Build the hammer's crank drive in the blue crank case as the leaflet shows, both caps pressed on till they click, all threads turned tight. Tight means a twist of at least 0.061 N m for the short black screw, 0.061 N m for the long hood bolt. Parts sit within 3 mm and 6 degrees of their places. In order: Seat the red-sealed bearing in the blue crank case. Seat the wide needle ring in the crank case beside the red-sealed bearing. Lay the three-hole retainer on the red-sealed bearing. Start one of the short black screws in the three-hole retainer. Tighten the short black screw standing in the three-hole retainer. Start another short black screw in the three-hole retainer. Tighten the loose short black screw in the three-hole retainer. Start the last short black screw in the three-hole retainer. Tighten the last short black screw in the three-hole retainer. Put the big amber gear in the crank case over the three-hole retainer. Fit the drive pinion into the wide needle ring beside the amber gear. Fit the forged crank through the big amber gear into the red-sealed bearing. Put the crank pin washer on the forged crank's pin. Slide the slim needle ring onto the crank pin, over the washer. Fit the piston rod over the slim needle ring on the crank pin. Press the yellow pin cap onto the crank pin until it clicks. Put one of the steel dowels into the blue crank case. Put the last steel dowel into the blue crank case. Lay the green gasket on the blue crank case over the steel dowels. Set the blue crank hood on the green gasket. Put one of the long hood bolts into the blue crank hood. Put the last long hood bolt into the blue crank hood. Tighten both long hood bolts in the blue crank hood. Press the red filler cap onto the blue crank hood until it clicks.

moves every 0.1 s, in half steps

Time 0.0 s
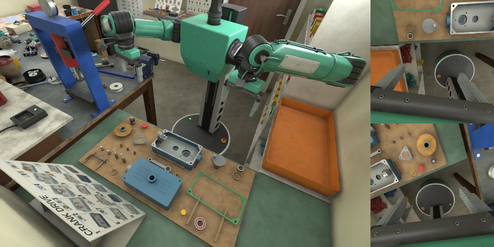C547 R444608426500600500426500567110e406583506 L554610375500600500426500567110e643575390

R499498504 L499498504
L491498510
L480498522e482494490
L459498542e465480484
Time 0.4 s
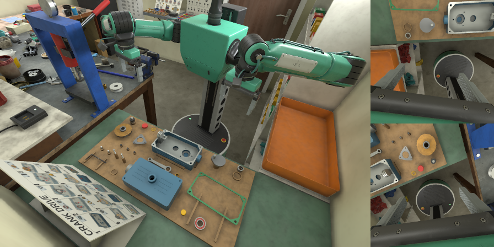C547 R444608426500600500426500567110e406583506 L550610378500600500426500567110e641574389

L437498561e447456482
L421498574e432436484
L416498581
L417498581
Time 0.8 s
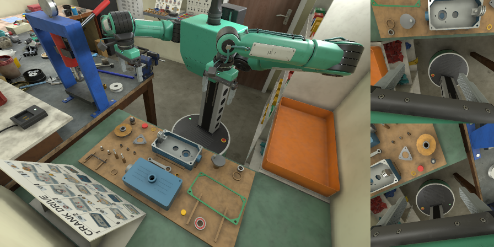C547 R444608427500600500426500567110e406583506 L533610394500600500426500567110e628562386

R501498502 L421498576e411438494
L434498563
L454496547
L475498527
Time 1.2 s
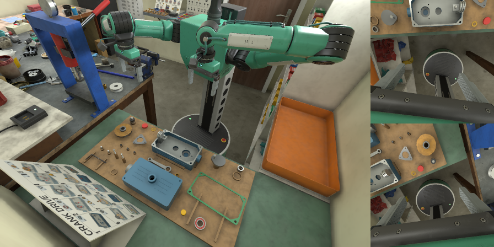C547 R444608426500600500426500567110e406583506 L521609405500600500426500567110e612551385

hold
L499498504
hold
hold
hold
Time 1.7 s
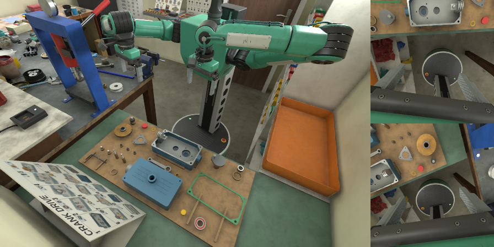C547 R444608426500600500426500567110e406583506 L520609406499600500426500567110e611551385

hold
L501496504
hold
hold
hold
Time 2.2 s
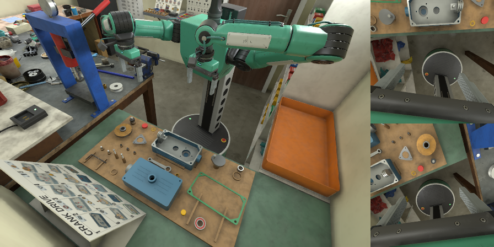C547 R444608426500600500426500567110e406583506 L520609406499600500426500567110e611551385

B501505503
B505517512
B510531523
B513543531
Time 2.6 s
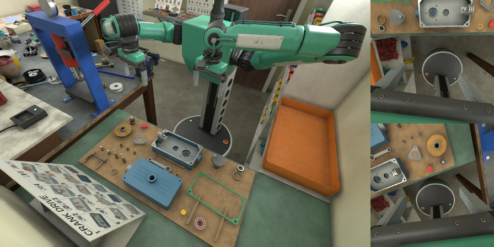C547 R450608418501600499424501565110e411583495 L527609400500600499423500564110e619551381

B514548534
B513547533
B511538527
B507524518
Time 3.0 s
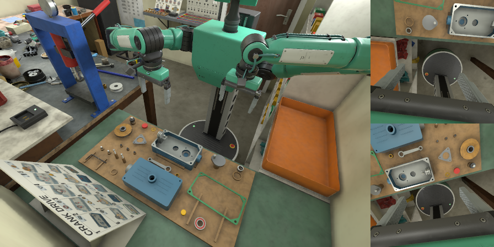C547 R476608388499600500417499556110e425583464 L554610378499600500417499556110e644551371

B504509508
B508502504
B520503506
B532506510
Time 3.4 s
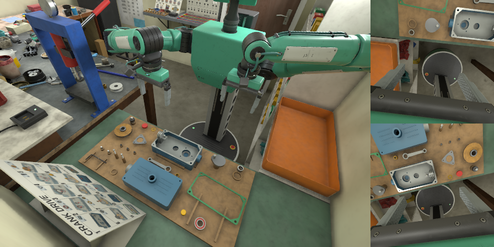C547 R474607383500600499416501555110e425583456 L553608374500600499416500555110e646550367

B542508514
B547510516
B549510515
B546509514
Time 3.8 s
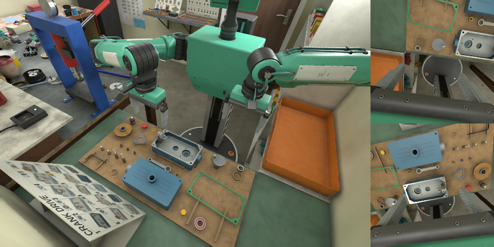C547 R473609357500600500414500551110e420583431 L551609352499600500414499551110e644551352

B541507513
B531505511
B520504507
L500496508
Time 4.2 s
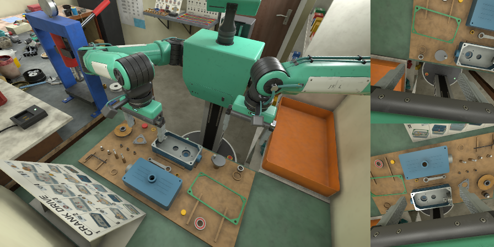C547 R472609343500600500413500549110e417583413 L550609340500600500412499548110e644551342

hold
hold
hold
hold
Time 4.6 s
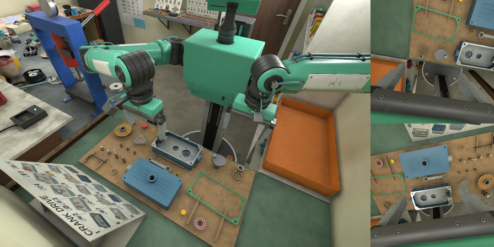C547 R472608344500600500413500549110e417583413 L551609342499600500412500548110e644550342

hold
hold
hold
hold
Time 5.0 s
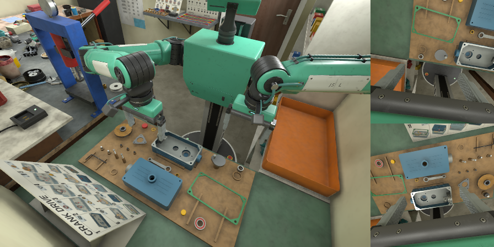C547 R472608344500600500413500549110e417583413 L551609341499600500412500548110e643551342

hold
hold
R500494502 L500494502
R501486504e500490498 L499486504e497488497
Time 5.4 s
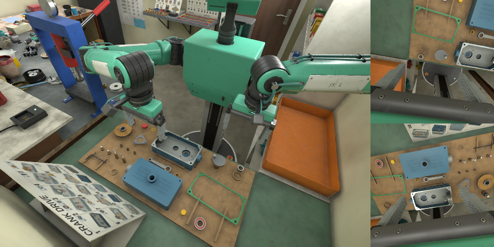C547 R472608344500600500413500549110e417583413 L550609341499600500412500548110e643550342

R501478504e500480498 L499478504e497478497
R499472504e500474498 L501472504e497472497
R500466502e500468498 L501466502e497468497
R500458502e500462498 L500458502e497460497
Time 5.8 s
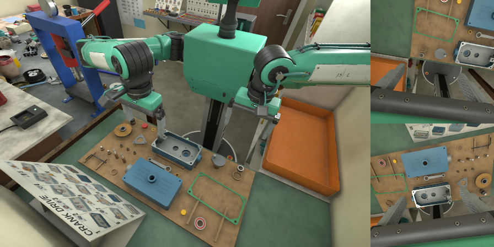C547 R472601344500600500413500549110e417577413 L551602341499600500412500548110e644544342

R499450504e502456499 L500450502e496456499
R499446504e502454499 L499444504e496456499
R499448504e503456497 L499448504e496456499
R501456502e503460497 L499456504e497458497
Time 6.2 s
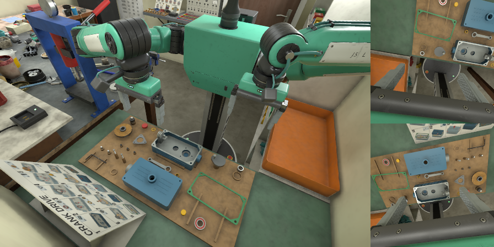C547 R472590344500600500413500549110e417566413 L550591341499600500412499548110e644535342

R501460502e500462498 L500460502e497460497
R500460502e500462498 L500458502e497460497
R499458504e500460498 L501456504e497460497
R499456504e500460498 L501456504e497458497
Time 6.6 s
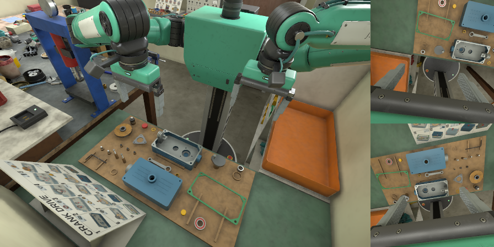C547 R472581344500600500413500549110e417557413 L551582341499600500412500548110e644526342

R501454504e502458499 L499456504e497456497
R501454502e502458499 L500454502e496456499
R500456502e502460499 L500456502e496460499
R499462504e500466498 L499462504e497464497
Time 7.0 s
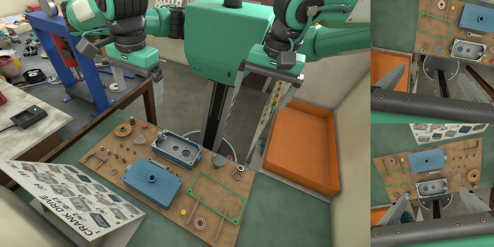C547 R472572344500600500413500549110e417548413 L550573341499600500412500548110e644516342

R499464504e500466498 L499464504e497464497
R499462504e500464498 L499462504e497462497
R499456504e502460499 L499456504e497460497
R499456504e503460497 L501456504e497460497
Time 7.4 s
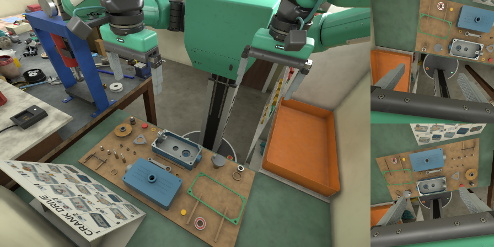C547 R472564344500600500413500549110e417539413 L550565341499600500412500548110e643508342

R501460502e501462496 L501460502e497460497
R501458502e501462496 L500458502e497460497
R499458504e500462498 L500458502e495460497
R499458504e500460498 L499458504e497460497
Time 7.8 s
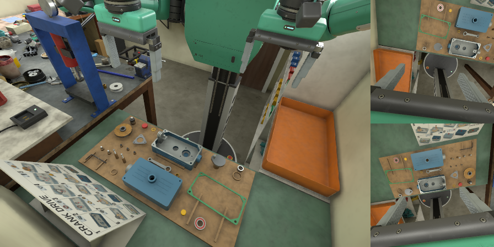C547 R472554344500600500413500549110e417531413 L551555341499600500412500548110e644499342

R499456504e500460498 L499456504e497460497
R499456504e502460499 L499456504e497458497
R499456504e502460499 L501456504e497458497
R501458504e500460498 L501458504e497458497
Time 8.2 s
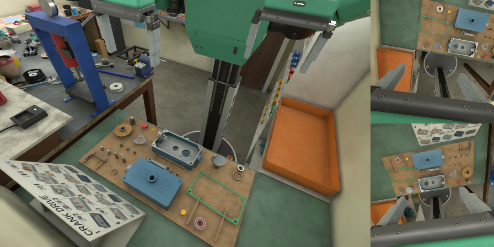C547 R472545344500600500413500549110e417521413 L551546341499600500412500548110e644490342

R501456504e502458499 L499454504e495456497
R500454502e503458497 L499454504e495456497
R500454502e502458499 L499456504e497456497
R499456504e502458499 L500456502e497458497
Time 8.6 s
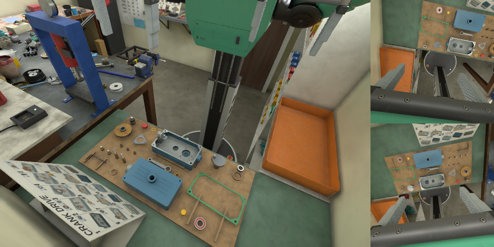C547 R472536344500600500413500549110e417512413 L550537341499600500412500548110e644480342

R499458504e500460498 L500456502e497460497
R499462504e500464498 L499462504e495460497
R499470504e499468498 L499470504e495464495
R499478504e500478498 L499478504e495474495
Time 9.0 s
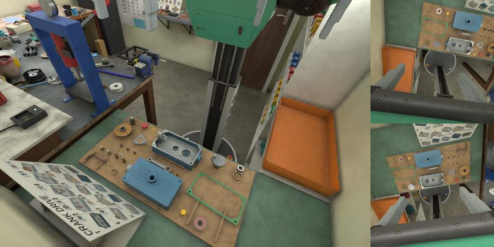C547 R472528344500600500413500549110e417503413 L550529341499600500412500548110e643471342

R499486504e500488498 L499486504e497486497
hold
hold
hold
R501498504
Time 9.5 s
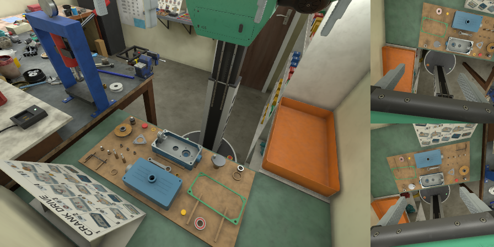C547 R472527344500600500413500549110e417502413 L550528341499600500412500548110e643470342

R507502504499500496500
R516506500498500491500
R527510498499502487500
R540516497498504481500
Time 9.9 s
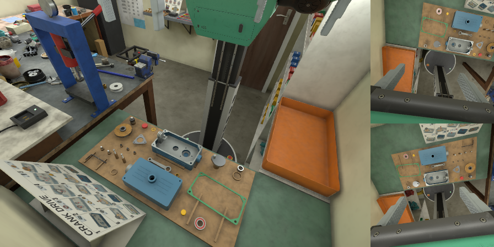C547 R476530343508600499413507549110e417504412 L550528341499600500412500548110e643470342

R550520495498504475500
R561520496497506469500e502538490
R573520496498508463500e502538492
R581516498502510457500e502550492
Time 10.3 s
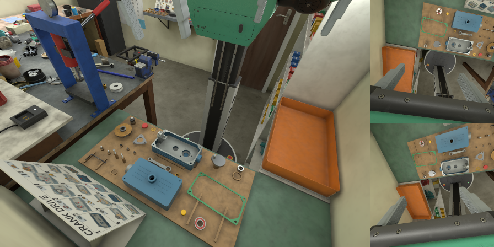C547 R491534341532595497420528554110e417512411 L550528341499600500412500548110e643470342

R588510500503512449500e504562491
R593504499505514444500e503564495
R595494499510518441500
R594478501515522436500
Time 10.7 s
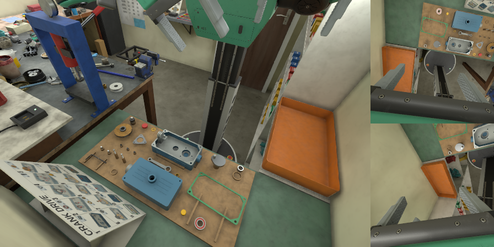C547 R511534340567574496445553565110e418525409 L550528341499600500412499548110e644470342

R590464500518524430500e510584502
R579454498523526425500e513588507
R563442494531528421500e519594508
R544432488537530418500e519598515
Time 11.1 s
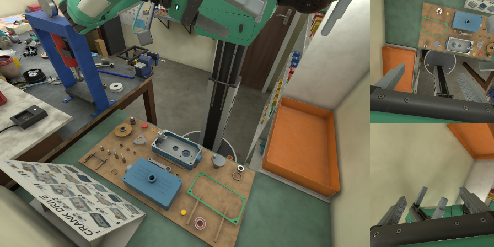C547 R527524339595528490492555583110e421543410 L551528341499600500412500548110e643470342

R521428480545530414500e524602520
R493428470549530411500e527604527
R466436461554530410500
R439450453560528409500
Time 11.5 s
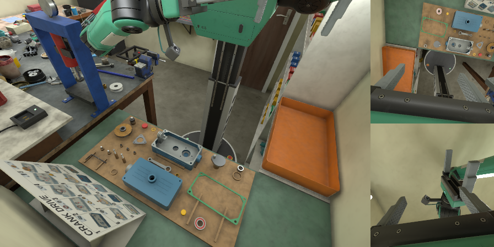C547 R524510331591473468535509593110e426564416 L550528341499600500412499548110e643470342

R416472448563526406500
R394500445565526404500
R383532446567526407500
R385566455564528410500
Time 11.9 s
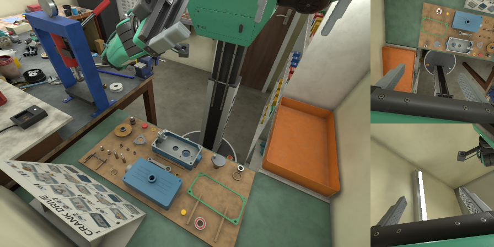C547 R501513318551447432533440572110e434584426 L550528341499600500412499548110e643470342

R400594469558530419500
R421614486553532430500
R436626504551536440500
R438640519552538444500
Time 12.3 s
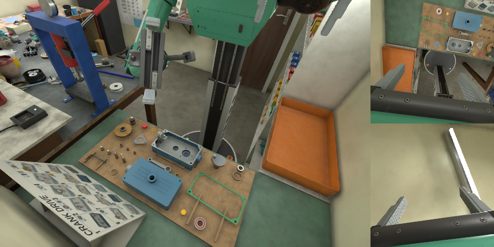C547 R484539316507465406507407535110e449603440 L550528341499600500412499548110e643470342

R427654532554540445500
R406668544556542445500
R386684558557546441500e553536574
R378694574558550437500e539526571
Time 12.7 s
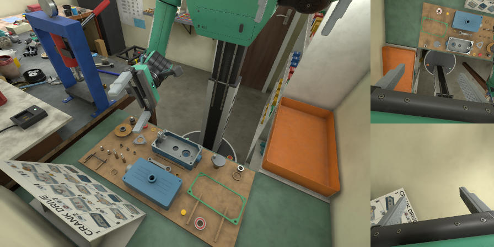C547 R463577325471511405469405498110e463614457 L551528341499600500412499548110e643470342

R389694589554550435500e527518562
R410684598549550429500e513510552
R430670605544550424500e498504543
R448652607540552425500e488500534
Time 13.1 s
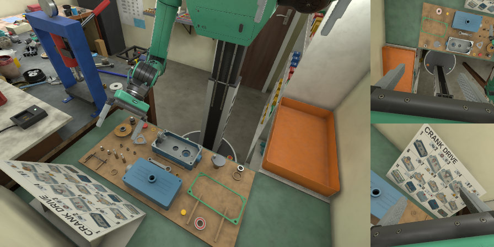C547 R445615346461561431422438489110e466617470 L550528341499600500412500548110e643470342

R463630606539554431500e482498527
R476608605537552439500e479494520
R487590602535550445500e479494520
R494570597534548452500e480494516
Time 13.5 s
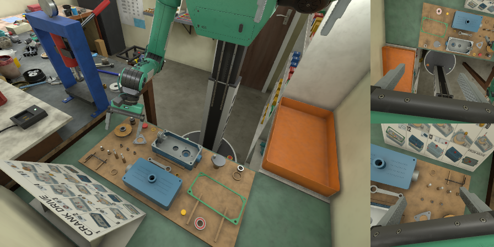C547 R441638368475590464403479513110e463616476 L550528341499600500412500548110e643470342

R495554591532544460500e482494514
R499542584530538468500e485494513
R501532574527534473500e485496511
R502522562524530477500e486496509
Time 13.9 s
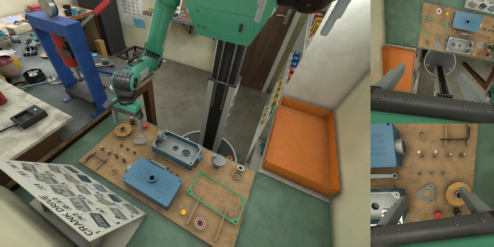C547 R441647385491599488407496537110e460615481 L550528341499600500412500548110e643470342

R502514552519524482500e488496506
R503508540515518487500e493496504
R501506529512512491500e494498501
R500502518508506494500e494498499
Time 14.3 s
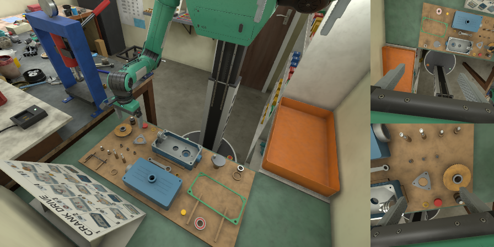C547 R441649392499600499412500547110e458614482 L550528341499600500412500548110e643470342

R502500511
hold
hold
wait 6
L500500502
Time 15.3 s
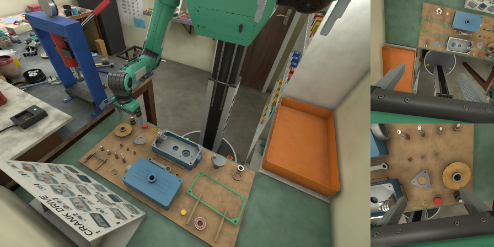C547 R441649393500600500412500548110e458614483 L550528341499600500412500548110e643470342

R500498502500502500500 L496500499498502500500
L493502496496504499500
L487504493496506499500e483508486
L482506488494506501500e480516481
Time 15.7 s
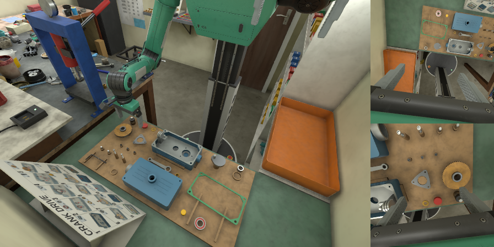C547 R441649393500600500413500549110e458614483 L548529339500600497414501551110e641470340

L477508484494508501500e476516478
R501498502 L473508483492510500500e470514477
L470510481490510500500e467518474
L466514480489512502500e464524471
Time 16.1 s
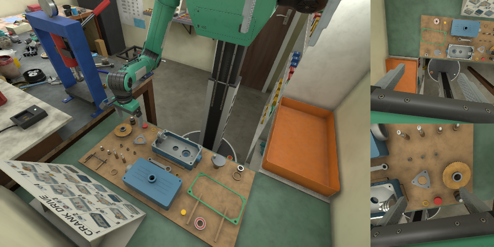C547 R441649393500600500413500549110e458615483 L542532335500600491418505557110e635474335

L458516478489514502500e460528468
L452518477489514502500e456532467
L448520478489514504500e454540467
R500498502 L444522477488516506500e452548466
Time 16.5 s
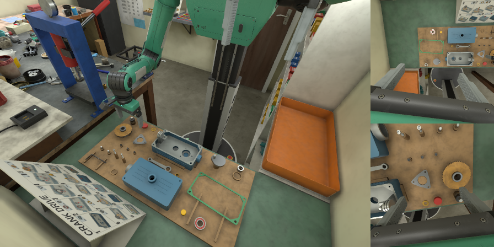C547 R441649393500600500413500549110e458615483 L533535330497599484424508564110e626480328

L441524478490516506500e450554466
L439526478490514506500e448562465
L437528479490514508500e446568469
L435530481489514510500e449576472
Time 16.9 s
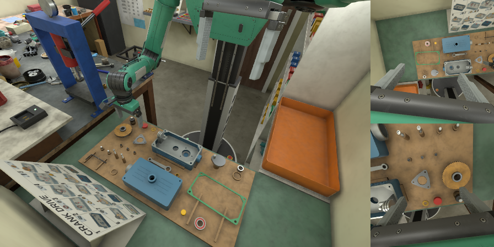C547 R441649393500600500413500549110e458614483 L519541324491597478431510572110e615493321

L432532482491512510500e446582475
L434536483491510512500e449588480
L437538481493508513500e454594485
L439540482495506513500e453598491
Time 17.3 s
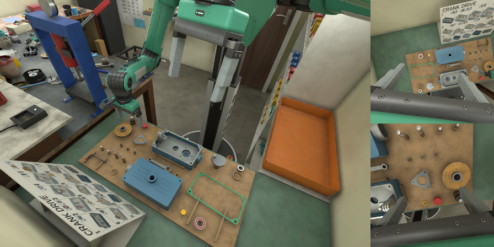C547 R441649393500600500413500549110e458614483 L503551319480594473436508577110e604512317

L442544483495502513500e455604498
L449548482495500511500e458608505
L457552480497498512500e462608512
L464554479500496510500e467608519
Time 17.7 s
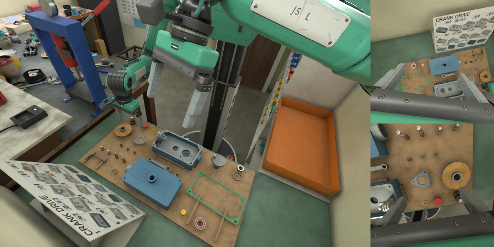C547 R441649393500600500413500549110e458615483 L493560315473592472436505576110e595535318

L472560479500492508500e471610526
L479566475502490509500e476608533
L488572471503488507500e481606539
L501576469505486503500e484600543
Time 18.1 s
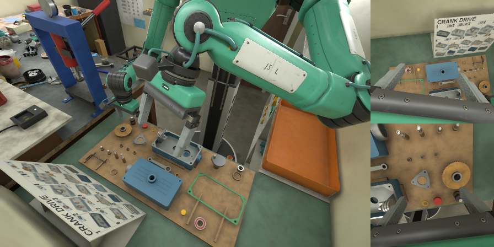C547 R441649393500600500413500549110e458614483 L488577308471591472429499571110e590558325

L512584468506486499500e487596548
L522590466509486496500e492590552
L532598466510486494500e494582554
L542604469510486492500e499576555
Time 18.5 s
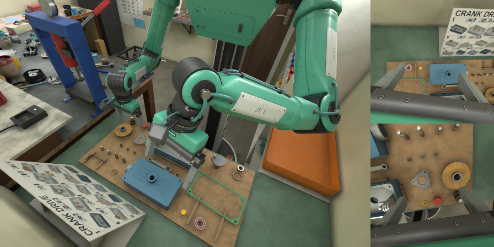C547 R441649393500600500413500549110e458615483 L493598300477594476422497563110e589578336

L551606477512486491500e501568556
L555608484515488489500e501562556
L560606491515490487500e502556554
L562602500513490487500e503550550
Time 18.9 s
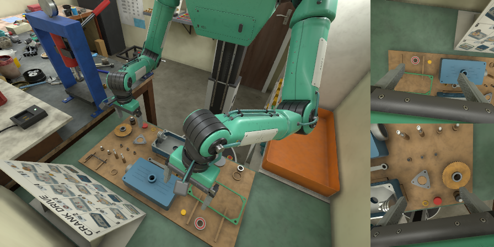C547 R441649393500600500413500549110e458614483 L506622297487598486417497555110e589592348

L558594505513490487500e504542546
L555586511513492489500e505534542
L552576514511494490500e504528538
L548566515510496492500e505524532
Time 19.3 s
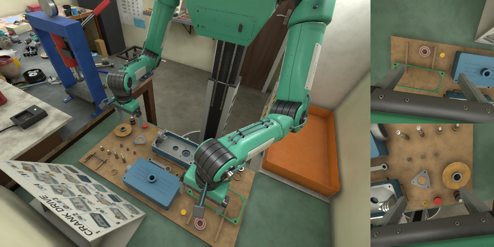C547 R441649393500600500413500549110e458614483 L518640299496600495414499550110e591601358

L538552515510496492500e500518525
L530540513506498493500e498512518
L520526511503498497500e499508512
L513514507502498499500e499504506
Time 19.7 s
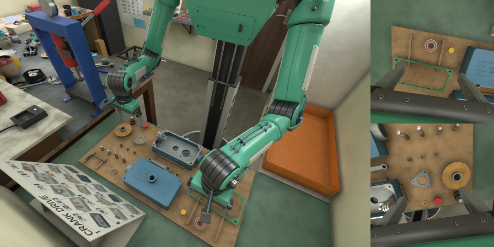C547 R441649393500600500413500549110e458614483 L523649301500600500413500549110e592604363

L505502503
hold
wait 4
L504498501
hold
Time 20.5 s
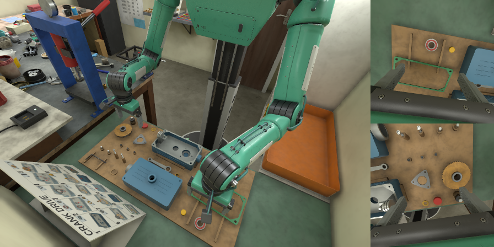C547 R441649393500600500413500549110e458614483 L523649301500600500413500548110e592604363

L502498500
hold
hold
L500510498
L497528493500500500460
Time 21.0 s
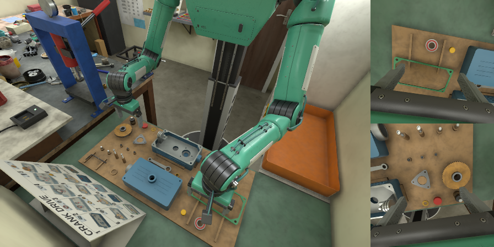C547 R441649393500600500413500549110e458614483 L524650301500600500413500548110e592604363

L495550485500500500460
L493568478499500498460
L491576477499500498468
L490574479
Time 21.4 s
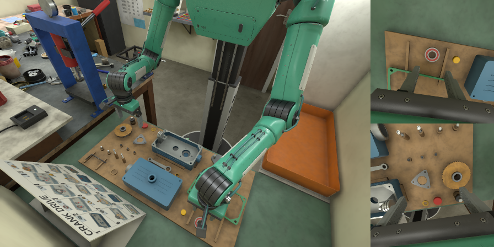C547 R441649393500600500413500549110e458614483 L522664296501600500413501549048e587603362

L494556482
L496534489
L499514496
hold
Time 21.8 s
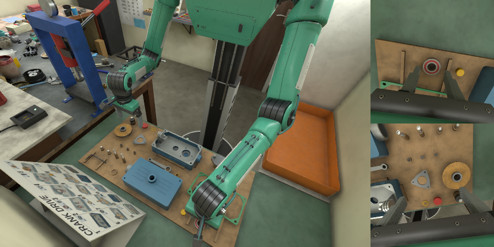C547 R441649393500600500413500549110e458614483 L521673293501600500413501549048e583601360

hold
hold
L502506500
L504516501
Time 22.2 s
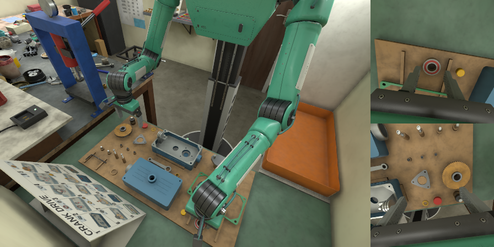C547 R441649393500600500413500549110e458614483 L521673293501600500413501549048e583601360

L503524503
L501528502
L501524502
L501514502
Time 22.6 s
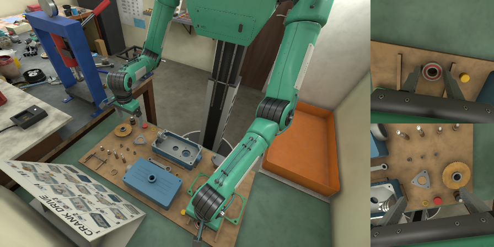C547 R441649393500600500413500549110e458614483 L521679294501600500413501549048e581601360

hold
hold
L502498500498500501460
L502498500498500501460
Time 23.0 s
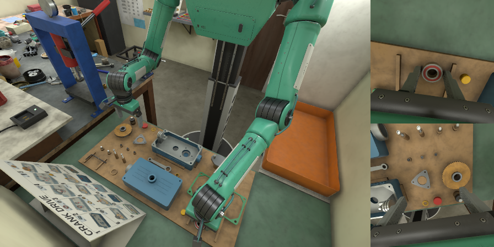C547 R441649393500600500413500549110e458614483 L521680293501600499413501549047e581601361

L501498502500500500460
L501498502500500500490
L501498502500500500490
L501498502500500500490
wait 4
L501486502
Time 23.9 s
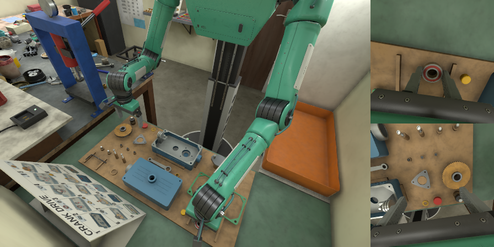C547 R441649393500600500413500549110e458614483 L521680294501600499413501549040e581601361

L500472508
L498454528
L494446554
L489450582
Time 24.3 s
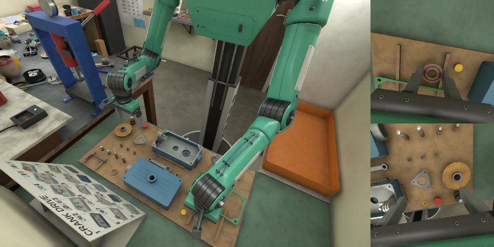C547 R441649393500600500413500549110e458614483 L520672299501600499413501549040e586604365

L486462606
L482476621
L481486627
L481488627
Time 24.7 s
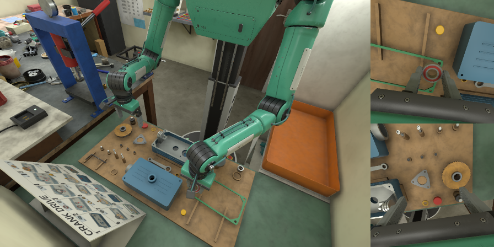C547 R441649393500600500413500549110e458614483 L516666324501600498413501549040e591612379

L481490627
L481492627e508520563
L481498625e506518561
L484512611
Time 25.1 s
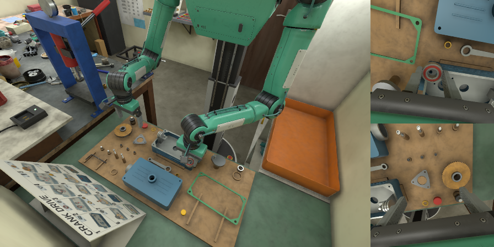C547 R441649393500600500413500549110e458614483 L511665351500600498413501549040e593617393

L488528598
L490532570
L494528542
L500516518
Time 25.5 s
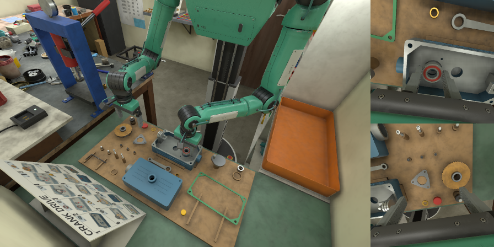C547 R441649393500600500413500549110e458615483 L509671367501600499413501549040e594619403

hold
hold
hold
L502500500
L502504499
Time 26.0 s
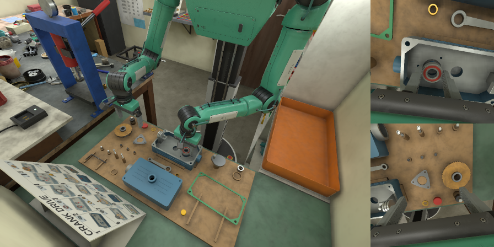C547 R441649393500600500413500549110e458615483 L509672368501600499413501549040e594619403

L504506499
L504508499
L504508501
L502508500
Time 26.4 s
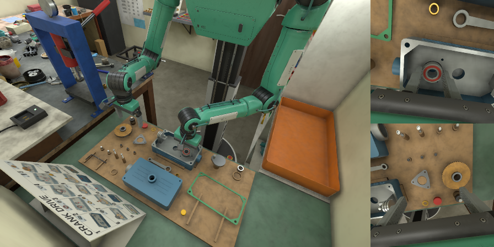C547 R441649393500600500413500549110e458615483 L509674367501600499413501549040e594619403

L502508500
L502508500
hold
L504502501
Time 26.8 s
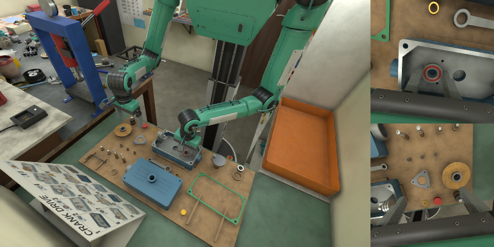C547 R441649393500600500413500549110e458615483 L509676367500600499413501549040e594619403

hold
hold
L502500500500498500510
L502500500500498500507
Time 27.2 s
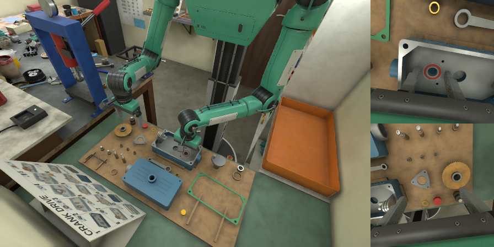C547 R441649393500600500413500549110e458615483 L509676367500600499412501548050e594619403

L501498502500500500500
hold
L502496500
L502488500
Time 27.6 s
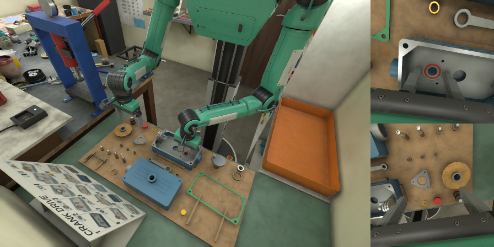C547 R441649393500600500413500549110e458615483 L509675367501600499412501548047e594619403

L506474499
L519454496
L537440490500500500492
L564438482
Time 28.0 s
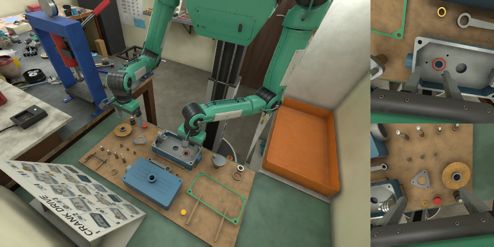C547 R441649393500600500413500549110e458615483 L514665366500600499412501548039e597619403

L587442477
L605456471
L614472469
L616488467
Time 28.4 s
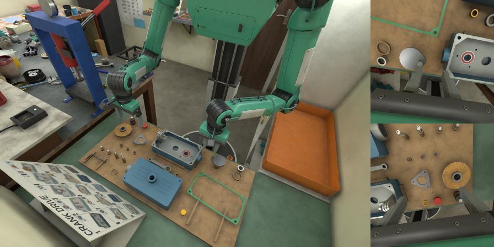C547 R441649393500600500413500549110e458615483 L537657359500600499412501548039e615618402

L616500467
L614516469e597472498
L607532471
L594548475
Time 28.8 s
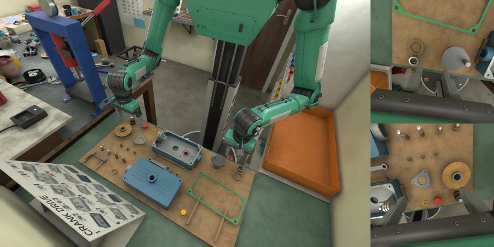C547 R441649393500600500413500549110e458614483 L561661353501600499413501548039e636613403

L579558479
L555552486
L533536491
L515516497
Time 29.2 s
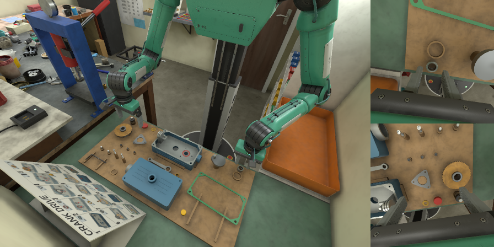C547 R441649393500600500413500549110e458614483 L571671350501600499413501549039e645609405

L506504501
hold
hold
L500506502
L498514501
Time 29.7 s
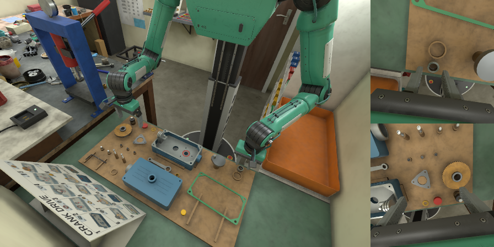C547 R441649393500600500413500549110e458614483 L571672350501600499413501549039e645609405

L498524501
L498528501
L498522501
L500514502
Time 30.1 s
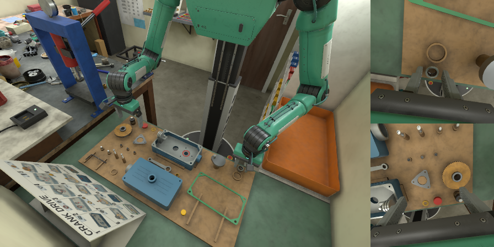C547 R441649393500600500413500549110e458614483 L571678350501600499413501549039e643610405

hold
hold
L501498502500500500460
hold
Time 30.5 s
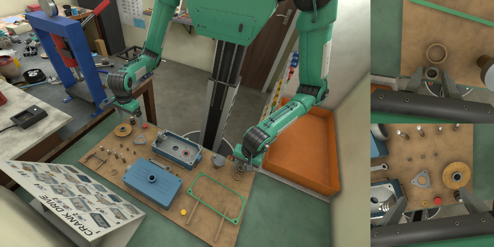C547 R441649393500600500413500549110e458614483 L571679350501600499413501549036e643610405

hold
hold
hold
hold
L500488502
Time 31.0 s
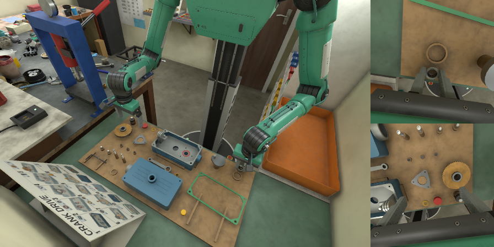C547 R441649393500600500413500549110e458614483 L571678350501600499413501549027e643610405

L498474501
L487454505
L471440512
L446432520
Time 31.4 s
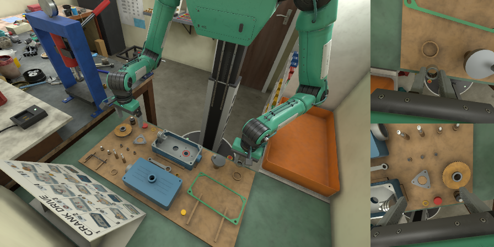C547 R441649393500600500413500549110e458614483 L566668351501600499413501548027e643610405

L424432528
L406438534
L400448534
L395468537
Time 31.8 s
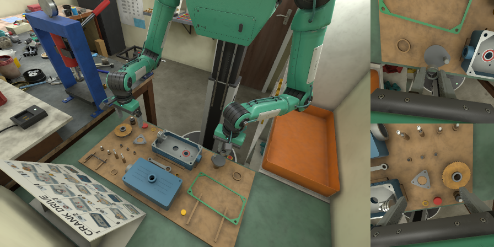C547 R441649393500600500413500549110e458614483 L545656358501600499412501548027e627615402

L391490538
L391512538
L391528538
L392538539
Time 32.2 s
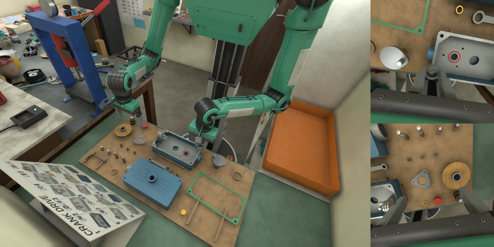C547 R441649393500600500413500549110e458614483 L521660366501600499412502548027e606619403

L394540539
L399540536
L408536532
L433528525
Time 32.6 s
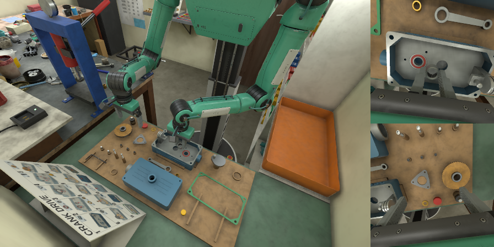C547 R441649393500600500413500549110e458614483 L499669373501600499413502548027e587619405

L460516515
L484508507
hold
L504498501
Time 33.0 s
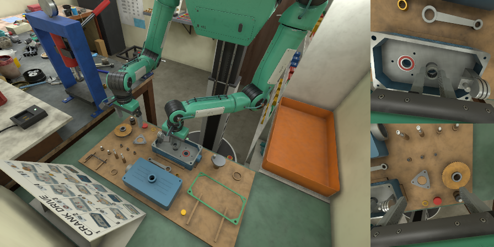C547 R441649393500600500413500549110e458614483 L496671374501600499412501548027e582618406

hold
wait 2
L502500500
L504500499
hold
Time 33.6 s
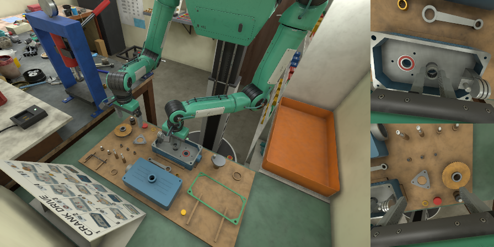C547 R441649393500600500413500549110e458614483 L496671374501600499412501548027e583618406

hold
hold
L501500502
L501504502
L502506500
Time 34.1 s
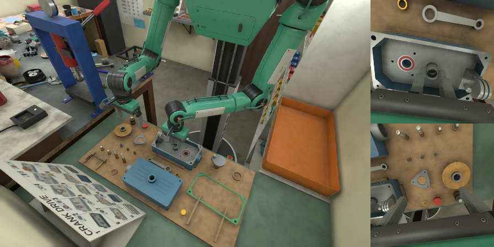C547 R441649393500600500413500549110e458614483 L496671374501600499412501548027e583618406

L504508501
L504508501
L504508501
L502508500
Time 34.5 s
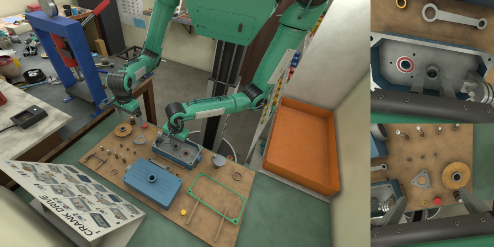C547 R441649393500600500413500549110e458614483 L496673374501600499412501548027e583618406

L502508500
L502508500
L502508500
L502504500
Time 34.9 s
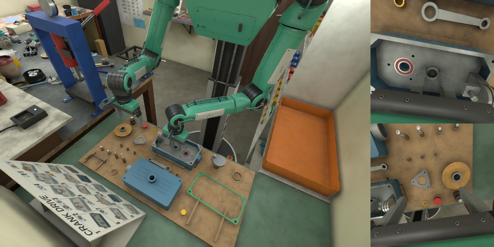C547 R441649393500600500413500549110e458614483 L496675374501600499412501548027e583618406

hold
hold
R506504499500484500500 L504498501500500500510
R510514494500462502465 L504496501500500500507
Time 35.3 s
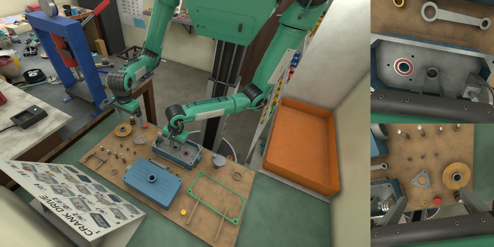C547 R441649393500600500411500545110e457614483 L496676374501600499412501548027e583618406

R515524489500436502500 L502488500
R520534484498414500500 L504478499
R521542482498404500500 L518464492
R520546484500406500500 L539454484e530504486
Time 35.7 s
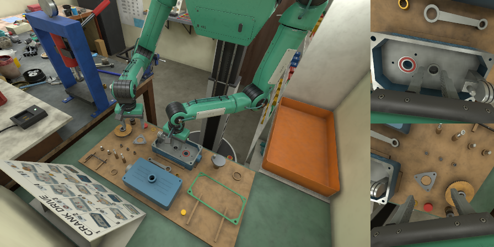C547 R445657390500600500401500487075e447610483 L497671374501600499412501548034e584618406

R517552488500426500500 L564454472e552506481
R514558493498450500500 L587460461
R509550496498476500500 L599464455
R504534499 L603466452
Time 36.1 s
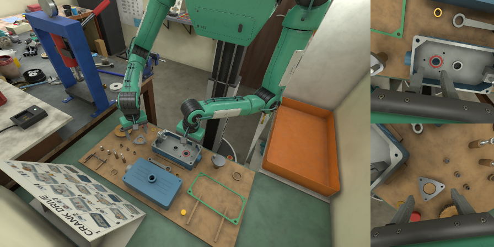C547 R447669388500600500414500449075e443608481 L514662366500600499412501548034e598619402

R502516500500500500500 L605470453
R501504502 L606474451
L606480449
L606486449
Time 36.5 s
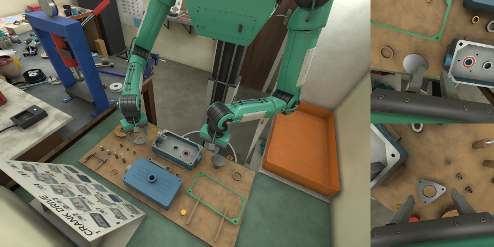C547 R447672388500600500414500449075e444608481 L537656355500600499412501548034e616618399

L608490451
L606492451
L601494454
L592494458
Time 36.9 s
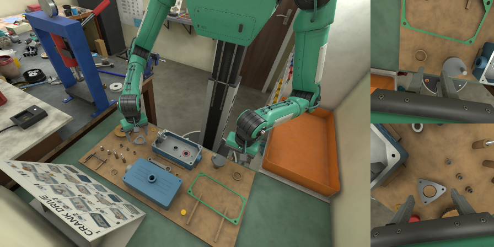C547 R447672388500600500414500449075e444608481 L560654344501600499413501548034e634612397

L567494468
L543496481
L521496490
L506498499
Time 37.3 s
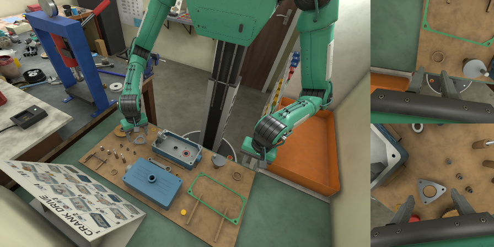C547 R447672388500600500414500449075e444608481 L570654339501600499413501548034e642609396

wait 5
L500498502
hold
hold
hold
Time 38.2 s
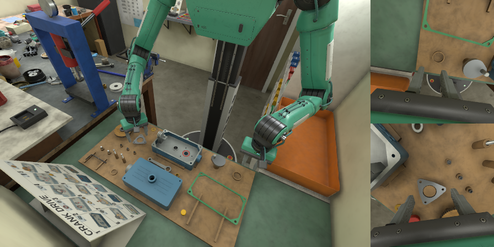C547 R447672388500600500414500449075e444608481 L570654339501600499413501548034e642609396

R500506502
R500516502
R500524500
R500528500
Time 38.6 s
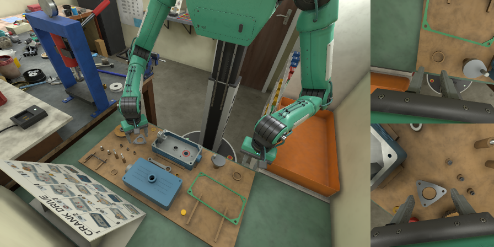C547 R447675387500600500414500449075e444609480 L570654339501600499413501548034e642609396

R500522502
R501514502
hold
hold
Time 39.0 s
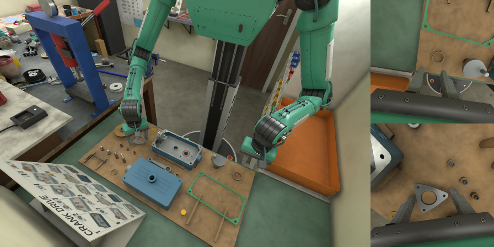C547 R447679387500600500414500449075e445609480 L570654339501600499413501548034e642609396

R500498502498500500460
R500498502500500500460
R500498502500500500460
R500498500500500500490
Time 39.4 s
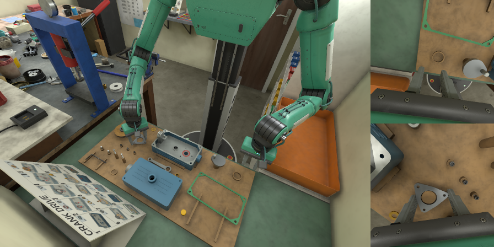C547 R447679387500600500414500449062e445609480 L570654339501600499413501548034e642609396

R501498502500500500490
R501498502500500500490
hold
hold
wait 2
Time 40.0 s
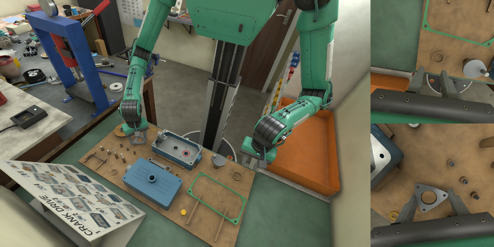C547 R447679387500600500414500449062e445609480 L570654339501600499413501548034e642609396

R500488500
R502476500
R504460501
R508444500
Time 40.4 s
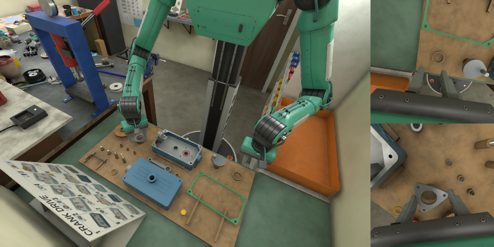C547 R447672387500600500414500449062e444609480 L570654339501600499413501548034e642609396

R524428493
R544420486
R571426477
R591440470
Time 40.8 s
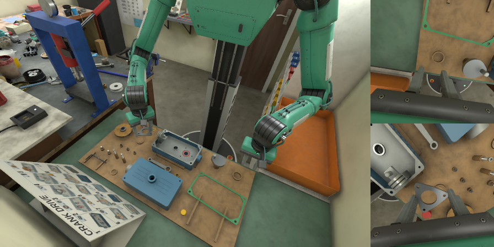C547 R457658384500600499414500449062e445609477 L570654339501600499413501548034e642609396

R605462463e554522445
R614482461
R618502460
R616514461
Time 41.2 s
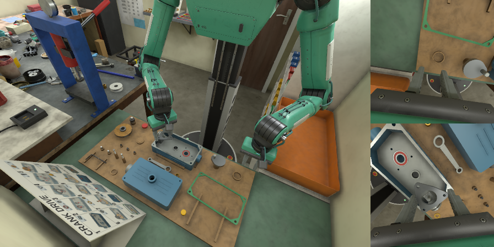C547 R484654374500600500414500449062e458614465 L570654339501600499413501548034e642609396

R609530464
R600544466 L499498504
R578554475
R553558484
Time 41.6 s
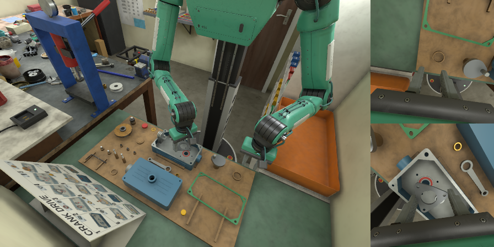C547 R503665367500600500414500449062e471616455 L570654339501600499413501548034e642609396

R526550494
R506534501
R499518504
hold
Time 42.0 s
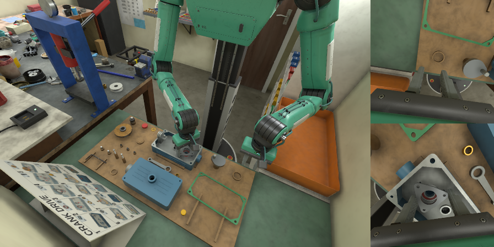C547 R506672367500600500414500449062e475616455 L570654339501600499413501548034e642609396

hold
hold
R498500501
R498504501
R498506501
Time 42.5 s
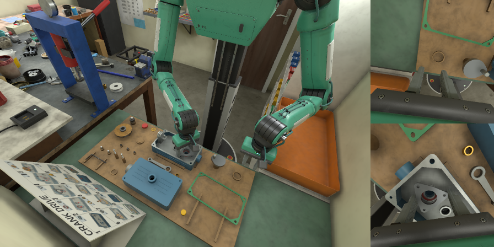C547 R505672366500600500414500449062e475616455 L570654339501600499413501548034e642609396

R498508501
R500508502
R500508502
R499506504
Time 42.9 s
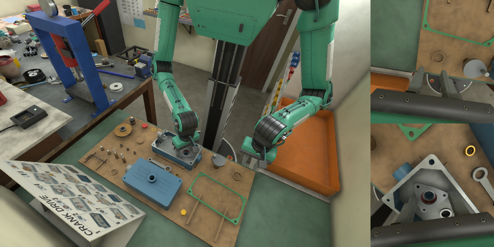C547 R505674366500600500414500449062e475616455 L570654339501600499413501548034e642609396

hold
hold
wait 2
R500498502500500502510
R500498502500500502508
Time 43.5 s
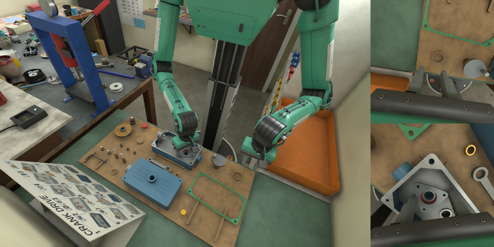C547 R505675366499600500414499449073e475616455 L570654339501600499413501548034e642609396

hold
hold
R500492502
R500482502
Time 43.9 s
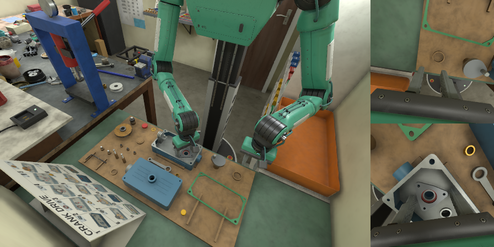C547 R505674366499600500414499449070e475616455 L570654339501600499413501548034e642609396

R497464503
R493444503
R475434502500502500500
R450434505500506500500
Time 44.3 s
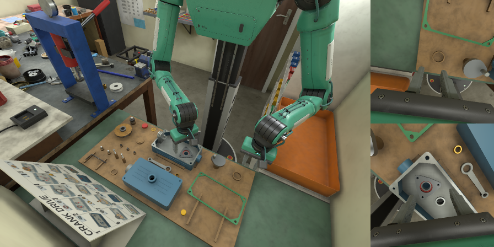C547 R502662367499600500414499450070e472616455 L570654339501600499413501548034e642609396

R422442507500510498460
R398454507500514498460
R383468508500514500460
R379484509500514500476
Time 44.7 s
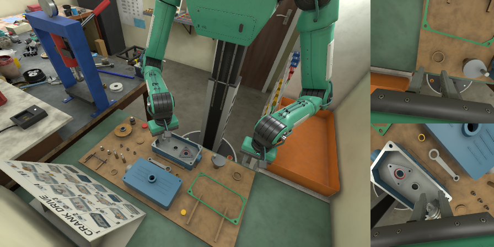C547 R479653368500600499409500458019e462614458 L570654339501600499413501548034e642609396

R377498508500516500500
R377508508500516502500
R386518506500514502500
R400532508500512500500
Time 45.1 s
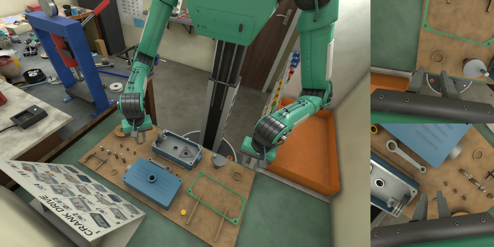C547 R453656369500600499405500469019e451611462 L570654339501600499413501548034e642609396

R425546505500510500500
R458558505
R483556504
R497544503
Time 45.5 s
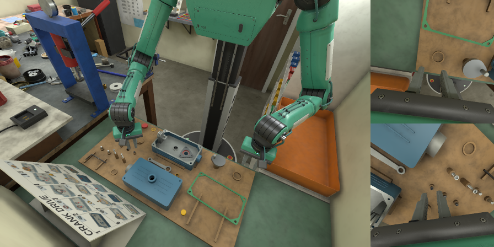C547 R445668369500600500404500472019e449610463 L570654339501600499413501548034e642609396

R502524500
R502508500
R500500502
hold
hold
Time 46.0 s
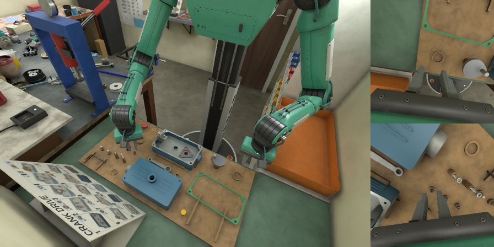C547 R445670369500600500404500472019e449610463 L570654339501600499413501548034e642609396

R501506502500502500500
R501516502
R501524504
R499528504
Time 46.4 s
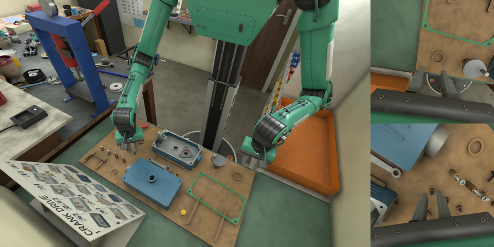C547 R445674370500600500404500473019e450610463 L570654339501600499413501548034e642609396

R501524502
R502514500
hold
hold
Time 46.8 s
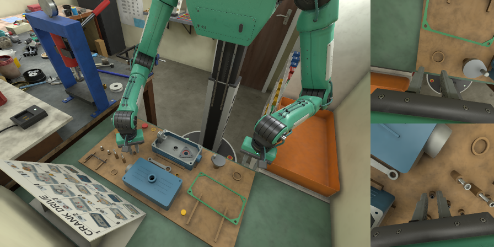C547 R445677369500600500404500473019e451611462 L570654339501600499413501548034e642609396

R500498502500500500481
hold
hold
hold
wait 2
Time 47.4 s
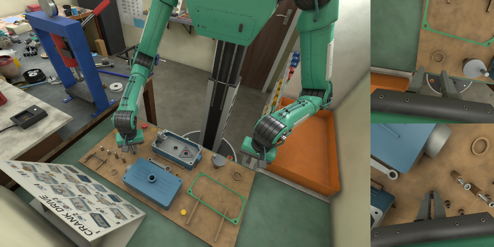C547 R445677369500600500404500473007e451611462 L570654339501600499413501548034e642609396

R500490502
R501478502
R506464501500492500500
R516456502500480500500
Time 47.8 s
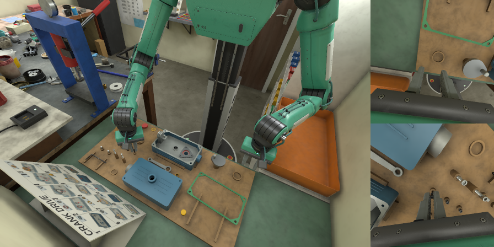C547 R446672369500600500405500468007e450610463 L570654339501600499413501548034e642609396

R535456498500458500500
R554462496500436500500
R571468496500416500500
R581472494500404498500
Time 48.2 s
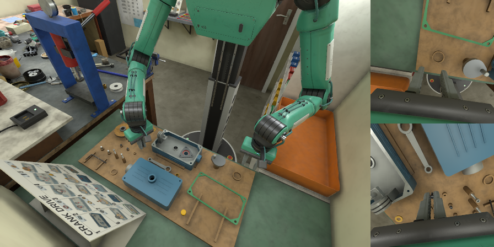C547 R459664368499600499434499425007e446608462 L570654339501600499413501548034e642609396

R583478495500400498500
R583482495500400500500e489488467
R583488495500400500500e494488464
R583492495500400498500e495486458
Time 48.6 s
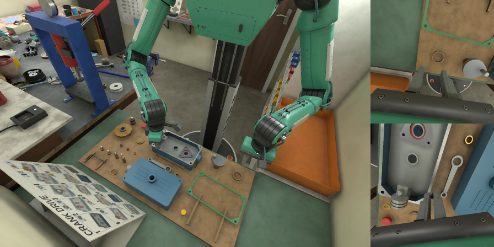C547 R477661367499600499505500400007e443605455 L570654339501600499413501548034e642609396

R581496494500400498500
R583500495500400500500
R584500493500400500500
R583500495500400498500
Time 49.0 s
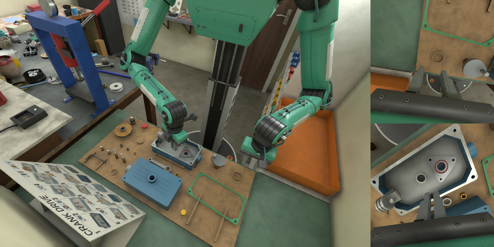C547 R495661365499600500573500431007e443601444 L570654339501600499413501548034e642609396

R583500495500400498500
R579502496500404500500
R564512496500420500500
R550524497499440498500
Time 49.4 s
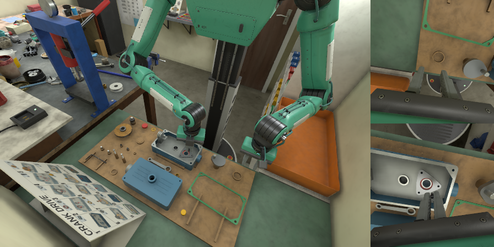C547 R511664364499600500600501490007e447597431 L570654339501600499413501548034e642609396

R529526500499466498500
R510522502500486500500
R501512502500496500500
R500504502
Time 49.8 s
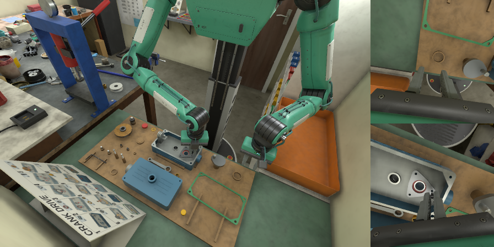C547 R514668364500600500600500502007e450597429 L570654339501600499413501548034e642609396

hold
hold
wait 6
R498502501
R498506501
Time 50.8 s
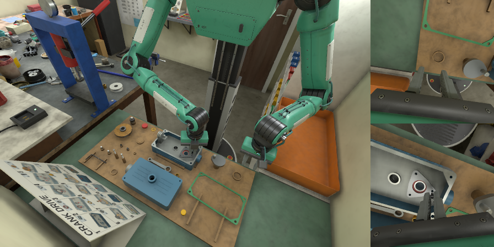C547 R514668364500600500600500501007e450597429 L570654339501600499413501548034e642609396

R500508502
R500508502
R499508504
R499508504
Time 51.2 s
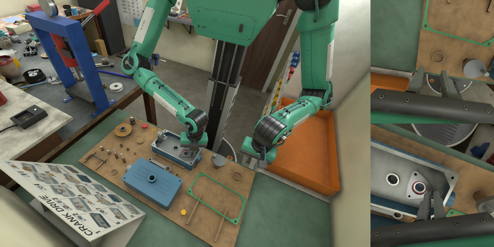C547 R513671363500600500600500501007e450598429 L570654339501600499413501548034e642609396

R500510502
R500508502
R500508502
hold
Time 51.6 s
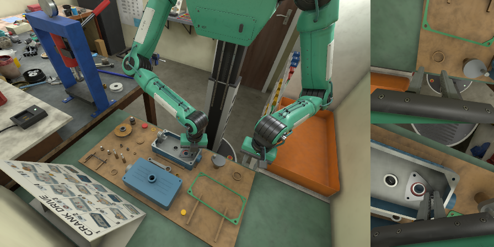C547 R513673363500600500600500501007e451598429 L570654339501600499413501548034e642609396

R499502504
hold
hold
hold
hold
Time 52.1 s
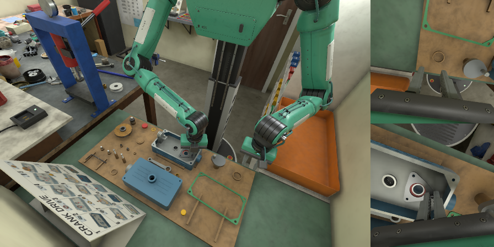C547 R514673363500600499600500501007e451598429 L570654339501600499413501548034e642609396

hold
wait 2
R497498503500548500500
R497498503500598500500
R497498503500616500500
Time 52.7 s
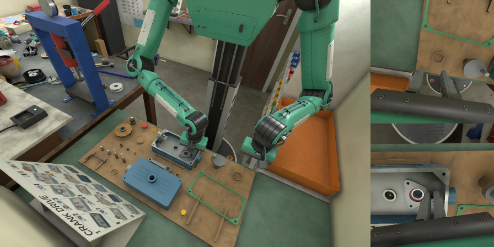C547 R514673363500600499590500456007e454602433 L570654339501600499413501548034e642609396

R500498502500618500500
R500498502500618500500
R500498502500618500500
R500498502500618500500e559534538
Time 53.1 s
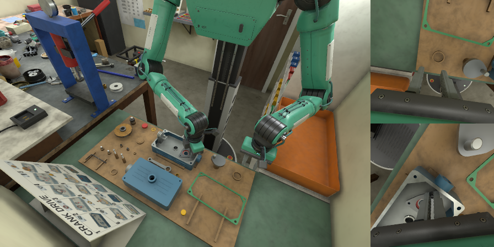C547 R513673363500600500523500403007e463609441 L570654339501600499413501548034e642609396

R500498502498618500500
R500498502498618500500
R500498502500616500500
R500498500500616500500
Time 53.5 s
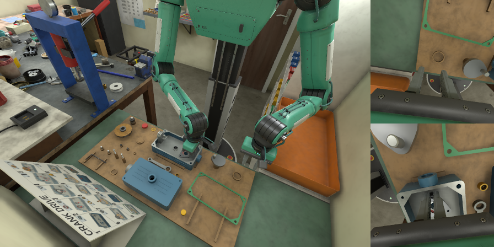C547 R513673364499600500448499415007e477615449 L570654339501600499413501548034e642609396

R500498500500616500500
R500498500498618500500
R500498500498618500500
R500498500498616500500
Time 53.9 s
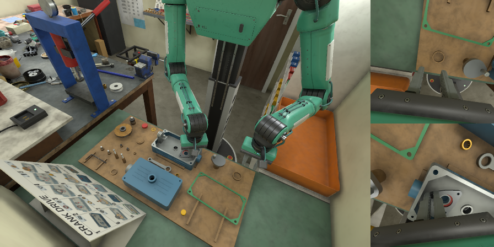C547 R513673364499600500401499487007e493618454 L570654339501600499413501548034e642609396

R500498500498616500500e554498508
R498498500498618500500e520498503
R498498501498616500500e498500500
R498498501498616500500e490502498
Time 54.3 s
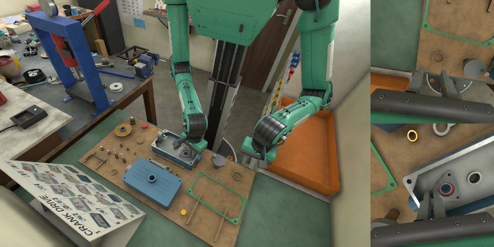C547 R514674364500600500435500576007e500618456 L570654339501600499413501548034e642609396

R498498501498616500500e500500498
R498498501498618500500e502500499
R498498501500618500500e495500497
R498498501500616500500e493500496
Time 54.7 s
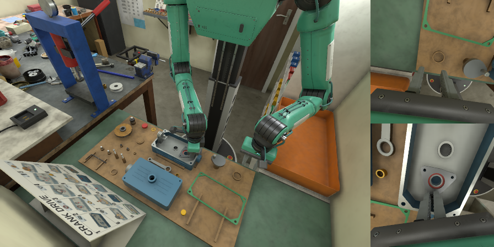C547 R514674363500600500518500598007e500618456 L570654339501600499413501548034e642609396

R498498501500616500500e500500500
R498498501498616500500e506500499
R498498501500608502500e506498499
R497498503500568502500
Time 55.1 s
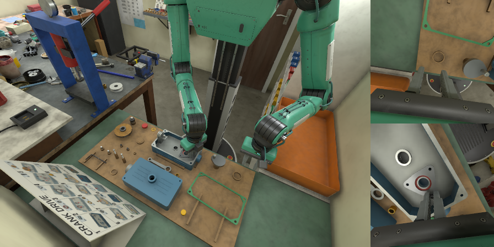C547 R514674363500600499580500560007e501618456 L570654339501600499413501548034e642609396

R497498503500516500510e494500499
R498498501500454500508
R500496502500406500500e432500484
R499496504500386500500
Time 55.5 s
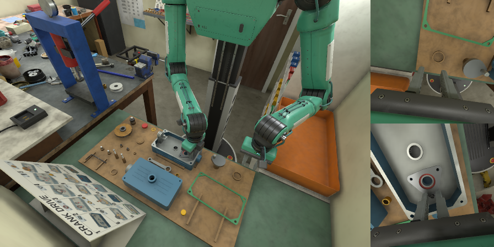C547 R513673363500600500554501584015e494618455 L570654339501600499413501548034e642609396

R499498504500382500500e420492475
R500498502500382500500
R500498502500382500500
R500498502500382498500e428478465
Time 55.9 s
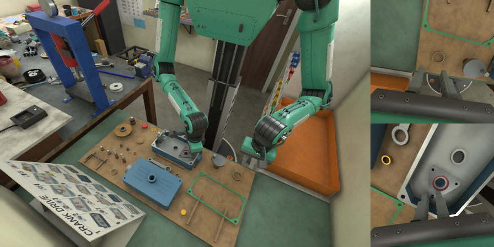C547 R513673363499600499479501598015e477616450 L570654339501600499413501548034e642609396

R500498502500384498500
R498498501500384500500
R499498504502382500500
R500498502502384499500e446466457
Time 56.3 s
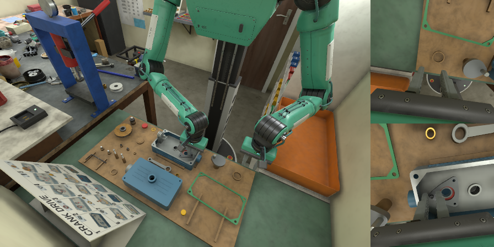C547 R513673364499600500406499535015e464610442 L570654339501600499413501548034e642609396

R500498502500384498500
R500498502500384500500
R500498502500384500500
R500498502500384500500e463460456
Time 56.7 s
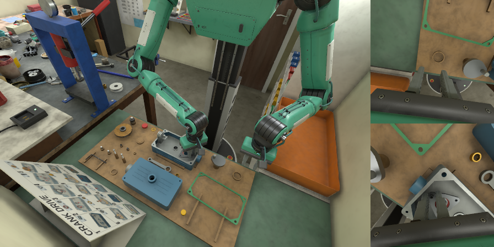C547 R513673363499600499413499450015e454602433 L570654339501600499413501548034e642609396

R500498502500382500500
R498498501502382500500
R500498502502384500500
R500498502500384500500
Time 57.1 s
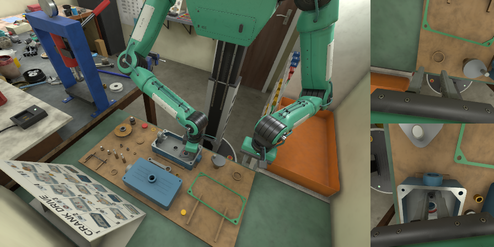C547 R513673363499600499474499404015e448594424 L570654339501600499413501548034e642609396

R499498504500384500500
R499498504502384500500e485454460
R500498502502382500500
R500498500500384500500
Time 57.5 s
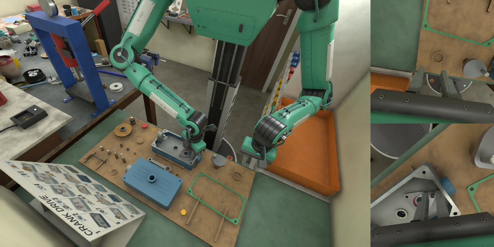C547 R513673363499600500567500425015e445584416 L570654339501600499413501548034e642609396

R500498502500384498500
R499496504500382500500
R500496502500392500500
R500498502500432500500
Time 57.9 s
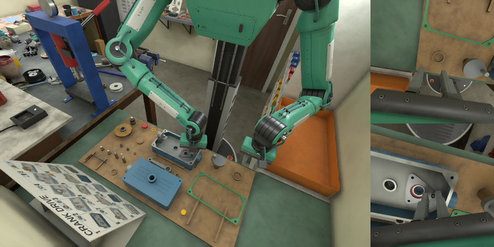C547 R513673363500600499600500497015e444576409 L570654339501600499413501548034e642609396

hold
hold
R499498504500500500500
hold
R500498502500508500485
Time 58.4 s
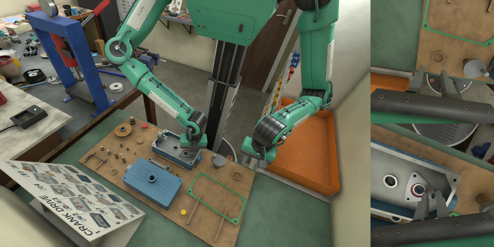C547 R513673364500600499600500502015e444575408 L570654339501600499413501548034e642609397

R501498502500546500500
R500500502500586500500e501526521
R500500502500606500500
R500500502500610500500
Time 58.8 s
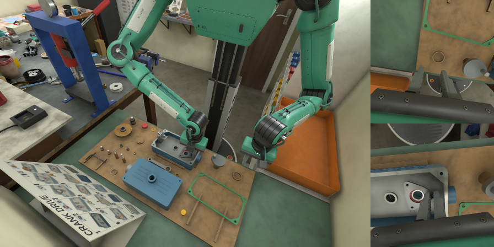C547 R514673363499600500587500450007e445580412 L570654339501600499413501548034e642609396

R500500502498610500500
R500500502498608500500
R500500502500608498500e509534531
R500500502500608498500
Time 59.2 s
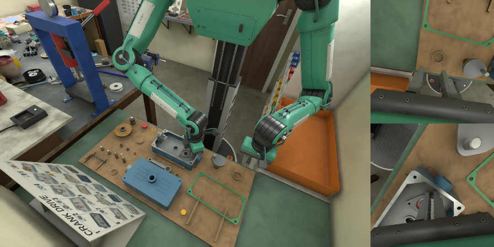C547 R514673363500600500522500402007e446588420 L570654339501600499413501548034e642609396

R501500502500608500500
R501500502500608500500
R501500502498610500500
R501500502498610500500
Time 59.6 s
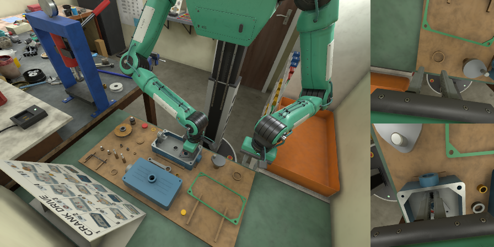C547 R514673363499600500443499418007e450597428 L570654339501600499413501548034e642609396

R501500502500608498500e525532535
R501500502500608498500
R501500502498608500500
R501500502498608500500
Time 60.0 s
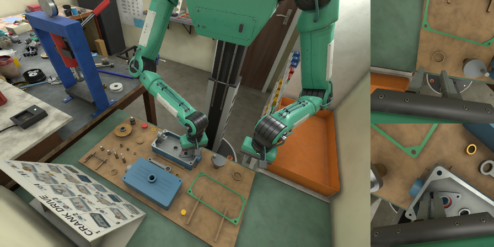C547 R514673364499600500401499486007e457604436 L570654339501600499413501548034e642609396

R501500502500608500500
R501498502500608498500e542528532
R501498502499608498500
R501498502498608500500
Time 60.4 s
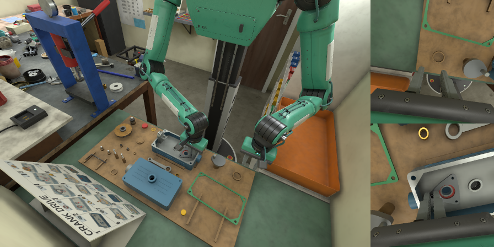C547 R514673363500600500422500563007e466611443 L570654339501600499413501548034e642609396

R501498502500608500500
R501498502500608500500e557520528
R501498502498608500500
R501498502498608500500
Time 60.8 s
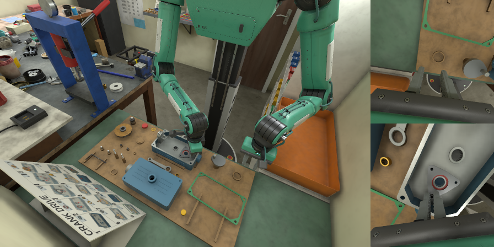C547 R514673363499600500493500600007e479616450 L570654339501600499413501548034e642609396

R501498502499608498500e569510522
R501498502500608498500
R501498502500608500500
R501498502500600500500e569502514
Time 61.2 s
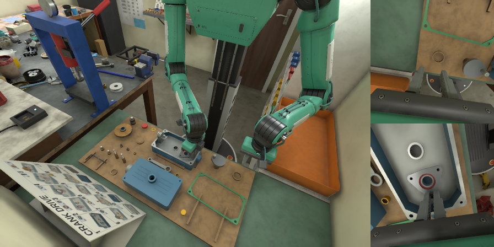C547 R513673363499600500568501573007e495618455 L570654339501600499413501548034e642609396

R501498504500562500500
R501498504500514500510
R501498502500454500508
R501496502499406498500e432498484
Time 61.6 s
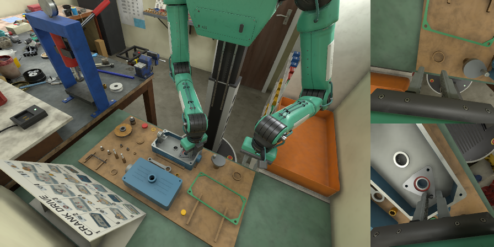C547 R514674364499600500577501563017e498618456 L570654339501600499413501548034e642609396

R498496501500386498500
R498498501500382500500
R500498500500382500500e423488470
R500498500500382498500
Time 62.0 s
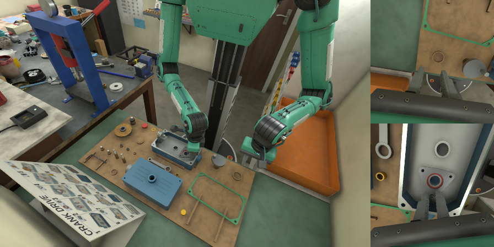C547 R514673364499600499501501600015e481616451 L570654339501600499413501548034e642609396

R500498502500382498500
R499498504500382500500e432474464
R500498502500384500500
R500498502500384498500
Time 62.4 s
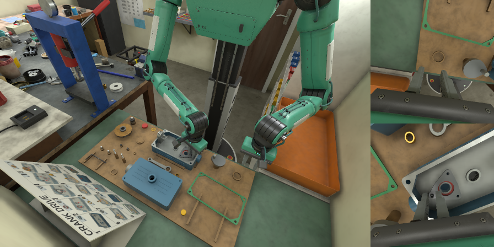C547 R514673364499600499423500564015e466611444 L570654339501600499413501548034e642609396

R500498502500384498500
R500496502500384500500e451464456
R500496502502382500500
R498498501502382500500
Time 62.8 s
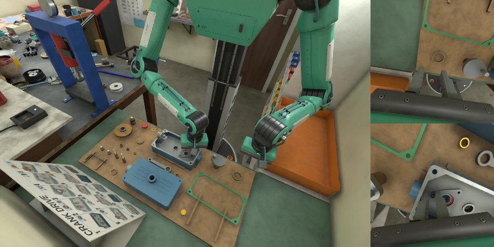C547 R514673364499600499402499481015e456604435 L570654339501600499413501548034e642609396

R500498502500384500500
R500498502500384500500
R500498502500384498500e471456456
R500498502500384498500
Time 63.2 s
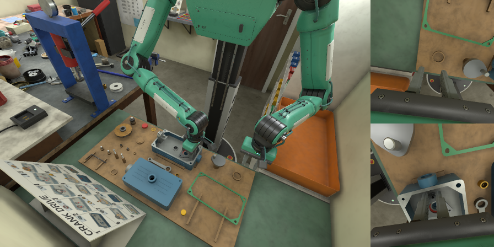C547 R514673364500600499453499412015e449595426 L570654339501600499413501548034e642609396

R498498501500382500500
R500498502500384500500
R500498502500384500500
R500498502500384500500
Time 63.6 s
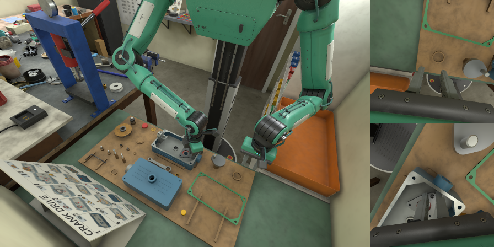C547 R514673364500600499538499408015e445587418 L570654339501600499413501548034e642609396

R500496502500382500500
R500496502500382500500
R500498502500384500500e499456459
R499498504500392500500
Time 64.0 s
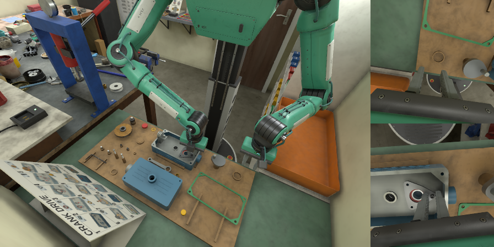C547 R514673364500600499596500472015e444578410 L570654339501600499413501548034e642609396

R500498502500432500500
R500498502500476500500
hold
hold
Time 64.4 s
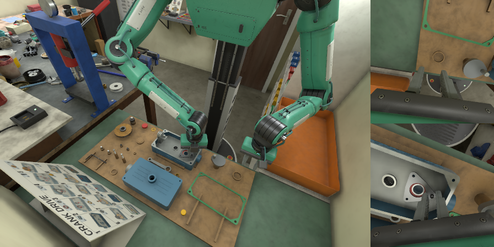C547 R514673363500600500600500502015e445575407 L570654339501600499413501548034e642609396

R499498504500546500485
R500500502500592500500
R499500504500608500500
R499500504500610500500
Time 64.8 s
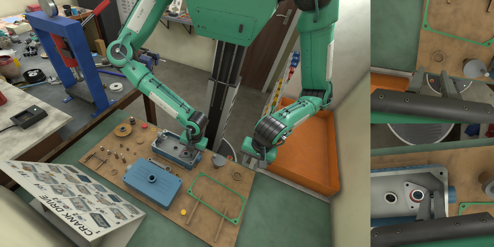C547 R514673363500600500587500450007e444580412 L570654339501600499413501548034e642609396

R499500504500610500500
R499500504500610500500e507534530
R500500502500610500500
R500500502500608500500
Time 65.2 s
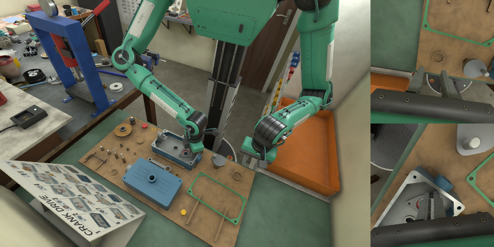C547 R514673363500600500522500402007e446588419 L570654339501600499413501548034e642609396

R500500502498608500500
R500500502498610500500
R500500502500608500500
R500500502500608500500e523534534
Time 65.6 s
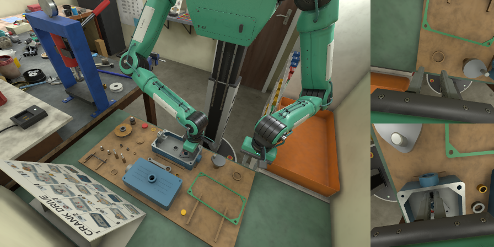C547 R514673364499600500443499417007e450597427 L570654339501600499413501548034e642609396

R500500502498610500500
R500500502498608500500
R500500502499608498500
R500500502500608498500e535530533
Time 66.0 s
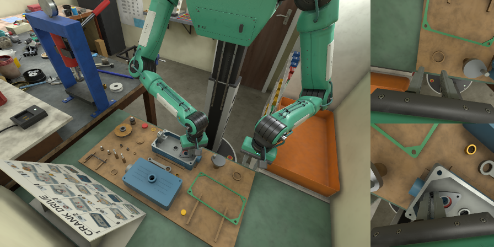C547 R514673364499600500403499475007e456605436 L570654339501600499413501548034e642609396

R500500502500608500500
R500500502500608500500
R500498502498608500500
R500498502498608500500e550526532
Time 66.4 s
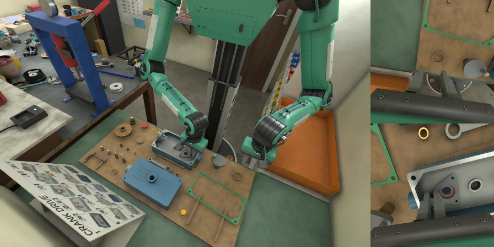C547 R514673364500600500416500554007e466611443 L570654339501600499413501548034e642609396

R500498502500608500500
R500498502500608500500
R500498502498608500500e561518529
R500498502498608500500
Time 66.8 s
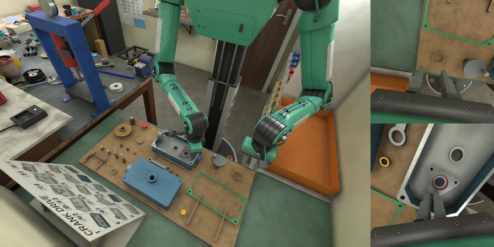C547 R514673363500600500493500600007e479616450 L570654339501600499413501548034e642609396

R500498502500608500500e567512522
R500498502500610500500
R500498502498610500500e572504519
R501498502498600500500
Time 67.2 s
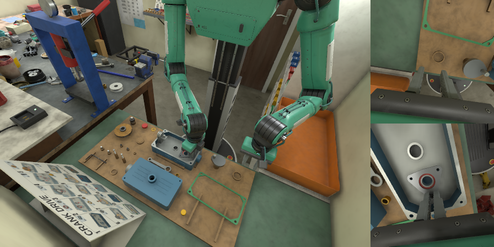C547 R513673363500600500569501572007e494618455 L570654339501600499413501548034e642609396

R501498504500562500500
R501498504500514500510
R501498504500452500507e463502491
R500496502500404500500
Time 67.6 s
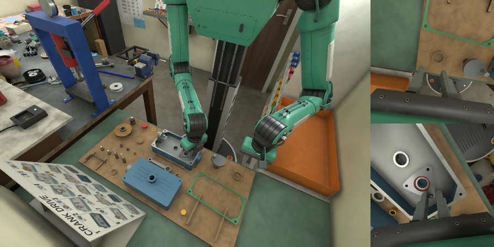C547 R514673364499600499578501563015e497618456 L570654339501600499413501548034e642609396

R498496501500386500500e418494475
R500498502500382498500
R500500502500380498500
R501498502500380500500e424482466
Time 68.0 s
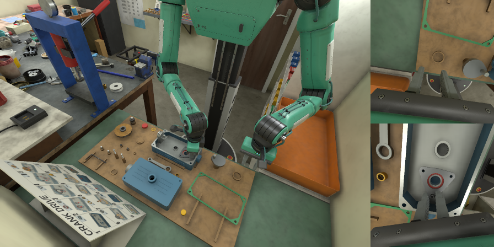C547 R513673363500600499513501599014e480616451 L570654339501600499413501548034e642609396

R501498504500382500500
R499498504502382499500
R498498501502382499500
R498498501500382500500e442468460
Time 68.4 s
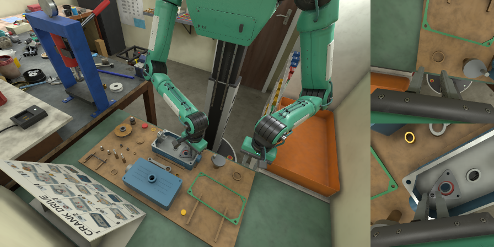C547 R514673363499600500423500564014e466611443 L570654339501600499413501548034e642609396

R500498502500382500500
R499498504502384500500
R499498504502384499500
R500498502500384498500e459460458
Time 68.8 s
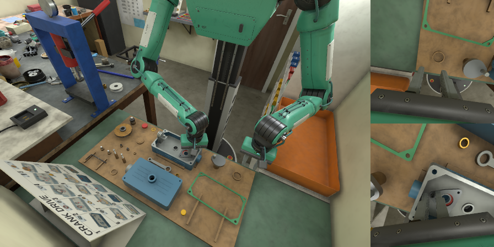C547 R514673364499600500402499481014e456604435 L570654339501600499413501548034e642609396

R500498502500384500500
R500498502500384500500
R499498504502384500500
R500498502500382500500
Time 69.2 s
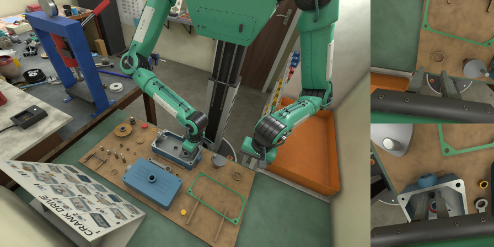C547 R514673364499600500452499412014e449595426 L570654339501600499413501548034e642609396

R500498502500382500500
R497498503502384500500e483454457
R500498502502384500500
R500498500500384498500
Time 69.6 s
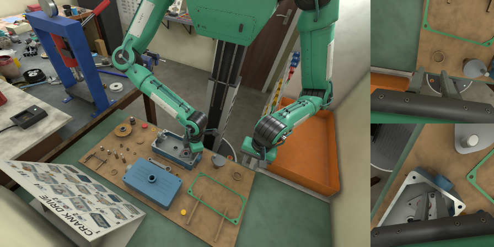C547 R513673364499600500538500408014e446586417 L570654339501600499413501548034e642609397

R500498502500384498500
R499496504500384500500
R499496504500382500500
R500498502500390500500
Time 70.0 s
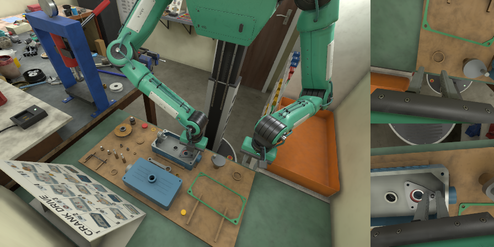C547 R513673364500600500596500472014e444578410 L570654339501600499413501548034e642609397

R500498502500432500500e503474476
R500498502
hold
hold
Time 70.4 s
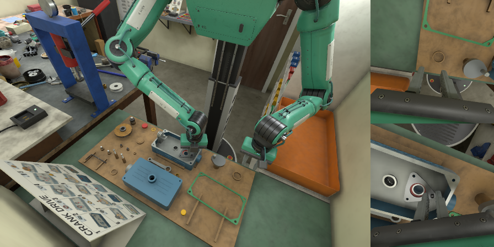C547 R514673364500600500600500501014e445574407 L570654339501600499413501548034e642609397

R500500502500546500486
R500500502500592500500
R499500504500608500500
R499500504498610500500
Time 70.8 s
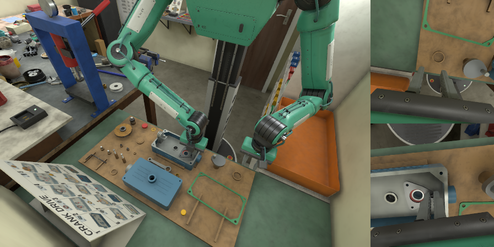C547 R514673363500600500586500450007e445580412 L570654339501600499413501548034e642609397

R499500504498608500500e503536530
R499500504500608500500
R499500504500610500500
R501500502500610498500
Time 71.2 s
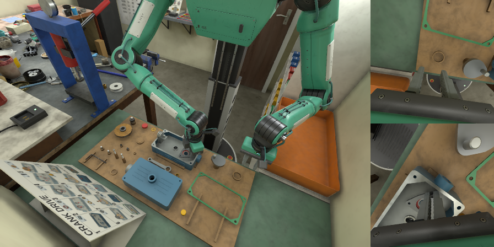C547 R513673363499600499522500402006e446588419 L570654339501600499413501548034e642609396

R501500502500610498500
R501500502500608500500
R501500502500608500500e521534534
R500500502498610500500
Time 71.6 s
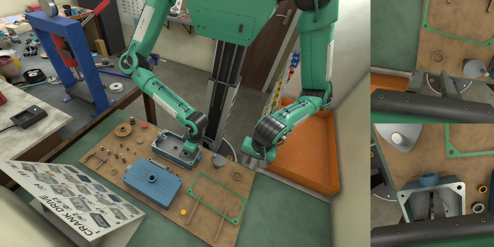C547 R513673364499600500444500417006e450596427 L570654339501600499413501548034e642609396

R500500502498610500500
R500500502499608498500
R500500502500610498500e533532534
R500500502500610500500
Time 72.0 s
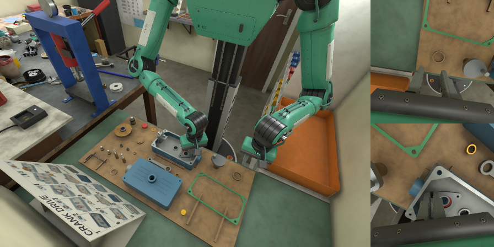C547 R514673364500600500401500486006e456604435 L570654339501600499413501548034e642609396

R500500502500608500500
R500500502498608500500
R500500502498608500500e546528531
R500500502500608500500
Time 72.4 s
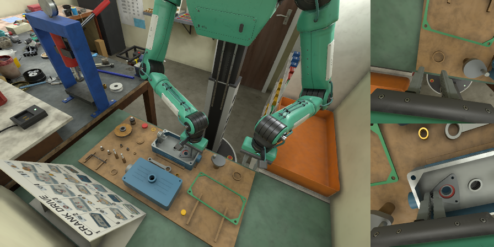C547 R514673364500600499422500563006e465611443 L570654339501600499413501548034e642609396

R500500502500608500500
R500500502500610500500e557522530
R500500502498608500500
R500500502498608500500
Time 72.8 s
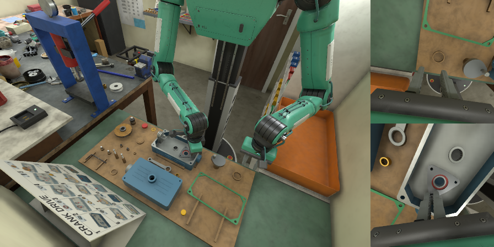C547 R514673363500600500493500600006e478616450 L570654339501600499413501548034e642609396

R500500502500608500500e568512524
R500500502500608500500
R500500502500608500500e572506519
R499500504498602500500
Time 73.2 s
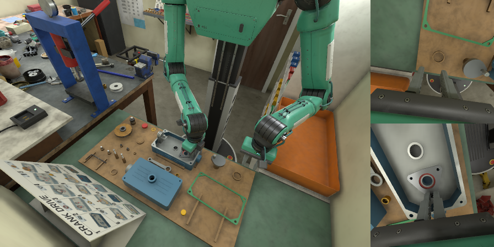C547 R514673363500600500569500573006e494618455 L570654339501600499413501548034e642609396

R499500504498562500500
R499500504500514500510
R499498504500454500508e463498489
R500498502500406500500
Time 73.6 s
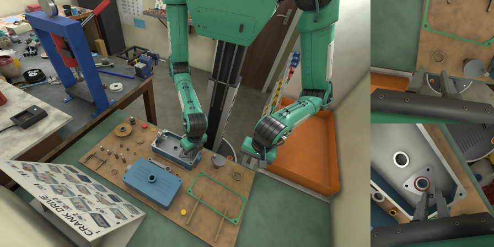C547 R514674364500600499578501563015e496618456 L570654339501600499413501548034e642609396

R500496500500384500500e420494475
R500498502500380500500
R500498502500382498500
R501498502500382498500e426480464
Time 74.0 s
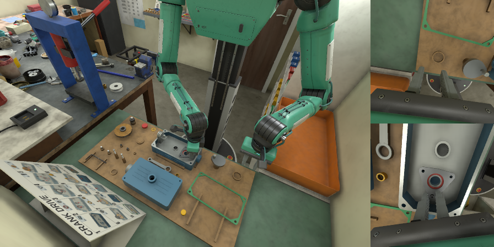C547 R513673363499600499502501600014e480616451 L570654339501600499413501548034e642609396

R501498502500382500500
R498498501500382500500
R500496502502382499500
R500498502502382499500e442468458
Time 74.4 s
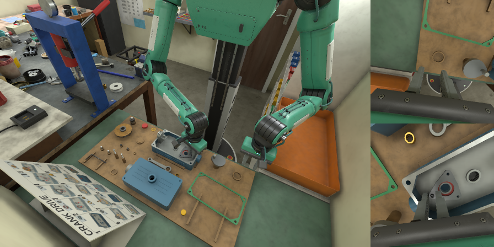C547 R513673363499600499431500572014e466611443 L570654339501600499413501548034e642609396

R500498502500384500500
R497498503500384500500
R500498502500384498500
R500498502500384500500e459458456
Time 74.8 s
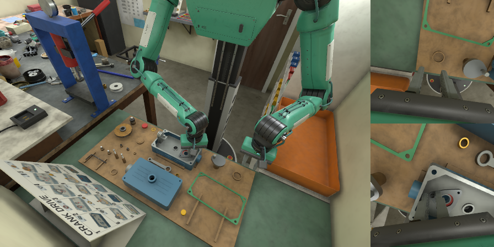C547 R514673363500600499402500481014e456604435 L570654339501600499413501548034e642609396

R500498502500382500500
R500498502502384500500
R499498504502384500500
R500496502500382500500
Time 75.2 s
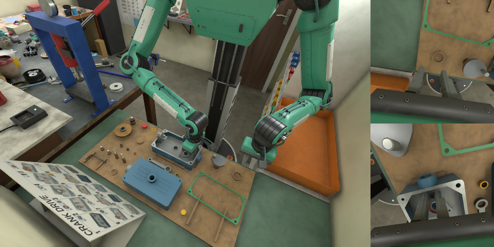C547 R514673364499600500453499412014e449595426 L570654339501600499413501548034e642609396

R498498501500382500500
R498498501500384500500
R500498502500384500500e487456458
R500496502500384500500
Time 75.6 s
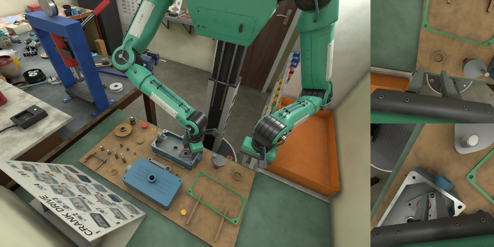C547 R513674364499600499539499408014e445586417 L570654339501600499413501548034e642609396

R500496502502384500500
R501498504502384500500
R500498502500384500500
R500498502500392500500
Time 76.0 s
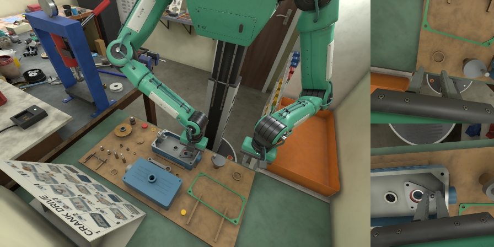C547 R513673363499600499596500471014e444577409 L570654339501600499413501548034e642609396

R500498502500432500500
R500498502500476500500
R499498504
hold
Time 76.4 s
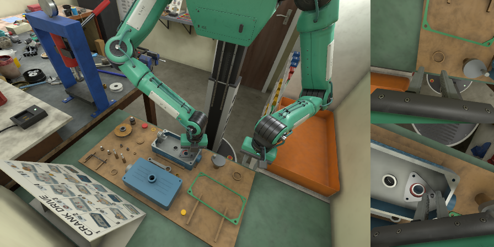C547 R514673363499600499600501502014e445574407 L570654339501600499413501548034e642609396

R500498502500508498486
R500500502500546498500e500512510
R499500504500588500500
R499500504500606500500
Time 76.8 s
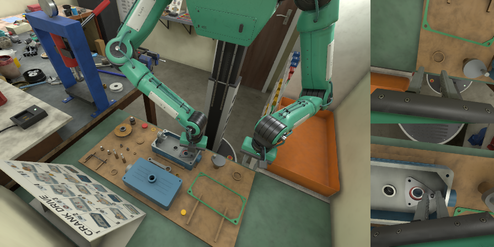C547 R514673364500600500595500468014e444577410 L570654339501600499413501548034e642609396

R500498502500608500500
R500498502500608500500
R500500502500608500500
R500500502500608500500e510534529
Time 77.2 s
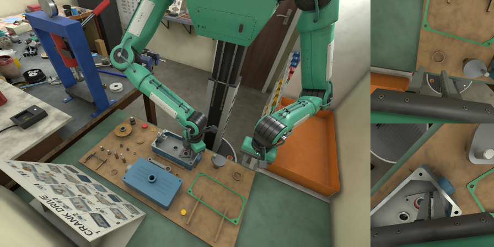C547 R514673363500600500541500409006e445586417 L570654339501600499413501548034e642609397

R500500502500608500500
R500500502500608500500
R500500502500608500500
R500500502500608500500
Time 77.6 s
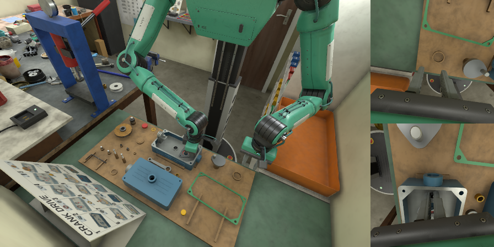C547 R514673363500600500461500408006e448594425 L570654339501600499413501548034e642609396

R500500502498610500500e521534534
R500500502498610500500
R500500502500608500500
R500500502500608500500
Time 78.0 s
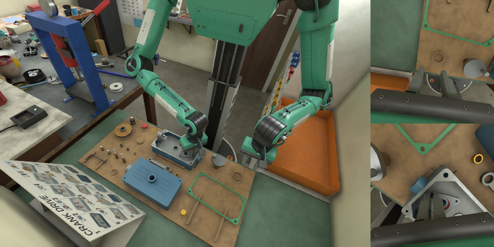C547 R514673363500600500410500457006e454602433 L570654339501600499413501548034e642609396

R500500502500608500500
R500500502498608500500e537530533
R500498502498608500500
R500498502500608498500
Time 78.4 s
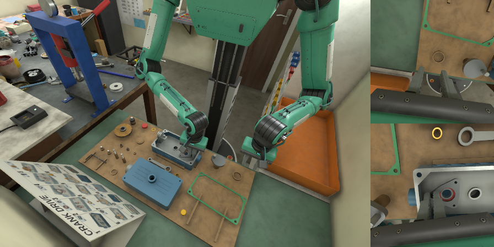C547 R513673363500600499411500545007e462609441 L570654339501600499413501548034e642609396

R500498502500472500500
hold
hold
hold
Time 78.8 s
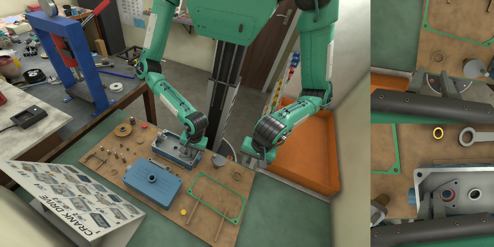C547 R513673363500600500406500535006e461608440 L570654339501600499413501548034e642609396

hold
R500498502498548500500e516510510
R500498502498598500500
R500498502500616500500
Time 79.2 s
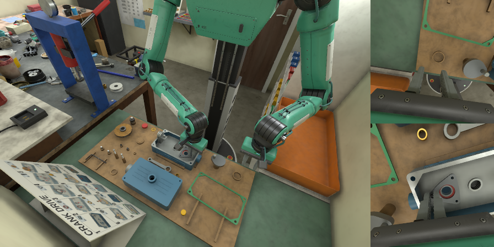C547 R513673363500600499424500565007e465611443 L570654339501600499413501548034e642609396

R501498502500616500500
R501498502498616500500e561522530
R501498502498610500510
R501498502498568500508
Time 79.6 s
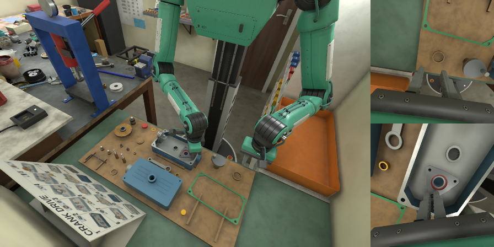C547 R513673363500600500500500600016e479616450 L570654339501600499413501548034e642609396

R501500502500524500500
hold
R500496502
R499486504
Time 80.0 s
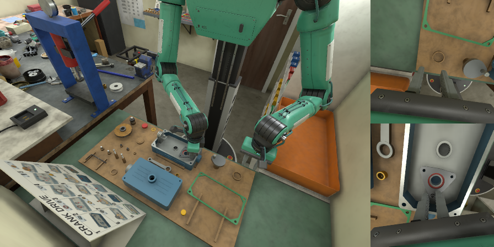C547 R513673363500600500511500599015e481616451 L570654339501600499413501548034e642609396

R499474504
R493458503498496500500
R480448506500488500505
R455452510500472500500e445490498
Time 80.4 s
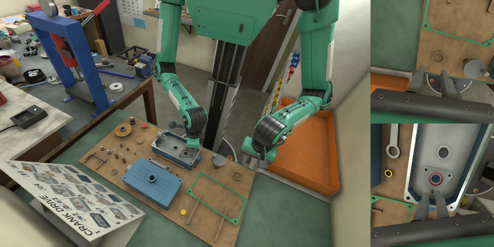C547 R512665364500600499506501600016e478616451 L570654339501600499413501548034e642609396

R427464512500456500500e418484501
R400478516500440500500e398478507
R385486518500428500500e386470513
R381492520502426500500e387462517
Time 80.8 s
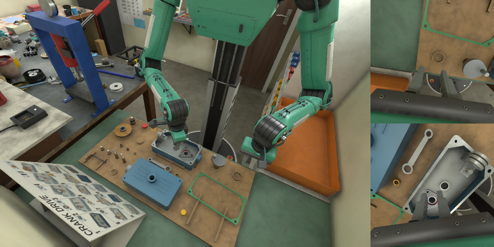C547 R492660367499600499464501593020e457611453 L570654339501600499413501548034e642609396

R381498520502426500500e393454520
R382508520500426500500
R382518520500426500500
R385528518500428500500
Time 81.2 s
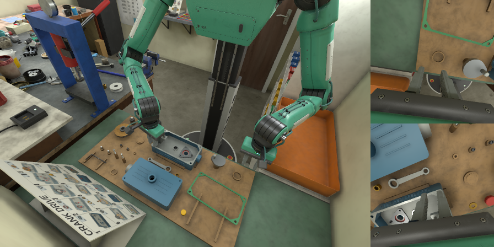C547 R466661370499600499420500560020e435601459 L570654339501600499413501548034e642609396

R385532518500428500500
R391530518502432500500
R402526516500438500500
R427520512500452500500
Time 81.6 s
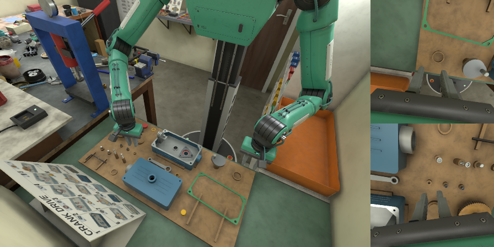C547 R442668374500600499401500513020e423592463 L570654339501600499413501548034e642609396

R453512510500470502500
R478506505500486502500
R493500503500496500500
hold
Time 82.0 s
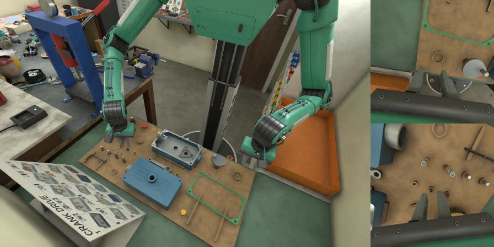C547 R435670375500600499400500498020e421590463 L570654339501600499413501548034e642609396

hold
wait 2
R504498501
hold
hold
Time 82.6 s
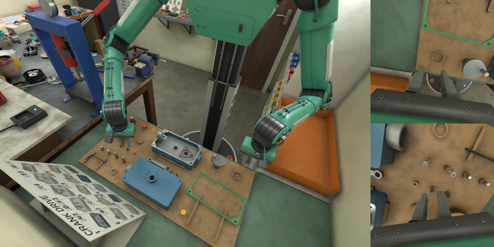C547 R436670374500600499400500498020e421590463 L570654339501600499413501548034e642609396

hold
R501506502
R501516502
R501524502
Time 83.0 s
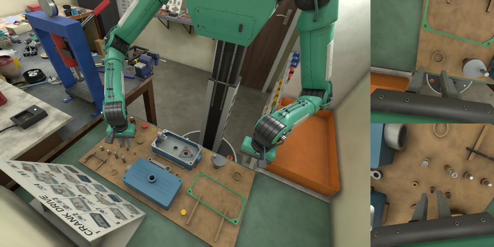C547 R436672375500600499400500499020e422591463 L570654339501600499413501548034e642609396

R501528502
R501524502
R502514500
hold
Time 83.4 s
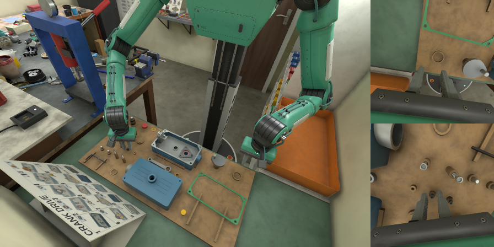C547 R436677374500600499400500498020e423593462 L570654339501600499413501548034e642609396

R501500502
R501498502500500500481
hold
hold
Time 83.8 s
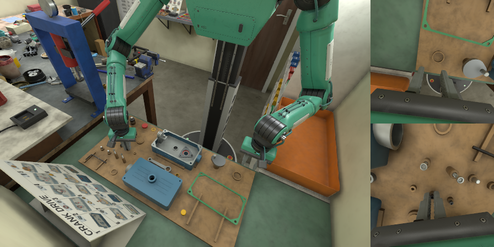C547 R436677374500600500400500498007e424593462 L570654339501600499413501548034e642609396

hold
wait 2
R500490502
R501480502500498500500
R506466501500492500500
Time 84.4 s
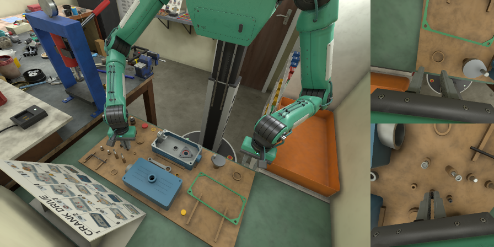C547 R436675375500600500400500497007e423592463 L570654339501600499413501548034e642609396

R513456499500484500500
R528456496500462500500
R545462494500440500500e484480480
R560472491500420500500
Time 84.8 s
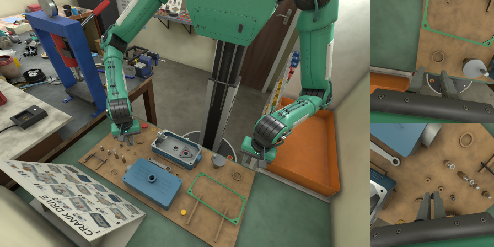C547 R442667374500600499404499470007e420589461 L570654339501600499413501548034e642609396

R566478489500408500500
R571484488500402500500
R570486490500402500500
R572486490500402500500
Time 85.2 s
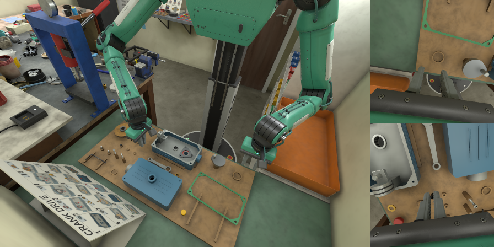C547 R459663371500600499456499410007e419586453 L570654339501600499413501548034e642609396

R570488490500402500500
R570490490500402500500
R570492490500402500500
R570494490500402500500
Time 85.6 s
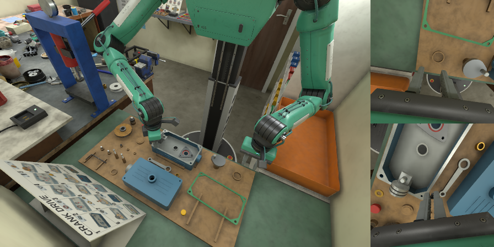C547 R474661368500600499529499404007e421583443 L570654339501600499413501548034e642609396

R570496490500402500500e518482439
R570498490500402500500
R570500490500402500500
R568502489500404500500
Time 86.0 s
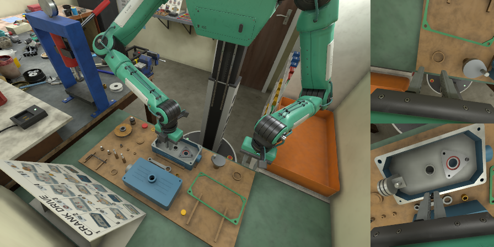C547 R489662365500600499586500450007e426580430 L570654339501600499413501548034e642609396

R566504491500408500500
R555512492500424500500
R538524494500444500500
R521526499500468498500
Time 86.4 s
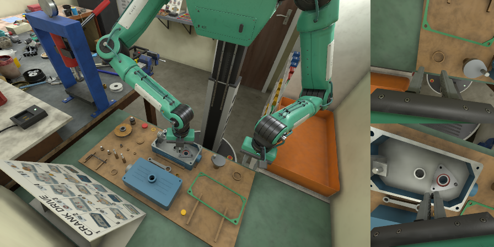C547 R499665364499600500600501496007e433578420 L570654339501600499413501548034e642609396

R510522502499488498500
R501514504498496500500
hold
hold
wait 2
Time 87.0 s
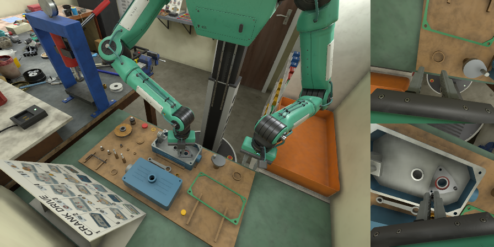C547 R500668363500600499600500502007e435579420 L570654339501600499413501548034e642609397

hold
R498498501
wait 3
R500500502
R500504502
R499508504
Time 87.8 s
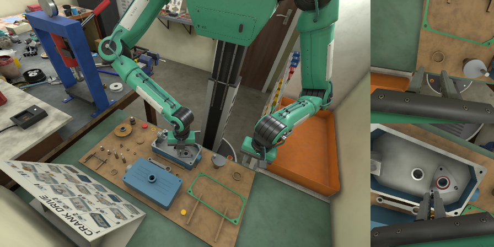C547 R500669363500600499600500502007e435580420 L570654339501600499413501548034e642609396

R499510504
R500510502
R500510502
R500510502
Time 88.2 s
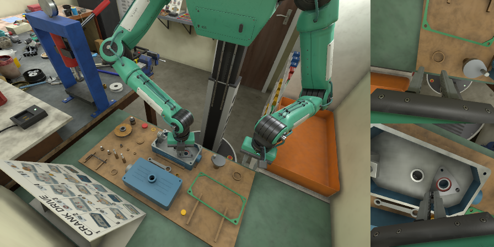C547 R500671363500600499600500502007e436581420 L570654339501600499413501548034e642609396

R501510502
R501508502
hold
hold
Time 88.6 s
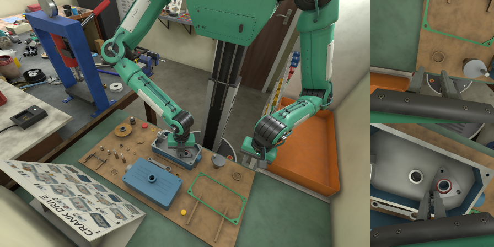C547 R500673363500600499600500502007e436581420 L570654339501600499413501548034e642609396

hold
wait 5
R500498502500546500500
R500498502500592500500
R500498502500608500500
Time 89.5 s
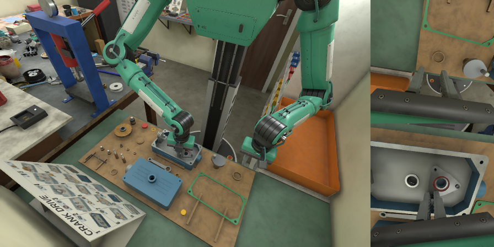C547 R500673363500600499595500468007e437585423 L570654339501600499413501548034e642609396

R500498502500608500500
R500498502500608500500
R500498502500608500500
R500498502500608500500
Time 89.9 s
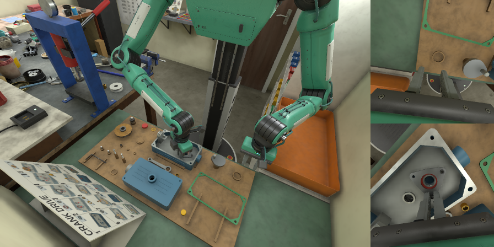C547 R500673363499600500541500409007e441593430 L570654339501600499413501548034e642609396

R500498502500608500500
R500498502500608500500
R501498502500608500500
R501498502500608500500e531530524
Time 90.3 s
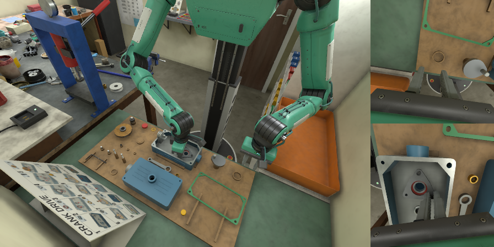C547 R500673363500600500462500408007e447601437 L570654339501600499413501548034e642609396

R501498502500608500500
R500498502500608500500
R500498502500608500500
R500498502500608500500
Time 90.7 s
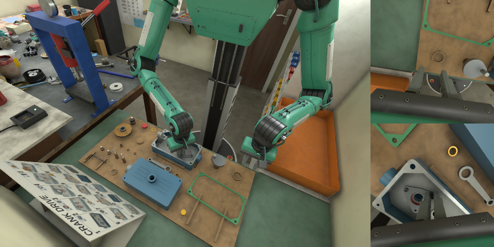C547 R500673363500600501406500465007e455608444 L570654339501600499413501548034e642609396

R500498500500608500500
R500498500500608502500
R500498500500608502500e554522523
R500498500500608500500
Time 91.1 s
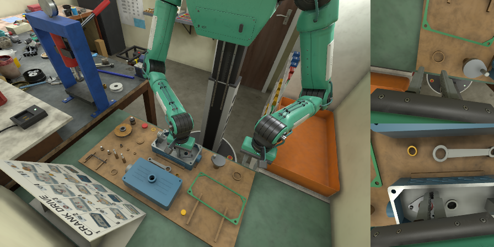C547 R500673363500600501411499545007e467613450 L570654339501600499413501548034e642609396

R500498500498610500500
R500498502498610501500
R500498502500608502500e566514517
R502498500500606500500
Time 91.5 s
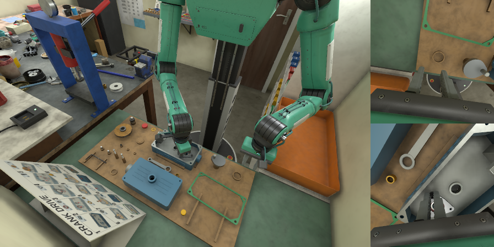C547 R500674363500600500464500593007e482617455 L570654339501600499413501548034e642609396

R502498500498608500500
R502498500498608500500e574502509
R501498502500608500500
R501500502500608500500e549496501
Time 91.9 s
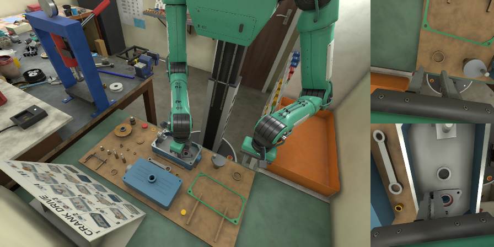C547 R500674363500600500552500585007e498618457 L570654339501600499413501548034e642609396

R501500502500600500500e513498499
R501500502500562500500e496500499
R501498502500514500510
R501498502500454500507
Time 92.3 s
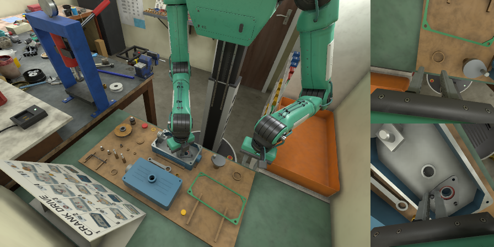C547 R500674363500600500585500553017e499618457 L570654339501600499413501548034e642609396

R500496500500406500500e430502492
R498496501500386500500
R497498503500384500500
R499498504500382498500e418488483
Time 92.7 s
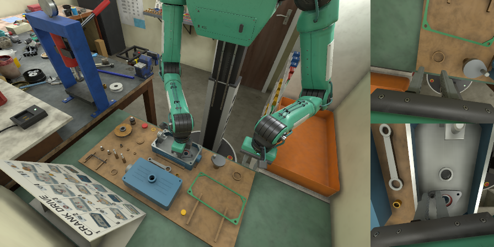C547 R500673363499600500524500597014e484618455 L570654339501600499413501548034e642609396

R500498502500382498500
R500498502500384498500
R500498502500384498500e426476473
R500498502500384498500
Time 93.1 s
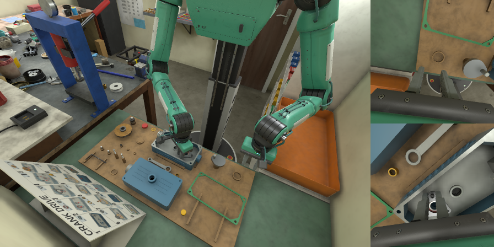C547 R500673363499600500449500586014e467614450 L570654339501600499413501548034e642609396

R498498501500382498500
R499498504500382498500
R500498502500384498500
R500498502500384498500
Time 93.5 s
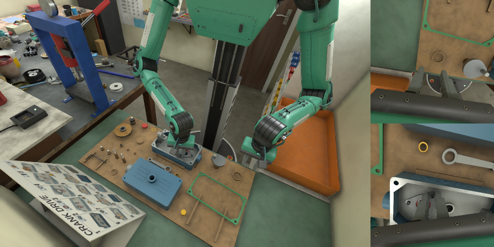C547 R500673363500600500400500503014e455607444 L570654339501600499413501548034e642609396

R500498502500384498500e451460462
R500498502500384500500
R498498501500384500500
R499498504500382498500
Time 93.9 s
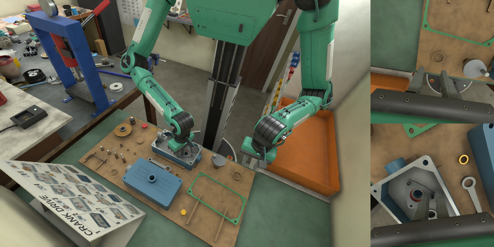C547 R500673363499600500434500425014e446599436 L570654339501600499413501548034e642609396

R499498504500384498500
R500498502500384500500
R500498502500384500500
R500498502500382498500
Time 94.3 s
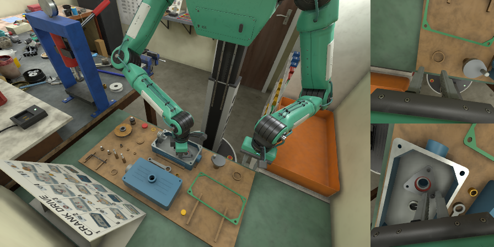C547 R500673363499600500517500401014e440591429 L570654339501600499413501548034e642609396

R500498502500384498500
R500498502500384500500e487458460
R500496502500384500500
R500496502500382498500
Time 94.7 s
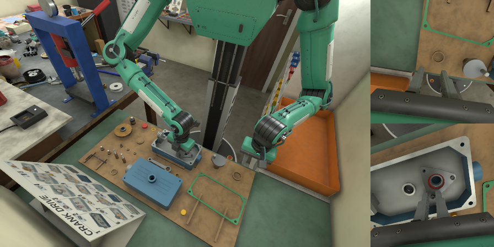C547 R500674363499600500581501441014e437582421 L570654339501600499413501548034e642609396

R500498502500390498500
R500498502500432500500
hold
hold
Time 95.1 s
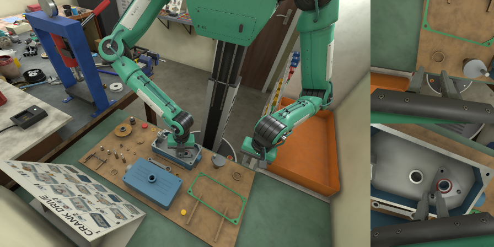C547 R500673363500600500600500501014e436578416 L570654339501600499413501548034e642609396

hold
R500500502500550500486
R500500502500598500500
R499500504500616500500
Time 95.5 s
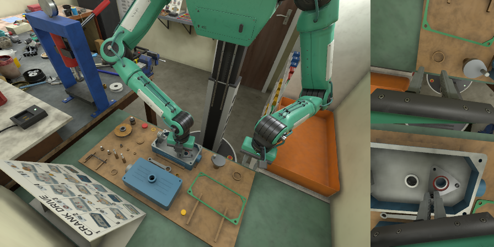C547 R500673363500600500594500466007e437581419 L570654339501600499413501548034e642609396

R499500504500618500500
R499500504500616500500e514534530
R500500502500616502500
R501500502500618500500
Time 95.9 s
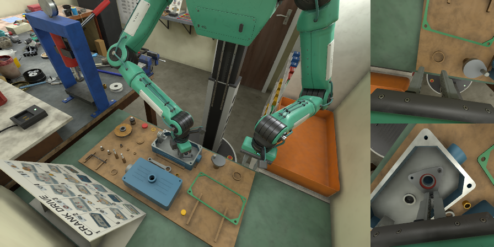C547 R500673363500600500533500406007e439589427 L570654339501600499413501548034e642609397

R501500502500618500500
R501500502500616500500
R501500502500616500500
R501500502500616500500
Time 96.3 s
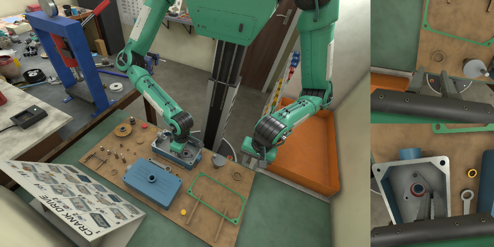C547 R500673363500600500447500415007e445598435 L570654339501600499413501548034e642609397

R501500502500616500500e532536530
R501500502500618500500
R501500502500616500500
R501498502500616500500
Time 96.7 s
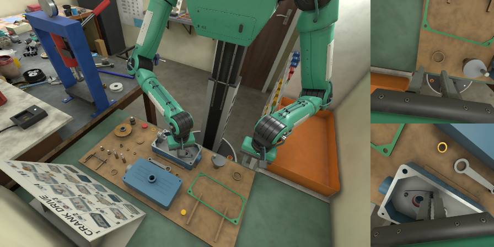C547 R500673363500600500401500487007e453606442 L570654339501600499413501548034e642609396

R501498502500616500500
R501498502498618500500e553528529
R502498500498616500500
R502498500500616500500
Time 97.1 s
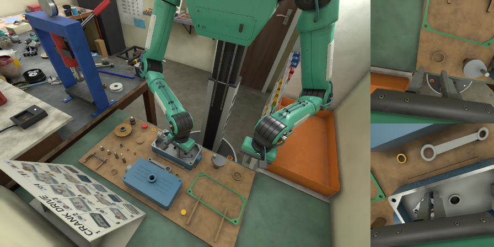C547 R500673363500600500420500560007e464612449 L570654339501600499413501548034e642609396

R500498500500618500500
R502498500500618500500e569520520
R501498502500616500500
R501498502498616500500
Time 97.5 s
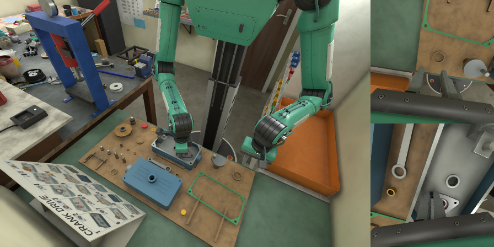C547 R500673363500600500507500600007e480617454 L570654339501600499413501548034e642609396

R501498502498616500500e579508512
R501498502500616500500
R501498502500608500500
R501498502500568500500
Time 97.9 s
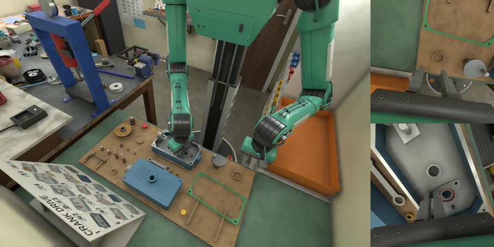C547 R500673363500600500580500560007e497618457 L570654339501600499413501548034e642609396

R501498502500516500510e507500497
R501498502500454500508
R500496502500406500500
R498496501500386498500e414496488
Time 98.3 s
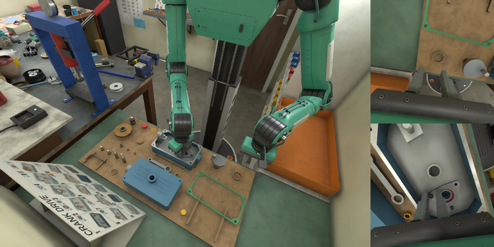C547 R500673363499600500563500577015e492618456 L570654339501600499413501548034e642609396

R500498502500382498500
R500498502500382498500
R500498502500382498500e421484478
R500498502499382498500
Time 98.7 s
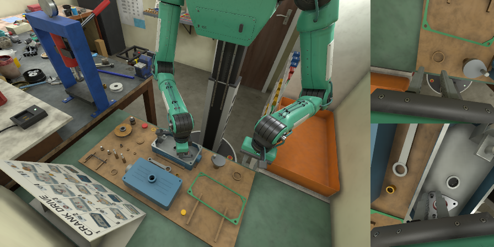C547 R500673363499600500479500598015e475616453 L570654339501600499413501548034e642609396

R500498502499382498500
R500498502500382498500
R498498501500384498500e436468465
R500498502500384498500
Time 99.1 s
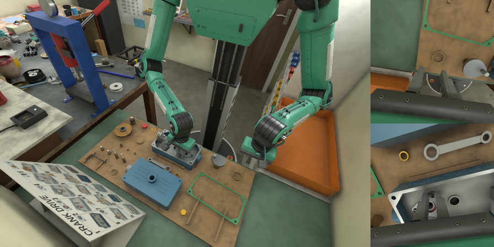C547 R500673363500600500411500545015e460610447 L570654339501600499413501548034e642609396

R500498502500384500500
R500498502500384500500
R500496502500384498500
R500498502500384498500e456462461
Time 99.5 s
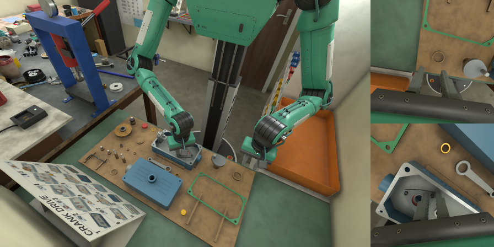C547 R500673363500600500408500460015e450603440 L570654339501600499413501548034e642609396

R500498502500382500500
R498498501500384500500
R500498502500384498500
R500498502500384498500
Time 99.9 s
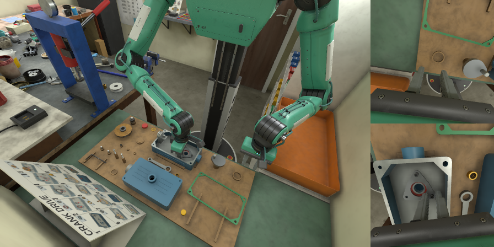C547 R500673363500600500473500404015e442595432 L570654339501600499413501548034e642609396

R500498502500384500500
R500498502500384500500
R500498502500382498500
R500498502500382498500
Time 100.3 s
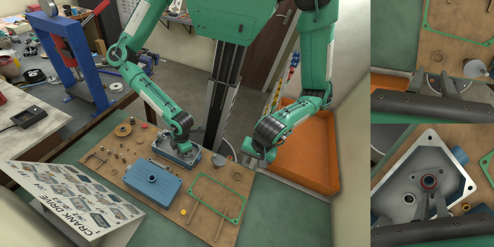C547 R500673363500600500557500418015e438587425 L570654339501600499413501548034e642609396

R500498502500382500500e489456460
R500496502500384500500
R500496502500392500500
R499498504500432498500
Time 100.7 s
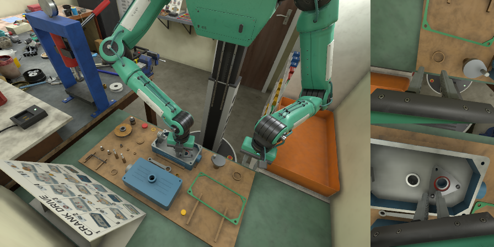C547 R500673363499600500600501490015e436578417 L570654339501600499413501548034e642609396

hold
R499498504500498500500
hold
R500500502500508500485
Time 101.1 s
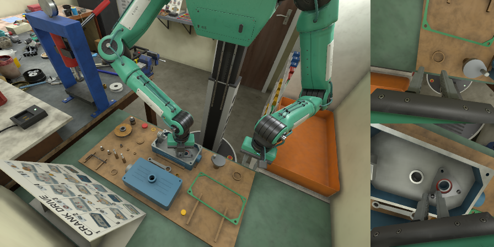C547 R500673363500600500600500501015e436577416 L570654339501600499413501548034e642609396

R502500500500550500500
R500500502500594500500
R500500502498614500500
R500500502500618500500
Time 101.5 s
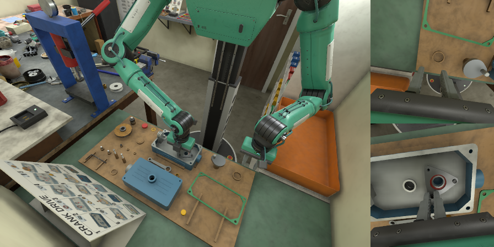C547 R500673363500600500584500446007e437583421 L570654339501600499413501548034e642609396

R500500502500618500500
R500500502500618500500e516534530
R500500502500618500500
R500500502500616500500
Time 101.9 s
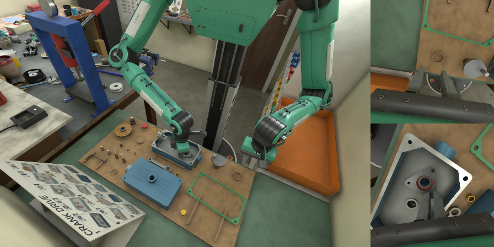C547 R500673363500600500511500401007e440591428 L570654339501600499413501548034e642609396

R500500502500616500500
R500500502500618500500
R501500502500618500500
R501500502500616500500
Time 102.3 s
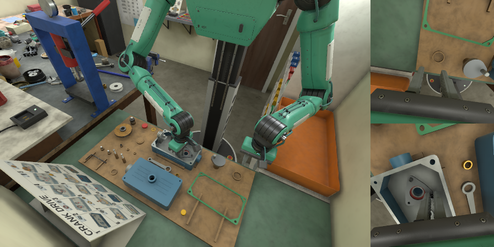C547 R500673363500600500430500429007e446600437 L570654339501600499413501548034e642609396

R501500502500616500500e536534529
R501500502500616500500
R501500502500618500500
R501500502500618500500
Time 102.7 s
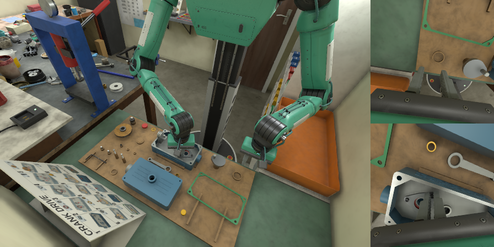C547 R500673363499600500400499509007e455607444 L570654339501600499413501548034e642609396

R501500502498616500500
R501500502498616500500e557528528
R501500502499616498500
R502500500500618498500
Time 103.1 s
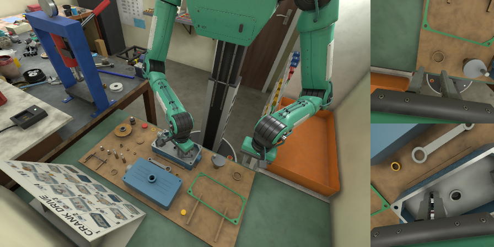C547 R500673363500600500444500583007e467614451 L570654339501600499413501548034e642609396

R504498501500618500500e571520521
R504498501500616500500
R504498501498616500500
R504498501498616500500e581508515
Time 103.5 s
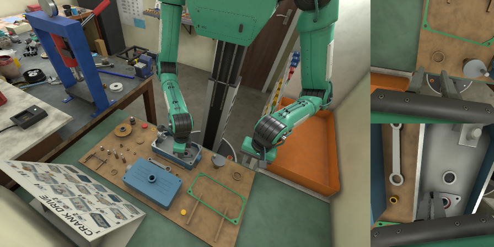C547 R500673363499600500529500596007e484618455 L570654339501600499413501548034e642609396

R504498501498618500500
R504498501499608498500
R502498500499568498500e547498501
R502498500500516500510
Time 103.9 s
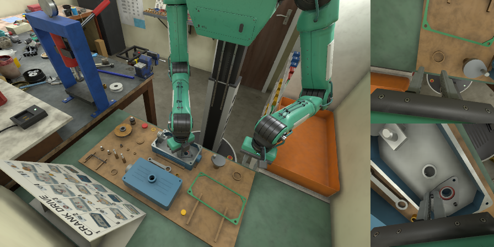C547 R500673363500600500586500552007e498618457 L570654339501600499413501548034e642609396

R502498500500454500508
R502496500499406498500e432502492
R500496502499384498500
R499498504500382500500
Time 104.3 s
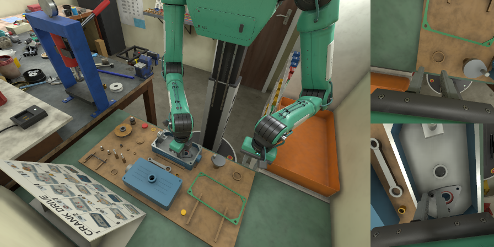C547 R500673363500600500545500589015e487618456 L570654339501600499413501548034e642609396

R500498502500382500500e419486479
R500498502500382498500
R500498502500382498500
R500498502500382498500
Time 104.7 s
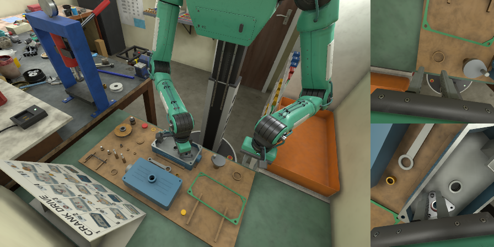C547 R500673363499600500458500591015e471615452 L570654339501600499413501548034e642609396

R500498502500384498500e430472467
R500498502500384498500
R498498501500384498500
R500498502500382498500
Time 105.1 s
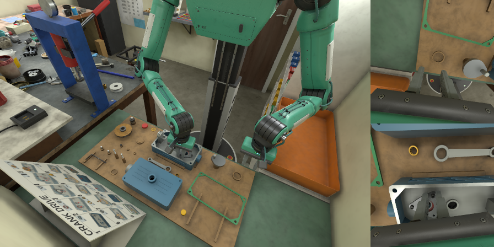C547 R500673363500600500403500525015e457609445 L570654339501600499413501548034e642609396

R500498502500384500500
R500498502500384500500
R500498502500384498500e458460461
R500498502500382498500
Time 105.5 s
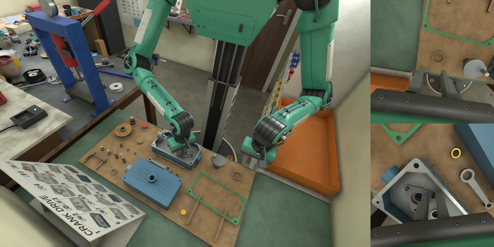C547 R500673363500600500413500450015e447601437 L570654339501600499413501548034e642609396

R497498503500382500500
R499498504500384500500
R500496502500384498500
R500498502500382498500
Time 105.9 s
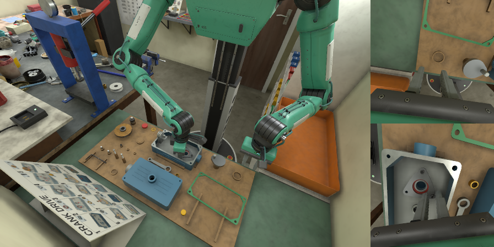C547 R500673363500600500495500400015e441593430 L570654339501600499413501548034e642609396

R500498502500384500500
R500498502500384500500
R500498502500382500500e486456462
R500498502500384498500
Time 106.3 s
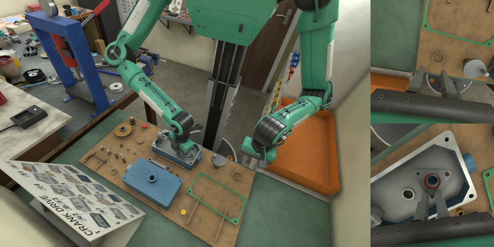C547 R500673363499600500574500433015e437584422 L570654339501600499413501548034e642609396

R500498502500384498500
R500498502500392500500
R500496502500432500500
hold
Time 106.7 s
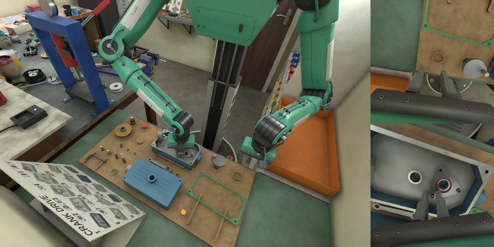C547 R500673363500600500600501500015e436577416 L570654339501600499413501548034e642609397

hold
hold
R501500504498548500485
R501500502498598500500
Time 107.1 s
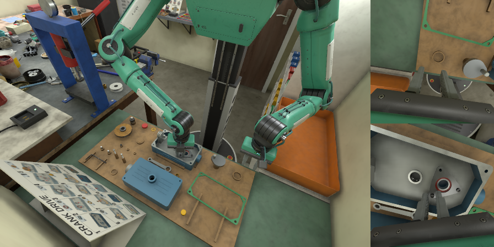C547 R500673363500600500599500487012e436578417 L570654339501600499413501548034e642609397

R499500504500616500500
R500500502500618500500e510536529
R501500502500618500500
R501500502500618500500
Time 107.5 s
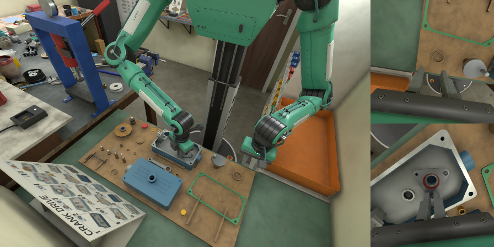C547 R500673363500600500553500415007e438587424 L570654339501600499413501548034e642609397

R501500502500618500500
R501500502500618498500
R501500502499618498500
R501500502500616500500e525536533
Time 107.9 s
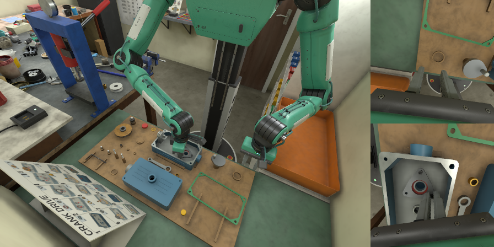C547 R500673363500600500467500406007e442596433 L570654339501600499413501548034e642609396

R501500502500616500500
R501500502500616500500
R501500502500618500500
R501500502500618498500
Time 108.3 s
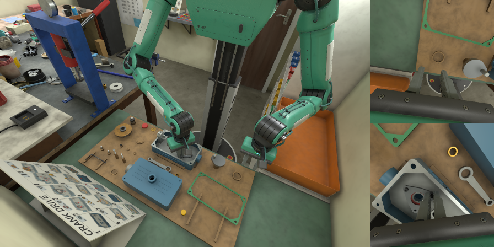C547 R500673363500600500411500455007e450604440 L570654339501600499413501548034e642609396

R501500502500616498500e544532531
R501500502500616500500
R501500502500618500500
R501498502500618500500
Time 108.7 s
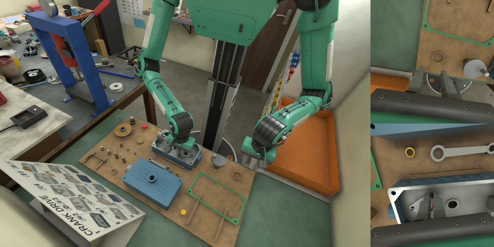C547 R500673363500600500414500551007e460611447 L570654339501600499413501548034e642609396

R501498502498616500500e560526526
R501498502498616500500
R503498503500616498500
R503498503500618498500e574516517
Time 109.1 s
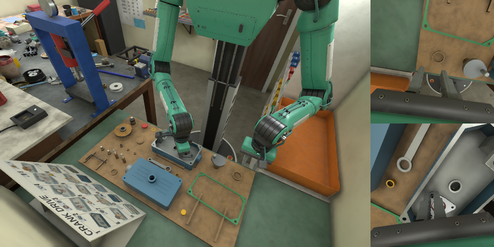C547 R500673363500600500485500599007e475616453 L570654339501600499413501548034e642609396

R504498501500618500500
R504498501500616500500
R502498500498616500500e582506511
R502498500498610500500
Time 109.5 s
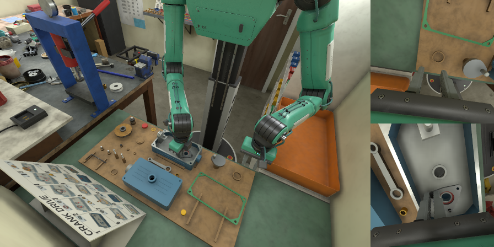C547 R500673363500600500567500574007e492618456 L570654339501600499413501548034e642609396

R501498502499568498500
R503498503500516498510
R503498503500454500507e464500494
R500496502498406500500
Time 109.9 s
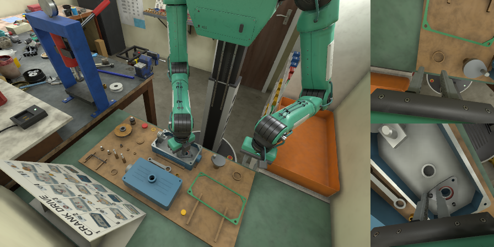C547 R501674363500600500577500563014e495618457 L570654339501600499413501548034e642609396

R498496501499386498500
R500498502500380498500e416490483
R500498502500382500500
R498498501500382500500
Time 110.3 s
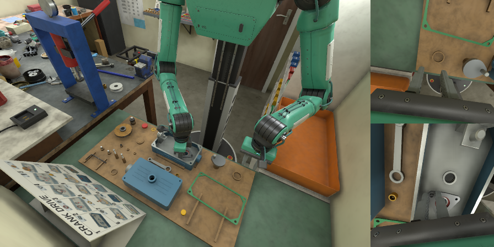C547 R500673363500600500502500600014e478617454 L570654339501600499413501548034e642609396

R500498502500382498500e424480472
R500498502500382498500
R500498502500384498500
R500498502500384498500
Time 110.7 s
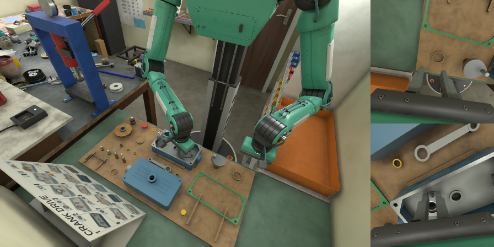C547 R501673363500600500423500564014e463612448 L570654339501600499413501548034e642609396

R498498501500384500500e440466466
R498498501498384500500
R500498502500384498500
R500498502500384498500
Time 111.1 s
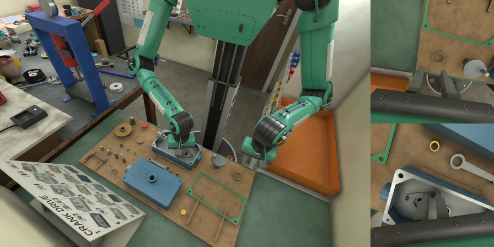C547 R500673363500600500402500481014e451605441 L570654339501600499413501548034e642609396

R500498502500384500500
R499498504500382500500
R500498502500382500500e466458459
R500498502500384500500
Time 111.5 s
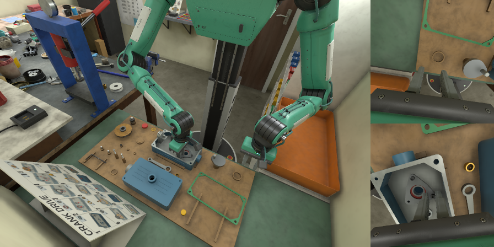C547 R500673363500600500453500412014e443597433 L570654339501600499413501548034e642609396

R500498502500384500500
R500498502500384498500
R500496502500384498500
R500498502500384500500
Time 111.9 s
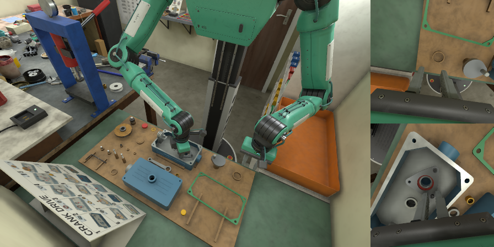C547 R500673363500600500538500408014e438588426 L570654339501600499413501548034e642609396

R500498502500382500500
R500498502500382500500
R500498502500384500500e492458463
R500498502500392500500
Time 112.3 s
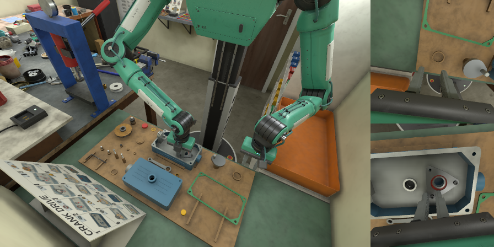C547 R500673363500600500596500471014e436580418 L570654339501600499413501548034e642609396

R500496502500432500500
hold
hold
R499500504500500498500
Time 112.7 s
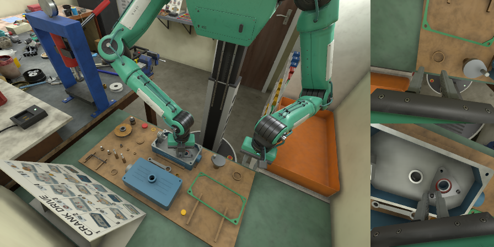C547 R500673363500600500600500501014e436577416 L570654339501600499413501548034e642609396

hold
hold
R500498500500546500486
R500498500500592500500
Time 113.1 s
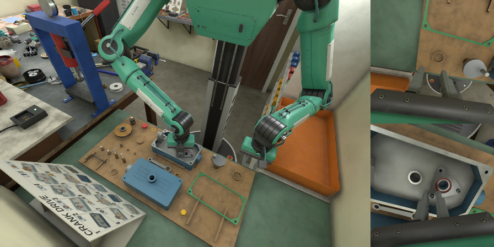C547 R500673363500600500599500488014e436578417 L570654339501600499413501548034e642609396

R500498502500608500500
R500498502500608502500
R500498502500608502500
R501498502498608500500e512532527
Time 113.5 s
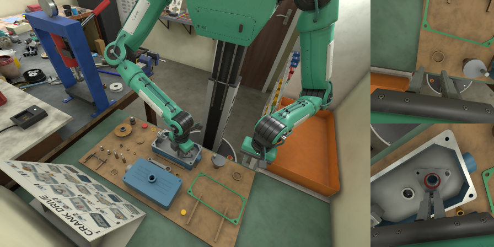C547 R500673363500600500559500419007e438586424 L570654339501600499413501548034e642609396

R501498502498610500500
R501498502500610498500
R501498502500608498500
R501498502500608500500
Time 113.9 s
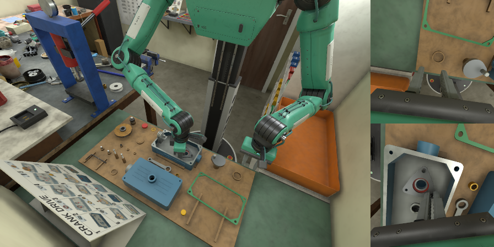C547 R500673363500600500480500402006e441594431 L570654339501600499413501548034e642609397

R502498500500608500500
R502498500500608500500
R502498500498608500500e529532527
R502498500498608500500
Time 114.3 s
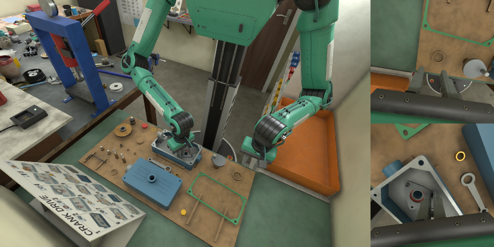C547 R500673363499600500415499447006e447601438 L570654339501600499413501548034e642609396

R502498500499608498500
R502498500499610498500
R502498500500610500500
R500498502500466500500
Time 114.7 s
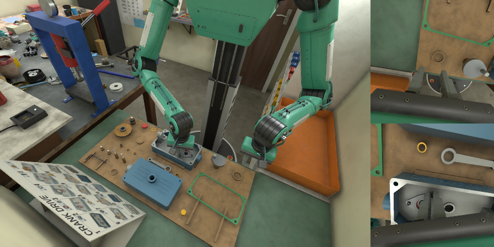C547 R500673363500600500404500527007e457609445 L570654339501600499413501548034e642609396

hold
hold
hold
hold
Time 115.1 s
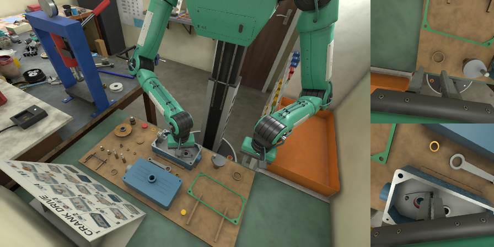C547 R500673363500600500400500492006e452606443 L570654339501600499413501548034e642609396

R500498502500548500500
R500498502500598500500e539526526
R500498502498616500500
R500498502498618500500
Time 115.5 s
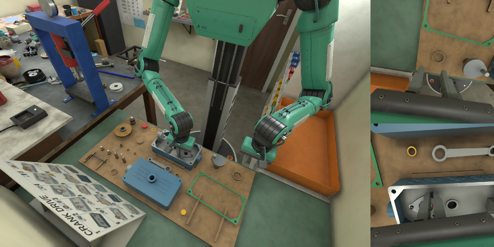C547 R500673363500600499412500547007e460611447 L570654339501600499413501548034e642609396

R501498502500618500500
R501498502498608500510e558522524
R501498502498566500508
R499498504500524500500
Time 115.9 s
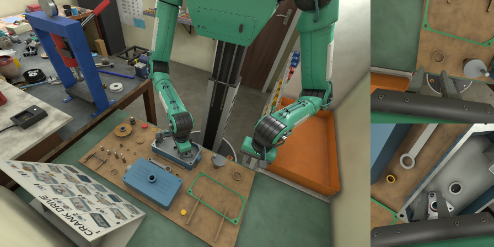C547 R500673363500600499466501594015e471615452 L570654339501600499413501548034e642609396

R500488502
R498476501
R493458504500496500500
R484446507500492498500
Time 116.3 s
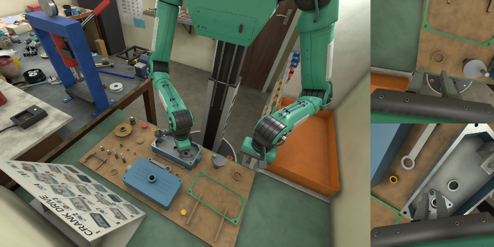C547 R499668363500600500467500594015e470615452 L570654339501600499413501548034e642609396

R460448511500484498500
R432456517500474500505
R409466522500464500500e415476519
R391476526500458500500e404470525
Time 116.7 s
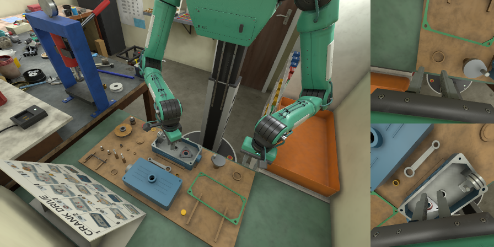C547 R486659367500600499450501587020e458612455 L570654339501600499413501548034e642609396

R385488527500456500500e407466530
R389502528500456500500
R389516528500458500500
R389528528500458500500
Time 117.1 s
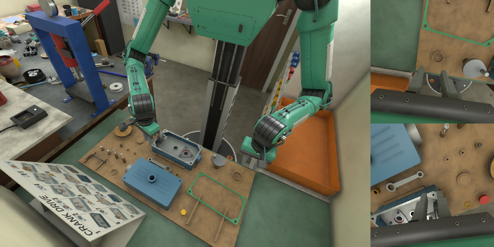C547 R464658371500600499427500568020e439605463 L570654339501600499413501548034e642609396

R389534526500458500500
R389536526500458502500
R396534525500458502500
R406530523500462500500
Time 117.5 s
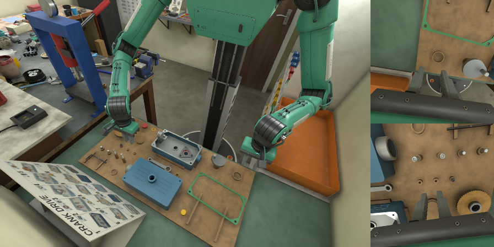C547 R440666376500600499409500542020e428597469 L570654339501600499413501548034e642609396

R430520519500472500500
R456512512500484500500
R480506506500492502500
hold
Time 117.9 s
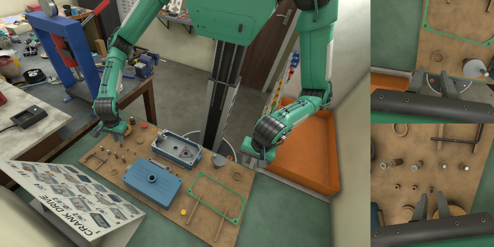C547 R426670379500600499403500524020e424594471 L570654339501600499413501548034e642609396

hold
R501498502
hold
hold
R501506502
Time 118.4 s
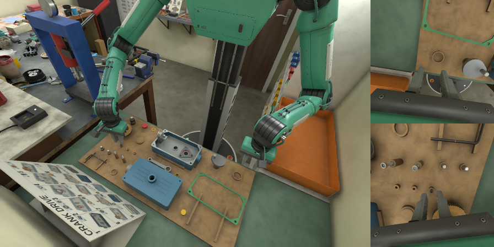C547 R426670379499600499403500524020e424594471 L570654339501600499413501548034e642609396

R503516503
R503524503
R501528502
R501522502
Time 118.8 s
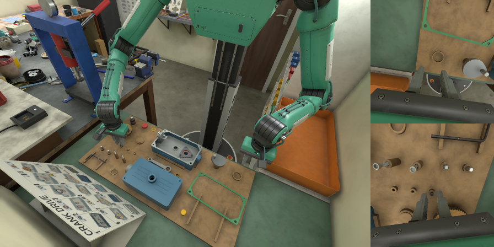C547 R427675380499600499403500524020e425596470 L570654339501600499413501548034e642609396

R502512500
R502504500
hold
hold
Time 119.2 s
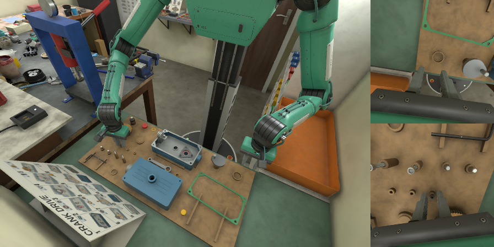C547 R427677380499600499403500524020e426596470 L570654339501600499413501548034e642609396

R500498502500500498480
hold
hold
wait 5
R504498501
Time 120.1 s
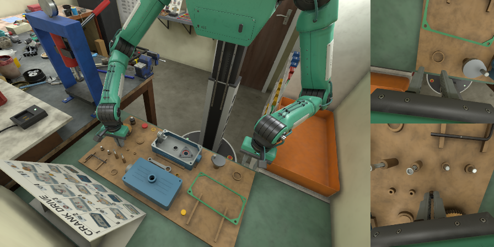C547 R427677380500600500403500524007e426596470 L570654339501600499413501548034e642609396

hold
hold
hold
R501490502
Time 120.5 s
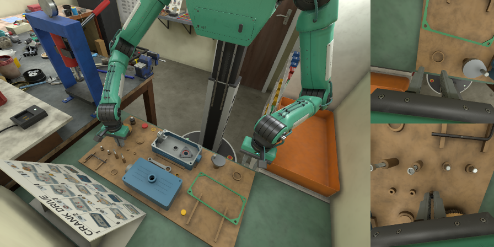C547 R427677380500600500403500524007e426596469 L570654339501600499413501548034e642609396

R501478502
R506464501500494500500
R514456501500484500500
R533456499500462500500e480480497
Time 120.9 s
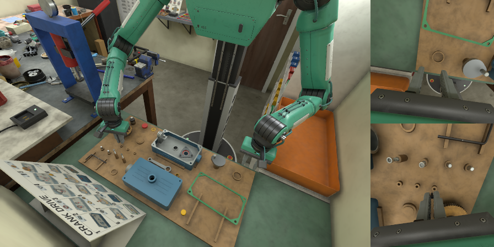C547 R429670380500600499401500515007e424594471 L570654339501600499413501548034e642609396

R552460498500438500500
R566464497500418500500
R577466497500406500500
R581468496500402500500
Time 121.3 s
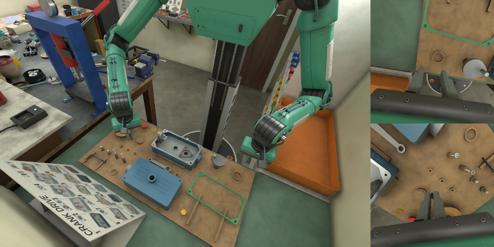C547 R444662379500600499412499453007e420590468 L570654339501600499413501548034e642609396

R583470497500402500500
R581470496500402500500
R581470498500402500500
R581470498500402500500
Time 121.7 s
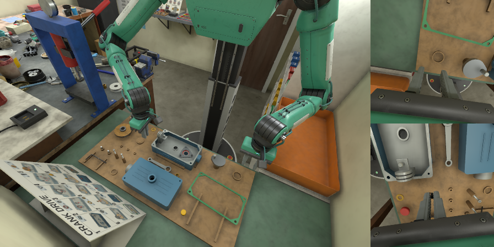C547 R462656378500600499468499405007e419587461 L570654339501600499413501548034e642609396

R583472497500402500500
R581480496502402500500
R581490496502402500500
R581506496500402500500
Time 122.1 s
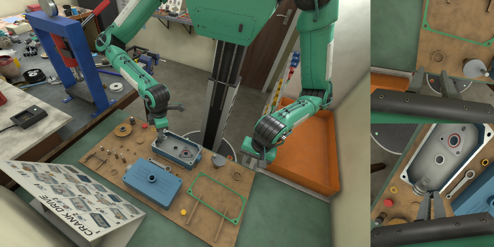C547 R480653377499600499541500409007e420585449 L570654339501600499413501548034e642609396

R581520496500402500500
R581534496500402500500
R581542496500402498500
R575546497500406498500
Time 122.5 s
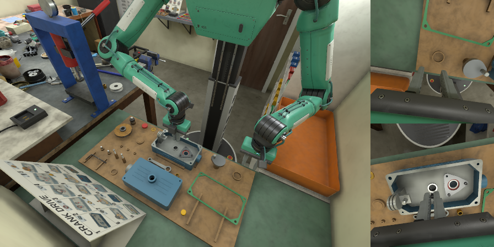C547 R497661376500600500592500460007e427585436 L570654339501600499413501548034e642609396

R566544499498416500500
R549534499498438500500
R533522501500460500500
R514508501500482500500
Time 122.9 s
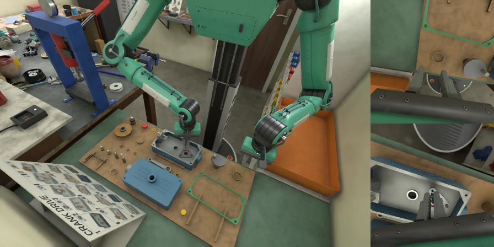C547 R507668375500600500600500499007e435586427 L570654339501600499413501548034e642609396

R503500503
hold
hold
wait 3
R498500501
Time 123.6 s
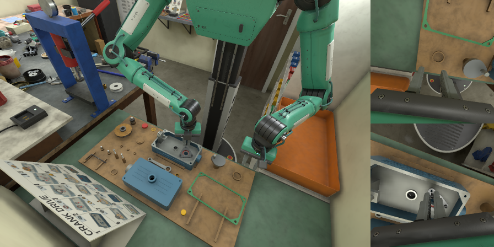C547 R507668375500600499600500501007e435586427 L570654339501600499413501548034e642609396

hold
hold
hold
R499500504
R500504502
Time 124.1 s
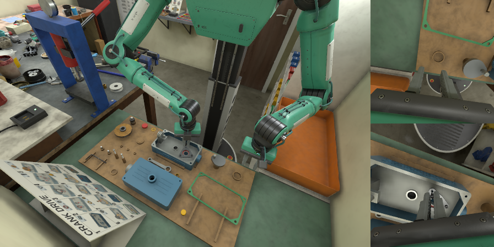C547 R507668375500600499600500501007e435586427 L570654339501600499413501548034e642609396

R500508502
R500510502
R500510502
R500510502
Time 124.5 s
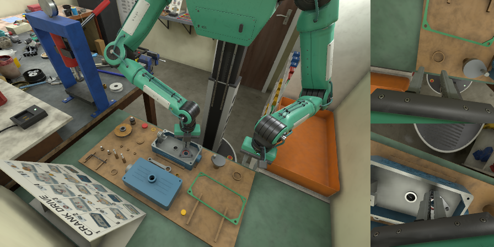C547 R507671375500600500600500501007e436587427 L570654339501600499413501548034e642609396

R500510502
R500510502
R501508502
R500504502500498500500
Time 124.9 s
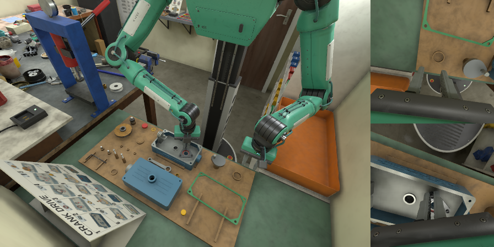C547 R507673375500600499600500501007e436587427 L570654339501600499413501548034e642609396

hold
R500498502
hold
hold
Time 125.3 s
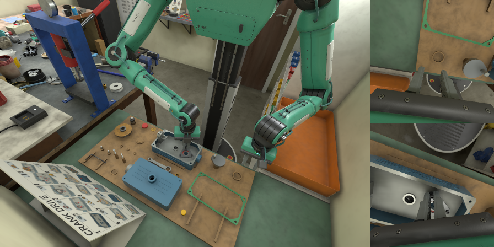C547 R507673375500600500600500502007e437587427 L570654339501600499413501548034e642609396

hold
hold
hold
R500498502500546500500
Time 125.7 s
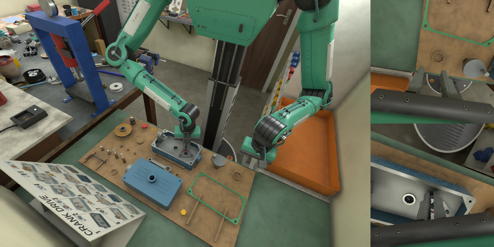C547 R507673375500600500600500498007e437587427 L570654339501600499413501548034e642609396

R499498504500592500500
R499498504500608500500
R499498504500608500500
R500498502500608500500
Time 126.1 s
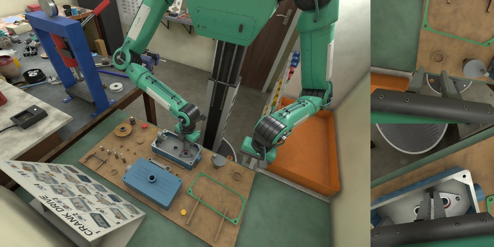C547 R507673375500600500567500426007e440595435 L570654339501600499413501548034e642609396

R500498502500608500500
R500498502498608500500
R501498502498610500500
R501498502500608500500
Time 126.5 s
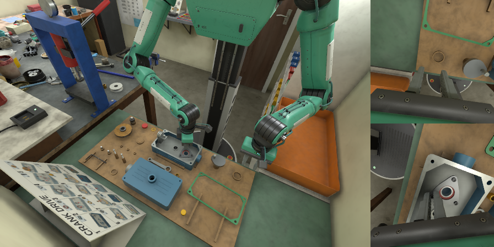C547 R507673375499600500491500400007e447604445 L570654339501600499413501548034e642609396

R501498502500608498500
R501498502500608498500
R501498502500608500500
R501498502500608500500
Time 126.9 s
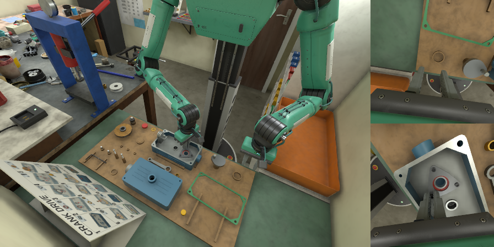C547 R507673375500600500421500439007e457611453 L570654339501600499413501548034e642609396

R501498502500608500500
R501498502500610500500
R502498500498608500500
R502498500498608500500
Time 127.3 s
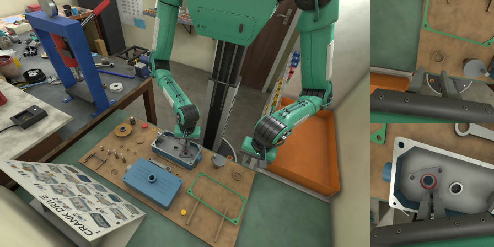C547 R507674375500600500401500517007e471617461 L570654339501600499413501548034e642609396

R502498500499608498500
R502498500500608498500
R502498500500608500500e578508518
R502498500498608500500
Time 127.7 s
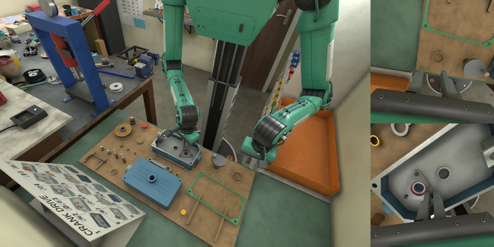C547 R507674375500600500445500584007e488620467 L570654339501600499413501548034e642609396

R502498500498608500500
R502498500500608500500
R502498500500608498500e566492501
R502498500499608498500e529496500
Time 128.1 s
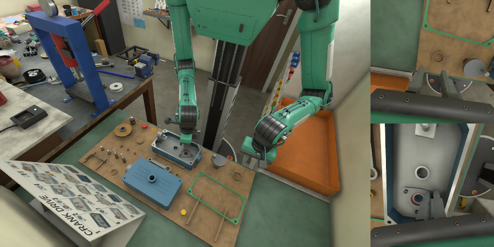C547 R507674375500600500514500599007e506619469 L570654339501600499413501548034e642609396

R502500500498608500500e502500500
R501500502500608500500e497500497
R501500502500600500500e495500497
R501500502500562500500e494500499
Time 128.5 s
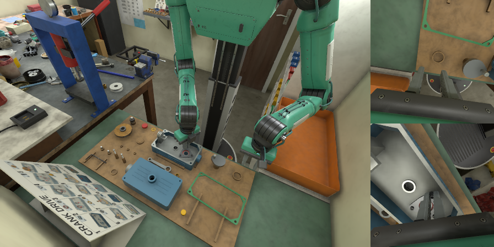C547 R507674375500600499584501554007e506619469 L570654339501600499413501548034e642609396

R501498502500514500510
R501498502500454500508
R501496502500404500500e420508492
R498496501500384500500
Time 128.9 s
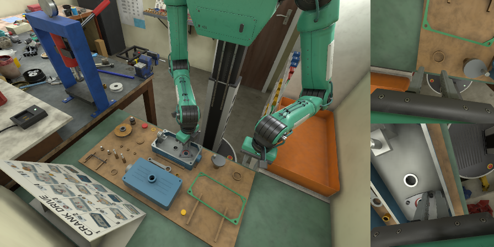C547 R507673375499600499554501584015e497620468 L570654339501600499413501548034e642609396

R498498501500382498500
R500500502500382498500e405492476
R500500502500382498500
R500498502500382498500
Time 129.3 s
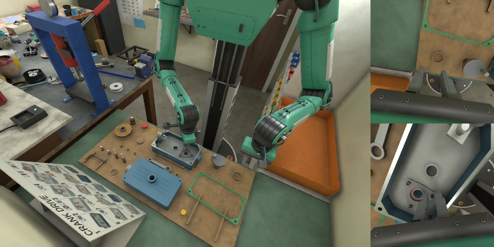C547 R507674375500600500469500595015e478618464 L570654339501600499413501548034e642609396

R500498502500382498500
R500498502498382500500e418474463
R500498502498382500500
R497498503500384498500
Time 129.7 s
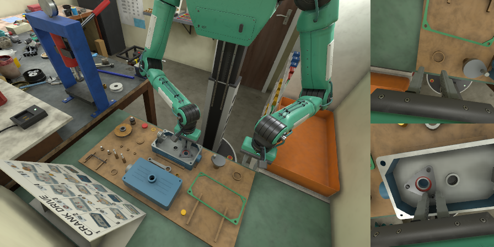C547 R507673375500600499407500535015e461613456 L570654339501600499413501548034e642609396

R499498504502384499500
R500498502500382500500
R500498502500382500500
R500498502500384500500e452458450
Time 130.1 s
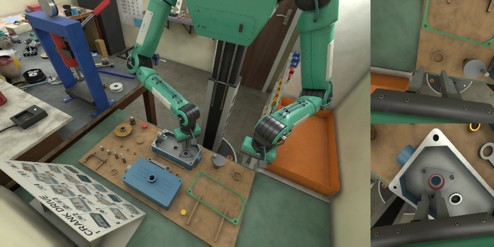C547 R507673375500600500413500450015e449606447 L570654339501600499413501548034e642609396

R500498502500384500500
R498498501500384500500
R500498502500384500500
R500498502500382500500
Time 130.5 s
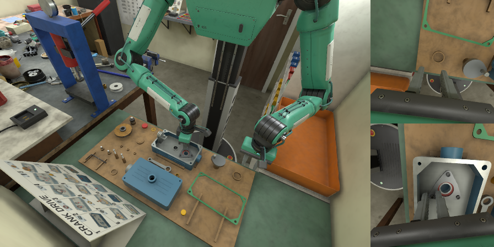C547 R507673375500600499484499401015e441597437 L570654339501600499413501548034e642609396

R500498502500384500500
R500498502500384500500
R500498502502382500500
R500498502502384500500
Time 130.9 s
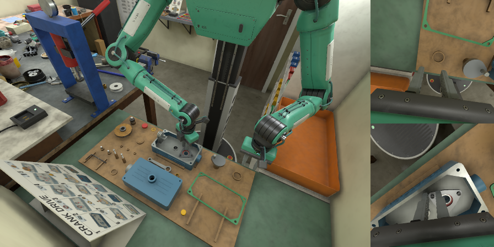C547 R507673375500600500558500418015e437588427 L570654339501600499413501548034e642609396

R500498502500384500500
R500498502500382498500
R500498502500390500500e496452456
R500498502500434500500
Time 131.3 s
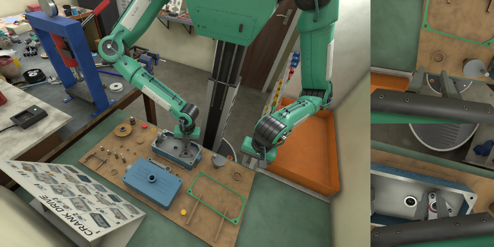C547 R507674375500600499600500491015e435578418 L570654339501600499413501548034e642609396

R500498502500476500500
R499498504
hold
R499498504500510500485
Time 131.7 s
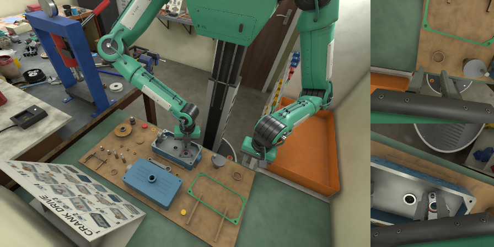C547 R507673375500600500600500501015e435576416 L570654339501600499413501548034e642609397

R501498504500546498500
R501500502500586498500
R499500504500606500500
R500500502500610500500
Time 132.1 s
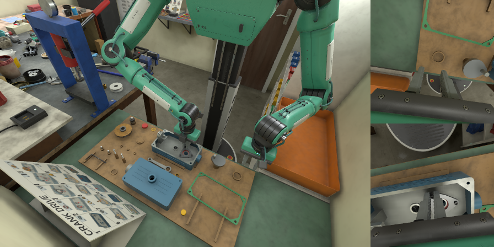C547 R507673375500600500581500441007e435583423 L570654339501600499413501548034e642609397

R500500502500610500500
R500498502500610500500
R501498502500608500500
R501498502500608500500e518536537
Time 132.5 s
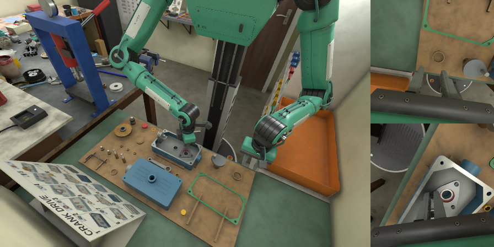C547 R507673375500600499522500402007e438592432 L570654339501600499413501548034e642609397

R501498502500608498500
R501498502500608498500
R501498502500608500500
R501498502500608500500
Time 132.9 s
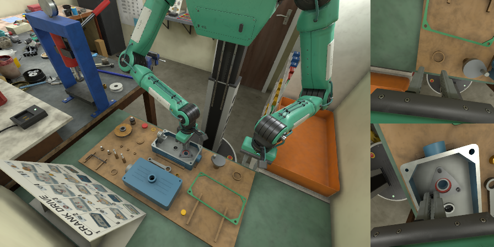C547 R507673375500600500435500424007e444600441 L570654339501600499413501548034e642609397

R501498502500610498500
R501498502500608498500e537534537
R501498502500608500500
R501498502500608500500
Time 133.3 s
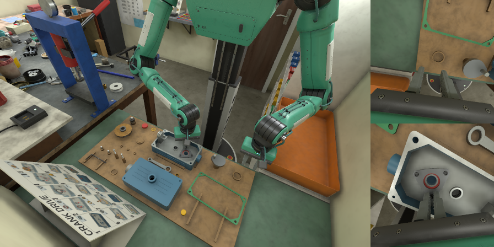C547 R507673375500600500400500496007e452608450 L570654339501600499413501548034e642609396

R501498502500608498500
R501498502500608498500e553528535
R501498502500610500500
R501498502500608500500
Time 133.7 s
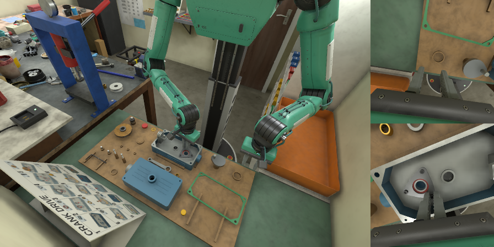C547 R507673375500600500429500571007e464615458 L570654339501600499413501548034e642609396

R501498502500608500500
R501498502500608500500e572518527
R501498502498608500500
R501498502498608500500
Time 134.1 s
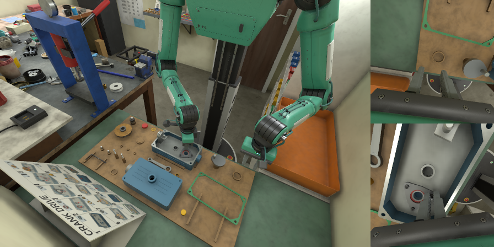C547 R507673375500600499504501600007e480619465 L570654339501600499413501548034e642609396

R501498502500608498500e582508517
R501498502500608498500
R502498500500608500500e586498510
R501498502500600500500
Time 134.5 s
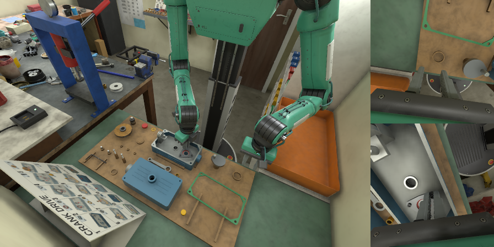C547 R507674375500600500575500566007e498620468 L570654339501600499413501548034e642609396

R501498502500564500500
R501496502500514500510
R501496502500454498507e458504496
R500496500498406500500
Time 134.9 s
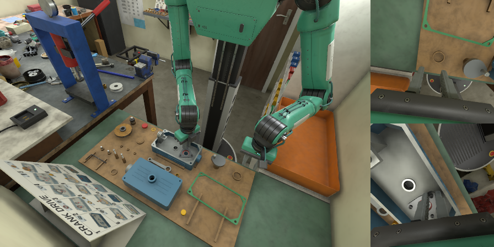C547 R507673375500600500578500563014e502619469 L570654339501600499413501548034e642609396

R500498500498386500500
R500498502500380498500e404498480
R500498502500380500500
R500498502500382500500e408488472
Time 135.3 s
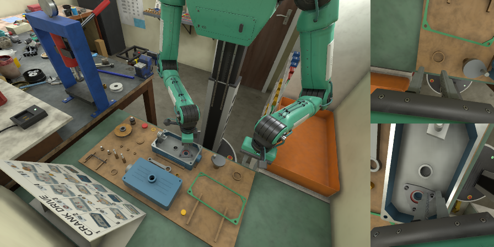C547 R507673375499600499490501600014e482619465 L570654339501600499413501548034e642609396

R500498502500382498500
R500498502500382498500
R500498502500382498500e423474462
R500498502500384500500
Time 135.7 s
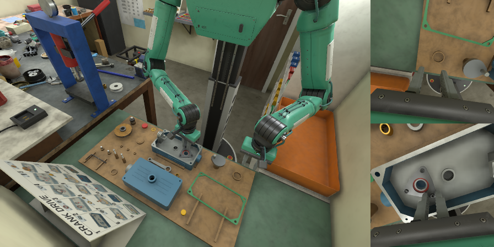C547 R507673375500600500417500555014e464615458 L570654339501600499413501548034e642609396

R498498501500384500500
R500498502500382498500
R500498502500382498500e443462454
R500498502500384500500
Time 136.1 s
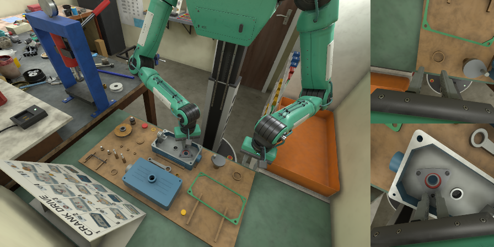C547 R507673375500600499405500470014e451608449 L570654339501600499413501548034e642609396

R500498502500384500500
R500498502500384498500
R500498502500384498500
R500498502500382500500e466454451
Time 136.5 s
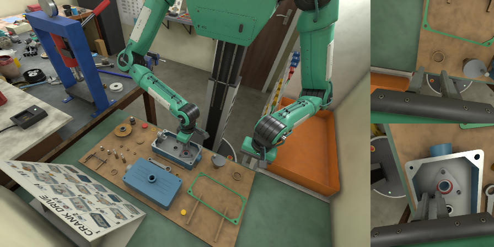C547 R507673375500600500463500407014e443599440 L570654339501600499413501548034e642609396

R498498501500384500500
R498498501500384500500
R499498504500384500500
R501498502500382500500
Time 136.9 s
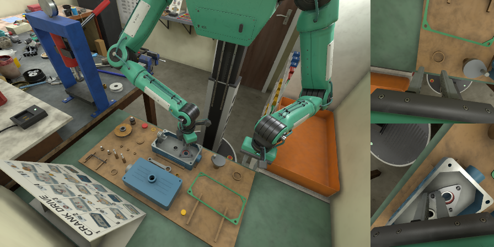C547 R507673375500600500548500412014e437590429 L570654339501600499413501548034e642609396

R500498502500382500500
R500498502500384500500
R500498502500384500500
R500498502500392500500
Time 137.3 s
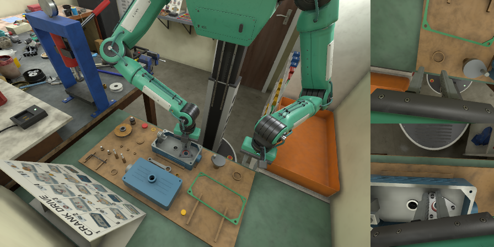C547 R507673375499600500598501481014e435580420 L570654339501600499413501548034e642609396

R500498502500432498500e499468471
hold
hold
hold
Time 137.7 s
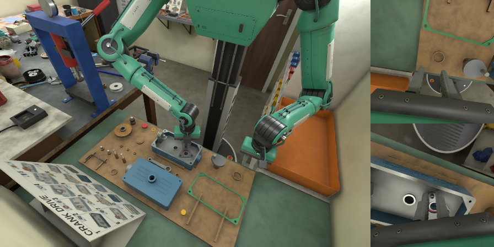C547 R507673375500600500600500501014e435576416 L570654339501600499413501548034e642609397

R500498502500550500486
R500498502500598500500
R499500504500616500500
R500500502500618500500
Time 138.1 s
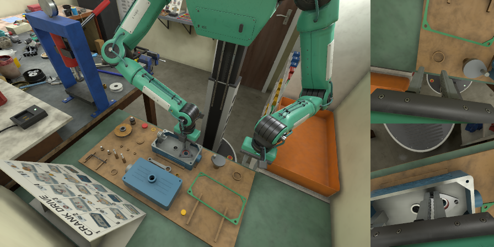C547 R507673375500600500584500446007e435583423 L570654339501600499413501548034e642609397

R500500502500618500500
R500500502500616500500
R500500502500616500500
R501498502500616500500
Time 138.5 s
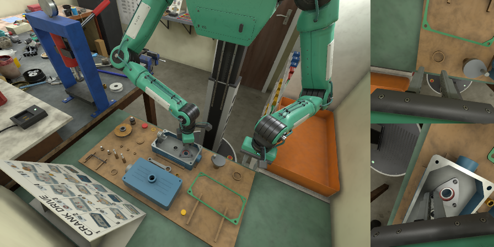C547 R507673375500600500500500400007e439593433 L570654339501600499413501548034e642609397

R501498502500616500500e523540540
R501498502500618500500
R501498502500618500500
R501498502500616498500
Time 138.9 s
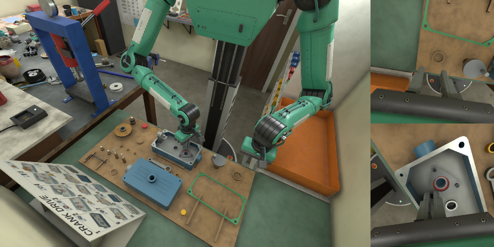C547 R507673375500600500422500437007e445602442 L570654339501600499413501548034e642609396

R501498502500616498500
R501498502500618500500e544534539
R501498502500616500500
R501498502500616500500
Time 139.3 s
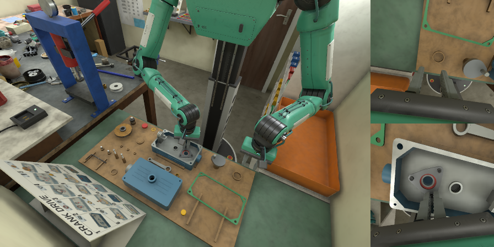C547 R507673375500600500402500520007e455610452 L570654339501600499413501548034e642609396

R501498502498616500500
R501498502498616500500
R501498502500616498500e568526532
R502498500500616498500
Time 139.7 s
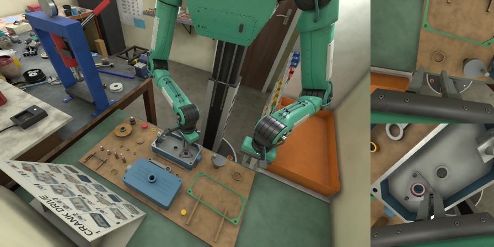C547 R507673375500600500453500588007e469616460 L570654339501600499413501548034e642609396

R502498500500618500500
R502498500498618500500e584514526
R502498500498616500500
R502498500500616498500
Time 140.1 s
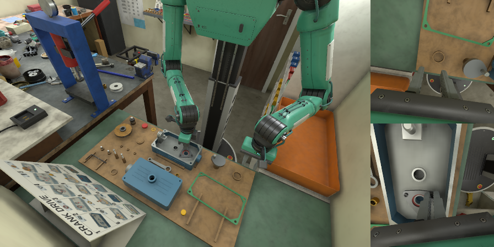C547 R507673375500600500539500592007e487620467 L570654339501600499413501548034e642609396

R502498500500616498500e594500511
R502498500498608500500
R501498502498568500500
R501498502500516500510
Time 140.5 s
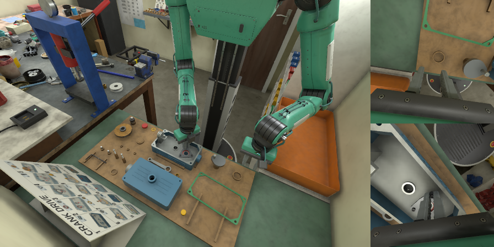C547 R507673375500600499586500551007e505619469 L570654339501600499413501548034e642609396

R502496500500454500508e458504494
R502496500500406500500
R500496502500386500500e405502484
R500498502499380498500
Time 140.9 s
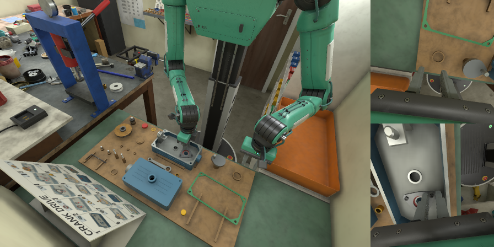C547 R507673375499600500535501594015e491620467 L570654339501600499413501548034e642609396

R500498500499380498500
R502498500500382500500e409486469
R500498502500382500500
R498498501500382498500
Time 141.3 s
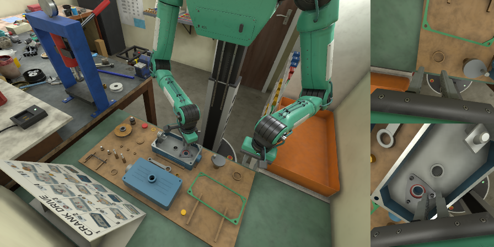C547 R507673375499600499449500586015e472617462 L570654339501600499413501548034e642609396

R500498502500380498500
R500498502500382500500e427470459
R500498502500382500500
R500498502500382498500
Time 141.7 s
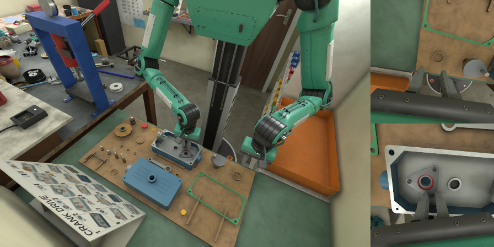C547 R507673375499600499403499525015e457611453 L570654339501600499413501548034e642609396

R501498502500384498500
R500498502500384500500
R500498502500384500500e454458450
R500498502500384500500
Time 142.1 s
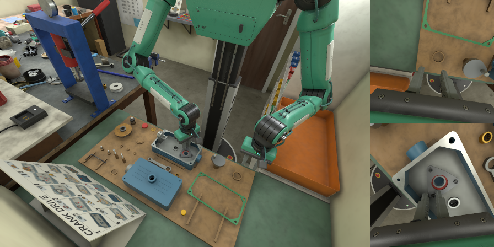C547 R507673375500600499426499432015e446603444 L570654339501600499413501548034e642609396

R500498502500384500500
R500498502500382500500
R498498501500382500500
R500498502500384500500
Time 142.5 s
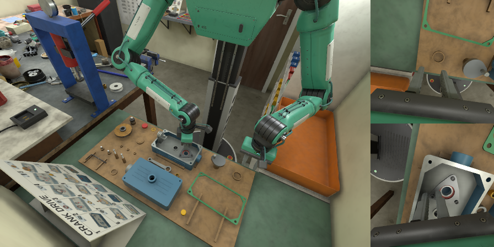C547 R507673375500600499506499400015e439594434 L570654339501600499413501548034e642609396

R500498502500384500500
R500498502500384500500
R500498502500384500500
R500498502500382500500
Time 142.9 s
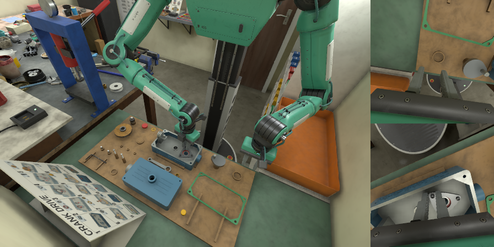C547 R507673375500600499581500442015e436585425 L570654339501600499413501548034e642609396

R500496502500384500500e495450450
R500496502502392500500
R500498502502432500500
R500498502500476500500
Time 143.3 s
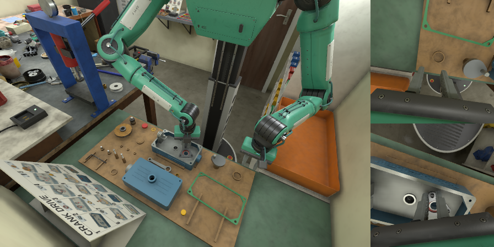C547 R507673375500600500600500501015e435576416 L570654339501600499413501548034e642609396

hold
hold
R500500502500550500485
R501502502500598498500
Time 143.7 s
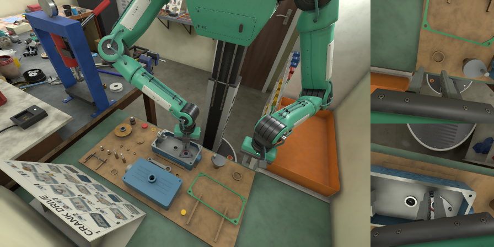C547 R507673375500600500597500476007e435577417 L570654339501600499413501548034e642609396

R499502504500616500500
R501502504500618500500
R501502504500618500500
R501502502500618500500
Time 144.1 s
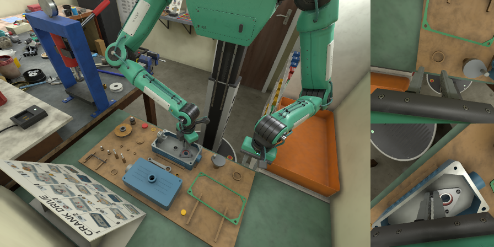C547 R507673375500600500543500410006e436588427 L570654339501600499413501548034e642609396

R501502502500618500500
R501502502499618498500e521540542
R501502502499618498500
R501502502500618498500
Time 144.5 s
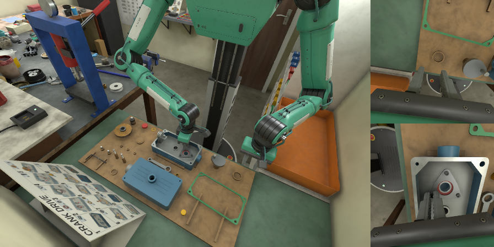C547 R507673375500600499457500410006e441597437 L570654339501600499413501548034e642609396

R501502502500616500500
R502502500500618500500
R502500500500618498500
R502500500500618498500
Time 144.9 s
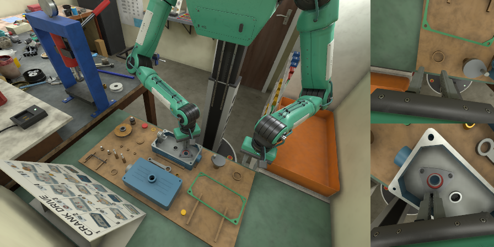C547 R507673375500600500403500475006e449606447 L570654339501600499413501548034e642609396

R502500500500618500500e548536540
R502500500498618500500
R502500500498618500500
R502500500500618500500
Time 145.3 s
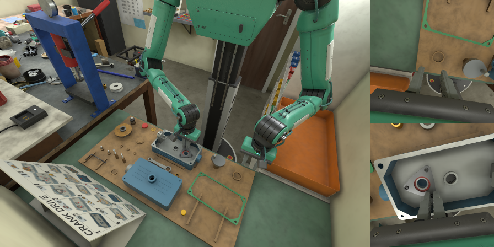C547 R507673375500600500420500560006e461613456 L570654339501600499413501548034e642609396

R502500500500618498500e568524532
R502500500498618500500
R502500500498618500500
R502500500500618500500
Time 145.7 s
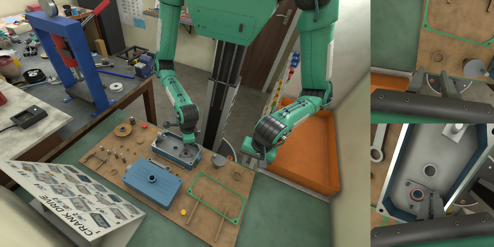C547 R507673375500600499496500600006e477618464 L570654339501600499413501548034e642609396

R502500500500618498500e588510520
R502500500499618498500
R502500500498616500500e591500515
R501500502500608500500
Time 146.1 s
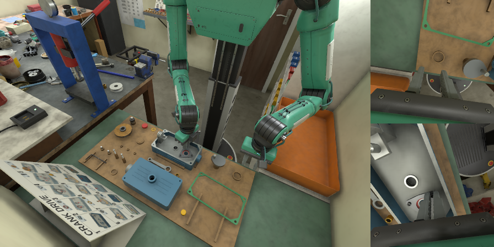C547 R507673375500600499574501567006e497620468 L570654339501600499413501548034e642609396

R501500502500570498500
R501500502500518498510
R501498502500454500508e460504497
R500498502498406500500
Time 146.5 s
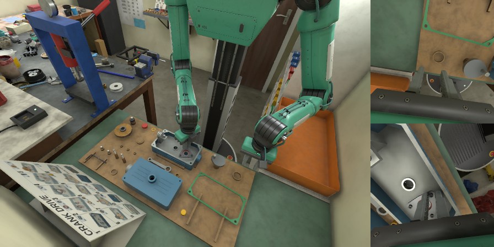C547 R507673375500600500571501571014e500619468 L570654339501600499413501548034e642609396

R498498501498386500500e405502486
R500498502500382500500
R500498502500382500500
R500498502500382498500e410486471
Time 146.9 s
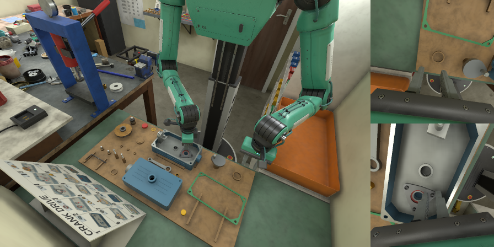C547 R507673375500600499490501600014e481619465 L570654339501600499413501548034e642609396

R500498502500382498500
R500498502500382500500
R500498502500384500500e425474462
R499498504500384498500
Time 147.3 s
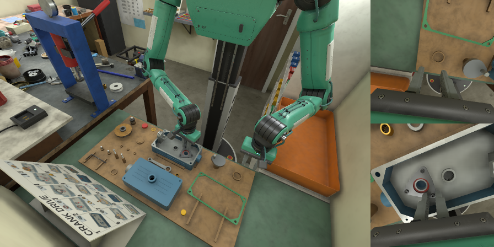C547 R507673375499600499417500555014e464614457 L570654339501600499413501548034e642609396

R498498501500384498500
R500498502500384500500
R500498502500382500500
R500498502500382500500e447458453
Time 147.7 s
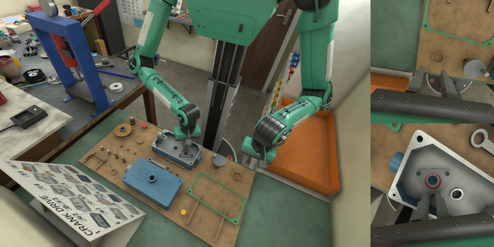C547 R507673375500600499405500470014e451607449 L570654339501600499413501548034e642609396

R500498502500384500500
R498498501500384500500
R500498502500384498500
R500498502500384500500
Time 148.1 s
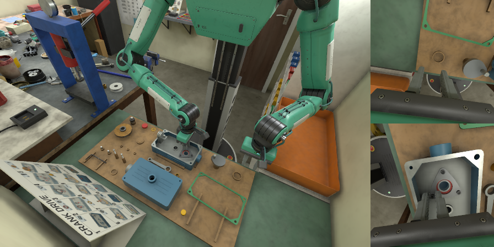C547 R507673375500600499463499407014e442598439 L570654339501600499413501548034e642609396

R500498502500384500500
R500498502500384500500
R500498502500384500500
R500498502500384500500e483452449
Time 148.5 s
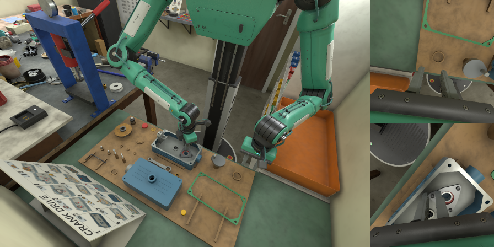C547 R507673375500600499538499408014e437589429 L570654339501600499413501548034e642609396

R500498502500382500500
R500498502500384500500
R500496502500384500500
R500496502500392500500
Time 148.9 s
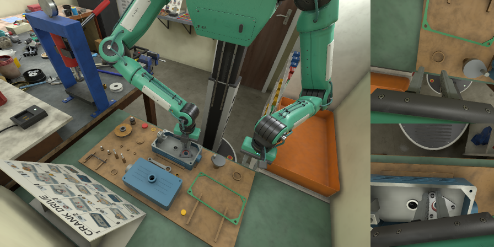C547 R507673375500600500598500481014e435579419 L570654339501600499413501548034e642609396

R500498502500432500500
R500498502500476500500
hold
hold
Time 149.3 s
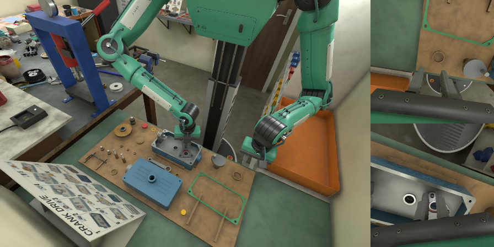C547 R507673375500600500600500501014e435576416 L570654339501600499413501548034e642609396

R500500502500550500486
R500500502500598500500
R501502504500616498500
R501500502498618500500
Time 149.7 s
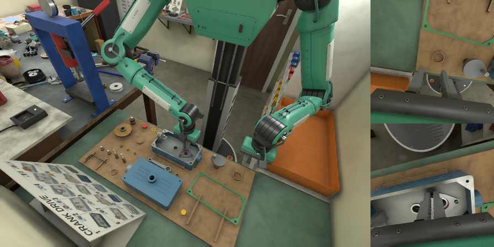C547 R507673375500600500578500437006e435583422 L570654339501600499413501548034e642609396

R501500502500618500500
R501500502500616500500e513540540
R501500502500618500500
R501500502500612498500
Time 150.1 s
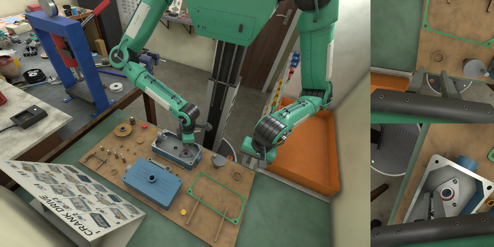C547 R507673375500600500500500400006e438592432 L570654339501600499413501548034e642609396

R501500502500584498500
R501500502500554500500
R501500502500540500500
R501500502500538500500
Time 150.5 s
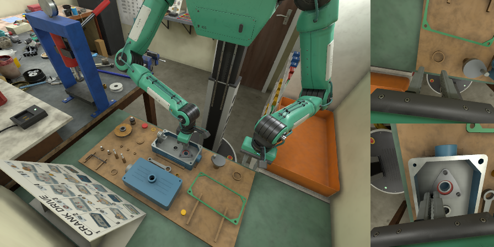C547 R507673375500600500462500407006e441597437 L570654339501600499413501548034e642609396

R501500502500538500500
R501500502500544500500
R502500500498572500500
R502500500499600498500e531530536
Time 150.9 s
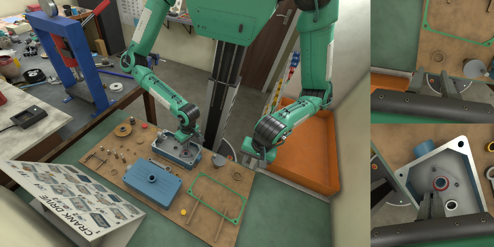C547 R507673375500600500422500437006e445602442 L570654339501600499413501548034e642609396

R502500500499614498500
R502500500500616500500
R502500500500616500500
R502500500500616498500e553534539
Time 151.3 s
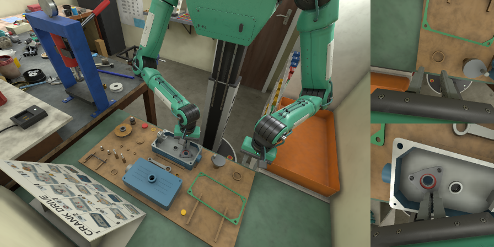C547 R507673375500600500402500520006e454609451 L570654339501600499413501548034e642609396

R502500500499618498500
R502500500498612500500
R502500500500584500500
R500498502500486500500
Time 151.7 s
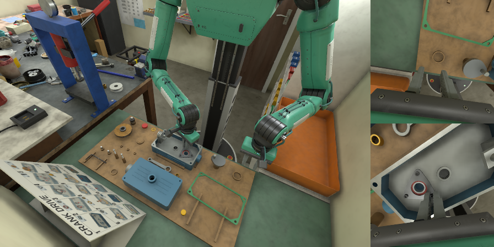C547 R507673375500600500434500575006e466615459 L570654339501600499413501548034e642609396

hold
hold
hold
hold
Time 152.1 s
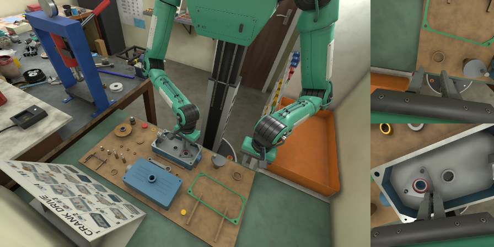C547 R507673375500600500422500563006e463614458 L570654339501600499413501548034e642609396

R500498502500548500500
R500498502500598500500e557520528
R500498502498618500500
R500498502498618500500
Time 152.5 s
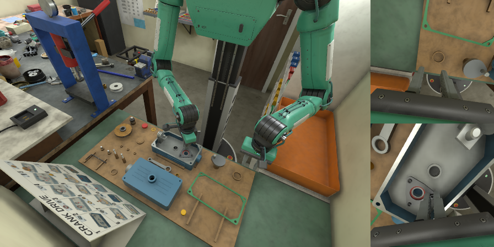C547 R507673375500600500469500595007e474618463 L570654339501600499413501548034e642609396

R501498502500618500500e585514524
R501498502500608500510
R501498502500566500508
R500496502500524500500
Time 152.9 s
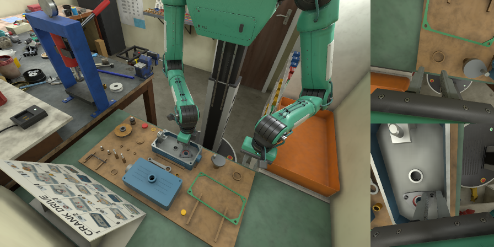C547 R507673375500600500542500591015e489620467 L570654339501600499413501548034e642609396

R500488502
R500476502
R495458505
R486442507500496500500
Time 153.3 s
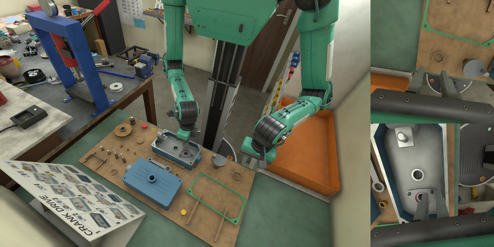C547 R506667375500600500542500591015e490620467 L570654339501600499413501548034e642609396

R464436514500490500500e465498502
R437440522500484500528e444498510
R413452531500480500500e431496521
R399464536500476500500e421492529
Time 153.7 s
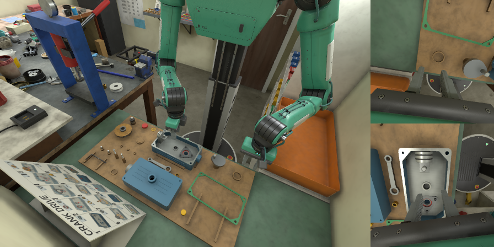C547 R491655380500600499529501596043e479619470 L570654339501600499413501548034e642609396

R392478539500474500500e414486535
R390490540500472500500
R388500542500472500500
R388508540500472500500
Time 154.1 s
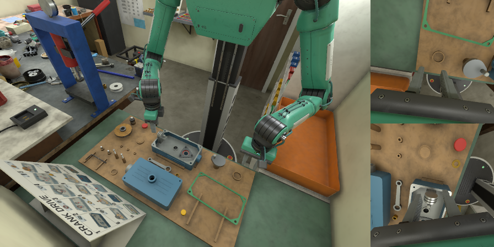C547 R470653388500600499511501599043e461616479 L570654339501600499413501548034e642609396

R390518540502474500500
R391526538502474500500e427466543
R392534539500474500500e431464541
R395538537500474502500e442464540
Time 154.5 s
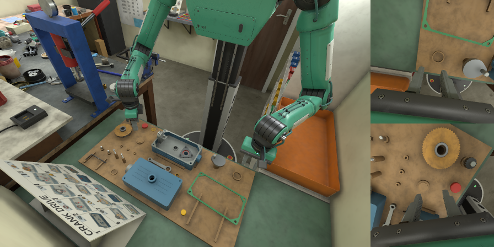C547 R446658395500600500491500600043e445608489 L570654339501600499413501548034e642609396

R401538537500476502500e451466534
R410534533498478500500
R435526524498484500500
R460516515500490500500
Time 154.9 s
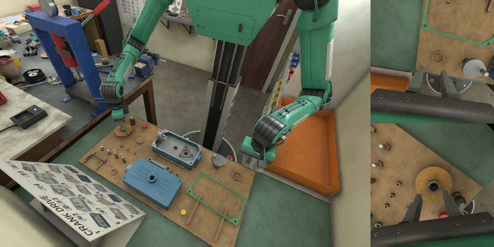C547 R426667402501600499474501597043e436602495 L570654339501600499413501548034e642609396

R482506508
R495500503500498502500
hold
hold
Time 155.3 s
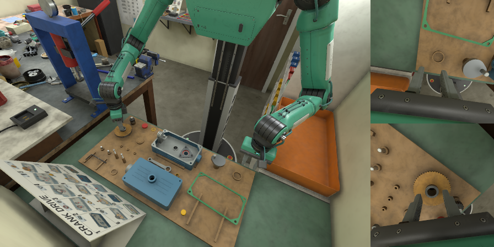C547 R424667403500600499472501596043e435601495 L570654339501600499413501548034e642609396

hold
hold
R502498500
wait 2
R504506501
R504516501
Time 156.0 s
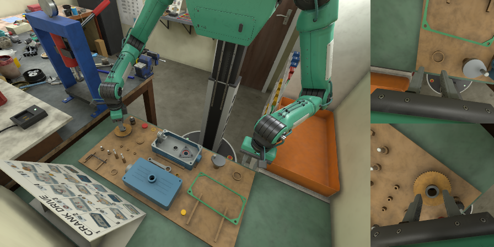C547 R424668403500600499473501596043e436601495 L570654339501600499413501548034e642609396

R504526501
R502528500
R502524500
R500514500
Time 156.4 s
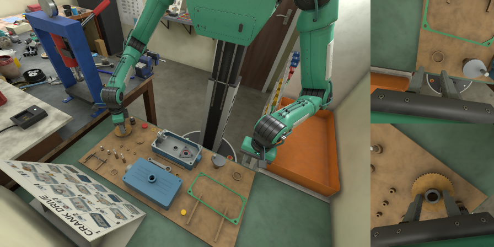C547 R425674402500600499473501596043e437603494 L570654339501600499413501548034e642609396

hold
R501500502
R501498502500500500460
R501498502500500500460
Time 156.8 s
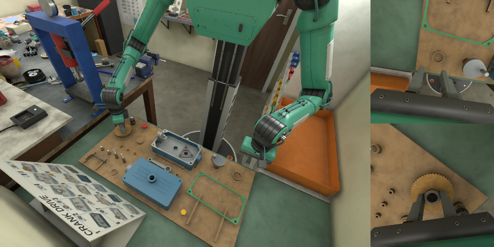C547 R425675403500600499473501596032e437603494 L570654339501600499413501548034e642609396

R502500500500500500468
hold
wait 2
R500486500
R504470499
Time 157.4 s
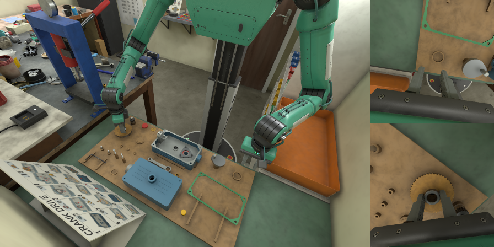C547 R425674403500600499472501596032e437603494 L570654339501600499413501548034e642609396

R516448493
R536430486
R564426474
R589430463
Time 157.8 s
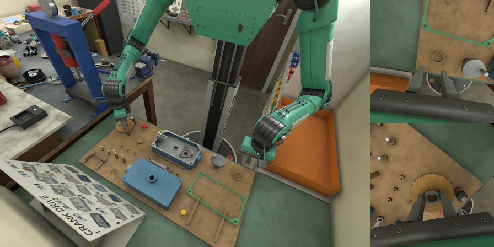C547 R432662399500600499473501596032e437603493 L570654339501600499413501548034e642609396

R603436456e523522452
R609440453e530524443
R614448452e542528436
R616460451e551530430
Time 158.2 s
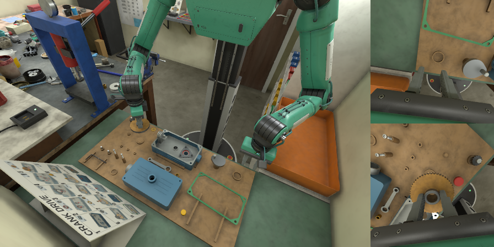C547 R452651391500600500473500596032e445609481 L570654339501600499413501548034e642609396

R618476451e557528429
R620488450e564524429
R620498450e568520429
R618506449e569516434
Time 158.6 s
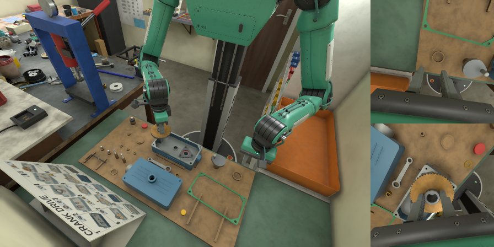C547 R481648378500600500473500596032e458614466 L570654339501600499413501548034e642609396

R616520453e571512441
R606534457e569508448
R583548468e556506464
R558556479e540504478
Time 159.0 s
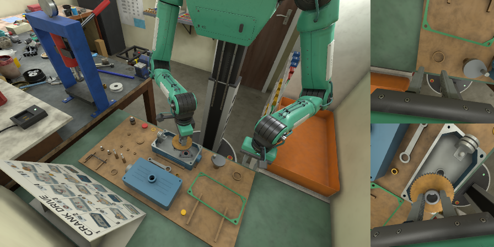C547 R502654369500600500473500596032e473616455 L570654339501600499413501548034e642609396

R529548490
R506534499
R497516503
hold
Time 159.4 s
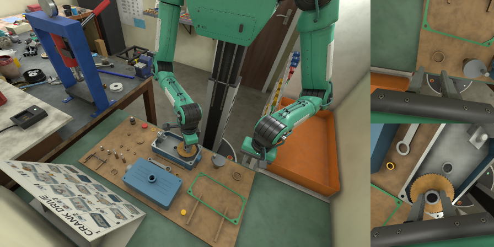C547 R507665367500600500473500596032e476617455 L570654339501600499413501548034e642609396

hold
hold
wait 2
R497494503
hold
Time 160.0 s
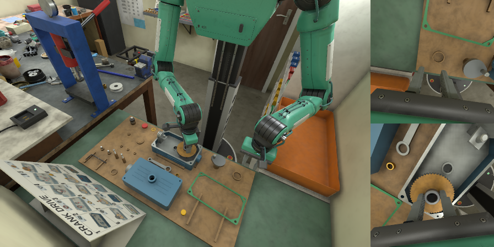C547 R507665367500600500473500596032e476617455 L570654339501600499413501548034e642609396

hold
hold
R499498504
R499502504
R499504504
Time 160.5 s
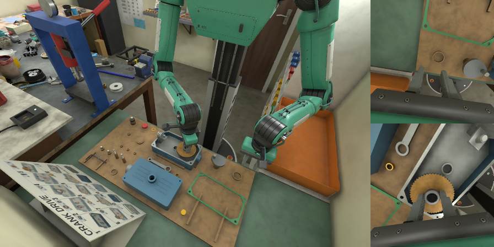C547 R507665367500600500473500596032e476617455 L570654339501600499413501548034e642609396

R499504504
R499504504
R499506504
R500506502
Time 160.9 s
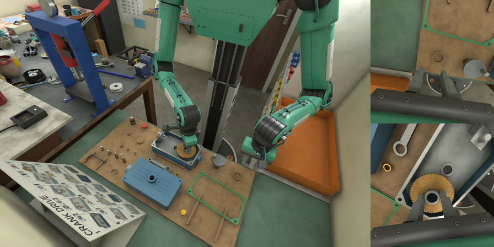C547 R507668367500600500473500596032e476617456 L570654339501600499413501548034e642609396

R500504502
R499500504
R499498504
hold
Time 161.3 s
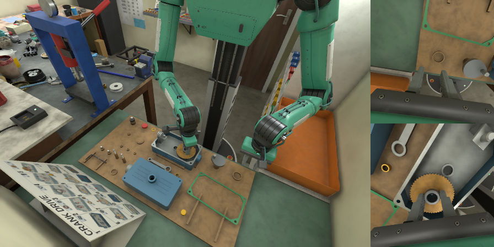C547 R507669367500600500473500596032e476617456 L570654339501600499413501548034e642609396

hold
hold
R500498502500500500510
R500498502500500500506
hold
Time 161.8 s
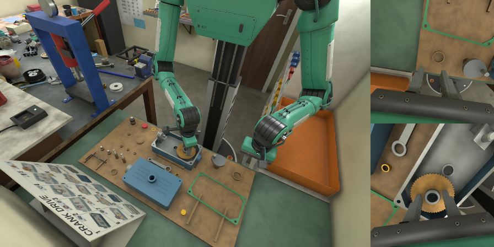C547 R507669367500600500473500596038e476617456 L570654339501600499413501548034e642609396

hold
R499492504
R499480504
R492464508
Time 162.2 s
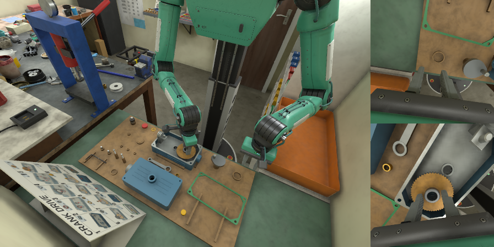C547 R507667367500600500473500596038e476617456 L570654339501600499413501548034e642609396

R477450517
R455446535500500500485e459498525
R428452555e442496548
R406462569e433494567
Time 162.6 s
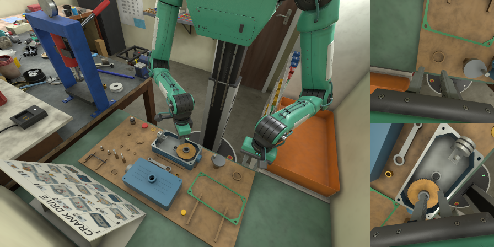C547 R500658372500600499473501596023e468616462 L570654339501600499413501548034e642609396

R398474577e431488576
R396486578e430482582
R394496578
R394506576
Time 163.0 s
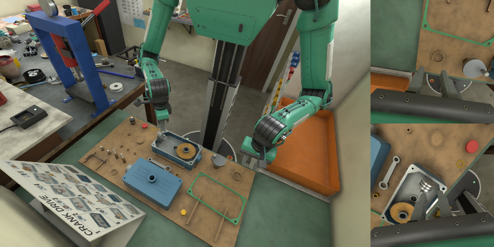C547 R478653388500600499473501596023e453613480 L570654339501600499413501548034e642609396

R396514577
R396522577
R396528577e446452584
R400530575
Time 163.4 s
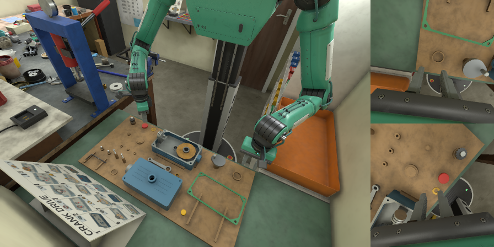C547 R452657407500600499472501596023e441604500 L570654339501600499413501548034e642609396

R404532570
R420526560
R443516542
R470508524
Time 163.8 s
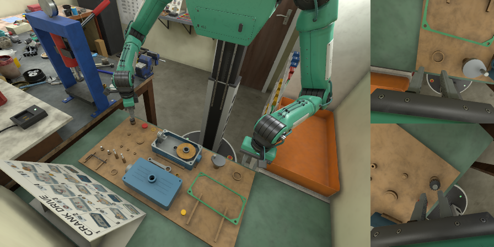C547 R435663419500600499472501596023e434595512 L570654339501600499413501548034e642609396

R489504510
R500500502
hold
hold
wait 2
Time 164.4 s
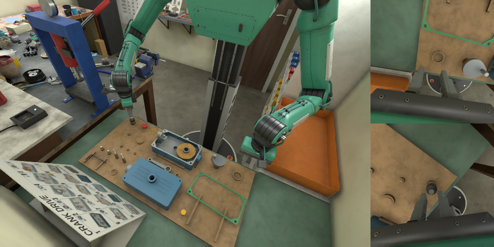C547 R433664420500600500472500596023e434595513 L570654339501600499413501548034e642609396

R504498501
hold
hold
hold
R502506500
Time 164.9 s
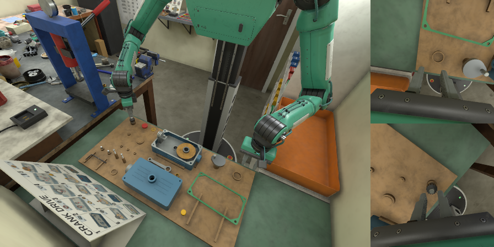C547 R433664420500600500472500596023e434595512 L570654339501600499413501548034e642609396

R502516500
R502524500
R502526500
R502522500
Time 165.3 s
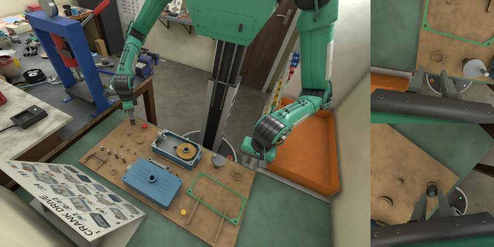C547 R433669420500600500472500596023e436596512 L570654339501600499413501548034e642609396

R502514500
hold
hold
R501498502500500500477
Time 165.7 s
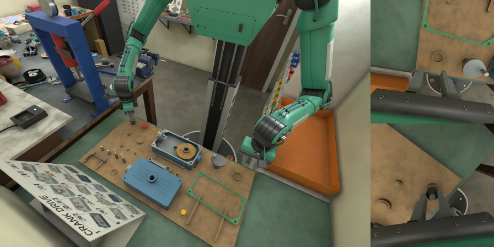C547 R433671420500600499472500596023e436597511 L570654339501600499413501548034e642609396

hold
hold
hold
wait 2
R502490500
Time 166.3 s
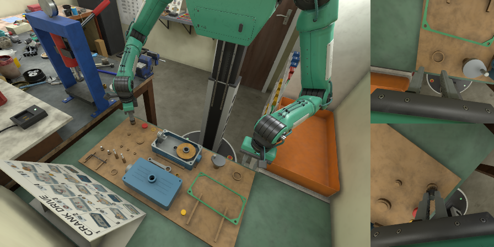C547 R433671420500600500473500596011e436597511 L570654339501600499413501548034e642609396

R502478500
R505464497
R512452493
R532448479
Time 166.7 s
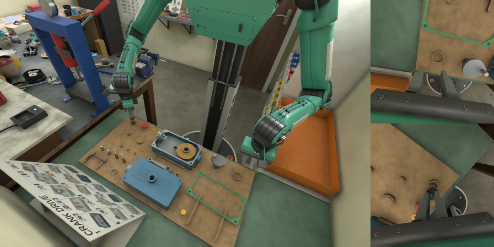C547 R435664419500600499473501596011e435596511 L570654339501600499413501548034e642609396

R552448463
R574452447
R589456436e524540430
R594456431
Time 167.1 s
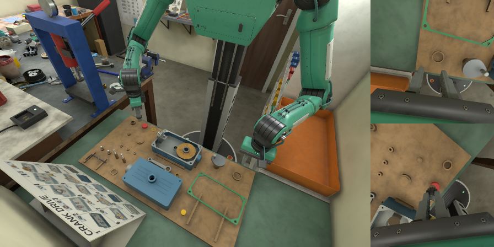C547 R449654408500600500472500596011e439602501 L570654339501600499413501548034e642609396

R592456431
R594460431
R596464432
R596476432
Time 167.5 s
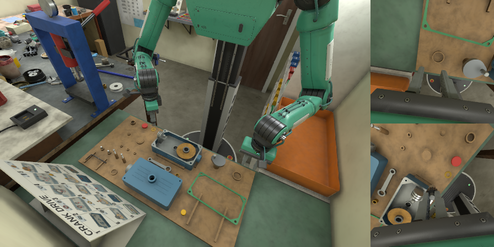C547 R470645393500600500473500596011e449611481 L570654339501600499413501548034e642609396

R594490431e553522412
R589514436e553516424
R579536442e553512440
R559556458e544510463
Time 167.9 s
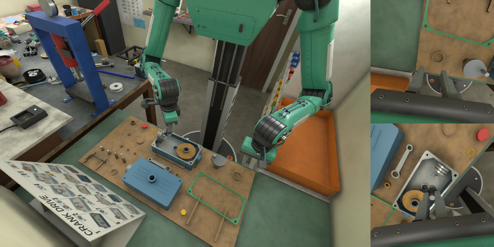C547 R487647380500600500473500596011e461615465 L570654339501600499413501548034e642609396

R539566474e531506481
R519554488
R507536497
R500518502
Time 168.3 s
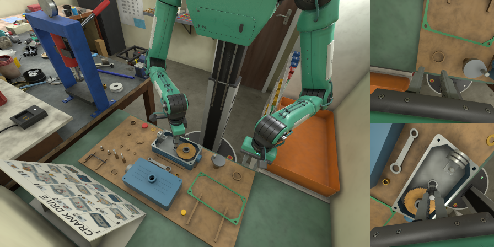C547 R495660374500600500473500596011e466616462 L570654339501600499413501548034e642609396

R499504504
hold
hold
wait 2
R497498503
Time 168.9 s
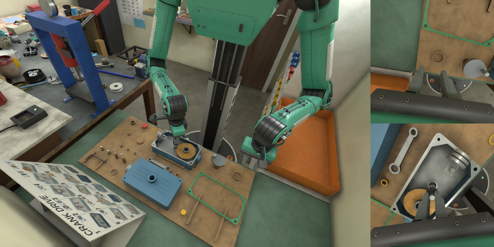C547 R495661374500600500473500596011e466616462 L570654339501600499413501548034e642609396

hold
R497498503
hold
hold
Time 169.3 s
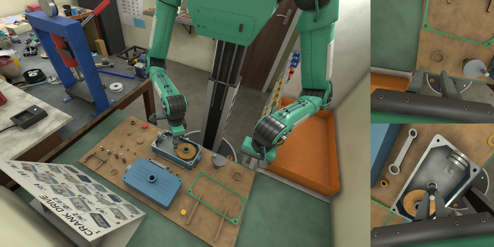C547 R494661374500600500473500596011e466616463 L570654339501600499413501548034e642609396

hold
R501500502
R501504502
R500508502
R499510504
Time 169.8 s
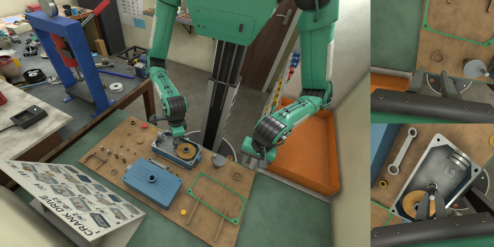C547 R494662374500600500473500596011e466616463 L570654339501600499413501548034e642609396

R499510504
R500510502
R500508502
R501508502
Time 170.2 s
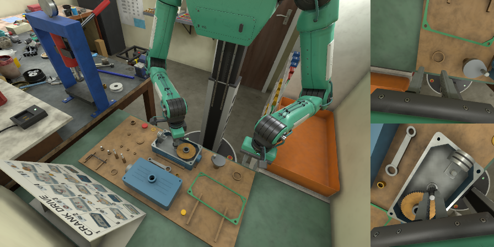C547 R494665374500600500473500596011e466616463 L570654339501600499413501548034e642609396

R500510502
R500510502
R500508502
R500508502
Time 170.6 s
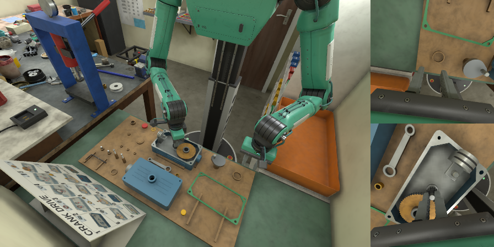C547 R494667374500600500473500596011e467616464 L570654339501600499413501548034e642609396

R500506502
hold
hold
hold
R500498502500500500510 L490498508500514500500
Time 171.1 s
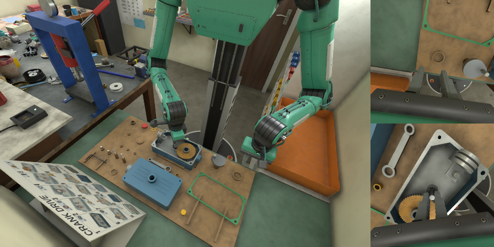C547 R494668374500600500473500596011e467616464 L570654339501600499413501548034e642609396

R500496502500500500507 L480498514500534500535
R500486502 L466498521500560500500
R499470504 L453500526500582500500
R491452510 L446500531500594500500
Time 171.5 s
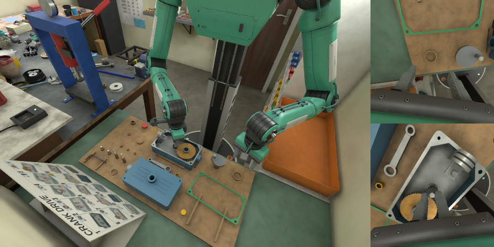C547 R494665374500600500473500596018e466616463 L563654343501600499440501580069e642607389

R482438523500500500519e475496511 L443500534500600500500
R461444546 L442498536500600502500
R437460568 L442500536501598502500
R422480587500500500500 L450506531500588500500
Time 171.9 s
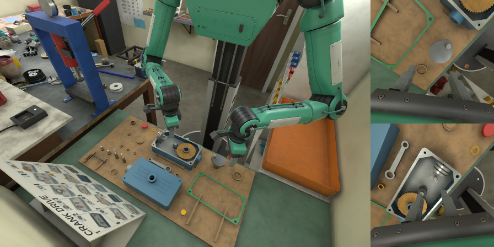C547 R486654383500600499473500596037e459615471 L551655350501600499512501599069e639603376

R416498596 L457514525500572500500
R419526592e444470602 L474516516500546500500
R428550582e454466592 L488516509500524500500
R444570563e474474570 L497512505
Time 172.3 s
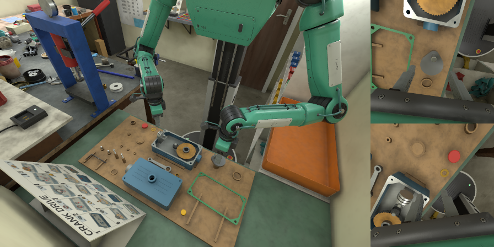C547 R469659402500600499472501596037e447609493 L544658353501600499548501588069e634602371

R463580545e489486547 L500502500501502502500
R479568528 L502498500
R491544514
R497520505
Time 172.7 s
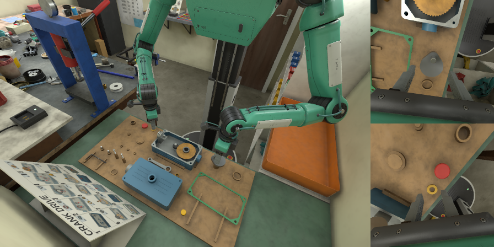C547 R463672409500600500473500596037e447607500 L544659353500600500549500587069e635603371

hold
hold
hold
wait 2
R502498499
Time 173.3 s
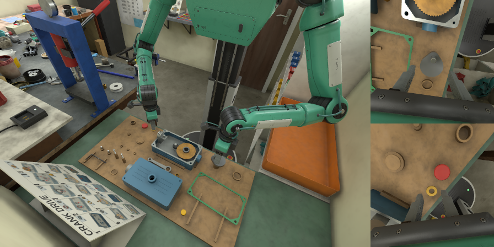C547 R463674409500600500473500596037e447607500 L544659353500600499549500587069e635603371

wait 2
R501498502
hold
L502500500
L502506500
L502514500498498500500
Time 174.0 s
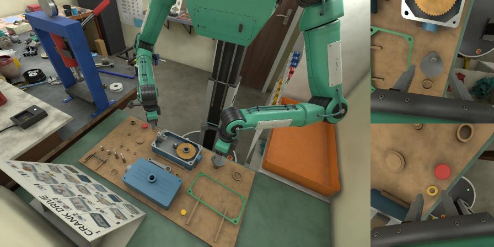C547 R463674409500600500473500596037e447607500 L544659353500600499549500587069e635603371

L502522500
L502528500
L502530500
L501528502
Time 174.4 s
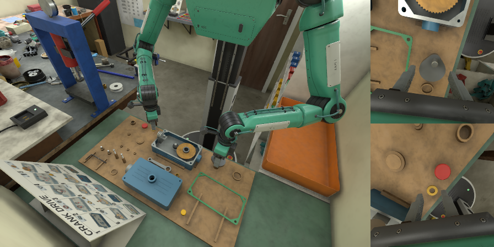C547 R463674409500600500473500596037e447607500 L544665353500600499548501588069e634603372

L501522502
L501514502500500500500
hold
L500500502
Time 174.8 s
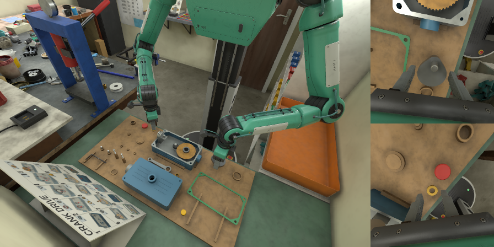C547 R463674409500600500473500596037e447607500 L545669353501600499548501587069e634604373

L500498502500500500460
L500498500500500500460
L502498500500500500460
L501498502500500500490
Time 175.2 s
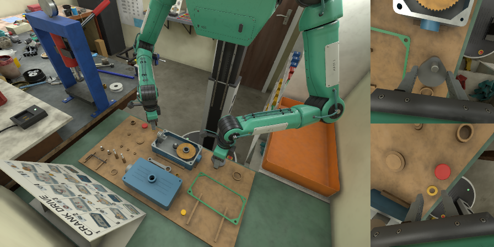C547 R463674409500600500473500596037e447607500 L544669353501600499548500588057e634604373

L501498502500500500490
L501498502500500500490
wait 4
R501514502 L501490502
R501528502 L501480502
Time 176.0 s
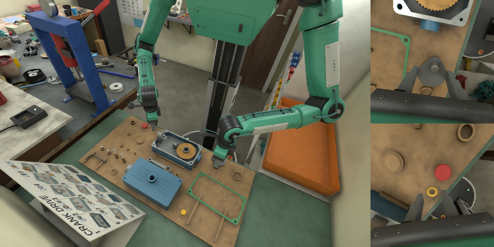C547 R463675409500600500473500596037e447607500 L544669353501600499548501588057e634604373

R501530502 L502464500
R501526502 L500452502
R501514502 L495442505
R501504502498500500463 L484444509e483504494
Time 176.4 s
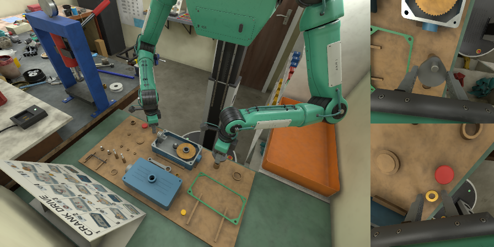C547 R463680409500600499473500596037e449608499 L544658354501600499548500588057e634603371

L457456517
R500500502500500500500 L432468527
R500500500 L409478536
L398484542
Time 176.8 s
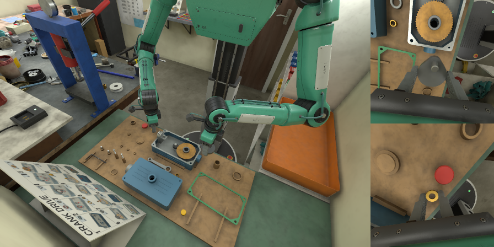C547 R463680409500600500473500596025e449608499 L530653358501600499548500588057e621607371

L400490542
L411494539
L436498528
L461500518500500502500
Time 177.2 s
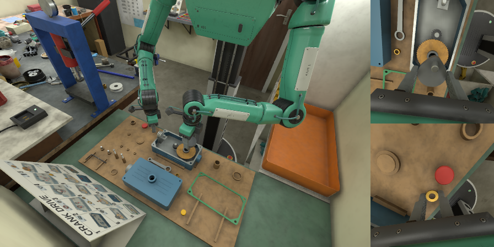C547 R463680409500600499473501596025e449608499 L510652366501600499548500588057e602610373

L484500509
hold
hold
hold
hold
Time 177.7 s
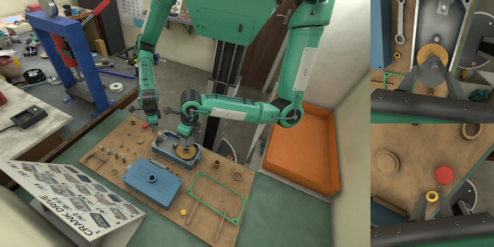C547 R463680409500600499473501596025e449608500 L509653367500600499548501588057e600611373

hold
L502500500
L504506501
L504508501
L502506500
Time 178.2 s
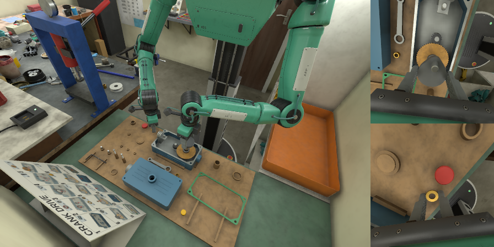C547 R463680409500600499473501596025e449608500 L509654367500600499548501588057e600611373

L502506500
L501508502
L501508502
L502508500
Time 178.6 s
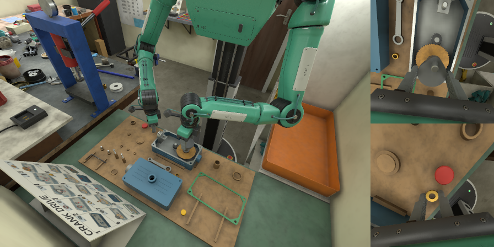C547 R463680409500600499473501596025e449608500 L509657367500600499548501588057e600611374

L502508500
L502506500
L502506500
L504508501
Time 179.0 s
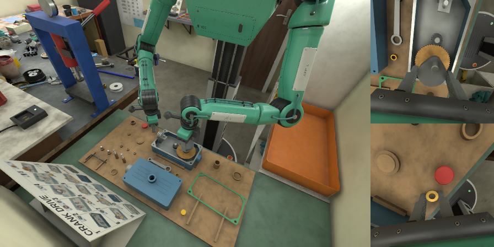C547 R463680409500600499473501596025e449608500 L509659367500600499548500588057e601611374

L504508501
L502508500
L502508500
L502508500
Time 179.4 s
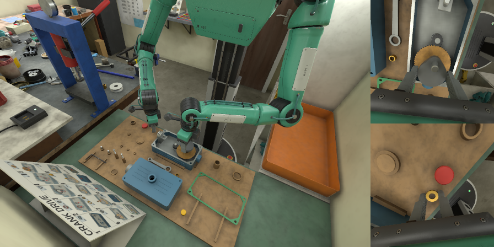C547 R463680409500600499473501596025e449608500 L509662367500600499548501588057e601611375

L504508501
L504506501
L502508500
L502508500
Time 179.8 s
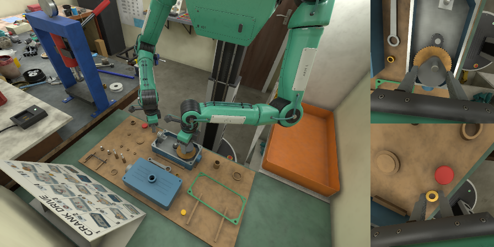C547 R463680409500600499473501596025e449608499 L509664367500600499548501588057e601612375

L502508500
L502506500
L502506500
L502506500
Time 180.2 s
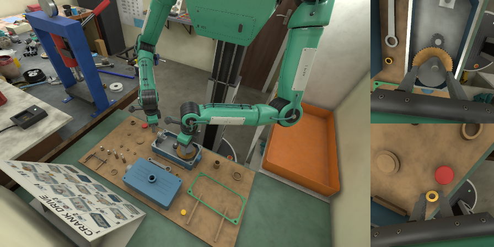C547 R463680409500600499473501596025e449608499 L509666367500600499548501588057e601612376

hold
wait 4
L504496501
hold
hold
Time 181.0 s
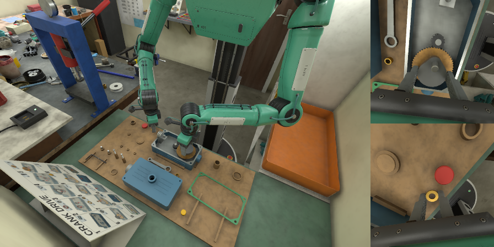C547 R463680409500600499473501596025e449608499 L509667367500600499548501588057e601612376

L504498501500500500510
L504498501500500500507
hold
hold
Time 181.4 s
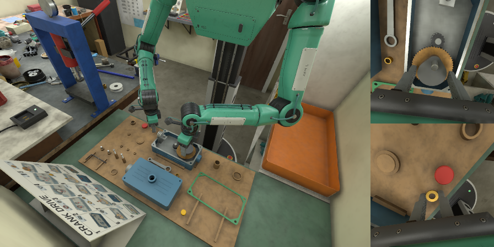C547 R463680409500600499473501596025e449608499 L509667367500600499548501588064e601612376

R502494500 L502492500
R502484500 L502480500
R502466499 L502462499500498500500
R507446497 L503444495500494500500
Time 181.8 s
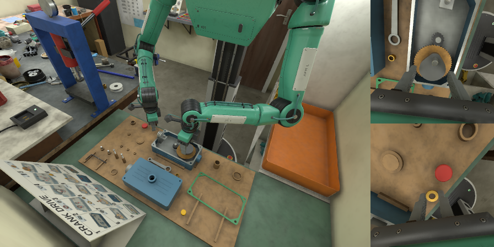C547 R463677408500600499473501596025e448608500 L509663367500600499548501588064e601611375

R518432486 L507442477500480500500
R534428469 L514456450500456500500
R550428452e512516441 L520474421500432500500e496504509
R564432437 L526490395500412500500
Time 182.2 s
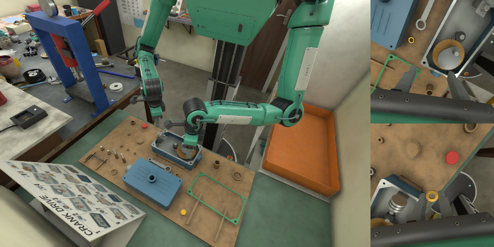C547 R471660401500600499473501596025e449610493 L512653353500600499509501600064e601611375

R574442429 L529500382500400500500
R579458424 L530504378500396500500
R582474420 L531502382498398500500
R584486419e556512402 L528500387498402500500
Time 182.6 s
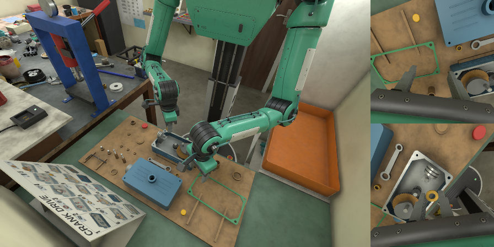C547 R489652383500600500473500596025e459615473 L519654327501600500437501578064e597612376

R579496424e552506409 L524500405498416500500
R569506434e546502426 L515502434498442500500
R550512454 L509500463498466500500
R528514476 L503496486
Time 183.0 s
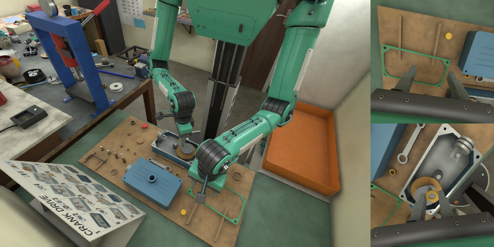C547 R502654370500600500473500596025e469616457 L522654314501600500412501548064e592611374

R512510493
hold
R500500502
hold
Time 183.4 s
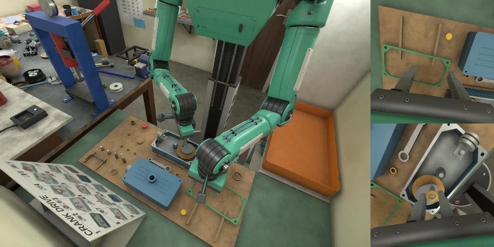C547 R503655370500600499473501596025e471616456 L522654314501600499412501548064e592610374

hold
hold
hold
R499498504 L499498504
hold
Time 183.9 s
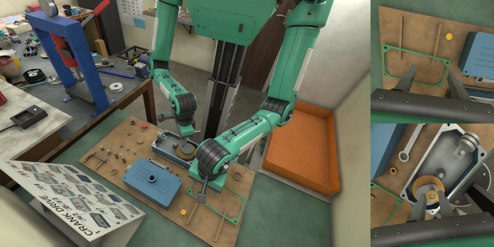C547 R502655370500600499473501596025e471616456 L522654314501600499413501548064e592610374

hold
R500500502
hold
hold
R501502502
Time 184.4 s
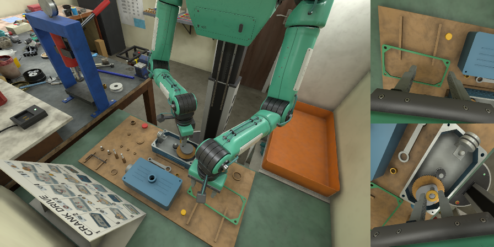C547 R502655370500600499473501596025e471616456 L522654314501600499413501548064e592611374

R501506502
R501508502
R501508502
R500510502
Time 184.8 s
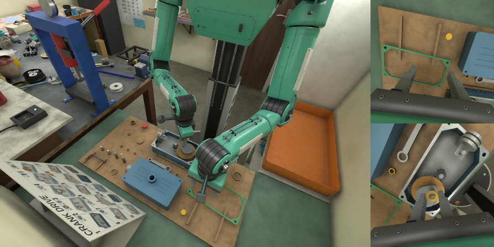C547 R503657370500600500473500596025e471616457 L522654314501600499413501548064e592611374

R500510502
R500510502
R500508502
R500510502
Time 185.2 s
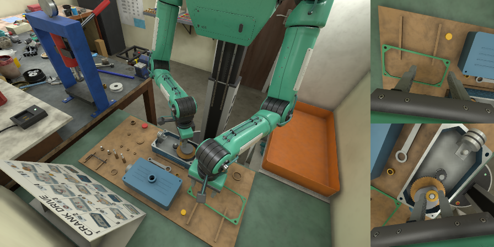C547 R503660370500600499473501596025e471616457 L522654314501600499413501548064e592611374

R500510502
R500510502
R500508502
R500508502
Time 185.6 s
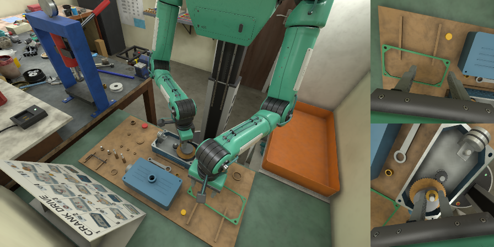C547 R502662370500600499473501596025e471616458 L522654314501600499413501548064e591611374

R500508502
hold
R500500502
hold
hold
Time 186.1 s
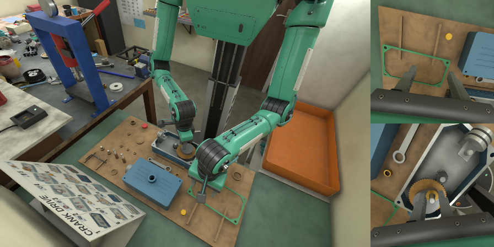C547 R502664370500600499473501596025e472616458 L522654314501600499413501548064e592611374

R501498502500500502510
R501498502500500502507
hold
hold
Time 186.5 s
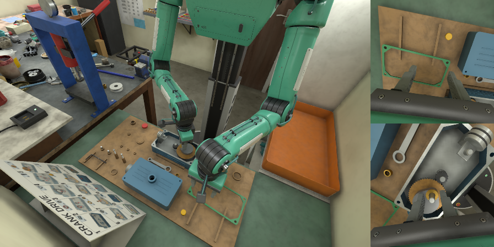C547 R503663370499600499473500596032e472616458 L522654314501600499413501548064e591611374

R500492502
R500480502
R495464503500498500500 L493500511
R485450505500494500500 L480504524
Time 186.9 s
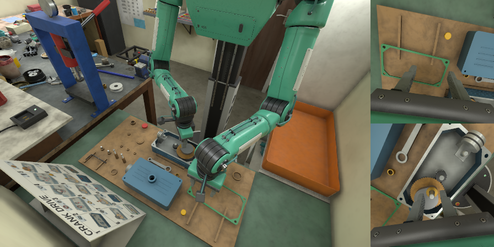C547 R502658370499600499471501596032e471616457 L521655315501600499412501548064e591611375

R460450511500486500500 L460512548500500500465
R430466519500474500500e430484510 L438520574
R400484524500462498500 L424526589
R381496528500454498500 L422530591
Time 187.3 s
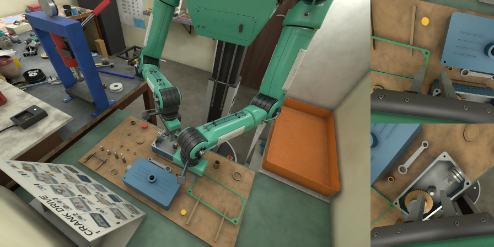C547 R485652374500600499451501587032e458613460 L507660331501600499412501548029e584613382

R374502530500452500500 L435540577
R374502530500452500500 L457554554
R378502529502452500500 L479556528
R383502526501454502500 L495546511
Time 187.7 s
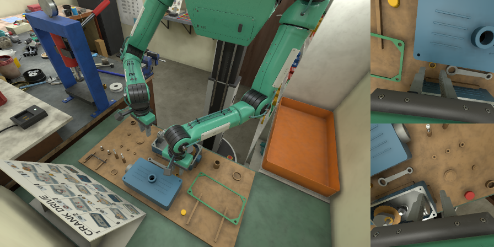C547 R457653380500600500423500563032e437604469 L499671341501600499413502548029e578614389

R403500521500462500500 L501528502
R432498517500474500500
R462498512500484500500
R487498505 L504498501
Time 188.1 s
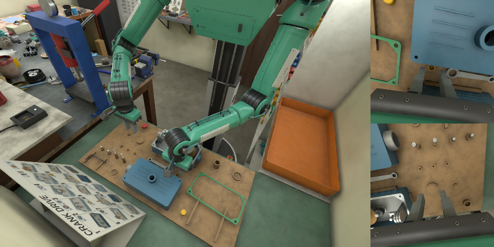C547 R443653383500600499413501548032e427597475 L499674341501600499413501549029e577614389

hold
hold
hold
hold
R504498499 L504498499
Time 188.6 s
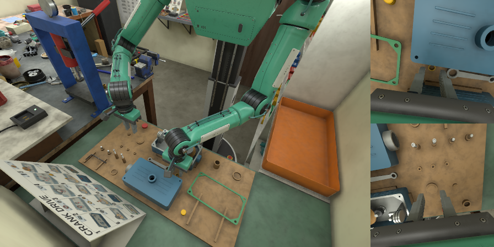C547 R443653383500600499413501549032e427597475 L499674341501600499413501549029e577614389

R506498499
hold
hold
hold
R502498500 L502506500
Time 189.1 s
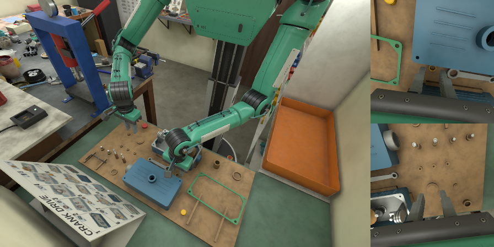C547 R444653383500600499413501549032e427597475 L499674340501600499413501549029e578614389

L502516500
L500524500
L502528500
L502522500
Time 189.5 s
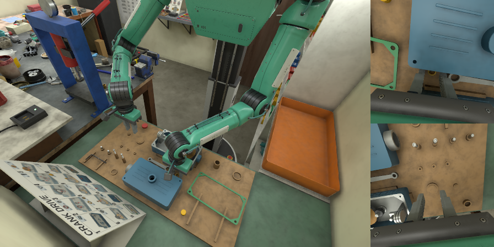C547 R444653383500600499413501549032e427597475 L499679340501600499413501549029e577614389

L501514502
hold
L504500501
L504498501500498500471
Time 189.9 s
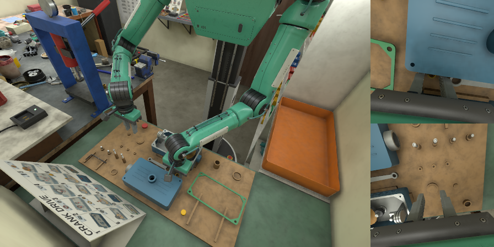C547 R444653383500600499413501549032e427597475 L499681340501600499413501549029e577614389

hold
L502498500
hold
hold
hold
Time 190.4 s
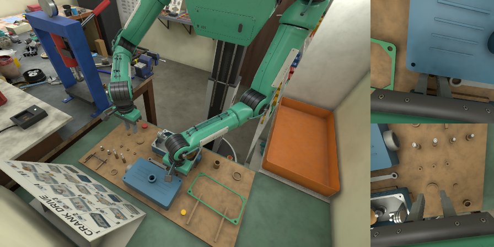C547 R444653383500600499413501549032e427597475 L499681340501600499412501548017e576614389

L502486500
L502472500
L504452501
L503436503
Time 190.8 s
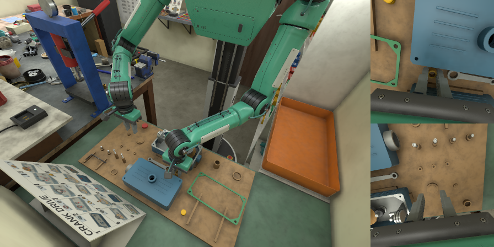C547 R444653383500600499413501549032e427597475 L499673340501600499412501548017e577614389

L505428513
L507432530
L513440560
L519452587
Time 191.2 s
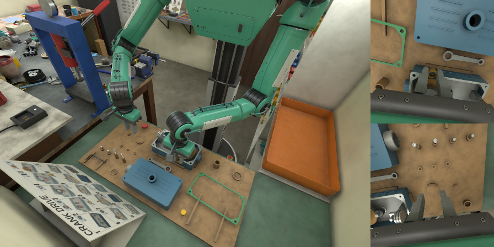C547 R444653382500600499413501549032e427597475 L500659350501600499412501548017e580615393

L522466600
L522478600
L517492576
L511500548
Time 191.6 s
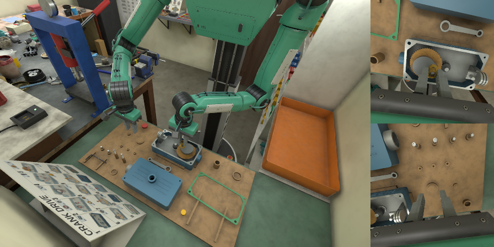C547 R444653383500600499413501549032e427597475 L504656368501600499412501548017e586619405

L505502522
L503500507
hold
hold
L504500501
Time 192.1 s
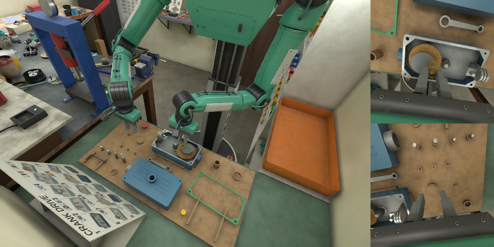C547 R444653382500600499413501549032e427597474 L504656370501600499412501548017e586619407

L504504501
L504508501
L503510503
L501510502e504500493
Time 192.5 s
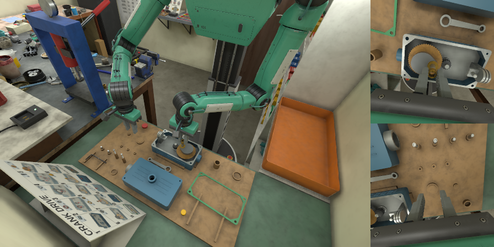C547 R444653383500600499413501549032e427597475 L504658370501600499412501548017e587619408

Re495496495 L502510500
L504508499
L504508501
L504512501
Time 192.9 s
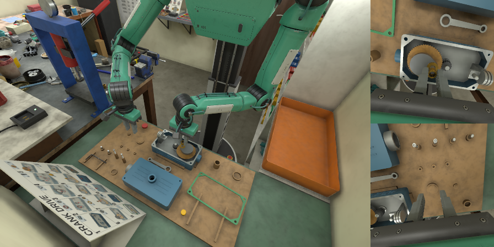C547 R444653383500600499413501549032e426597474 L504659370501600499412501548017e588619407

L504514501
L502510500
L502510500
L504508501
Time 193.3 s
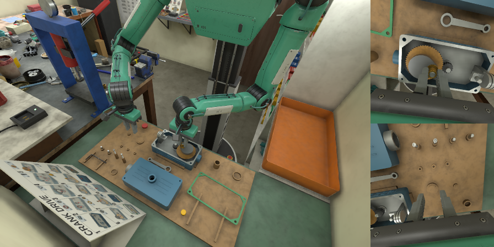C547 R444653383500600499413501549032e426597474 L504663370501600499412501548017e588619407

L504504501
hold
hold
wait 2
L502500500500500500510
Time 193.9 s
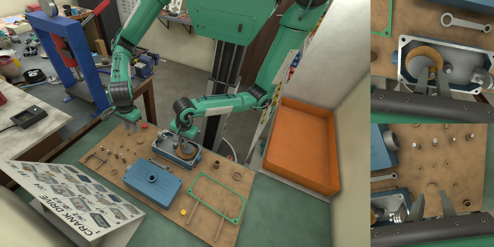C547 R444653383500600499413501549032e426597474 L504663370501600499412501548017e588619407

L502500500500500500507
hold
hold
L501494502
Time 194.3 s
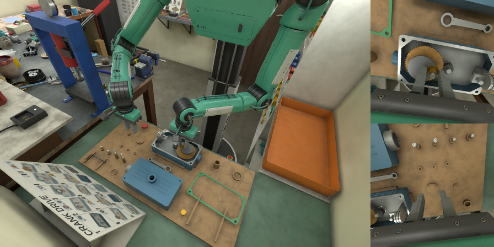C547 R444653383500600499413501549032e426597474 L504663370501600499412501548024e588619407

L503484503
R504498499500496502500 L503472497
R514500491500484502500 L504460484
R527504480500468500488 L502458466500500500503
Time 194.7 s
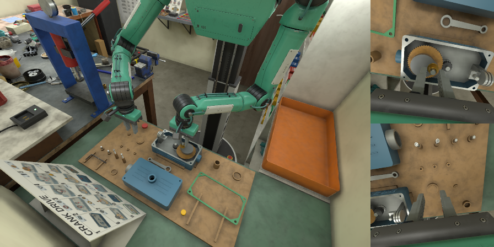C547 R445653382500600499410500544032e426597473 L504658369501600499412501548024e587619406

R541508464500446500500 L503476433
R554512451500424500500 L504498404
R565514443500412500500 L504514386
R567514442500408500500 L504518378
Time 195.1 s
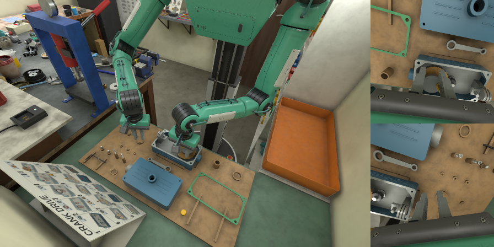C547 R456656372500600500400500493020e428596461 L504657349501600500412501548027e584617394

R566512444500406500500 L504520376
R566514444500408500500 L504520378
R564518447498412500500 L504522378
R554524455498424500500 L504528384498502501500
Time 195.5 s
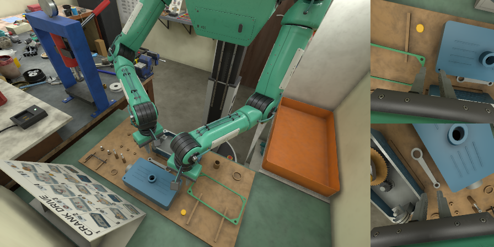C547 R470660359500600500428500431020e432594444 L505662322501600500412501548027e578610378

R538534468500444502500 L505540399
R525540481500466502500 L504548421
R512536493498484500500 L501544451
R504524501 L501534478
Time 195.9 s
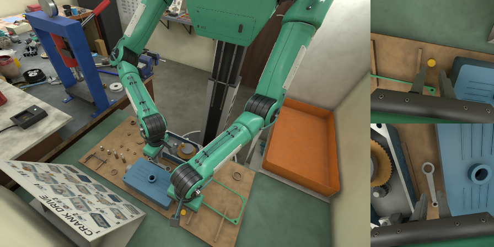C547 R476668354500600500452500412020e437594437 L506672304501600500413501548027e572603367

R499512504 L501516494
hold
R501498502
hold
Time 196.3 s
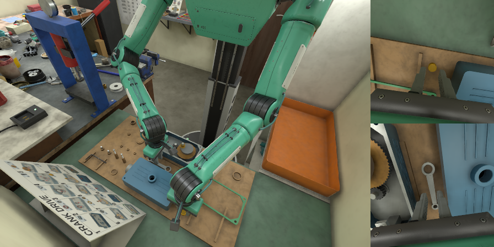C547 R475670354500600499452499412020e437595437 L506674303501600499413501549027e572602366

R501502502
R501510502
R501522502
R501534502
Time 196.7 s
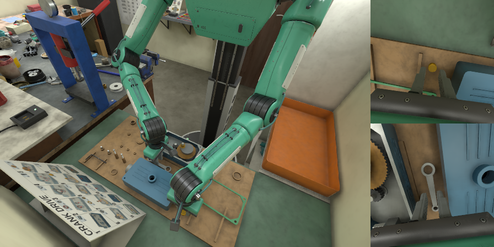C547 R475672354500600499451499413020e438595437 L506674303501600499413501549027e572602366

R501538502
R501528502
R501516502500502500500
hold
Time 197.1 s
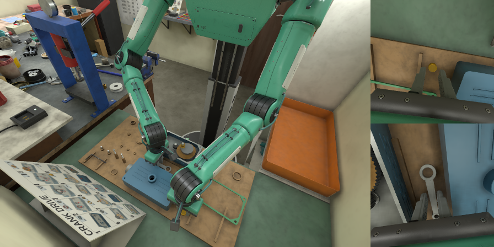C547 R476679354500600500451500413020e441597437 L506674303501600499413501549027e572602366

hold
R500498500500500500480
hold
R501498502
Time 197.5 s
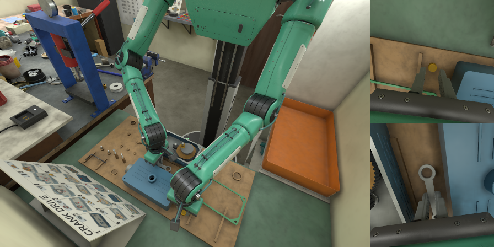C547 R475680354500600500451500413013e441597437 L506674303501600499413501549027e572602366

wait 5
R500498502
hold
hold
R501484502 L502506500
R501468502 L502516500
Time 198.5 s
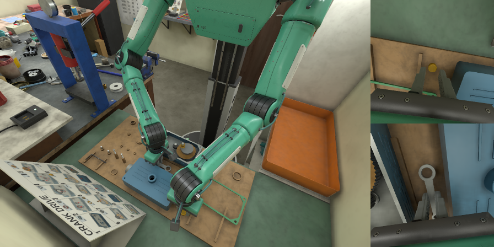C547 R475679355500600500451500413012e441597437 L506675303501600499413501549027e571602366

R500448502 L501524502
R501432502e474478496 L501528504
R509422512 L501522502
R520420527 L501512502
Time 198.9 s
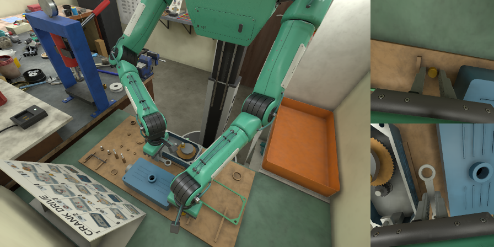C547 R476665356500600499451499413012e435593438 L506681303501600499413501549027e570601366

R540428550 L501504502
R555442572 L501498502500500500473
R560466580
R555490572
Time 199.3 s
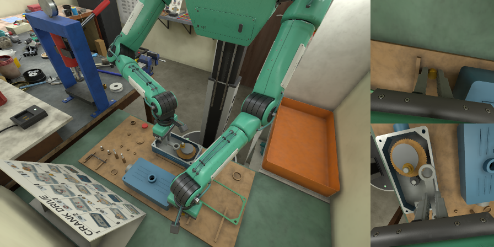C547 R486653369500600499451499413012e432594445 L506681303501600499413501549019e569601366

R540508550
R520514527
R508508510
hold
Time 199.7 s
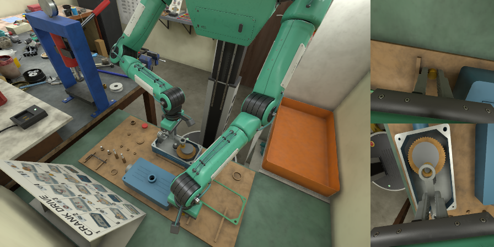C547 R491655376500600500451500413012e433596448 L506681303501600499413501549019e569601366

hold
hold
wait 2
R502502500
R502506500
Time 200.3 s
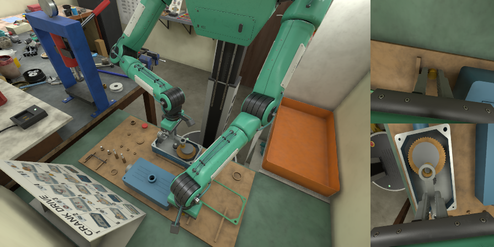C547 R491655376500600500451500413012e433596448 L506681303501600499413501549019e569601366

R501508502
R501510502
R501510502
R502510500
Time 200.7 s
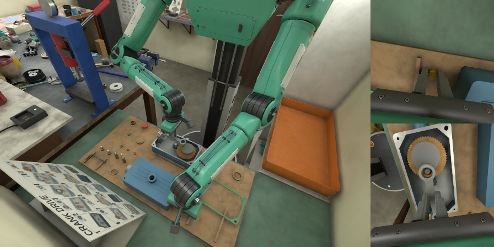C547 R491657376500600500451500413012e434597449 L506681303501600499413501549019e569601366

R500508500
R502508500
R501510502
R501510502
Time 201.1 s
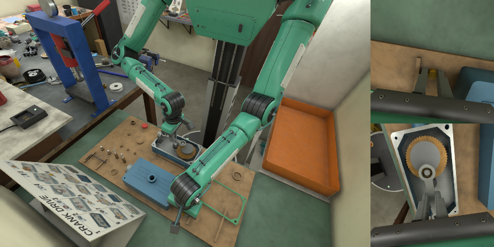C547 R492660376500600500451500413012e434597449 L506681303501600499413501549019e569601366

R500508502
R501508502
R501508502
hold
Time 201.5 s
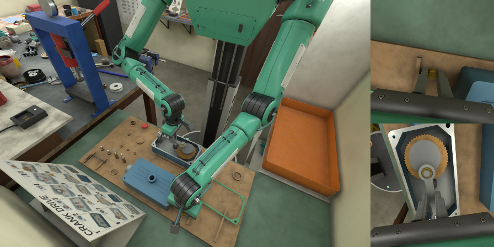C547 R491662376500600500451500413012e435598449 L506681303501600499413501549019e569601366

hold
R502498500500500500510
R502498500500500500507
hold
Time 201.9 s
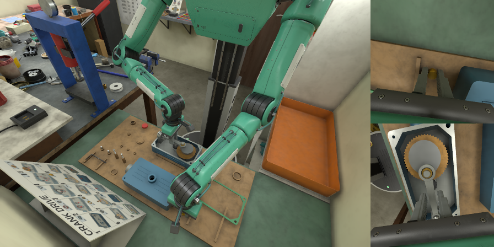C547 R492662376500600500451500413020e435598449 L506681303501600499413501549019e569601366

R500498502
hold
R501492502 L501492502
R501482502 L501482504
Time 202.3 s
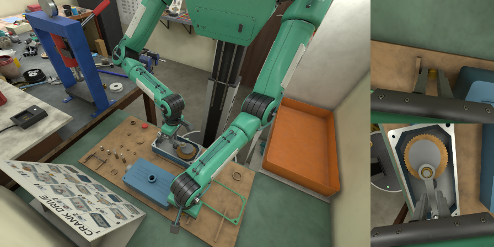C547 R491662376500600500451500413019e435598449 L506681303501600499413501549019e569601366

R492468500500504500500 L503466515
R474458498500510500500 L503448533
R445462498500520502500 L501440558
R417474495500532500500 L500440580
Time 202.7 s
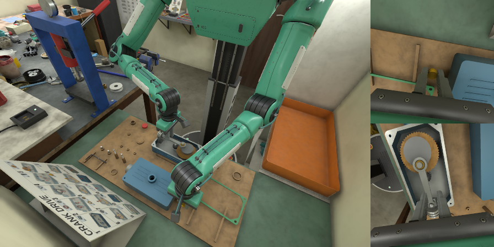C547 R485654375500600499444499417019e431595451 L506671309501600499413501548019e575606371

R395490494500542500500 L500448598
R384500494500546500500 L499458609e527530553
R381506491500548500500 L500468615
R381508489500548500500 L500474615
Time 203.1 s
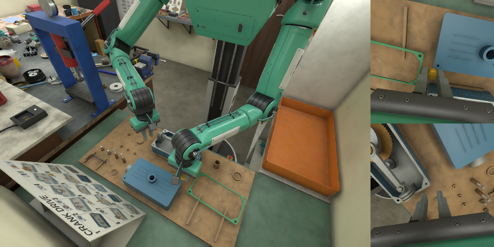C547 R461654373500600500420500441019e423591458 L505661332501600498413501548019e582613384

R381510491500546502500 L500478617
R381512491500546502500 L500478617
R383514491500546500500e482484506 L500482613
R385516492500546502500 L501486603
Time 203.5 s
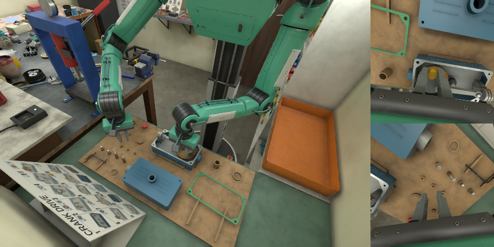C547 R434657371500600500404500472019e419588462 L504657357501600499413501548019e585618399

R401526492500540502500 L502494581
R424542493498532501500 L502500554
R452548495498520501500 L504502528
R476542498500510502500 L502500511
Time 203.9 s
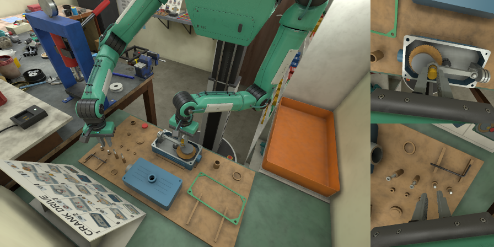C547 R416665369500600499400500497019e420588460 L504656370501600499413501548019e587619407

R494528501
R502510500
R504500501500500500500 L504498501
hold
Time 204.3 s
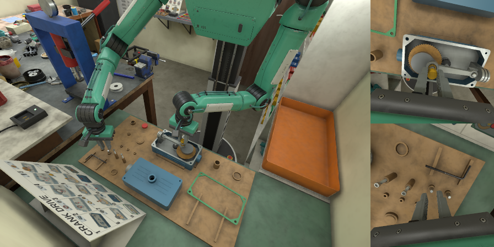C547 R415669369500600500400500498019e421589459 L504656370501600499413501548019e587619407

hold
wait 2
R504496499
hold
hold
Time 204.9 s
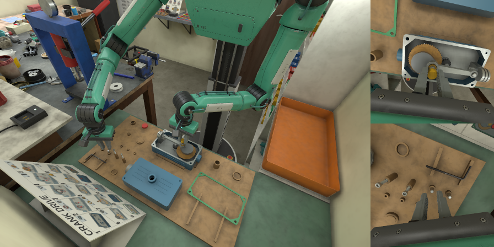C547 R415669369500600499400500498019e421589459 L504656370501600499413501548019e587619407

hold
R502498500 L502500500
L502504500
L502508500
L503508503
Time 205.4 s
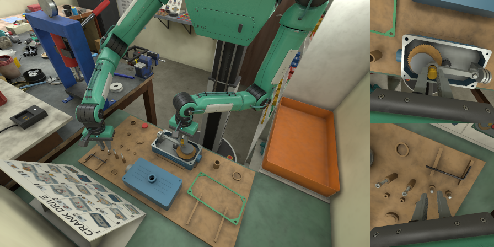C547 R415669369500600500400500498019e421589459 L504658370501600499413501548019e587619407

L503508503
L502508500
L502508500
L502506500
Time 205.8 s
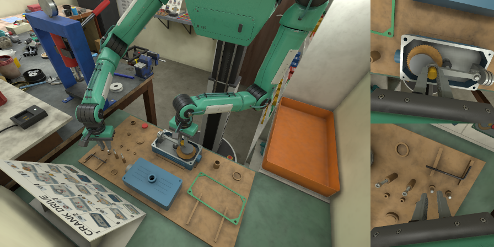C547 R415669369500600499400500498019e421589459 L504660370501600499413501548019e587619407

L504504501
hold
hold
hold
L502502500
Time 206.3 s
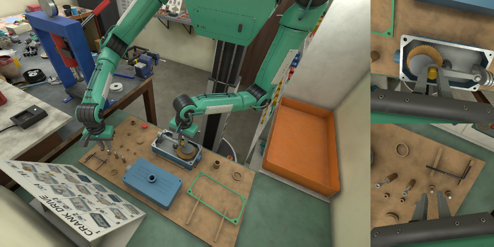C547 R415669369500600499400500498019e421589459 L504660370501600499413501548019e588619407

L502508500
L502512500
L504514501
L504516501
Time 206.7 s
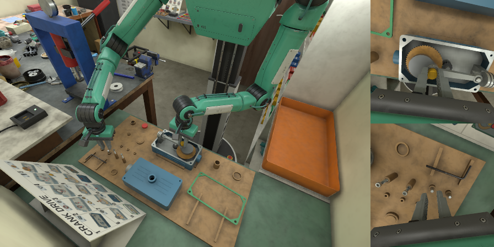C547 R415669369500600499400500498019e421589459 L504661370501600499413501548019e587619407

L504516501
hold
R502498499
hold
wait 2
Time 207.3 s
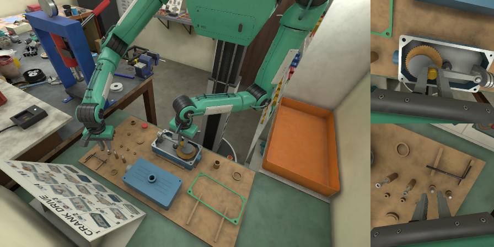C547 R415669369500600499400500498019e421589459 L504662370501600499413501548019e587619407

R502506500 L506510501
R500516500 L506506501
R501524502 L504500501
R501528502 L504496501
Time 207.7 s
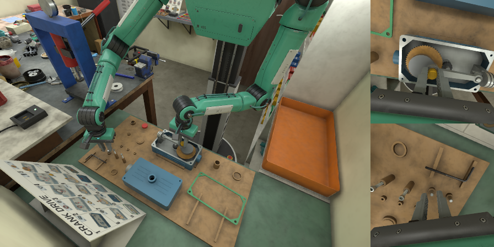C547 R415673369500600500400500498019e422590458 L504661370501600499413501549019e588619407

R501522502
R504512501 L504496501
R504504501
hold
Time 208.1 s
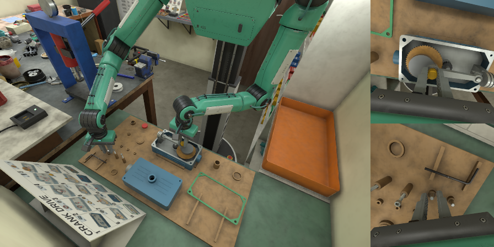C547 R415676369500600500400500498019e424592457 L504661370501600499413501549019e588619408

hold
R501496502500500500481
hold
hold
hold
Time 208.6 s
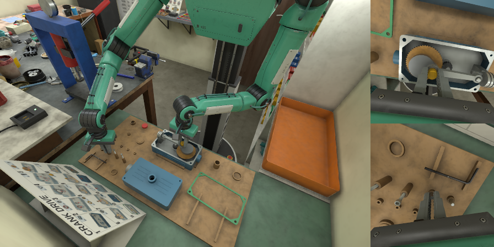C547 R415676369500600500400500498007e424591457 L504661370500600499413501549019e588619408

R502498500
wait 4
R501498502
hold
hold
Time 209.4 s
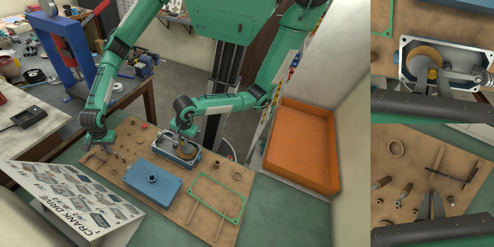C547 R415676369500600499400500498007e424592458 L504661370501600499413501548019e588619408

L504496501500500500510
L504496501500500500507
hold
hold
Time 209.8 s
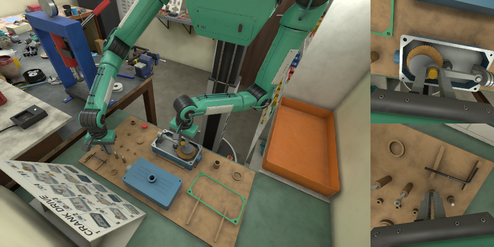C547 R415676369500600499400500498007e424591458 L504661370500600499413501548026e588619408

R500494500 L502492500
R500486500 L502480500
R502470500 L508468494
R506452501 L519460482
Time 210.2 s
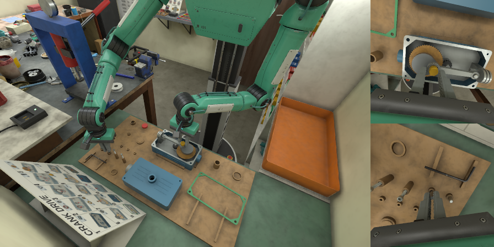C547 R415672369500600500400500498007e423591458 L505656369501600499413501548026e587619407

R519436496 L540464460
R539428493 L562478436
R562432488 L579492418
R586448483 L587500407
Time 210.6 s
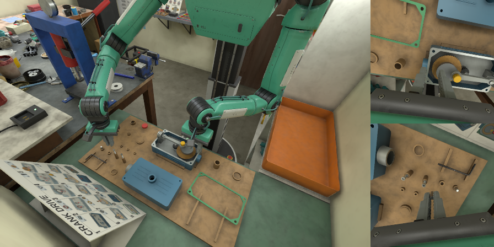C547 R424658367500600499400500498007e420589460 L519652354501600499413501548026e595619401

R603470479e518512473 L588502405
R616490478e530520466 L588502405
R618502478 L588504405
R622506479 L588504405
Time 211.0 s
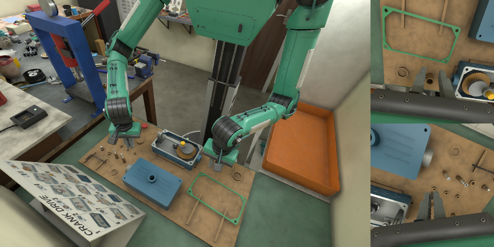C547 R446657363500600500400500498007e426593454 L535653335501600499413501549026e607617391

R620506477 L587502407
R620508479 L582502410
R618506478 L568502428500498500500
R620506479 L549500450
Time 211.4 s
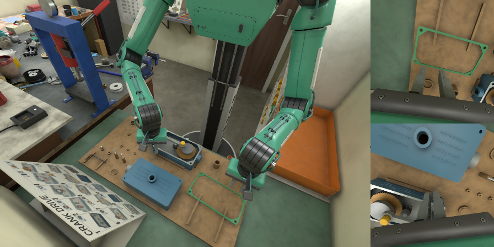C547 R475658357500600500400500498007e439599445 L554654315501600500412501548026e616613383

R618508478 L527498473
R618508480 L510498492
R613506481e566510454 L502498500
R607506482e566506456
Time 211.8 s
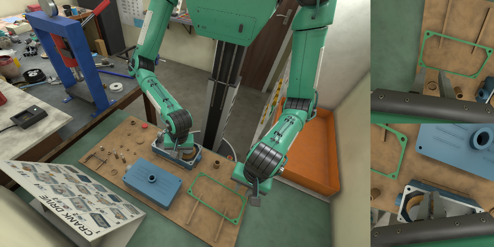C547 R501661352500600500400500498007e454603435 L557654313501600500412501548026e618612381

R586504483e558504464
R558504491e542502477
R531502497e523500489
R512500501e510500494
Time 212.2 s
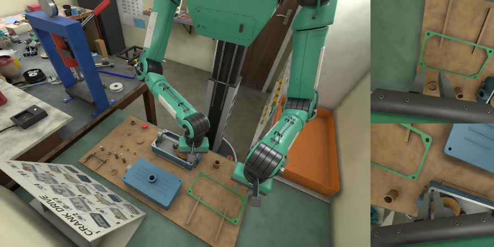C547 R512662350500600500400500498007e464604430 L557654312501600500412501548026e618612381

Re501500496
hold
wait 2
L499498504
R497498505 L497498505
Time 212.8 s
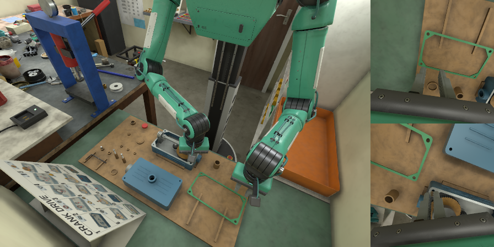C547 R512662350500600500400500498007e464604430 L557654313501600500412501548026e618612381

hold
R497500503
hold
hold
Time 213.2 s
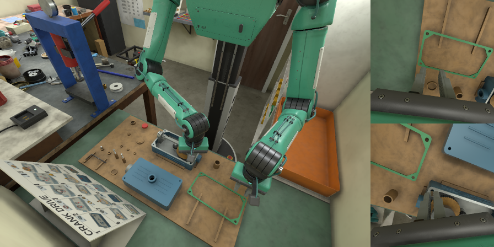C547 R512662350500600500400500498007e463604430 L556654313501600500412501548026e617612381

hold
R499500504
R499504504
R499508504
R500510502
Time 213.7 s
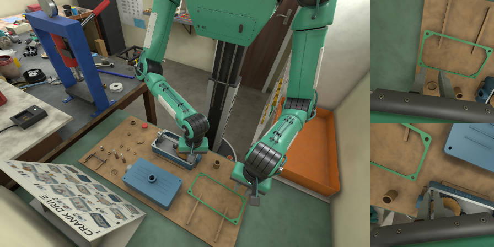C547 R512663350500600500400500498007e464604430 L556654313501600500412501548026e617612381

R500510502
R500508502
R499508504
R499510504
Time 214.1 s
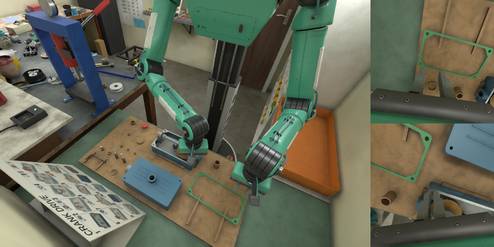C547 R512665350500600500400500498007e464605430 L556654313501600500412501548026e617612381

R500512502
R500494500
R500486502
hold
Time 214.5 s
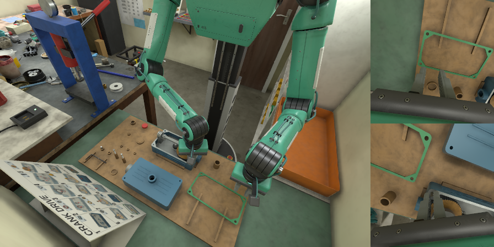C547 R512665350500600500400500498007e464605430 L556654313501600500412501548026e617612381

hold
hold
hold
R500500502
R500504502
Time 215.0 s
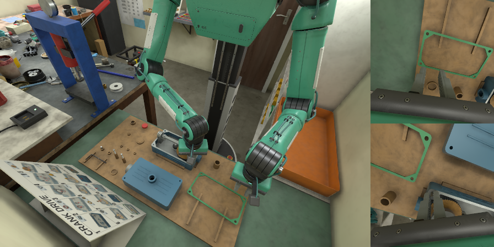C547 R512665350500600500400500498007e464605430 L556654313501600500412501548026e617612381

R500506502
R500508502498500500500
R500508502
hold
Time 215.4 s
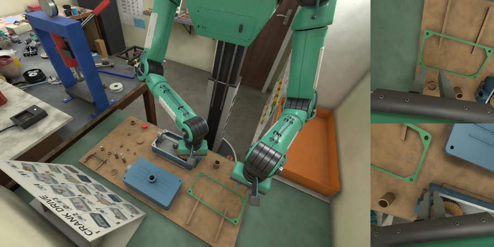C547 R512667350500600499400500498007e465605431 L556654313501600500412501548026e617612381

hold
R500498502500500500510 L494500501500488500500
R500496502500500500508 L484502500498472500492
R500488502 L472506498498452501500
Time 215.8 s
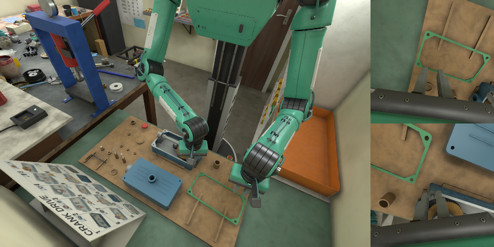C547 R512667350500600500400500498016e465605431 L555654312501600499408501539020e615613382

R495476503 L462510497497432503500
R482464508500504500500 L454510495497420503500
R464460512500508500504 L450512495497412503500
R434470518500514500500 L448512494497410503500
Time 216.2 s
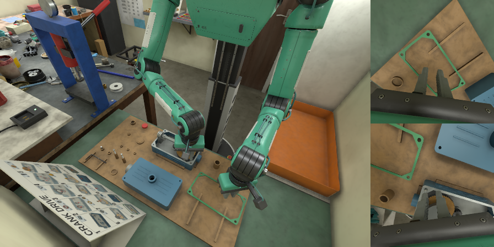C547 R506660352500600499400500503019e461604432 L544658311499600497404498473018e599616388

R408482524500520500500 L448512492497410503500
R391492528500524500500 L452512493497416503500
R384498531500524500500 L458510496499426506500
R382500530500524500500e437488549 L470506497499444504500
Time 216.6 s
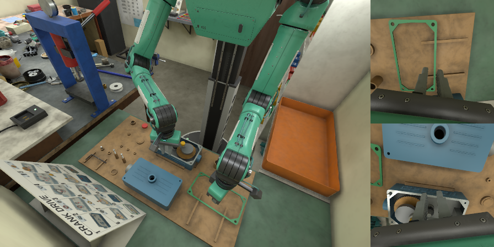C547 R485658356500600499402500518019e449604443 L535661309498600495432495427018e581616393

R382498530500526500500 L482504498498464501500
R381498528500526500500 L492500498498482501500
R382500530500526500500
R382500530500524502500
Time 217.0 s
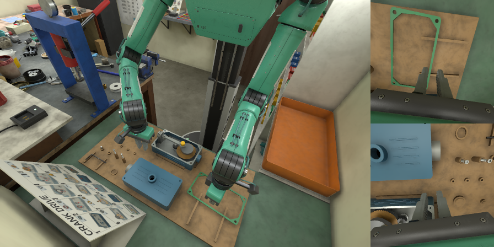C547 R456658363500600499408501539019e437601454 L532661308497600493446493416018e576615395

R383500528500524502500
R383498528500526500500 L501500502
R385500529500526500500
R386508529500524502500
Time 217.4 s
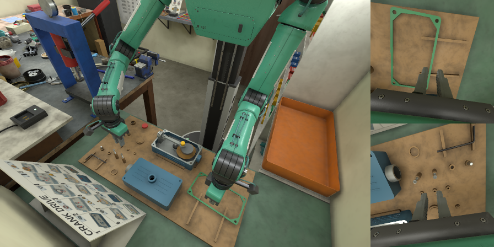C547 R430659369500600499417501556019e429597462 L532661309497600493445493417018e576615395

R391518528500524500500e474480516
R400532526500522500500
R413542521500518502500
R437538516500514502500
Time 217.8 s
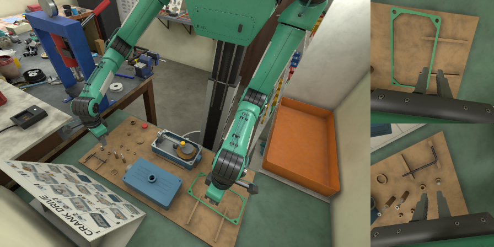C547 R408667374500600499426501568019e425594465 L532661309498600493445493417018e576615395

R461524509500508502500
R485510505500504502500 L504498501
R498500501
hold
hold
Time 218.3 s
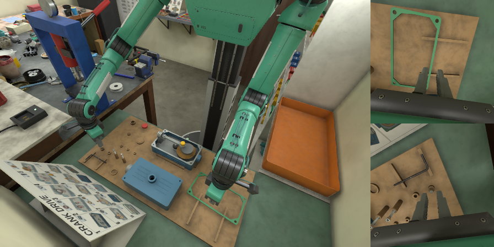C547 R405669375500600499429501570019e424594465 L532661309498600493445493417018e576615395

hold
hold
R506498499 L504498499
hold
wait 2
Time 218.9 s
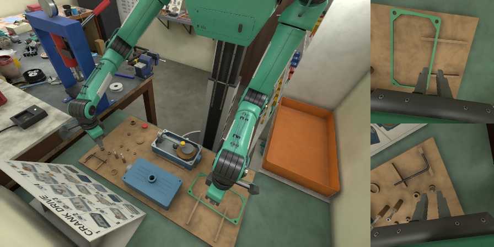C547 R405669375500600499428501570019e425594465 L533661308498600493445493417018e576615394

R502504500 L502500500
R502514500
R504524501
R504528499
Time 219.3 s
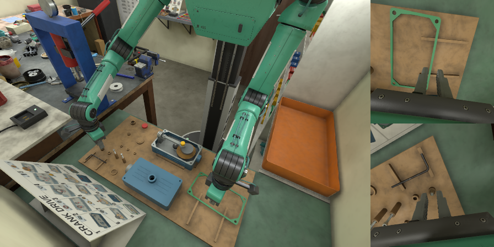C547 R405674375500600499428501570019e426595464 L533662308498600493445493417018e576615394

R504522501
R502512500500500500500
hold
hold
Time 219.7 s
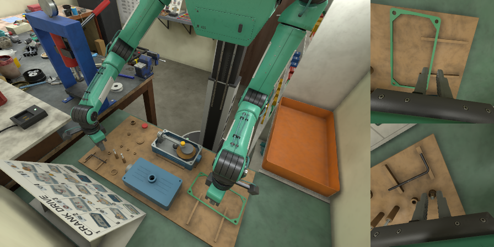C547 R405676374500600499428501570019e427596462 L533661308498600493445493417018e576615394

R504498501500500500481
hold
hold
hold
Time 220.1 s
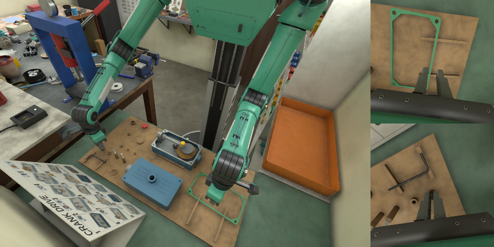C547 R405676374500600499429501570007e427596462 L533661308498600493445493417018e576615394

hold
hold
R502488500 L502512500
R504476501 L502526499
R509462504 L502542499
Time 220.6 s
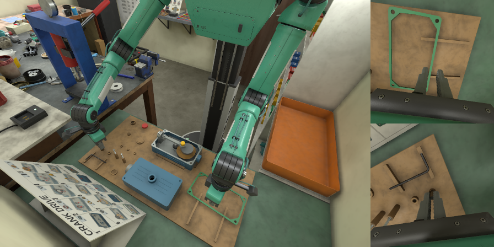C547 R405674374500600499428501570007e426595463 L533664308498600493445493417018e576615394

R523452507 L500552498
R550454516 L500556498
R579460524 L500552498
R602466530 L500540498
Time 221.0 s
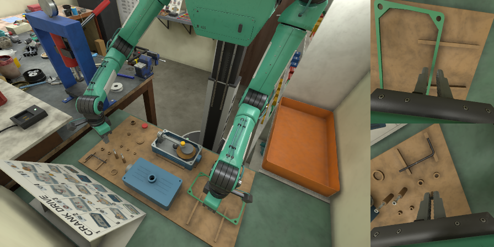C547 R415665378500600499428501570007e426596470 L532677307498600494445493417018e576615393

R616470533e513514534 L500524498
R621472534e516514528 L502510500
R623474537 L502502500500500500482
R623474537
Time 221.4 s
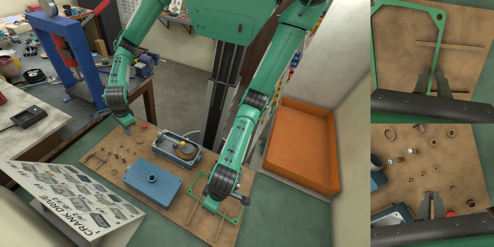C547 R437660384499600499428501570007e429599478 L532680307498600494445493417018e576614393

R623474535
R621476534
R619484534
R606504531
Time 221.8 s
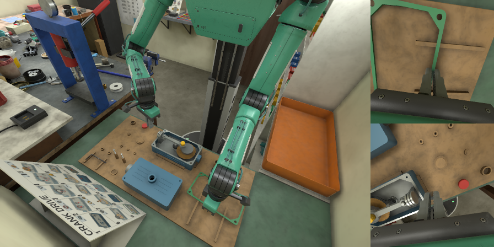C547 R467655393500600499428501570007e437605481 L532680307498600494445493417005e576614392

R586524526
R558534517 L501498502
R533534510
R514520503
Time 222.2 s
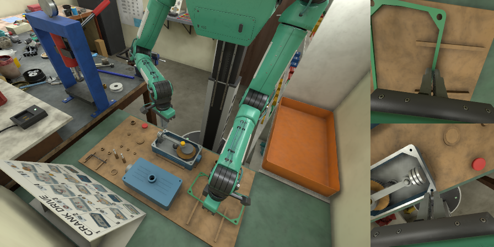C547 R480661396500600499428500570007e445609483 L532680307498600494445493417005e576614393

hold
R501498502
hold
hold
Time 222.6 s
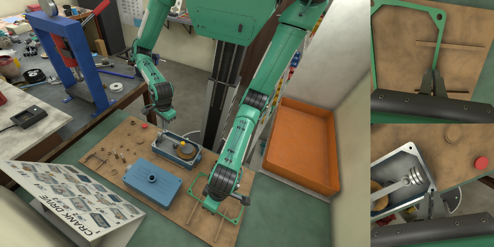C547 R480662397500600499428501570007e445609483 L532680307498600494445493417005e576614393

hold
hold
R500500502
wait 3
R502500500
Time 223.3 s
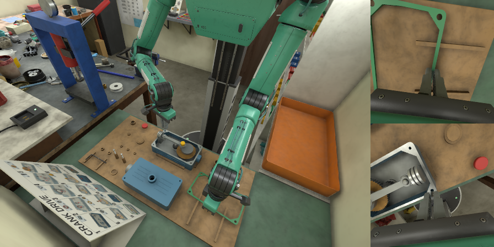C547 R480662397500600499428501570007e445609483 L532680307498600494445493417005e576614393

R502504500
R502506500
R502508500
R501510502
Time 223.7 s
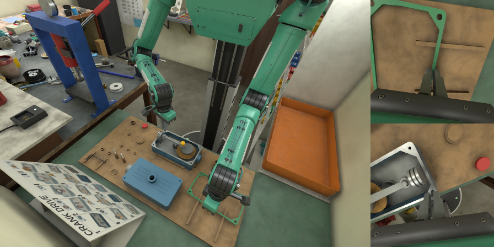C547 R480664396500600499428500570007e445609483 L532680307498600494445493417005e576614393

R501510502
R502510500
R502508500
R502508500
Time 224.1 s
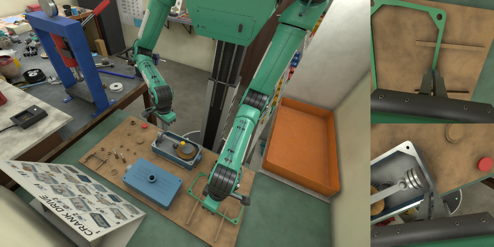C547 R480666396500600499428500570007e446609483 L532680307498600494445493417005e576614393

R502508500
R502506500
hold
hold
hold
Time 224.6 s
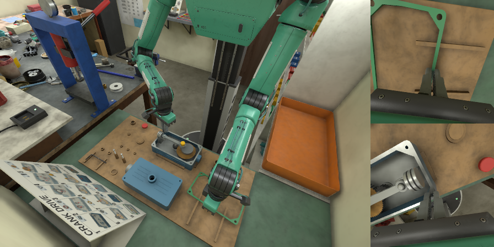C547 R480668396500600499428500570007e446610483 L532680307498600494445493417005e576614393

R502498500498500500510
R502498500498500500508
R501498502500500500500
hold
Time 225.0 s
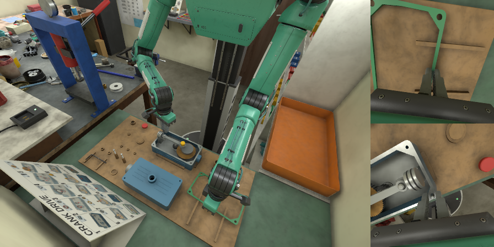C547 R480668396500600499428501570015e446610484 L532680307498600494445493417005e576614393

R502492500 L502492500
R502482500 L502480500
R500464502e487494493 L501460502e505500497
R500444502e482492490 L501440502
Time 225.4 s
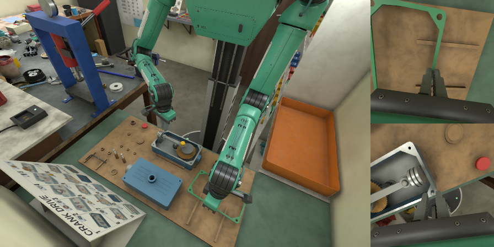C547 R480662396500600499428501570015e445609483 L532674307498600493445493417005e577615393

R487438495 L496430507
R469448485500504500500 L488426518
R441464470500508500500 L473434539502498499500
R417482458500512500500 L455446563502496499500e474500531
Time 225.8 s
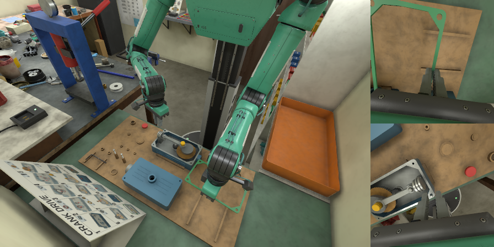C547 R471652391500600499431501573015e440607480 L528659313498600494446494416005e574615396

R399494450500514500500 L438460582502496499500e488502532
R393500448500514500500 L431472595503496497500e503504521
R391500446500514500500 L428482600504496499500e507504514
R392500444500516502500 L427492602506496499500e504504511
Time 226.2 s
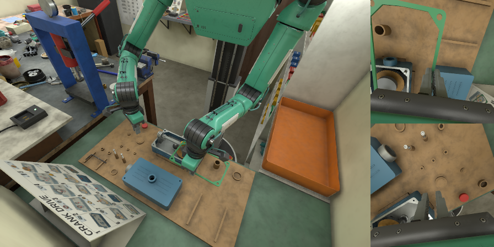C547 R450652381501600499439501579015e434603473 L514654331499600495449495414005e574616402

R396498445500514502500 L427496604506496499500e497500505
R401500448500512500500 L425496604504496499500e493498503
R417498458500512500500 L430500597504496499500e491496496
R443498472500508502500 L442510583e490496489
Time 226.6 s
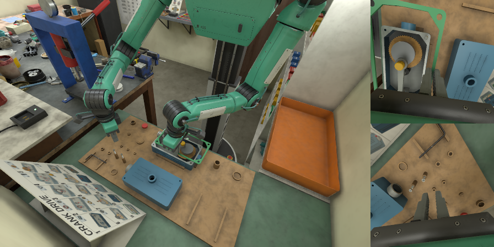C547 R427653369501600500448501585015e430599464 L495654355501600498451499413005e573616403

R469498485500504502500 L459516560e493496488
L480520534502498500500e494498492
L492516515
R504498501 L499506504502500500500
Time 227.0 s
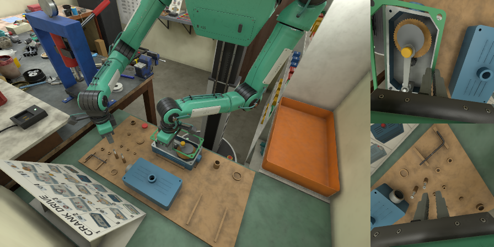C547 R424653368500600500448501586015e429598461 L491658361501600499452499412005e572616403

L502500500
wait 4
R504496501
hold
hold
R504498501
hold
hold
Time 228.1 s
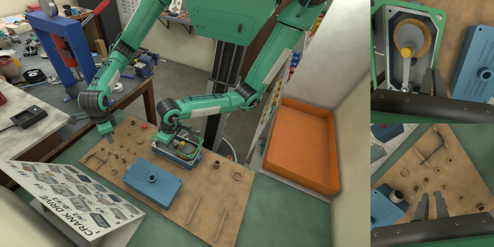C547 R424653368500600499448501586015e429598461 L491658361501600499452500412005e572615402

L504502501
L504506501
L502508500
L502510500
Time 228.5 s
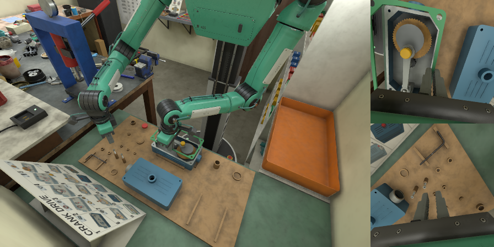C547 R424653368500600499448501586015e429598461 L491659361501600499452500412005e572616403

L502510500
L502508500
L504508501
L504510501
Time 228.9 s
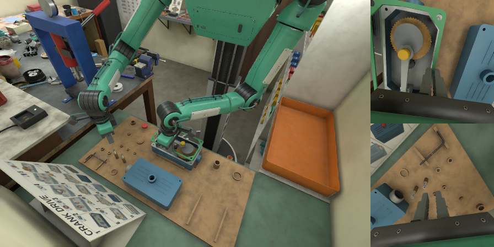C547 R424653368500600499448501586015e429598461 L491662361501600499452500412005e573616403

L502510500
L502508500
L502508500
L504510501
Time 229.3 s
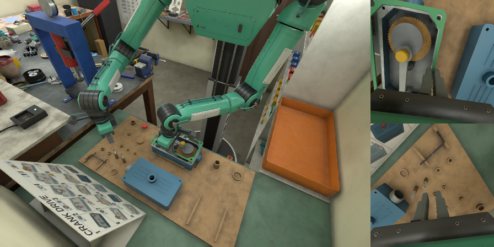C547 R424653368500600499448501586015e429598461 L491664361501600499452500412005e573616403

L504510501
L502510500
L502508500
L502508500
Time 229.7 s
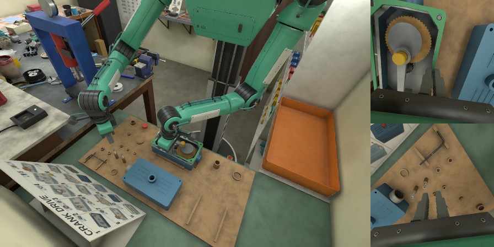C547 R424653368500600499448501586015e429598461 L491667361501600499452500412005e573616403

L502510500
L502510500
L502508500
L504506501
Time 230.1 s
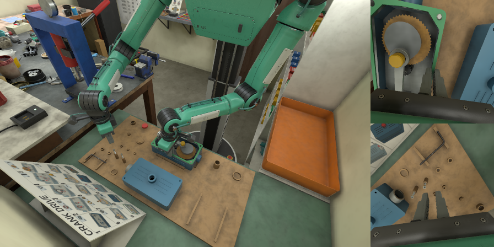C547 R424653368500600499448501586015e429598461 L491669361501600499452500412005e573616403

hold
hold
L502500500500500500510
hold
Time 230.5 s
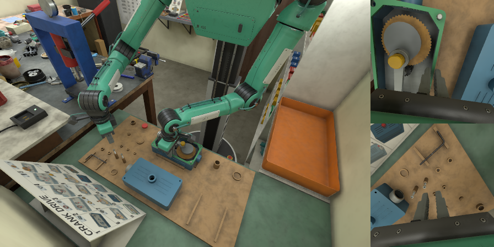C547 R424653368500600499448501586015e429598461 L491670361501600499452500412015e573616403

hold
hold
L502496500
L504484501
L502470500
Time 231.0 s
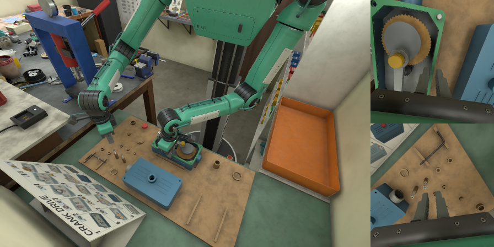C547 R424653368500600499448501586015e429598461 L491669361501600499452500412015e573616403

L500452498500504500500
L499440494500510500500e495494478
L490448479500530500500e492490455
L482468463500556500530e487482433
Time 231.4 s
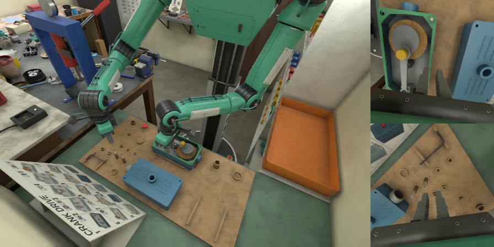C547 R424652368500600499448501586015e429598461 L490659360501600499446500416015e572615399

L471488446500580500500e483472412
L465504437500596500500e478462400
L464510432502602500500
L462510432502604500500
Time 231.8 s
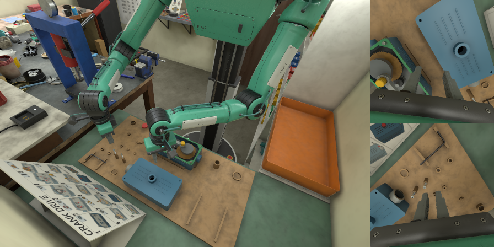C547 R424653368500600499448501586015e429598461 L482658345501600499404501473045e568607379

L464508432500602502500
L467506439500594502500
L475504455500570502500
L484502472500546502500
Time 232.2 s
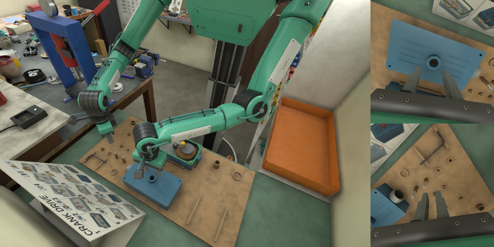C547 R424653368500600499448501586015e429598462 L474660332501600499408501539045e560597366

L495500487500524500500
hold
hold
hold
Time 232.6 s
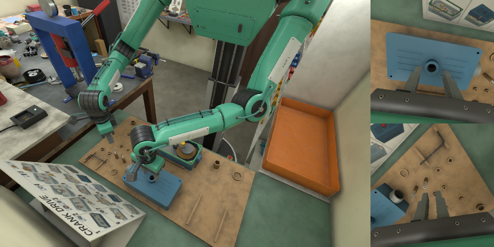C547 R424653368500600499448501586015e429598462 L473660330501600499413501548045e559595365

hold
L504508501
L504518501
L504528501
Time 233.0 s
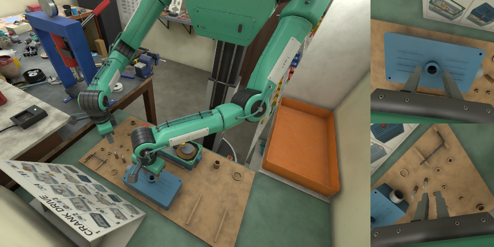C547 R424653368500600499448501586015e429598462 L473663330501600499412501548045e559595365

L504532501
L504526501
L502514500
L502506500
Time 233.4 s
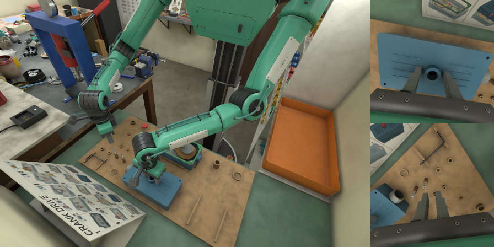C547 R424653368500600499448501586015e429598462 L474669330501600499412502548045e557595366

hold
hold
L503496503501500502460
L504498501501500502460
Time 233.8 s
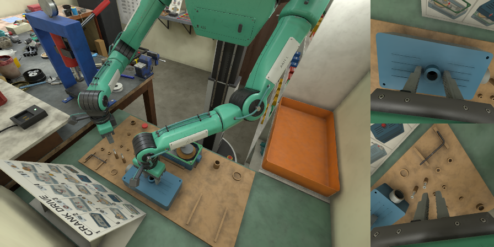C547 R424653368500600499448501586015e429598462 L474669330500600500412500548035e558596366

L504498501500500500460
L504498501500500500490
L502498500500500500490
L502498500500500500490
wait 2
L504486501
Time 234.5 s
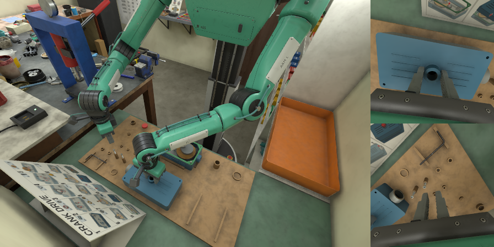C547 R424653368500600499448501586015e429598461 L474669330500600500412501548034e557596366

L504472501
L500446500
L501426502e509490479
L508410510
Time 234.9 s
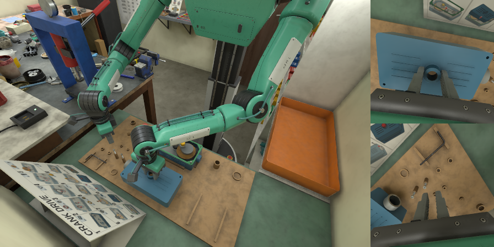C547 R424653368500600499448501586015e429598462 L474658331501600500412501548034e560596364

L513410522
L525422545
L540434567
L553450588
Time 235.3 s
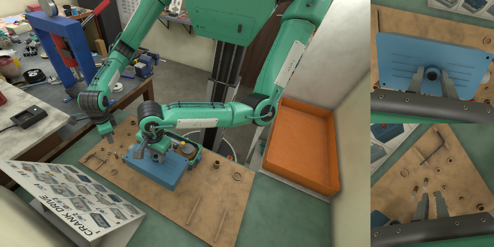C547 R424653368500600500448501586015e429598462 L480643341500600499412501548034e568599364

L559464600
L563478607
L562486607e553536539
L554498595e549530536
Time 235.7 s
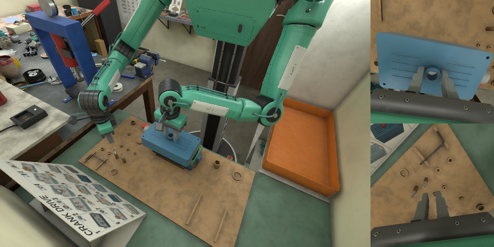C547 R424653368500600499448501586015e429598462 L492640364500600499412500548034e580608373

L544506578e539524534
L529512550e527514525
L515512524e514506511
L506504510
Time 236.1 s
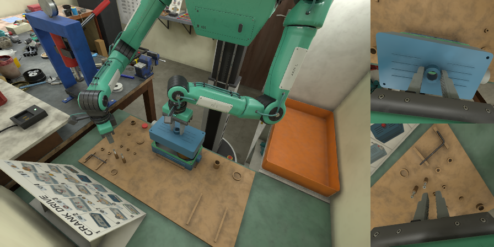C547 R424652368500600499448501586015e429597461 L497643373500600499412500548034e586612379

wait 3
L504492501
hold
hold
L504492501
hold
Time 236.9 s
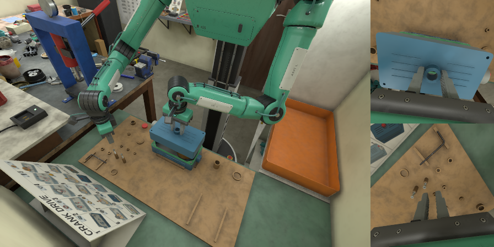C547 R424653368500600499448501586015e429598461 L498643373500600500412500548034e587612379

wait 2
L501498502
L501502502
L503504503
L504502501
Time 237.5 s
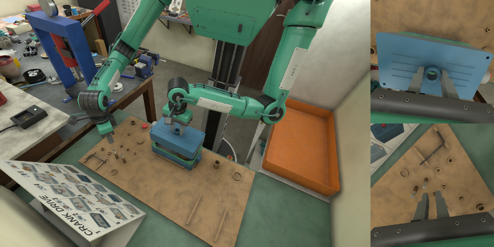C547 R424653368500600499448501586015e429598461 L497645373500600500412500548034e587612379

L504504501
L502504500
L502504500
L502504500
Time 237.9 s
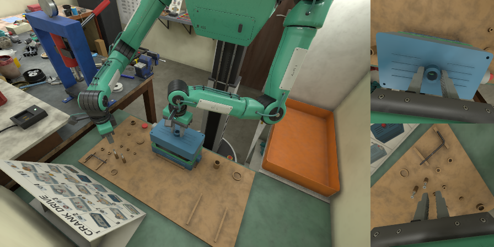C547 R424653368500600499448501586015e429598461 L497648373500600500412500548034e588613380

L504504501
L504504501
L504502501
L502504500
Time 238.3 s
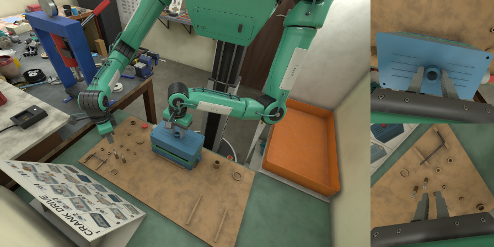C547 R424653368500600499448501586015e429598461 L498650373500600500412500548034e588613380

L502504500
L503504503
L503504503
L504504501
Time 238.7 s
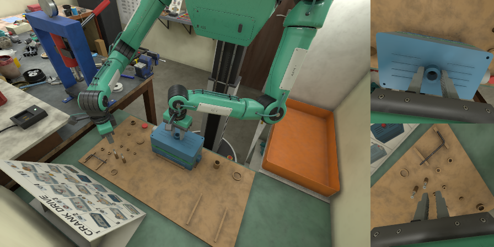C547 R424653368500600499448501586015e429598461 L498653373500600500412500548034e589613381

L502504500
L502504500
L502504500
L504500501
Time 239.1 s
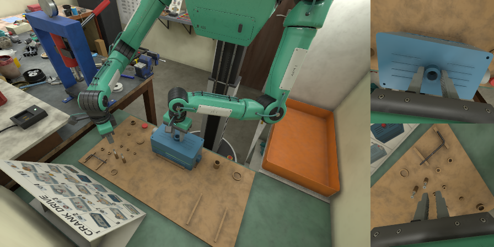C547 R424653368500600499448501586015e429598461 L497655373500600500412500548034e589613381

L503496503
hold
hold
R514502491500494502500 L502500500500500502510
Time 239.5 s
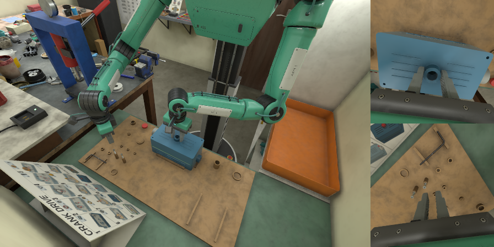C547 R424653368500600499448501586015e429598461 L498656373500600500412501548034e589613381

R527508480500486502505 L502498500500500502506
R541514466500476500500 L504488501
R548520460500470500500 L506478499
R544516463500472500500 L511466490
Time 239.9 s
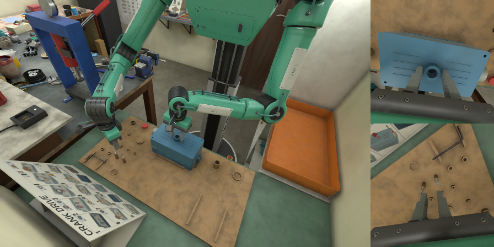C547 R432656361500600499435500576020e433598455 L498653373500600499412500548040e589613381

R532512477500480500500 L517458479
R517504488 L531466456
L544482434
L557496413
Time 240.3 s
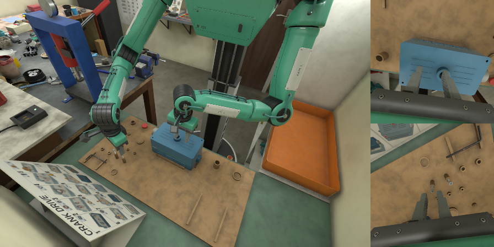C547 R436658357500600500429500570020e434598451 L502647366500600499412500548040e594612376

L563504404e554480451
L566508400
L567508398
L565508398
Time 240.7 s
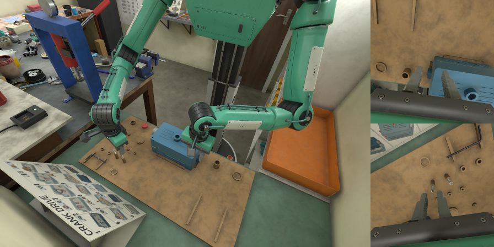C547 R436658357500600500429500570020e434599451 L518649342500600500412500548040e606607367

L564508400
R501498502500498500500 L562508408
L556506417
L541502438
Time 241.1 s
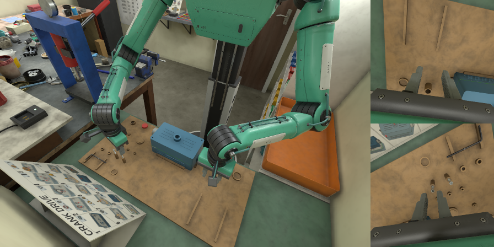C547 R436658357500600500428500569020e434599451 L531651321500600500412500548040e615602360

L526500459
L514500483
hold
hold
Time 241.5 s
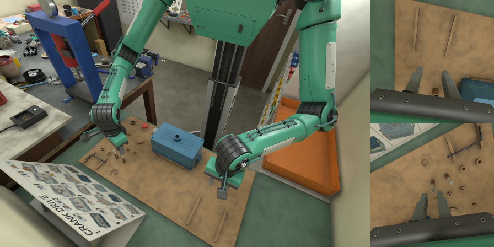C547 R436658357500600500428500569020e434599451 L535651316500600500412500548040e617600359

hold
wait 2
R500498502 L500498502
L497498503
hold
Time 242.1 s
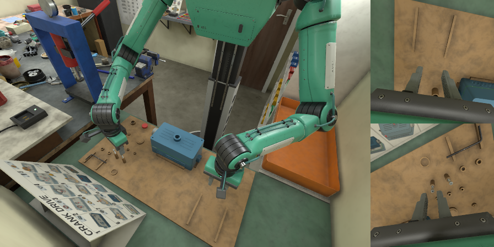C547 R436658357500600500428500569020e434599451 L534651316500600499412500548040e617601359

R500498502
hold
hold
R501506502
R501514502
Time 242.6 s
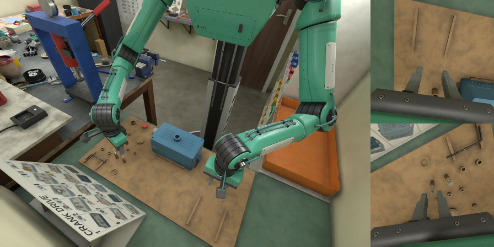C547 R436659358500600500428500569020e434599451 L534651316500600499412500548040e616601359

R501524502
R500528502
R501522502
R501512502
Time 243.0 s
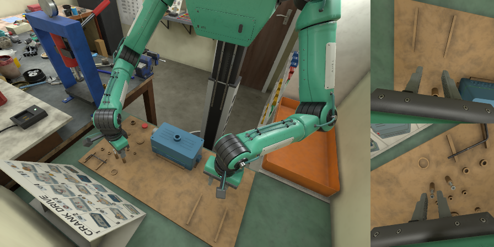C547 R436664358500600500428500569020e436600451 L534651316500600499412500548040e616601359

hold
R500500502
R500498502500500500480
hold
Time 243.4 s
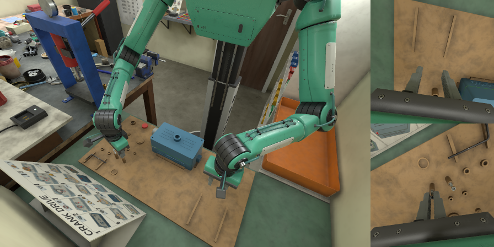C547 R436665358500600500428500569008e436600451 L534651316500600499412500548040e616601359

hold
hold
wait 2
R501490502
R501480502
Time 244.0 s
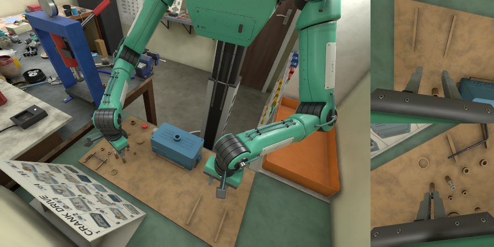C547 R436664358500600500428500569007e436600451 L534651316500600499412500548040e616601359

R500464502
R501452502
R508444502
R516442504
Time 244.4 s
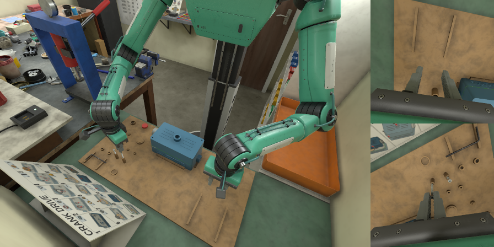C547 R437653358500600499428500569007e434598452 L534651316500600499412500548040e616601359

R539446509e496496499
R565454513e506502499
R591460515e519512496
R609462517
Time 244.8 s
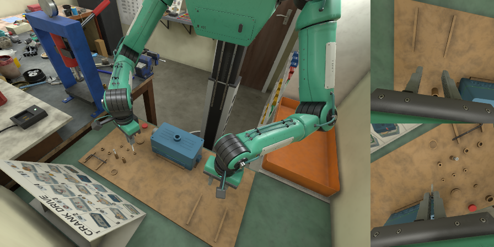C547 R449645360500600499428500569007e435599452 L534651316500600499412500548040e616600359

R615464518
R615464518
R615464518
R614464520
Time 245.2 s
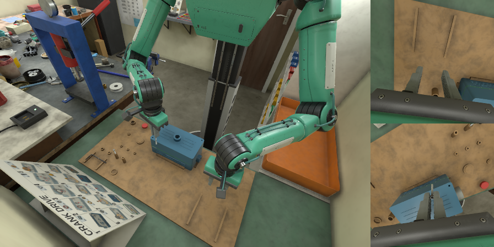C547 R477636364500600500428500569007e444604449 L534651316500600499412500548040e616600359

R614470520e530504468
R615476518e501482453
R615488518e487468440
R612502520e503476443
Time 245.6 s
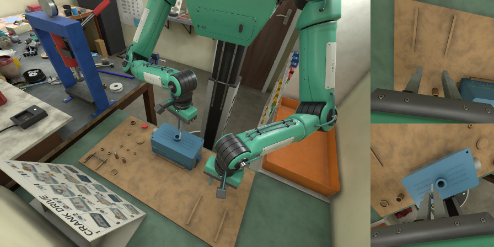C547 R499632368499600500428500569007e447602440 L534651316500600499412500548040e616600359

R609512519e534498459
R599518517
R577516514
R547510511
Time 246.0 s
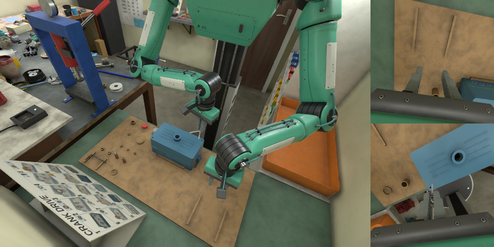C547 R522636371500600500428500569007e456604434 L534651316500600499412500548040e616600359

R521504507
hold
hold
hold
hold
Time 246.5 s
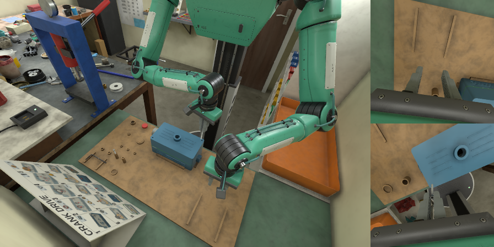C547 R523637371500600500428500569007e458604434 L534651316500600499412500548040e616600359

hold
R500500502
R501504504
R503508507
R503510507
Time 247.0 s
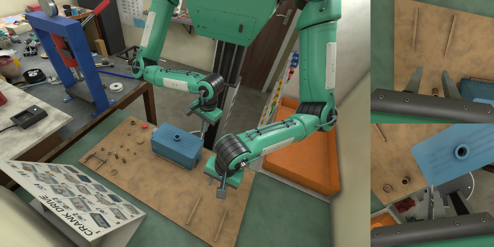C547 R524638372500600500428500569007e458605434 L534651316500600499412500548040e616600359

R503508505
R503508505
R501510504500500498500
R500510502
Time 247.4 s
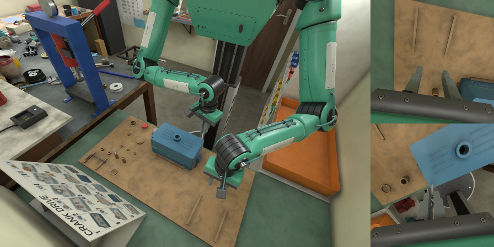C547 R524640372500600500428500569007e459605435 L534651316500600499412500548040e616600359

R500510502
R500510502
R499510504
R499510504
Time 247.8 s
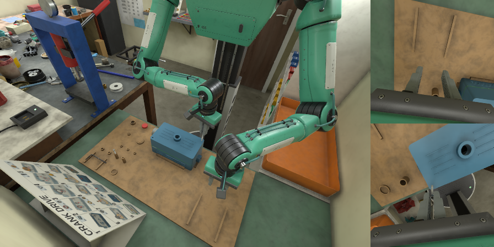C547 R524643372501600500428500569007e459606436 L534651316500600499412500548040e616600359

R500510502
R500510502
R500510502
R500510502
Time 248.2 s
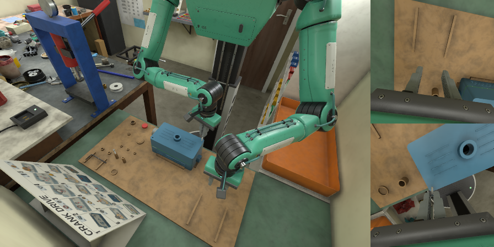C547 R524645372501600500428500569007e459606437 L534651316500600499412500548040e616600359

R500510502
R499510504
R499510504
R500510502
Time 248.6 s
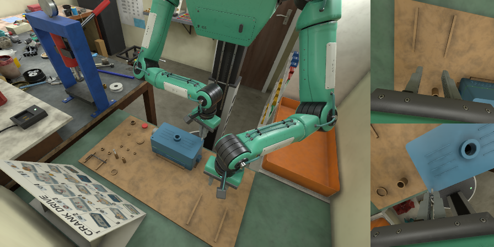C547 R524648372501600500428500569007e459607438 L534651316500600499412500548040e616600359

R500510502
R500510502
R499510504
R499510504
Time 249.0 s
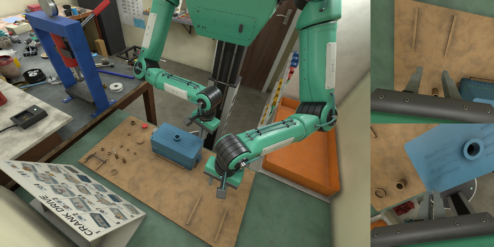C547 R524650372501600500428500569007e460607438 L534651316500600499412500548040e616600359

R500510502e497498497
R500510502e497496495
R500510502
R499510504
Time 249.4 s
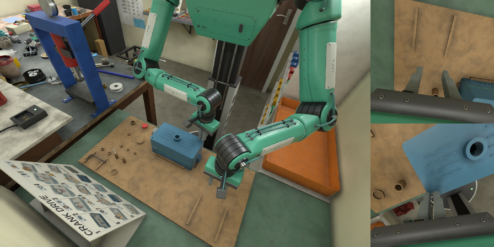C547 R524653372501600500428500569007e459607438 L534651316500600499412500548040e616600359

R499508504
R500508502
R500506502
hold
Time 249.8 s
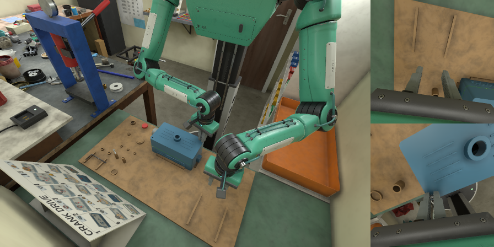C547 R524655372501600500428500569007e459607439 L534651316500600499412500548040e616600359

R500500500
hold
hold
R500498502
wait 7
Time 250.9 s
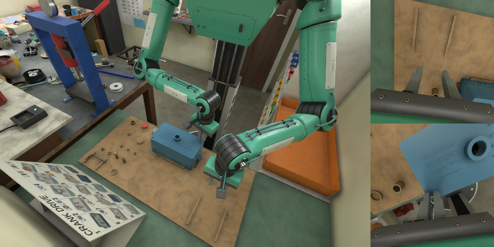C547 R524655372501600501428500569007e459607439 L534651316500600499412500548040e616600359

R500498502500500500510
R500498502500500500508
hold
hold
R499496504
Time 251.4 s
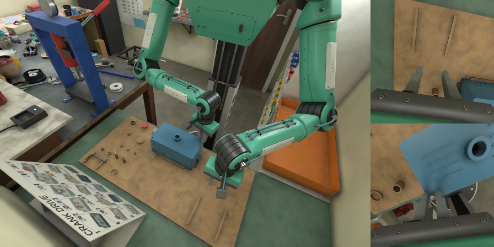C547 R524655372501600501428500569015e459607439 L534651316500600499412500548040e616600359

R500488502
R494478501500502500500
R478468499498506500500
R455464498498510500504 L499498506
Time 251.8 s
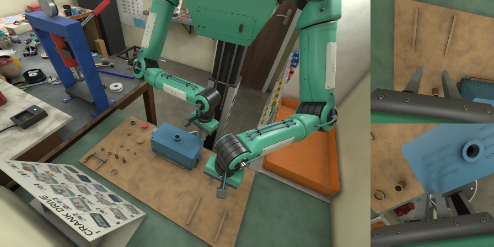C547 R522651372501600500429501571015e458606439 L534651316500600499412500548040e616600359

R425474497500516500500 L495498521499496498500
R399484495500524502500 L492496541499490498478
R384492494500526502500e442484530 L488496569500482500500
R381496493500528500500e442480530 L487494593500476500500
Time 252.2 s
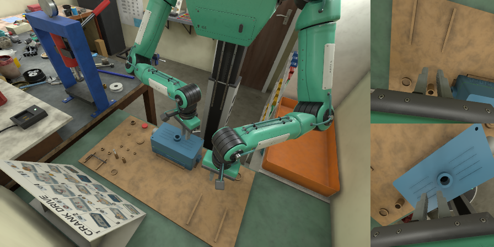C547 R502647370500600500441500581019e447604445 L533651324500600499409501541018e616603363

R379500492500528500500e445480532 L484494611500472500500
R381504493500528500500e452480532 L483494617500470500500
R381510491500528502500 L483496619500468500500
R381514491500528502500 L483496617500468500500
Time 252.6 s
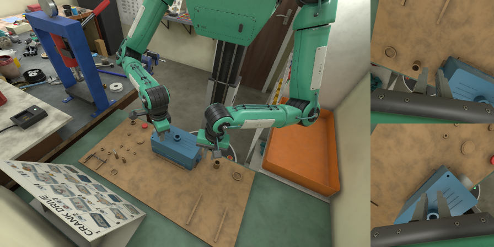C547 R475648368500600500460500592019e436600452 L529650349500600499402501520018e616611377

R381520491500526500500 L484496611500470500500
R383522491500526500500 L487496600500474500500
R383524491500528502500 L491496574502482500500
R385524492500528502500e476482507 L495498546502488500500
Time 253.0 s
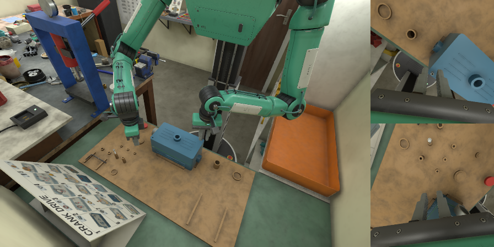C547 R449653365501600500480500598019e430597457 L526649370500600499400500501018e613616391

R391524491500526502500e477482501 L499498520
R403520492500522502500
R431516494498516501500
R456508496498510501500
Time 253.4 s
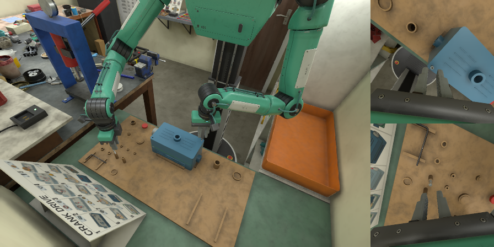C547 R428658363500600500497500600019e426594457 L525649372500600499400500498018e613617393

R482502500
hold
hold
hold
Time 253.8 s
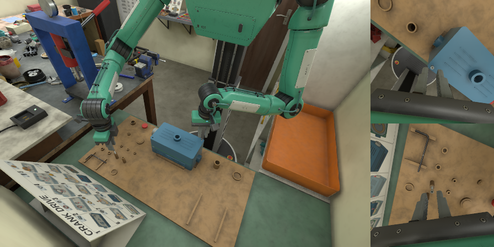C547 R426658363500600499498501600019e426593457 L525649372500600499400500498018e613617393

hold
hold
L502500500
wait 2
R502498500
R502504500 L502506500
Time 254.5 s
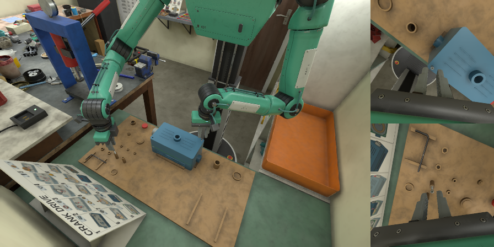C547 R426658363500600499498501600019e426593457 L525649372500600499400500498018e613617393

R502514500 L504514501
R504524501 L504524501
R504526501500502500500 L502528500500500500497
R502520500 L502522500
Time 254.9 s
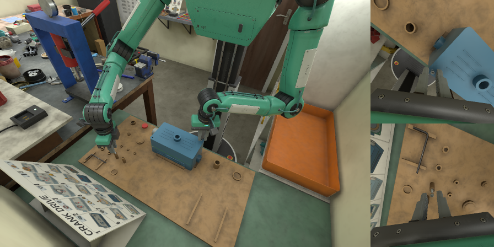C547 R426664363500600499499501600019e428595456 L526654372500600500400500498015e614617393

R502512500 L502514500
R502506500
hold
L501498502
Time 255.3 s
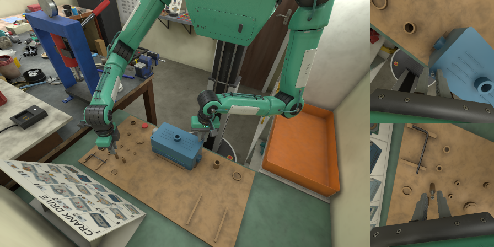C547 R426665363500600499499501600019e428595455 L526656372500600500400500498015e614617394

R502498500500500500481
hold
hold
R501496502
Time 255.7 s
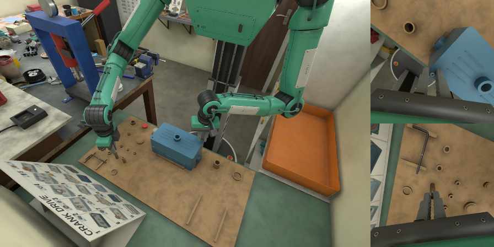C547 R426665363500600499499501600007e429595455 L525656372500600499400500498015e614617394

hold
hold
hold
R502488500
R502476500
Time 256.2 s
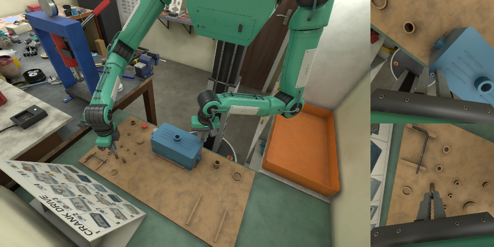C547 R426664363500600499499501600007e428595456 L525656372500600499400500498015e614617394

R502458500
R503446503500498500500
R514440503500490500500
R527438508502478500500
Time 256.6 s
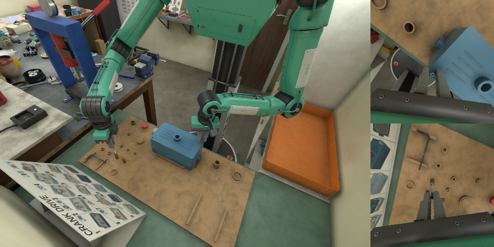C547 R427654363500600499496501600007e425593457 L525656372500600499400500498015e614617394

R556442515502452500500e479482503
R584448519500426500500e479482501
R603452526500410500500e484484498
R615456529502400499500e490486489
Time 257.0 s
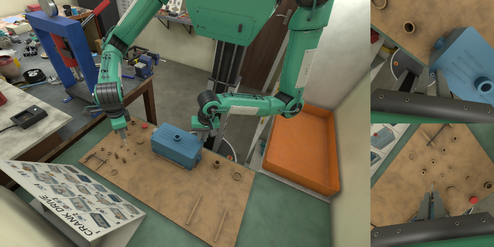C547 R440644366499600499456501590007e421589458 L525656372500600500400500498015e614617394

R615462529502398499500e494488480
R607470525500406498500e498490475
R582484519500430498500
R555494513500454500500
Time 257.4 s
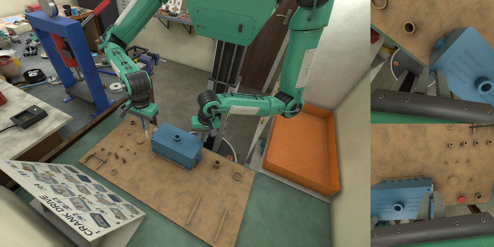C547 R465636372500600499406500535007e420587454 L526656372500600500400500498015e614617394

R529498507500476500500
hold
hold
R501500502500500500500
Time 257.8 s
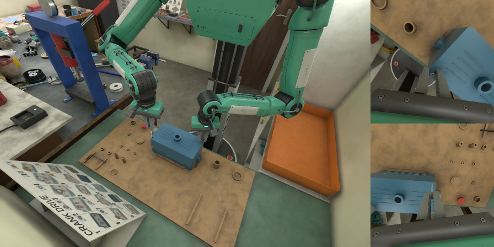C547 R468636373500600500403500525007e421587453 L525656372500600499400500498015e614617394

R501500502
R501502502
R501504504
R503508507502500499500
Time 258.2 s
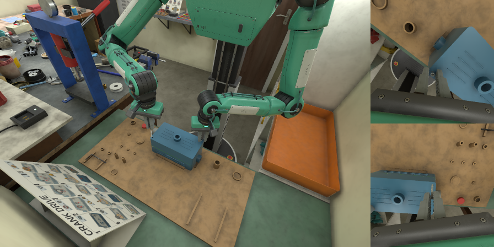C547 R468637374500600500403500525007e421588454 L526656372500600499400500498015e614617394

R502508509
R503508507
R501508504
R501510502
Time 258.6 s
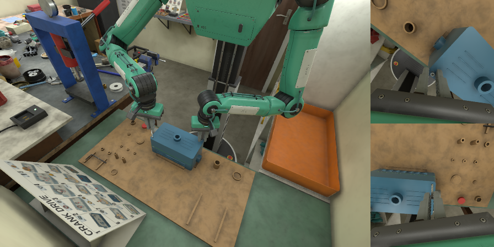C547 R468639375501600501403501525007e421588454 L526656372500600499400500498015e614617394

R502510500
R502510500
R502510500
R501510502
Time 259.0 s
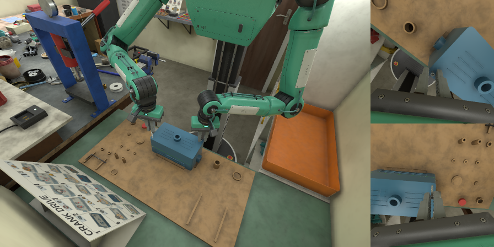C547 R468642374501600501403501525007e422589455 L526656372500600499400500498015e614617394

R501510502
R501510502
R504510501
R504510501
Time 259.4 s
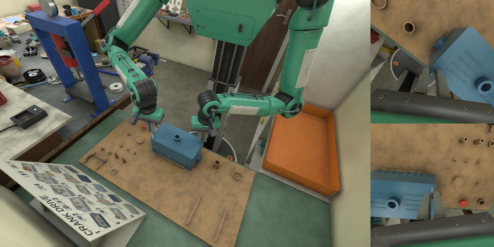C547 R468645375501600501403501525007e422590455 L526656372500600499400500498015e614617394

R501510502
R500510502
R500510502
R502508500
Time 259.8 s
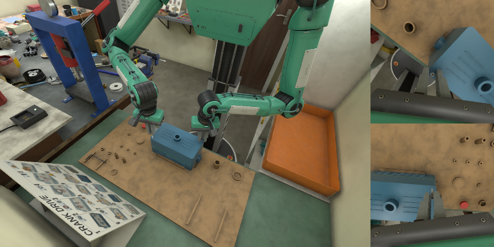C547 R468648375501600501403501525007e423590456 L526656372500600499400500498015e614617394

R502508500
R502510500
R501510502
R501510502
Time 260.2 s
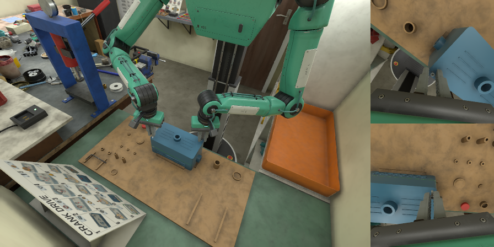C547 R468650375501600501403501525007e424591456 L526656372500600500400500498015e614617394

R501510502
R502510500
R502510500
R502510500
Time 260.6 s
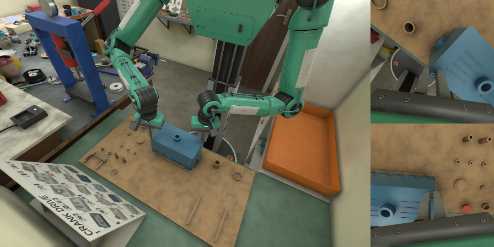C547 R468653374501600501403501525007e424592456 L526656372500600499400500498015e614617394

R501508502
R501508502
R502508500
R502504500
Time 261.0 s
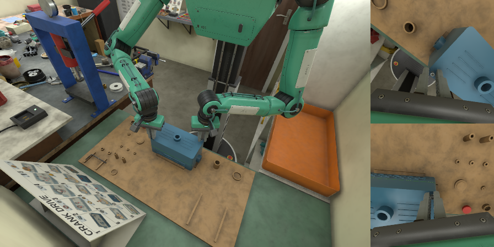C547 R468655375500600501403500525007e425592456 L525656372500600499400500498015e614617394

hold
hold
R504498501500550500500 L502500500498542500485
R504498501500598500500e529530517 L502500500498582500500e515476427
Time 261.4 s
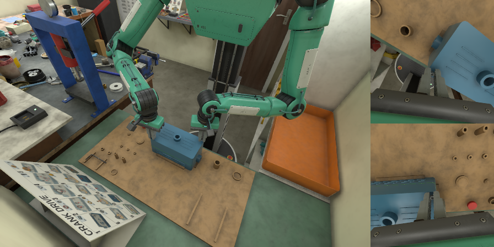C547 R468655375501600501413500549007e426594457 L525656372501600499402501520007e614616391

R504498501500614500500 L504498501500596500500
R504498501500616500500 L504498501500598500500
R504498501498618500500 L504500501500598500500
R504498501498620500500e553540518 L504500501500598498500
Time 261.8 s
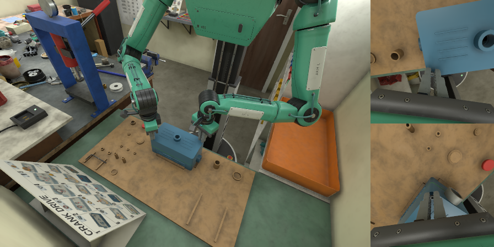C547 R468655375501600500470501596007e436602462 L525656372500600499433501574007e617610375

R504498499500618500500 L504500499500598498500
R504498499500618500500 L504500499500598500500
R504500499498618500500 L504500499500598500500
R504500499498610500500e570532510 L504500499500598500500
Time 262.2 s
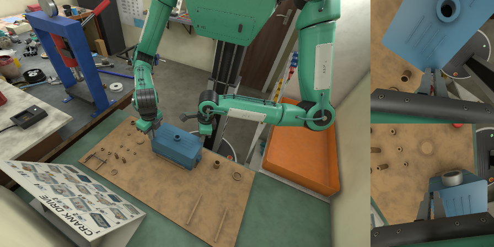C547 R468655375500600498564501577007e450611466 L525656372500600500510500599007e617602362

R504500501500568500500 L504500499498596500500
R504500499500516500510 L504500499498590500500
R504498499500454500508 L504500499499558498500
R502496500502406500500e438470484 L504500499500512498510
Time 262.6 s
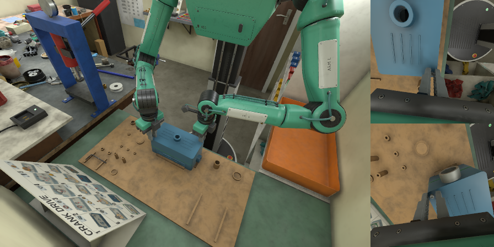C547 R468655374500600499560501580015e453612466 L525656372500600500558500581008e615596353

R501498502502388500500 L504498499500454500507
R501498502500384500500 L502498500498406500500
R501498502500382500500e433458478 L501498504500386500500
R499498504500382500500 L501498504500384500500
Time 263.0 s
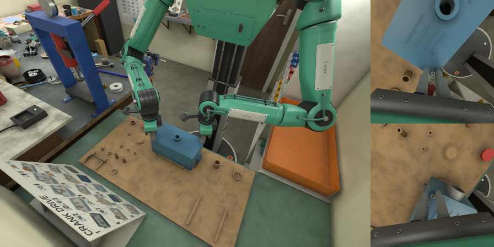C547 R469655374499600499487500599015e438604462 L526656372500600500505500600014e617602361

R498498501500384498500 L500498502498384500500
R500498502500384498500 L500498500498382500500e497538567
R500498502500382500500 L502500500500382500500
R502498500500390500500 L501500502500384500500
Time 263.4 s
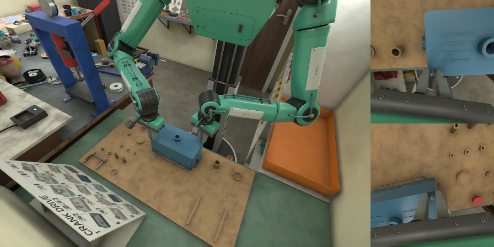C547 R468655375500600499415500552015e427595458 L526656372500600500425500567014e617611376

R502496500500432500500 L501498502498384500500
R501498502 L501498502498392500500
L501498502498432500500
hold
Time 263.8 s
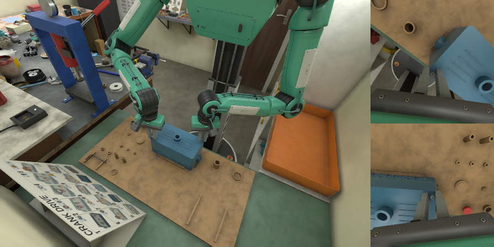C547 R468655375500600499403500525015e425592456 L526656372501600499400501498014e614617393

hold
hold
L502500500500500500500
R501498502500508500485 L501500502500508500486
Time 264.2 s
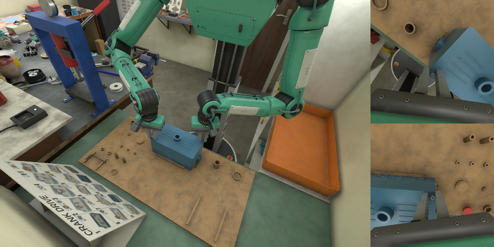C547 R468655374500600500403500526012e425592456 L526656372501600499400501499011e614617393

R501496502500548500500e511510505 L501498502500550502500
R503496503500592500500 L503500503500594500500
R503496503500614500500 L503500503500614500500
R504496501500618500500 L503500503500618500500e509460408
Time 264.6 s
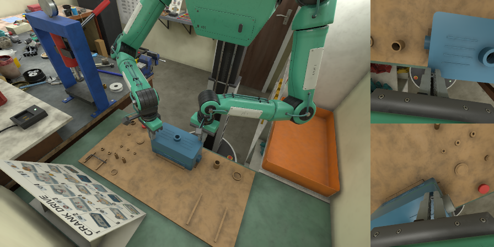C547 R468655375500600500441500581007e430597460 L525656372500600499422500562007e617612381

R504496501500618500500 L504500501500618500500
R504496501500618500500e552538516 L506500501500618498500
R504496501500618500500 L506500501499620498500
R504496501500616500500 L506500501498620500500
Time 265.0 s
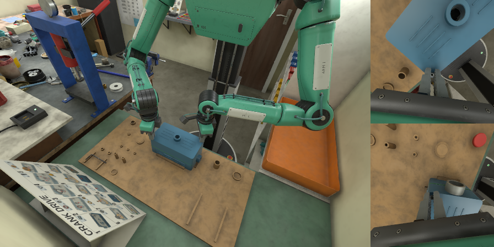C547 R468655375500600500525500597007e441606464 L525656372500600499499501600007e617603363

R504496501498616500500 L506500499500618500500
R504496501498610500500e568532508 L506500499500610498500
R504496501500570500500 L506500499499568498500
R504496501500516500510 L507500497498516500510
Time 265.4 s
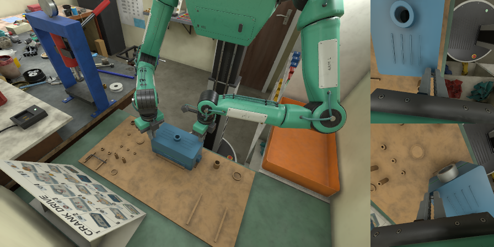C547 R468655375500600500577500563007e454613466 L525656372499600500558500582007e615595352

R504496499500454500508 L505498497498456500507
R504496499500406500500e438472486 L504498501500408500500
R504496499498386500500 L501498504500388500500
R504496501499382498500 L502500500500384498500
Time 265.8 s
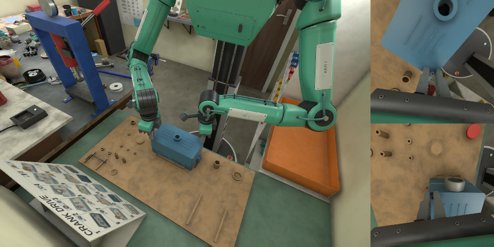C547 R468655375500600499521501598009e444608465 L525656372500600500494500600014e617602360

R504496501500382498500e436456477 L502500500500382500500
R502496500500382500500 L502500500498382500500
R500498502500384500500 L501498502498384500500
R500498502500382500500 L500498502500384500500
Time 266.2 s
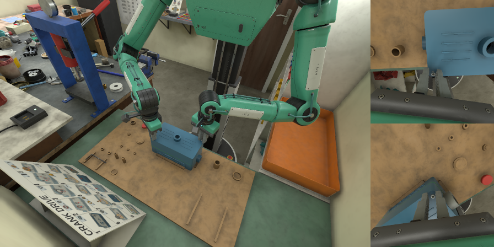C547 R469655375500600500445500584015e432599460 L526656372500600499425501566014e617611377

R500498502500384500500 L500498502500384500500
R501498502500392500500 L501500502498392500500e482528576
R500498502500432500500 L501500502498432500500
R502498500500476498500 L502498500
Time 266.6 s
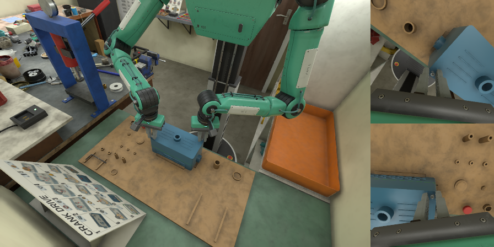C547 R468655375500600499403500526015e424592456 L526656372501600499400501500014e614616392

R502498500
L502498500500500500500
hold
R501498502500508500485 L501498502500508500486
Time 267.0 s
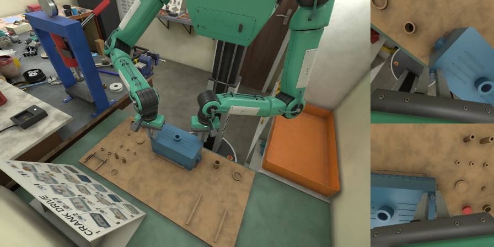C547 R468655375500600500403500525014e424592456 L526656372501600499400501499014e614616392

R501498502500542500500e510510502 L500498502500550502500
R503500503500578500500 L500498500500594502500
R503500503500594502500 L502500500500614500500
R503500503500598500500 L503500503500618500500
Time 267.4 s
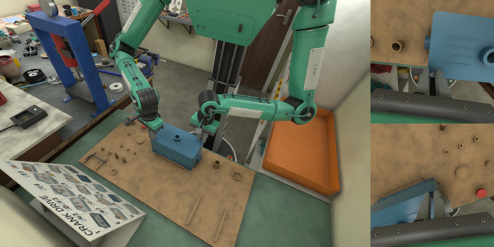C547 R468655375499600500432500573007e428596459 L525656372500600499422501563014e617612380

R503500503500598500500 L501498502500618500500
R503500503500598500500e540532513 L502498500500616500500
R503500503500598500500 L504498501500616500500
R504498501500598500500 L504498501500616500500
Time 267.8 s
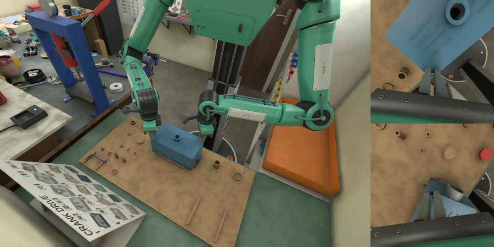C547 R468655375499600500499500600007e437604463 L525656372499600499500501600007e617603363

R504498501500598500500 L504498501498616500500
R504498501498598500500e555530511 L504498499498608500500
R504498501498600500500 L504498499500568498500
R504498501500592500500 L504498499499516498510
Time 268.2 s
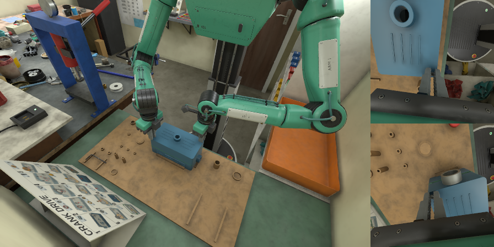C547 R468655375500600500566501575007e450610466 L525656372500600500558500581007e615595352

R503498503500558500500 L502498499498454500507
R504498501500512500510 L502498500500406500500
R504498501500454500507e463484491 L501498502500386500500
R502498500500408498500 L501498502500382500500
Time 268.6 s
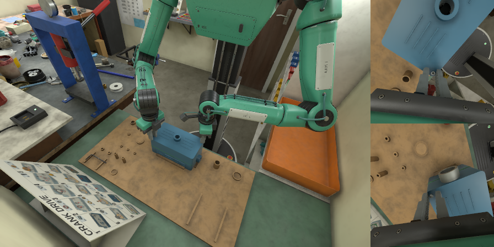C547 R469655375499600500560501580014e452611466 L526656372500600500494500600014e617601360

R498498501500386498500 L500498502500382500500e502538562
R500498502499382498500 L500500502500384500500
R500498502500382500500 L500500502498384500500
R501498502500382500500e439458478 L501498502498384500500
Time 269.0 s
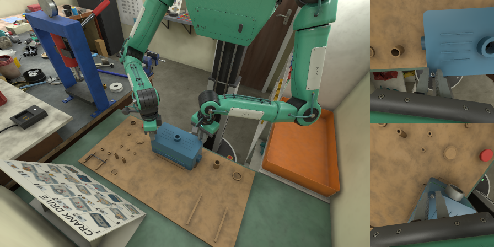C547 R468655375499600500476500597014e437603463 L525656372500600499419500558014e617610376

R501498502500382498500 L501498502500384500500
R500498502500384498500 L501498502500390500500
R500498500500384500500 L501500502498432500500
R502498500500392500500 L500500502498478500500
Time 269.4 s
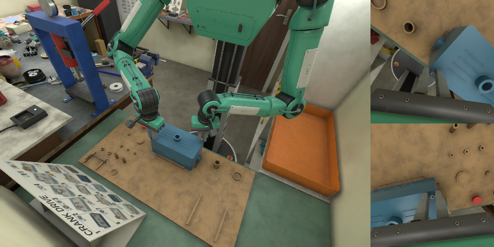C547 R468655375499600500410500543014e427595458 L526656372500600499400500499014e614617392

R502498500500432500500 L500498498
L502498499500500500500
R501498502
hold
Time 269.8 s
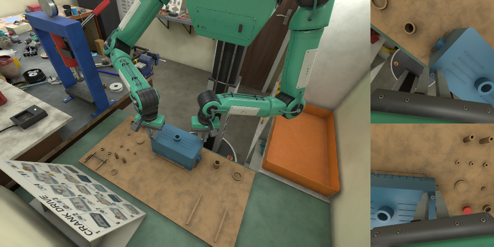C547 R468655375500600499403500525014e424592456 L526656372500600499400500498014e614617392

R501498502500500500500
hold
R501498502500526500486e504502499 L500498502500522500486
R501500502500574500500 L500498502500562502500
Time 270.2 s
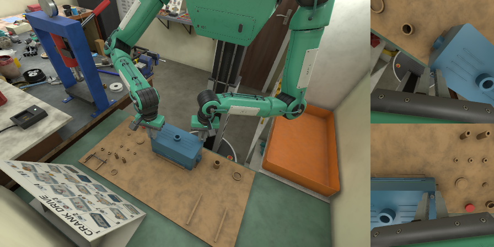C547 R468654375500600500408500539008e424592457 L525656372501600499401501511007e614616391

R502500500500606500500 L502500500500588502500
R502500500500616500500 L502500500500596500500
R502500500500618500500 L502500500498598500500e506466421
R502500500500618500500 L502500500498598500500
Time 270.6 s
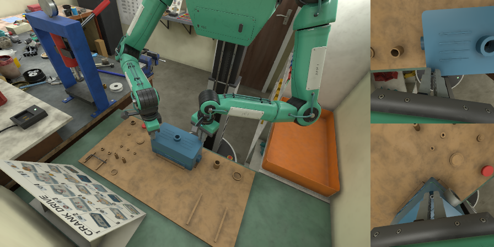C547 R468654375500600500471500596007e433600461 L525656372500600499433500574007e617610376

R501500502500616500500e552538516 L502500500500598500500
R501500502500616500500 L502500500500598500500
R501500502500618500500 L502500500498598500500
R501500502500618500500e571536512 L502500500498598500500
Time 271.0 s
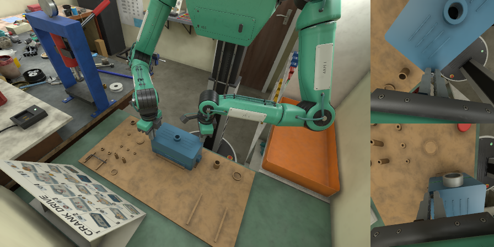C547 R468655375500600500556500583007e447609465 L525656372499600500500500600007e617603362

R501500502500590500500 L502500500498598500500
R501500502500544500500 L502500500498598500500
R501500502500484500510 L502500500498576500500
R501500502500426500507 L502500500500538500500
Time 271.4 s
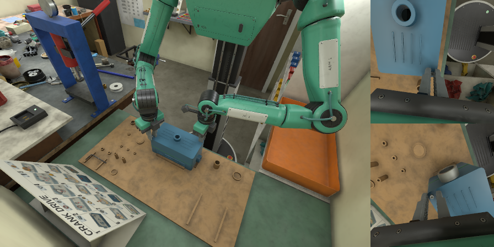C547 R468655375500600500568500574017e453612466 L525656372499600500558501581007e615595352

R501498502500392500500e429466486 L502500500500484500510
R500496502500384500500 L502498500500428500508
R500496502500384500500 L502498500500392498500
R501498502500382498500e439456478 L501498502500382500500
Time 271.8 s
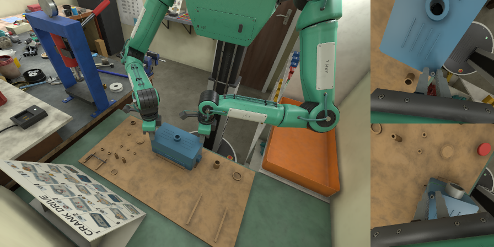C547 R468655375499600500487500599014e439604463 L525656372500600500505500600015e617600358

R501498502500382498500 L501500502498382500500
R500498502500384498500 L501500502500384500500
R500498500500384500500 L501500502500384500500
R500498500500384500500 L501498502500384500500
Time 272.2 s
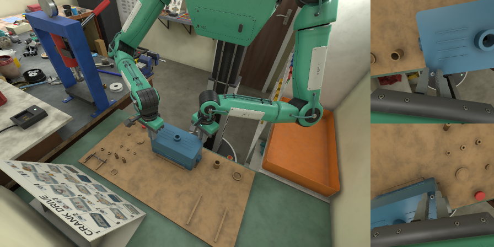C547 R468655375499600500415500553014e428595458 L525656372500600500426500567015e618609374

R501498502500410500500e468466478 L501498502500384500500e488534577
R501498502500456498500 L500498500498382500500
L502500500498408500500
R502498500500500500500 L501500502500458500500
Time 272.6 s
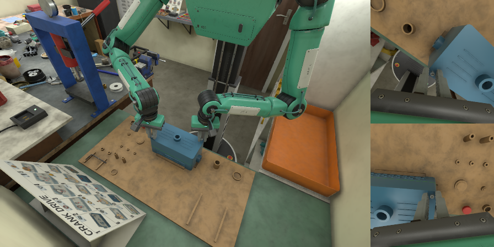C547 R468655375500600500403500524014e423591456 L526656372500600500400500499015e615616391

R502498500 L501498502500490500500
hold
hold
R500498500500542500486 L500500500498542500485
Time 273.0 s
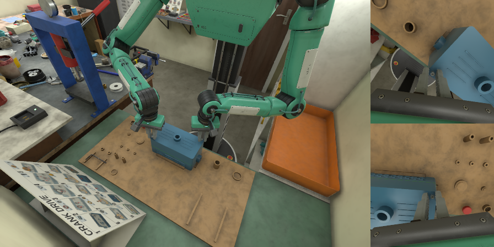C547 R468655375500600500404500528014e424591456 L525656372500600500400500502015e614616392

R500498500500582500500 L500500500498584500500
R501500502500596500500 L502500499500598500500
R502500500500598500500 L502500499500598500500e510466420
R504500501500598500500 L502500499500598500500
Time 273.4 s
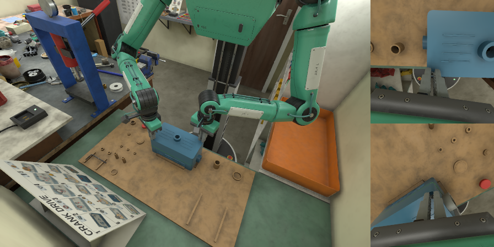C547 R468655375500600500447500585007e430598460 L525656372500600499427500568007e617611377

R504500501500596500500e538532515 L502500499500598500500
R504500501500598500500 L502500499498598500500
R504500501500598500500 L502500499498598500500
R504498501500598500500 L502498499498598500500
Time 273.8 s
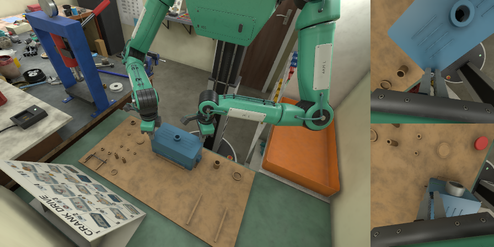C547 R468655375500600500518500598007e440605463 L525656372500600499491501600007e617603363

R504498501498598500500e553530512 L502498499498600500500
R504498501498596500500 L502498499498598500500
R504498501500590500500 L502498499500590500500
R502498500500556500500 L502498499500556500500
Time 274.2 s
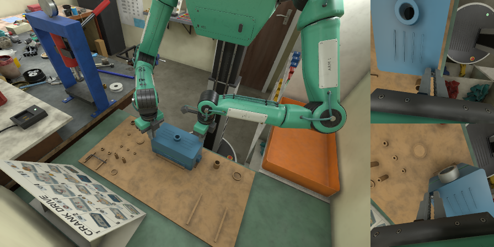C547 R468655375500600500576500565007e452612466 L525656372500600500556500583007e615596352

R502498500500510500510 L502498499498512500510
R502498500500452500507e465484492 L502498499498456500507
R502498500500406500500 L502498499500408500500
R500498500498386500500 L501500502500386500500
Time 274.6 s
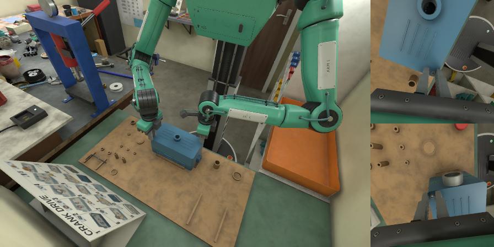C547 R468655374499600500541500591014e447609465 L525656372500600500516500599014e616598356

R501498502499384498500e432460482 L501498502498382500500
R501498504500384498500 L501498502498384500500
R500498502500382500500 L500498502500384500500
R500498500500382500500 L501500502500382500500
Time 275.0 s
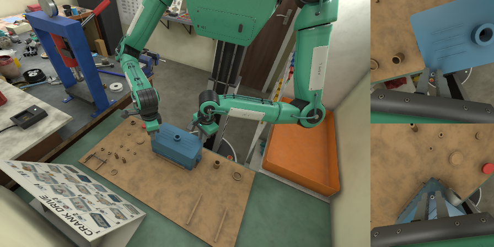C547 R468655375500600499455500589014e434601461 L525656372500600500434500575014e617608371

R502498500500384500500e453456475 L501500502500384500500e493534576
R501498502500384500500 L501500502500384502500
R500498502500392498500 L502498500498392500500
R501498502500432498500 L501498502498432500500
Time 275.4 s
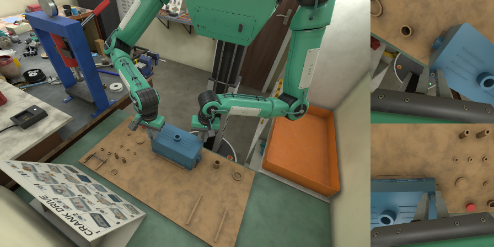C547 R468655375500600499404500529014e424592456 L526656372500600500400500503014e615615389

R500498502500476500500 L500500502498476500500
R502498500
hold
R502498500500508500486 L502498500500508502486
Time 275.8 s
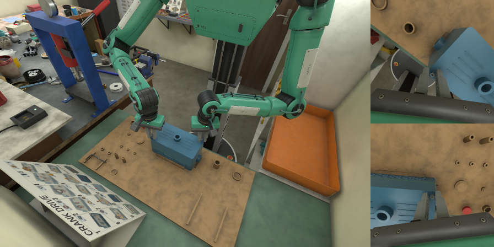C547 R468655375500600500403500524014e424591456 L525656372500600499400500498014e614616391

R502498500500542500500 L501498502500542502500
R504498501500578500500 L501496502500578500500
R504498501500594500500e530530513 L503498503500594498500e510470420
R504498501500598500500 L503498503500598500500
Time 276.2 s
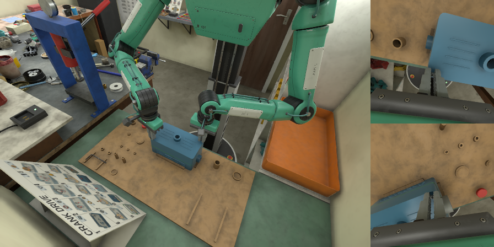C547 R468655375500600500426500567007e428596459 L525656372500600499411500545007e617612380

R504498501500598500500 L504498501500598500500
R504498501500598500500 L506498501498598500500
R504498501500596500500e542532514 L506498501499598498500
R504498501500596500500 L506498501499600498500
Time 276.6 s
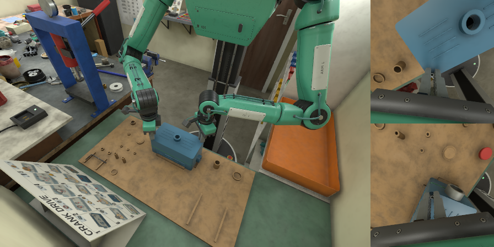C547 R468655375500600500499500600007e437603462 L525656372499600499473501596007e617605366

R504498501500598500500 L506498499499598498500
R504498501500598500500e553532510 L506498499498598500500
R504498501500596500500 L506498499498598500500
R504498501500590500500 L507498497499592498500
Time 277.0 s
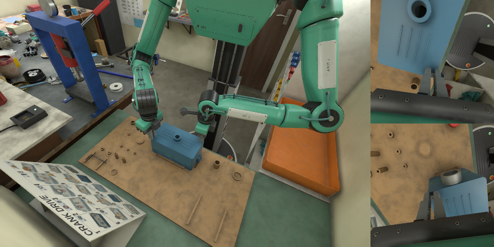C547 R468655375500600500566500575007e448610465 L525656372499600500545501589007e616597355

R504498501500556500500 L507498497499558498500
R504498501500512500510 L507498497499512498510
R504498499498454500507e465484492 L507496496498454500508
R504496499498406500500 L505496497498406500500
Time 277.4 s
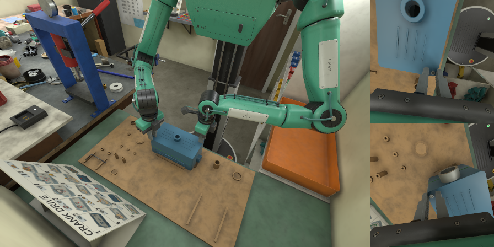C547 R468655374500600500560500580014e450611466 L526656372499600499537501593015e616596353

R500496502500386502500 L501498502500386500500
R499498504500382500500e433458480 L500500502500384500500
R500498502500382498500 L501500502500384500500
R500498502500384498500 L500500502500382500500
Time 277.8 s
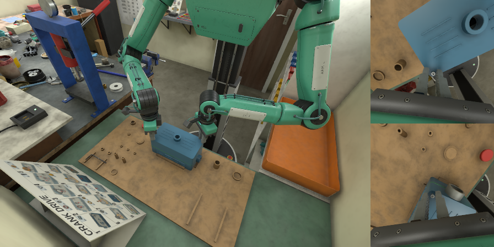C547 R468655375500600500476500597014e436602462 L525656372499600499452500588015e618605367

R500498502500384500500 L501498502500384500500e494538570
R500498502500382500500 L501498502500384500500
R502498500500384500500 L501498502500382500500
R502498500500392498500e463460475 L501500502500390500500
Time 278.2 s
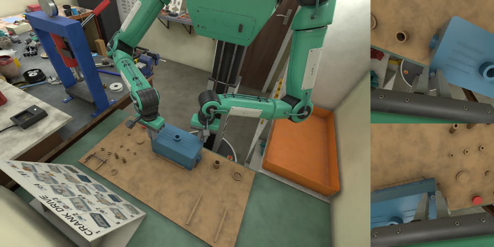C547 R468655374500600499410500544014e426594457 L526656372500600500402500518015e616614384

R501498502500432498500 L501500502498432500500
R500498502500476500500 L500500500498478500500
hold
hold
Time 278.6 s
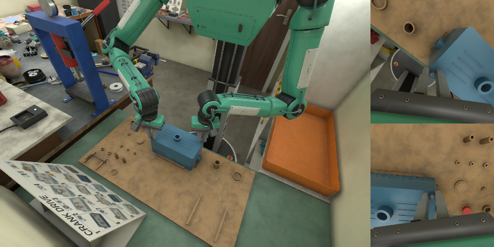C547 R468655375500600500403500524014e423591456 L525656372500600499400500498015e615616391

R502498500500542500486 L501498502500542500485
R501498502500584500500 L501496502500582500500
R503500503500598500500 L504498501500596500500e515468419
R503500503500598500500 L504498501500598500500
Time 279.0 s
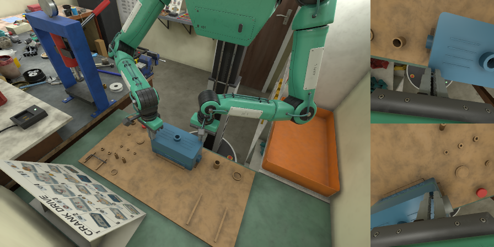C547 R468654375500600500432500574007e428596458 L525656372500600499415500553007e617612380

R504500501500598500500e536532514 L504498501500600500500
R504500501500598500500 L504498501498600500500
R504500501500598500500 L504498499498598500500
R504500501500598500500 L504498499500598500500
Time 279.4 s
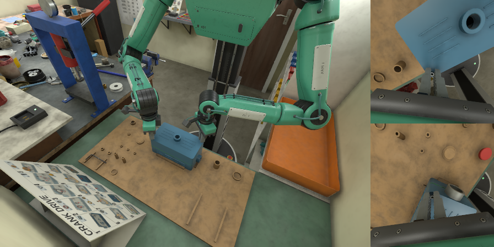C547 R468654375500600500500500600007e436603462 L525656372499600499474500596007e617605366

R504500501500598500500e549532511 L504498499498598500500
R504500501498596500500 L504498499498598500500
R504500499498596500500 L504498499499598498500
R504500499500592500500 L504498499499592498500
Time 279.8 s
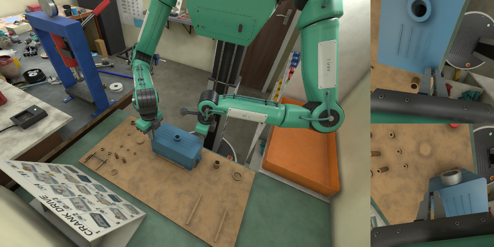C547 R468654375500600500566500575007e448610465 L525656372499600500545501589007e616597354

R504500499500558500500e536516502 L505498497498558500500
R504500499498512500510 L505496497500512500510
R504498499498454500507 L505496497500454500508
R502498500500408500500 L504496501500408500500
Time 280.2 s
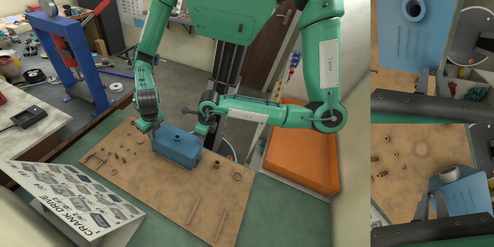C547 R468655374499600500560501580014e450611465 L526656371499600500537500593015e616596353

R500498502500386500500e428460481 L501500504500386500500
R500498502500382498500 L499500504500384500500
R500498502500382498500 L500500502500384498500
R501498502500384498500 L501498502500384500500
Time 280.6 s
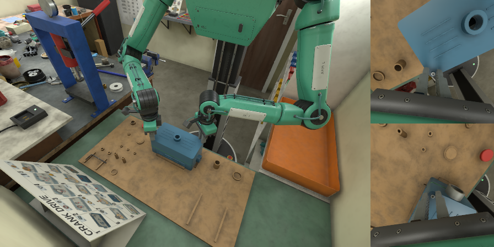C547 R468655375500600500476500597014e436602462 L525656372500600500452500588015e618605366

R501498502500384500500e448458478 L501498502500382500500e496538569
R501496502500384500500 L501498502500382500500
R500498502500384498500 L502500500500384500500
R500498502500392498500 L501500502498392500500
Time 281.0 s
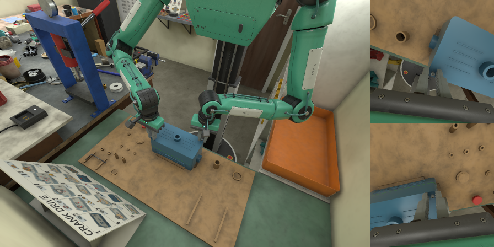C547 R468655375500600500410500544014e426594457 L526656372500600500402500519015e617613383

R501498502500432500500 L501500502498432500500
R502498500500476500500
L502498500500498500500
L502498500500500500500
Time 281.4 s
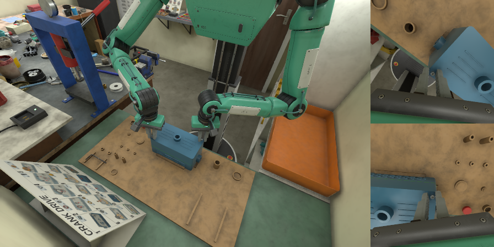C547 R468655374500600500403500524014e423591456 L526656372500600499400500499015e615616390

hold
R501498502500508500486 L500498502500508500485
R501498504500542500500 L500500502500550500500
R503498503500578500500e520522513 L502500500498594500500
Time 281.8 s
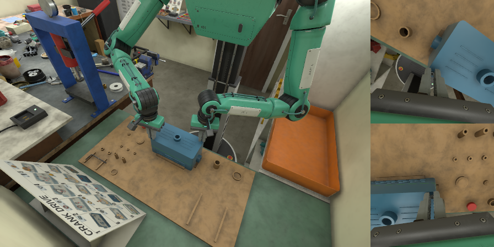C547 R468655374500600500407500537007e425592456 L525656372500600499401500514007e616615387

R503498503500594500500 L502500500498614500500
R503498503500598500500 L504500501500618500500
R503498503500598500500 L504500501500618500500e504456413
R503498503500598500500 L504500501498618500500
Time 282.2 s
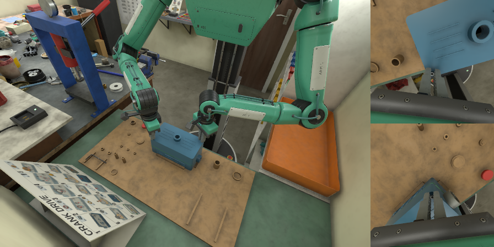C547 R468655375500600500455500589007e431599460 L525656372499600499446500584007e618607369

R503498503500598500500 L504500499498620500500
R503498503500598500500e544532512 L504500499499620498500
R504498501500600498500 L504500499499618498500
R504498501500598498500 L504500499498608500500
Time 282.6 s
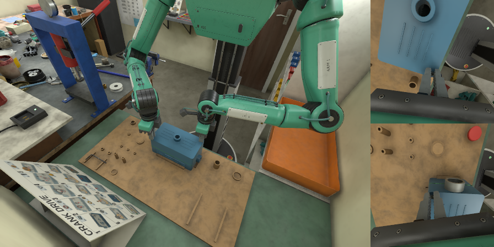C547 R468655375500600500536500593007e441606464 L525656372499600500541500591007e616597354

R504498501500598500500e557530511 L505500497498568500500
R504498501500592500500 L505500497498518500510
R504498501500558500500 L505500497498456500508
R504498501498512500510 L502500499500408500500
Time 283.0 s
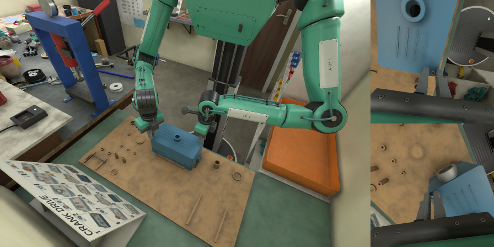C547 R468655375500600500578500563011e452612466 L525656372499600499537501593015e616595352

R504496501498454500507 L501498502500388500500
R500498502500406500500e438468486 L501498504500384500500
R498498501500386500500 L500500502500384500500
R500498502500384500500 L500500502500382500500
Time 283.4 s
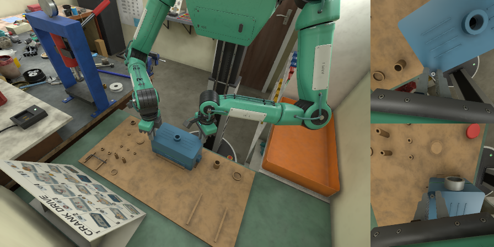C547 R468654375500600500531500595014e442606464 L525656372499600499462500593015e618605366

R501498502500384500500e439458480 L501498502500382500500
R501498502500382498500 L501498502500384500500
R500498502500382498500 L501498502500384500500
R500498502500384500500 L501500502500392500500e484530576
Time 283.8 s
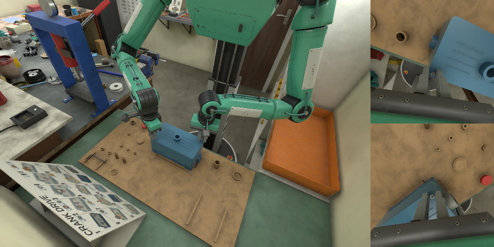C547 R468655375500600500437500577014e430598460 L526656372500600500402500519015e616613384

R502498500500384500500 L501500502498432500500
R502498500500392500500 L500500500498476500500
R502498500500432498500
L502498500
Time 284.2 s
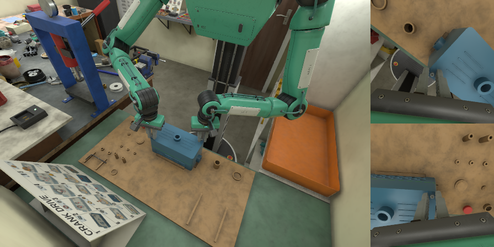C547 R468655375500600500403500525014e423591456 L525656372500600499400500498015e615616390

R501498502500496500500
hold
hold
R502498500500542500486e510510502 L501500502500550500485
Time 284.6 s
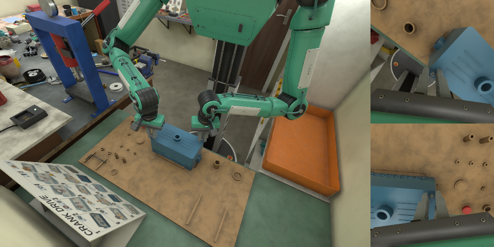C547 R468654375500600500404500528014e423591456 L525656372500600499400500503014e615616390

R502500500500584500500 L501500502500598500500
R502500500500598500500 L502500499498616500500
R502500500500598500500 L502500500498618500500
R502500500500598500500 L502500500500618500500
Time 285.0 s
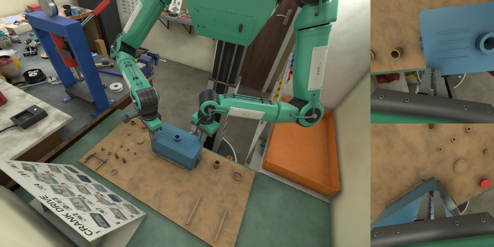C547 R468654375500600500447500585007e429597459 L525656372499600499438501578007e617609373

R500500500500598500500e538532513 L502500500500618500500
R500500500500598500500 L502500500498618500500
R500500500500596500500 L502500500498618500500
R501500502500596500500e548532513 L502500500499618498500e485450431
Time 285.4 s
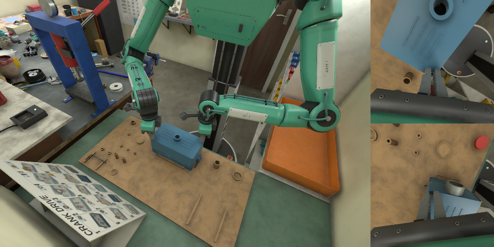C547 R468654375500600500518500598007e439604463 L525656372499600499521501598007e617600358

R501500502500598500500 L502500500499610498500
R501500502500598500500 L502500500498568500500
R501500502500590500500e554528508 L502498500500516500510
R501500502500556500500 L502498500500456500508
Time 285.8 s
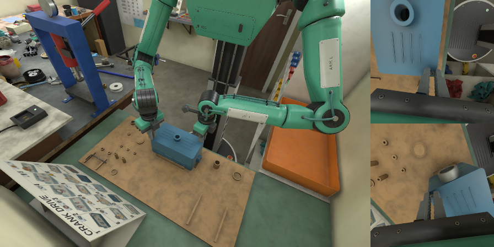C547 R468654374500600500572500569007e450611466 L525656372499600500557501582010e615594350

R501500502500512500510 L502498500500408500500
R501500502500454500507 L500498502500386500500
R500498502500406502500 L499498504500382500500
R500498502500386500500e428460481 L500500502500382500500
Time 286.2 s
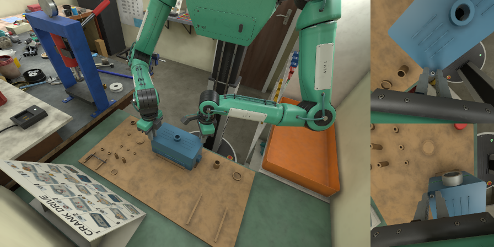C547 R468655375499600500541501591014e446609465 L525656372500600500472500596015e617602362

R500498502500382500500 L500500502500384500500
R500498502500382498500 L502500500500384500500
R501498502500384498500 L501498502500384500500
R501498502500384500500e450456476 L501498502498384500500
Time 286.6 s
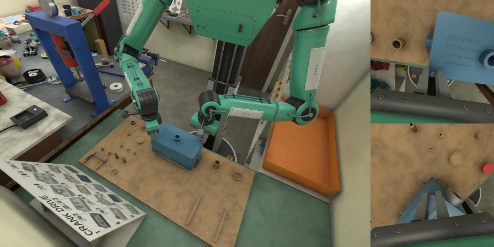C547 R468655375500600500455500589014e433600461 L525656372500600500408500539015e617611378

R501498502500384500500 L501498502498392500500
R500498500500384498500 L501500502500432500500
R500498500500392498500 L502500500500476500500
R502498500500432500500
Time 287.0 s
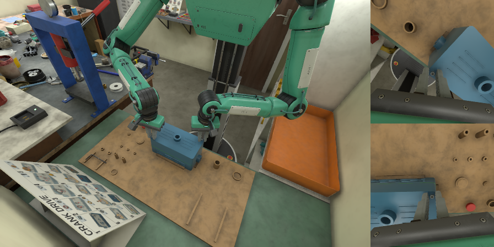C547 R468655375500600500404500529014e424591456 L526656372500600500400500498015e615616390

R501498502500476500500
L501498502
hold
hold
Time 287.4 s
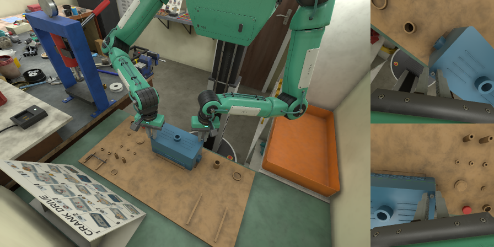C547 R468654375500600500403500525014e423590456 L526656372500600499400500499015e615616390

R502498500
R502498499500526500486 L500500500498526500485
R502500499500574500500e521522509 L500500500498574500500e509478434
R504500501500606500500 L502498500500606500500
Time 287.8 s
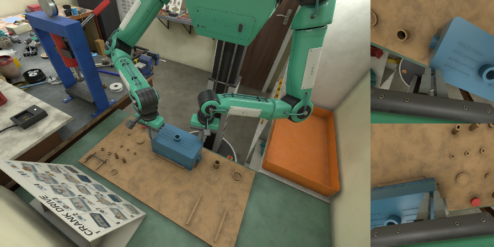C547 R468654375500600500418500558007e425592457 L525656372500600499406501534007e616613384

R504500501500616500500 L502498500500616500500
R504500501500618500500 L502498500500618500500
R504500501500618500500e547540517 L502498500500618500500
R504500501500618500500 L502498500498618500500
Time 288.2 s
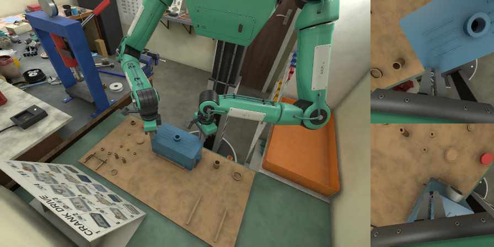C547 R468654375500600500493500600007e434601461 L525656372500600499467501594007e617605366

R504500501498616500500 L502498500498618500500
R504500501498618500500e564540517 L502498500498618500500
R504500501498618500500 L502498500498618500500
R504500501500592500500 L502498500500592500500
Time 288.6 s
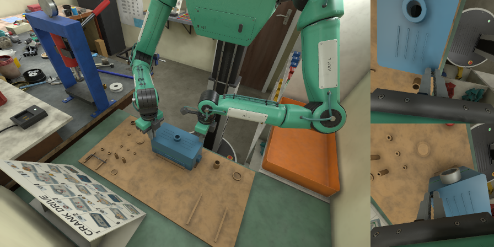C547 R468654375499600500571501571006e448610465 L525656372499600499550501586007e615596353

R504500501500544498500 L502498500500544500500
R504500501499486498510e486492497 L502498500500484500510
R504500501498428500508 L502498500500426500508
R502500500500392500500 L501498502500394500500
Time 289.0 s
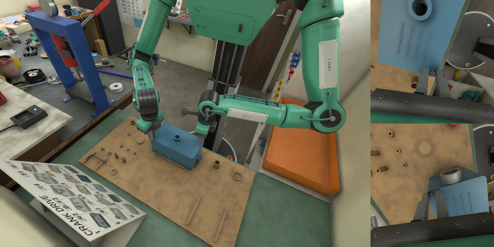C547 R469655374500600499551501586014e447609465 L525656372499600499527501596015e616596354

R500498502500382500500 L501498502500384500500
R500498502500382500500e435458479 L500498502500382500500e503540558
R500498502500384498500 L500500502500382500500
R500498502500384498500 L500500500500384500500
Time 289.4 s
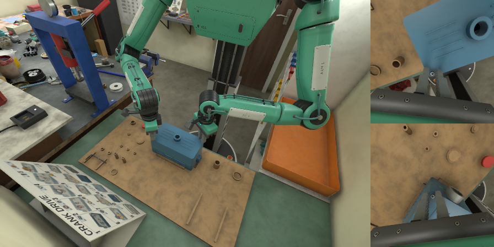C547 R468655374500600500476500597014e434601461 L525656372499600499451500587015e617606367

R501498502500384500500 L502500500500384500500
R501498502500384500500e455456473 L501498502500384500500
R501498502500382500500 L501498502500382500500
R500498502500408500500 L501498502498410500500
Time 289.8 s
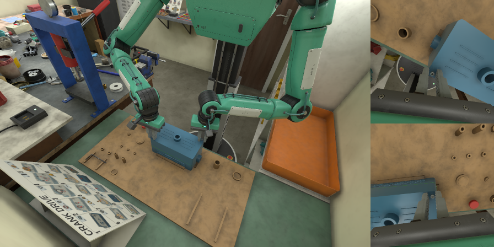C547 R468655375499600499406500535014e424592456 L525656372500600500400500509015e616614385

R501498502500456498500 L501500502498458500500
R502498500
hold
L502498500500500500500
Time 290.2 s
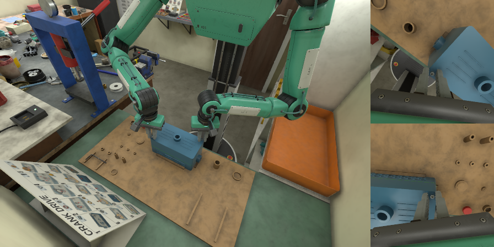C547 R468655375500600499403501525014e422590455 L525656372500600499400500499015e615616389

hold
hold
hold
R501498502500550502486 L501500502500542500485
R501498502500598502500 L502500500500582500500
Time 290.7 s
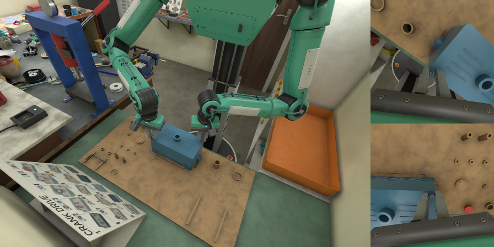C547 R468655375500600499408500539009e424591456 L525656372500600499401500511007e616615387

R502498500500616500500e537538519 L502500499498596500500e510468420
R502498500500618500500 L502500499498598500500
R502498500500618500500 L502500499500600500500
R502498500500616500500 L502500499500598500500
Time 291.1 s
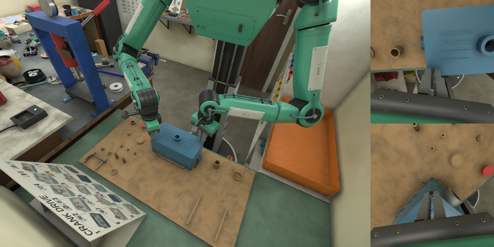C547 R468655375500600500472500596007e433600461 L525656372500600499434500575007e618608371

R502498500500616500500e552536516 L502498500498598500500
R501498502498616500500 L502498500498598500500
R501498502498616500500 L502498500498598500500
R501498502500610500500e563536511 L502498500498598500500
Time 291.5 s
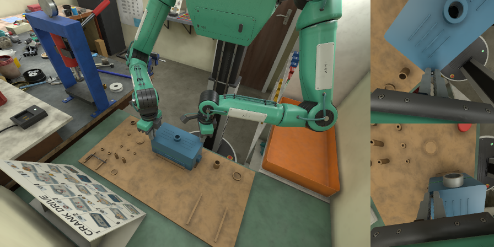C547 R468655375500600499546501589007e446609465 L525656372500600499492501600007e617600359

R501498502500568500500 L502498500498598500500
R501498502500514500510 L502498500498590500500
R501498502500454500508 L502498500500556500500
R501496502500406500500 L502498500500512500510
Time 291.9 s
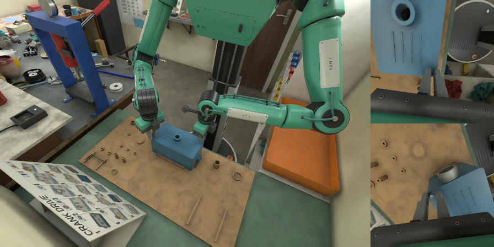C547 R468655375500600500574500568016e448610465 L525656372499600499556501583007e615594350

R502496500500386500500e433460480 L502498500500456500508
R500498500500382500500 L502498500500408500500
R500498502500384500500 L501498502500386500500
R501498502500384498500e446458477 L499498504500382500500
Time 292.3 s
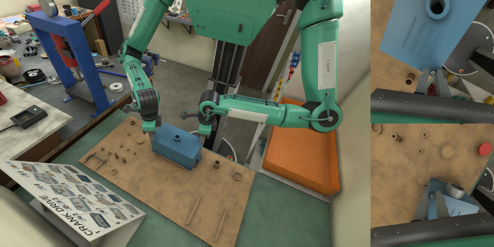C547 R468654375499600500487500599015e435602462 L525656372499600499505501600015e617600358

R501498502500382498500 L500500502500382500500
R500498502500384500500 L501500502500384500500e500538564
R500498502500384500500 L501500502500384500500
R500498502500392500500 L501498502500388500500
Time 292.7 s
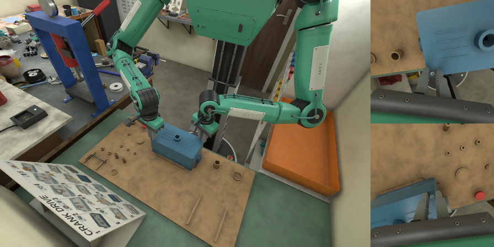C547 R468654375499600499415500553015e425593457 L525656372500600499426500567015e617609373

R501498502500432498500 L502498500500416500500
L502498500498446500500
R502498500 L501500502498460500500
R502498500500500500500 L501500502500462502500
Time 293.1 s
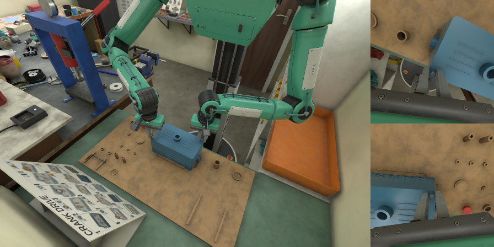C547 R468654375500600500403500525015e423590456 L526656372500600499403501523015e616613383

L500498502500462502500
L500498500500464500500
L502500500500478500500
hold
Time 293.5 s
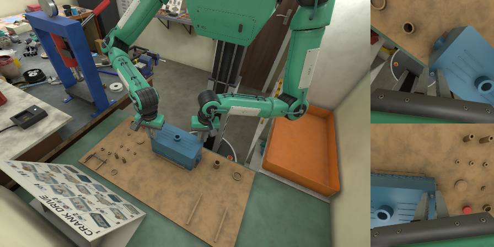C547 R468654375500600500403500525015e423590456 L525656372500600499400500499015e615615389

hold
R502500500500550502485 L502498500498542500485e506486458
R502500499500598502500e528530511 L502498500498582500500
R502500500500614500500 L502498500500596500500
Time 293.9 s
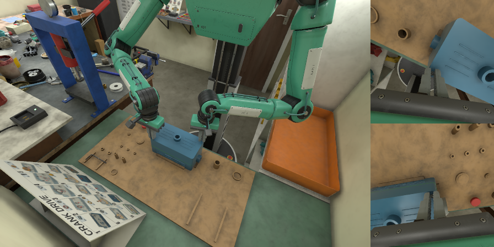C547 R468654375500600500418500558007e425593457 L525656372500600498404500528007e617613382

R502500500500616500500 L502498500500598498500
R502500500500618500500 L504498501500600498500
R502500500500618500500e549540518 L504498501500598500500
R502500500498618500500 L504498501498598500500
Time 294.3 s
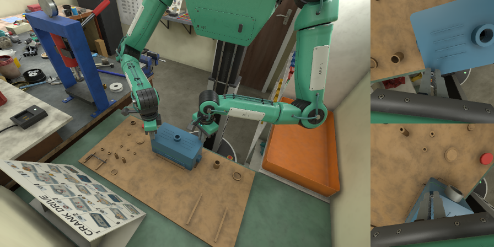C547 R468654375500600500492500600006e435602462 L525656372499600499448500585007e618606368

R502500500498612500500 L504498499498594500500
R502500500500584500500e545526510 L504498499500572498500
R502500500500556500500 L504498499499548498500
R502500500500542500500 L504498499498536500500
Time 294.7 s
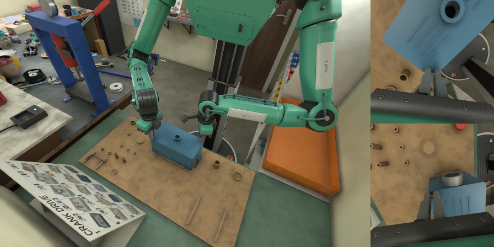C547 R468654375500600500554500584006e445608465 L525656372500600499499501600007e617600359

R502500500500538500500 L504498499500532500500
R502500500500538500500 L504498499500532500500
R502500500500536500500 L504498499499538498500
R502500500500522500500 L504498499499560498500
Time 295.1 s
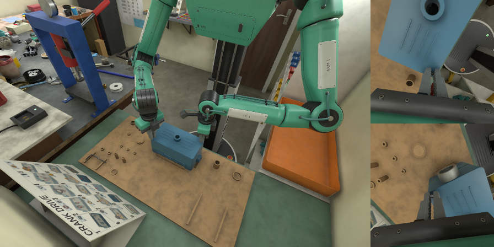C547 R468654375500600500576500565006e451611465 L525656372499600499525501597007e616597355

R502500500500498500510e492498498 L504498499498578500500
R502500500500452500508e463482493 L504498499498556500500
R502500500500406500500 L504498499498512500510
R501498502498386500500 L504498499500454500508
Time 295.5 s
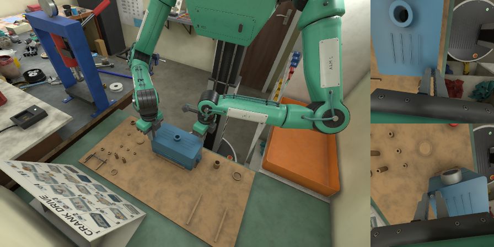C547 R468655374500600500551500586014e444608464 L525656372499600499557501582008e615594350

R501496502500388500500e438462484 L504496499500412498500e506528534
R501496502500416500500 L501498502500420500500
R501498502500446498500 L500498502498446500500
R501500502500460498500 L500498502500460500500
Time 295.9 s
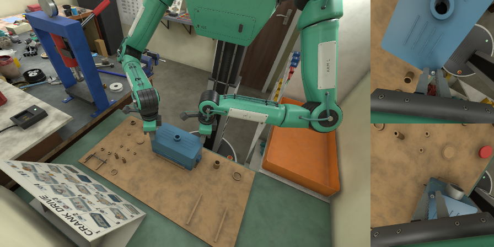C547 R468655375500600500489500599014e435602462 L526656372500600499507501600015e617599357

R500498500500462500500 L500500502500462500500
R501498502500462500500 L501500502500462500500
R501498502500456500500 L501498502500456500500
R501498502500430500500e467470482 L501498502500428500500
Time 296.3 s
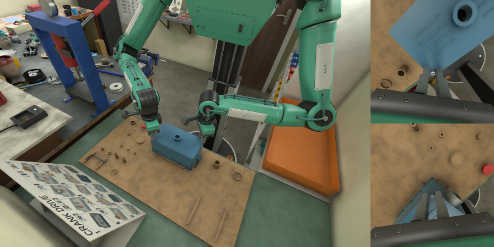C547 R468655375500600500459500591014e431599460 L525656372500600499476501597015e617602362

R501498502500400500500 L501498502500400500500
R500498500500386500500 L501500502498386500500
R500498502500392500500 L500500502498384501500
R500498502500432500500 L502498500500384502500
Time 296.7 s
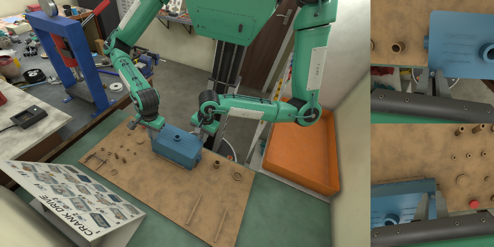C547 R468655375499600499406500535014e423591456 L525656372500600499413500549015e617611377

R501498502500476498500 L502498500500390500500e487530575
L501500502500432500500
L501500502498476500500
hold
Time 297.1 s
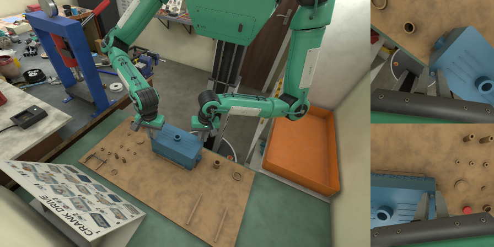C547 R468655375500600499403500525014e422590455 L526656372500600499400500499015e616615388

hold
R502498500500548502486 L500498500500542500485
R502498500500598502500 L500498500500584500500
R501498502500616500500e535536518 L502498499500598500500
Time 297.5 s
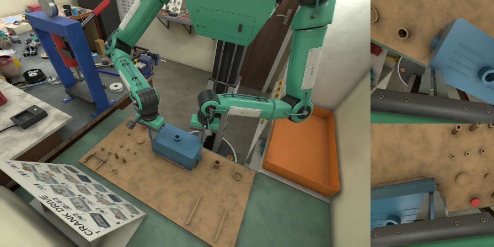C547 R468655375499600500418500557007e426593457 L525656372500600499404501528007e616613382

R504498501500618500500 L502498499500598500500
R504498501500618500500 L502498499500598500500
R504498501498612500500 L502498499498594500500
R501498502500464500500 L501498502500470500500
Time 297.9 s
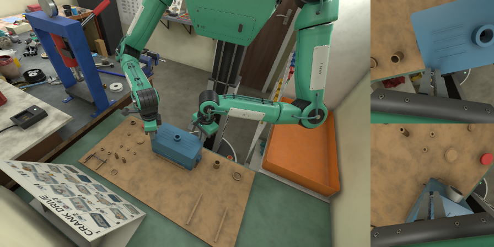C547 R468655375499600500481500598007e435602462 L525656372500600500440500580007e617606368

hold
hold
hold
hold
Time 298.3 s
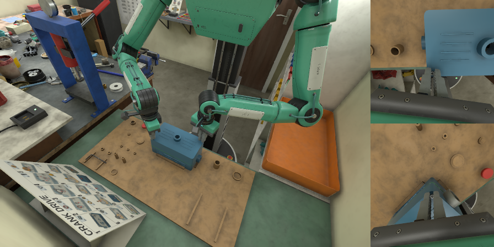C547 R468655375499600500457500590006e431598460 L525656372500600499424500565007e617609374

L501498502500542500500
L501498502500584500500
L502498500500598500500
L502498500500594500500
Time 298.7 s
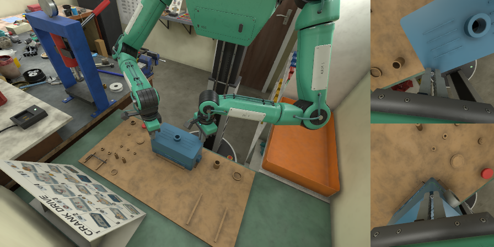C547 R468655375499600500457500590006e431598460 L525656372500600500464500593007e617604365

L502498500500572500500
L502498500498546500500
L502498500498534500500
L501498502500500500500
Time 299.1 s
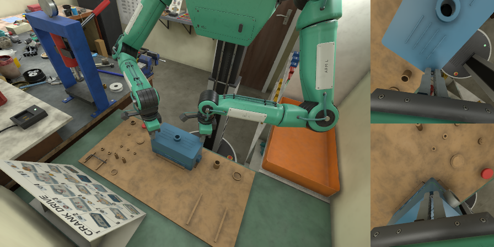C547 R468655375499600500456500590006e431598460 L525656372500600499505501600007e616600358

hold
hold
hold
hold
R501498502500508500500 L501498502500494500510
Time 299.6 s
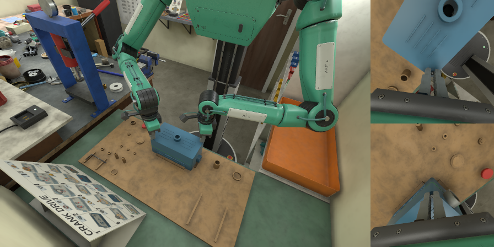C547 R468655375499600500456500590006e431598460 L525656372500600500499500600007e617601359

R502498500500550500500 L501498502500470500507
R502498500500594500500 L501498502500444500500
R502498500498614500500 L501500502500432500500
R502498500498618500500e558538515 L501500502500444500486
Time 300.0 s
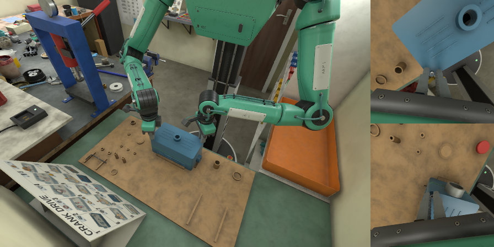C547 R468654375500600500513500599007e439605463 L525656372500600500464500593014e617604365

R502498500500618500500 L500498500498506500500
R502498500500612500510 L500498502500572500500
R502498500500570502507 L500498502500602500500
R502496500 L501498502500608500500
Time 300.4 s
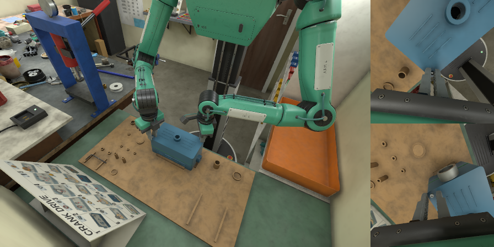C547 R468654374500600500576500565016e452612466 L525656372500600500499500600007e616601359

R498488501e493496496 L500498502500610500500
R496476507500498500500 L500498502500602500510
R490470526500484500500 L501498502500562500507
R482472549500468500529 L501496502500522502500
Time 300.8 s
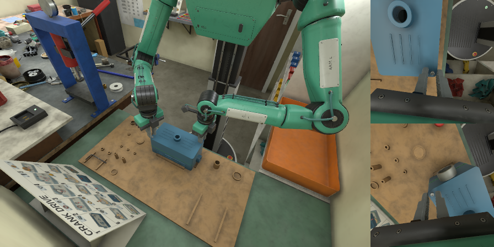C547 R467650376500600500574500567014e449610467 L525656372500600500562500579014e614594350

R470490577500450500500 L501486502
R459512597500438500500e425460592 L502476500500496500500
R456538603500434500500e426452598 L509468490500480500500
R458558593500438498500e440450589 L517466479500462500500
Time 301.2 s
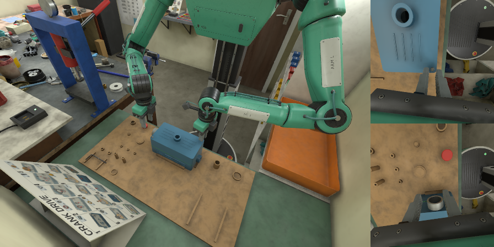C547 R459653395499600499539501592043e435603485 L526652371500600500558501581014e616593349

R465574582500444498500 L529478464500438500500
R473578572500452500500 L540492450500418500500
R482562553500466500500 L548502441500406500500
R488538534500478500500 L548504441500402500500
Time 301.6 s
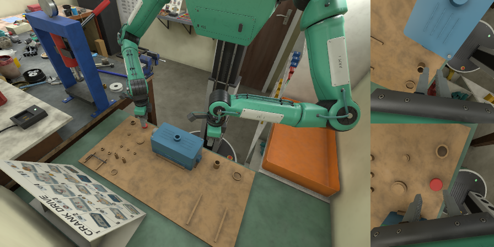C547 R452668411500600499504501600043e428595499 L534649361500600500505500600014e626593353

R494518517500488500500 L547506439500400500500e546504523
R499504506 L547506439500400498500e540502522
L546504443499404498500
L543504448498412500500
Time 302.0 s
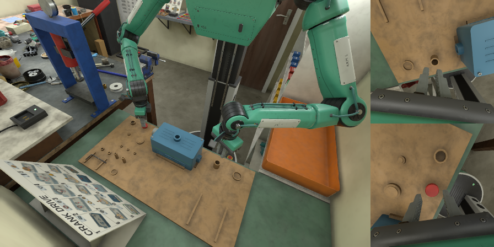C547 R451671413500600499498501600043e427594500 L544650348501600500435501576014e635594359

L531502462498434501500
L520502476500458500500
L511500490500480500500
hold
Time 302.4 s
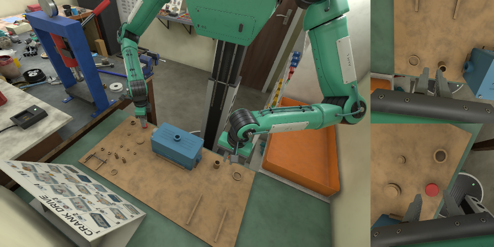C547 R451671413500600499498501600043e427594500 L549651342500600500413500549014e639595362

hold
hold
hold
R500508500
R500516500 L500500500
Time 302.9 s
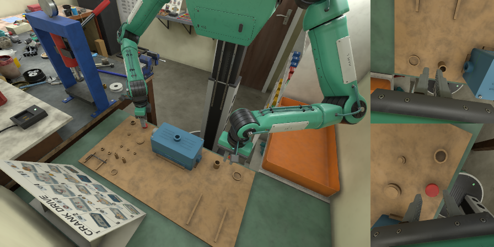C547 R451672412500600500499500600043e427594500 L549651342500600499413500549014e639595362

R500524502
R500528502
R500524502 L501498502
R502514500
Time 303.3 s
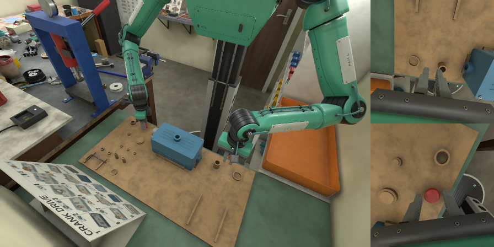C547 R451677412500600500498500600043e429596499 L548651342500600499413500549014e639595362

hold
hold
R501498502500502500460
R501500502500502500460
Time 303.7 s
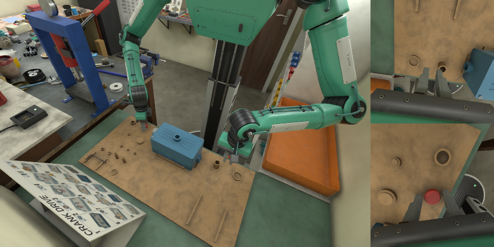C547 R451678412500600500499500600040e430596499 L548651342500600499413500549014e639595362

R502498500500500500460
hold
hold
R500500502
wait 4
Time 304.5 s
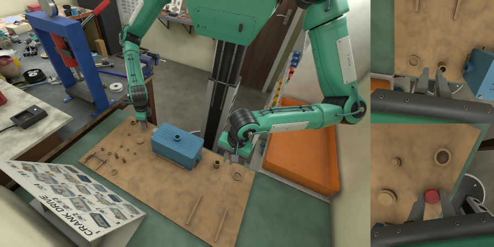C547 R451678412500600500499500600030e430596499 L549651342500600499413500549014e639595362

R501488502
R504474499
R512454491500498500500
R523436481500496500500e488494483
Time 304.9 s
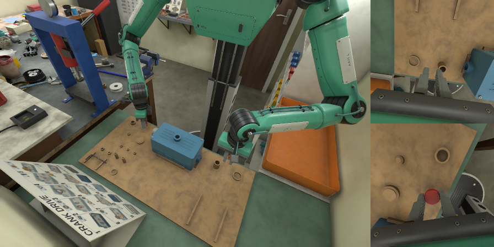C547 R452673411500600500499500600030e429595499 L548651342500600499413501549014e639595362

R538422468500494500500e489500467
R551416458500492500500
R561418450500490500500 L502498500500498500500
R566426445500488500500
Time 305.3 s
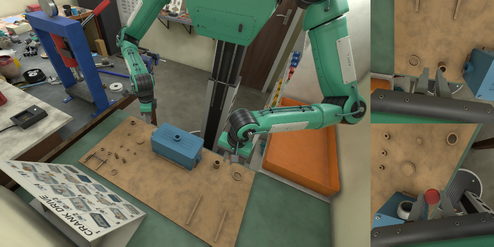C547 R462655403500600499493501600030e428597490 L548651342500600499413501548014e639595362

R574444439500488500500
R579462432500488500500
R585476427500486500500e544528397
R587484428500486500500e546522398
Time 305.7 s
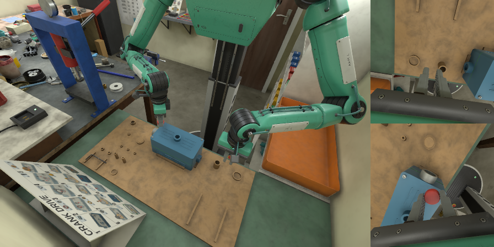C547 R479646388500600499483500599030e437604470 L549651342500600499412501548014e639595362

R582490431500486500500e550516407
R572496439500488500500e549510421
R553500457498490500500
R534502477498494500500
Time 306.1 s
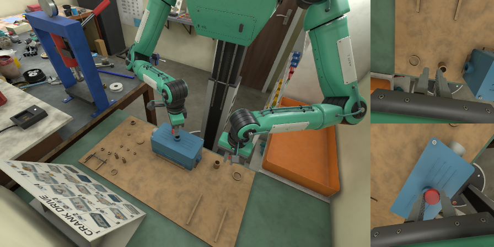C547 R495646375499600500474500597030e447607453 L549651341500600499412500548014e639595362

R514500491
R502500499
hold
hold
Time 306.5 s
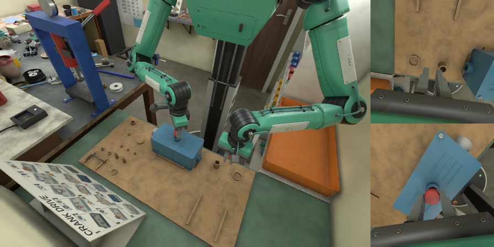C547 R496646373500600499473500596030e448607451 L549651342500600499412500548014e639595362

hold
hold
R499500504
R497500505
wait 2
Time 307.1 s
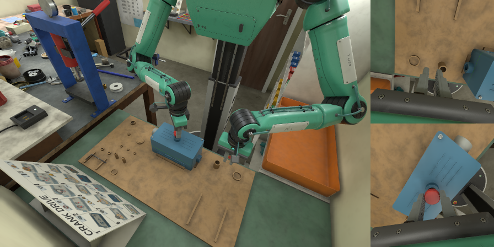C547 R496646373500600499473500596030e448607452 L549651342500600499412500548014e639595362

hold
R500500502
R500504502
R501506502
R501508502
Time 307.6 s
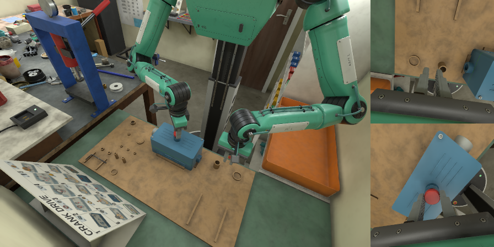C547 R496647373500600500473500596030e448607452 L549651342500600499412500548014e639595362

R500508502
R500508502
R500508502
R500508502
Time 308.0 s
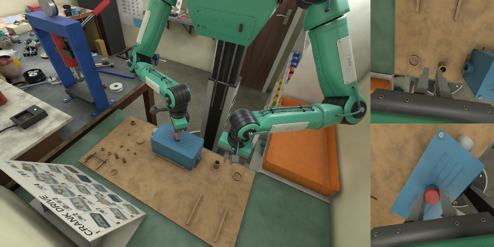C547 R496649373500600499473500596030e449607453 L549651342500600499412500548014e639595362

R500506502
hold
hold
hold
R499502504
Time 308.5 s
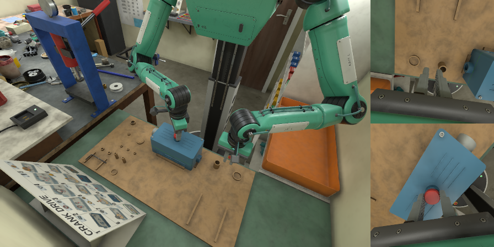C547 R496650373500600499473500596030e449607453 L549651342500600499412500548014e639595362

R499506504
R500510502
R500514502
R500516502
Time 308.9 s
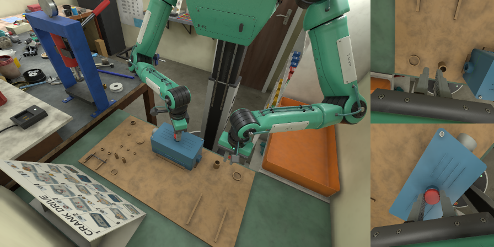C547 R496651373500600499473500596030e449607453 L549651342500600499412501548014e639595362

R499518504
hold
hold
R500504502
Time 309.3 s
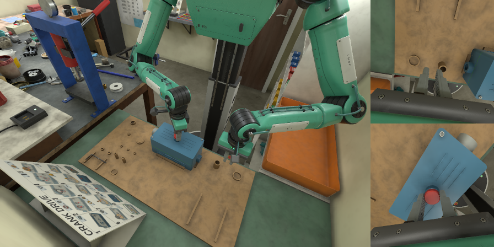C547 R496651373500600499473501596030e449608453 L549651342500600499412501548014e639595362

hold
R500502502
R500496502
hold
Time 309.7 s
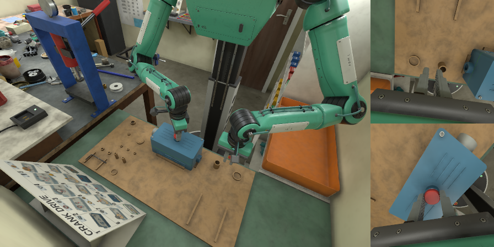C547 R496651373500600499473501596030e449608453 L549651341500600499412500548014e639595362

hold
R500498502
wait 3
R500498502500500500510
R500498502500500500508
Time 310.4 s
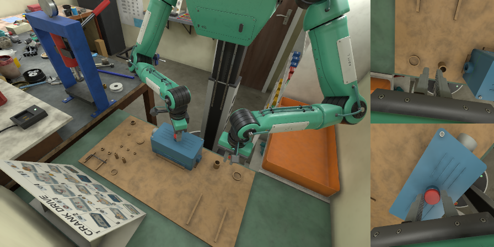C547 R496651373500600499473501596040e449608453 L549651342500600499412500548014e639595362

hold
hold
R501494504
R499482504
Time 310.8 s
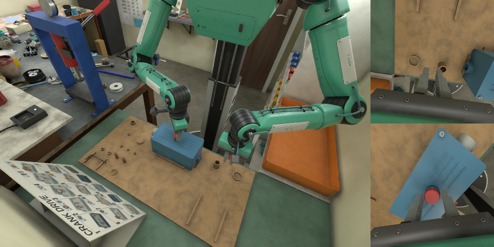C547 R496650373500600499473500596038e449608453 L549651342500600499412500548014e639595362

R494470507500498500500
R482460516500492500500
R463460535500482500500
R440472556502470499500
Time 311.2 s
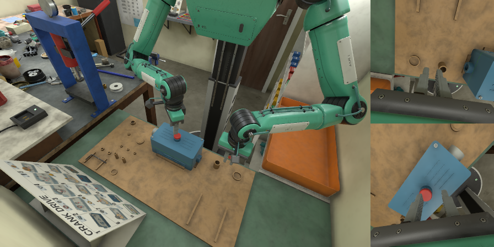C547 R491642378500600499464500593038e444606455 L549651341500600499412500548014e639595362

R424484571502462499500
R418490578500458500500e413454574
R426494571500462500500e423450568
R447498551500472500500
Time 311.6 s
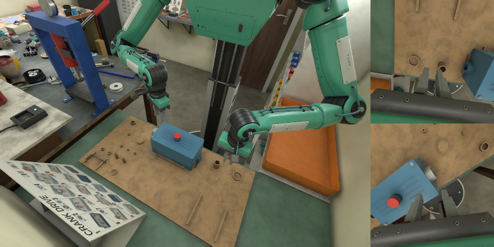C547 R476641392500600500441500580038e427597470 L549651342500600499412501548014e639595362

R468498530502484500500
R489498514502492500500 L502500500
hold
hold
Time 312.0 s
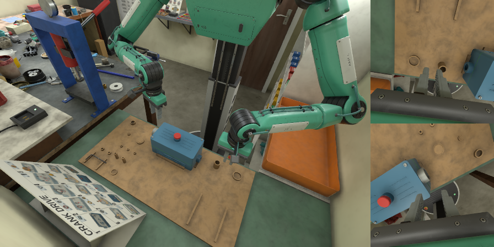C547 R472640396500600500434500575038e423593475 L549651342500600499412501548014e639595362

hold
hold
hold
hold
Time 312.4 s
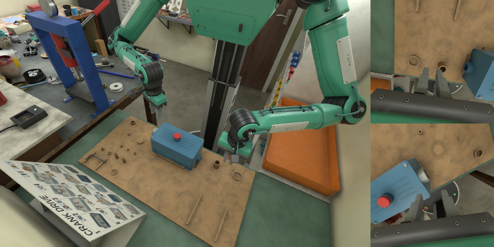C547 R472640396500600500434500575038e423593475 L549651342500600499412501548014e639595362

hold
hold
hold
hold
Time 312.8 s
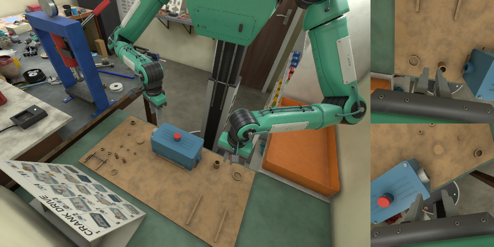C547 R472640396500600500434500575038e423594474 L549651342500600499412501548014e639595362

done
